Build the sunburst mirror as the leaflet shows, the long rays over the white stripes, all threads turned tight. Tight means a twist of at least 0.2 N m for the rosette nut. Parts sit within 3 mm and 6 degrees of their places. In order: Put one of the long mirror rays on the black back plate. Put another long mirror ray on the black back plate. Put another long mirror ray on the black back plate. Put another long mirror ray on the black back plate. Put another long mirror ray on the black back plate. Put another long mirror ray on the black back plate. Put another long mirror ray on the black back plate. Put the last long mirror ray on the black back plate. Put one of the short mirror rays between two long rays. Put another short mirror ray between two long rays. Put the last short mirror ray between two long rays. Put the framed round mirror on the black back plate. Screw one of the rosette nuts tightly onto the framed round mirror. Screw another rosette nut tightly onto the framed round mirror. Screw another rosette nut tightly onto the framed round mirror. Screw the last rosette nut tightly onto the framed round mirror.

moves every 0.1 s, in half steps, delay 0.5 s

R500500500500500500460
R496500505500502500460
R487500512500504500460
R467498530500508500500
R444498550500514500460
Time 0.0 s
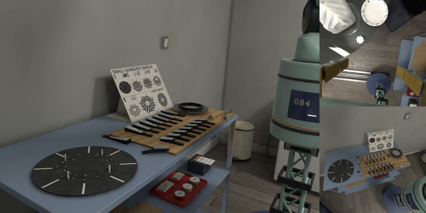C515 R618555378500600500417500556176e631364426

R429496565500518500460
R422496573500520500460
R421494575500520500460
R420494576502520501460
R418494575503520503460
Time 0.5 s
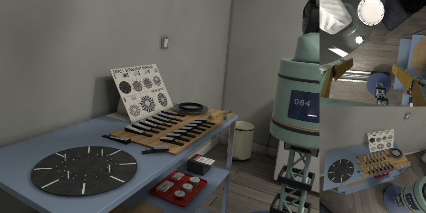C515 R611555385500600500421500562136e626362429

R421494575504520501462
R421492575503520503500
R420492576503520503500
R419490573503520503500
R418490575503520503500
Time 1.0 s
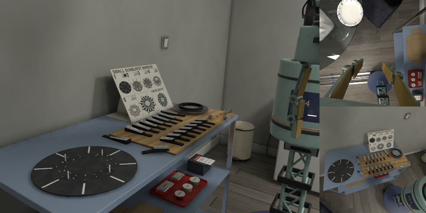C515 R589554405501600498434502576064e608358441

R420490576503520503500
R420490576503520503500
R418490575506522502500
R418488575506522502500
R419488573503520503500
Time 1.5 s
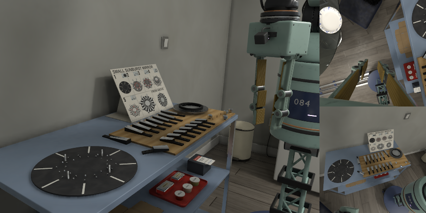C515 R567551426501600498450502587041e592355457

R418488575503520503500
R418488575505520504500
R418488575505520504500
R418488575503520503500
R418490575503520503500
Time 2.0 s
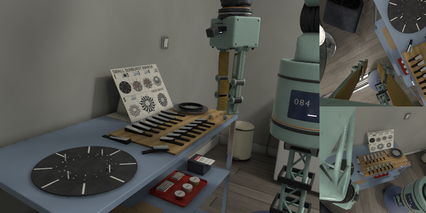C515 R545548446501600498468502595041e579354474

R418490575503520503500
R418488575505520504500
R418488575505520504500
R419490573503520503500
R418490575503520503500
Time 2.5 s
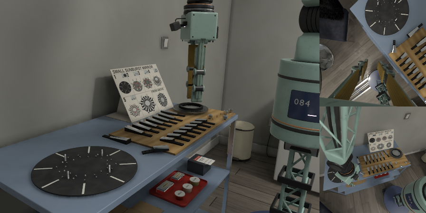C515 R523545467501600498487502599041e568354491

R417490576503522503500
R418490575505522504500
R418492575505520504500
R418492575503520503500
R417492573503520503500
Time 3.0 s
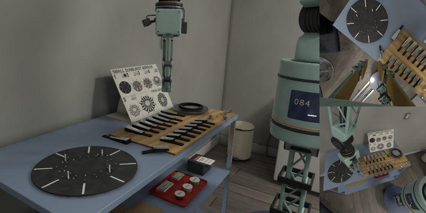C515 R502542488501600498507502600041e559356506

R417494573503520503500
R419494573503520503500
R419496573503520503500
R417496573502520504500
R421498572502520504500
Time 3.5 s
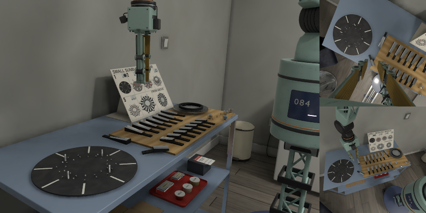C515 R480540509501600499526501596041e550362520

R425498570503518503500
R440498552505514504500
R463500531503510505500
R484500513
hold
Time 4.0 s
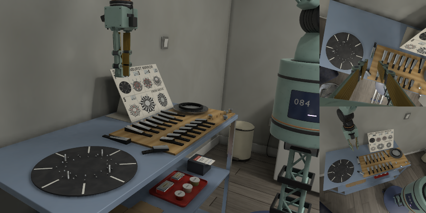C515 R458538529502600498544501590041e541371533

R498500499
R500498500502500501500
hold
hold
B500505500
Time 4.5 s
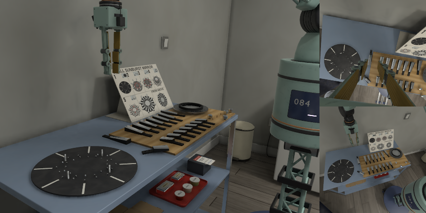C515 R449538538500600499551500586041e537375537

B500517500
R503500497 B499529500
B499533500
B500526500
hold
hold
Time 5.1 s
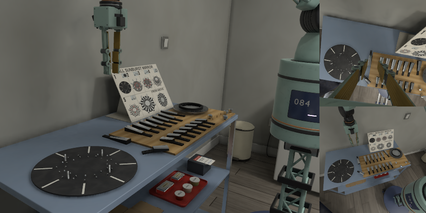C515 R450538537500600500551500586041e539375536

hold
hold
hold
hold
hold
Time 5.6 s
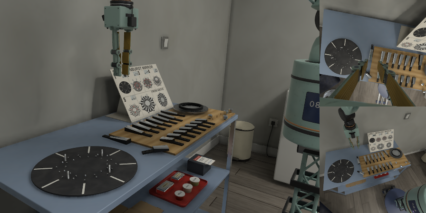C515 R461538530499600500551500586041e549374529

hold
hold
R500504500
R500510500e500510500
R500520500e500522500
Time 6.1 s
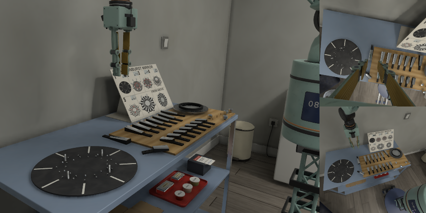C515 R460538530500600500551500586041e548375530

R500530500e500532500
R500538500e500538500
R500548500e497544500
R500552500e496546499
R500546500e497544500
R500540500e500540500
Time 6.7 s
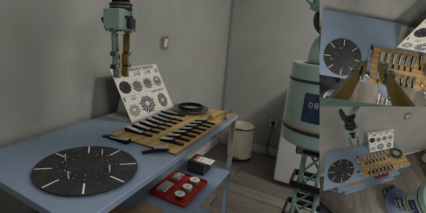C515 R460541530500600500551500586041e548379530

R500538500e500538500
R500538500e500538500
R500536500e503538500
R500538500e503540500
R500542500e500542500
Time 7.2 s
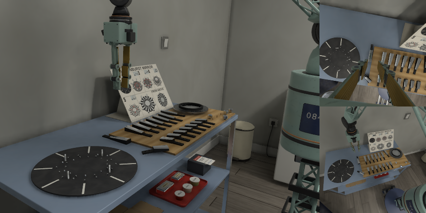C515 R460554530500600500551500586041e547391530

R500544500e497542500
R500540500e500540500
R500540500e500540500
R500538500e500540500
R500540500e500540500
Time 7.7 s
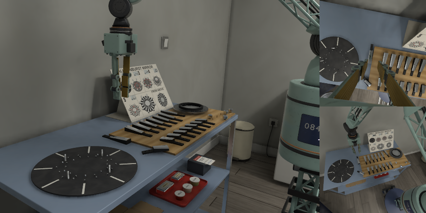C515 R460565530500600500551500586041e547402530

R500538500e500540500
R500542500e500542500
R500540500e500542500
R500542500e500542500
R500540500e500540500
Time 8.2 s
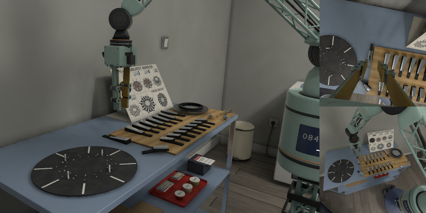C515 R460576530500600500551500586041e547413530

R500538500e500540500
R500532500e503536500
R500524500e506530500
R500514500
hold
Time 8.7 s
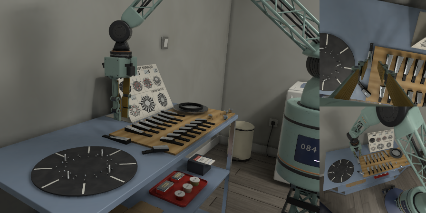C515 R460587530500600500551500586041e547424530

hold
hold
hold
hold
R498508496500500500494
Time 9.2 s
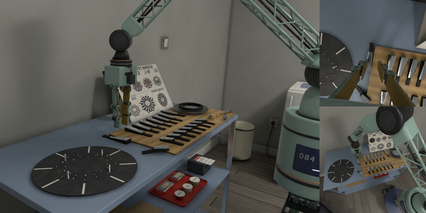C515 R460594530500600500551500586041e548430530

R498518490
R497524485
R497526482
R497526485
R498530490
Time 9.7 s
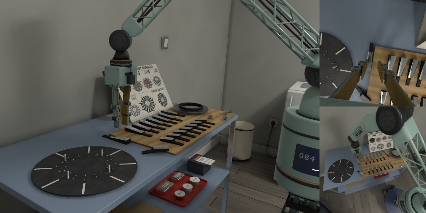C515 R460594530500600500551500586041e548431530

R501530496
R500530497
R500522500
R500514500
hold
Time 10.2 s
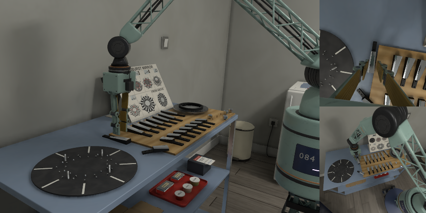C515 R459601526500600500551500586035e544435527

R500502500
hold
R500500500500500500465
hold
hold
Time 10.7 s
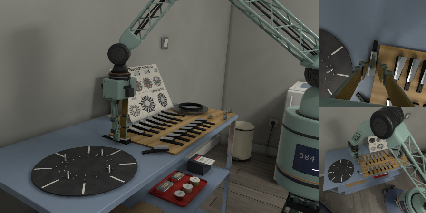C515 R459607526500600500551500586035e542438527

hold
hold
hold
hold
hold
R500488500
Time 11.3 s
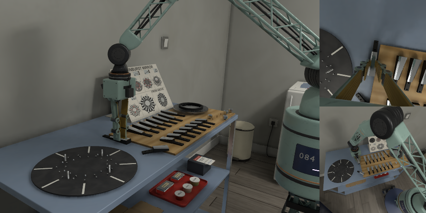C515 R459606526500600500551500586027e542438527

R500474500
R505456491500496500500
R508450475500492500500
R517452449500482500500
R526468423501470498500
R532484409501464498500
R533496405500464497500
R535500404497462497500
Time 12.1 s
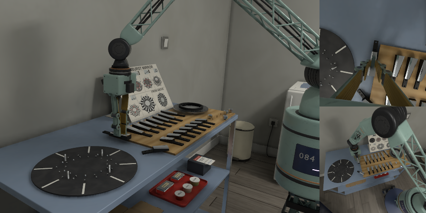C515 R460598524499600500549501587027e546432526

R533498402497462497500
R535498404498464499500
R533502405498464499500
R532502409498464499500
R529500420497468497500
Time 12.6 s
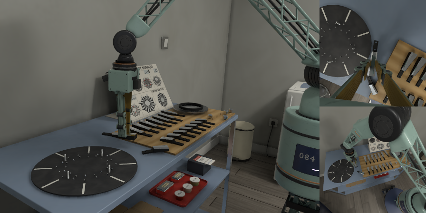C515 R468594500499600501518499598027e552427511

R520504443497478497500
R510508469496490499500
R503518490496496499500
R502524501
R499524502
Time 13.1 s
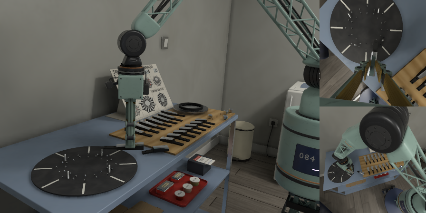C515 R477594474500600501484499599027e557425496

R500516500
R500506500
hold
hold
hold
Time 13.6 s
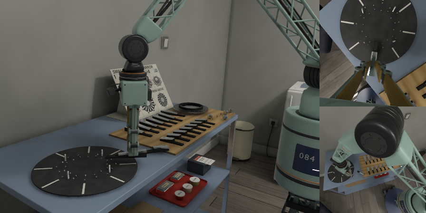C515 R478599471500600500479501598027e555428494

hold
R500510503500500503500
R500520503
R499524502
R500518500499500502500
R500514500
R500510500
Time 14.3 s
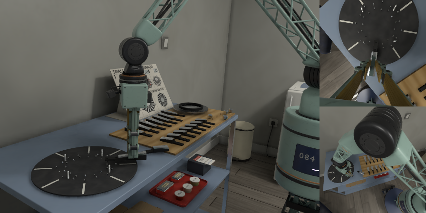C515 R478600471500600500479500598027e555428494

R500506500
hold
hold
R500506500500500500514
hold
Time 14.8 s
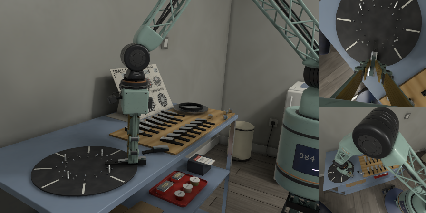C515 R478605471498600499479501598027e553430493

hold
hold
hold
hold
hold
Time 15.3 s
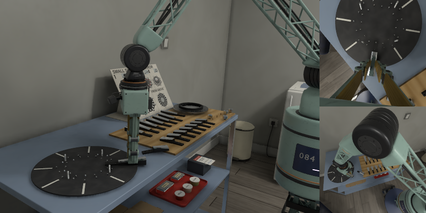C515 R478605471499600500479500598027e553431493

hold
R500488500
R502476501
R502462507500502500500
R499456517500506500500
R498458543500514500500
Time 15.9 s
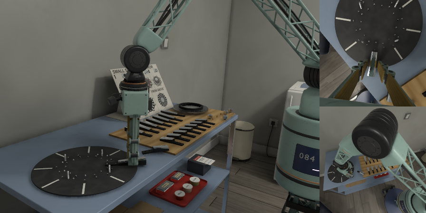C515 R478605471499600499479500598041e553431493

R500468571498520499500
R499486591500526497500
R500494599500530497500
R498502601501532498500
R498500604501532498500
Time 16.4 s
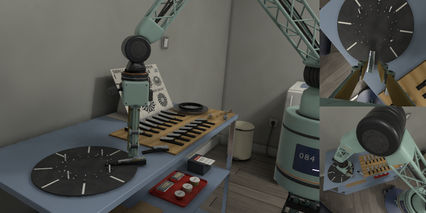C515 R478596475498600500484500599041e557425497

R500500602501530498500
R498500604504530498500
R497500602504530498500
R498502601504530498500
R500504602503530500500
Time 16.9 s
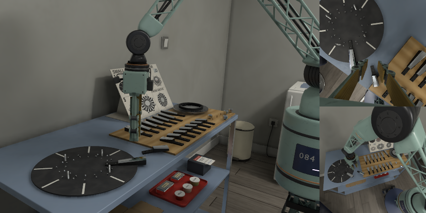C515 R478594502499600498512502599041e557421514

R500508599503530500500
R500514587504526498500
R498520567504520498500
R498518540503512500500
R500512516
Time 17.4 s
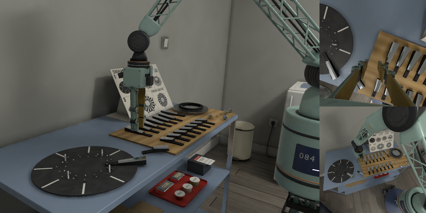C515 R478594530499600499540502591041e557421530

R500504503
R500502500
hold
hold
R500510500
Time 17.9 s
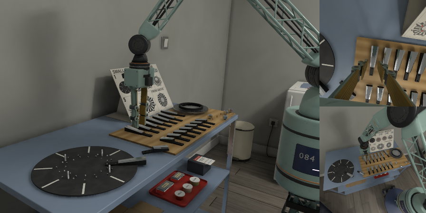C515 R478598546500600499554501584041e554424540

R500522500
R500530500
R501530498
R501524498
R500516500
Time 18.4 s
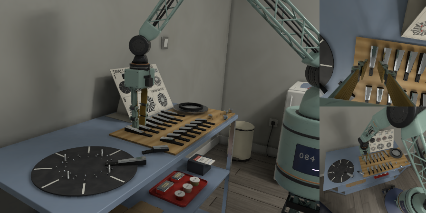C515 R478599546500600500554500584041e554424539

hold
hold
hold
R500500500500500500460
hold
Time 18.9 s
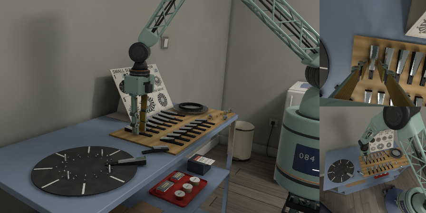C515 R478606546500600500554500584041e550428539

hold
hold
hold
hold
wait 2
R500488500
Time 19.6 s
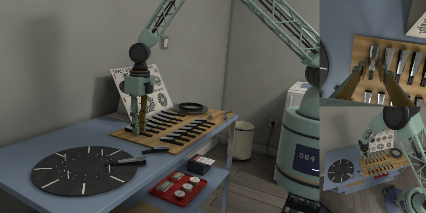C515 R478606546500600500554500584026e550428539

R498474499
R494458492500498500500
R486452480501496498500
R468458457501490498500
R449468436500484500500
R437486423500482500500
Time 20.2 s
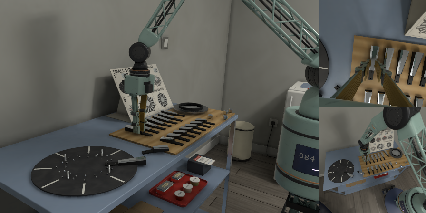C515 R478603545500600500554500584025e552427539

R434496417500480500500
R433504415499480502500
R435502416497478503500
R432502416497478503500
R432502416497480503500
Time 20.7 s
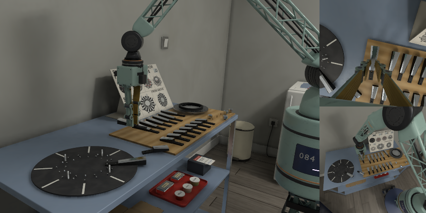C515 R468593533501600501545499589025e551426531

R433504415497480503500
R435502416496480505500
R434502417498480506500
R434502417499480504500
R435502416497480503500
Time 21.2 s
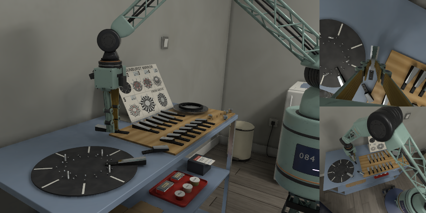C515 R449593510502600501526498596025e542439517

R432504416497478503500
R432504416496478505500
R435504416497480503500
R438502421499482504500
R440504425499482504500
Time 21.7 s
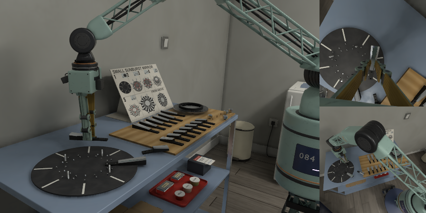C515 R432593487502600501507499600025e533455504

R445508435496484505500
R451516443497486503500
R469526463497492503500
R485536484497496503500
R494530498
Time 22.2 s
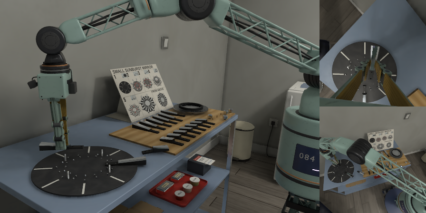C515 R414593465502600501488499599025e524481492

R497524500
R499512502
R499504502
hold
hold
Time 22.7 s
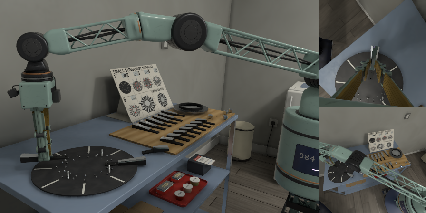C515 R407600457501600500481500598025e520499487

hold
R500510500
R500518500
R500522500
R500516500
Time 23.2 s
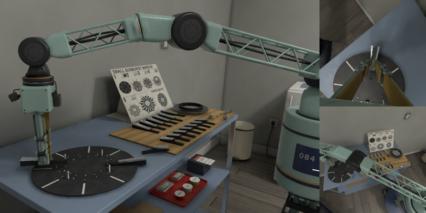C515 R407601457500600500481500598025e520499487

R500512500
R500510500
R500506500
hold
hold
R498504499500500500516
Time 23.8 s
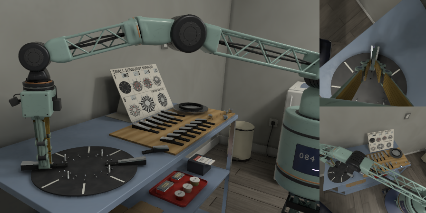C515 R407606457500600500481500598025e519501487

hold
hold
hold
hold
hold
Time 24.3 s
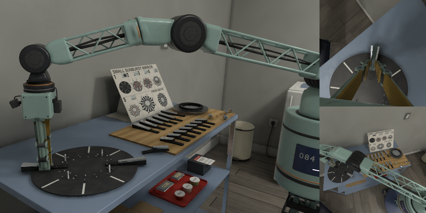C515 R407606457500600500481500598025e519501487

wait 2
R500488500
R502474501
R506456508500502500500
R511448518500504500500
R527454536500508500500
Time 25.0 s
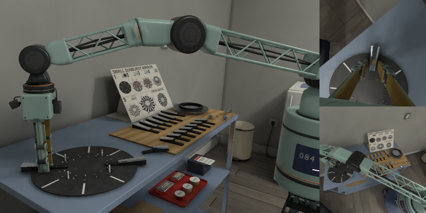C515 R407607457500600500481500598041e519501487

R541466553501512498500
R551478570500514497500
R559488579500516497500
R564496586501518498500
R565496587501518498500
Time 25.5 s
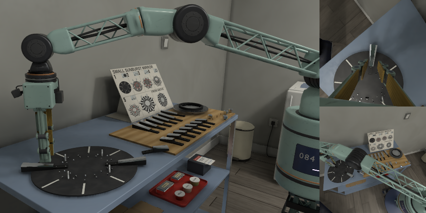C515 R410597461499600500484500599041e522487490

R564498586500518497500
R565496587501518496500
R564498586501518496500
R564498586503520497500
R564498586503518497500
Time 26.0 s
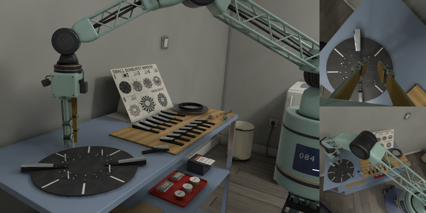C515 R426594482499600500500500600041e532458502

R564500586502518494500
R562500587502518494500
R564500586503518497500
R564498586503518497500
R562500587501518496500
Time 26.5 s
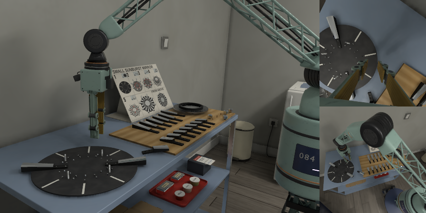C515 R444594505498600499518501598041e541440516

R562500587501518496500
R562498587503518497500
R564500586503518497500
R564506586503518497500
R558512580503518497500
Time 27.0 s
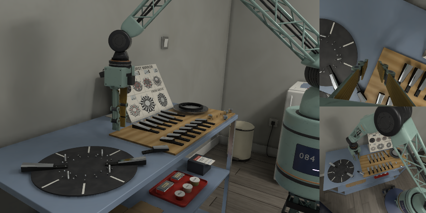C515 R462594529498600499535502594041e550429530

R550516568502516494500
R534518547504510495500
R516514521503504497500
R503510505
hold
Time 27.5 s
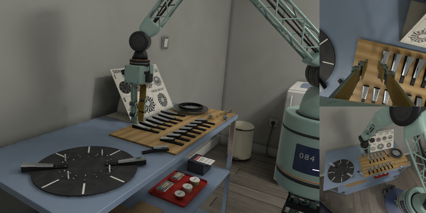C515 R480595552498600499550502586041e557421543

hold
hold
R500502500
R501512498
R501522498
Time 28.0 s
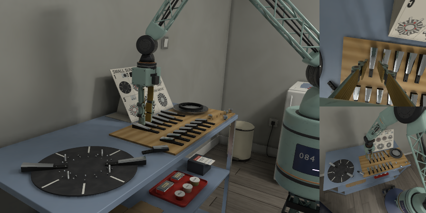C515 R484598559500600499555501584041e557422547

R500530500
R500530500
R500522500
R500514500
hold
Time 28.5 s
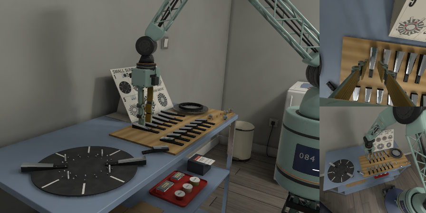C515 R484601558500600500554500584041e556423547

hold
hold
R500500500500500500460
hold
hold
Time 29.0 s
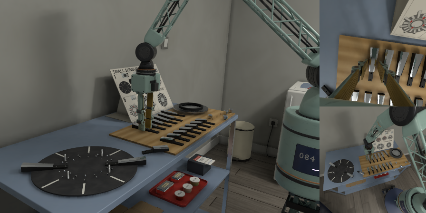C515 R484606558500600500554500584041e553426548

hold
hold
hold
hold
hold
R500488500
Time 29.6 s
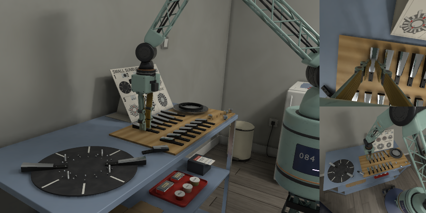C515 R484606558500600500554500584025e553426548

R498474499
R492456491
R481450482
R461456459
R440472438
R429488424
R425498421
R424502420
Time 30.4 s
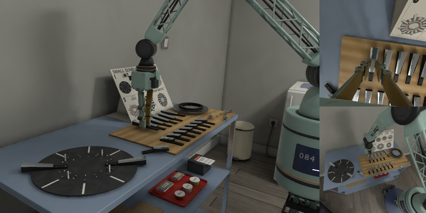C515 R483599557500600500554500584025e557422546

R424502420
R424502420
R423504421499502504500
R423502421
R424502420
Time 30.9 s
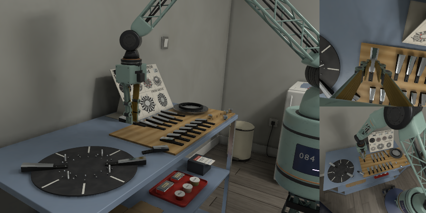C515 R466594539502600501555498584025e549429533

R424502420
R424502420
R423502421
R423504421
R423504421
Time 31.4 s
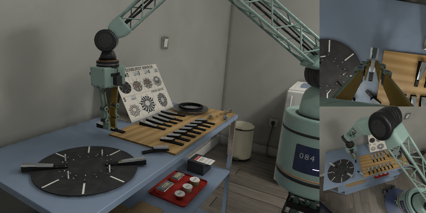C515 R445593518502600501555498583025e539443521

R424504422
R434508433
R446516446
R468526470
R486534488497502503500
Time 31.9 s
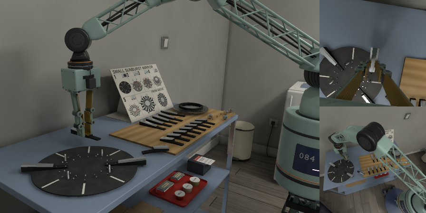C515 R424593496502600501555498583025e528463508

R497532497
R500522500
R499510502
hold
hold
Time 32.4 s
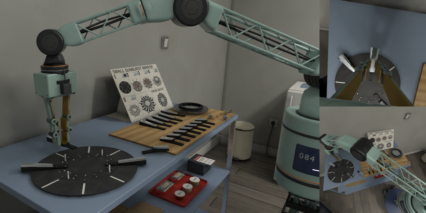C515 R411597483502600501556498583025e521482502

hold
hold
R500510500
R500520500498500499500
R500522500
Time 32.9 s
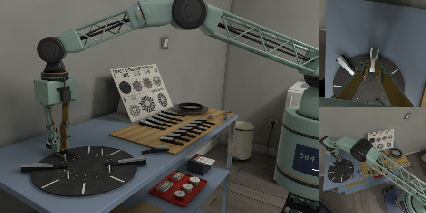C515 R411601483501600500556499583025e521482502

R500518500
R500512500
R500510500
R500504500
hold
hold
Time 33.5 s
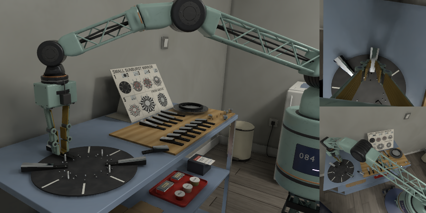C515 R411605483502600500556499583025e520485502

R500506500500500500515
hold
hold
hold
hold
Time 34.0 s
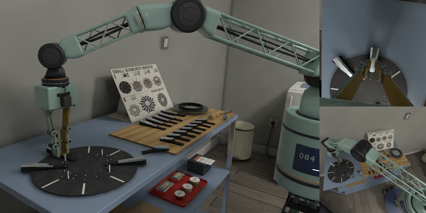C515 R411606483501600500556500583025e520485502

hold
hold
R500486500
R502472501
R506454508
R516448519
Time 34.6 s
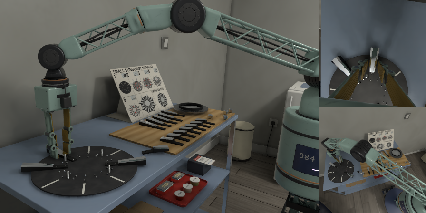C515 R411607483501600500556500583040e520485502

R536452541
R558464562
R569480577
R575492579
R575498582
R575498582503498497500
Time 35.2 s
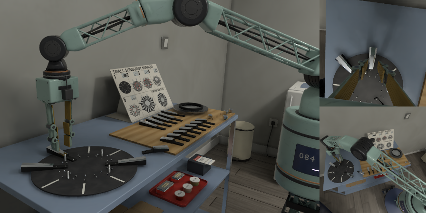C515 R413597485500600500556500583041e524472505

R575498582
R575500582
R573500583501500496500
R575500582
R575498582
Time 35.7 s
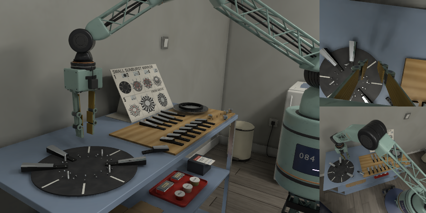C515 R433594506499600499556501583041e536447518

R573498581
R573500581
R573500583
R573500583503498497500
R575500582
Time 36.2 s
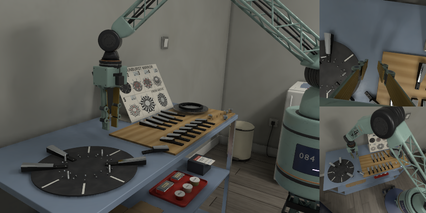C515 R453594529499600499555502583041e546432531

R573502581
R570506581
R564514573
R553520558
R531518537
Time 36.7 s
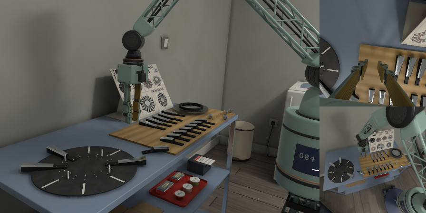C515 R474594551498600499554502584041e556422544

R513514516
R503508503
hold
hold
hold
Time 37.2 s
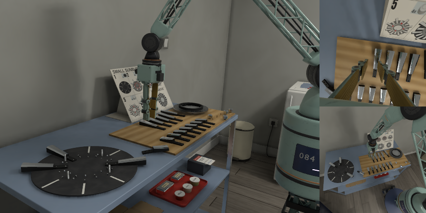C515 R491597569499600499554502584041e562418555

hold
hold
R498512499
R500524500
R499530502
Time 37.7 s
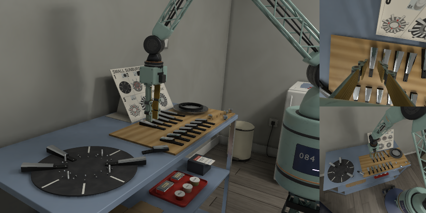C515 R492598570500600500554500584041e561419555

R500528500
R500524500
R500516500
hold
R500500500
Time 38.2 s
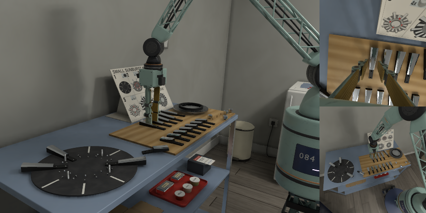C515 R492602571500600500555500584041e559422555

hold
R500500500500500500460
hold
hold
hold
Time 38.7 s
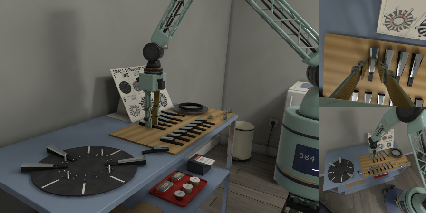C515 R492606571500600500555500584041e557424556

hold
hold
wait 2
R500488500
R498474499
R495456490500502500500
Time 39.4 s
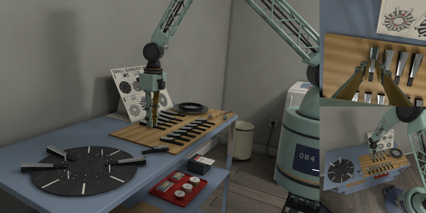C515 R492606570500600500555500584025e557424556

R484450479500506500500
R465456455501514498500
R445472435501522498500
R434490420498524499500
R431498415499526502500
R431500415497526503500
R432502413497526503500
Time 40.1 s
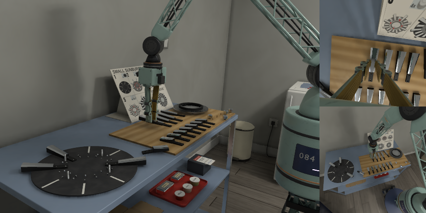C515 R490596567499600500557500582025e561419551

R431502415497526503500
R432502413497526503500
R432502416499526504500
R431502415499526504500
R429502414497526503500
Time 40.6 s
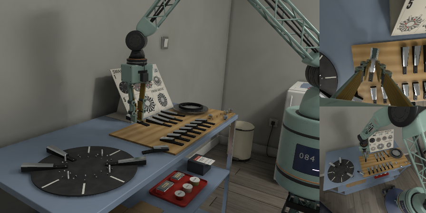C515 R472594545501600501576498566025e552426537

R431502415497526503500
R432502416499526504500
R434502417499526504500
R442508427497522503500
R454514443496518505500
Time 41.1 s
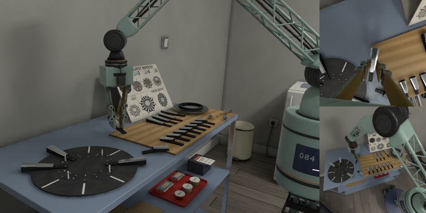C515 R453594522502600501590498544025e543437523

R472526468
R489532488
R496530499497502503500
R499520502
R502510501
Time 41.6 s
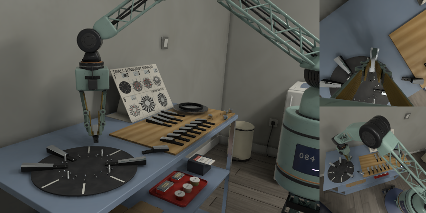C515 R435595500502600501597497522025e534451511

hold
hold
hold
hold
R500510500
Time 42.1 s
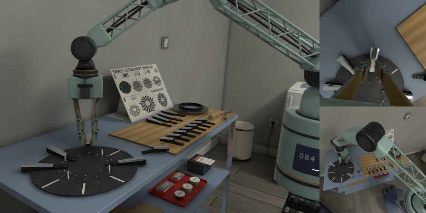C515 R433601498500600500598500519025e532455511

R500520500
R500524500
R500518500
R500512500
R500510500
hold
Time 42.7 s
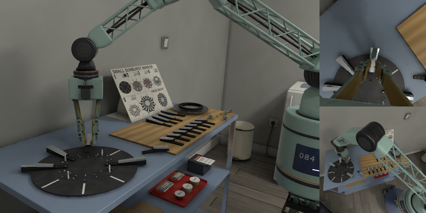C515 R433603498500600500598500519025e532456511

R500504500
hold
hold
R500504500500500500515
hold
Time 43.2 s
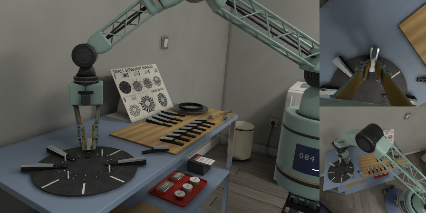C515 R433607498500600500598500519025e531458510

hold
R500504500
hold
hold
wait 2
R500486500
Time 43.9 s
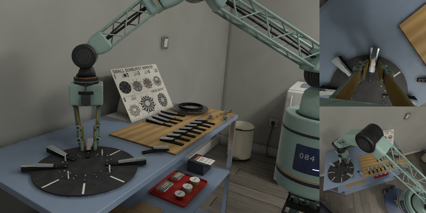C515 R433607498500600500598500519041e531458510

R502472501
R506456508500498500500
R514448520500494500500
R533452544500488500500
R554464567500482500500
R563482580500478497500
R568494587500478497500
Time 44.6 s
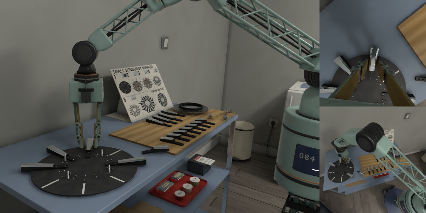C515 R433602498500600500598500520041e533454511

R567500588501476496500
R568500590503476497500
R567500588503478497500
R568500587501478496500
R568498587501476496500
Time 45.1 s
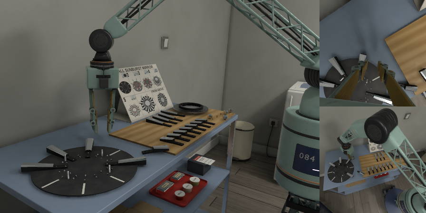C515 R447594516498600499593502536041e542438522

R567500588503476497500
R567500588503476497500
R567500588503478497500
R567498588503478497500
R568500587504476495500
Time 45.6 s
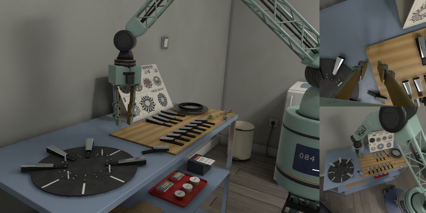C515 R466594540499600499583502556041e552427536

R568504587504476495500
R568508587503478497500
R557514578503480497500
R548518564503484497500
R530518539503490497500
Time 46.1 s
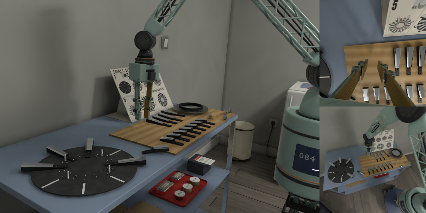C515 R485594564498600499568502573041e561419550

R513514516503496497500
hold
R499502502
hold
hold
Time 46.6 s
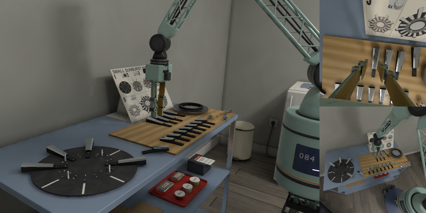C515 R500597582499600499555502584041e566417562

R500512500
R501522498
R500530500
R500530500
R500524500
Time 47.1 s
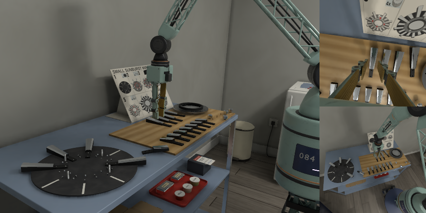C515 R500598583500600500555500584041e565417562

R500514500
R500506500
hold
hold
R500500500500500500460
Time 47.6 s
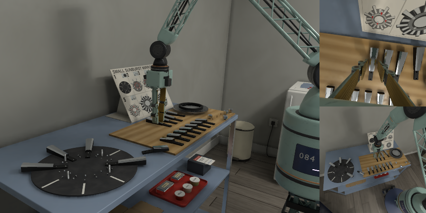C515 R500605582500600500555500584041e561422563

hold
hold
hold
hold
hold
hold
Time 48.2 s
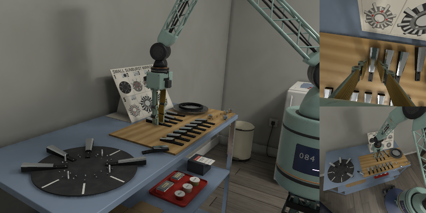C515 R500606582500600500555500584041e561422564

hold
R500486500
R498472499
R493456489500496500500
R487450476500492500500
R474456447501484498500
R460472421500476500500
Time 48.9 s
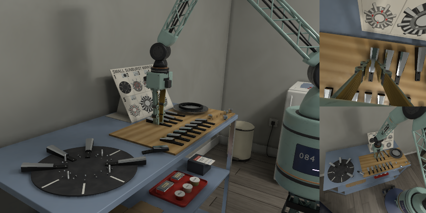C515 R500606582500600500555500584025e561422563

R451488406500472500500
R448496403498472499500
R447500402497472500500
R449500402497472500500
R449502402497470503500
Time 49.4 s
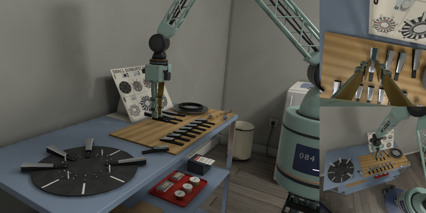C515 R496595574500600501547500588025e564416554

R448502403497470503500
R449500402496472502500
R449500402496472502500
R448502403497470503500
R448502403497470503500
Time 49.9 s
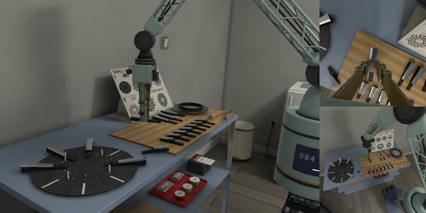C515 R481594548501600502521498598025e557421538

R449502402496472502500
R448502401496472502500
R448500403497472503500
R448502403497472503500
R448502403497470503500
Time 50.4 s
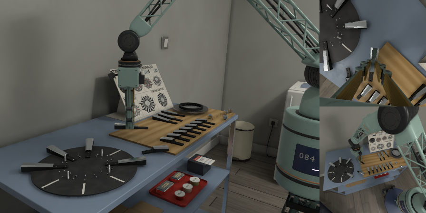C515 R467593521501600502493498600025e550428522

R447502402497470503500
R449502402497472503500
R449502402497472503500
R448502403497470503500
R448502403497470503500
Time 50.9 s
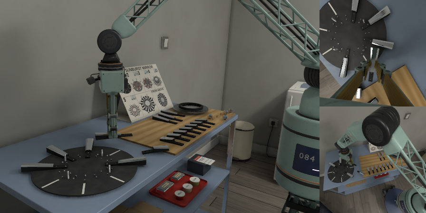C515 R453594494501600502466499594025e544438506

R448502403496472502500
R447502402496472505500
R447504402496472505500
R448502406497472503500
R455508417497474503500
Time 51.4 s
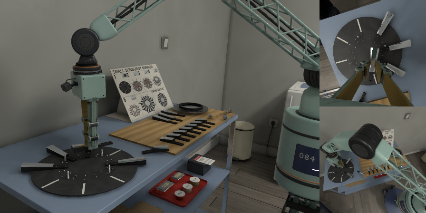C515 R439594467501600502441499581025e537454491

R463516432497480503500
R476526461497488503500
R487534484
R496530499
R499522502497500503500
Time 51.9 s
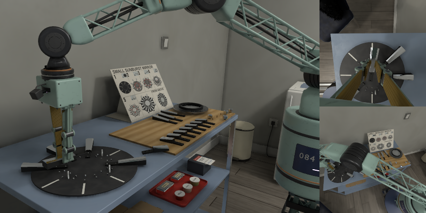C515 R425594441502600502422500562025e530478477

hold
R499502502
hold
hold
hold
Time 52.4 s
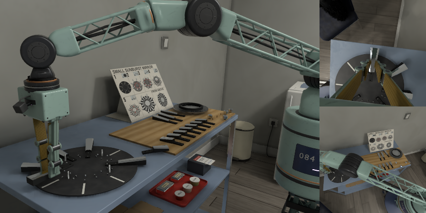C515 R420601434500600501417500556025e527487474

R500510500
R499518502500498500500
R499522502
R500518500
R500514500
R500510500
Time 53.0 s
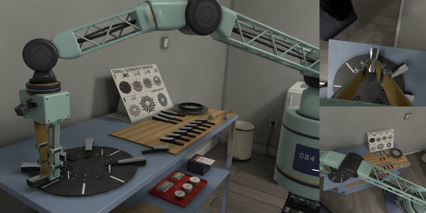C515 R420602434500600500417500556025e527487474

R500504500
hold
hold
R500504500500500500515
hold
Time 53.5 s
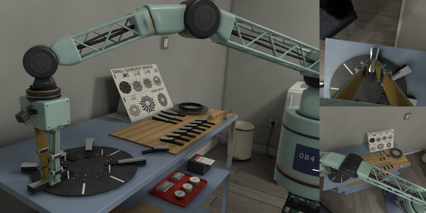C515 R420607434500600500417500555025e527489474

hold
hold
hold
hold
hold
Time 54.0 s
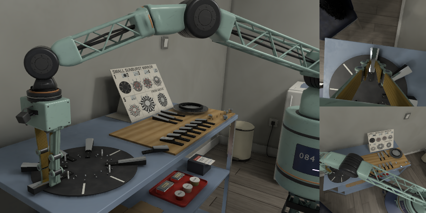C515 R420607434500600500417500555030e527489474

hold
R500486500
R502472501
R505454510500502500500
R512448523501506498500
R525452550501514498500
R540466576500522500500
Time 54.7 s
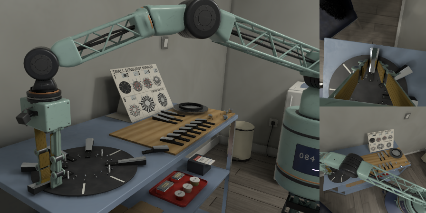C515 R420606434500600500417500555041e527488474

R549482594498526499500
R552490597500526497500
R552498597500526497500
R553498598503528497500
R554498601503528497500
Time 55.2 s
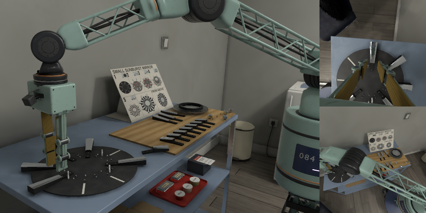C515 R426595444499600500423499563041e532470480

R552500597501526496500
R552498599501526496500
R551498598503528497500
R553498598503528497500
R553498598503528497500
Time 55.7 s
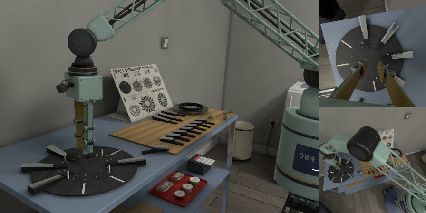C515 R440594471498600499442499581041e540447496

R552500599502526494500
R551500598502526494500
R551500598503528497500
R551500598503528497500
R551500598503526497500
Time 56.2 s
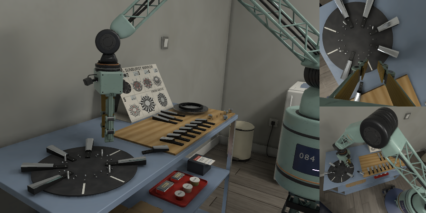C515 R455594498498600499465500594041e547433511

R552500599503526497500
R552498597503526497500
R551500598503526497500
R551502598503526497500
R552500599503528497500
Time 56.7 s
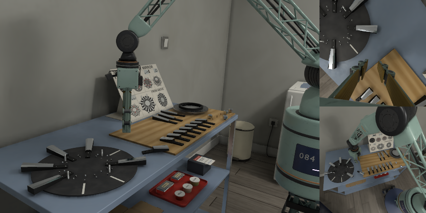C515 R470594525499600499490501600041e553425527

R551498598503528497500
R551500598503526497500
R551500598503526497500
R551500598503528497500
R551502598503528497500
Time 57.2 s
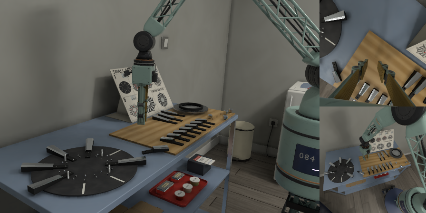C515 R485594552499600499516501599041e560418543

R551506598504526498500
R547514587504524498500
R537520571503520497500
R522520545503512497500
R507514519
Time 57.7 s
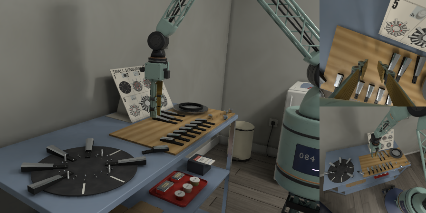C515 R499594578499600499541502591041e567415560

R500506503
R500502500504500498500
R500500500
hold
R498500499500500500500
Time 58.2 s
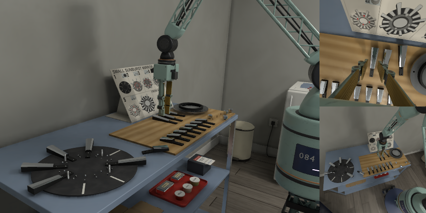C515 R508598594499600499554502584041e570416571

hold
R500506500
R502518501
R502526501
R499530502
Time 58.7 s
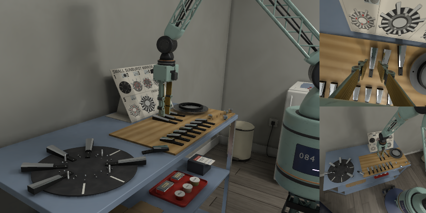C515 R508598594500600500554500584041e569416570

R497528500
R500520500
R501508498
R500502500
hold
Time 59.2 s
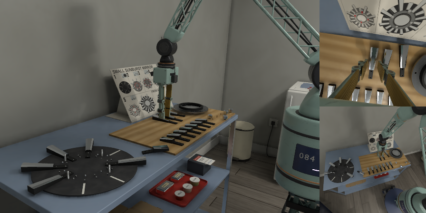C515 R508603594500600500554500584041e566419571

hold
R500500500500500500460
hold
hold
hold
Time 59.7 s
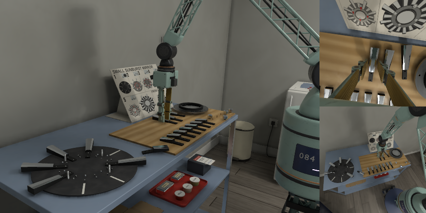C515 R508606594500600500554500584041e565421572

hold
hold
hold
hold
R500486500
R498472499
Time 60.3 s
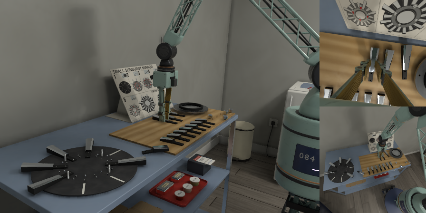C515 R508606594500600500554500584025e565421572

R496456489500496500500
R492450475500490500500
R483456449501480498500
R473472424500470497500
R466490408498464499500
R467496406498462499500
R465500405497462500500
R465500405496462502500
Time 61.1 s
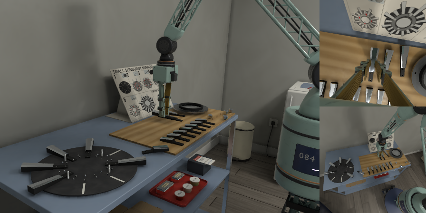C515 R506596591499600500550500587025e570414565

R465500405496462502500
R467502403496462502500
R467502403497462500500
R467500406497462500500
R465500405496462502500
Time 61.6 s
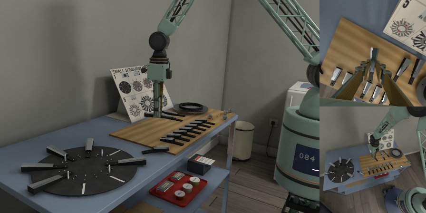C515 R497594566501600502517498599025e565415549

R465502405496462502500
R467500403496462502500
R465500405496462502500
R467502406497462500500
R466502408497462500500
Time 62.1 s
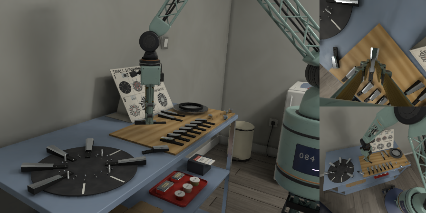C515 R488594540501600502480499598025e560417533

R465500405497462503500
R465500405497462503500
R465500405497462503500
R465500405496462502500
R467502406496462502500
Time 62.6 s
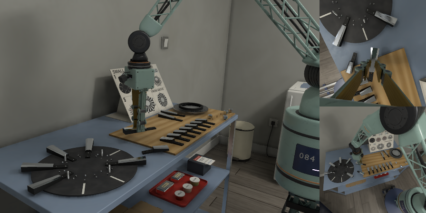C515 R478594514501600501446500584025e556422518

R466502408497462500500
R465500405497462500500
R465502405497462503500
R465502405497462503500
R465500405497462503500
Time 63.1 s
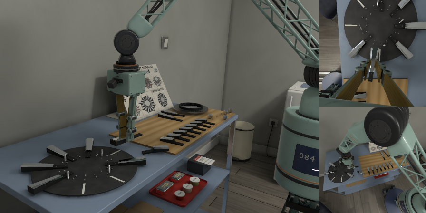C515 R468594488501600501420500559025e552429503

R464500406496462502500
R465502405496462502500
R467502406497464503500
R466502408497464503500
R471506420497468503500
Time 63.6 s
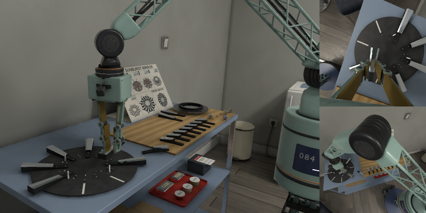C515 R459594462501600502404501526025e547440488

R475514434496474502500
R486524461496484502500
R495532485
R498530499
R500522503497500503500
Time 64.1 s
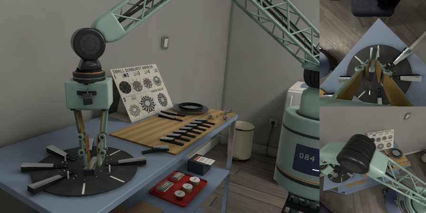C515 R449594436501600502400501491025e543453474

R500512503
hold
hold
hold
hold
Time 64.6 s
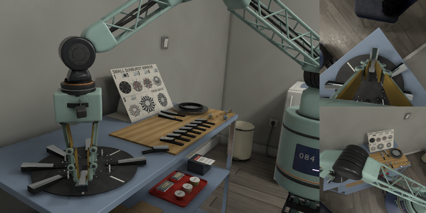C515 R447601429500600500402501481025e541459471

R497510500500500497500
R497518500500498497500
R497522500
R500514500
R500512500
R500512500
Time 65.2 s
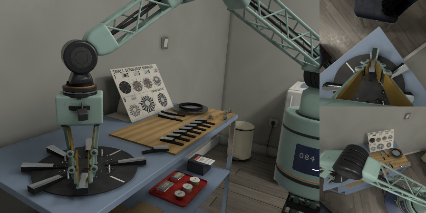C515 R447602429500600500402500481025e541460471

R500506500
hold
hold
R500502500500500500515
hold
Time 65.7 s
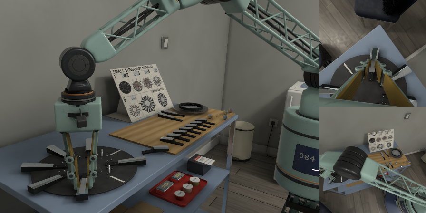C515 R446607429501600500402501480025e539463470

hold
hold
hold
hold
hold
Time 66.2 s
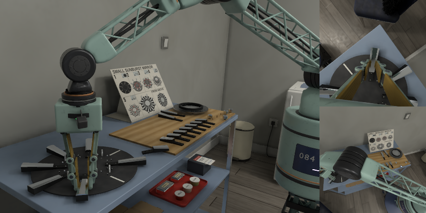C515 R446607429501600499402501480033e539463470

hold
R500488500
R500472500
R504454508500504500500
R509446523501510498500
R520454554501520498500
R529468580501528498500
R537482595501534498500
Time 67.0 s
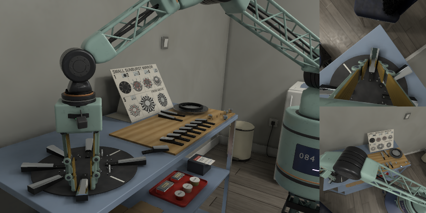C515 R446605429501600499402501480041e540461471

R538494600501538498500
R539500602501540498500
R539500602501538496500
R539498602503538497500
R538500603503538497500
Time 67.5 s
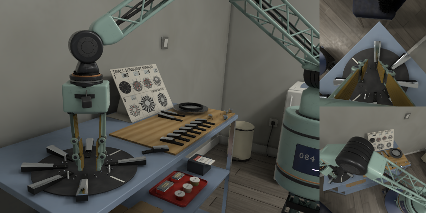C515 R451594442500600500400500497041e545446481

R539498602503538497500
R538500603503538497500
R538500603503538497500
R537500602503538497500
R538500600503538497500
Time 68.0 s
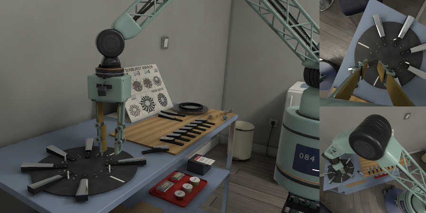C515 R462594470499600499406500534041e550432497

R538500600503538497500
R539500602504538498500
R538500600504538498500
R538498600503538497500
R537498602503538497500
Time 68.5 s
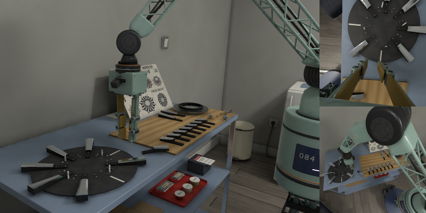C515 R473594498499600498424501565041e555424513

R538500603503538497500
R538502603504538498500
R537500602504538498500
R538500600503538497500
R537500602503538497500
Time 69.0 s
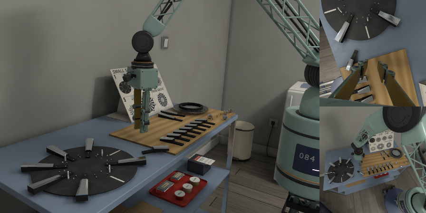C515 R484594526499600498453501588041e560417529

R539500602504538498500
R538500600504538498500
R539500602504538498500
R537500602504538498500
R537498602504538498500
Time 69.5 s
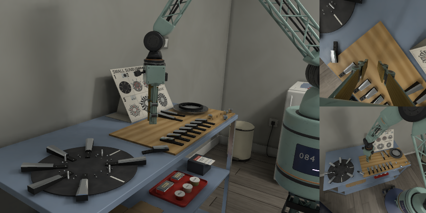C515 R495594554500600498488502599041e565414547

R537502602504538498500
R536508599503538497500
R533514591503534497500
R527520576503528500500
R515518544504516501500
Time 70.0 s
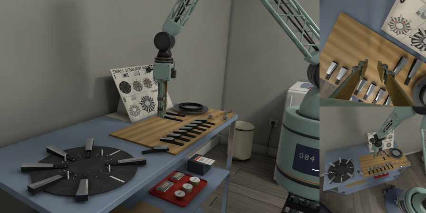C515 R506594581499600499525501597041e571412563

R504514520504506498500
R500508503
hold
R500500500
hold
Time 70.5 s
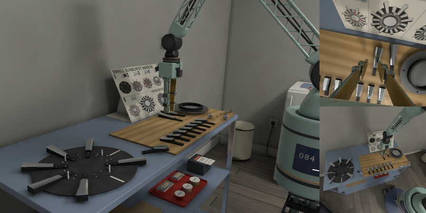C515 R515597605499600498554502584041e575415578

hold
hold
R500510500
R500522500
R500530500
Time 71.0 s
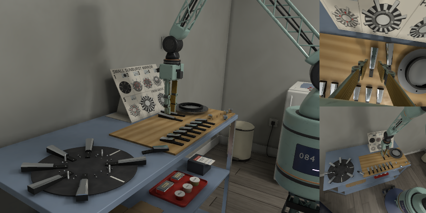C515 R515598606500600500554500584041e574415578

R500530500
R500524500
R500516500
hold
hold
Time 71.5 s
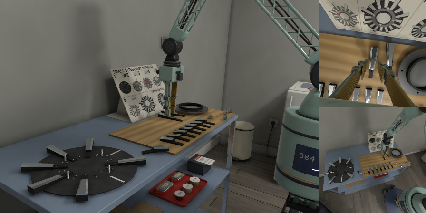C515 R515602606501600500554500584041e571418579

hold
R500500500502500501460
hold
R500500500500500500500
hold
hold
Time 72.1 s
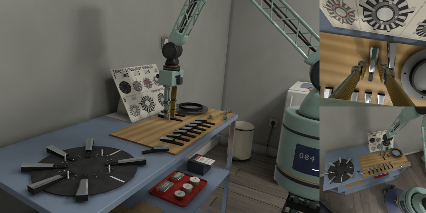C515 R515606606500600500554500584040e569420580

hold
hold
hold
R500488500
R500472497
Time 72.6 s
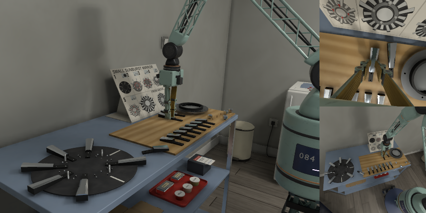C515 R515606606500600500555500584026e569420580

R496456489500504500500
R488450477500510500500
R475456450498520499500
R463472424498530499500
R456488410500534497500
R454496406500536500500
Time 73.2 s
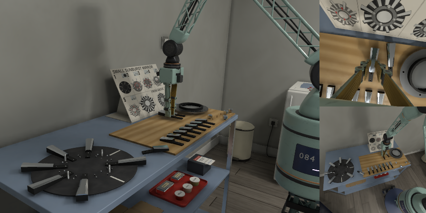C515 R515601605499600500556500583025e572416577

R453500405499538502500
R454500403497538503500
R454500403496536502500
R453502405496536502500
R453502405496538502500
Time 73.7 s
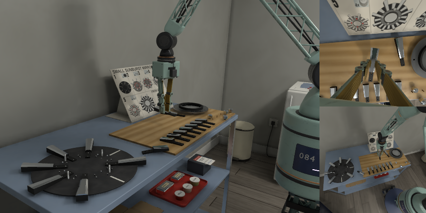C515 R505594586501600502576498565025e570413563

R454500403497538503500
R454500403497538503500
R453500405497538503500
R454502406496536502500
R453502405496536502500
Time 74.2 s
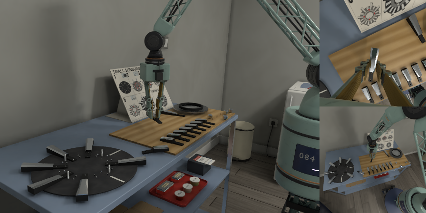C515 R492594559501600502594498533025e563416547

R453502405497538503500
R453500405497538503500
R454502406497536503500
R454502406497536503500
R454500403497538503500
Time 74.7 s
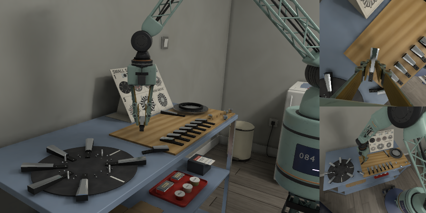C515 R479594533502600501600498497025e556421531

R454502406497538503500
R459506418497532503500
R468512436497524503500
R480524462496514502500
R492532485496506502500
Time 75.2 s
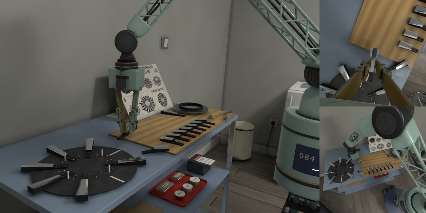C515 R466594507501600501592499462025e551428515

R498532499
R500522503
hold
hold
hold
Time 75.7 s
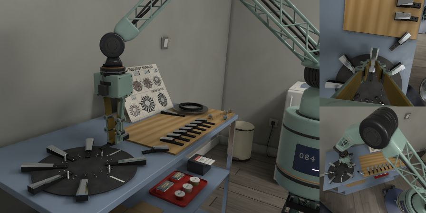C515 R459598492501600501583499444025e545436507

hold
R500502500
hold
hold
hold
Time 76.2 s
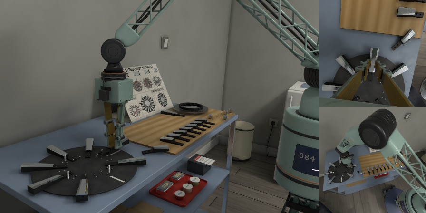C515 R459601492500600500583500444025e545437507

R500508500
R500516500
R500520500498500499500
R500518500
R500514500
R500510500
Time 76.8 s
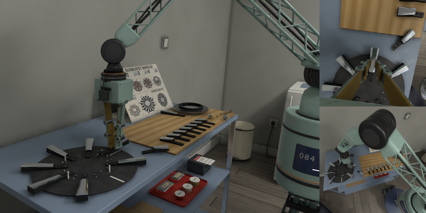C515 R459602492501600500583499444025e544438507

hold
R500502500
hold
hold
R500502500500500500515
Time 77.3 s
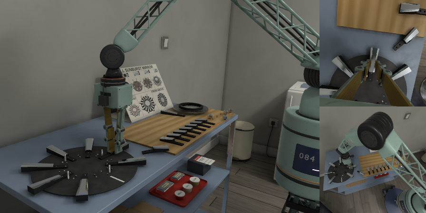C515 R459607492501600499583499444025e542440507

hold
hold
hold
hold
hold
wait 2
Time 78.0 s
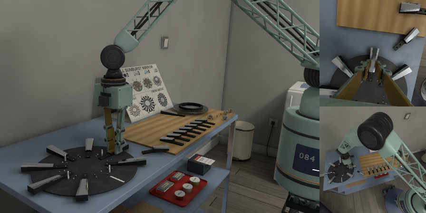C515 R459607492501600499583499444033e542440507

R500488500
R500472503
R505454510500496500500
R509448523500490500500
R524454552500480500500
R535466579500472500500
R542484596498466499500
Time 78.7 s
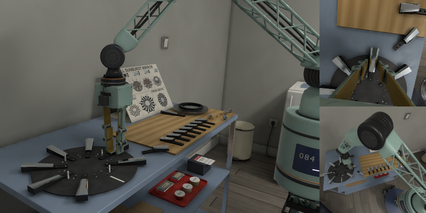C515 R459604492501600499583499444041e543439507

R544496600500462497500
R545500601501462498500
R547500603501462498500
R545500601503462497500
R544500600503462497500
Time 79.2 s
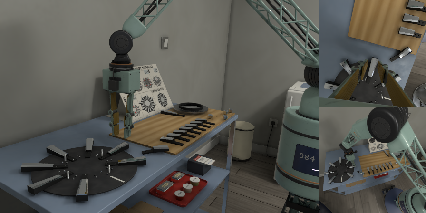C515 R466594509500600499593500463041e551427517

R545500601504462498500
R545500604503462500500
R545500601503462500500
R545500601503462497500
R545500601503462497500
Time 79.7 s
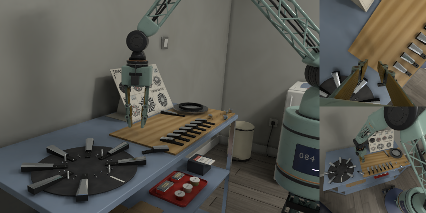C515 R479594536500600498600500500041e557421534

R544500600504464498500
R545498601504462498500
R545500601504462498500
R544500603504462498500
R545500601504462498500
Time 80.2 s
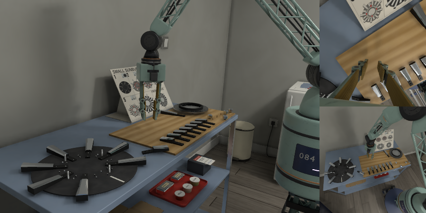C515 R492594564500600498593501536041e563416551

R545500601504462498500
R545502601503464500500
R544504603503464500500
R542506602504462498500
R539514591504466498500
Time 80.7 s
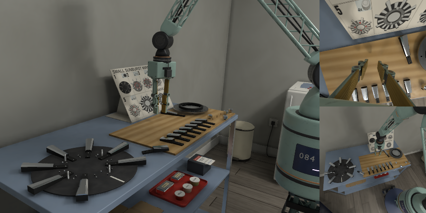C515 R504594592499600499574501567041e571414568

R533520575504472498500
R519518545504484498500
R509514518504494498500
hold
R500502500
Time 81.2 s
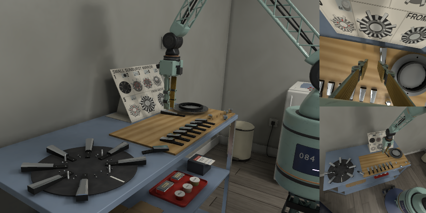C515 R517595619499600498546502589041e578415585

hold
hold
R499512502
R499524502
R499532502
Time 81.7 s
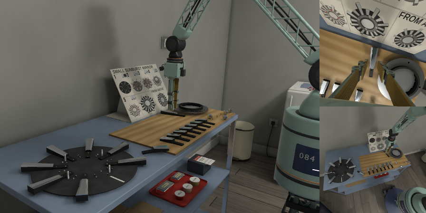C515 R520598625500600500539501592041e578417589

R500530500
R500524500
R500514500
hold
R500502500
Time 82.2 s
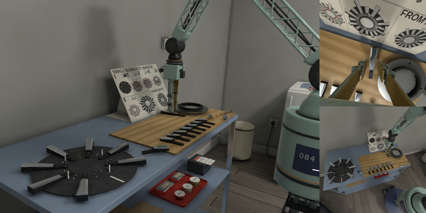C515 R519602625500600500539500592041e575420590

R500500500500500500460
hold
hold
hold
hold
hold
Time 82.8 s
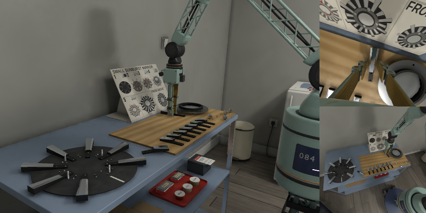C515 R519606625500600500539500592041e573422591

hold
hold
R501488498
R501474498
R498458493500496500500
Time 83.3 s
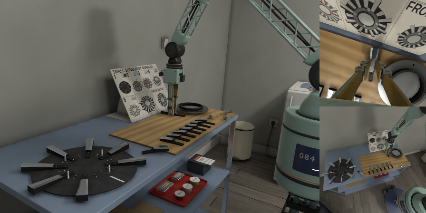C515 R519606625500600500539500592025e573422591

R494452482500490500500
R490456460498482499500
R482468438498472499500
R478484424500466497500
R478496421498464499500
R479500422497462500500
R481500421497462500500
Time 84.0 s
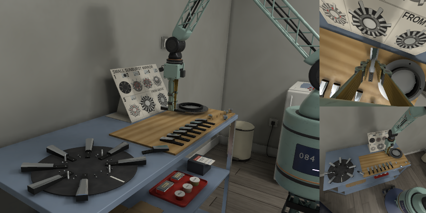C515 R519597622499600500534500594025e578415585

R479500419497464500500
R478500421497464500500
R478500421497464500500
R479500419497464500500
R479500419497464500500
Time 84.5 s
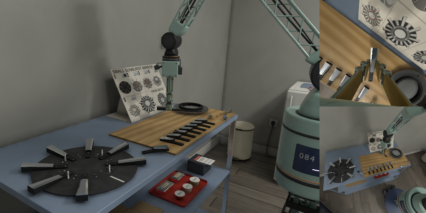C515 R513594602500600501501499600025e574413572

R478500421496464502500
R478502421496462502500
R481500421497462500500
R479500419497464500500
R478500421497464500500
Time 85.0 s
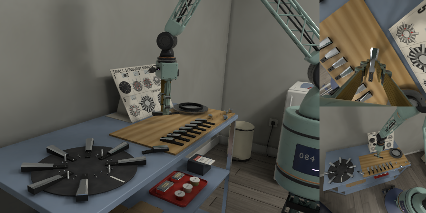C515 R507594580501600501467499594025e570412558

R478502421497464500500
R478500421497464500500
R478498421496464502500
R481498421496464502500
R481500421497464500500
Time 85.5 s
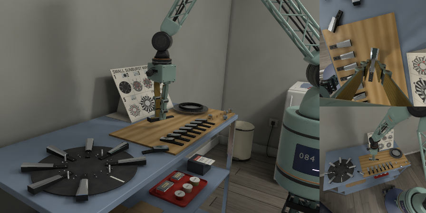C515 R501594558501600501436499577025e567413545

R478500421499464502500
R476500420497462500500
R479500419497462500500
R478502421497464500500
R478500421496464502500
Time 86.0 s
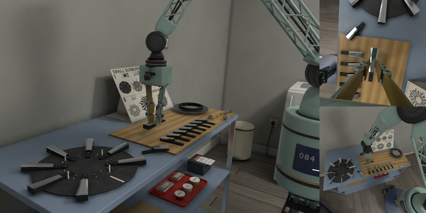C515 R495594536501600501413500550025e564414532

R478500421496464502500
R479500419496464502500
R481500421497464500500
R478500421499464502500
R478500421499464502500
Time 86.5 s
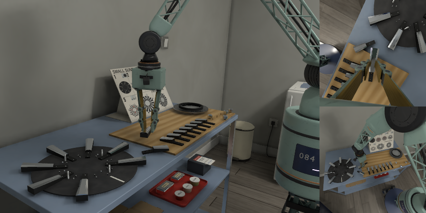C515 R489594514501600501401501516025e561417518

R478500421497464500500
R478500421496462502500
R481502421496464502500
R479500419496464502500
R478500421499464502500
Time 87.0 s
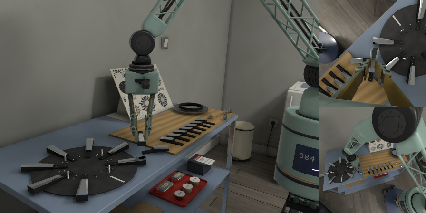C515 R482594492501600501402501481025e559421505

R478500421499464502500
R479500419497464500500
R481500421496464502500
R479502422496464502500
R480506433499470502500
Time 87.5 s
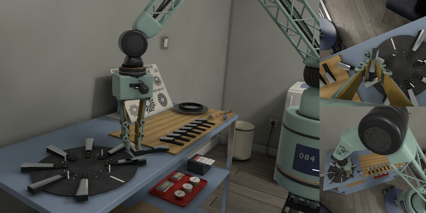C515 R476594471501600501414501448025e556427493

R486512449499476502500
R493526471496486502500
R498530490
R498528499
R500520500499500502500
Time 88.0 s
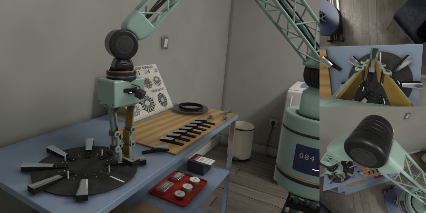C515 R470594449501600501437501422025e554435481

R502510501
hold
R500500500
hold
hold
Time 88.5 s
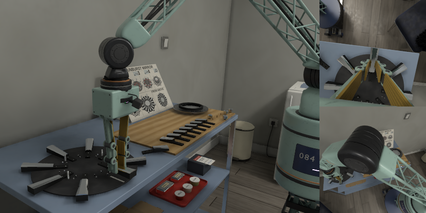C515 R469601444500600500444500417025e551439478

hold
R499508502
R499516502498498499500
R499518502
R500516500
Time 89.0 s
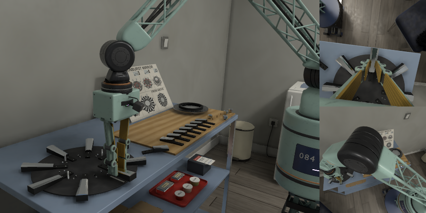C515 R469601444500600500444500417025e551439478

R500514500
R500512500
hold
R500502500
hold
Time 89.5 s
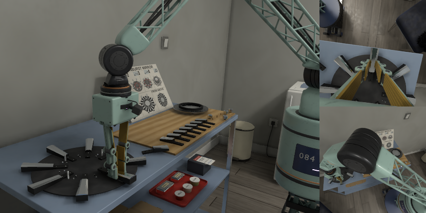C515 R469605444501600499445499417025e550441478

hold
R500502500500500500515
hold
hold
hold
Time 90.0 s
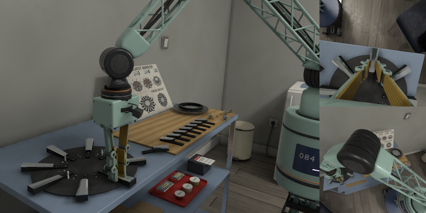C515 R469606444500600499445499417025e549442478

hold
hold
hold
hold
R500488500
R500472500500500500496
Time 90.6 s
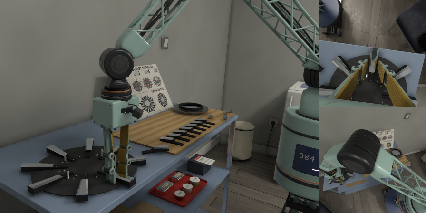C515 R469607444500600499445499417041e549442478

R502456504500504500500
R504450508501508498500
R510454516501516498500
R515468523501528498500
R517484530503534497500
R517494533503536497500
R518500531503536497500
R520498532504536498500
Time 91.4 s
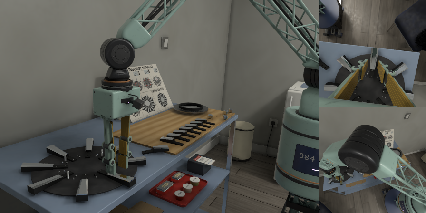C515 R470597445500600499441499419041e554435480

R520500532504538498500
R518500531504536498500
R520500532504536498500
R520500532504536498500
R520500532504536498500
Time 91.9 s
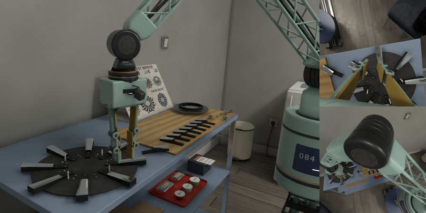C515 R474594453501600500418501443037e556430485

R518500531504536498500
R520500532504538498500
R520500532504538498500
R520500532506536500500
R520500532506536500500
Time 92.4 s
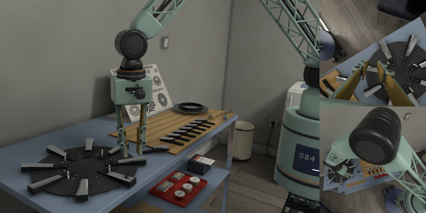C515 R480594462502600502403502475037e558427489

R518498531504536501500
R518500531504536501500
R518500531506536500500
R520500532504536498500
R520500532504536501500
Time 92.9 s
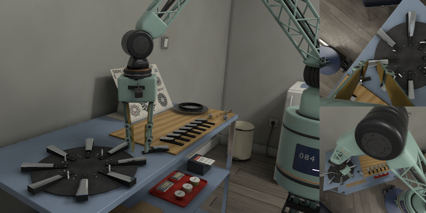C515 R485594471503600505401503511037e560423493

R518500534504536501500
R520500532506536500500
R520498532506536500500
R520500532504536501500
R518500534504536501500
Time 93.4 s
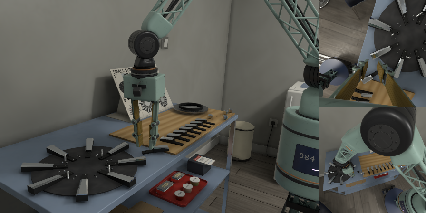C515 R490594480504600506411501545037e562420497

R520500532504538501500
R519500530507538501500
R518502531507536501500
R518508531506534502500
R517514530504532501500
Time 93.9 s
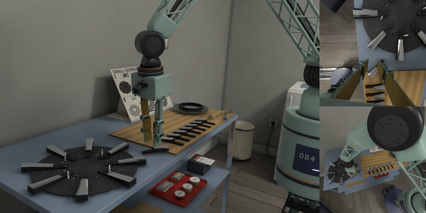C515 R496594489505600508431498573037e563418501

R512518523504526501500
R508520515503516500500
R506514505
hold
hold
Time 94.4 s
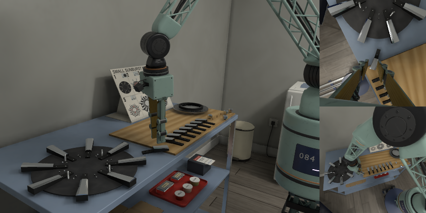C515 R501595497506599510461493592037e564416505

hold
hold
R502510501
R503522503501500498500
R503530503
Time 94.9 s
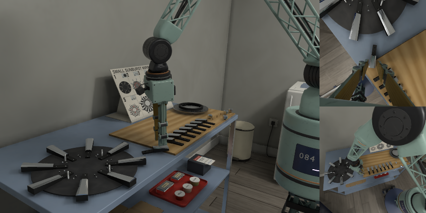C515 R503599500507599511470492595037e562418505

R502530501
R502522504
R500514503
hold
hold
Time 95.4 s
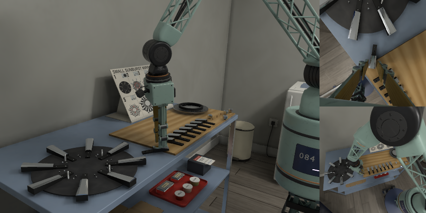C515 R503603500508599511470492595037e560420504

hold
R500500500500500500463
hold
hold
hold
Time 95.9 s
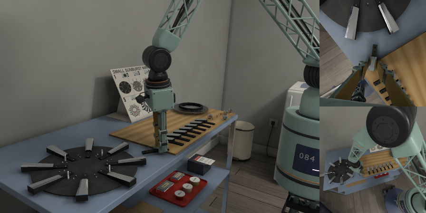C515 R503606501508599511470491595037e558422504

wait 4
R500490500
R501476498
R496460492499504502500
R487452481499506502500
R472456458499514502500
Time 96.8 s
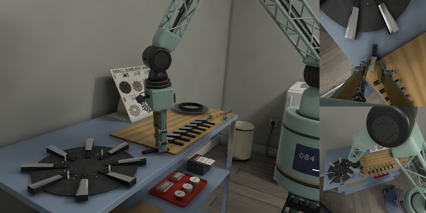C515 R503606501508599511470491595028e558422504

R458468435497522503500
R447484421496524505500
R443496412494526508500
R442504411492528509500
R442502411492528509500
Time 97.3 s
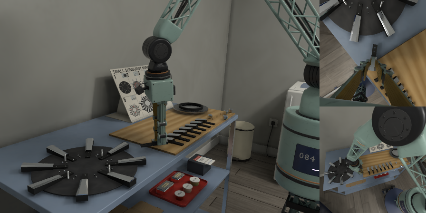C515 R500596496507599510476492597028e563417503

R442500414491528508500
R445504416491528508500
R453508429491522508500
R464516443492516506500
R479526469493510505500
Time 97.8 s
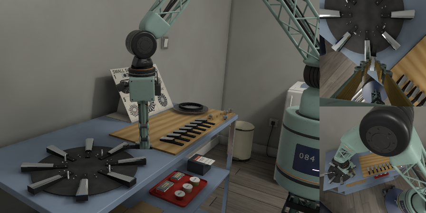C515 R485594473504600506501494600028e559424493

R491534489
R497528500497502503500
R502520501
R502512501
hold
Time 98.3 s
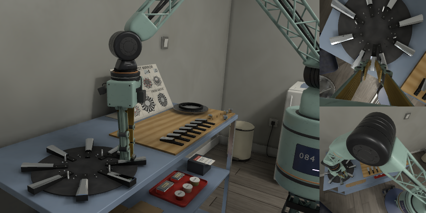C515 R474597456501600501520498598028e554432485

hold
hold
hold
R503510500
R503520500503500500500
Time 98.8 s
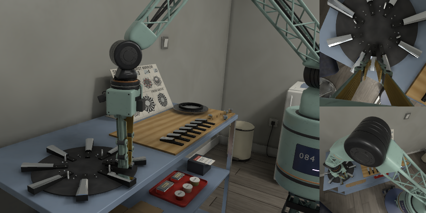C515 R474601456500600500521500598028e553434485

R501522498
R500516500
R500512500
R500510500
R502506501
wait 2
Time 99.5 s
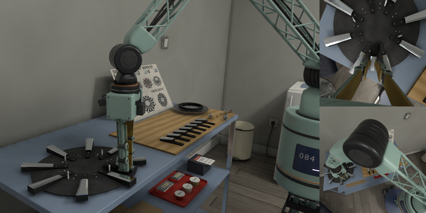C515 R474605456501600502521498598028e551437484

R500506500502500501512
hold
hold
hold
hold
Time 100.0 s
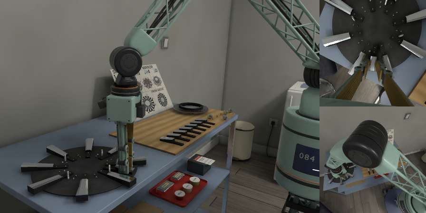C515 R474606456500600501521499598028e551437484

hold
hold
hold
R500488500
R502476501
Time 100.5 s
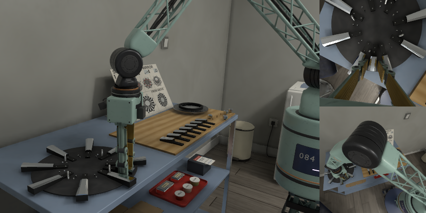C515 R474607456500600501521499598041e551437483

R504458508
R509450518501502498500
R522452542500506497500
R534464565498510499500
R544478584498514499500
R547492590501514498500
R546500594501514498500
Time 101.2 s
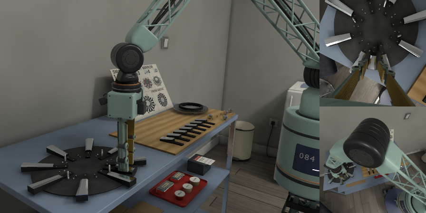C515 R475601457499600501521499598041e555432486

R549500594501514498500
R549498594501514498500
R547500593503514497500
R547500593501514496500
R547502593501514496500
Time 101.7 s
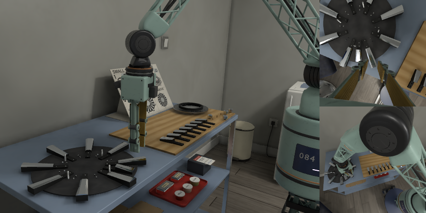C515 R485594477499600500532500595041e562420499

R547504593503514497500
R549508591503514497500
R542516580503514497500
R532518564504510498500
R519516537504506498500
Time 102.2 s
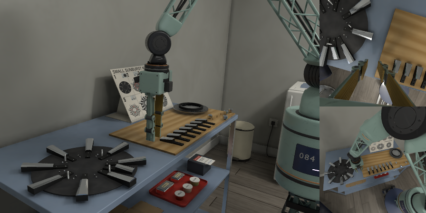C515 R499594503499600499544502590041e567412515

R508512515
hold
R498502499
hold
hold
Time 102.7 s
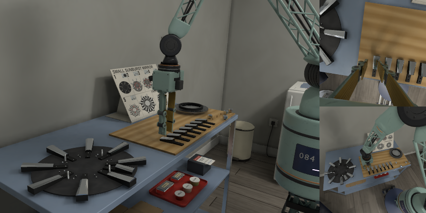C515 R510597524499600499554502584041e569410527

R500512500
R501524498
R501532498
R500530500
R499522502
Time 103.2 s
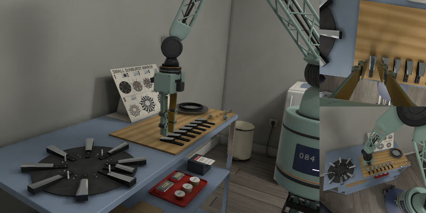C515 R510598525500600500555500584041e568411526

R502514501
hold
R500502500
hold
R500500500500500500460
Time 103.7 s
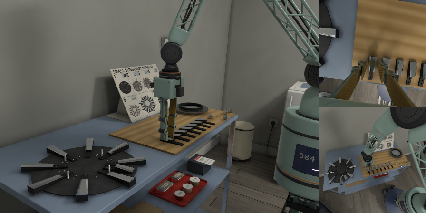C515 R510605525500600500555500584041e563415526

hold
hold
hold
hold
hold
hold
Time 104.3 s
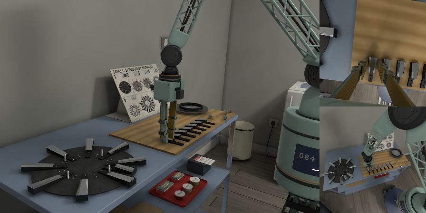C515 R510606525500600500555500584040e562415526

hold
R500488500
R498474499
R491458492500496500500
R480452483500492500500
R457456464500486497500
R435470447500480497500
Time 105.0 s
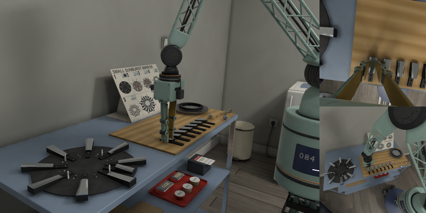C515 R510605525500600500555500584028e563415526

R419488434501474498500
R418498430499472502500
R415502430497472503500
R416502432497472503500
R415502430496470505500
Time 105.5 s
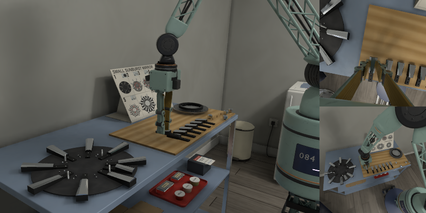C515 R501594518501600500545499589028e567412522

R415502430498472506500
R415502430498472506500
R413504429497472503500
R415504430497472503500
R415502430496472505500
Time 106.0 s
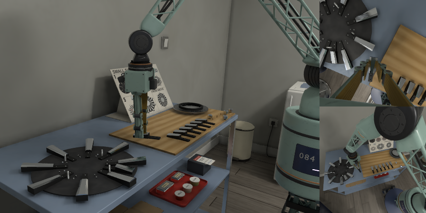C515 R479594499502600501520499598028e556423511

R415502430498470506500
R415504430498470506500
R415504430499472504500
R416502432497472503500
R415504430496472505500
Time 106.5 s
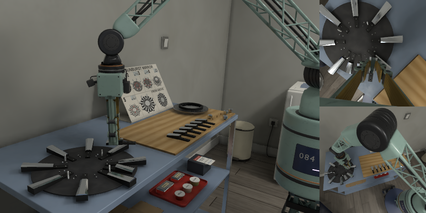C515 R455593480502600501493499600028e545438500

R416504432498474506500
R423504437498474506500
R427506441498476506500
R433508449496480505500
R442512454497482503500
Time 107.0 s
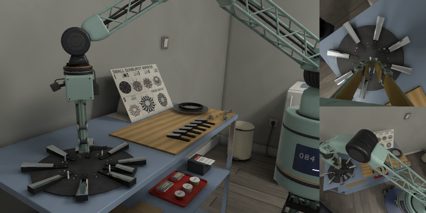C515 R432593462502600501466500594028e534460490

R455518464497486503500
R474530478497492503500
R488536492
R496530499499498502500
R499522502
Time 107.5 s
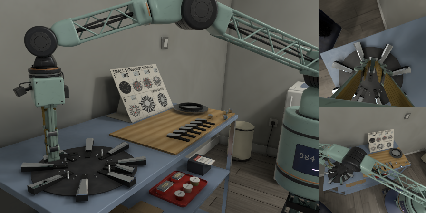C515 R414594447501600501447500585028e524489481

hold
R500500500
hold
hold
hold
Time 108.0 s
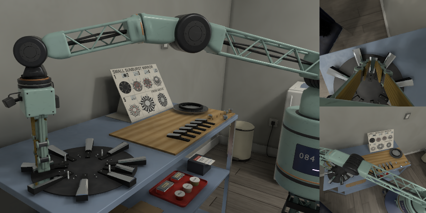C515 R411601444501600500444500583028e521500480

R498510499
R498520499501498498500
R498524499
R500518500
R500514500
R500510500
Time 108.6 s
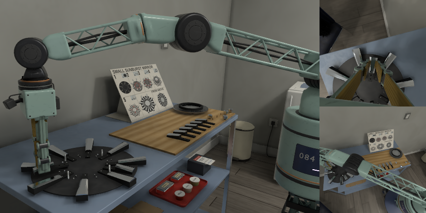C515 R411602444500600500444500583028e521500480

R500506500
hold
hold
R500506500500500500512
hold
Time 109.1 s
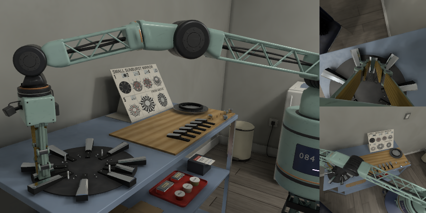C515 R410606444501600500443500582028e521505479

hold
hold
hold
hold
hold
hold
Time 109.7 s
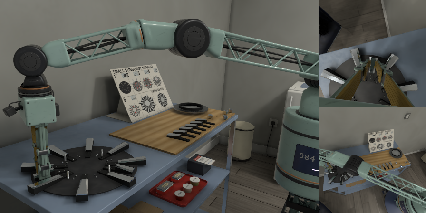C515 R410607443501600500443500582040e521505479

R500486500
R502472501
R508456506500502500500
R515450513500506500500
R529454527500510500500
R543468539500514500500
R553478545500516500500
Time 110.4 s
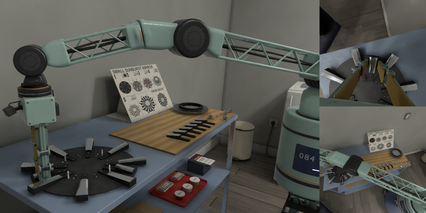C515 R410604444501600500443500582041e521503479

R566484556501520498500
R575492566501524498500
R578496572500524497500
R581496571500524497500
R583498573501526496500
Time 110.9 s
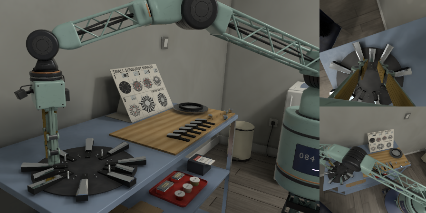C515 R419595452499600500452500588041e528475484

R583498573502526494500
R583498573502526494500
R581498571501526496500
R580498573501526496500
R583500573502526494500
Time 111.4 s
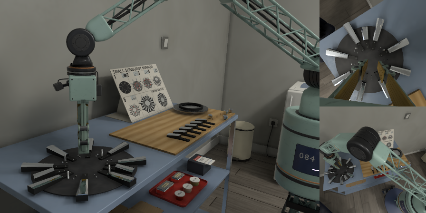C515 R441594470498600499474500596041e540447495

R581500571502526494500
R578500572504526495500
R580498573504526495500
R581500571501524496500
R581500571501524496500
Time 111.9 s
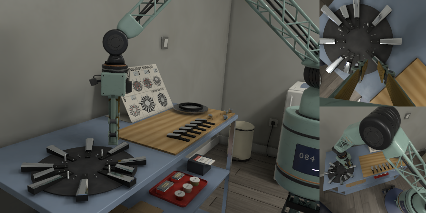C515 R464594490498600499499501600041e551429507

R580500573501526496500
R580500573502526494500
R580500573502526494500
R581504571503526497500
R578508572503526497500
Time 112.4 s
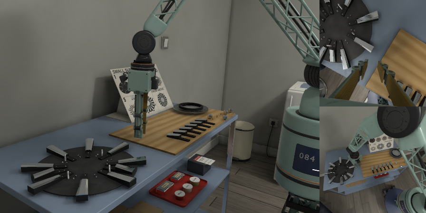C515 R487594510498600499523501597041e561417518

R568514563501522496500
R555518552502518494500
R534518531504512495500
R514514512
R502508501503500497500
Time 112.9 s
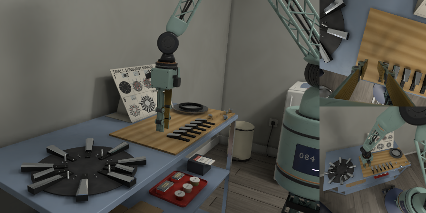C515 R509595529498600499547502588041e571408530

R499502502
hold
hold
hold
hold
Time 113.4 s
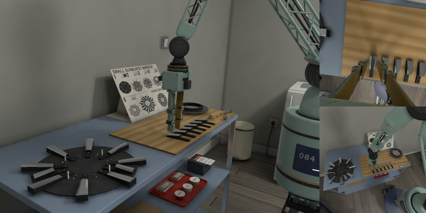C515 R518598537499600500555501584041e571408534

R501512498
R501524498
R500530500
R500528500
R500522500
R500516500
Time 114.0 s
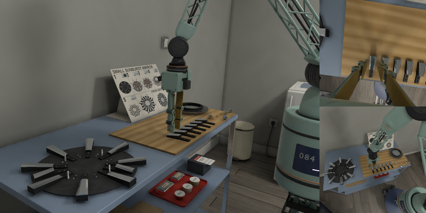C515 R518598537500600500554500584041e570409534

R502506501
hold
hold
R500500500500500500460
hold
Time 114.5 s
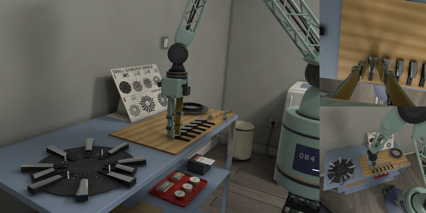C515 R518606537500600500554500584041e565413534

hold
hold
hold
hold
R500488500
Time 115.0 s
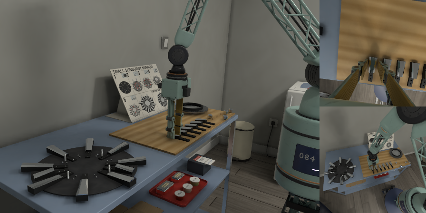C515 R518606537500600500554500584034e565413534

R498472499
R490456494
R476450485500498500500
R451458469500494497500
R425472455500492497500
R409490446500492500500
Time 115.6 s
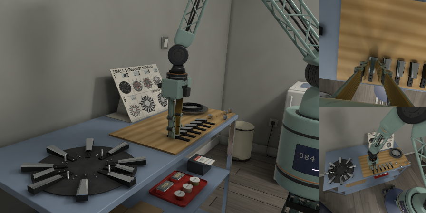C515 R518604537500600500554500584028e567411534

R406498444499490502500
R405502442499490504500
R405502442499490504500
R405500442498490506500
R403502441498490506500
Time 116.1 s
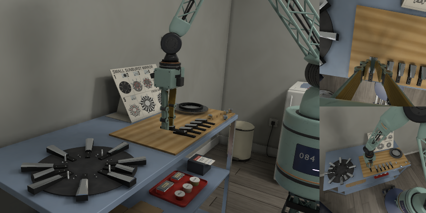C515 R505594529502600501551499586028e567411528

R405504442497490503500
R405504442497492503500
R403502444498492506500
R405502442498490506500
R407502442498490506500
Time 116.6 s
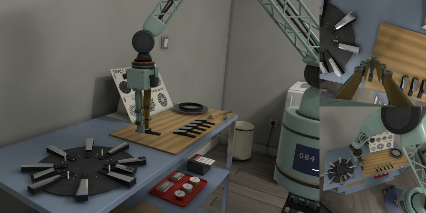C515 R479593514502600501543498590028e556422518

R406504444499490504500
R405504442499490504500
R405504442498490506500
R403504444498492506500
R405504445498492506500
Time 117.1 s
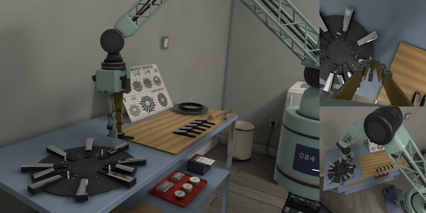C515 R454593498502600501534498594028e543438510

R412506446499492504500
R418504451498492506500
R426508458498492506500
R435512463499494504500
R448520469499494504500
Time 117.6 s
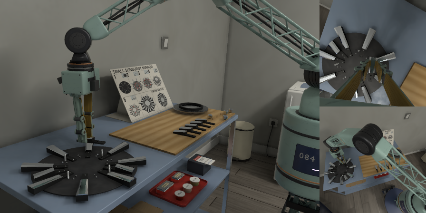C515 R428593483502600501526498596028e530462501

R470530483
R487536494
R496530499
R498520499
hold
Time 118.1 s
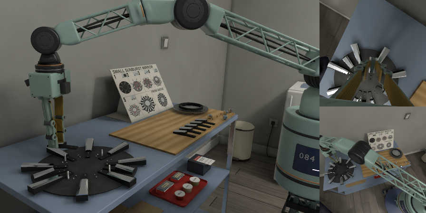C515 R408594472502600501520499598028e520491495

hold
hold
hold
hold
R500512500
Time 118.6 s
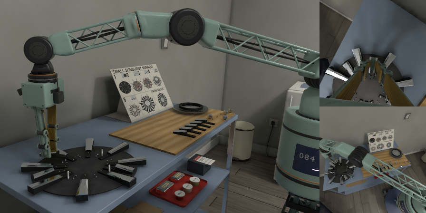C515 R405601470500600501518499598028e519495495

R500522500501498498500
R500524500
R500518500
R499512502
R499512502
R500506500
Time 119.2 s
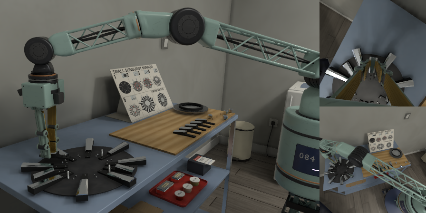C515 R405603470500600501518499598028e518497494

hold
hold
R500506500500500500512
hold
hold
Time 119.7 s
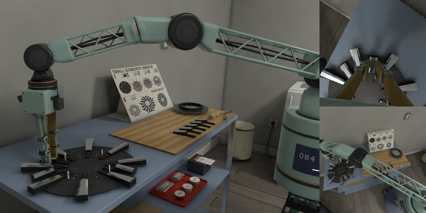C515 R405607470500600501517499598028e518499494

hold
R500500500
hold
hold
hold
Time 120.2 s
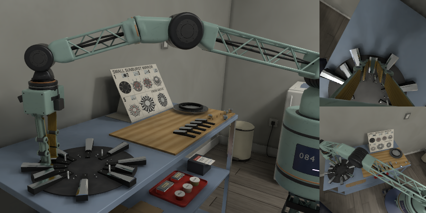C515 R405607470500600501517499598040e518499494

R500488500
R502472501
R509454505
R518448513500502500500
R536454525500504500500
R555466537500506500500
R569478545501506498500
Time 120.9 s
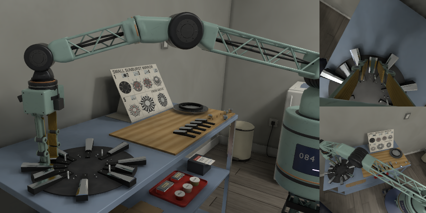C515 R405604470500600501517499598041e518497495

R579486552500508497500
R585494557500508497500
R590496561500508497500
R590498561501508496500
R592498562501510496500
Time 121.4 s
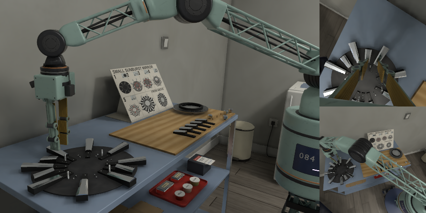C515 R417595478499600501521499598041e527470499

R592498562501510496500
R592496562501508496500
R590500561502508494500
R590500561502510494500
R590500561502510494500
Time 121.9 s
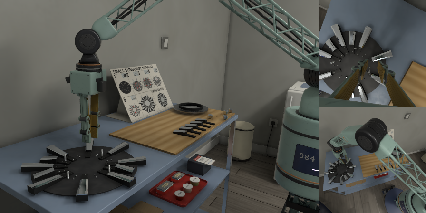C515 R441594494498600500529501596041e540443508

R590498561501508496500
R590500561501508496500
R590500561501508496500
R590500561502508494500
R590498561501510493500
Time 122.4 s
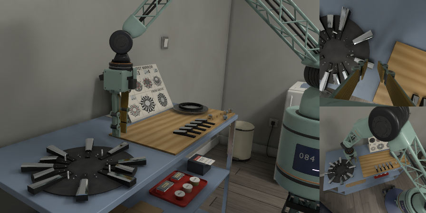C515 R467594510498600500538501593041e552426518

R587500561501510496500
R590500564501508496500
R590500561501508496500
R589504562501508496500
R587510558502508494500
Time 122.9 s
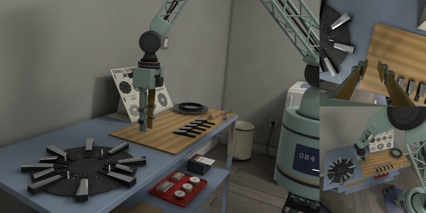C515 R492594527498600500545501589041e564414528

R577516552502508494500
R556518539501506496500
R530518523
R509514508503502497500
hold
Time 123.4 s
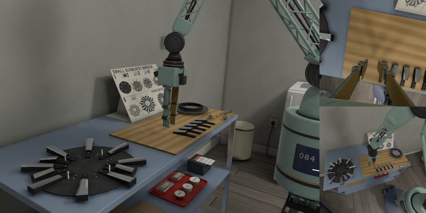C515 R517595543498600499552502585041e574406538

R500500500503500497500
hold
hold
hold
hold
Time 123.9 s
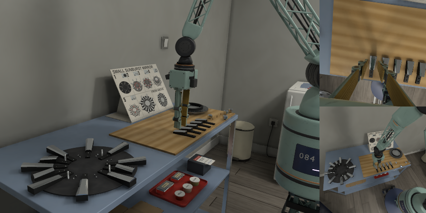C515 R526598549499600499555501584041e574406543

R497502500
hold
hold
hold
R500510500
R503522500
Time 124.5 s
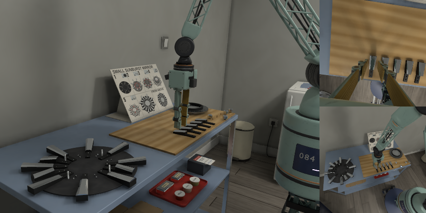C515 R526598549500600500555500584041e574406542

R500530500
R500530500
R500524500
R500514500
hold
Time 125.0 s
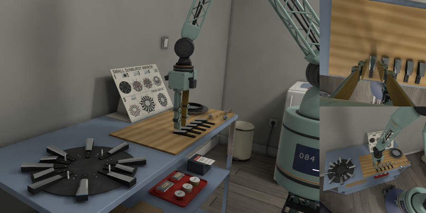C515 R526601549500600500555500584041e572408542

hold
hold
R500500500500500500460
hold
hold
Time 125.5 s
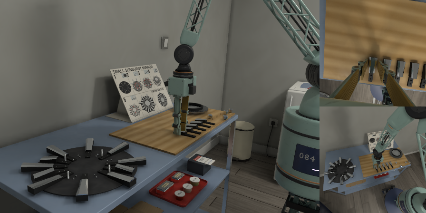C515 R525606549500600500555500584041e568411543

hold
hold
hold
hold
hold
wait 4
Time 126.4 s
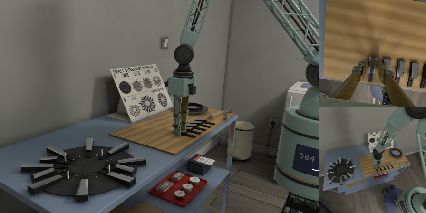C515 R525606549500600500555500584029e568411543

R501488498
R498474499
R491456495
R475450486500502500500
R448456472498506499500
R422472460498510499500
R408488451501510498500
R402496446500510500500
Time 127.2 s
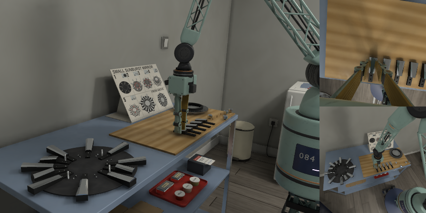C515 R525602548500600500555500584028e572408542

R402502446499510504500
R402502448498510506500
R402502446498510506500
R401502447499512504500
R402502448499512504500
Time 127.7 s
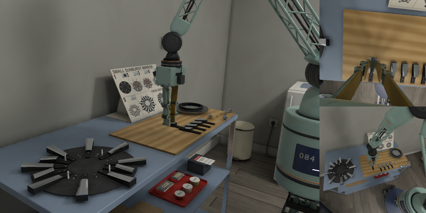C515 R507593539502600501560498580028e568411534

R402502448499510504500
R402502446498510506500
R403504447498510506500
R402502448499510504500
R401502447499510504500
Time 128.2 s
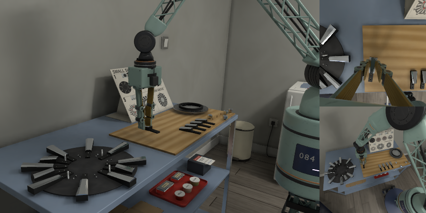C515 R480594525502600501569498573028e556422525

R401502447499512504500
R402502448498512506500
R402504448498510506500
R404504450498510506500
R414510453499508504500
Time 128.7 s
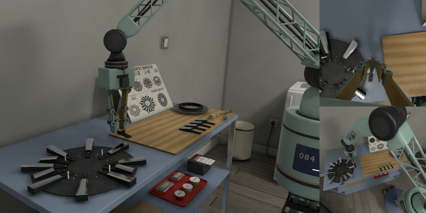C515 R454593510502600501575497566028e543438517

R432516463499508504500
R457528479
R481534492
R494532498498500506500
R500522500
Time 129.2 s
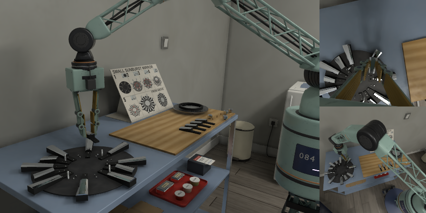C515 R428593497503600501582497558028e530460509

R500510503
R502504501
hold
hold
hold
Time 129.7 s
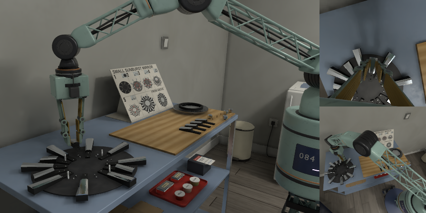C515 R420601492501600500583499555028e526468508

R500510500
R500520500497500500500
R500524500
R499518502
R500512500
R500510500
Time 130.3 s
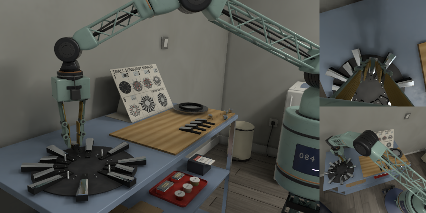C515 R420602492500600500583500555028e526468508

R500506500
hold
R500506500
hold
hold
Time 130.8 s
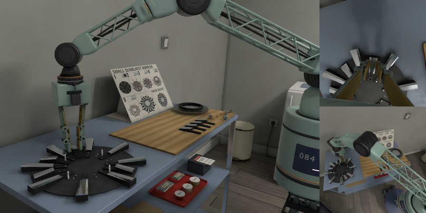C515 R420606492500600499583500555028e525470508

R500500500502500501500
R500496500503500503500
R500492500503500503500
R500494500504500501500
R500500500
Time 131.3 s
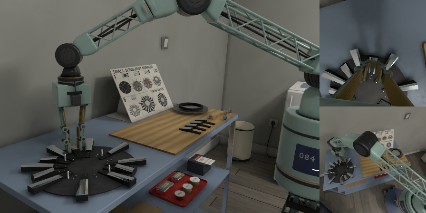C515 R420606492500600499583500555028e525470508

R500508500
R500512500
R500510500
R500508500
hold
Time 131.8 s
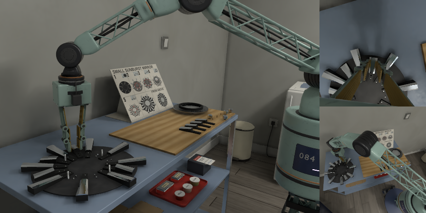C515 R420606492498600503583500555028e526468506

hold
R500508500500500500512
hold
hold
hold
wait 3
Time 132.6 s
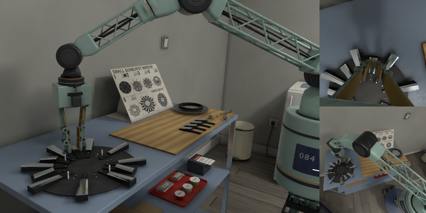C515 R420607492498600503583500555028e526469506

hold
R500490500
R502476501
R509456505
R521446512500498500500
R548446527500494500500
R573460544500492497500
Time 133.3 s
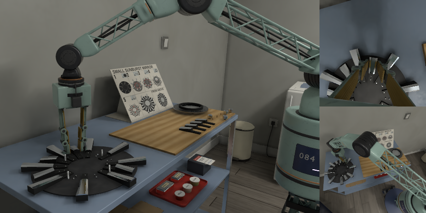C515 R420607492498600502583500555040e526469506

R588478554500492497500
R591492559500492497500
R594498559500490494500
R595498558500490494500
R594500559500490494500
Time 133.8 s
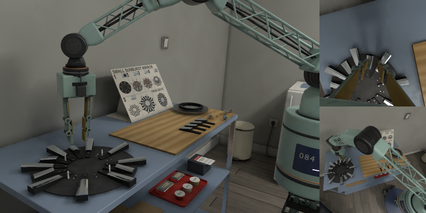C515 R428596497497600502582501558041e534452510

R594498559500490494500
R593500558501490493500
R593500558501490493500
R594500559501490493500
R594500559501492496500
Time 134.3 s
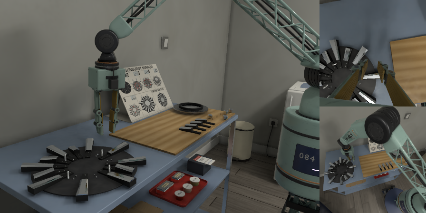C515 R453594512497600501576502565041e547432520

R593500558501492496500
R594498559500490494500
R593500558502490494500
R593502558502490494500
R593500558501490496500
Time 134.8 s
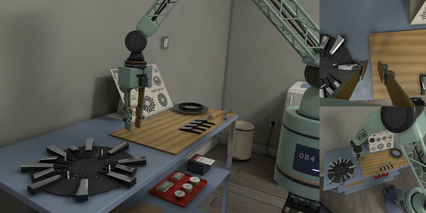C515 R479594528498600500569502572041e559418529

R594500559501490496500
R593502558502490494500
R593508558502490494500
R582514552501492496500
R567518541503494497500
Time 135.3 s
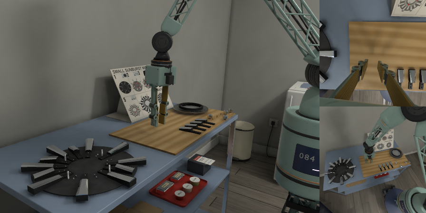C515 R505594543498600499562502578041e571409539

R539518525
R517514511
hold
hold
hold
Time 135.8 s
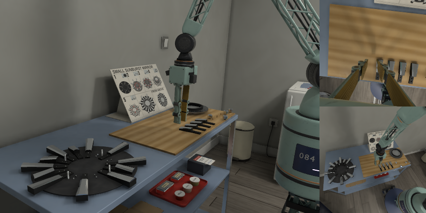C515 R529596558498600499555502583041e579404550

hold
R502512501
R502524501
R500532500
R500530500
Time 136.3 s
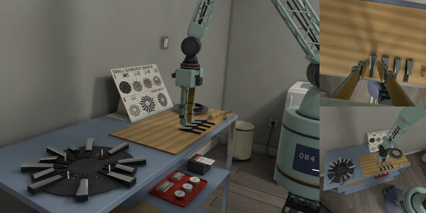C515 R533598560499600500555500584041e578404550

R500524500500498500500
R500516500
hold
hold
R500498500500500500460
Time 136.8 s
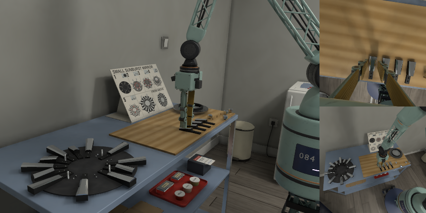C515 R533603561500600500555500584041e573409552

R500500500
hold
hold
hold
hold
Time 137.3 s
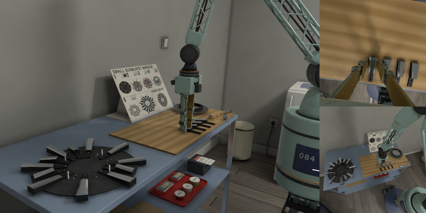C515 R533606561500600500554500584041e571410552

R500488500
R498474499
R494458492500496500500
R484450479500492500500
R468456454500482500500
R448470432500472500500
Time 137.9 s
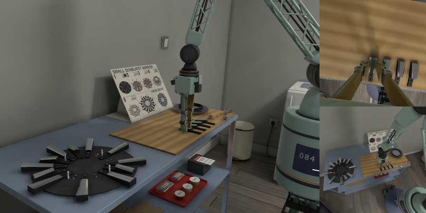C515 R533606561500600500554500584028e572409552

R435488419498466499500
R435496413498464499500
R433502412496462502500
R435502410496462502500
R436502412496464502500
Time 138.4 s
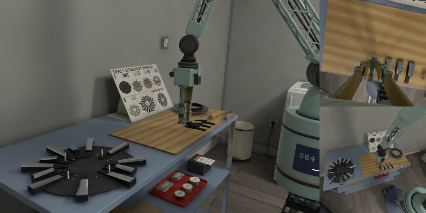C515 R528595553499600501545500589028e578403543

R436502412497464503500
R435502413496464505500
R433502412495464503500
R433502412496462502500
R433504412496462502500
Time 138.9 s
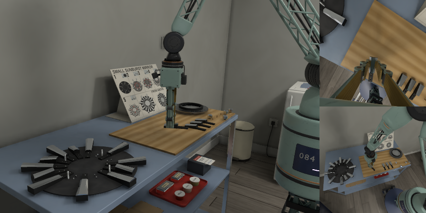C515 R510594530501600502512498599028e570409527

R435502413497464503500
R435502413496464505500
R433502412496464505500
R433502412496464502500
R433502412496464502500
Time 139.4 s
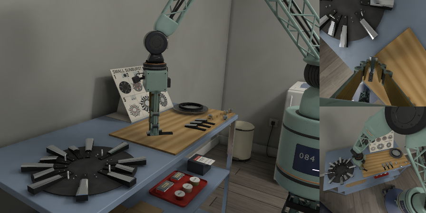C515 R492594506502600502477499597028e562417513

R433502412497464503500
R435502413496462505500
R435504413497462503500
R432502413497464503500
R432502413496464505500
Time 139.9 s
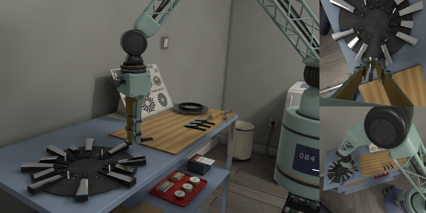C515 R474594482502600501445500583028e554428499

R435502413496464505500
R435504413496464505500
R433504412497464503500
R435504416497464503500
R442508427496468505500
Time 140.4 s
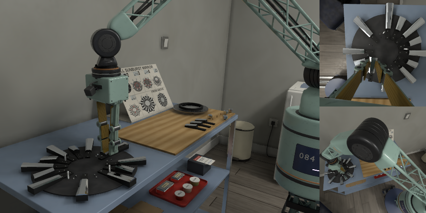C515 R456594458502600502419500559028e545443486

R453516441496476505500
R472526465496486505500
R488536487
R496532499497498503500
R499522502
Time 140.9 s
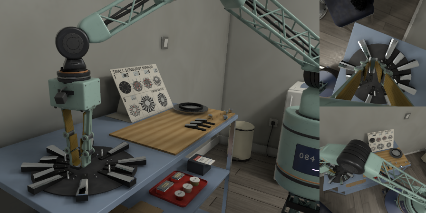C515 R438594435502600502404501528028e537465473

R500510500
R500504500
hold
hold
hold
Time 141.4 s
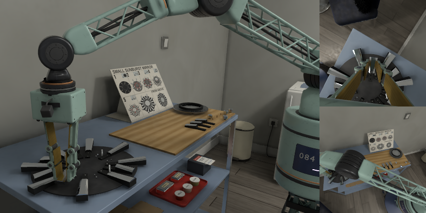C515 R433601429500600500402500519028e534473471

R500508500502500501500
R500518500503500500500
R500522500
R500518500
R500512500
R500508500
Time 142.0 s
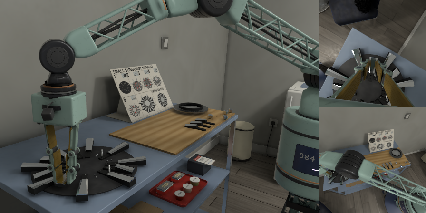C515 R433602429500600501402500519028e534473471

R499506502
hold
hold
R500504500502500501512
hold
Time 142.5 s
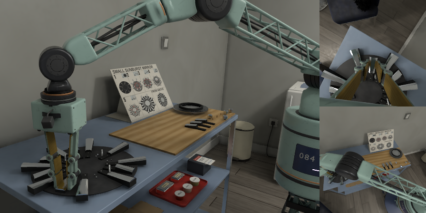C515 R433606429500600501402500519028e533476470

hold
hold
hold
hold
R500486500
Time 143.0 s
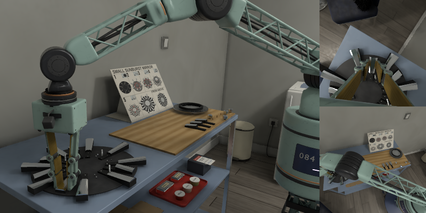C515 R433607429499600501402499519039e533476470

R500472500
R506456508500504500500
R514450520500508500500
R532452546498518499500
R550462568498526499500
R561480583501532498500
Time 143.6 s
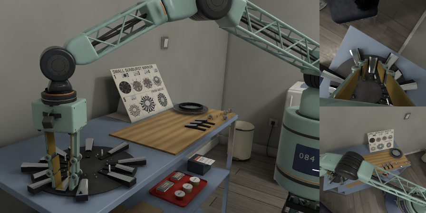C515 R433604429499600502402499519041e534474470

R565492587501534498500
R567500588500534497500
R566500593501534496500
R565498590501534496500
R565500590501534496500
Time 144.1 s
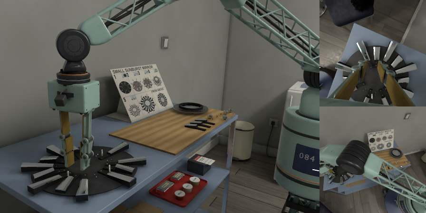C515 R443594443498600501407498537041e541453479

R565498590501534496500
R564500588504534495500
R565500587504534495500
R565500590501534496500
R565500590501534496500
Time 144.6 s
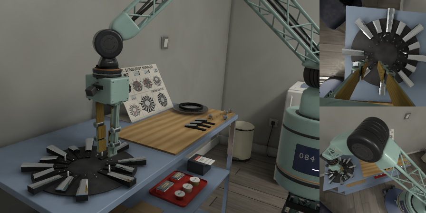C515 R461594467498600500424499565041e550434493

R565500590503534497500
R565500587503534497500
R564500588501534496500
R565500590502536494500
R564500588504534495500
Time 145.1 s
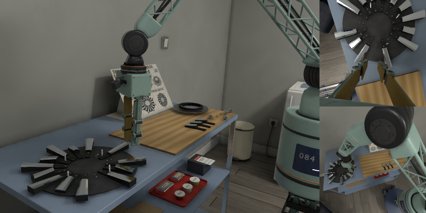C515 R480594491498600499449499586041e558421506

R564500588503534497500
R564500588503534497500
R565500590503534497500
R564500588503534497500
R565500590501534496500
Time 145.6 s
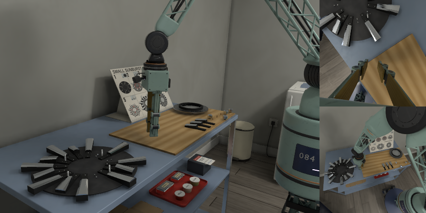C515 R498594515499600500480500598041e566412521

R564500588501534496500
R565500590503534497500
R564502588503534497500
R564504588503534497500
R562506587504534495500
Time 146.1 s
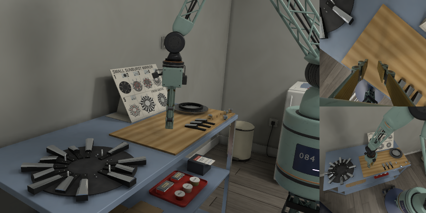C515 R516594539498600499512501599041e574406536

R557514578504530495500
R548520564504524495500
R527518539504514498500
R510514516504506498500
R502508504
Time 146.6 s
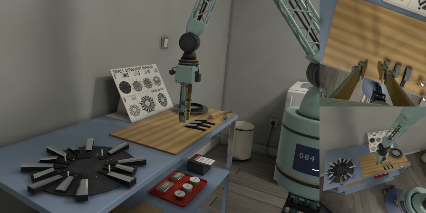C515 R534594563498600498544502590041e582402552

hold
hold
R499512502
R499522502
R500530500
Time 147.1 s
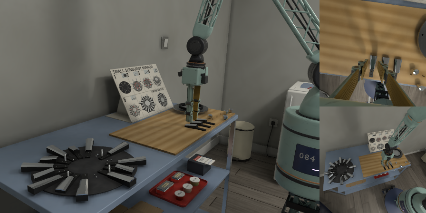C515 R541598573499600499555501584041e582403560

R501530498
R500524500
R500514500
hold
R500502500
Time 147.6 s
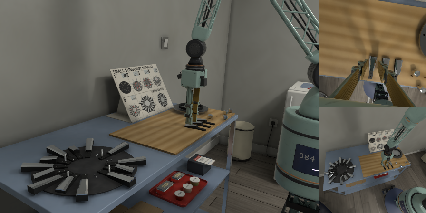C515 R541602573500600500555500584041e578406560

hold
R499500502500500500460
hold
R500500500
hold
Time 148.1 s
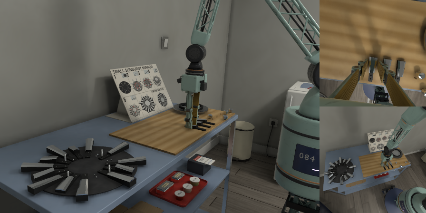C515 R541606573500600500554500584041e575409561

hold
hold
hold
hold
R500488500
R498472499
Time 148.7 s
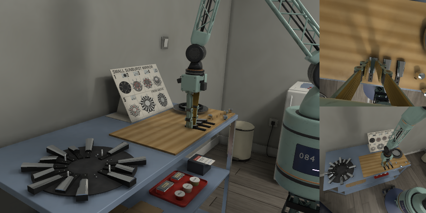C515 R541606573500600500554500584028e575409561

R491456492500504500500
R476450482500508500500
R454458461500516497500
R432472445498524499500
R417488434498528499500
R414498432499530502500
R413502429497532503500
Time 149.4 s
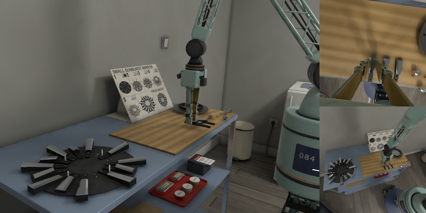C515 R539597571499600500557500582029e581403557

R413502429497532503500
R413502429496530505500
R413502429496530505500
R413502429498530506500
R412502431499530504500
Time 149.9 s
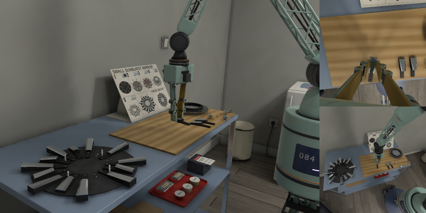C515 R517593554502600502577498564029e574407544

R412502431497532503500
R412502431497532503500
R413502429496530505500
R413502429498530506500
R412502431499530504500
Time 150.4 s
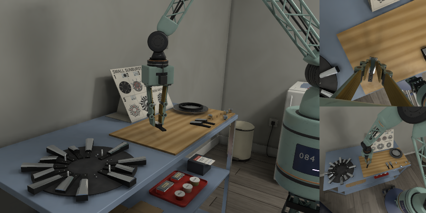C515 R493594535502600502592498539028e563415532

R412504431499530504500
R412504431499530504500
R416502432498530506500
R426508439498526506500
R439514454496522505500
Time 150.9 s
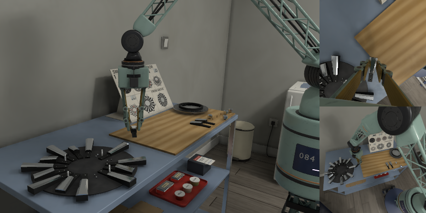C515 R470593516502600501599498510028e552426521

R461526472497514503500
R485534490
R497532497
R500522503499500504500
R500510503
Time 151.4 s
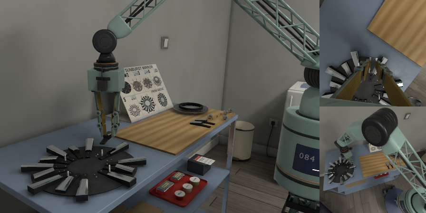C515 R448595499502600501599498484028e541440511

hold
hold
hold
hold
R501510498
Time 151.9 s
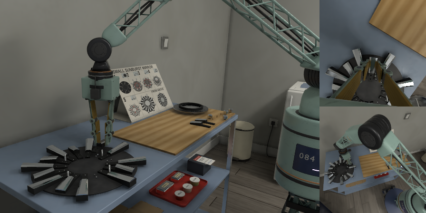C515 R446601498500600501598500482028e539444510

R501520498499498502500
R500522500
R500518500
R500514500
R500512500
hold
R500504500
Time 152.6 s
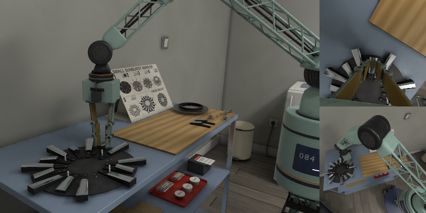C515 R446604498500600500598501482028e538446510

hold
hold
R500504500500500500512
hold
hold
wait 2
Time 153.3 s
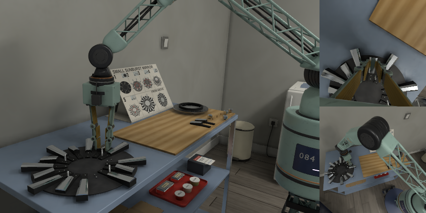C515 R446606498499600500598501482028e537447510

hold
hold
hold
R500488500
R502472501
R509454508500498500500
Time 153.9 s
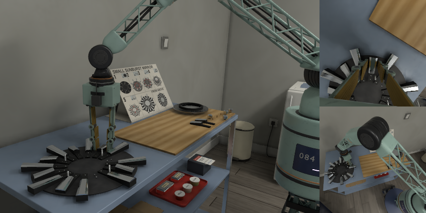C515 R446607498499600500598501482041e537447510

R520448517500494500500
R543452536500486500500
R566466556498478499500
R578482569500474497500
R583494573500472497500
R585500573501472496500
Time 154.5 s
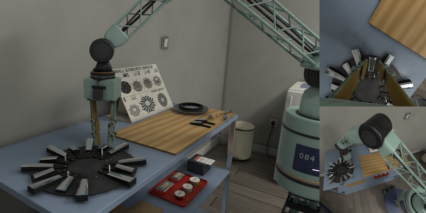C515 R449598500499600500599501485041e541440512

R587500574503472497500
R585500573503472497500
R584500574502472494500
R584500574502472494500
R585500573502472494500
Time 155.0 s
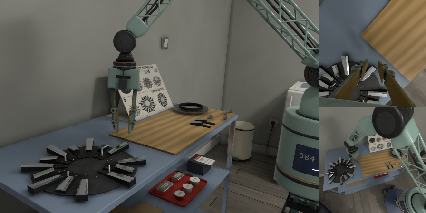C515 R469594517498600499600502509041e553425522

R587498574503472497500
R584500574503474497500
R584500574504474495500
R584502571502472494500
R585500573502472494500
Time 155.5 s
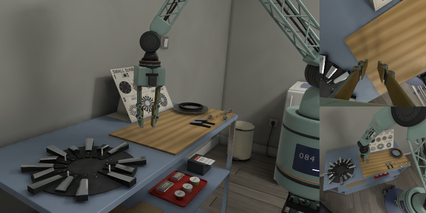C515 R493594537498600499594502535041e564414534

R586500575503472497500
R585500573503472497500
R584502574504474495500
R583504573504474495500
R583506573504472495500
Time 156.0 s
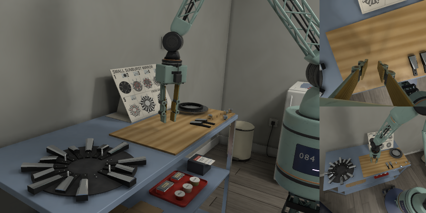C515 R516594557498600499581502558041e575406547

R575514566503474497500
R562520553501480496500
R538518532502488494500
R514514514
R503510503
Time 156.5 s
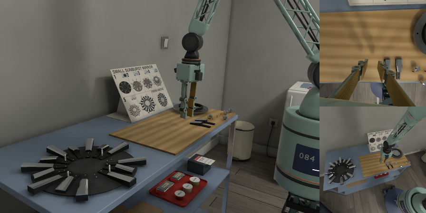C515 R540594577498600499563502578041e585401561

hold
R500500500
hold
hold
hold
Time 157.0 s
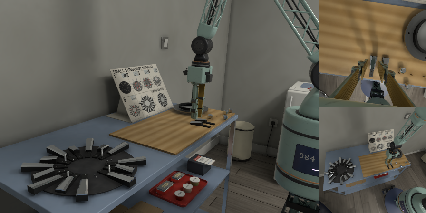C515 R549598584500600499555501584041e586403568

R500512500
R500522500
R499530502
R502530501
R500524500
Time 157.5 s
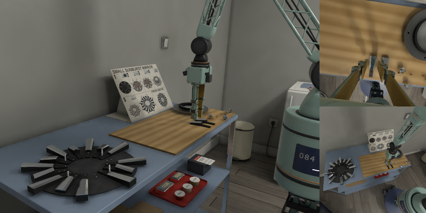C515 R549598585500600500555500584041e586403568

R500514500
hold
R500502500
hold
R500500500502498501460
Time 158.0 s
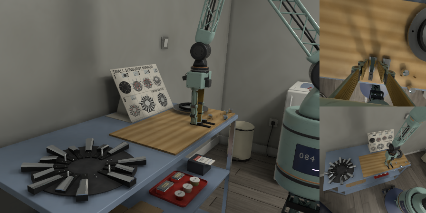C515 R549605585501600500555500584041e580408571

hold
R500500500500500500500
hold
hold
hold
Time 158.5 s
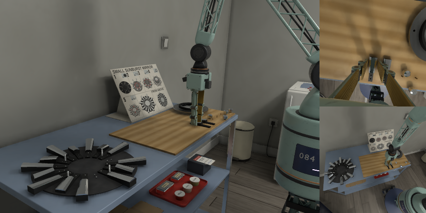C515 R549606585500600500554500584041e579408571

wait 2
R500488500
R498474499
R495458493500504500500
R487452484500510500500
R474456465500518500500
R460470448498528499500
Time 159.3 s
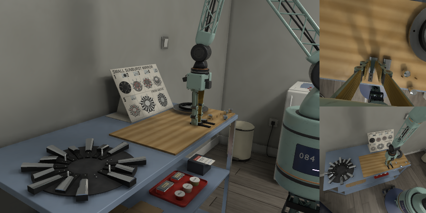C515 R549606585500600500554500584028e580408570

R451486437498534499500
R446496433497536500500
R446500431497536503500
R448502432497536503500
R449502430496536502500
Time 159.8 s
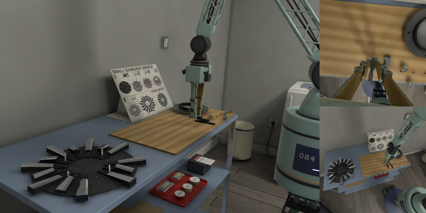C515 R545595579500600501563500578028e586401561

R448502432496536502500
R448500432497536503500
R448500432497538503500
R448502432497538503500
R448502432496536502500
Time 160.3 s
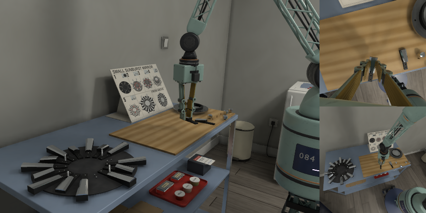C515 R530594561501600502586498551028e579403548

R446502431496536502500
R446500433497536503500
R446502433497538503500
R448502432497538503500
R446502431497536503500
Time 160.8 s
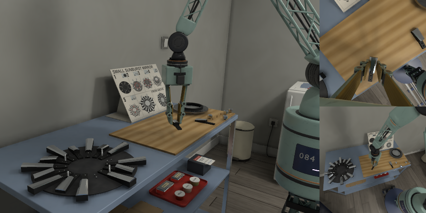C515 R516594543501600502598499518028e572407536

R448500432497536503500
R448502432497536503500
R448502432496536502500
R448500432496536502500
R446502433497536503500
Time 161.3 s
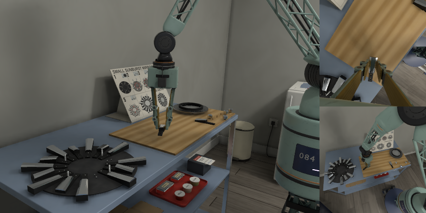C515 R501594524501600502598499482028e566412524

R446500433497538503500
R446502433497538503500
R448500432497536503500
R451502434497534503500
R457508442499530504500
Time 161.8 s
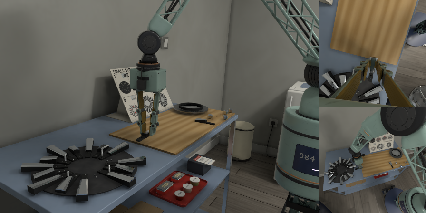C515 R487594506502600501586499450028e560419513

R465514455499524504500
R480524475497514503500
R492530491
R499530502
R502522501499500502500
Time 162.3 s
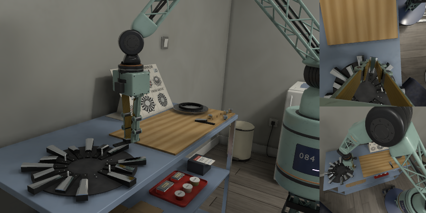C515 R473594488501600501564500423028e553427503

R502510501
hold
hold
hold
hold
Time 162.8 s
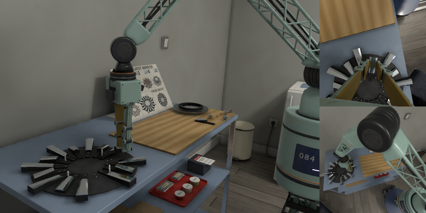C515 R469601483500600500557500418028e549432501

R498508499
R500518497501502498500
R500522497
R500518500
R500512500
R500510500
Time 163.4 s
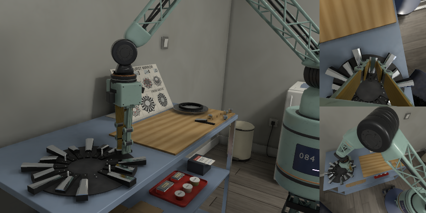C515 R469602483500600500557500418028e549433501

hold
R500502500
hold
hold
R500502500500500500512
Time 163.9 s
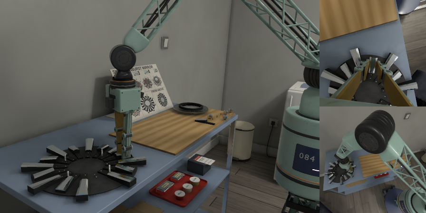C515 R469606482501600500556500417028e547436500

hold
hold
hold
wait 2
R500488500
R502474501
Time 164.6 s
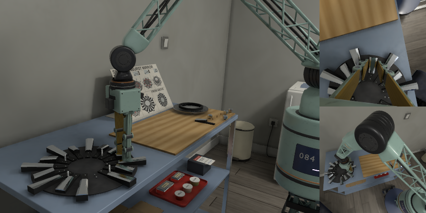C515 R469607482501600500556500417041e547436500

R505458507500498500500
R511450515500492500500
R527454536500482500500
R543464558500472500500
R553482571500466497500
R556494574500464497500
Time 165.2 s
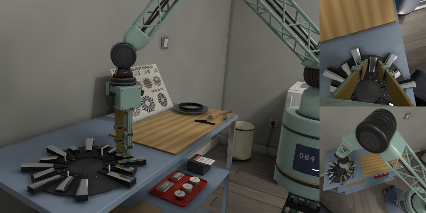C515 R469602483500600500556500417041e549433501

R556500574500464497500
R557500575501464498500
R556500576503464497500
R559500576503464497500
R559500576503462497500
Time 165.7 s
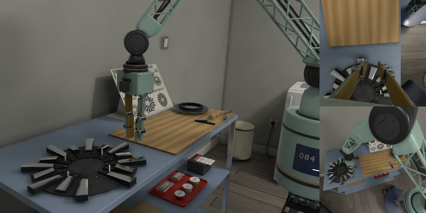C515 R481594498499600500576500435041e558421511

R557500575503462497500
R554500575503464497500
R557500578503464497500
R559500576503464497500
R557500575503464497500
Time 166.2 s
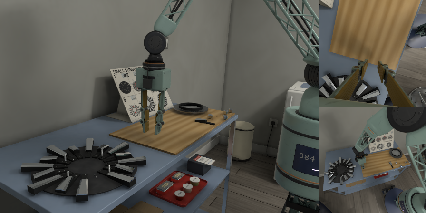C515 R497594519499600499594501466041e565413523

R557500575503464497500
R556500576503464497500
R556498576503464497500
R557500575504464498500
R557500575504464498500
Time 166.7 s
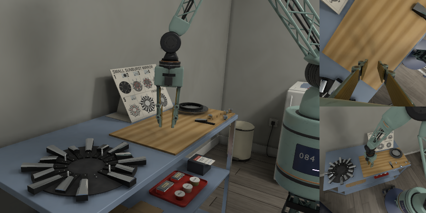C515 R513594539499600499600501501041e572407536

R557500575503464497500
R556500576503462497500
R556502576503464497500
R556500576504464498500
R556500576504464498500
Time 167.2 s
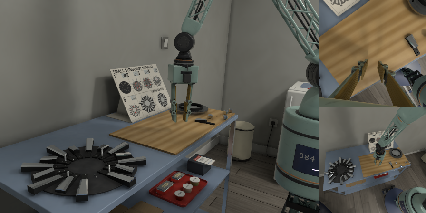C515 R529594560499600499594501535041e580403549

R557502575503464497500
R556508576503464497500
R548516567504468498500
R541518553504474498500
R525518532504484495500
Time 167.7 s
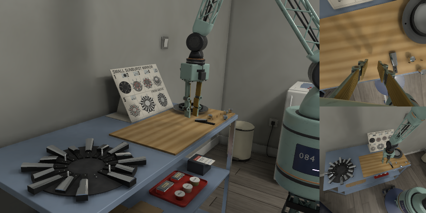C515 R544594580499600499575502566041e588400564

R508512515
R499508504504500498500
hold
hold
hold
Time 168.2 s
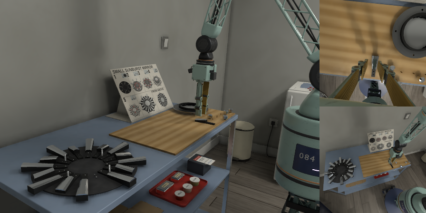C515 R557597596499600498555502584041e592402577

R500512500
R500522500
R499530502
R500530500
R500524500
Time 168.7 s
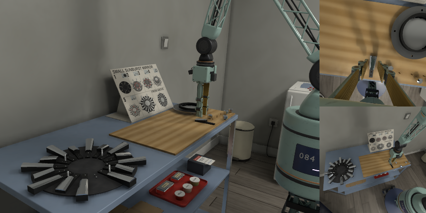C515 R557598596500600500555500584041e591402576

R500514500
hold
R500502500
hold
R500500500500498500460
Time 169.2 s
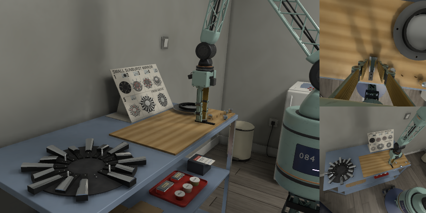C515 R557605597500600500555500584041e585408580

hold
hold
hold
hold
hold
hold
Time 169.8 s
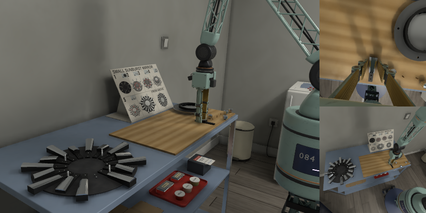C515 R557606596500600500554500584039e585408580

hold
R500488500
R498474499
R496456492500496500500
R487450481500492500500
R475456458498480499500
R464472438498470499500
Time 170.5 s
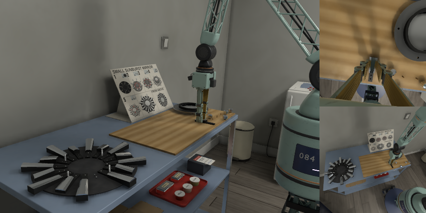C515 R557605597500600500554500584028e585407580

R456486426498464499500
R454496421497462500500
R452502420497462500500
R452502420496462502500
R454500419496462502500
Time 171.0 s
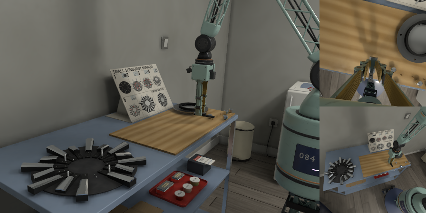C515 R551594588500600501542499591028e591400568

R455500420496462502500
R454502421496462502500
R454502421496462502500
R454502419496462502500
R454502419496462502500
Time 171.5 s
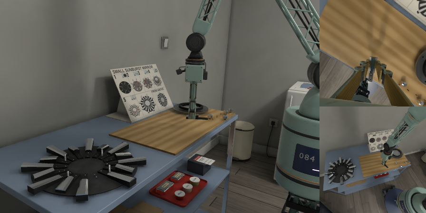C515 R539594567501600502507498600028e583401553

R454502421496464502500
R452500420496464502500
R454500419494462500500
R452502420496462502500
R452502420496462502500
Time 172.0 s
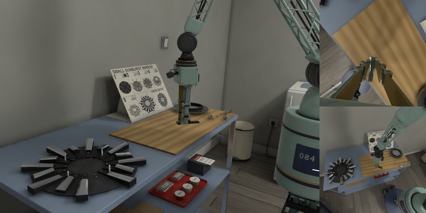C515 R526594545501600502471498596028e577403538

R454502419496462502500
R454502421496462502500
R454502421496462502500
R452502420496462502500
R452502420496462502500
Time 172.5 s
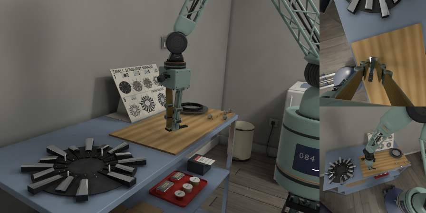C515 R513594524501600502439499579028e572407525

R452502420496462502500
R452502420496462502500
R452500420497462503500
R454502421497462503500
R454502421496462502500
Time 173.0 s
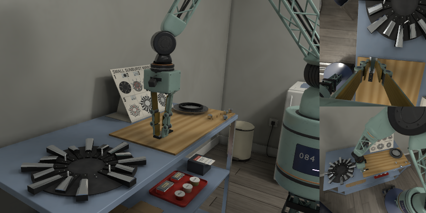C515 R500594502501600501415500553028e567413512

R453502423496462502500
R452502420497462503500
R452500420497462503500
R454502421497464503500
R454502421496462502500
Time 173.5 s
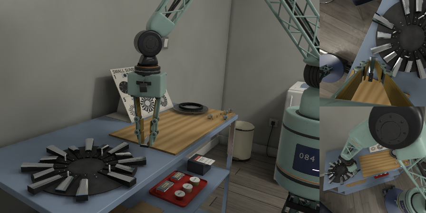C515 R487594480501600501402501519028e561420499

R454502421496462502500
R454502421497464503500
R454502421497464503500
R453502423497464503500
R459506434497468503500
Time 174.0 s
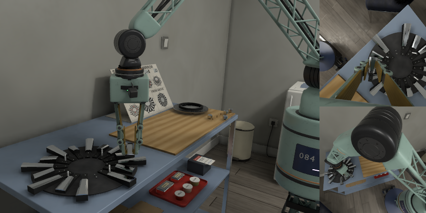C515 R474594459501600501402501482028e556430487

R469514447497474503500
R482524469497484503500
R492532488
R498530499
R499522502
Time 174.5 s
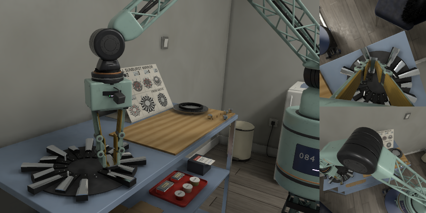C515 R462594438501600501413502450028e550442476

R500510503
hold
R500500500
hold
hold
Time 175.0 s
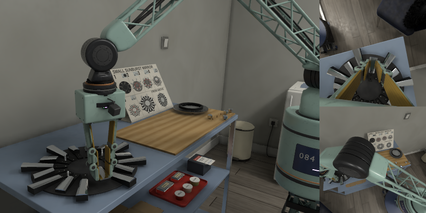C515 R459601434500600500417500444028e547448473

hold
R500508500499498502500
R500518500
R500520500
R500518500
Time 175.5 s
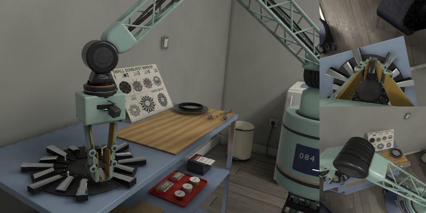C515 R459601434500600500417500444028e547448473

R500512500
R500512500
hold
hold
hold
R500502500500500500512
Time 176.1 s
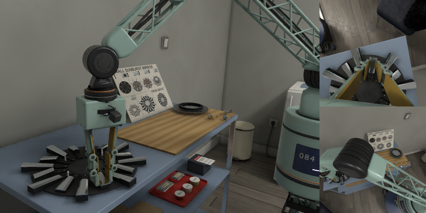C515 R459606434499600500417499444028e546450473

hold
hold
hold
hold
hold
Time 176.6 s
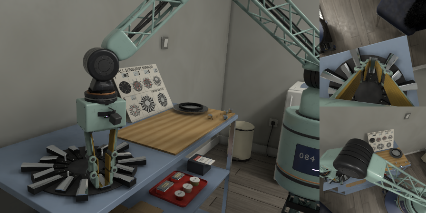C515 R459607434499600499417499444029e546450473

R500488500
R502474501500500500540
R504456508500502500540
R507448519500506500540
R518448547500512500540
R529458574501518498540
R536476591500522497540
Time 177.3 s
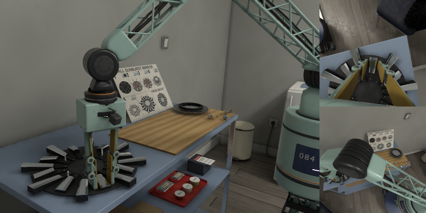C515 R459605434499600499417499444041e546449473

R539490596500526497540
R541498600501526498540
R539498599503526497539
R541500600503526497500
R539502599503524497500
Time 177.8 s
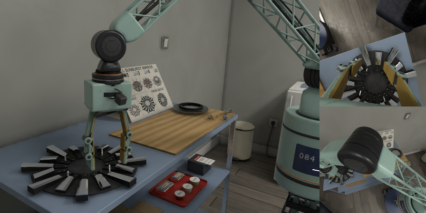C515 R464593446498600499412498453104e553435483

R541500600503524497500
R539500599503526497500
R539500599503526497500
R539500599503524497500
R539500599504524495500
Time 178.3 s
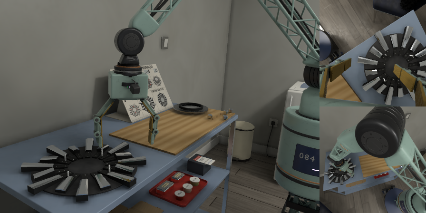C515 R476593473498600498403498476164e558424499

R539500599503526497500
R539500599503526497500
R541498600503526497500
R541500597503526497500
R539500599503524497500
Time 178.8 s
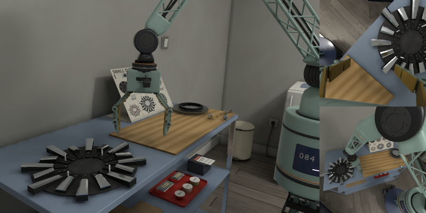C515 R487593501498600498400498500164e563416514

R539500599504524498500
R539500599505526497500
R539498599503526497500
R538502600503524497500
R541500600504524498500
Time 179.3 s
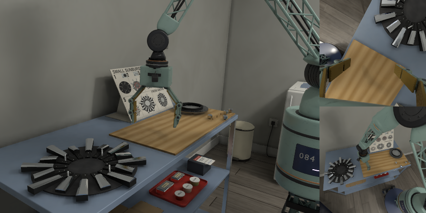C515 R498592528498600498403499525164e567411531

R539500596504526498500
R539500599504526498500
R539500602503526497500
R539500599503524497500
R539500599504524498500
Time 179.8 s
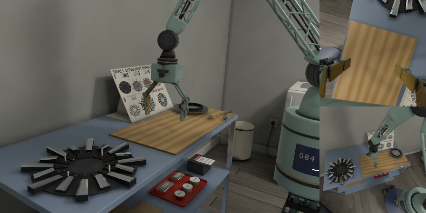C515 R509592555499600498412500548164e573408548

R539500599505526497500
R539500602505526497500
R538500600504526498500
R539500599504524498500
R538500600504524498500
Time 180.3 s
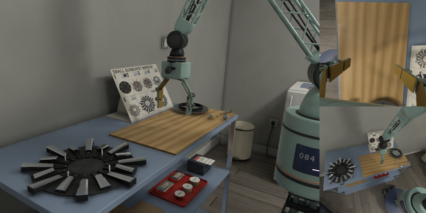C515 R521593582499600498426501567164e579407565

R538500600504526498500
R538500600504526498500
R539502599504524498500
R539506599504524498500
R539510599504526498500
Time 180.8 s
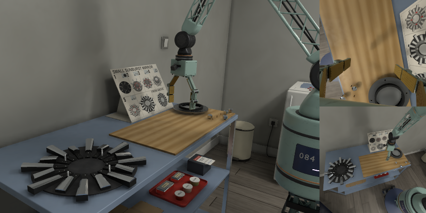C515 R532592609499600498445501584164e587407581

R534520592504524498500
R529526580505518497500
R518526550505512497500
R507520522504506498500
hold
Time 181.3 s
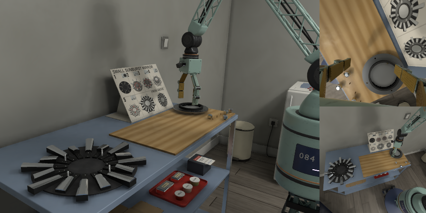C515 R543593636499600498467501594164e594410598

R500504503
R499500502
hold
hold
R499508502
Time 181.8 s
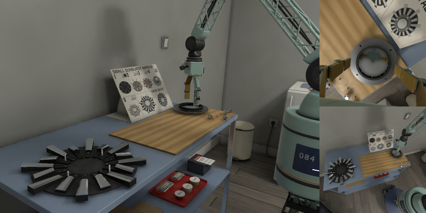C515 R549599650500600499480501598164e595415606

R499518502
R499524502
R500522500
R500518500
R500514500
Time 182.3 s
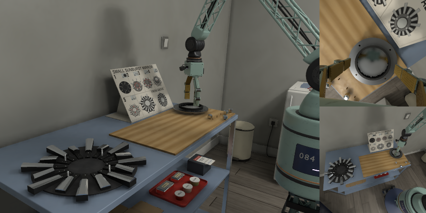C515 R549599650500600500479500598164e594415606

hold
hold
R500500500500500500460
R500500500500500500460
R500500500500500500460
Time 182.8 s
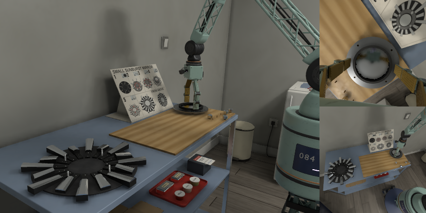C515 R549605651500600500479500598164e591419609

R500500500500500500460
R500500500500500500490
R500500500500500500490
R500500500500500500490
hold
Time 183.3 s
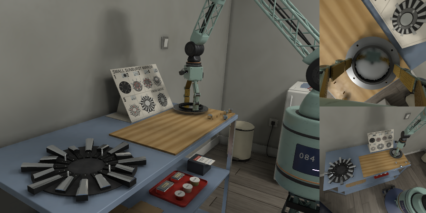C515 R549605651500600500479500598147e591419609

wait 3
R500488500
R498476499
R493462486
R482456472
R467466443500498500500
R454484419
R446496407500496500500
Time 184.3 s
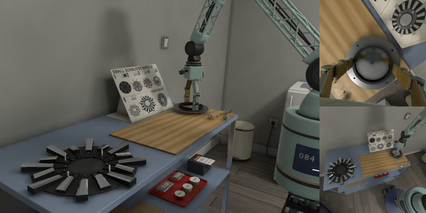C515 R549603650500600500479500598147e592417608

R445498404
R445498404497496500500
R445498404
R445498404496498502500
R445500404496496502500
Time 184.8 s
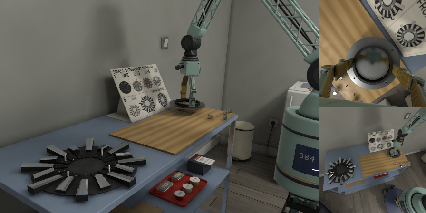C515 R539596634500600501478499598147e588412594

R445500404
R445500404496496502500
R445498404
R445498404
R445498401496498502500
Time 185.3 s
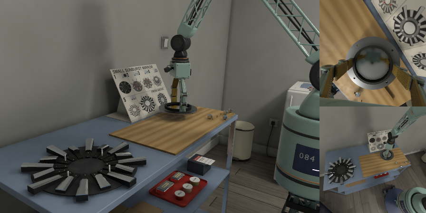C515 R523596608501600502475499597147e578412577

R444500402497496503500
R444498405497496503500
R445498404496496502500
R444498402
R444500402496498502500
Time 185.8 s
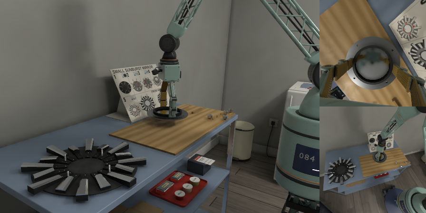C515 R508596581501600501473499596147e569413561

R444500405497496503500
R444498405
R445498404496498502500
R444500402496496502500
R443500404
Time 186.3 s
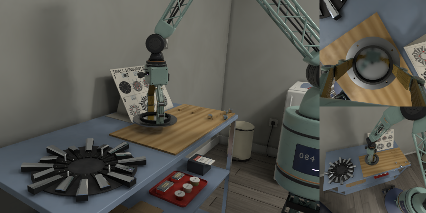C515 R493596554501600501471499596147e562417544

R443498404497498503500
R443500404
R444500402497496503500
R444500402
R443498404497496503500
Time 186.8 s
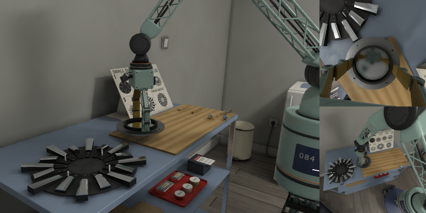C515 R478596528502600501468499595147e554423528

R444498405
R444500405496498505500
R445500404496496505500
R443500404
R443502404497498503500
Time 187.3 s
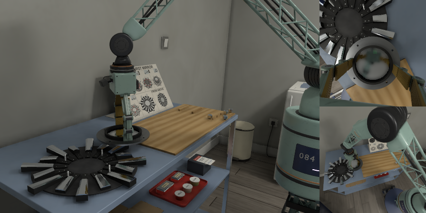C515 R462596502502600502466499594147e547432512

R447506408497496503500
R456512426
R467518446
R482516472
R494510492
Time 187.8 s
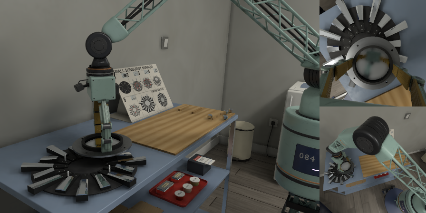C515 R447596475502600501463500593147e540445497

R499502502
hold
R502498501
hold
hold
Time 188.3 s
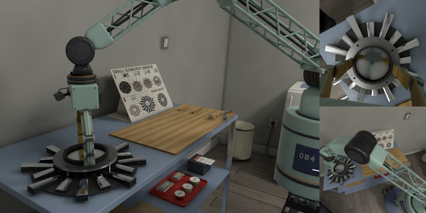C515 R439600463500600501462499593147e536455490

hold
R500502500
R502506501
R502508501
R500508500
R500508500
R500508500
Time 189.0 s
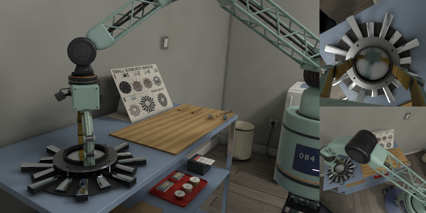C515 R440601463500600500462500593147e537455490

R500510500
R500512500
R500512500
R500510500
R500510500
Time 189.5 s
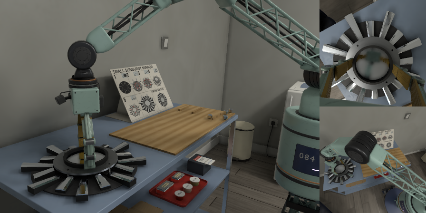C515 R440604463500600500462500593147e536456490

R500508500
hold
R500502500
hold
hold
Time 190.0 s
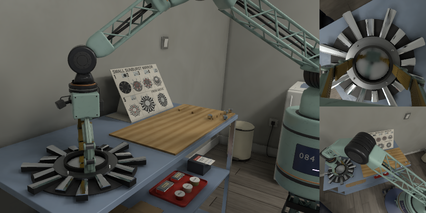C515 R440607463500600500462500593147e535458490

R500502500500500500512
hold
R500502500
hold
hold
hold
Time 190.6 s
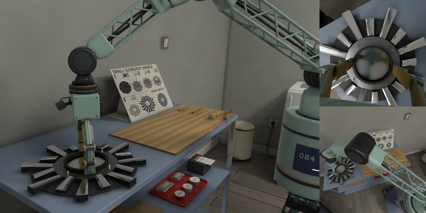C515 R440608463500600500462500593147e535458490

R500490500
R503478503500498500460
R511460512500496500460
R520448525500494500460
R539444546500488500460
R555450562500484497460
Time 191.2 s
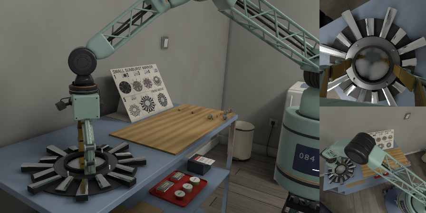C515 R440608463500600500462500593159e535458490

R564464573500482497460
R564478576500480497460
R566490577503480497460
R566498577503480497460
R567500575501480496466
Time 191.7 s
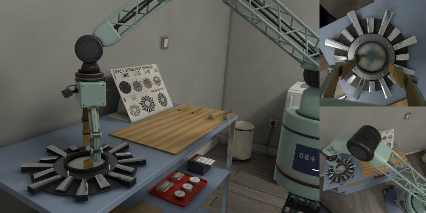C515 R446596470499600500455499590119e543443496

R566500577501480496500
R564500576503480497500
R567500575504480495500
R567498575504480495500
R564500576503480497500
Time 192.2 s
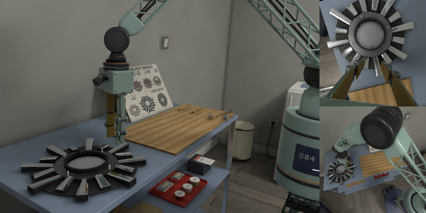C515 R464592491498600499439499579052e553427508

R564500576501480496500
R564500576501480496500
R564500576503480497500
R564500576503482497500
R566500574504482495500
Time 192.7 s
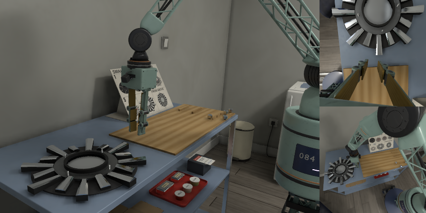C515 R483592511498600499425499566039e561416520

R567500575504480495500
R566500574503480497500
R566500577503480497500
R564500576503480497500
R566500574503480497500
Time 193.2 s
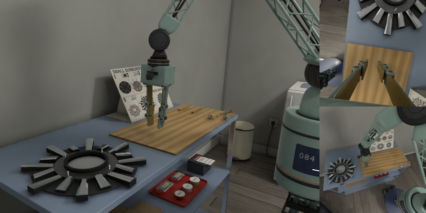C515 R501592532499600499414499551039e569409532

R564502576503480497500
R566500577503482497500
R564500576503482497500
R566500574503480497500
R564500576504480498500
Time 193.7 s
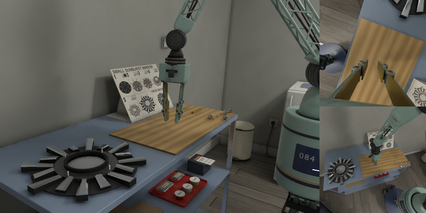C515 R519592552499600499406499533039e578404546

R564500576504480498500
R564500576504480495500
R566500577504480495500
R566500574503482497500
R566502574503482497500
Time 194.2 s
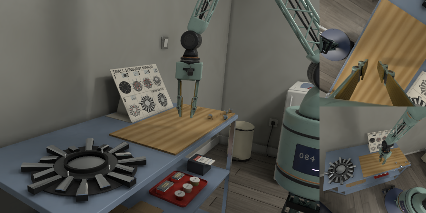C515 R537592573499600498401499514039e587400559

R566506577504480495500
R563512577505480497500
R556518566504484498500
R545522552503486497500
R527522533
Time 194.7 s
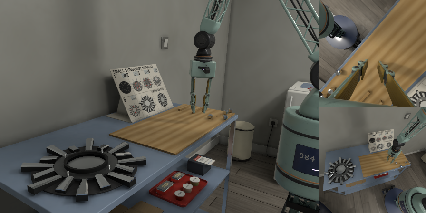C515 R555592593499600498400498496039e597398574

R511516515
R502508504
R500502503504498498500
hold
hold
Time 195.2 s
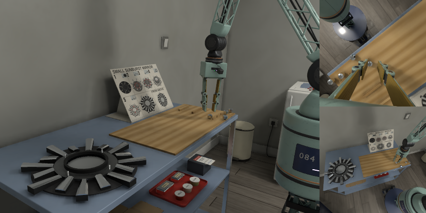C515 R570596610499600498402498479039e602400587

R499508502
R499516502
R499520502
R500520500
R500516500
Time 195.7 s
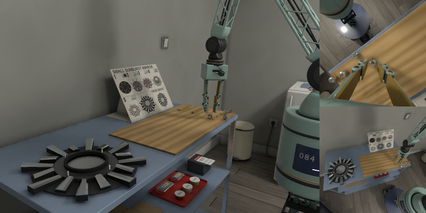C515 R571597611500600500402500479039e601401587

R500510500
R500504500
hold
hold
R500500500500500500460
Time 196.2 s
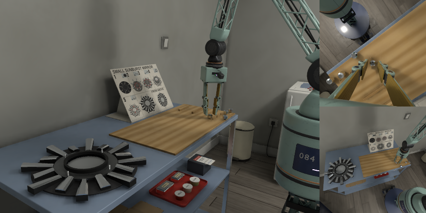C515 R571602611500600500402500479039e597404590

hold
hold
hold
hold
hold
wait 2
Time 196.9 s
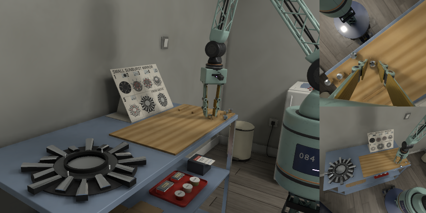C515 R571603611500600500402500479036e597405590

R500488500
R498474499
R489458488500498500500
R471452475500492500500
R449460452498486499500
R431476436498482499500
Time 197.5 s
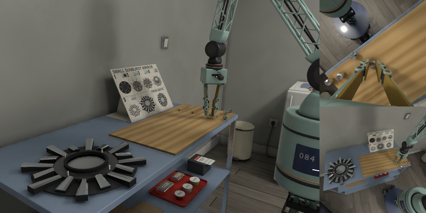C515 R571602611500600500402500479025e597404590

R420490427498480499500
R417498424497478500500
R417502422496478505500
R420502421496478505500
R419500423495478503500
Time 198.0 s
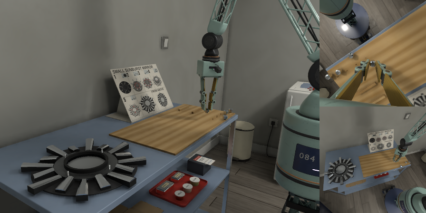C515 R561592602501600501405501470025e598398576

R419502423495478503500
R419502423495478503500
R417502422496478505500
R417502424497478503500
R417502424496478502500
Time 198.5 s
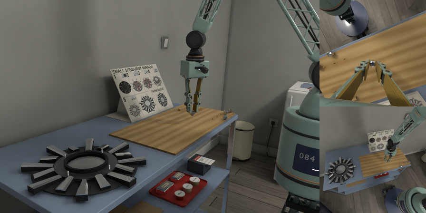C515 R538591582502600502413502451025e586401561

R419502423495478503500
R419504423495478503500
R419502423496480505500
R416502423497480503500
R417502424497478503500
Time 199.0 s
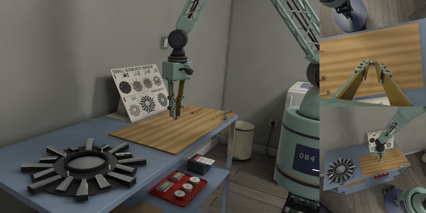C515 R516591561502600502425503434025e575406548

R419502426497478503500
R419502423496478505500
R417502422496478505500
R417504424497478503500
R419504426497478503500
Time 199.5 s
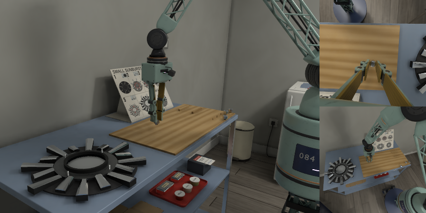C515 R493591541502600502440502420025e564414535

R417502424496480505500
R417502424496480505500
R419504423497478503500
R417504424497478503500
R419502426499478504500
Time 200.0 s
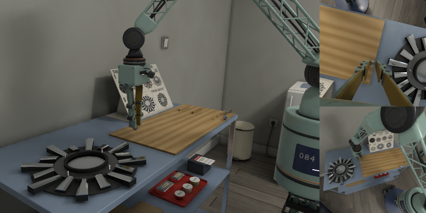C515 R471591520502600501457502410025e554424523

R419502426498478506500
R417504424498478506500
R417504424497478503500
R417508424497480503500
R419510426496480505500
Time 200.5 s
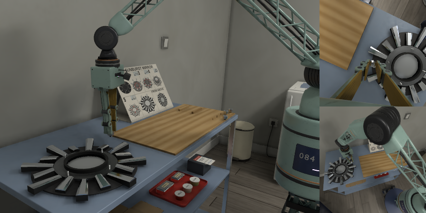C515 R449591500502600501476502403025e543439512

R429516435498482506500
R443518449498486506500
R466518472496492505500
R485512490497496503500
R496506499
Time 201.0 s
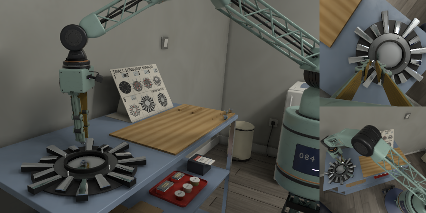C515 R426591479502600501496501400025e531461500

hold
hold
hold
hold
R500504500
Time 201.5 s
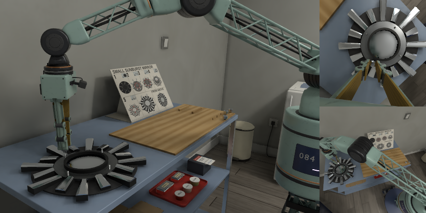C515 R418595472501600500504500400025e527471496

R498508499
R498510499
R500510500
R500510500
R500512500
R500514500
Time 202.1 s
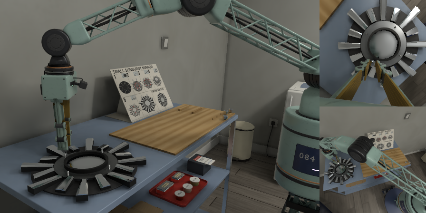C515 R418596472500600500503500400025e526472496

R500514500
hold
hold
R500504500500504500500
R500504500499510502500
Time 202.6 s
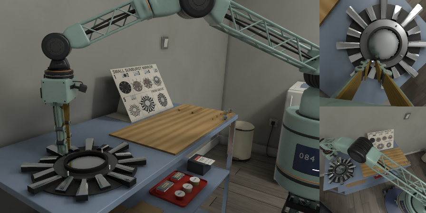C515 R418599472500600500503500400025e526473496

R500504500500528500500
R500504500500550500500
R500504500500566500500
R500504500500574500500
R500504500500578500500
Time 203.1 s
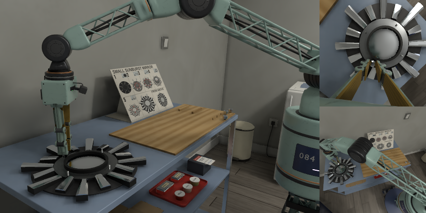C515 R418599472500600500500500400025e526473496

R500504500500578500500
R500504500500578500500
R500504500500580500500
R500504500500578500500
R500504500500578500500
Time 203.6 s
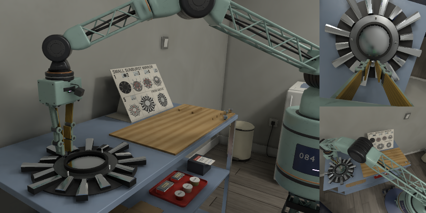C515 R418599472500600500442500418025e526473496

R500504500500578500500
R500504500500580500500
R500504500500580500500
R500504500500578500500
R500504500500578500500
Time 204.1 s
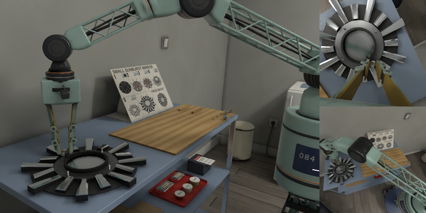C515 R418599472500600500402500480025e526472496

R500504500500578500500
R500504500500578500500
R500504500500578500500
R498504499500578500500
R498504499500578500500
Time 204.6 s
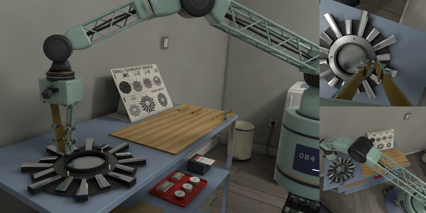C515 R419599472500600500415500553025e526472496

R498504499500580500500
R498504499500580500500
R498504499500578500500
R498504499500578500500
R498504499500578500500
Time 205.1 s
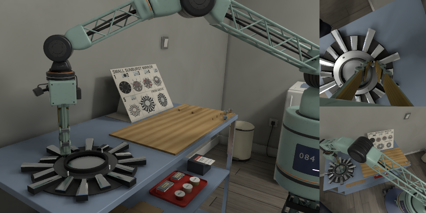C515 R419599472500600500474500597025e526472496

R498504499500578500500
R497504500500578500500
R499504502500578500500
R500504500500578500500
R498504499500578500500
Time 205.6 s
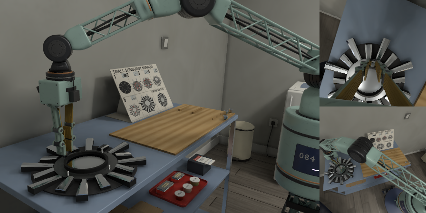C515 R419599472500600500548500588025e526472496

R498504499500580500500
R499504502500578500500
R499504502500578500500
R499504502500578500500
R499504502500578500500
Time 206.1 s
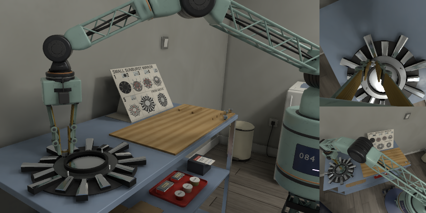C515 R418599472500600500595500532025e526473496

R499504502500580500500
R499504502500578500500
R499504502500578500500
R500504500500570500500
R500504500500556500500
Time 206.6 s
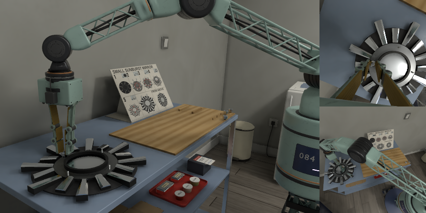C515 R418599472500600500591500458025e526473496

R500504500500534500500
R499504502500514500500
hold
hold
R500504500500496500510
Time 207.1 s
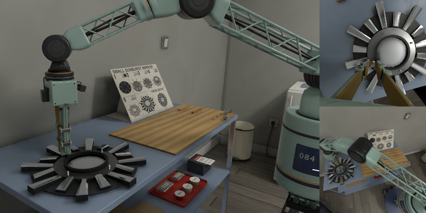C515 R418599472500600500545500410025e526473496

R500504500500488500508
R500504500500470500500
R500504500500450500500
R500502500500434500500
R500498500500424500500
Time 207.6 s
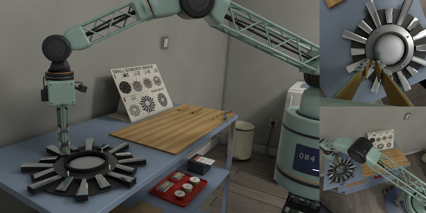C515 R418599472500600500540500408025e526473496

R500500500500422500500
R500500500500422500500
R500500500500422500500
R500500500500422500500
R500500500500422500500
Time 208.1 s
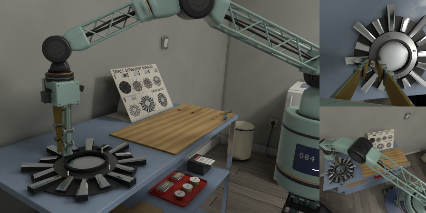C515 R418600472500600500579500439034e526474496

R500500500500422500500
R500500500500422500500
R500500500500424500500
R500500500500424500500
R500500500500422500500
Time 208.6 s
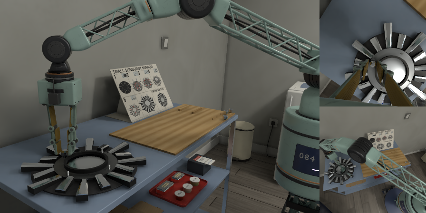C515 R418600472500600500600500510034e526473496

R500500500500422500500
R500500500500422500500
R500500500500422500500
R500500500500422500500
R500500500500422500500
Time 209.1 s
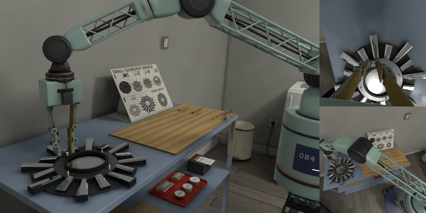C515 R418600472500600500566500575034e526473496

R500500500500422500500
R500500500501422498500
R502500501501424498500
R500502500500422500500
R500500500500422500500
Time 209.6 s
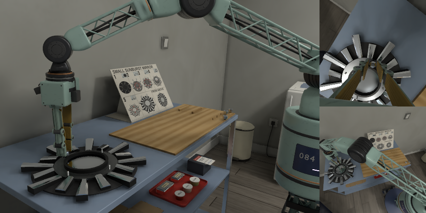C515 R418600472500600500497500600034e526473496

R500500500500422500500
R500500500500422500500
R500500500500422500500
R500500500500422500500
R500500500500422500500
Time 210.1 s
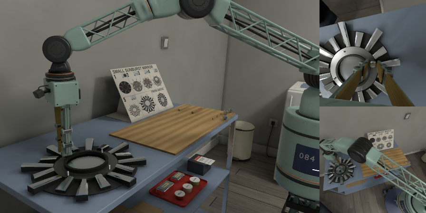C515 R418600472500600500429500571034e526473496

R500500500500424500500
R500500500500422500500
R500502500500422500500
R500500500500422500500
R500500500500422500500
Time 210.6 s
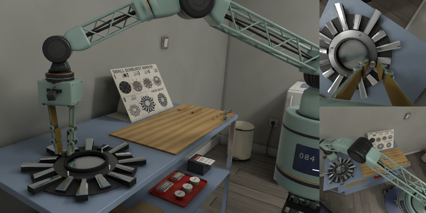C515 R418600472500600500400500503034e526473496

R500500500500422500500
R500500500500422500500
R500500500500422500500
R500500500500422500500
R500500500500432500500
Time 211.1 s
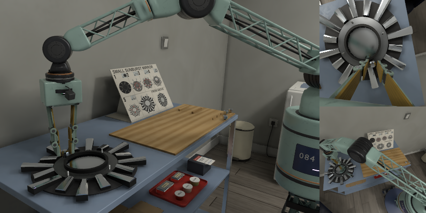C515 R418600472500600500425500433034e526473496

R500500500500446500466
R500500500500468500500
R500500500500492500500
R500500500500520500500
R500500500500544500500
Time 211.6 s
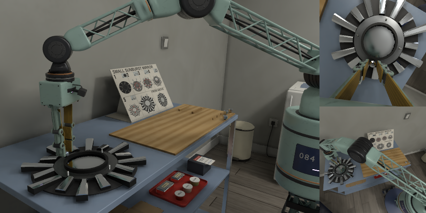C515 R418600472500600500489500401034e526473496

R500500500500560500500
R500500500500572500500
R500500500500578500500
R500500500500578500500
R500500500500578500500
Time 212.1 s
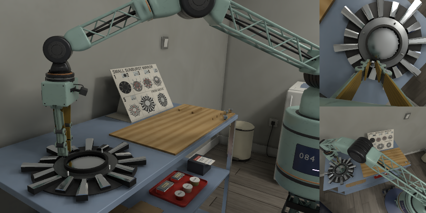C515 R418600472500600500487500401025e526473496

R500500500500578500500
R500500500500578500500
R500500500500578500500
R500500500500578500500
R500500500500578500500
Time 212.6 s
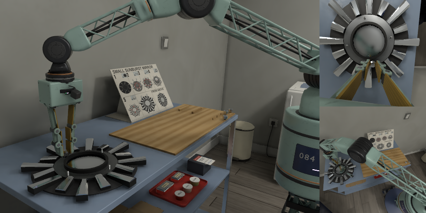C515 R418600472500600500424500435025e526473496

R500500500500576500500
R500500500500578500500
R500500500500578500500
R500500500500578500500
R500500500500578500500
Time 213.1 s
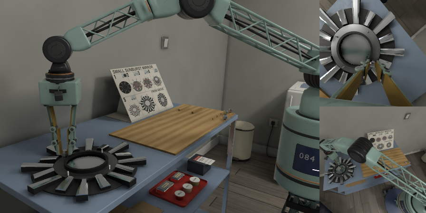C515 R418600472500600500400500504025e526473496

R500500500500578500500
R500500500500578500500
R500500500500578500500
R500500500500578500500
R500500500502578501500
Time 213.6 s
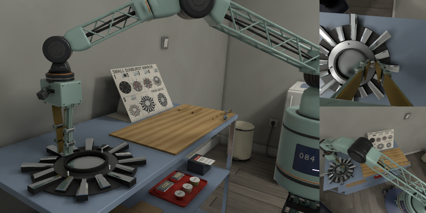C515 R418600472500600500430500571025e526473496

R500500500500578500500
R500500500500578500500
R500500500500578500500
R500500500500578500500
R499500502500578500500
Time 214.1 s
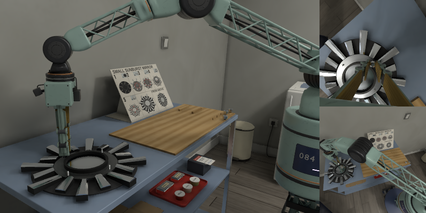C515 R418600472500600500498500600025e526473496

R499500502500578500500
R500500500500578500500
R500500500500578500500
R500500500500578500500
R499500502500578500500
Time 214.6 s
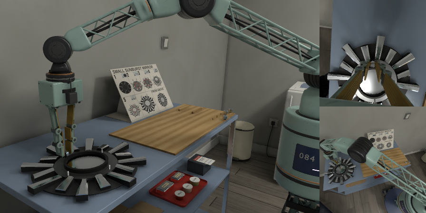C515 R418600472500600500567500574025e526473496

R499500502500578500500
R500500500500578500500
R500500500500578500500
R500500500500578500500
R500500500500578500500
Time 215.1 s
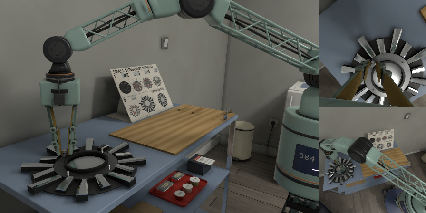C515 R418600472500600500600500508025e526473496

R500500500500578500500
R500500500500574500500
R500500500500560500500
R500500500500542500500
R500500500500522500500
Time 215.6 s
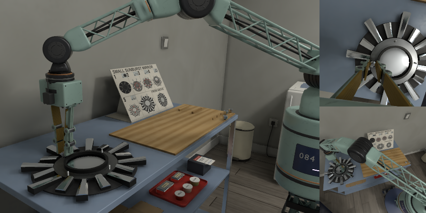C515 R418600472500600500578500438025e526473496

hold
hold
R500500500500496500510
R500500500500490500509
R500500500500470500500
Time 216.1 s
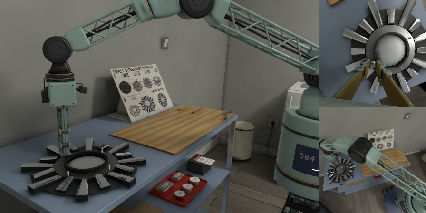C515 R418600472500600500540500408025e526473496

R500500500500450500500
R500500500500436500500
R500500500500426500500
R500500500500422500500
R500500500500422500500
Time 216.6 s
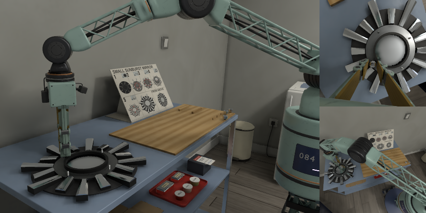C515 R418600472500600500549500413035e526473496

R500500500500422500500
R500500500500422500500
R500500500500422500500
R500500500500422500500
R500500500500422500500
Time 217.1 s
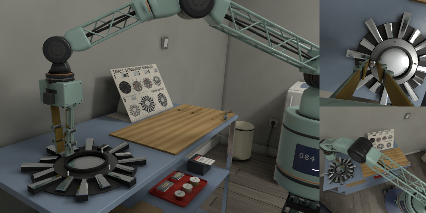C515 R418600472500600500594500465034e526473496

R500500500500422500500
R500498500500422500500
R500498500500422500500
R500500500500422500500
R500502500500422500500
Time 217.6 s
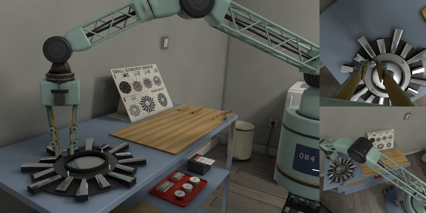C515 R418600472500600500592500539034e526473496

R500500500500422500500
R500500500500422500500
R500500500500424500500
R500500500500422500500
R500500500500422500500
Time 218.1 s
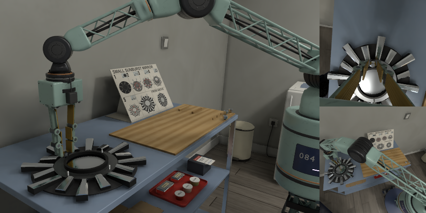C515 R418600472500600500540500591034e526473496

R500500500500422500500
R500500500500422500500
R500500500502422501500
R500500500502422501500
R500500500500422500500
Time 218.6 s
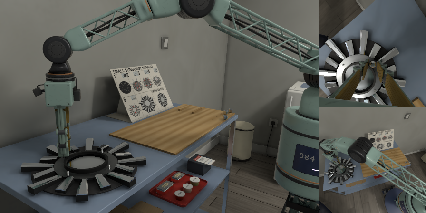C515 R418600472500600500467500594034e526473496

R500500500500424500500
R500500500500422500500
R500500500500422500500
R500500500500422500500
R500500500500422500500
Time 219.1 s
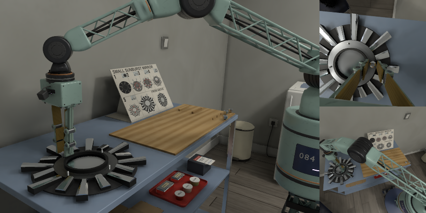C515 R418600472500600500411500546034e526473496

R500498500500422500500
R500500500500422500500
R500500500500422500500
R500500500500422500500
R500500500500424500500
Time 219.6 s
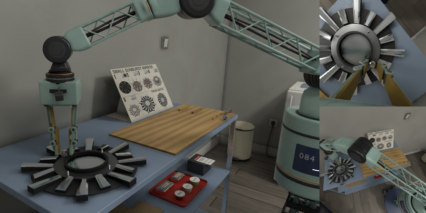C515 R418600472500600500404500473034e526473496

R500500500500422500500
R500500500500422500500
R500500500500432500500
R500500500500446500466
R500500500500468500500
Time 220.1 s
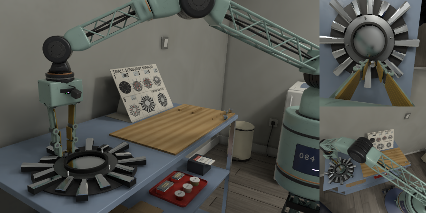C515 R418600472500600500448500414034e526473496

R500500500500492500500
R500500500500518500500
R500500500500542500500
R500500500500560500500
R500500500500572500500
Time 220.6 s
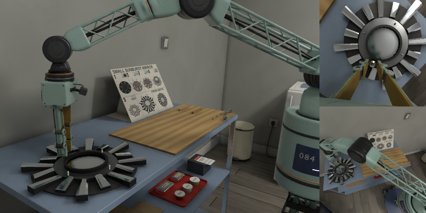C515 R418600472500600500502500400034e526473496

R500500500500578500500
R500500500500578500500
R500500500500578500500
R500500500500578500500
R500500500500578500500
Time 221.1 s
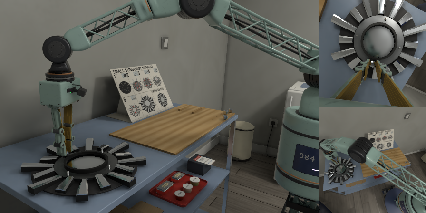C515 R418600472500600500461500408026e526473496

R501500498500578500500
R500500500500578500500
R500500500500578500500
R500500500500578500500
R500500500500578500500
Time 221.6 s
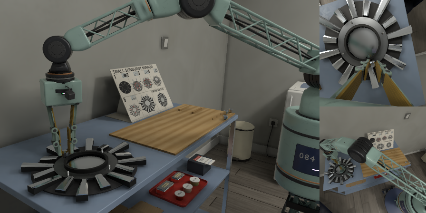C515 R418600472500600500408500460026e526473496

R500500500500578500500
R498500499500578500500
R498500499500578500500
R498500499500578500500
R500500500500578500500
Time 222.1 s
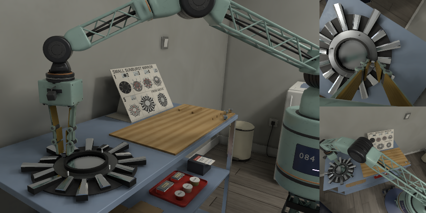C515 R418600472500600500406500533026e526473496

R500500500500578500500
R500500500500578500500
R500500500500578500500
R500500500500578500500
R500500500500578500500
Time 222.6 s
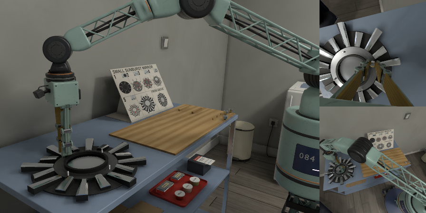C515 R418600472500600500454500589026e526473496

R500500500500578500500
R500500500500578500500
R500500500500578500500
R500500500500578500500
R500500500500578500500
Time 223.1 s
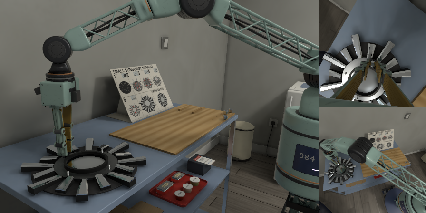C515 R418600472500600500528500596026e526473496

R500500500500578500500
R500500500500578500500
R500500500500578500500
R500500500500578500500
R500500500500578500500
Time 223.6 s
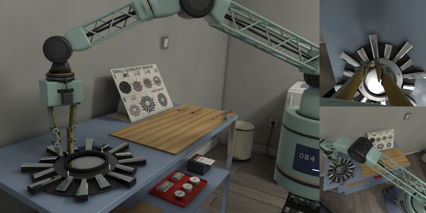C515 R418600472500600500586500551026e526473496

R500500500500578500500
R500500500500578500500
R500500500500578500500
R500500500500578500500
R500500500500574500500
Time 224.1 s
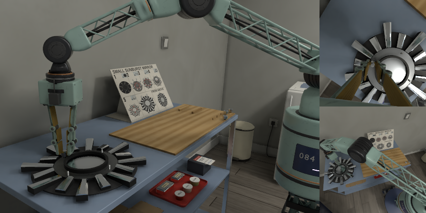C515 R418600472500600500598500478026e526473496

R500500500500560500500
R500500500500542500500
R500500500500522500500
hold
hold
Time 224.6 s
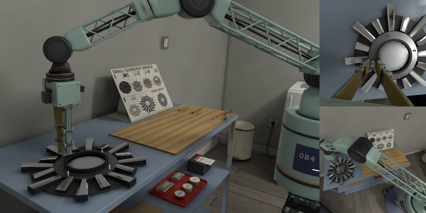C515 R418600472500600500557500418026e526473496

R500500500500496500510
R500500500500490500508
R500500500500472500500
R500500500500450500500
R500500500500434500500
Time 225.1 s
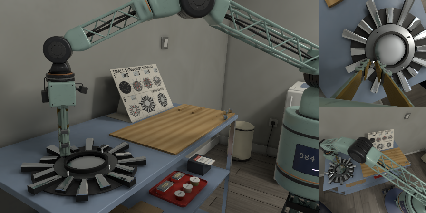C515 R418600472500600500540500408026e526473496

R500500500500426500500
R500500500500422500500
R500500500500422500500
R500500500500422500500
R500500500500422500500
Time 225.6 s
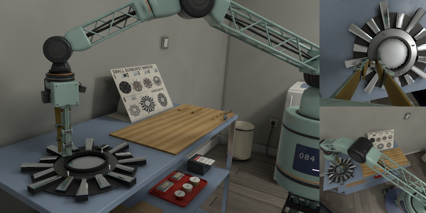C515 R418600472500600500569500428034e526473496

R500500500501422498500
R500500500501422498500
R500500500500422500500
R502500501500422500500
R500500500500422500500
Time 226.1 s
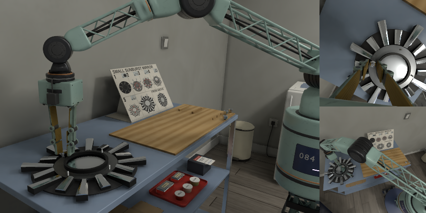C515 R418600472500600500600500494034e526473496

R500502500500422500500
R500500500500422500500
R500500500500422500500
R500500500500422500500
R500500500500422500500
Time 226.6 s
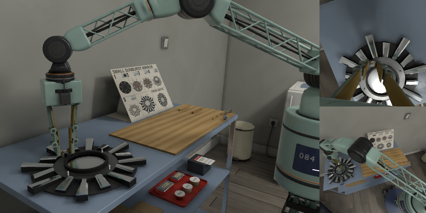C515 R418600472500600500577500564034e526473496

R500498500500422500500
R500500500500424500500
R500500500500424500500
R500500500500422500500
R500500500500422500500
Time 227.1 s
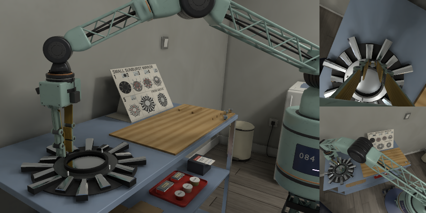C515 R418600472500600500511500599034e526473496

R500500500500422500500
R500500500500422500500
R500500500500422500500
R500500500500422500500
R500500500500422500500
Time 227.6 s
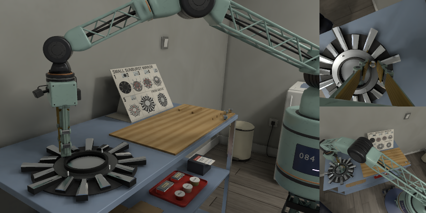C515 R418600472500600500441500580034e526473496

R500500500500422500500
R500500500500422500500
R500500500500422500500
R500500500500422500500
R500500500500422500500
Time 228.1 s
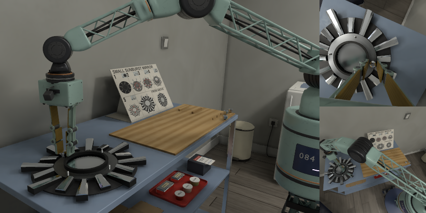C515 R418600472500600500402500518034e526473496

R500500500500422500500
R500500500500422500500
R500500500500422500500
R500500500500424500500
R500500500500424500500
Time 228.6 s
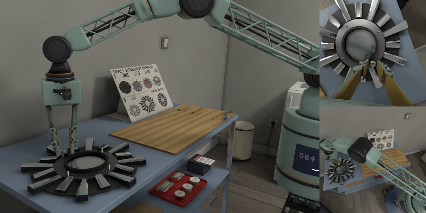C515 R418600472500600500416500445034e526473496

R500500500500432500500
R500500500500444500466
R500500500500468500500
R500500500500492500500
R500500500500518500500
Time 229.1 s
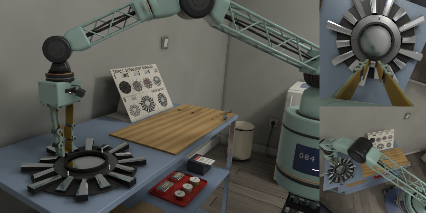C515 R418600472500600500476500403034e526473496

R500500500500542500500
R500500500500562500500
R500500500500572500500
R500500500500578500500
R500500500500578500500
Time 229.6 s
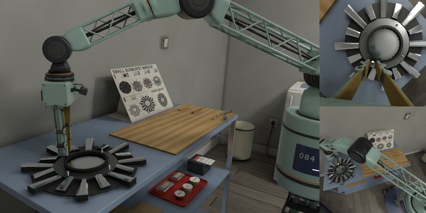C515 R418600472500600500497500400025e526473496

R500500500500578500500
R500500500500578500500
R500500500500578500500
R500500500500578500500
R500500500500578500500
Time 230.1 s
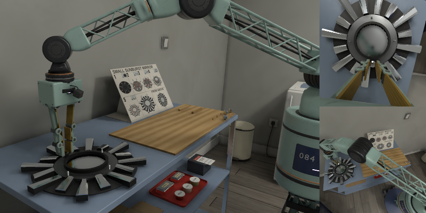C515 R418600472500600500435500424025e526473496

R500500500500578500500
R500500500502578501500
R500500500500578500500
R500500500500578500500
R500500500500578500500
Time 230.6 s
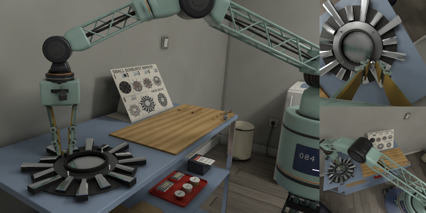C515 R418600472500600500401500489025e526473496

R500500500500578500500
R500500500500578500500
R500500500500578500500
R500500500500578500500
R500500500500578500500
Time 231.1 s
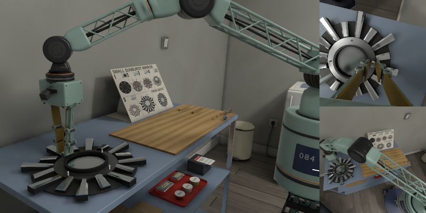C515 R418600472500600500420500560025e526473496

R500500500500578500500
R500500500500578500500
R500500500500578500500
R500500500500578500500
R500500500500578500500
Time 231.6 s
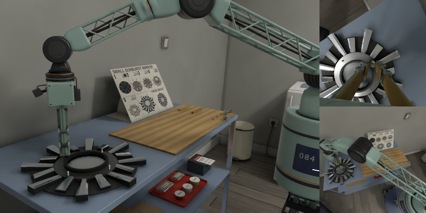C515 R418600472500600500483500599025e526473496

R500500500500578500500
R500500500500578500500
R500500500500578500500
R500500500500578500500
R500500500500578500500
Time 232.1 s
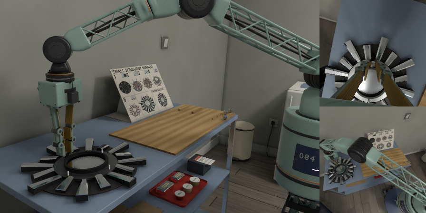C515 R418600472500600500555500583025e526473496

R500500500500578500500
R500500500500578500500
R500500500500578500500
R500500500500578500500
R500500500500578500500
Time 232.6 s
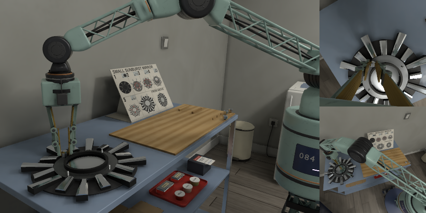C515 R418600472500600500597500523025e526473496

R500500500500578500500
R500500500500578500500
R500500500500574500500
R500500500500560500500
R500500500500542500500
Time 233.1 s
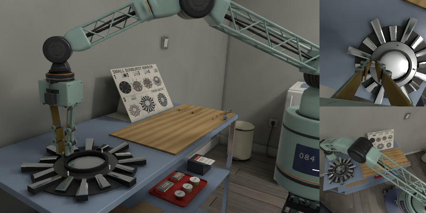C515 R418600472500600500587500450025e526473496

R500500500500522500500
hold
hold
R500500500500496500510
R500500500500490500508
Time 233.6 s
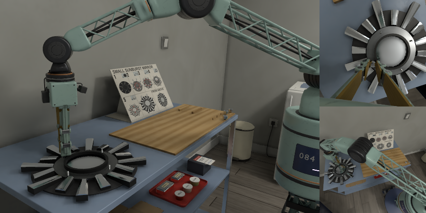C515 R418600472500600500542500409025e526473496

R500500500500470500500
R500500500500450500500
R500500500500434500500
R500500500500426500500
R500500500500422500500
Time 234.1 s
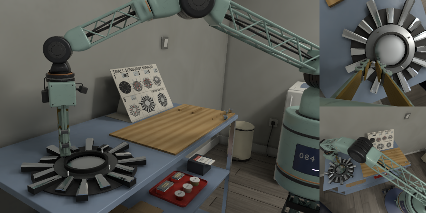C515 R418600472500600500542500409035e526473496

R500500500500422500500
R500500500500422500500
R500500500500420500500
R500500500500422500500
R500500500500422500500
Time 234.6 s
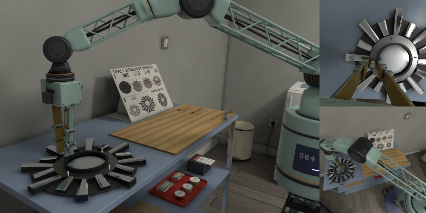C515 R418600472500600500587500451033e526473496

R500500500500422500500
R500500500500422500500
R500500500500422500500
R500500500500422500500
R500500500500422500500
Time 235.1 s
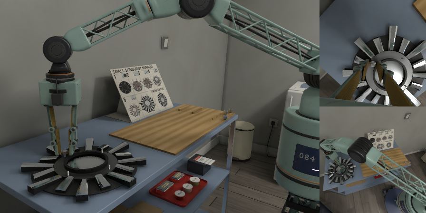C515 R418600472500600500597500525033e526473496

R500500500500422500500
R500500500500422500500
R500500500500422500500
R500500500500426500500
R500500500500440500500
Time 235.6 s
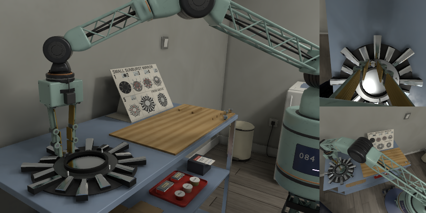C515 R418600472500600500553500585033e526473496

R500500500500458500500
R500500500500478500500
hold
hold
R500500500500502500466
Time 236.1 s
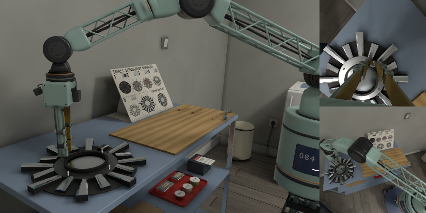C515 R418600472500600500486500599033e526473496

hold
hold
hold
hold
hold
hold
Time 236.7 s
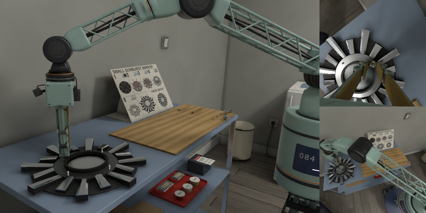C515 R418600472500600500477500597033e526473496

R500500500500504500500
R500500500500514500500
R500500500500534500500
R500500500500552500500
R500500500500568500500
R500500500500576500500
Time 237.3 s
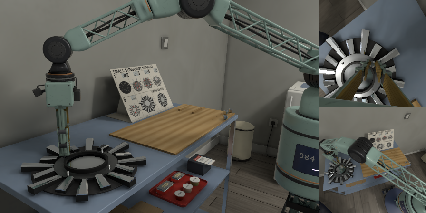C515 R418600472500600500478500598025e526473496

R500500500500578500500
R500500500500580500500
R500500500500580500500
R500500500500578500500
R500500500500578500500
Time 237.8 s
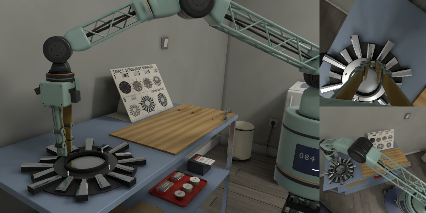C515 R418600472500600500530500595025e526473496

R500500500500580500500
R500500500500580500500
R500500500500580500500
R500500500500580500500
R500500500500580500500
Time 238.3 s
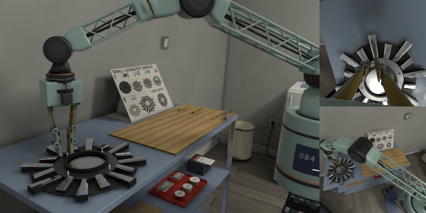C515 R418600472500600500588500548025e526473496

R500500500500580500500
R500500500500580500500
R500500500500578500500
R500500500500570500500
R500498500500558500500
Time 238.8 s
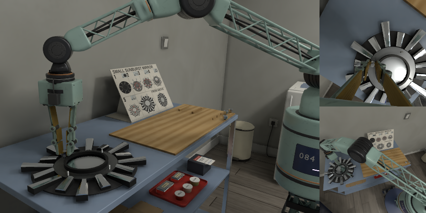C515 R418600472500600500596500473025e526473496

R500500500500544500500
R500500500500530500500
R500500500500518500500
R500498500500510500500
hold
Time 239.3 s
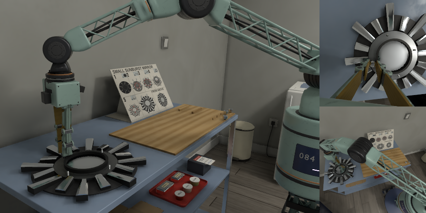C515 R418601472500600500559500419026e526473496

hold
hold
hold
hold
hold
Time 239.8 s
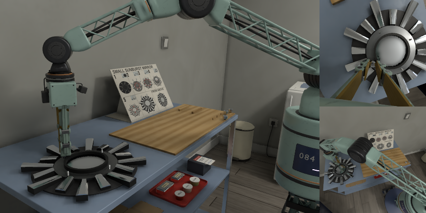C515 R418601472500600500545500411026e526473496

R500496500500500500514
hold
hold
hold
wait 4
R500502500
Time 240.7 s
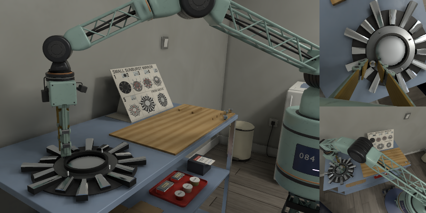C515 R418600472500600500545500411040e526473496

hold
R500502500
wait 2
R502488501
R505476504
R518464513500492500500
R533460526500484500500
R556468545500476500500
R574484561500468500500
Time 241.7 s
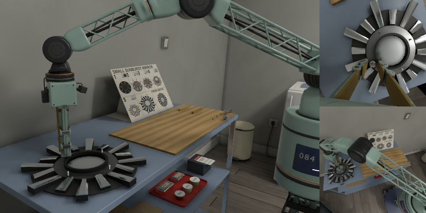C515 R418600472500600500545500411040e526473496

R585494570500462497500
R587496571501462496500
R585498570501462496500
R586498568501462496500
R585498570501462496500
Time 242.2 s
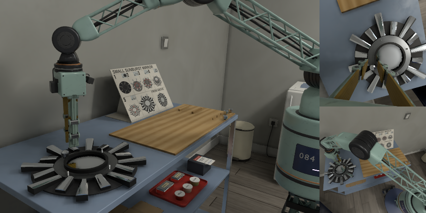C515 R428592479499600500558501418040e535453502

R585500570502462494500
R585498573504462495500
R585498570503462497500
R585498570501462496500
R584500568502464494500
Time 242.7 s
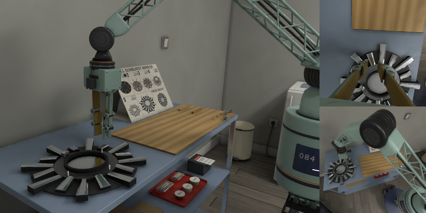C515 R452592498498600499583501445040e547433513

R585500570502462494500
R585500570502462494500
R585500573502462494500
R585500570503462497500
R584500568503464497500
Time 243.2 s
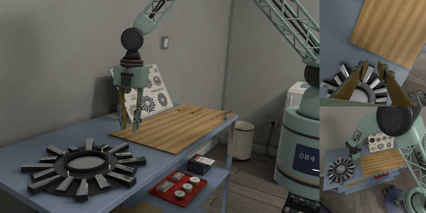C515 R475592517498600499598502478040e558419523

R584500568504464495500
R584500571502462494500
R585500570501462496500
R584500571503462497500
R585500570504462495500
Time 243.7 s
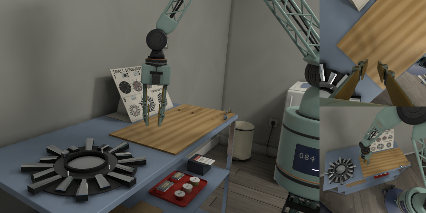C515 R499592536498600499599502515040e569409535

R582500570504462495500
R584500571504462495500
R585500570503464497500
R584500568503464497500
R585500570502462494500
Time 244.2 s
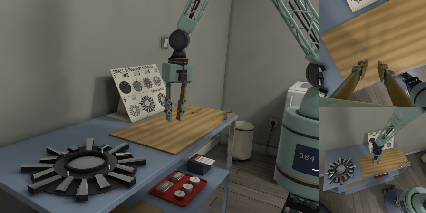C515 R523592555498600499587502549040e580402547

R585500570504462495500
R584500571504462495500
R584500571504462495500
R584502571504462495500
R585502570503464497500
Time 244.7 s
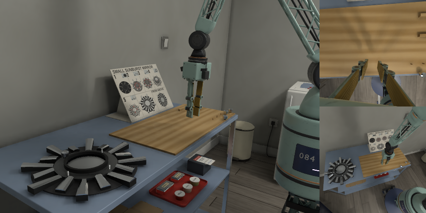C515 R547592574498600499564502577040e591397561

R582504570504464495500
R584508571504464495500
R576516565504466495500
R566524556504468495500
R540524536504476495500
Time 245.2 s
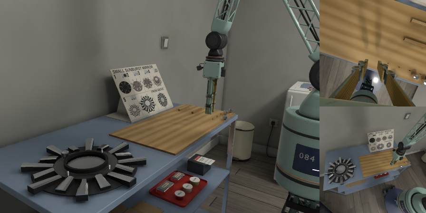C515 R570592592498600499532502595040e604395575

R518518516
hold
R500504503503500497500
R499500502
hold
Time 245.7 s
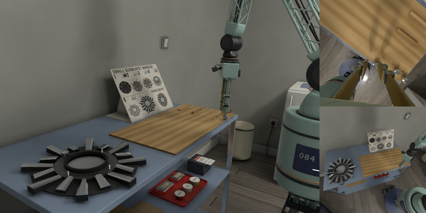C515 R591596609498600499503501600040e612397590

R499500502
hold
hold
R499500502
hold
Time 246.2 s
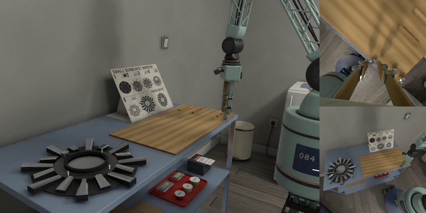C515 R592597610500600500499500600040e611398591

hold
hold
R500508503
R500516503
R502520501
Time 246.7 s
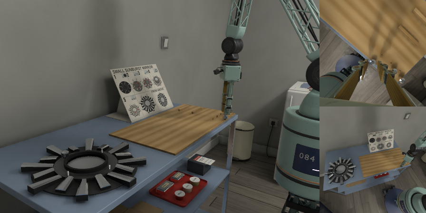C515 R592597610500600500500500600040e611398591

R501520498
R500518500
R500512500
hold
hold
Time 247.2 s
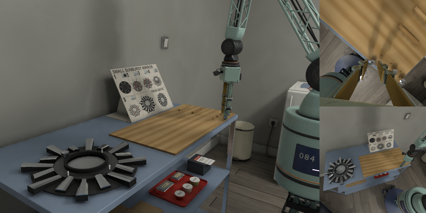C515 R592600610500600500500500600040e609400594

hold
R500500500500500500460
hold
hold
hold
hold
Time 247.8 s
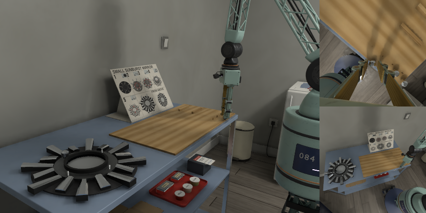C515 R592603610500600500500500600040e607402596

hold
hold
hold
hold
hold
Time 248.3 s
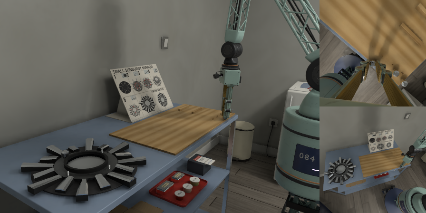C515 R592603610500600500499500600026e607402596

R500500497
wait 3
R500488500
R498474499500498500500
R491460489500494500500
R478454476500488500500
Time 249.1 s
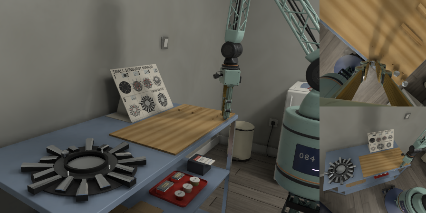C515 R592603610500600500499500600026e606402595

R458460454498480499500
R438472437498470499500
R426488427499464502500
R427498422496462502500
R427502419495462503500
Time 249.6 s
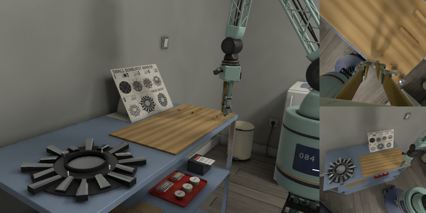C515 R590595608500600501495499600026e611396587

R427502419495464503500
R427500419495464503500
R425502418495462503500
R425502421496462502500
R425502421495462503500
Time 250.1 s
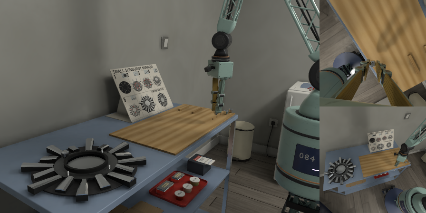C515 R571591589501600502463499593026e601394569

R425500421495464503500
R428502421495464503500
R425502418495462503500
R425502421496462502500
R425502421496464502500
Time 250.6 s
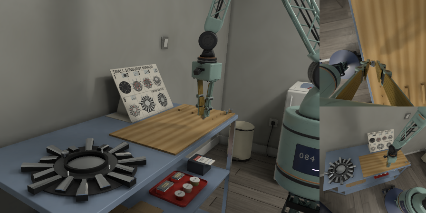C515 R551591567501600502433499574026e591397553

R425502421495464503500
R425502421495462503500
R424502420495462503500
R424502420496462502500
R425500421496464502500
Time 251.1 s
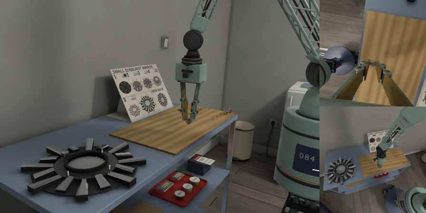C515 R531591546501600502412500547026e581401539

R425502421496464502500
R425504421495462503500
R425502421496462505500
R425502421496464505500
R425502421497464503500
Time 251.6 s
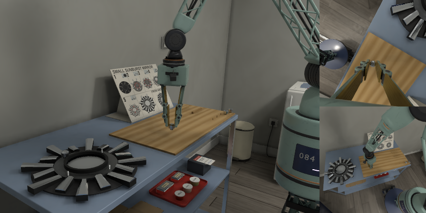C515 R511591525502600502401501513026e572407526

R425504421497462503500
R425504421496462502500
R424502422495464503500
R425502421497464503500
R425502421497462503500
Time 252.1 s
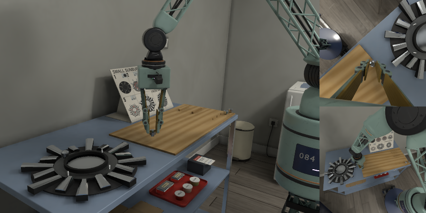C515 R490591504501600502402502478026e564415513

R425504421496462505500
R426504424496464505500
R425502421496464505500
R424502422497464503500
R424502422497462503500
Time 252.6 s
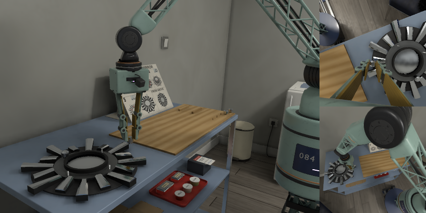C515 R470591483502600502416503445026e554427501

R425506421496462505500
R427508422496464505500
R429510424496466505500
R437514436497470503500
R451518450497476503500
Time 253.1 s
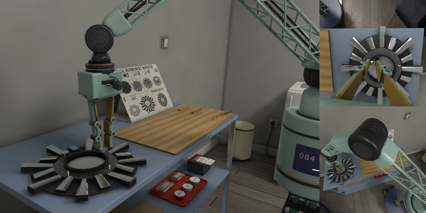C515 R450591462502600501440502420026e544444490

R472518471496486505500
R489514488
hold
R499500502
hold
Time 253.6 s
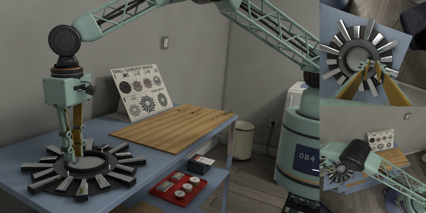C515 R433593444502600501467502406026e534465479

hold
hold
R498504499
R498508499
R498512499
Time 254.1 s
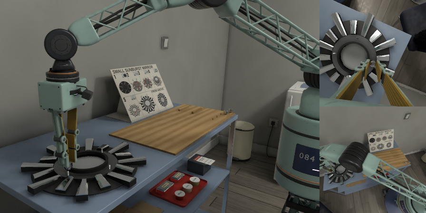C515 R431595442500600500468500405026e534466479

R500510500
R500510500
R500512500
R500516500
R500514500
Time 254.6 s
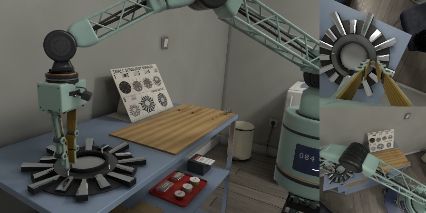C515 R431596442500600500468500405026e533467479

hold
hold
R500506500500502500500
R500506500500508500500
R500506500501528498500
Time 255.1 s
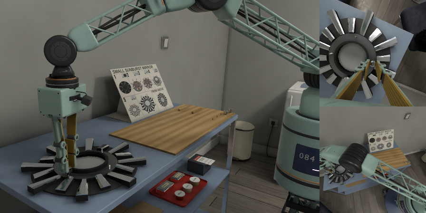C515 R431599442500600499468499405026e533468479

R500506500500550500500
R502506501500568500500
R500506500500578500500
R500506500500580500500
R500506500500580500500
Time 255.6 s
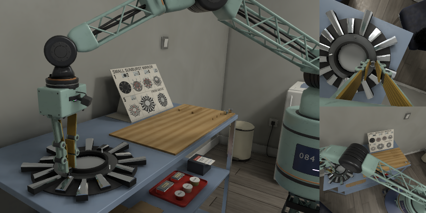C515 R431599442500600500459500409025e533469479

R500506500500580500500
R500506500500582500500
R500506500500582500500
R500506500500582500500
R500506500500582500500
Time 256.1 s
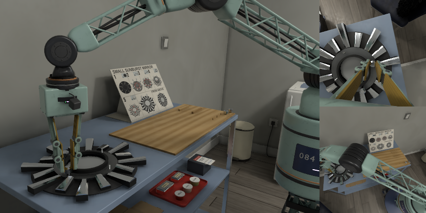C515 R431599442500600500410500457025e533468479

R500506500500580500500
R500506500500580500500
R500504500500582500500
R500504500500582500500
R500504500500582500500
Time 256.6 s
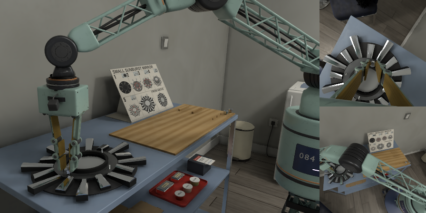C515 R431599442500600500406500533025e533468479

R500504500500582500500
R500504500500582500500
R500504500500580500500
R500504500500580500500
R500504500500582500500
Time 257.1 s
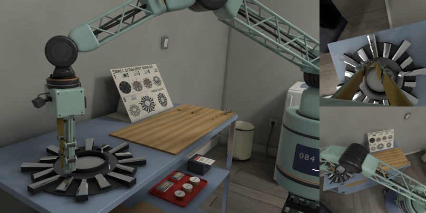C515 R431599442500600500455500589025e533468479

R500504500500582500500
R500504500500580500500
R499504502500580500500
R499504502500582500500
R500504500500582500500
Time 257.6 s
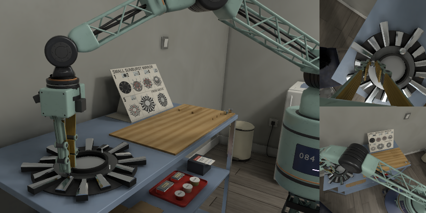C515 R431599442500600500530500595025e533468478

R500504500500582500500
R500504500500580500500
R499504502500580500500
R499504502500582500500
R500504500500582500500
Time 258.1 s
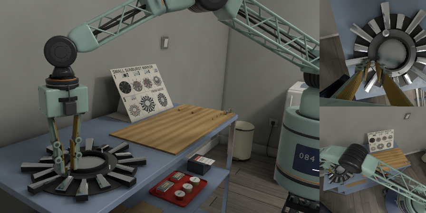C515 R431599442500600500588500547025e533468478

R502504501500580500500
R502504501500580500500
R502504501500582500500
R500504500500572500500
R500504500500558500500
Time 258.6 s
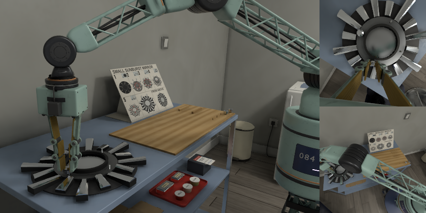C515 R431599442500600500596500472025e533469478

R502504501500538500500
hold
R500504500500504500500
hold
hold
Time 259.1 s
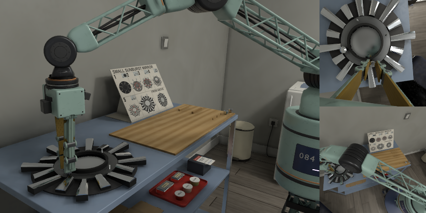C515 R431599442500600500557500418025e533469479

R500504500500496500510
R500504500501490498508
R500504500501472498500
R500504500500450500500
R502500501499434502500
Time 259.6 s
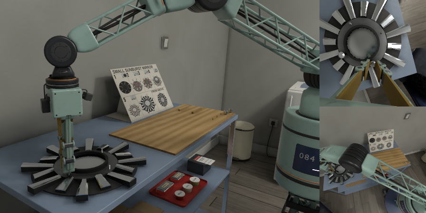C515 R431599442500600500550500413025e533468479

R500500500500426500500
R500500500500422500500
R500500500500422500500
R500498500500422500500
R500500500500422500500
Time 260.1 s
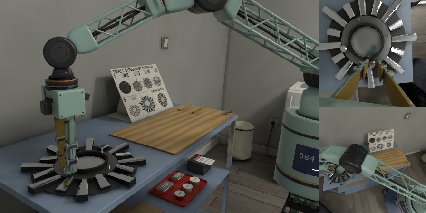C515 R431600442500600500577500436034e533469479

R500500500500422500500
R500500500500422500500
R500500500500422500500
R500500500500422500500
R500500500500422500500
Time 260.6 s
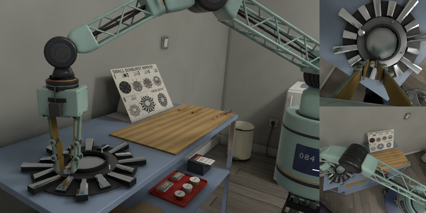C515 R431600442500600500600500506034e533469478

R500502500500422500500
R500500500500422500500
R500500500500422500500
R500500500500422500500
R500500500500422500500
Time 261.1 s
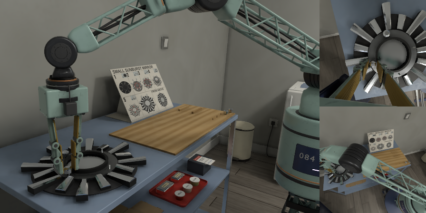C515 R431600442500600500568500573034e533469479

R500500500500422500500
R500500500500422500500
R500500500500422500500
R500500500500422500500
R500500500500422500500
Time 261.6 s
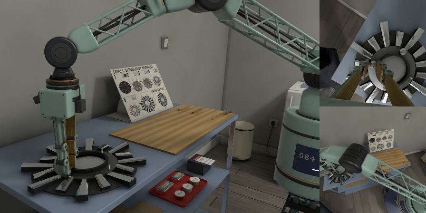C515 R431600442500600500500500600034e533469479

R500500500500422500500
R500500500502424501500
R500500500502422501500
R501500498500422500500
R500500500500422500500
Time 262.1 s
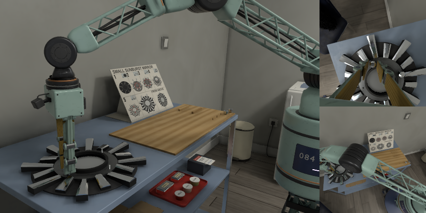C515 R431600442500600500431500572034e533469479

R500500500500422500500
R500500500500422500500
R500500500500424500500
R500500500500424500500
R500500500500422500500
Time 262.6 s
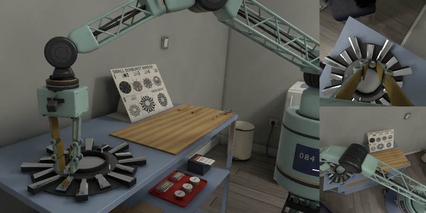C515 R431600442500600500400500506034e533469478

R500502500500422500500
R500502500500422500500
R500500500500422500500
R500498500500422500500
R500500500500422500500
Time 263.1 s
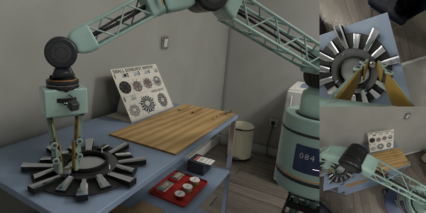C515 R431600442500600500423500436034e533469479

R502500501500432500500
R502500501500446500466
R500500500500468500500
R498500499500492500500
R500500500500520500500
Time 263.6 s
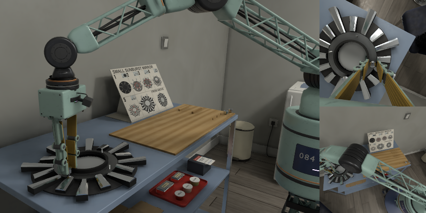C515 R431600442500600500488500401034e533469478

R500500500500544500500
R500500500500560500500
R500500500500572500500
R500500500500576500500
R500500500500578500500
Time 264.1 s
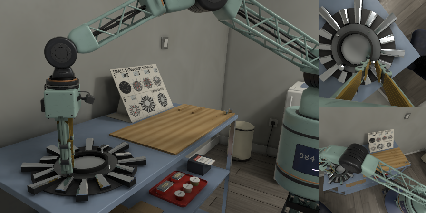C515 R431600442500600500509500400025e533468479

R500502500500578500500
R500502500500578500500
R500500500500578500500
R500500500500578500500
R500500500500578500500
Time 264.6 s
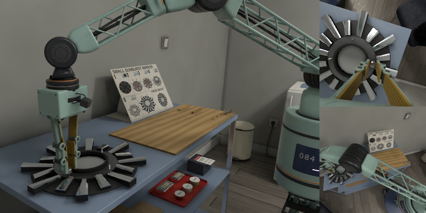C515 R431600442500600500445500417025e533468479

R500500500500578500500
R500500500500578500500
R500500500500578500500
R502500501500578500500
R502500501500578500500
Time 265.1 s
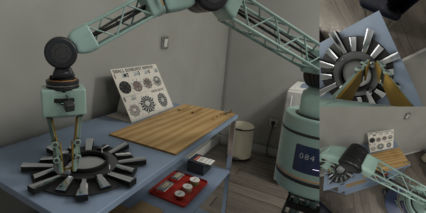C515 R431600442500600500403500477025e533469478

R502500501500578500500
R502500501500578500500
R502500501500578500500
R502500501501578498500
R502500501501578498500
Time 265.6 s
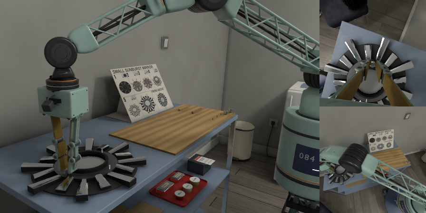C515 R431600442500600500414500550025e533468479

R503500500500578500500
R503500500500578500500
R502500501500578500500
R502500501498578499500
R503500500500578500500
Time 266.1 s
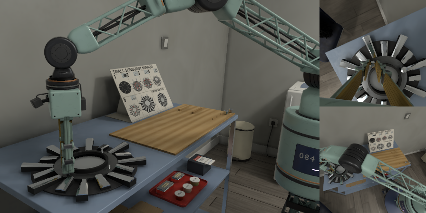C515 R431600442500600500471500596025e533469478

R501500498501578498500
R501500498498578499500
R500500500498578499500
R501500498500578500500
R501500498500578500500
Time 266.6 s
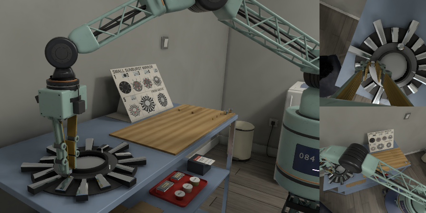C515 R431600442499600500545500589025e533468478

R501500498500578500500
R501500498500578500500
R501500498500576500500
R500500500500576500500
R500500500499578502500
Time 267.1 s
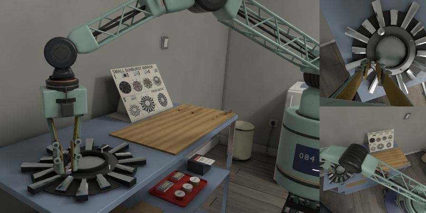C515 R431600442500600500594500534025e533469478

R501500498499578502500
R501500498500578500500
R501500498500574500500
R500500500500560500500
R500500500500544500500
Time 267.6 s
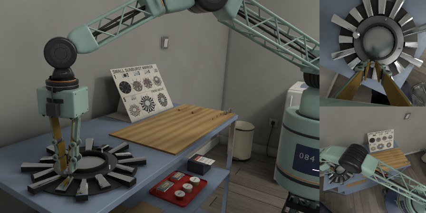C515 R431600442500600500592500461025e533469478

R500500500500522500500
hold
hold
R500500500500496500510
R500500500500490500509
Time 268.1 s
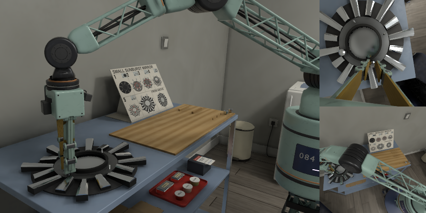C515 R431600442500600500552500415025e533469478

R500500500500472500500
R500500500500450500500
R500500500500434500500
R500500500500426500500
R500500500500422500500
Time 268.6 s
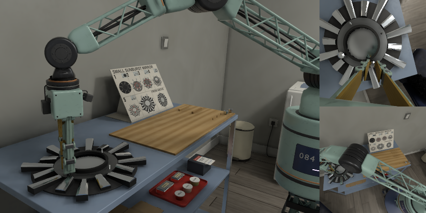C515 R431600442500600500553500415032e533469478

R500500500500422500500
R500500500500422500500
R500500500500422500500
R500500500500422500500
R500500500501422498500
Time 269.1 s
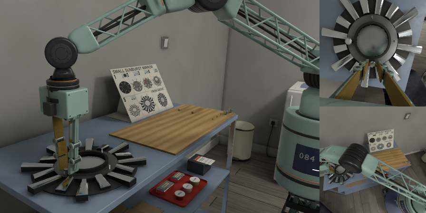C515 R431600442500600500593500462034e533468479

R500500500501422498500
R500500500500422500500
R500500500500422500500
R500500500500422500500
R500502500500424500500
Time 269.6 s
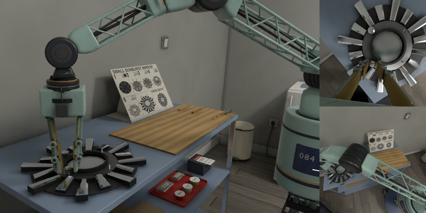C515 R431600442500600500593500536034e533469478

R500498500500424500500
R500498500500422500500
R500500500500422500500
R500500500500422500500
R500500500500422500500
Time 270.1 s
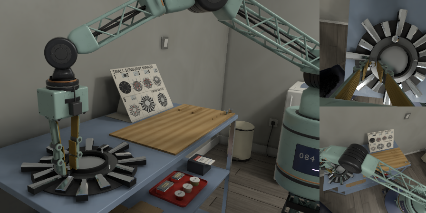C515 R431600442500600500543500590034e533469478

R500500500500422500500
R500500500500422500500
R500502500500422500500
R500500500500422500500
R500500500500422500500
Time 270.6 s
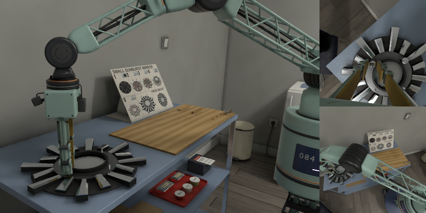C515 R431600442500600500470500595034e533468479

R500500500500422500500
R500500500500422500500
R500500500500422500500
R500500500500422500500
R500500500500422500500
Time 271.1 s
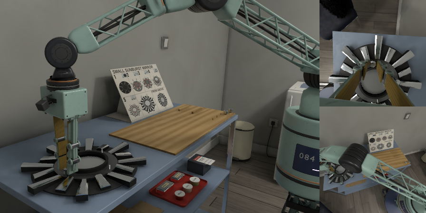C515 R431600442500600500413500548034e533468479

R500500500500422500500
R500500500500422500500
R500500500500422500500
R500500500500424500500
R500498500500422500500
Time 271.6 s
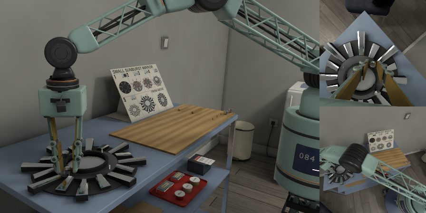C515 R431600442500600500403500475034e533469479

R500500500500422500500
R500500500500422500500
R500500500500422500500
R500500500500432500500
R500500500500446500466
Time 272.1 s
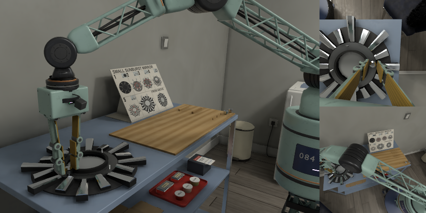C515 R431600442500600500446500416034e533469479

R500500500500468500500
R500500500500492500500
R500500500500518500500
R500500500500542500500
R500500500500562500500
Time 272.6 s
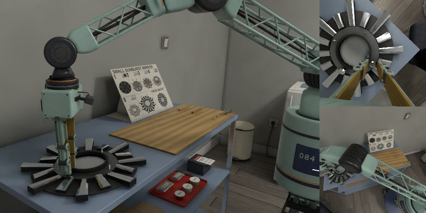C515 R431600442500600500510500401034e533469478

R500500500500574500500
R500500500500576500500
R500500500500578500500
R500500500500578500500
R500500500500578500500
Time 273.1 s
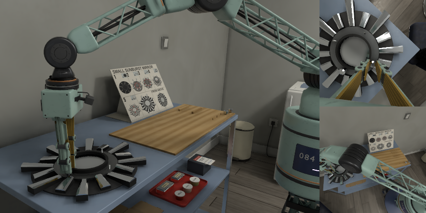C515 R431600442500600500487500401026e533469478

R500500500500578500500
R500500500500578500500
R500500500500578500500
R500500500500578500500
R500500500500578500500
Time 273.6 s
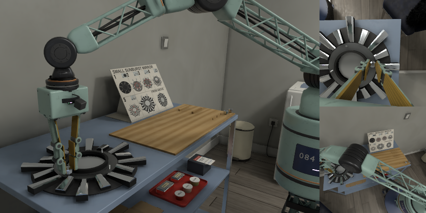C515 R431600442500600500423500436026e533469479

R500500500500578500500
R502500501500578500500
R502500501500578500500
R502500501501578498500
R502500501501578498500
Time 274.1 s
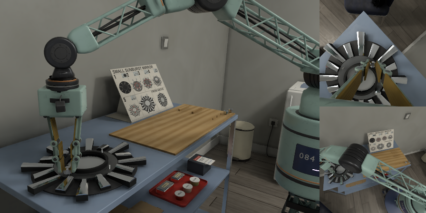C515 R431600442500600500400500507026e533469479

R502500501500578500500
R502500501500578500500
R502500501501578498500
R503500500501578498500
R503500500500578500500
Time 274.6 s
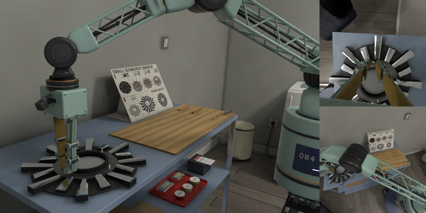C515 R431600442500600500432500573026e533469479

R503500500500578500500
R502500501501578498500
R503500500500578500500
R501500498500578500500
R501500498498578499500
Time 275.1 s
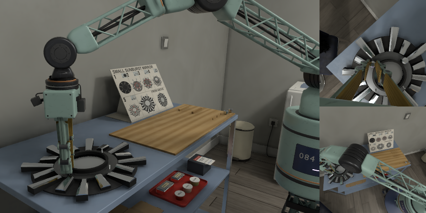C515 R431600442499600500501500600026e533468479

R501500498498578499500
R501500498500578500500
R501500498500578500500
R501500498500578500500
R501500498498578499500
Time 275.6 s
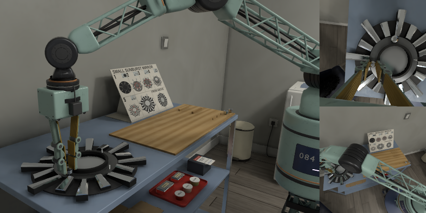C515 R431600442500600500569500572026e533469479

R501500498498578499500
R501500498500578500500
R501500498500578500500
R501500498500578500500
R500500500499578502500
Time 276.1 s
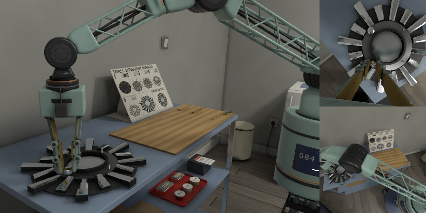C515 R431600442500600500600500506026e533469478

R501500498500574500500
R500500500500560500500
R500500497500542500500
R500500500500522500500
hold
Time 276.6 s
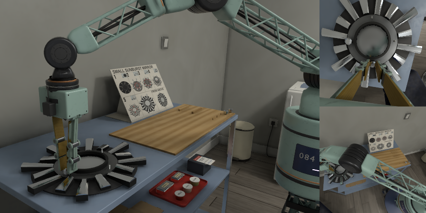C515 R431600442500600500576500436026e533469478

hold
R500500500500496500510
R500500500500488500508
R500500500500470500500
R500500500500450500500
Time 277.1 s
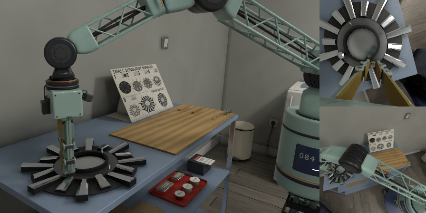C515 R431600442500600500550500414026e533469478

R500500500500436500500
R500500500500426500500
R500500500500422500500
R500500500500422500500
R500500500500422500500
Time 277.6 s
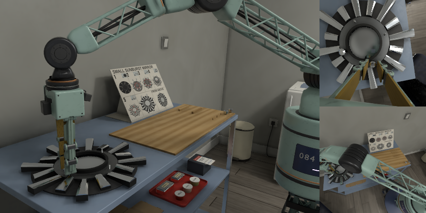C515 R431600442500600500568500427034e533469478

R500500500500422500500
R500500500498422499500
R500500500498422499500
R500500500500422500500
R500500500500422500500
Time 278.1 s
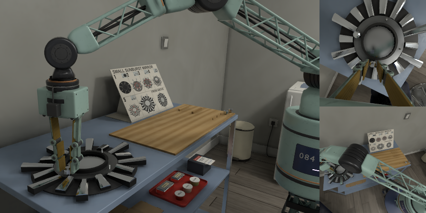C515 R431600442500600500600500492034e533469478

R500500500500422500500
R500500500500424500500
R501498498500424500500
R500500500500422500500
R500500500500422500500
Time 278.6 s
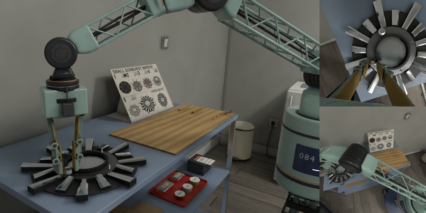C515 R431600442500600500578500563034e533469479

R500500500500422500500
R500500500500422500500
R500500500500422500500
R500500500500422500500
R500500500500422500500
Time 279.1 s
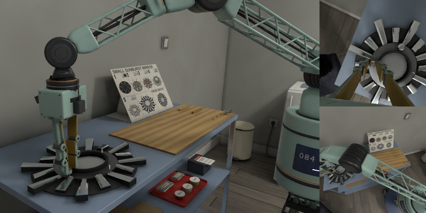C515 R431600442500600500514500599034e533469479

R500500500500422500500
R500500500500422500500
R500500500500422500500
R500500500500422500500
R500500500500422500500
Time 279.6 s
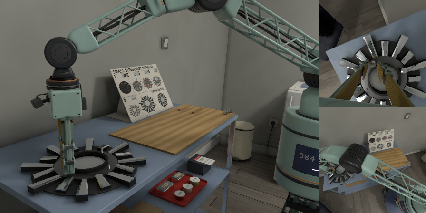C515 R431600442500600500443500582034e533469479

R500500500500422500500
R500500500500422500500
R500500500500424500500
R500500500500422500500
R500500500500422500500
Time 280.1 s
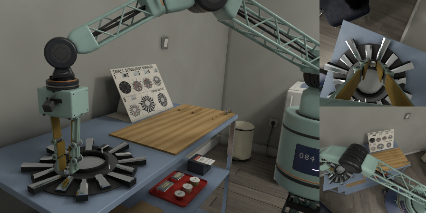C515 R431600442500600500402500520034e533469479

R500500500500422500500
R500500500500422500500
R500500500500422500500
R500500500500422500500
R500500500500422500500
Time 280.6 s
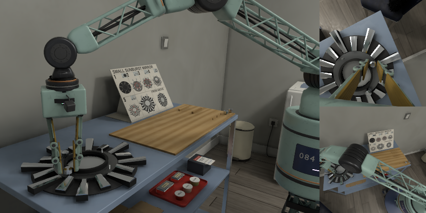C515 R431600442500600500415500447034e533469478

R500500500500424500500
R500500500500432500500
R500500500500446500466
R500500500500468500500
R500500500500492500500
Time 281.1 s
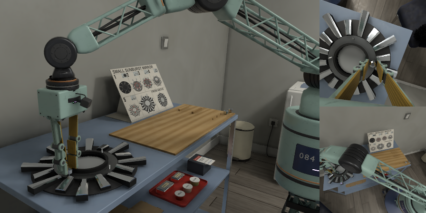C515 R431600442500600500475500403034e533469478

R499500502500518500500
R500500500500542500500
R500500500500562500500
R500500500500572500500
R500500500500578500500
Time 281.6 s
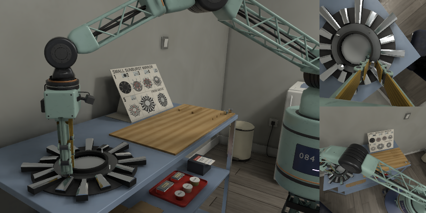C515 R431600442500600500515500401026e533469478

R500500500500578500500
R500500500499578502500
R500500500499578502500
R500500500500578500500
R500500500500578500500
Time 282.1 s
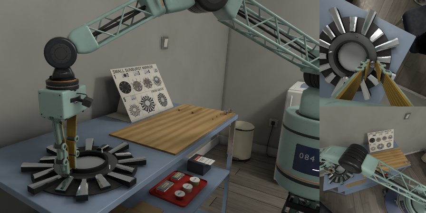C515 R431600442500600500458501409025e533469478

R500500500500578500500
R500500500500578500500
R500500500500578500500
R500500500500578500500
R502500501500578500500
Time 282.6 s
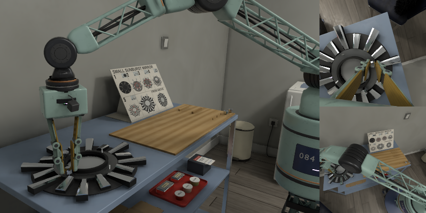C515 R431600442500600500407500462025e533469478

R502500501500578500500
R502500501500578500500
R502500501500578500500
R502500501500578500500
R502500501500578500500
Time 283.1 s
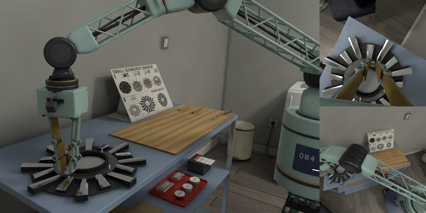C515 R431600442500600500407500536025e533469478

R502500501500578500500
R503500500500578500500
R503500500501578498500
R503500500501578498500
R503500500500578500500
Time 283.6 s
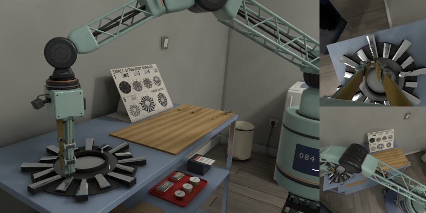C515 R431600442500600500456500590025e533469479

R503500500500578500500
R501500498501578498500
R501500498500576497500
R501500498500578500500
R501500498500578500500
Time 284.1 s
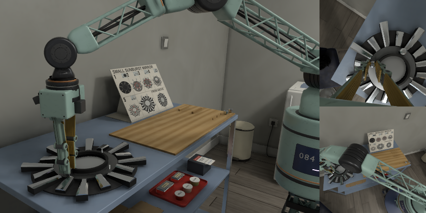C515 R431600442499600500530500595025e533468479

R501500498500578500500
R501500498498578499500
R501500498500578500500
R501500498500578500500
R501500498500578500500
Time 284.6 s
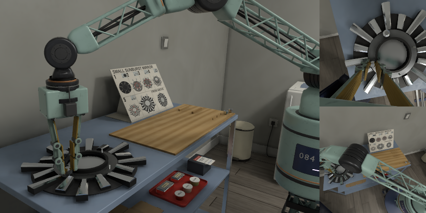C515 R431600442500600501587500549025e533469478

R501500498499578502500
R501500498499578502500
R500500500500578500500
R498500499500574500500
R500500497500560500500
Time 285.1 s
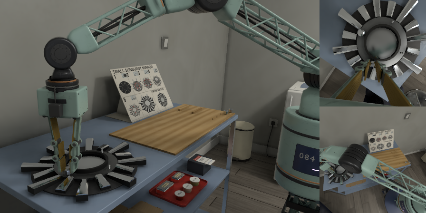C515 R431600442500600501597500476025e533469478

R500500497499542502500
R498500499499520502500
R500500500500506500500
hold
hold
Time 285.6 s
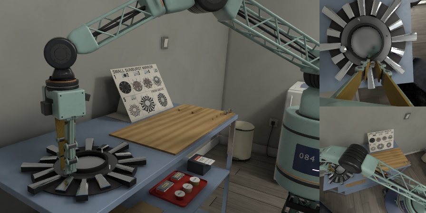C515 R431601442500600501559500419025e533469478

R498500499499496502510
R498500499500488500509
R498500499500470500500
R500500500498450499500
R502498501498436499500
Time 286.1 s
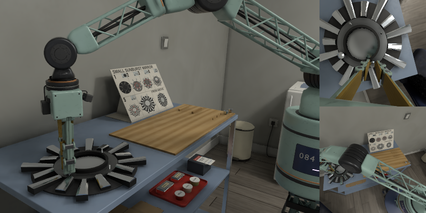C515 R431601442500600501551500414025e533469478

R500500500500426500500
R500500500500422500500
R500500500500422500500
R500500500500422500500
R500500500500422500500
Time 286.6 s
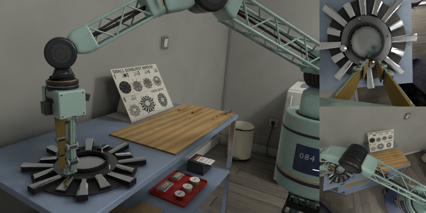C515 R431600442500600500578500437034e533469478

R500500500500422500500
R500500500500422500500
R500498500500422500500
R500500500500422500500
R500502500500422500500
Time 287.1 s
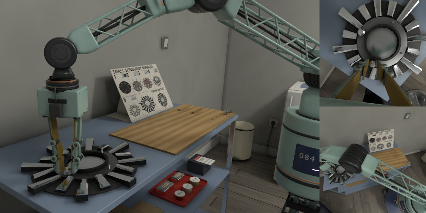C515 R431600442500600500600500507034e533469478

R500500500500422500500
R500498500500422500500
R500500500500422500500
R500500500500422500500
R500500500500422500500
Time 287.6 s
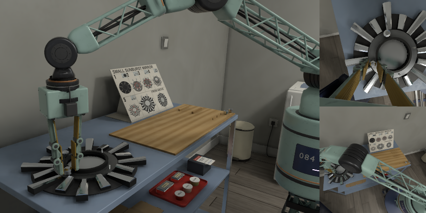C515 R431601442500600500568500574034e533469478

R500500500500424500500
R500500500501422498500
R500500500501422498500
R500500500500422500500
R500500500500422500500
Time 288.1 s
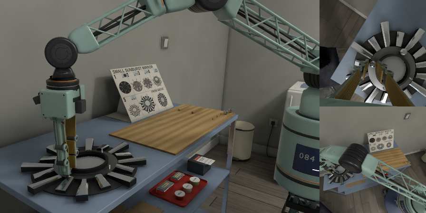C515 R431600442500600500499500600034e533468479

R500500500500424500500
R500502500500422500500
R500500500500432500500
R500500500500446500500
R500500500500466500500
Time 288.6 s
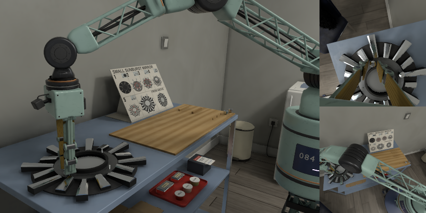C515 R431600442500600500430500572034e533469478

R500498500500486500500
R500500500
R500500500500502500466
hold
hold
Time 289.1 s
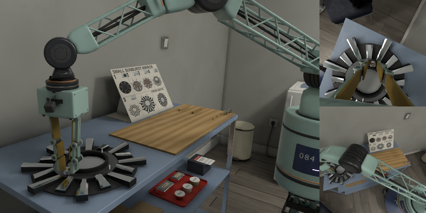C515 R431600442500600500403500523034e533469478

hold
hold
hold
hold
R500500500500502500500
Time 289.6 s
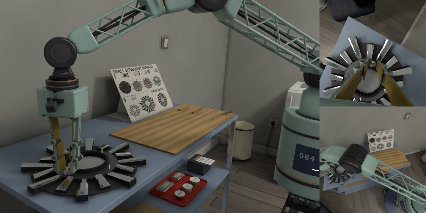C515 R431600442500600500403500522026e533469478

R500500500500504500500
R500500500500520500500
R500500500500542500500
R500500500500560500500
R500500500500572500500
R500500500500578500500
R500500500500578500500
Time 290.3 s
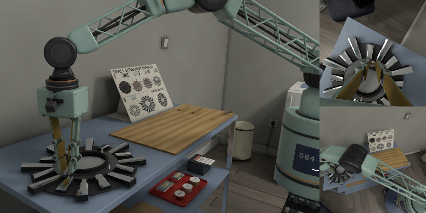C515 R431600442500600500404500529025e533469478

R500500500500578500500
R501500498500580500500
R501500498500580500500
R501500498500578500500
R502500501500578500500
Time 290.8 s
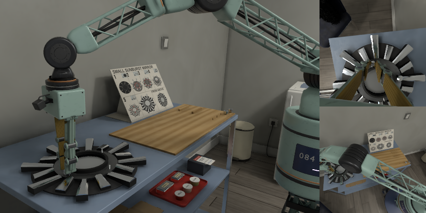C515 R431600442500600500444500583025e533469478

R500500500500580500500
R501500498500580500500
R501500498500578500500
R501500498500578500500
R501500498500578500500
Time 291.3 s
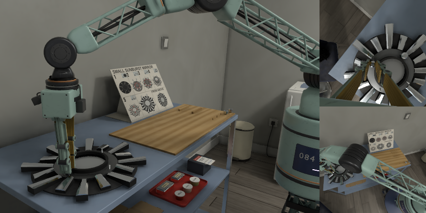C515 R431600442500600500517500599025e533469479

R501500498500580500500
R501500498500580500500
R500500500498580499500
R500500500498580499500
R500500500500576500500
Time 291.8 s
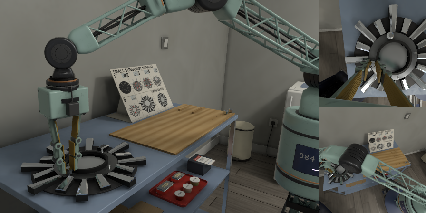C515 R431600442500600500580500560025e533469478

R501500498500568500500
R501500498500554500500
R500500500500540500500
R500500500500528500500
R502500501500518500500
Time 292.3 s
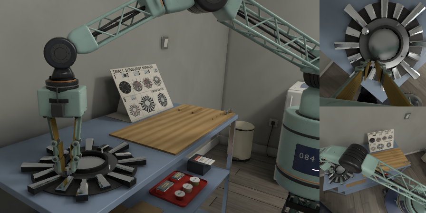C515 R431600442500600500599500490025e533469478

R502498501500510500500
hold
hold
R500498500500500500514
hold
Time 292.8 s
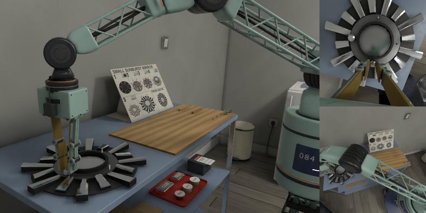C515 R431601442500600500590500457026e533469478

hold
hold
hold
hold
hold
hold
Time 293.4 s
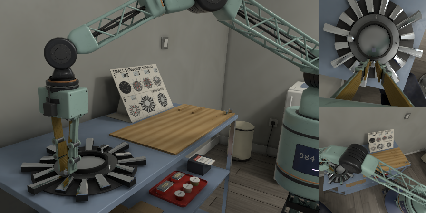C515 R431600442500600500590500456036e533469479

R502490501
R503476503
R514464514500494500500
R528462532500488500500
R547470556500480500500
R561482573500472500500
R569494582501468498500
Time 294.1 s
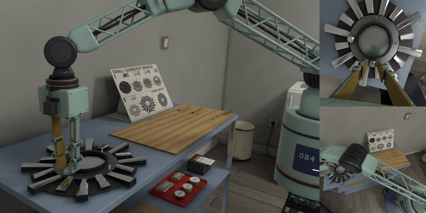C515 R431598442500600500590500456040e533467479

R572496585501468496500
R572498585501468496500
R572498585503470497500
R571498584503470497500
R569500582502468494500
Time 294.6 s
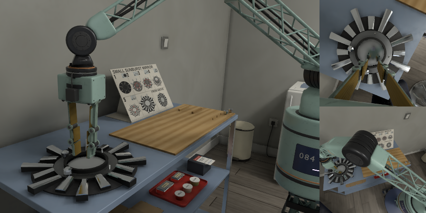C515 R445592458498600500597502475040e542446488

R571498584502468494500
R571500584504468495500
R571498584503468497500
R568500584503470497500
R571500584504470495500
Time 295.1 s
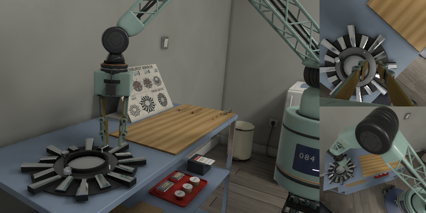C515 R464592480498600499600502506040e552429501

R571500584504468495500
R571500584504468495500
R569500585501468496500
R569500585501470496500
R571498584504470495500
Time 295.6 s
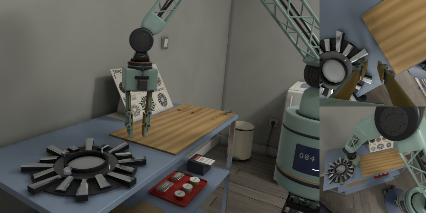C515 R484592503498600499594502535040e561417514

R570500581504470495500
R569500582503468497500
R568500584503468497500
R571498584503470497500
R571500584503470497500
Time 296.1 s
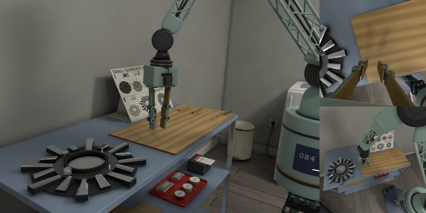C515 R504592526499600499579502562040e570409528

R571500584505468497500
R569500582505468497500
R568500584503470497500
R569500585503470497500
R569500585504468495500
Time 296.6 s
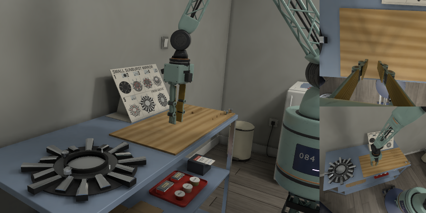C515 R524592549498600498557502582040e579402542

R571502584504468495500
R571500584505470497500
R571500584504470498500
R568500584504468498500
R571502586504468495500
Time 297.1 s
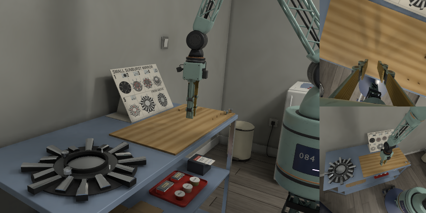C515 R543592571499600498529502596040e589399558

R571500584504470495500
R569500585505470497500
R571500586505468497500
R571500586504468495500
R571502586504470495500
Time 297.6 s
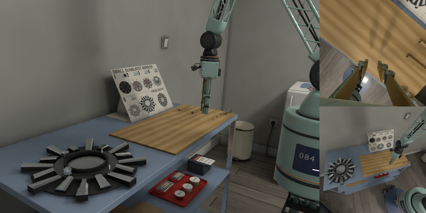C515 R563592594498600498499502600040e600396574

R569504585505470497500
R569510585505470497500
R565518578504472495500
R554526567504476495500
R535522543504484495500
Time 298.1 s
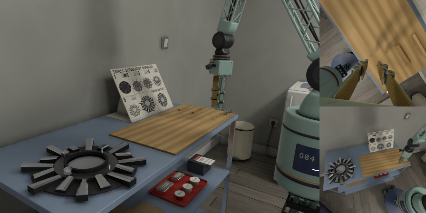C515 R583592617498600498469501595040e613396589

R516516521
R504510508
hold
R499500502
hold
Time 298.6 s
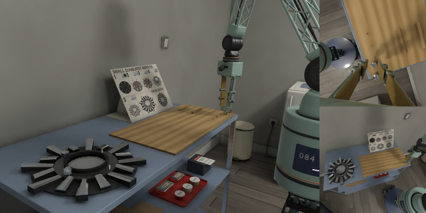C515 R598596634498600498447501585040e621400604

hold
hold
R500508503
R499516504
R499520504
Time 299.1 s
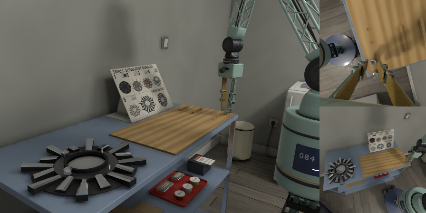C515 R599597635500600499447500585040e620401605

R500520500
R501516498
R500512500
hold
hold
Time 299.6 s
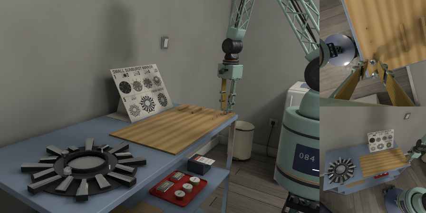C515 R599600636500600500447500585040e619403607

hold
R500500500500500500460
hold
hold
hold
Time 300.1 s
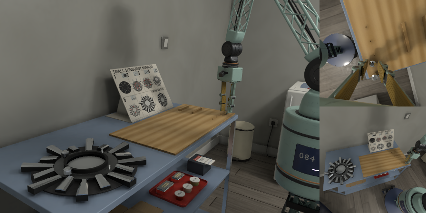C515 R599603636500600500447500585040e617405609

hold
hold
hold
hold
R500488500
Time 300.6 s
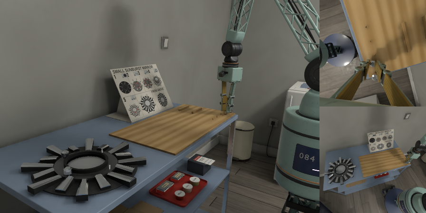C515 R599603636500600500447500585026e617405609

R498474499500498500500
R489458488500494500500
R475452474500488500500
R454460453500478500500
R437474436500468500500
R427490425498464499500
R425498421497462500500
R423502421495462503500
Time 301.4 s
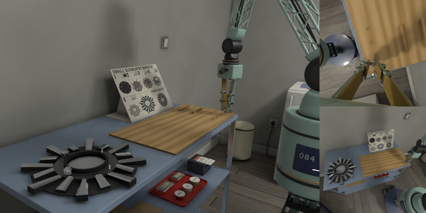C515 R597596634500600500445500583025e620399601

R425500421495462503500
R425502421495462503500
R423502421495462503500
R423502421495462503500
R424502420495462503500
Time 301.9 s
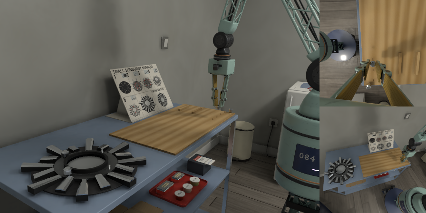C515 R579591616502600502422500562025e608396585

R424502420495462503500
R424500422495464503500
R423500421495462503500
R423502421495462503500
R424504420496462505500
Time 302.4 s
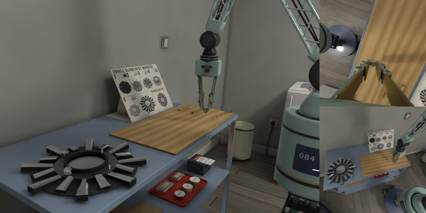C515 R558591595502600502405501530025e595398570

R425502421497462503500
R424500422496464502500
R423502421495464503500
R423504421495462503500
R423502421495462503500
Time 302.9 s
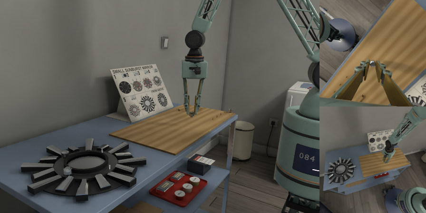C515 R537591574502600502400502495025e584401555

R424502422496462502500
R424502420496462502500
R424502420497462503500
R424502422496462505500
R423502421496462505500
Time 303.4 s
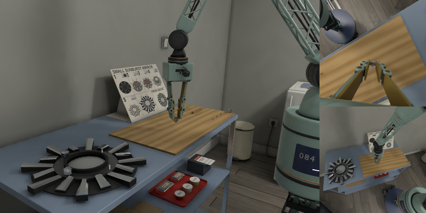C515 R516591553501600502408502460025e574406542

R421502423496464502500
R423502421497464503500
R424502422497462503500
R423502421496462505500
R423504421497462503500
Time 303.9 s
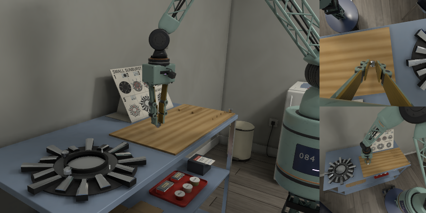C515 R495591532501600502428502430025e565413528

R423502421497462503500
R423502424497462503500
R423506424496464505500
R424510425496464505500
R435514434497468503500
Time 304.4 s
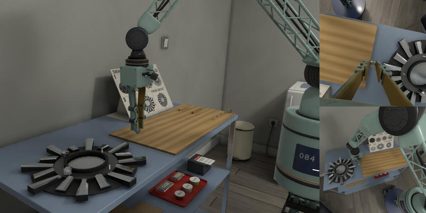C515 R474591510502600501457502410025e555424516

R451518450497476503500
R469516471496486505500
R488512490
hold
R500504503499500502500
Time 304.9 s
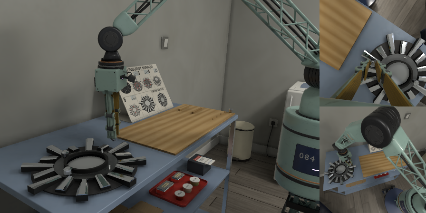C515 R454592490502600501491502400025e544438505

R499500502
hold
hold
R500504500
R500508500
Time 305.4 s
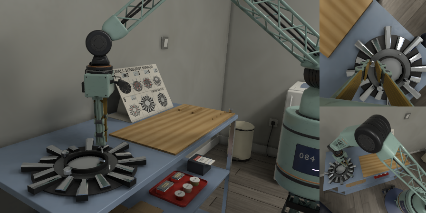C515 R448595484500600500500500400025e542441503

R498510499
R500510500
R500510500
R500512500
R500514500
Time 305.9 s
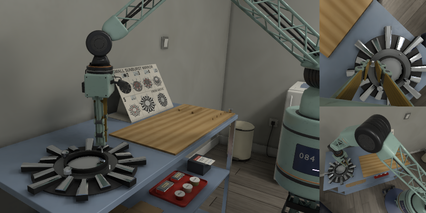C515 R448595485500600500500500400025e542442503

R500514500
hold
hold
R500504500500504500500
R500504500500510500500
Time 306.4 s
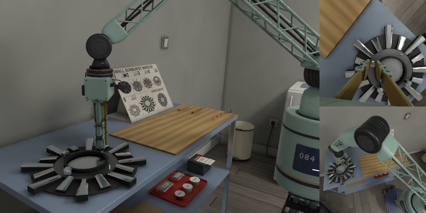C515 R448598484500600500500500400025e541444503

R500504500500528500500
R502504501500548500500
R502504501500566500500
R502504501500576500500
R502504501500578500500
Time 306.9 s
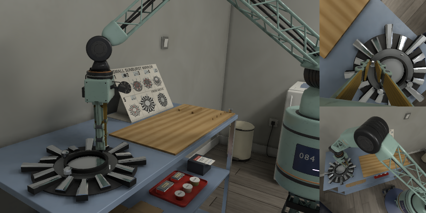C515 R448599484500600500498500400025e541444503

R502504501500578500500
R502504501500580500500
R502504501500580500500
R502504501500578500500
R502504501500580500500
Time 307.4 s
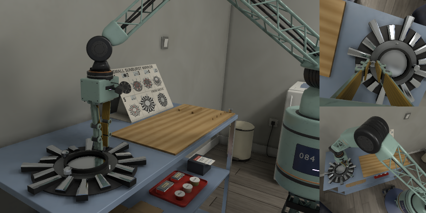C515 R448599484500600500446500416025e541443503

R502504501500580500500
R500504500500580500500
R500504500500578500500
R500504500500578500500
R500504500500578500500
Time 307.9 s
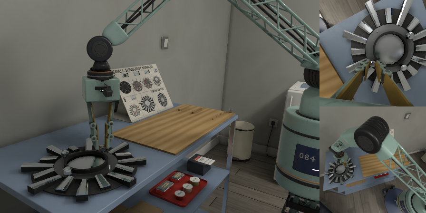C515 R448599485500600500403500476025e541443503

R500504500500580500500
R500504500500580500500
R500504500500580500500
R500504500500578500500
R500504500500578500500
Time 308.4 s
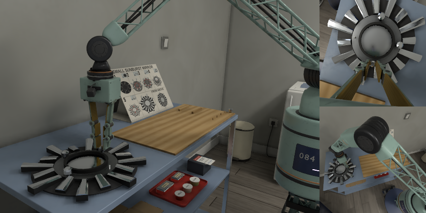C515 R449599485500600500413500549025e541443503

R500504500500578500500
R500504500500580500500
R500504500500580500500
R500504500500580500500
R500504500500580500500
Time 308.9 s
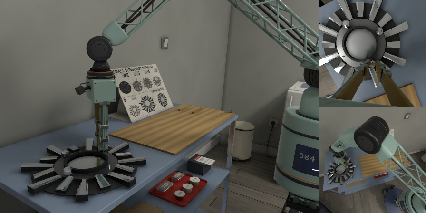C515 R449599484500600500470500595025e541443503

R500504500500580500500
R500504500500578500500
R500504500500578500500
R500504500500580500500
R500504500500580500500
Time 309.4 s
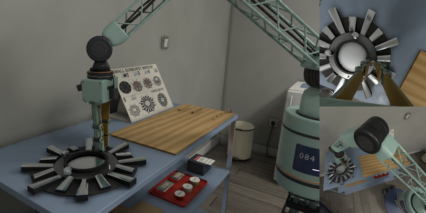C515 R449599484500600500543500590025e541443503

R500504500500580500500
R499504502500580500500
R499504502500582500500
R499504502500580500500
R500504500500580500500
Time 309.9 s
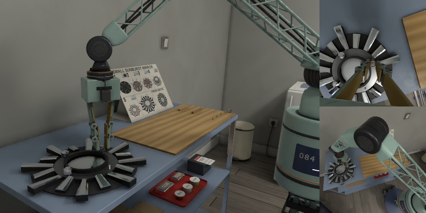C515 R449599484500600500593500536025e541444503

R500504500500580500500
R499504502500580500500
R499502502500580500500
R499502502500570500500
R500502500500554500500
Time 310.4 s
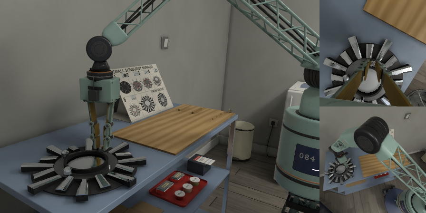C515 R448599484500600500592500461025e541444503

R500502500500532500500
hold
hold
R500502500500496500510
R500504500500490500508
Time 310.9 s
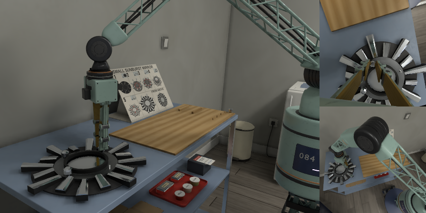C515 R448599484500600500545500411025e541444503

R500504500500472500500
R499500502500450500500
R500498500500434500500
R500500500500426500500
R500500500500422500500
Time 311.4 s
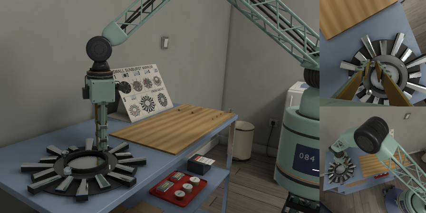C515 R448600484500600500539500408032e540444503

R500498500500422500500
R500500500500422500500
R500500500500422500500
R500500500500422500500
R500500500500422500500
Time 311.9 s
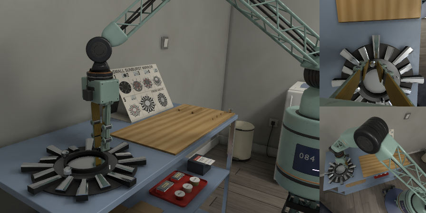C515 R448600484500600500582500442034e540444503

R500500500500422500500
R500500500500422500500
R500500500500424500500
R500502500500422500500
R500500500500422500500
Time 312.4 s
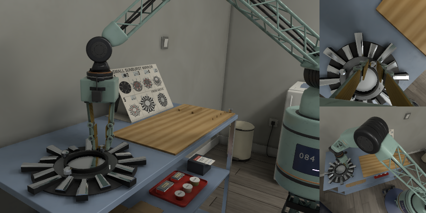C515 R448600484500600500599500514034e540444503

R500500500500422500500
R502500501500422500500
R502500501500422500500
R500500500500422500500
R500500500500422500500
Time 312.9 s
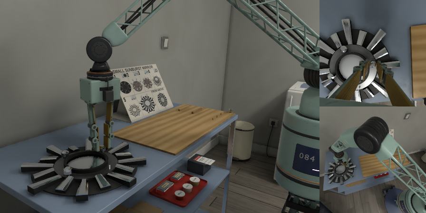C515 R448600484500600500562500578034e540444503

R500502500501422498500
R500500500500424500500
R498500499500424500500
R500498500500422500500
R501502498500422500500
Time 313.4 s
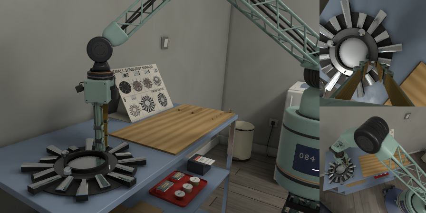C515 R448600484500600500492500600034e541444503

R502500501500422500500
R500500500500422500500
R500500500500422500500
R500500500500422500500
R500500500500422500500
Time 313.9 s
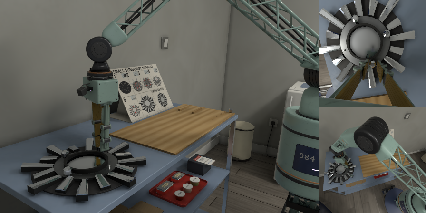C515 R448600484500600500426500567034e540444503

R500500500500422500500
R500500500500422500500
R500500500500422500500
R500500500500422500500
R500500500500422500500
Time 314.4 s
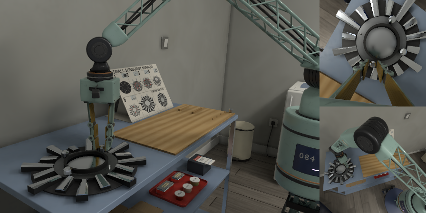C515 R449600484500600500400500498034e540444503

R500500500500422500500
R500500500500422500500
R500502500500424500500
R500500500500432500500
R500500500500444500466
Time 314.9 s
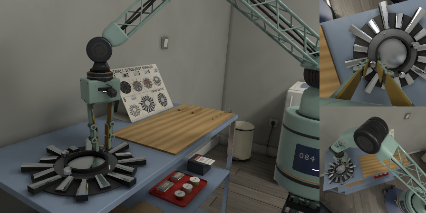C515 R449600484500600500428500430034e540444502

R500500500500468500500
R500500500500494500500
R500500500500520500500
R500500500500542500500
R500500500500560500500
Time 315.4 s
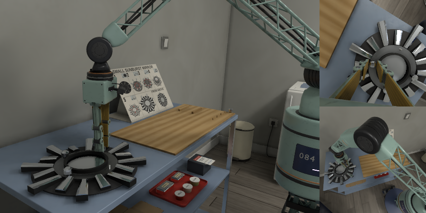C515 R448600484500600500491500400034e541444502

R500500500500572500500
R500500500500576500500
R500500500500576500500
R500500500500578500500
R500500500500578500500
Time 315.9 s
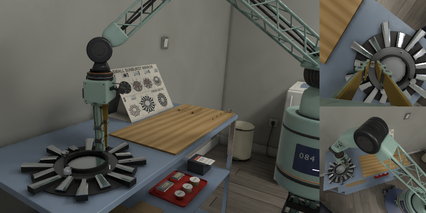C515 R448600484500600500478500402025e540444502

R500500500500578500500
R500500500500578500500
R500500500500578500500
R500500500500578500500
R500500500500578500500
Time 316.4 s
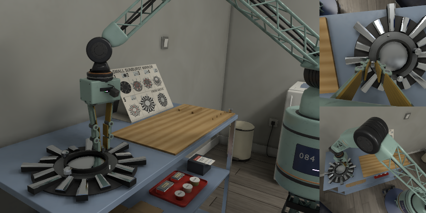C515 R448600484500600500418500443025e540444502

R500500500500578500500
R500500500500578500500
R500500500500578500500
R500500500500578500500
R500500500500578500500
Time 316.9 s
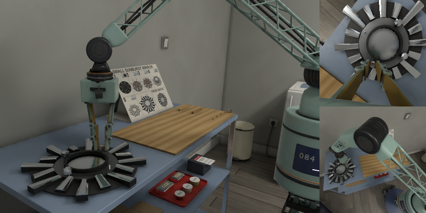C515 R448600484500600500401500514025e540444503

R500500500500578500500
R500500500500578500500
R500500500500578500500
R500500500500578500500
R500500500500578500500
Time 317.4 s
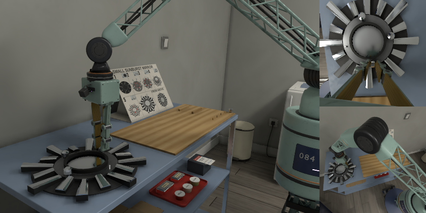C515 R448600484500600500438500578025e540444503

R500500500500578500500
R500500500500578500500
R500500500500578500500
R500500500500578500500
R500500500500578500500
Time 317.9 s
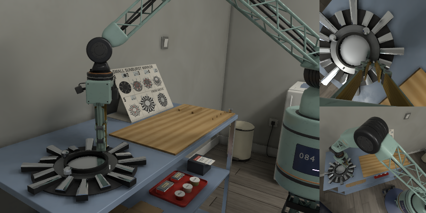C515 R448600484500600500509500600025e540444503

R500500500500578500500
R500500500500576500500
R500500500500578500500
R500500500500578500500
R500500500500578500500
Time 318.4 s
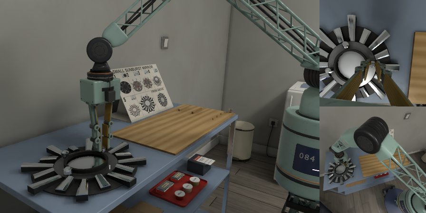C515 R448600484500600500575500566025e540444503

R500500500500578500500
R500500500500578500500
R500500500500578500500
R500500500500578500500
R500500500500578500500
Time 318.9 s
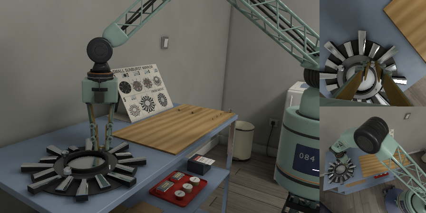C515 R448600484500600500600500497025e540444503

R500500500500572500500
R500500500500560500500
R500500500500544500500
R500500500500522500500
hold
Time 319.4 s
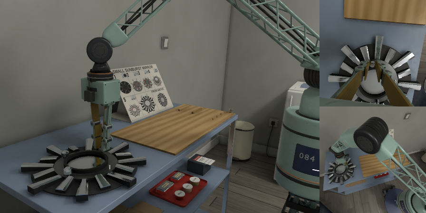C515 R448600484500600500571500430025e540444502

hold
R500500500500496500510
R500500500500490500508
R500500500500472500500
R500500500500450500500
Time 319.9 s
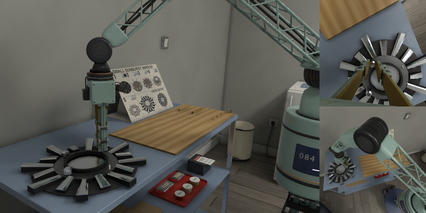C515 R448601484500600500537500407025e540444502

R500500500500434500500
R500498500500426500500
R500498500498422499500
R500500500498422499500
R500502500500422500500
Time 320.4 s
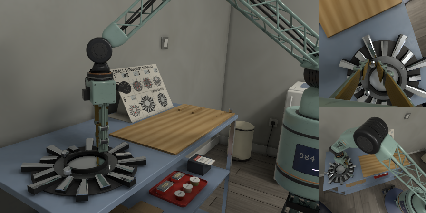C515 R448601484500600500551500414034e540444502

R500500500500422500500
R500498500500422500500
R500500500500422500500
R500500500500422500500
R500500500500422500500
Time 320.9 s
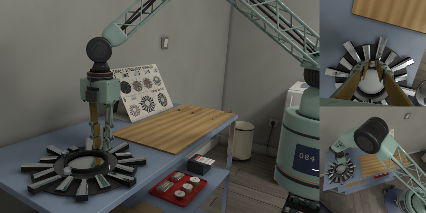C515 R448600484500600500595500469033e540444503

R500500500500422500500
R500500500500422500500
R500500500500422500500
R500500500500422500500
R500500500500422500500
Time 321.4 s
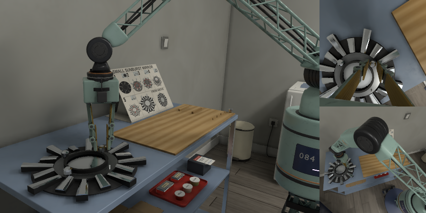C515 R448600484500600500590500543033e540444503

R500500500500422500500
R500500500500424500500
R500500500500422500500
R500500500500422500500
R500500500500422500500
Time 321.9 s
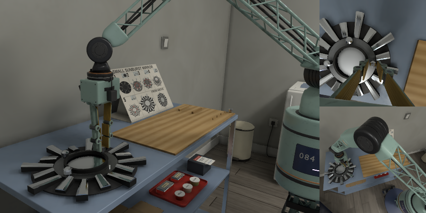C515 R448600484500600500536500593033e540444503

R500500500500422500500
R500500500500422500500
R500500500500422500500
R500500500500422500500
R500500500500422500500
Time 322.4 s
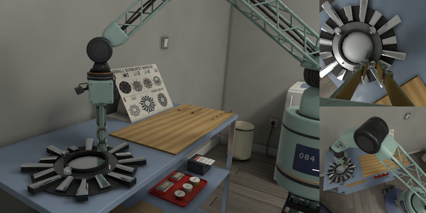C515 R448600484500600500462500593033e540444503

R500500500500422500500
R500500500500422500500
R500500500500424500500
R500500500500424500500
R500500500500422500500
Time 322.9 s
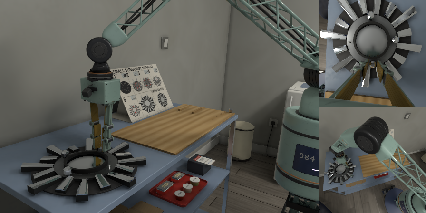C515 R448600484500600500409500541033e540444503

R500500500500422500500
R500498500500422500500
R500498500500422500500
R499500502500422500500
R499500502500422500500
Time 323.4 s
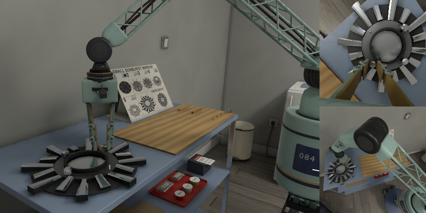C515 R449600484500600500405500468033e540444503

R500500500500422500500
R500500500500432500500
R500500500500446500466
R500500500500468500500
R500500500500492500500
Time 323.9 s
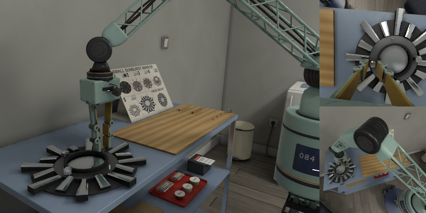C515 R448600484500600500453500412033e540444503

R500500500500518500500
R500500500499542502500
R500500500499562502500
R500500500500574500500
R500500500498578499500
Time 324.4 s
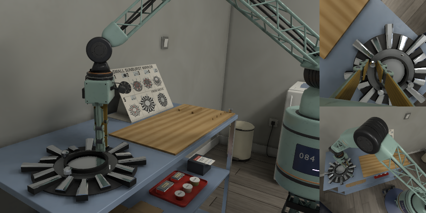C515 R448600484500600500501500400026e540444502

R500500500500576500500
R500500500500578500500
R500500500500578500500
R500500500500578500500
R500500500500578500500
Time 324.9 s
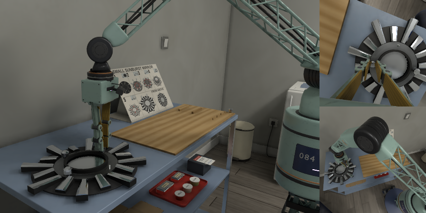C515 R448600484500600500452500413025e540444503

R500500500500578500500
R500500500500578500500
R500500500500578500500
R500500500500578500500
R500500500500578500500
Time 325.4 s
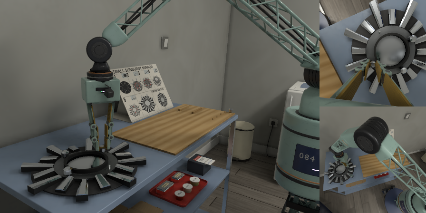C515 R448600484500600500405500469025e540444502

R500500500500578500500
R500500500500578500500
R500500500500578500500
R500500500500578500500
R500500500500578500500
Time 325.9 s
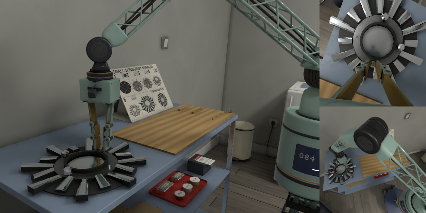C515 R448600484500600500410500543025e540444503

R500500500500578500500
R500500500500578500500
R500500500500578500500
R500500500500578500500
R500500500500578500500
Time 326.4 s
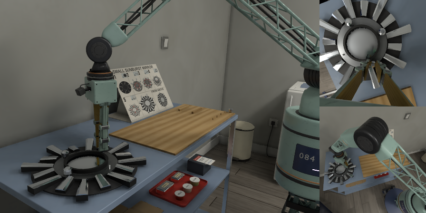C515 R448600484500600500463500593025e540444503

R500500500500578500500
R500500500500578500500
R500500500500578500500
R500500500500578500500
R500500500500578500500
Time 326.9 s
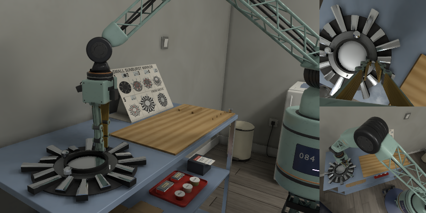C515 R448600484500600500537500593025e540444503

R500500500500578500500
R500500500500578500500
R500500500500576500500
R500500500500578500500
R500500500500578500500
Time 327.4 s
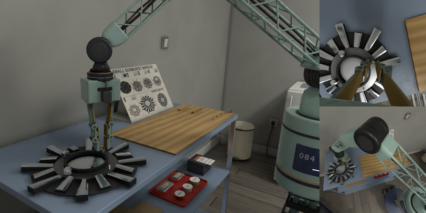C515 R448600484500600500591500542025e540444503

R500500500500578500500
R500500500500578500500
R500500500500578500500
R500500500500574500500
R500500500500560500500
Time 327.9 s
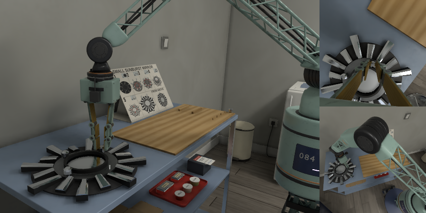C515 R448600484500600500595500468025e540444503

R500500500500542500500
R500500500500522500500
hold
hold
R500500500500496500510
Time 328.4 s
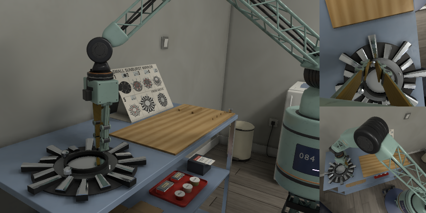C515 R448600484500600500550500414025e540444503

R500500500500490500508
R500500500500470500500
R500500500500450500500
R500500500500436500500
R500500500500426500500
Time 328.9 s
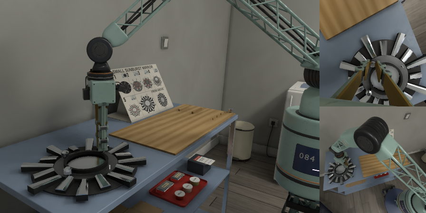C515 R448600484500600500538500407025e540444503

R500500500500422500500
R500500500500422500500
R500500500500422500500
R500500500500422500500
R500500500500422500500
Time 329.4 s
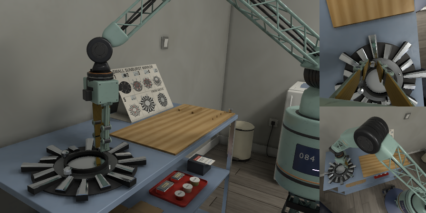C515 R448600484500600500572500431034e540444503

R500500500500422500500
R500500500500422500500
R500500500500422500500
R500500500501422498500
R500500500501422498500
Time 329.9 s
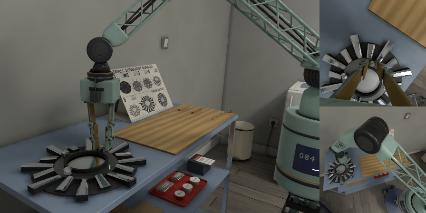C515 R448600484500600500600500499034e540444503

R500500500500422500500
R499500502500422500500
R500500500500422500500
R500500500500422500500
R500498500500422500500
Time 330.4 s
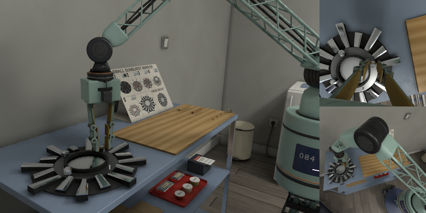C515 R449600484500600500573500568034e540444502

R500500500500422500500
R500502500500422500500
R500500500500422500500
R500500500500424500500
R500500500500422500500
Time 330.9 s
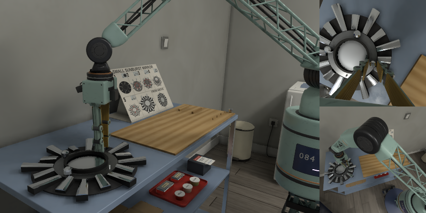C515 R449600484500600500506500600034e540444502

R500500500500422500500
R500500500500422500500
R500498500500424500500
R500498500500424500500
R500500500500422500500
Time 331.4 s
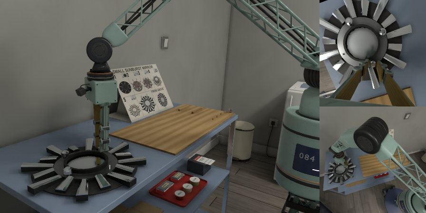C515 R448600484500600500436500577034e540444502

R500502500500422500500
R500500500500422500500
R500500500500422500500
R500500500500422500500
R500500500500422500500
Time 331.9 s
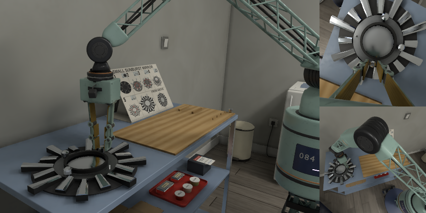C515 R448600484500600500401500513034e541444503

R500500500500424500500
R500500500500424500500
R500500500500422500500
R500498500500422500500
R500500500500432500500
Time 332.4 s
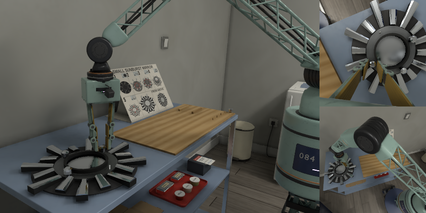C515 R448600484500600500419500441034e540444503

R500500500500446500466
R500500500500468500500
R500500500500492500500
R500500500500518500500
R500500500500542500500
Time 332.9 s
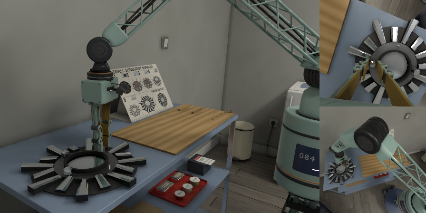C515 R448600484500600500480500402034e540444503

R500500500500560500500
R500500500500572500500
R500500500500578500500
R500500500500578500500
R500500500500578500500
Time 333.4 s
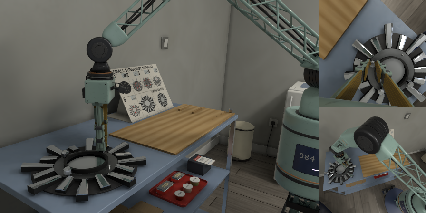C515 R448600484500600500490500400025e541444503

R500500500500578500500
R500500500500578500500
R500500500500578500500
R500500500500578500500
R500500500500578500500
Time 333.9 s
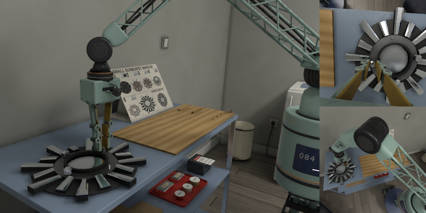C515 R448600484500600500428500431025e541444503

R500500500500576500500
R500500500500578500500
R500500500500578500500
R500500500500578500500
R500500500500578500500
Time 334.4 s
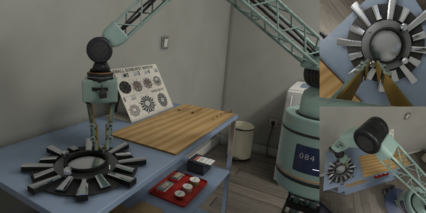C515 R448600484500600500400500499025e540444503

R500500500500578500500
R500500500500578500500
R500500500500578500500
R500500500500578500500
R500500500500578500500
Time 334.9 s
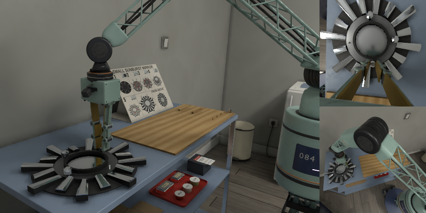C515 R448600484500600500427500568025e540444503

R500500500500578500500
R500500500500578500500
R500500500500578500500
R500500500500578500500
R500500500500578500500
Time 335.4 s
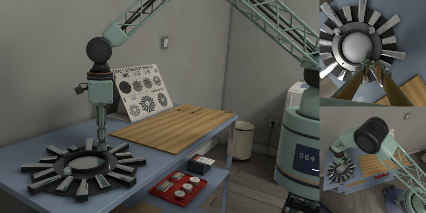C515 R448600484500600500493500600025e540444503

R500500500500578500500
R500500500500578500500
R500500500500578500500
R500500500500578500500
R500500500500578500500
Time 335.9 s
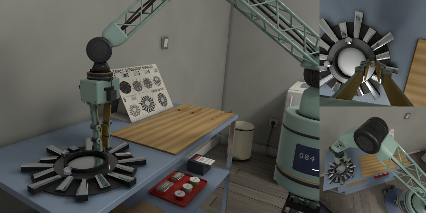C515 R448600484500600500563500577025e540444503

R500500500500578500500
R500500500500576500500
R500500500500578500500
R500500500500578500500
R500500500500578500500
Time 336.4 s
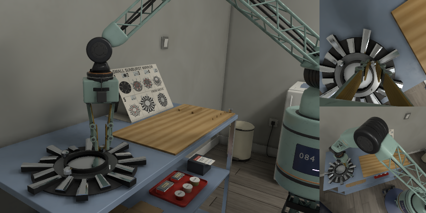C515 R448600484500600500599500513025e540444503

R500500500500578500500
R500500500500574500500
R500500500500560500500
R500500500500544500500
R500500500500522500500
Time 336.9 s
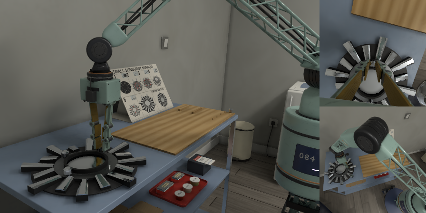C515 R448600484500600500581500442025e540444503

hold
hold
R500500500500496500510
R500500500500490500508
R500500500500470500500
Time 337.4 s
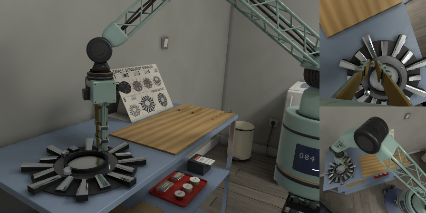C515 R448600484500600500538500407025e540444503

R500500500500450500500
R500500500500434500500
R500500500500424500500
R500500500500420500500
R500500500500420500500
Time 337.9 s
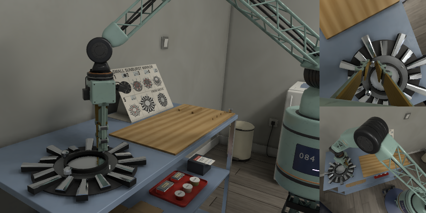C515 R448600484500600500543500410035e540444503

R500500500500420500500
R500500500500420500500
R500500500500420500500
R500500500500420500500
R500500500500420500500
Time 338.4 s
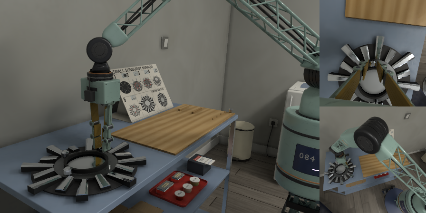C515 R448600484500600500590500457033e540444503

R500500500500420500500
R500500500500420500500
R500500500500420500500
R500500500500420500500
R500500500500420500500
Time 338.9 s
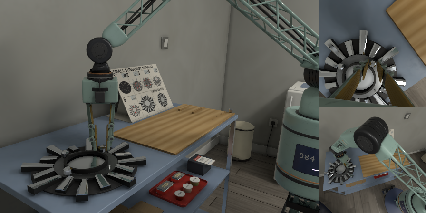C515 R448600484500600500595500532033e540444503

R500500500500420500500
R500500500500420500500
R500500500500420500500
R500500500500420500500
R500500500500420500500
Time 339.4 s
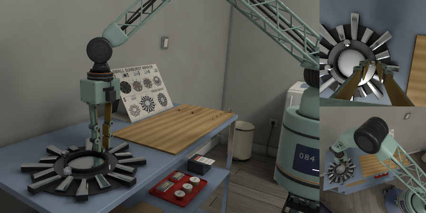C515 R448600484500600500545500589033e540444503

R500498500500432500500
R500498500500450500500
R500500500500472500500
R500502500500490500500
hold
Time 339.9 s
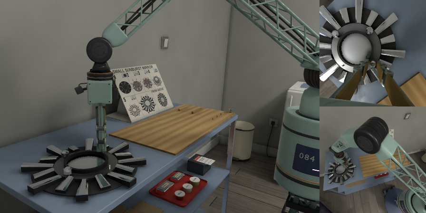C515 R448600484500600500469500595033e540444503

R500498500500500500466
hold
hold
hold
hold
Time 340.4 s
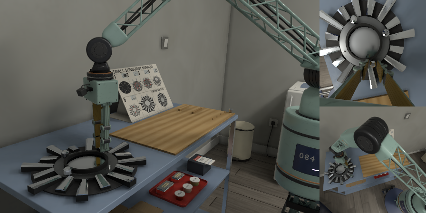C515 R448600484500600500440500580033e540444503

hold
hold
R500502500500504500500
R500502500500508500500
R500502500500524500500
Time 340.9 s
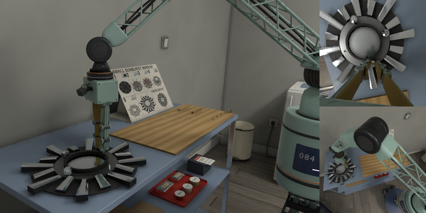C515 R448600484500600500440500580025e540444503

R500502500500546500500
R500502500500564500500
R500502500500574500500
R500502500500580500500
R500502500500582500500
R500502500500580500500
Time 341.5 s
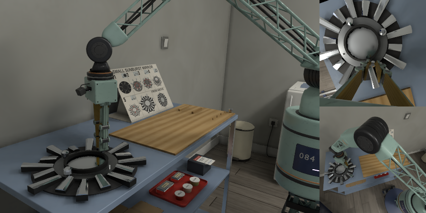C515 R448600484500600500457500590025e540444503

R500502500500578500500
R500502500500580500500
R500502500500582500500
R500502500500580500500
R500502500500580500500
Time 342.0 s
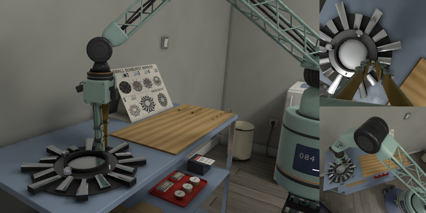C515 R448600484500600500530500595025e540444503

R500502500500580500500
R500502500500580500500
R500502500500582500500
R500502500500582500500
R500502500500580500500
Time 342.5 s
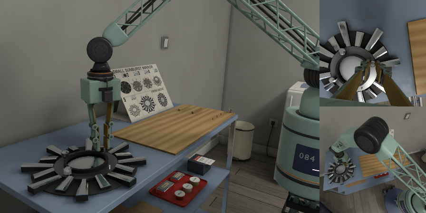C515 R448600484500600500588500547025e541444503

R500502500500574500500
R500502500500564500500
R500502500500550500500
R500502500500536500500
R500502500500522500500
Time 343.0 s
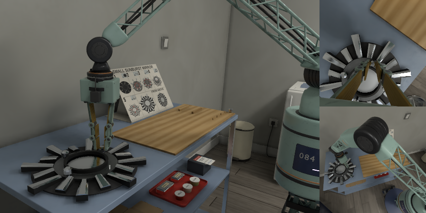C515 R448600484500600500596500473026e540444502

R500502500500514500500
hold
hold
R500502500500502500514
hold
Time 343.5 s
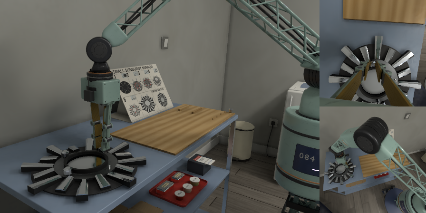C515 R448600484500600500578500437026e540444502

hold
hold
hold
hold
R500488500
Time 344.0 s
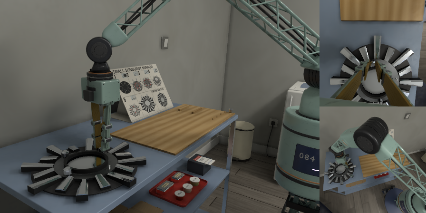C515 R449600484500600500576500435037e540444502

R503476503
R514464514500494500500
R528464529500486500500
R548472551498476499500
R564484567498468499500
R573494575498464499500
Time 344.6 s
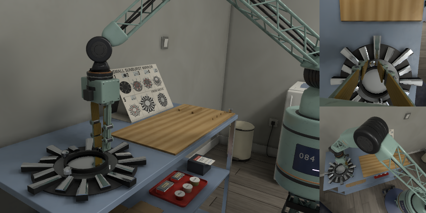C515 R449598485500600500576500435040e541442503

R577498576501462498500
R576498578503462497500
R576500578503464497500
R575500579501464496500
R576500578501462496500
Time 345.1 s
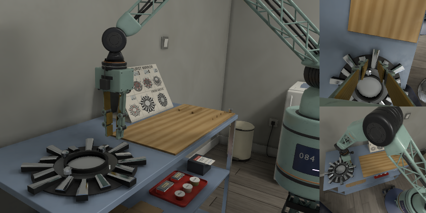C515 R463592499499600499589501455040e551429512

R576500578504462495500
R576500578504464495500
R573500578503464497500
R573500578503462497500
R576498578504462495500
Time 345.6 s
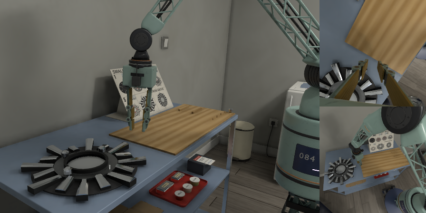C515 R483592520498600499599502489040e561417524

R574500576504464495500
R574500576501464496500
R575500579503464497500
R575500579503464497500
R574500576504462495500
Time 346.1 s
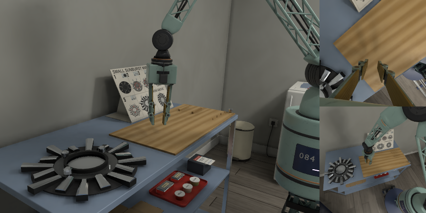C515 R504592541498600499597502525040e571408537

R573500578504462495500
R574500576503464497500
R575502579503464497500
R575500579504464495500
R576500578504464495500
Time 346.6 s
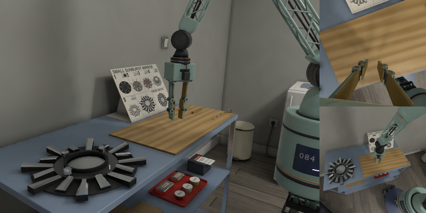C515 R525592562498600499582502557040e580403550

R573500578503462497500
R575500579503462497500
R575500579505464497500
R576500578505464497500
R574500576504464495500
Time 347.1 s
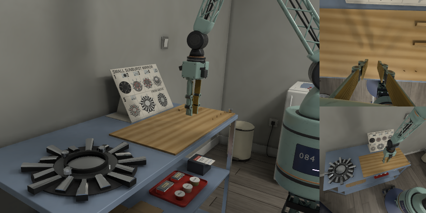C515 R546592583499600499557502582040e591399565

R575500579504464495500
R575502579504462495500
R575502579504462495500
R576500580504464495500
R576500580504464495500
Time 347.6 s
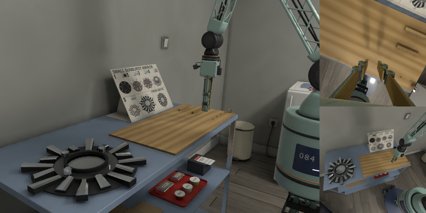C515 R567592604498600499524502597040e603397580

R575502579505464497500
R575506579505464497500
R575510579504464495500
R567518573504466495500
R556524561504472495500
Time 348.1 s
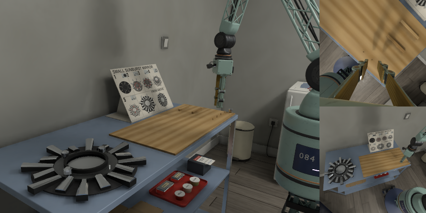C515 R588591625498600498489501599040e617397594

R536522538504484495500
R516516519504492495500
R505508507
hold
hold
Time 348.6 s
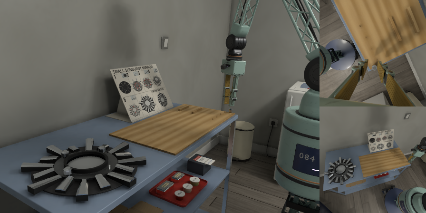C515 R606595644498600499458500591040e628400609

hold
R500508503
R499516504
R500520503
R500520500
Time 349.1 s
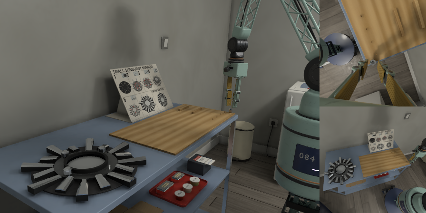C515 R609597646500600500454500589040e628402611

R500516500
R499512502
hold
hold
R501500498500500500460
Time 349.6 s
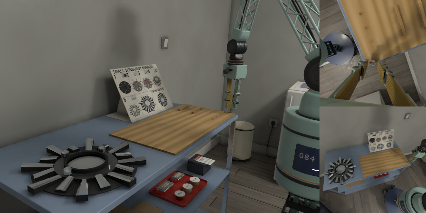C515 R609601647500600500454500589040e626405614

hold
R500500500
hold
hold
hold
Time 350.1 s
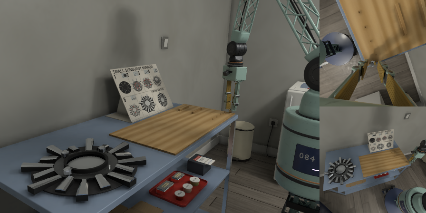C515 R609603647500600500454500589040e625406616

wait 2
R500488500
R498472499
R490458487500494500500
R478452471500488500500
R459460444500478500500
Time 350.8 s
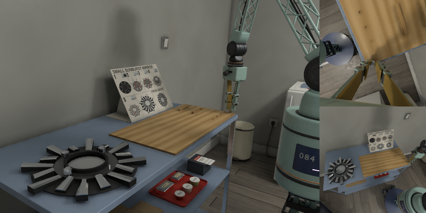C515 R609603647500600500454500589025e625406616

R443476425497468500500
R433492415497464500500
R433498412496464502500
R433500409496464502500
R435500410495464503500
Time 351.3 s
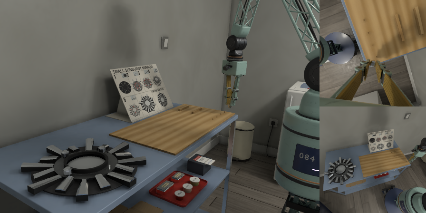C515 R604592640500600501446499584025e626398603

R433502409495462503500
R435502410495462503500
R433502409495462503500
R435500410495464503500
R435500410495464503500
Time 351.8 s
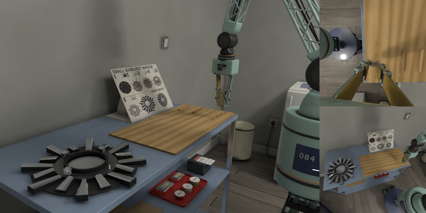C515 R585591617501600502421500561025e613395587

R433500409496462502500
R433502409494462500500
R433502409493464502500
R432502410495464503500
R435502410495462503500
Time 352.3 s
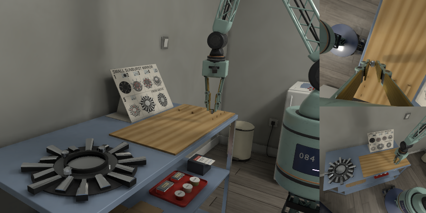C515 R567591593501600502405500530025e600395571

R433502409493462502500
R435502410493464502500
R433502409495464503500
R433502409495462503500
R433502409496462502500
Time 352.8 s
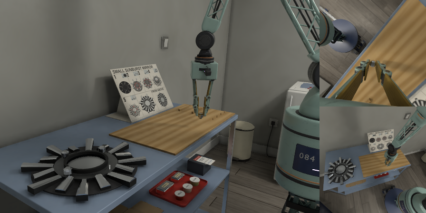C515 R548591569501600503400501495025e590397554

R432502410494464500500
R432500410494464500500
R432502410495462503500
R431502408495462503500
R432502410495464503500
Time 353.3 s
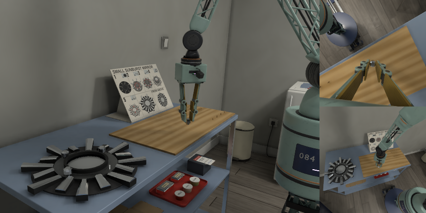C515 R530591545501600502408502461025e581401538

R432502410496464502500
R432502410496462502500
R433502409496462502500
R432504410495464503500
R432502410495464503500
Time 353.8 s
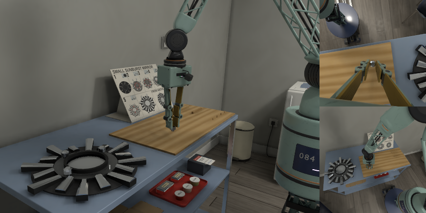C515 R512591521501600502427502431025e573406523

R432502410496464505500
R432502410497464503500
R432504410497462503500
R432502410496462502500
R432502410496464502500
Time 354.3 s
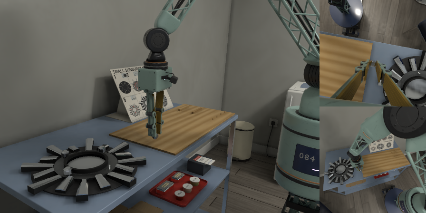C515 R493591497502600501456502410025e565415509

R432506410496464505500
R433510412496464505500
R443512425496468505500
R454516440497474503500
R473516467497486503500
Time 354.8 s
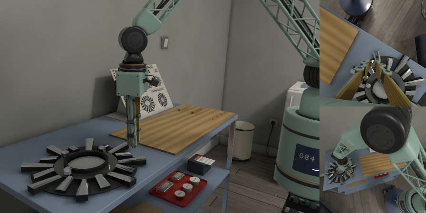C515 R475591473502600502489502401025e556426495

R488514487
R498508499495498503500
hold
hold
hold
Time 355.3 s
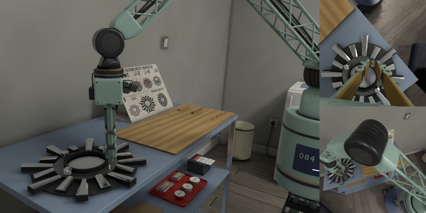C515 R461594455501600502515502401025e549439485

hold
R498504499
R498508499
R498510499
R500510500
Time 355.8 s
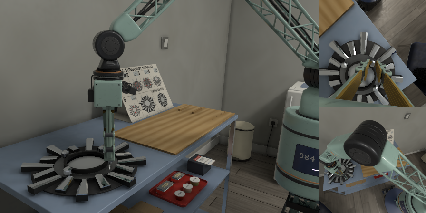C515 R461595455500600500516500401025e549438486

R500510500
R500512500
R500514500
R500512500
hold
R500506500
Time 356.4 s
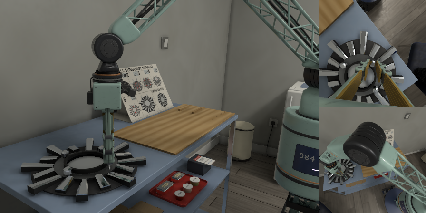C515 R461597454500600500516500401025e548440485

hold
hold
R500506500502504501500
R500506500502510501500
R500506500500530500500
R499506502501550498500
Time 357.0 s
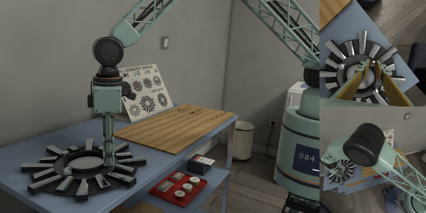C515 R461599454500600499516499401025e547441485

R499506502501564498500
R502506501500574500500
R502506501502578501500
R502506501500580500500
R502506501500580500500
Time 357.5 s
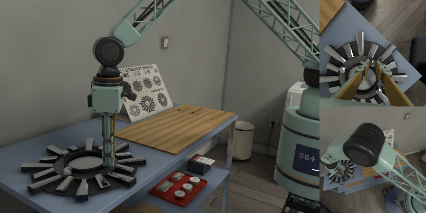C515 R461599454500600500493500400025e547441485

R502506501501580498500
R502504501501578498500
R502504501498578499500
R502504501498580499500
R502504501500580500500
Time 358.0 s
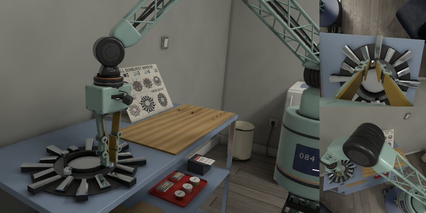C515 R461599454499600500428499430025e548440485

R502504501501580498500
R502504501501580498500
R502504501500580500500
R502504501500578500500
R502504501500578500500
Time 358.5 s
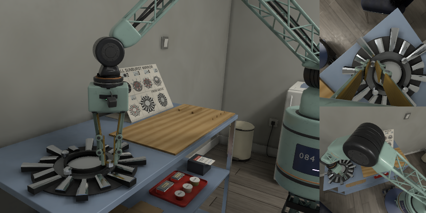C515 R461599455499600500400499498025e548440485

R502504501500580500500
R502504501498580499500
R502504501500580500500
R502504501500580500500
R502504501498580499500
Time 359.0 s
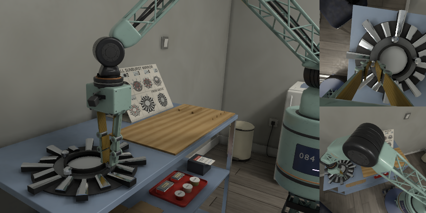C515 R461599454500600500426499567025e548440485

R502504501498578499500
R500504500500578500500
R500504500500580500500
R500504500498580499500
R500504500500578500500
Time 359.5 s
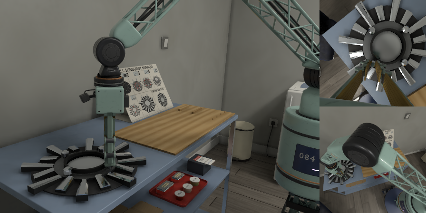C515 R461600454500600500493500600025e548440485

R500504500500580500500
R500504500500580500500
R500504500500580500500
R500504500500580500500
R500504500500578500500
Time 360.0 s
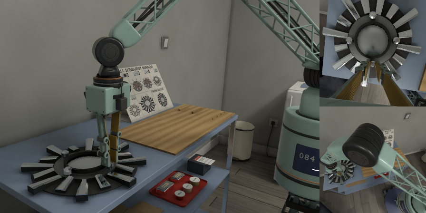C515 R461600454500600500563500578025e548441484

R500504500499578502500
R500504500499580502500
R499504502500580500500
R499504502500578500500
R500504500500580500500
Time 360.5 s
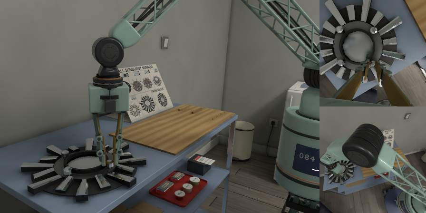C515 R461600454500600501599500513025e547441484

R500504500500580500500
R500504500500570500500
R500504500499556502500
R500504500500536500500
hold
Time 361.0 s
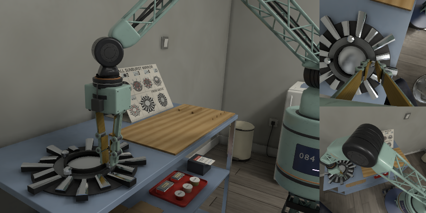C515 R461600454500600500581500441025e547441485

hold
R500504500500500500510
R500504500500496500508
R500504500500490500500
R500504500500472500500
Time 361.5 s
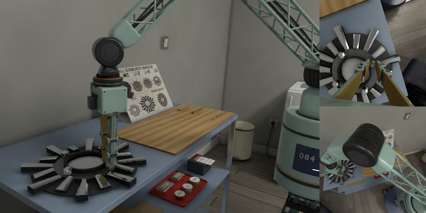C515 R461600454500600500549500413025e547441485

R500500500500450500500
R500498500500434500500
R500500500500426500500
R500502500500422500500
R500500500500422500500
R500500500500422500500
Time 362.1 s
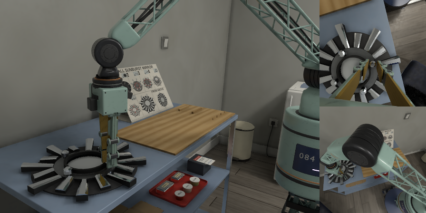C515 R461600454500600500562500422034e547441485

R500500500500422500500
R500500500500422500500
R500500500500422500500
R500500500500422500500
R500500500500422500500
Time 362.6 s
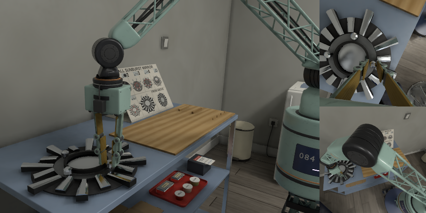C515 R461600454500600500598500482034e547441484

R500500500500422500500
R500500500500422500500
R500500500501422498500
R500500500501422498500
R500500500500422500500
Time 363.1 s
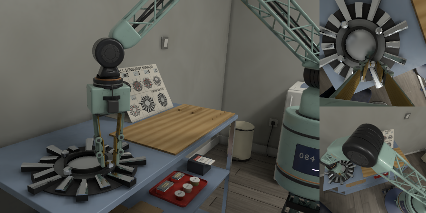C515 R461600454500600500584500555034e547441485

R502500501500422500500
R500500500500422500500
R498500499500422500500
R500500500500422500500
R500500500500422500500
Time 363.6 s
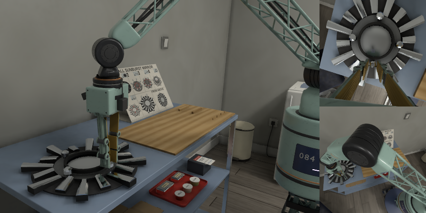C515 R461600454500600500523500597034e547441485

R500500500500422500500
R500500500500422500500
R500500500500422500500
R500500500500422500500
R500500500500422500500
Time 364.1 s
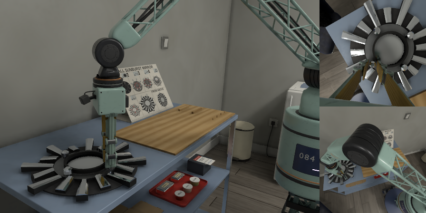C515 R461600454500600500450500587034e547441485

R500500500500422500500
R500500500500422500500
R502500501500422500500
R500500500500422500500
R500500500500422500500
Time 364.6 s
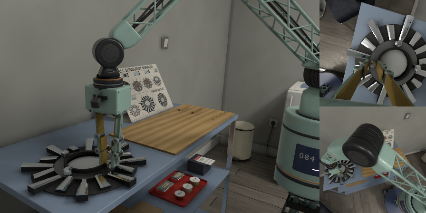C515 R461600454500600500404500529034e547441485

R500500500500422500500
R500500500500422500500
R500500500500422500500
R500500500500422500500
R500500500500424500500
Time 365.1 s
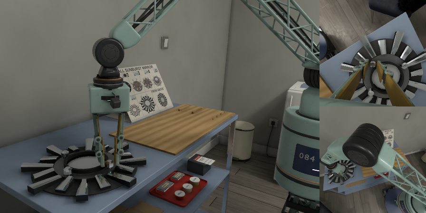C515 R461600454500600500411500455034e547441485

R500500500500422500500
R500500500500430500500
R500500500500446500466
R500500500500468500500
R500500500500492500500
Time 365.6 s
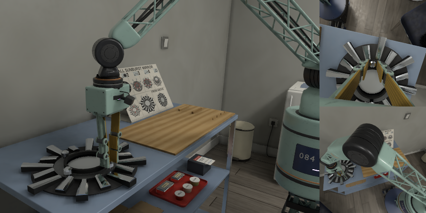C515 R461600454500600500466500406034e547441485

R500500500500520500500
R500500500500544500500
R500500500500560500500
R500500500500572500500
R500500500500578500500
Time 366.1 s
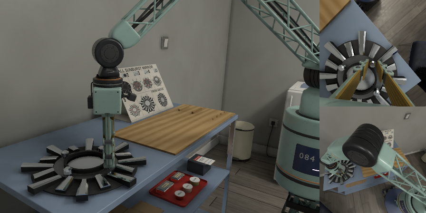C515 R461600454500600500515500401027e547441485

R500500500500578500500
R500500500500578500500
R500500500500578500500
R500500500500578500500
R500500500500578500500
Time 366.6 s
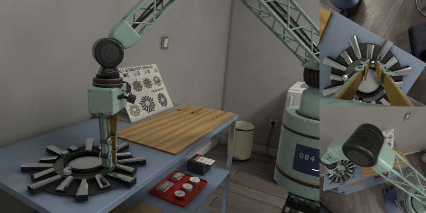C515 R461600454500600500464500407026e547441485

R500500500500578500500
R500500500500578500500
R500500500500578500500
R500500500500578500500
R500500500500578500500
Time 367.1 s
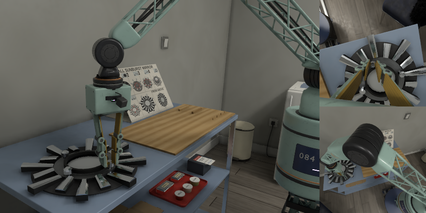C515 R461600454500600500410500457026e547441485

R500500500500578500500
R500500500500578500500
R500500500500576500500
R500500500500578500500
R500500500500578500500
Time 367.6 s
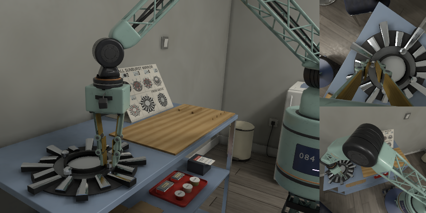C515 R461600454500600500405500530026e547441485

R500500500500578500500
R500500500500578500500
R500500500500578500500
R500500500500578500500
R500500500500578500500
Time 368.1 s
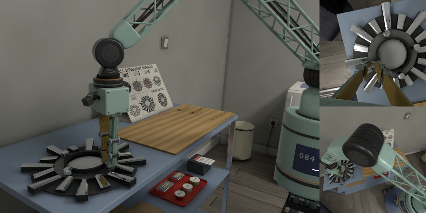C515 R461600454500600500451500587026e547441485

R500500500500578500500
R500500500500576500500
R500500500500576500500
R500500500500578500500
R500500500500580500500
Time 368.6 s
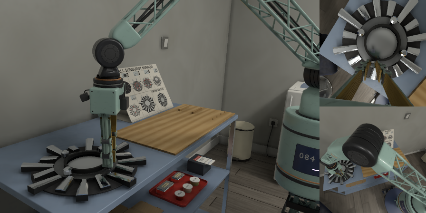C515 R461600454500600500524500597026e547441485

R500500500500578500500
R500500500500578500500
R500500500500578500500
R500500500500578500500
R500500500500578500500
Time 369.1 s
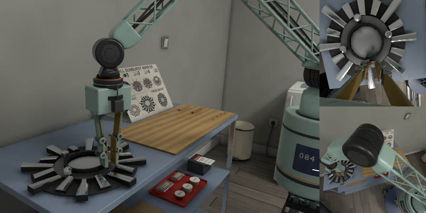C515 R461600454500600500584500554026e547441485

R500500500500578500500
R500500500500578500500
R500500500500578500500
R500500500500574500500
R500500500500560500500
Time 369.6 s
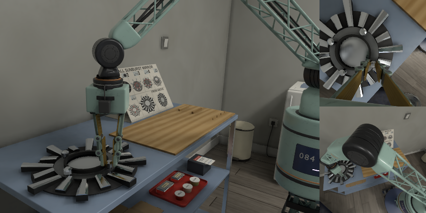C515 R461600454500600500598500482026e547441484

R500500500500542500500
R500500500500522500500
hold
hold
R500500500500496500510
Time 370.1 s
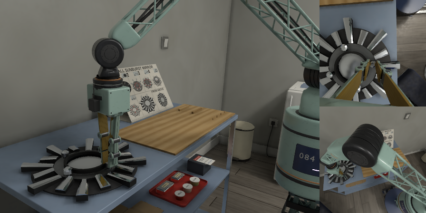C515 R461600454500600500562500421026e547441484

R500500500500490500508
R500500500500470500500
R500500500500450500500
R500500500500434500500
R500500500500426500500
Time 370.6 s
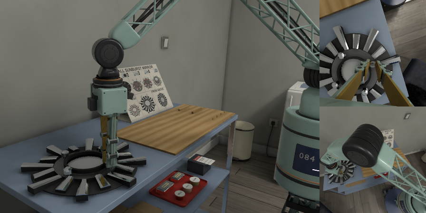C515 R461600454500600500550500413026e547441484

R500500500500422500500
R500500500498422499500
R500500500498422499500
R500500500500422500500
R500500500500422500500
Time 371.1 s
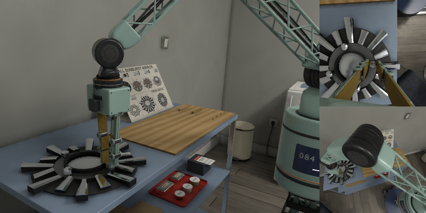C515 R461600454500600500581500442034e547441484

R500500500500422500500
R500500500500422500500
R500500500500422500500
R500500500500422500500
R500500500500422500500
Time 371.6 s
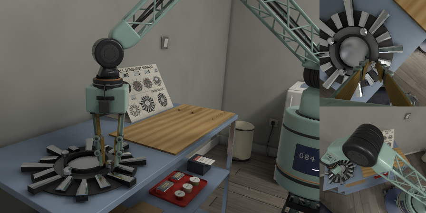C515 R461600454500600500599500514034e547441485

R500500500500422500500
R500500500500422500500
R500500500500422500500
R500500500500422500500
R500500500500424500500
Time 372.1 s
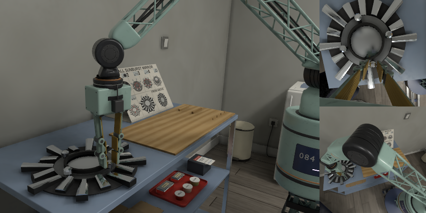C515 R461600454500600500563500578034e547441485

R500500500500424500500
R500500500500422500500
R500500500500422500500
R500500500500422500500
R500498500500422500500
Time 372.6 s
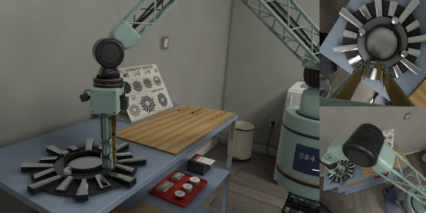C515 R461600454500600500492500600034e547441485

R500500500500422500500
R500500500500422500500
R500500500500424500500
R500500500500422500500
R500500500500422500500
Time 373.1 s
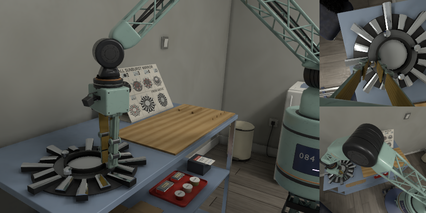C515 R461600454500600500426500567034e547441485

R500500500500422500500
R500500500500422500500
R500500500500422500500
R500500500500422500500
R500500500500422500500
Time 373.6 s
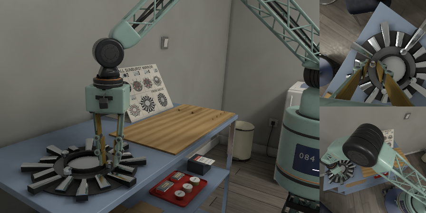C515 R461600454500600500400500498034e547441485

R500500500500422500500
R500500500500422500500
R500500500500424500500
R500500500500422500500
R500500500500432500500
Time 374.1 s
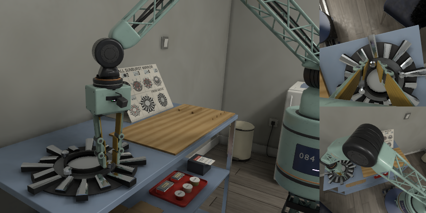C515 R461600454500600500429500430034e547441485

R500500500500446500466
R500500500500468500500
R500500500500492500500
R500500500500518500500
R500500500500542500500
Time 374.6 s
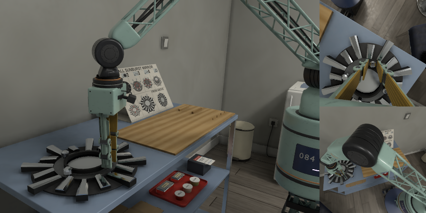C515 R461600454500600500495500400034e547441485

R500500500500562500500
R500500500500574500500
R500500500500576500500
R500500500500576500500
R500500500500578500500
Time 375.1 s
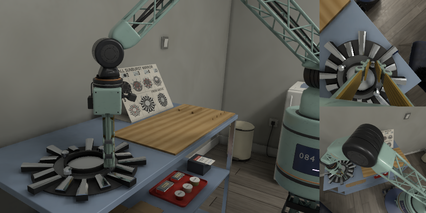C515 R461600454500600500505500400025e547441485

R500500500500578500500
R500500500500578500500
R500500500500578500500
R500500500500578500500
R500500500500578500500
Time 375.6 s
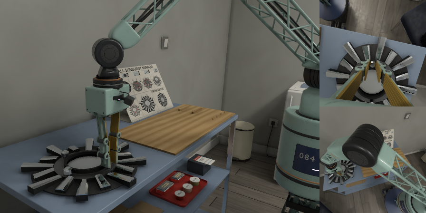C515 R461600454500600500439500421025e547441485

R500500500500578500500
R500500500500578500500
R500500500500578500500
R500500500500578500500
R500500500500578500500
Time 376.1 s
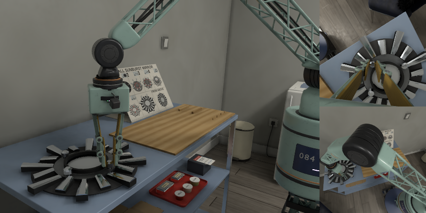C515 R461600454500600500401500484025e547441485

R500500500500578500500
R500500500500578500500
R500500500500578500500
R500500500500578500500
R500500500500578500500
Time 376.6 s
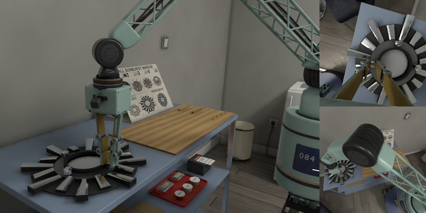C515 R461600454500600500417500556025e547441485

R500500500500578500500
R500500500500578500500
R500500500500578500500
R500500500500578500500
R500500500500578500500
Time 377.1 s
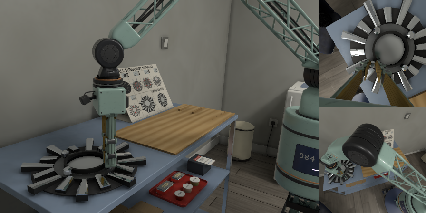C515 R461600454500600500478500598025e547441485

R500500500500578500500
R500500500500578500500
R500500500500578500500
R500500500500578500500
R500500500500578500500
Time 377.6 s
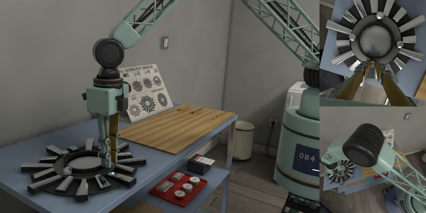C515 R461600454500600500551500586025e547441485

R500500500500578500500
R500500500500578500500
R500500500500578500500
R500500500500578500500
R500500500498578499500
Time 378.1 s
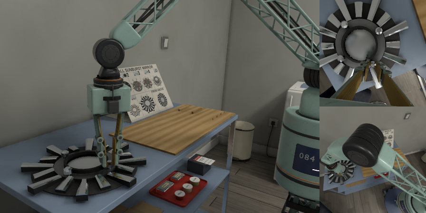C515 R461601454500600500596500528025e547441485

R500500500498578499500
R500500500500574500500
R500500500500560500500
R500500500500544500500
R500500500500522500500
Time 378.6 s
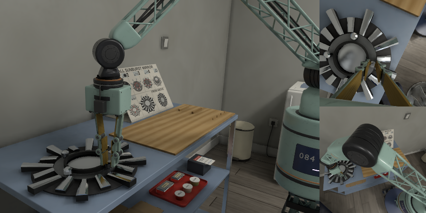C515 R461601454500600500589500454025e547441485

hold
hold
R500500500500496500510
R500500500500490500509
R500500500500470500500
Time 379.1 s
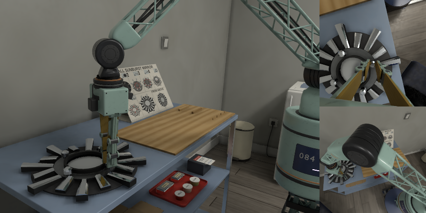C515 R461601454500600500551500414025e547441485

R500500500500450500500
R500500500500434500500
R500500500500426500500
R500500500500422500500
R500498500500422500500
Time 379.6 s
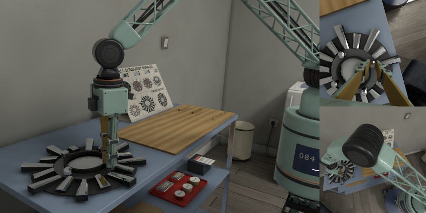C515 R461601454500600500556500417029e547441485

R500498500500422500500
R500500500500422500500
R500502500501422498500
R500500500501422498500
R500500500500422500500
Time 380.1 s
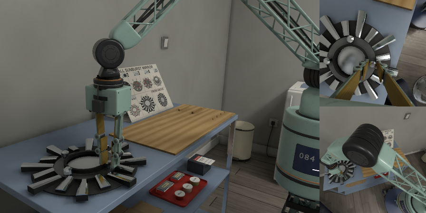C515 R461601454500600500595500469034e547441485

R500500500500422500500
R500500500500422500500
R500500500500422500500
R500498500500422500500
R500500500500422500500
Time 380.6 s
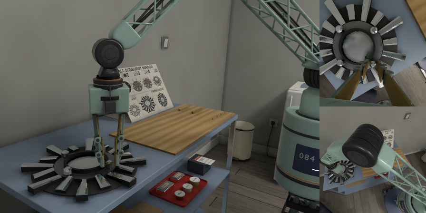C515 R461600454500600500590500543034e547441485

R500500500500422500500
R500500500500422500500
R500500500501422498500
R500500500501422498500
R498500499500422500500
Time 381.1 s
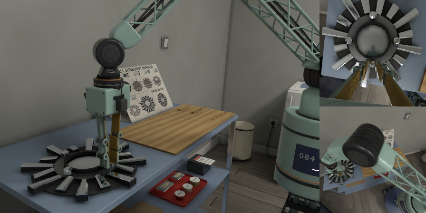C515 R461600454500600500536500593034e547441485

R500500500500422500500
R500500500500424500500
R500500500500422500500
R500500500500422500500
R500500500500422500500
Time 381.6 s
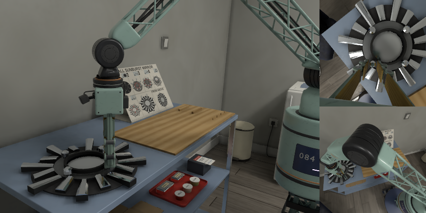C515 R461600454500600500462500593034e547441485

R500500500500422500500
R500500500500422500500
R500500500500422500500
R500500500500422500500
R500500500500422500500
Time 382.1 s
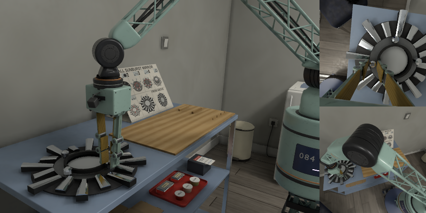C515 R461600454500600500409500542034e547441485

R500500500500422500500
R500500500500422500500
R500500500500422500500
R500500500500422500500
R500500500500424500500
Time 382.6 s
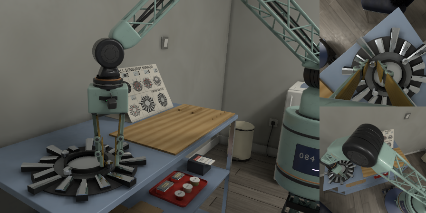C515 R461600454500600500405500468034e547441485

R500498500500424500500
R500500500500422500500
R500500500500430500500
R500500500500446500466
R500500500500470500500
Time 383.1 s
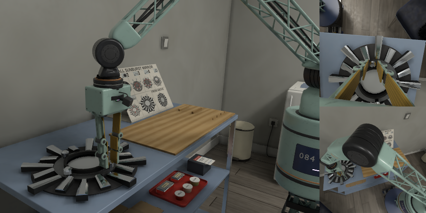C515 R461600454500600500453500412034e547441485

R500500500500492500500
R500500500500518500500
R500500500500542500500
R500500500500560500500
R500500500500572500500
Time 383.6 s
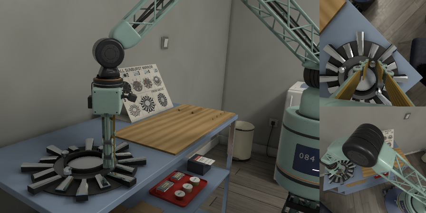C515 R461600454500600500513500401031e547441485

R500500500500578500500
R500500500500578500500
R500500500500576500500
R500500500500578500500
R500500500500578500500
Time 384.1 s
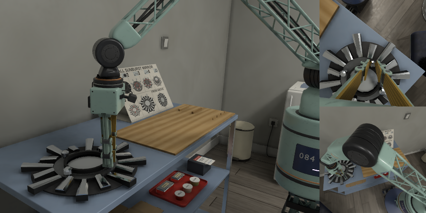C515 R461600454500600500480500402026e547441485

R500500500500578500500
R500500500500578500500
R500500500500578500500
R500500500500578500500
R500500500500578500500
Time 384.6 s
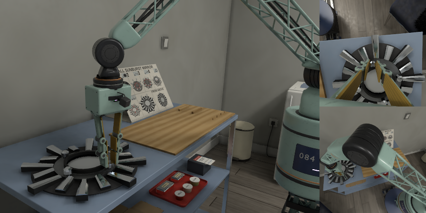C515 R461600454500600500418500443026e547441485

R500500500500578500500
R500500500500578500500
R500500500500578500500
R500500500500578500500
R500500500500578500500
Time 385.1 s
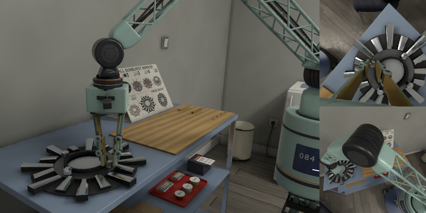C515 R461600454500600500401500514026e547441485

R500500500500578500500
R500500500500578500500
R500500500500578500500
R500500500500578500500
R500500500500578500500
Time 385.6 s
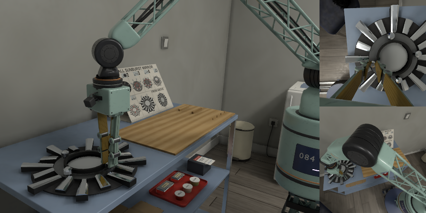C515 R461600454500600500438500578026e547441485

R500500500500578500500
R500500500502578501500
R500500500502578501500
R500500500500576500500
R500500500498576499500
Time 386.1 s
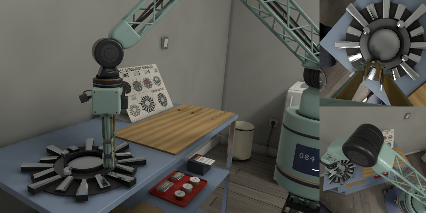C515 R461600454500600500509500600026e547441485

R500500500498578499500
R500500500500578500500
R500500500500578500500
R500500500500578500500
R500500500500578500500
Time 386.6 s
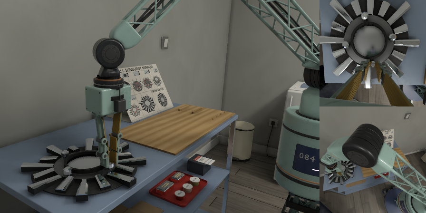C515 R461600454500600500574500567026e547441485

R500500500500578500500
R500500500500578500500
R500500500500578500500
R500500500500578500500
R500500500500572500500
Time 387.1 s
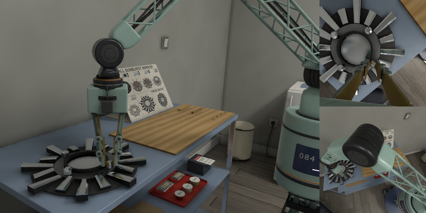C515 R461600454500600500600500498026e547441485

R500500500500560500500
R500500500500544500500
R500500500500522500500
hold
hold
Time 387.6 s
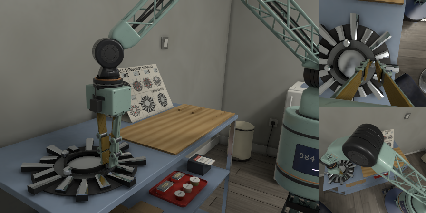C515 R461600454500600500572500430026e547441485

R500500500500496500510
R500500500500490500508
R500500500500472500500
R500500500500450500500
R500500500500434500500
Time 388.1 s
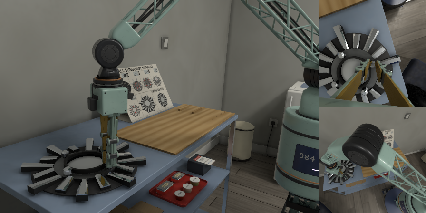C515 R461600454500600500551500414026e547441485

R500500500500424500500
R500500500500420500500
R500500500500420500500
R500500500500420500500
R500500500500422500500
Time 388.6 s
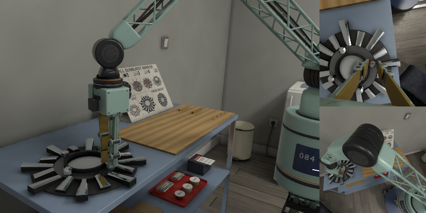C515 R461600454500600500573500431034e547441485

R500500500500420500500
R500500500500420500500
R500500500500420500500
R500500500500420500500
R500500500500420500500
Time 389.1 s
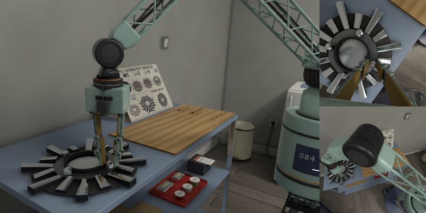C515 R461600454500600500600500501034e547441485

R500500500500420500500
R500500500500420500500
R500500500500422500500
R500500500500422500500
R500500500500420500500
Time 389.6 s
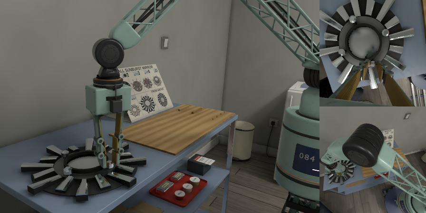C515 R461601454500600500571500571034e547441485

R500500500500424500500
R500500500500438500500
R500500500500456500500
R500500500500480500500
R500500500500496500500
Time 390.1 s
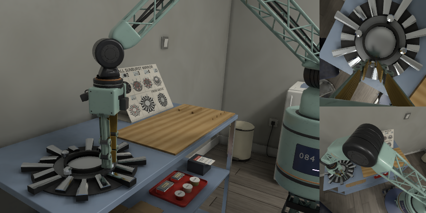C515 R461600454500600500502500600034e547441485

hold
R500500500500500500466
hold
hold
hold
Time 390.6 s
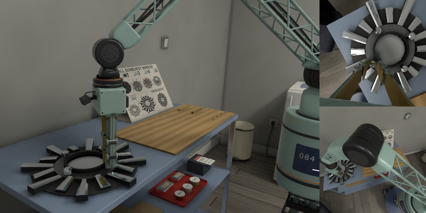C515 R461600454500600500460500592034e547441485

hold
hold
R500498500500502500500
R500498500500504500500
R500500500500514500500
R500500500500534500500
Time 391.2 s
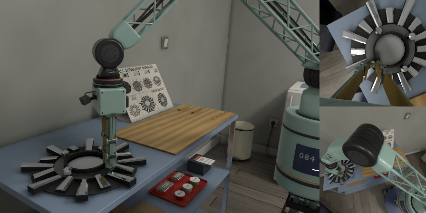C515 R461600454500600500460500592025e547441485

R500500500500552500500
R500500500500568500500
R500500500500578500500
R500500500500580500500
R500500500500580500500
R500500500500580500500
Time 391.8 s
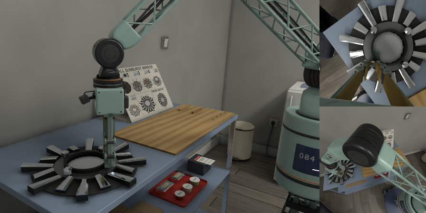C515 R461601454500600500484500599025e547441485

R500500500500580500500
R500500500500580500500
R500500500500580500500
R500500500500580500500
R500500500500580500500
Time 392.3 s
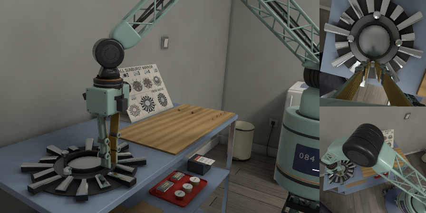C515 R461601454500600500557500582025e547441485

R500500500500580500500
R500500500500580500500
R500500500500582500500
R500500500500580500500
R500498500500578500500
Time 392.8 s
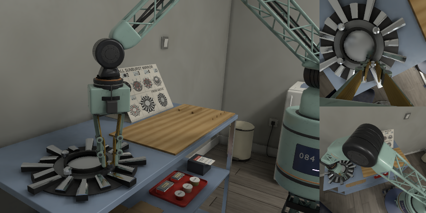C515 R461601454500600500598500519025e547441485

R500498500500570500500
R500498500500558500500
R500498500500542500500
R500498500500530500500
R500498500500520500500
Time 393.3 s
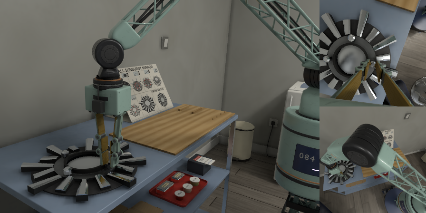C515 R461601454500600500584500446025e547441484

R500498500500512500500
hold
hold
hold
hold
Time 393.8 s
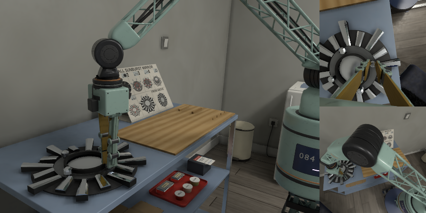C515 R461601454500600500560500420025e547442485

hold
R502496501
hold
hold
R502496501500502500515
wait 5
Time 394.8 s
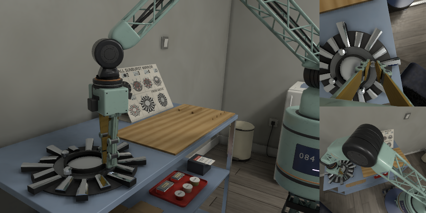C515 R461601454500600500559500419025e547441485

hold
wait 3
R498502499
hold
hold
hold
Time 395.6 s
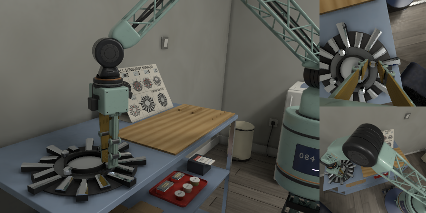C515 R461600454500600500558500419040e547441485

R500494500
R502486501
R502472501
R504460501500498500540
R517448504500494500540
R535442511500488500540
R556436521500480500540
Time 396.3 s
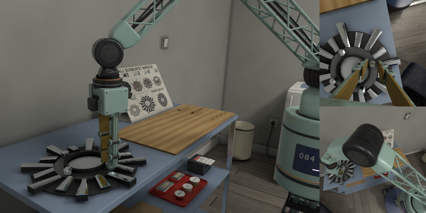C515 R461600454500600500558500419040e548441485

R572434527501472498540
R580436529501470498540
R582440530501470496532
R576448528502472494500
R564458523502476494500
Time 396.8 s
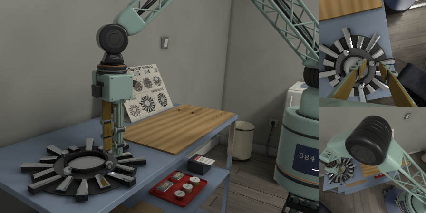C515 R466587456499600500563500423068e557428488

R541474514502484494500
R522486508501492496500
R509496502
R502498501
hold
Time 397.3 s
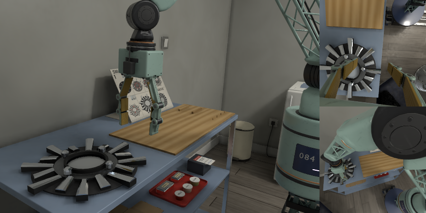C515 R487571463498600499582501443120e575409494

hold
hold
hold
hold
hold
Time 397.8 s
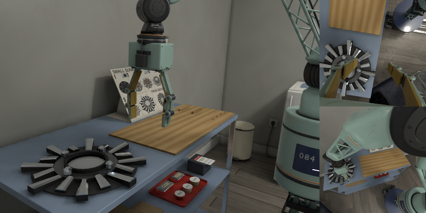C515 R492568465499600500585501448120e577407495

hold
hold
hold
hold
hold
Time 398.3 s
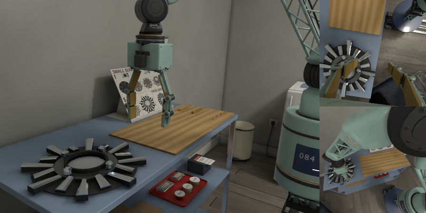C515 R491568465500600500585500448120e577408495

hold
hold
hold
hold
hold
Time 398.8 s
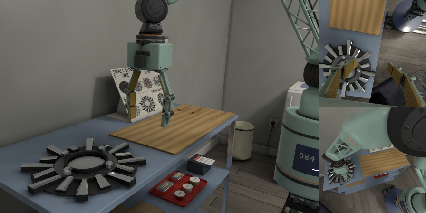C515 R491568465500600500585500448120e577408495

done
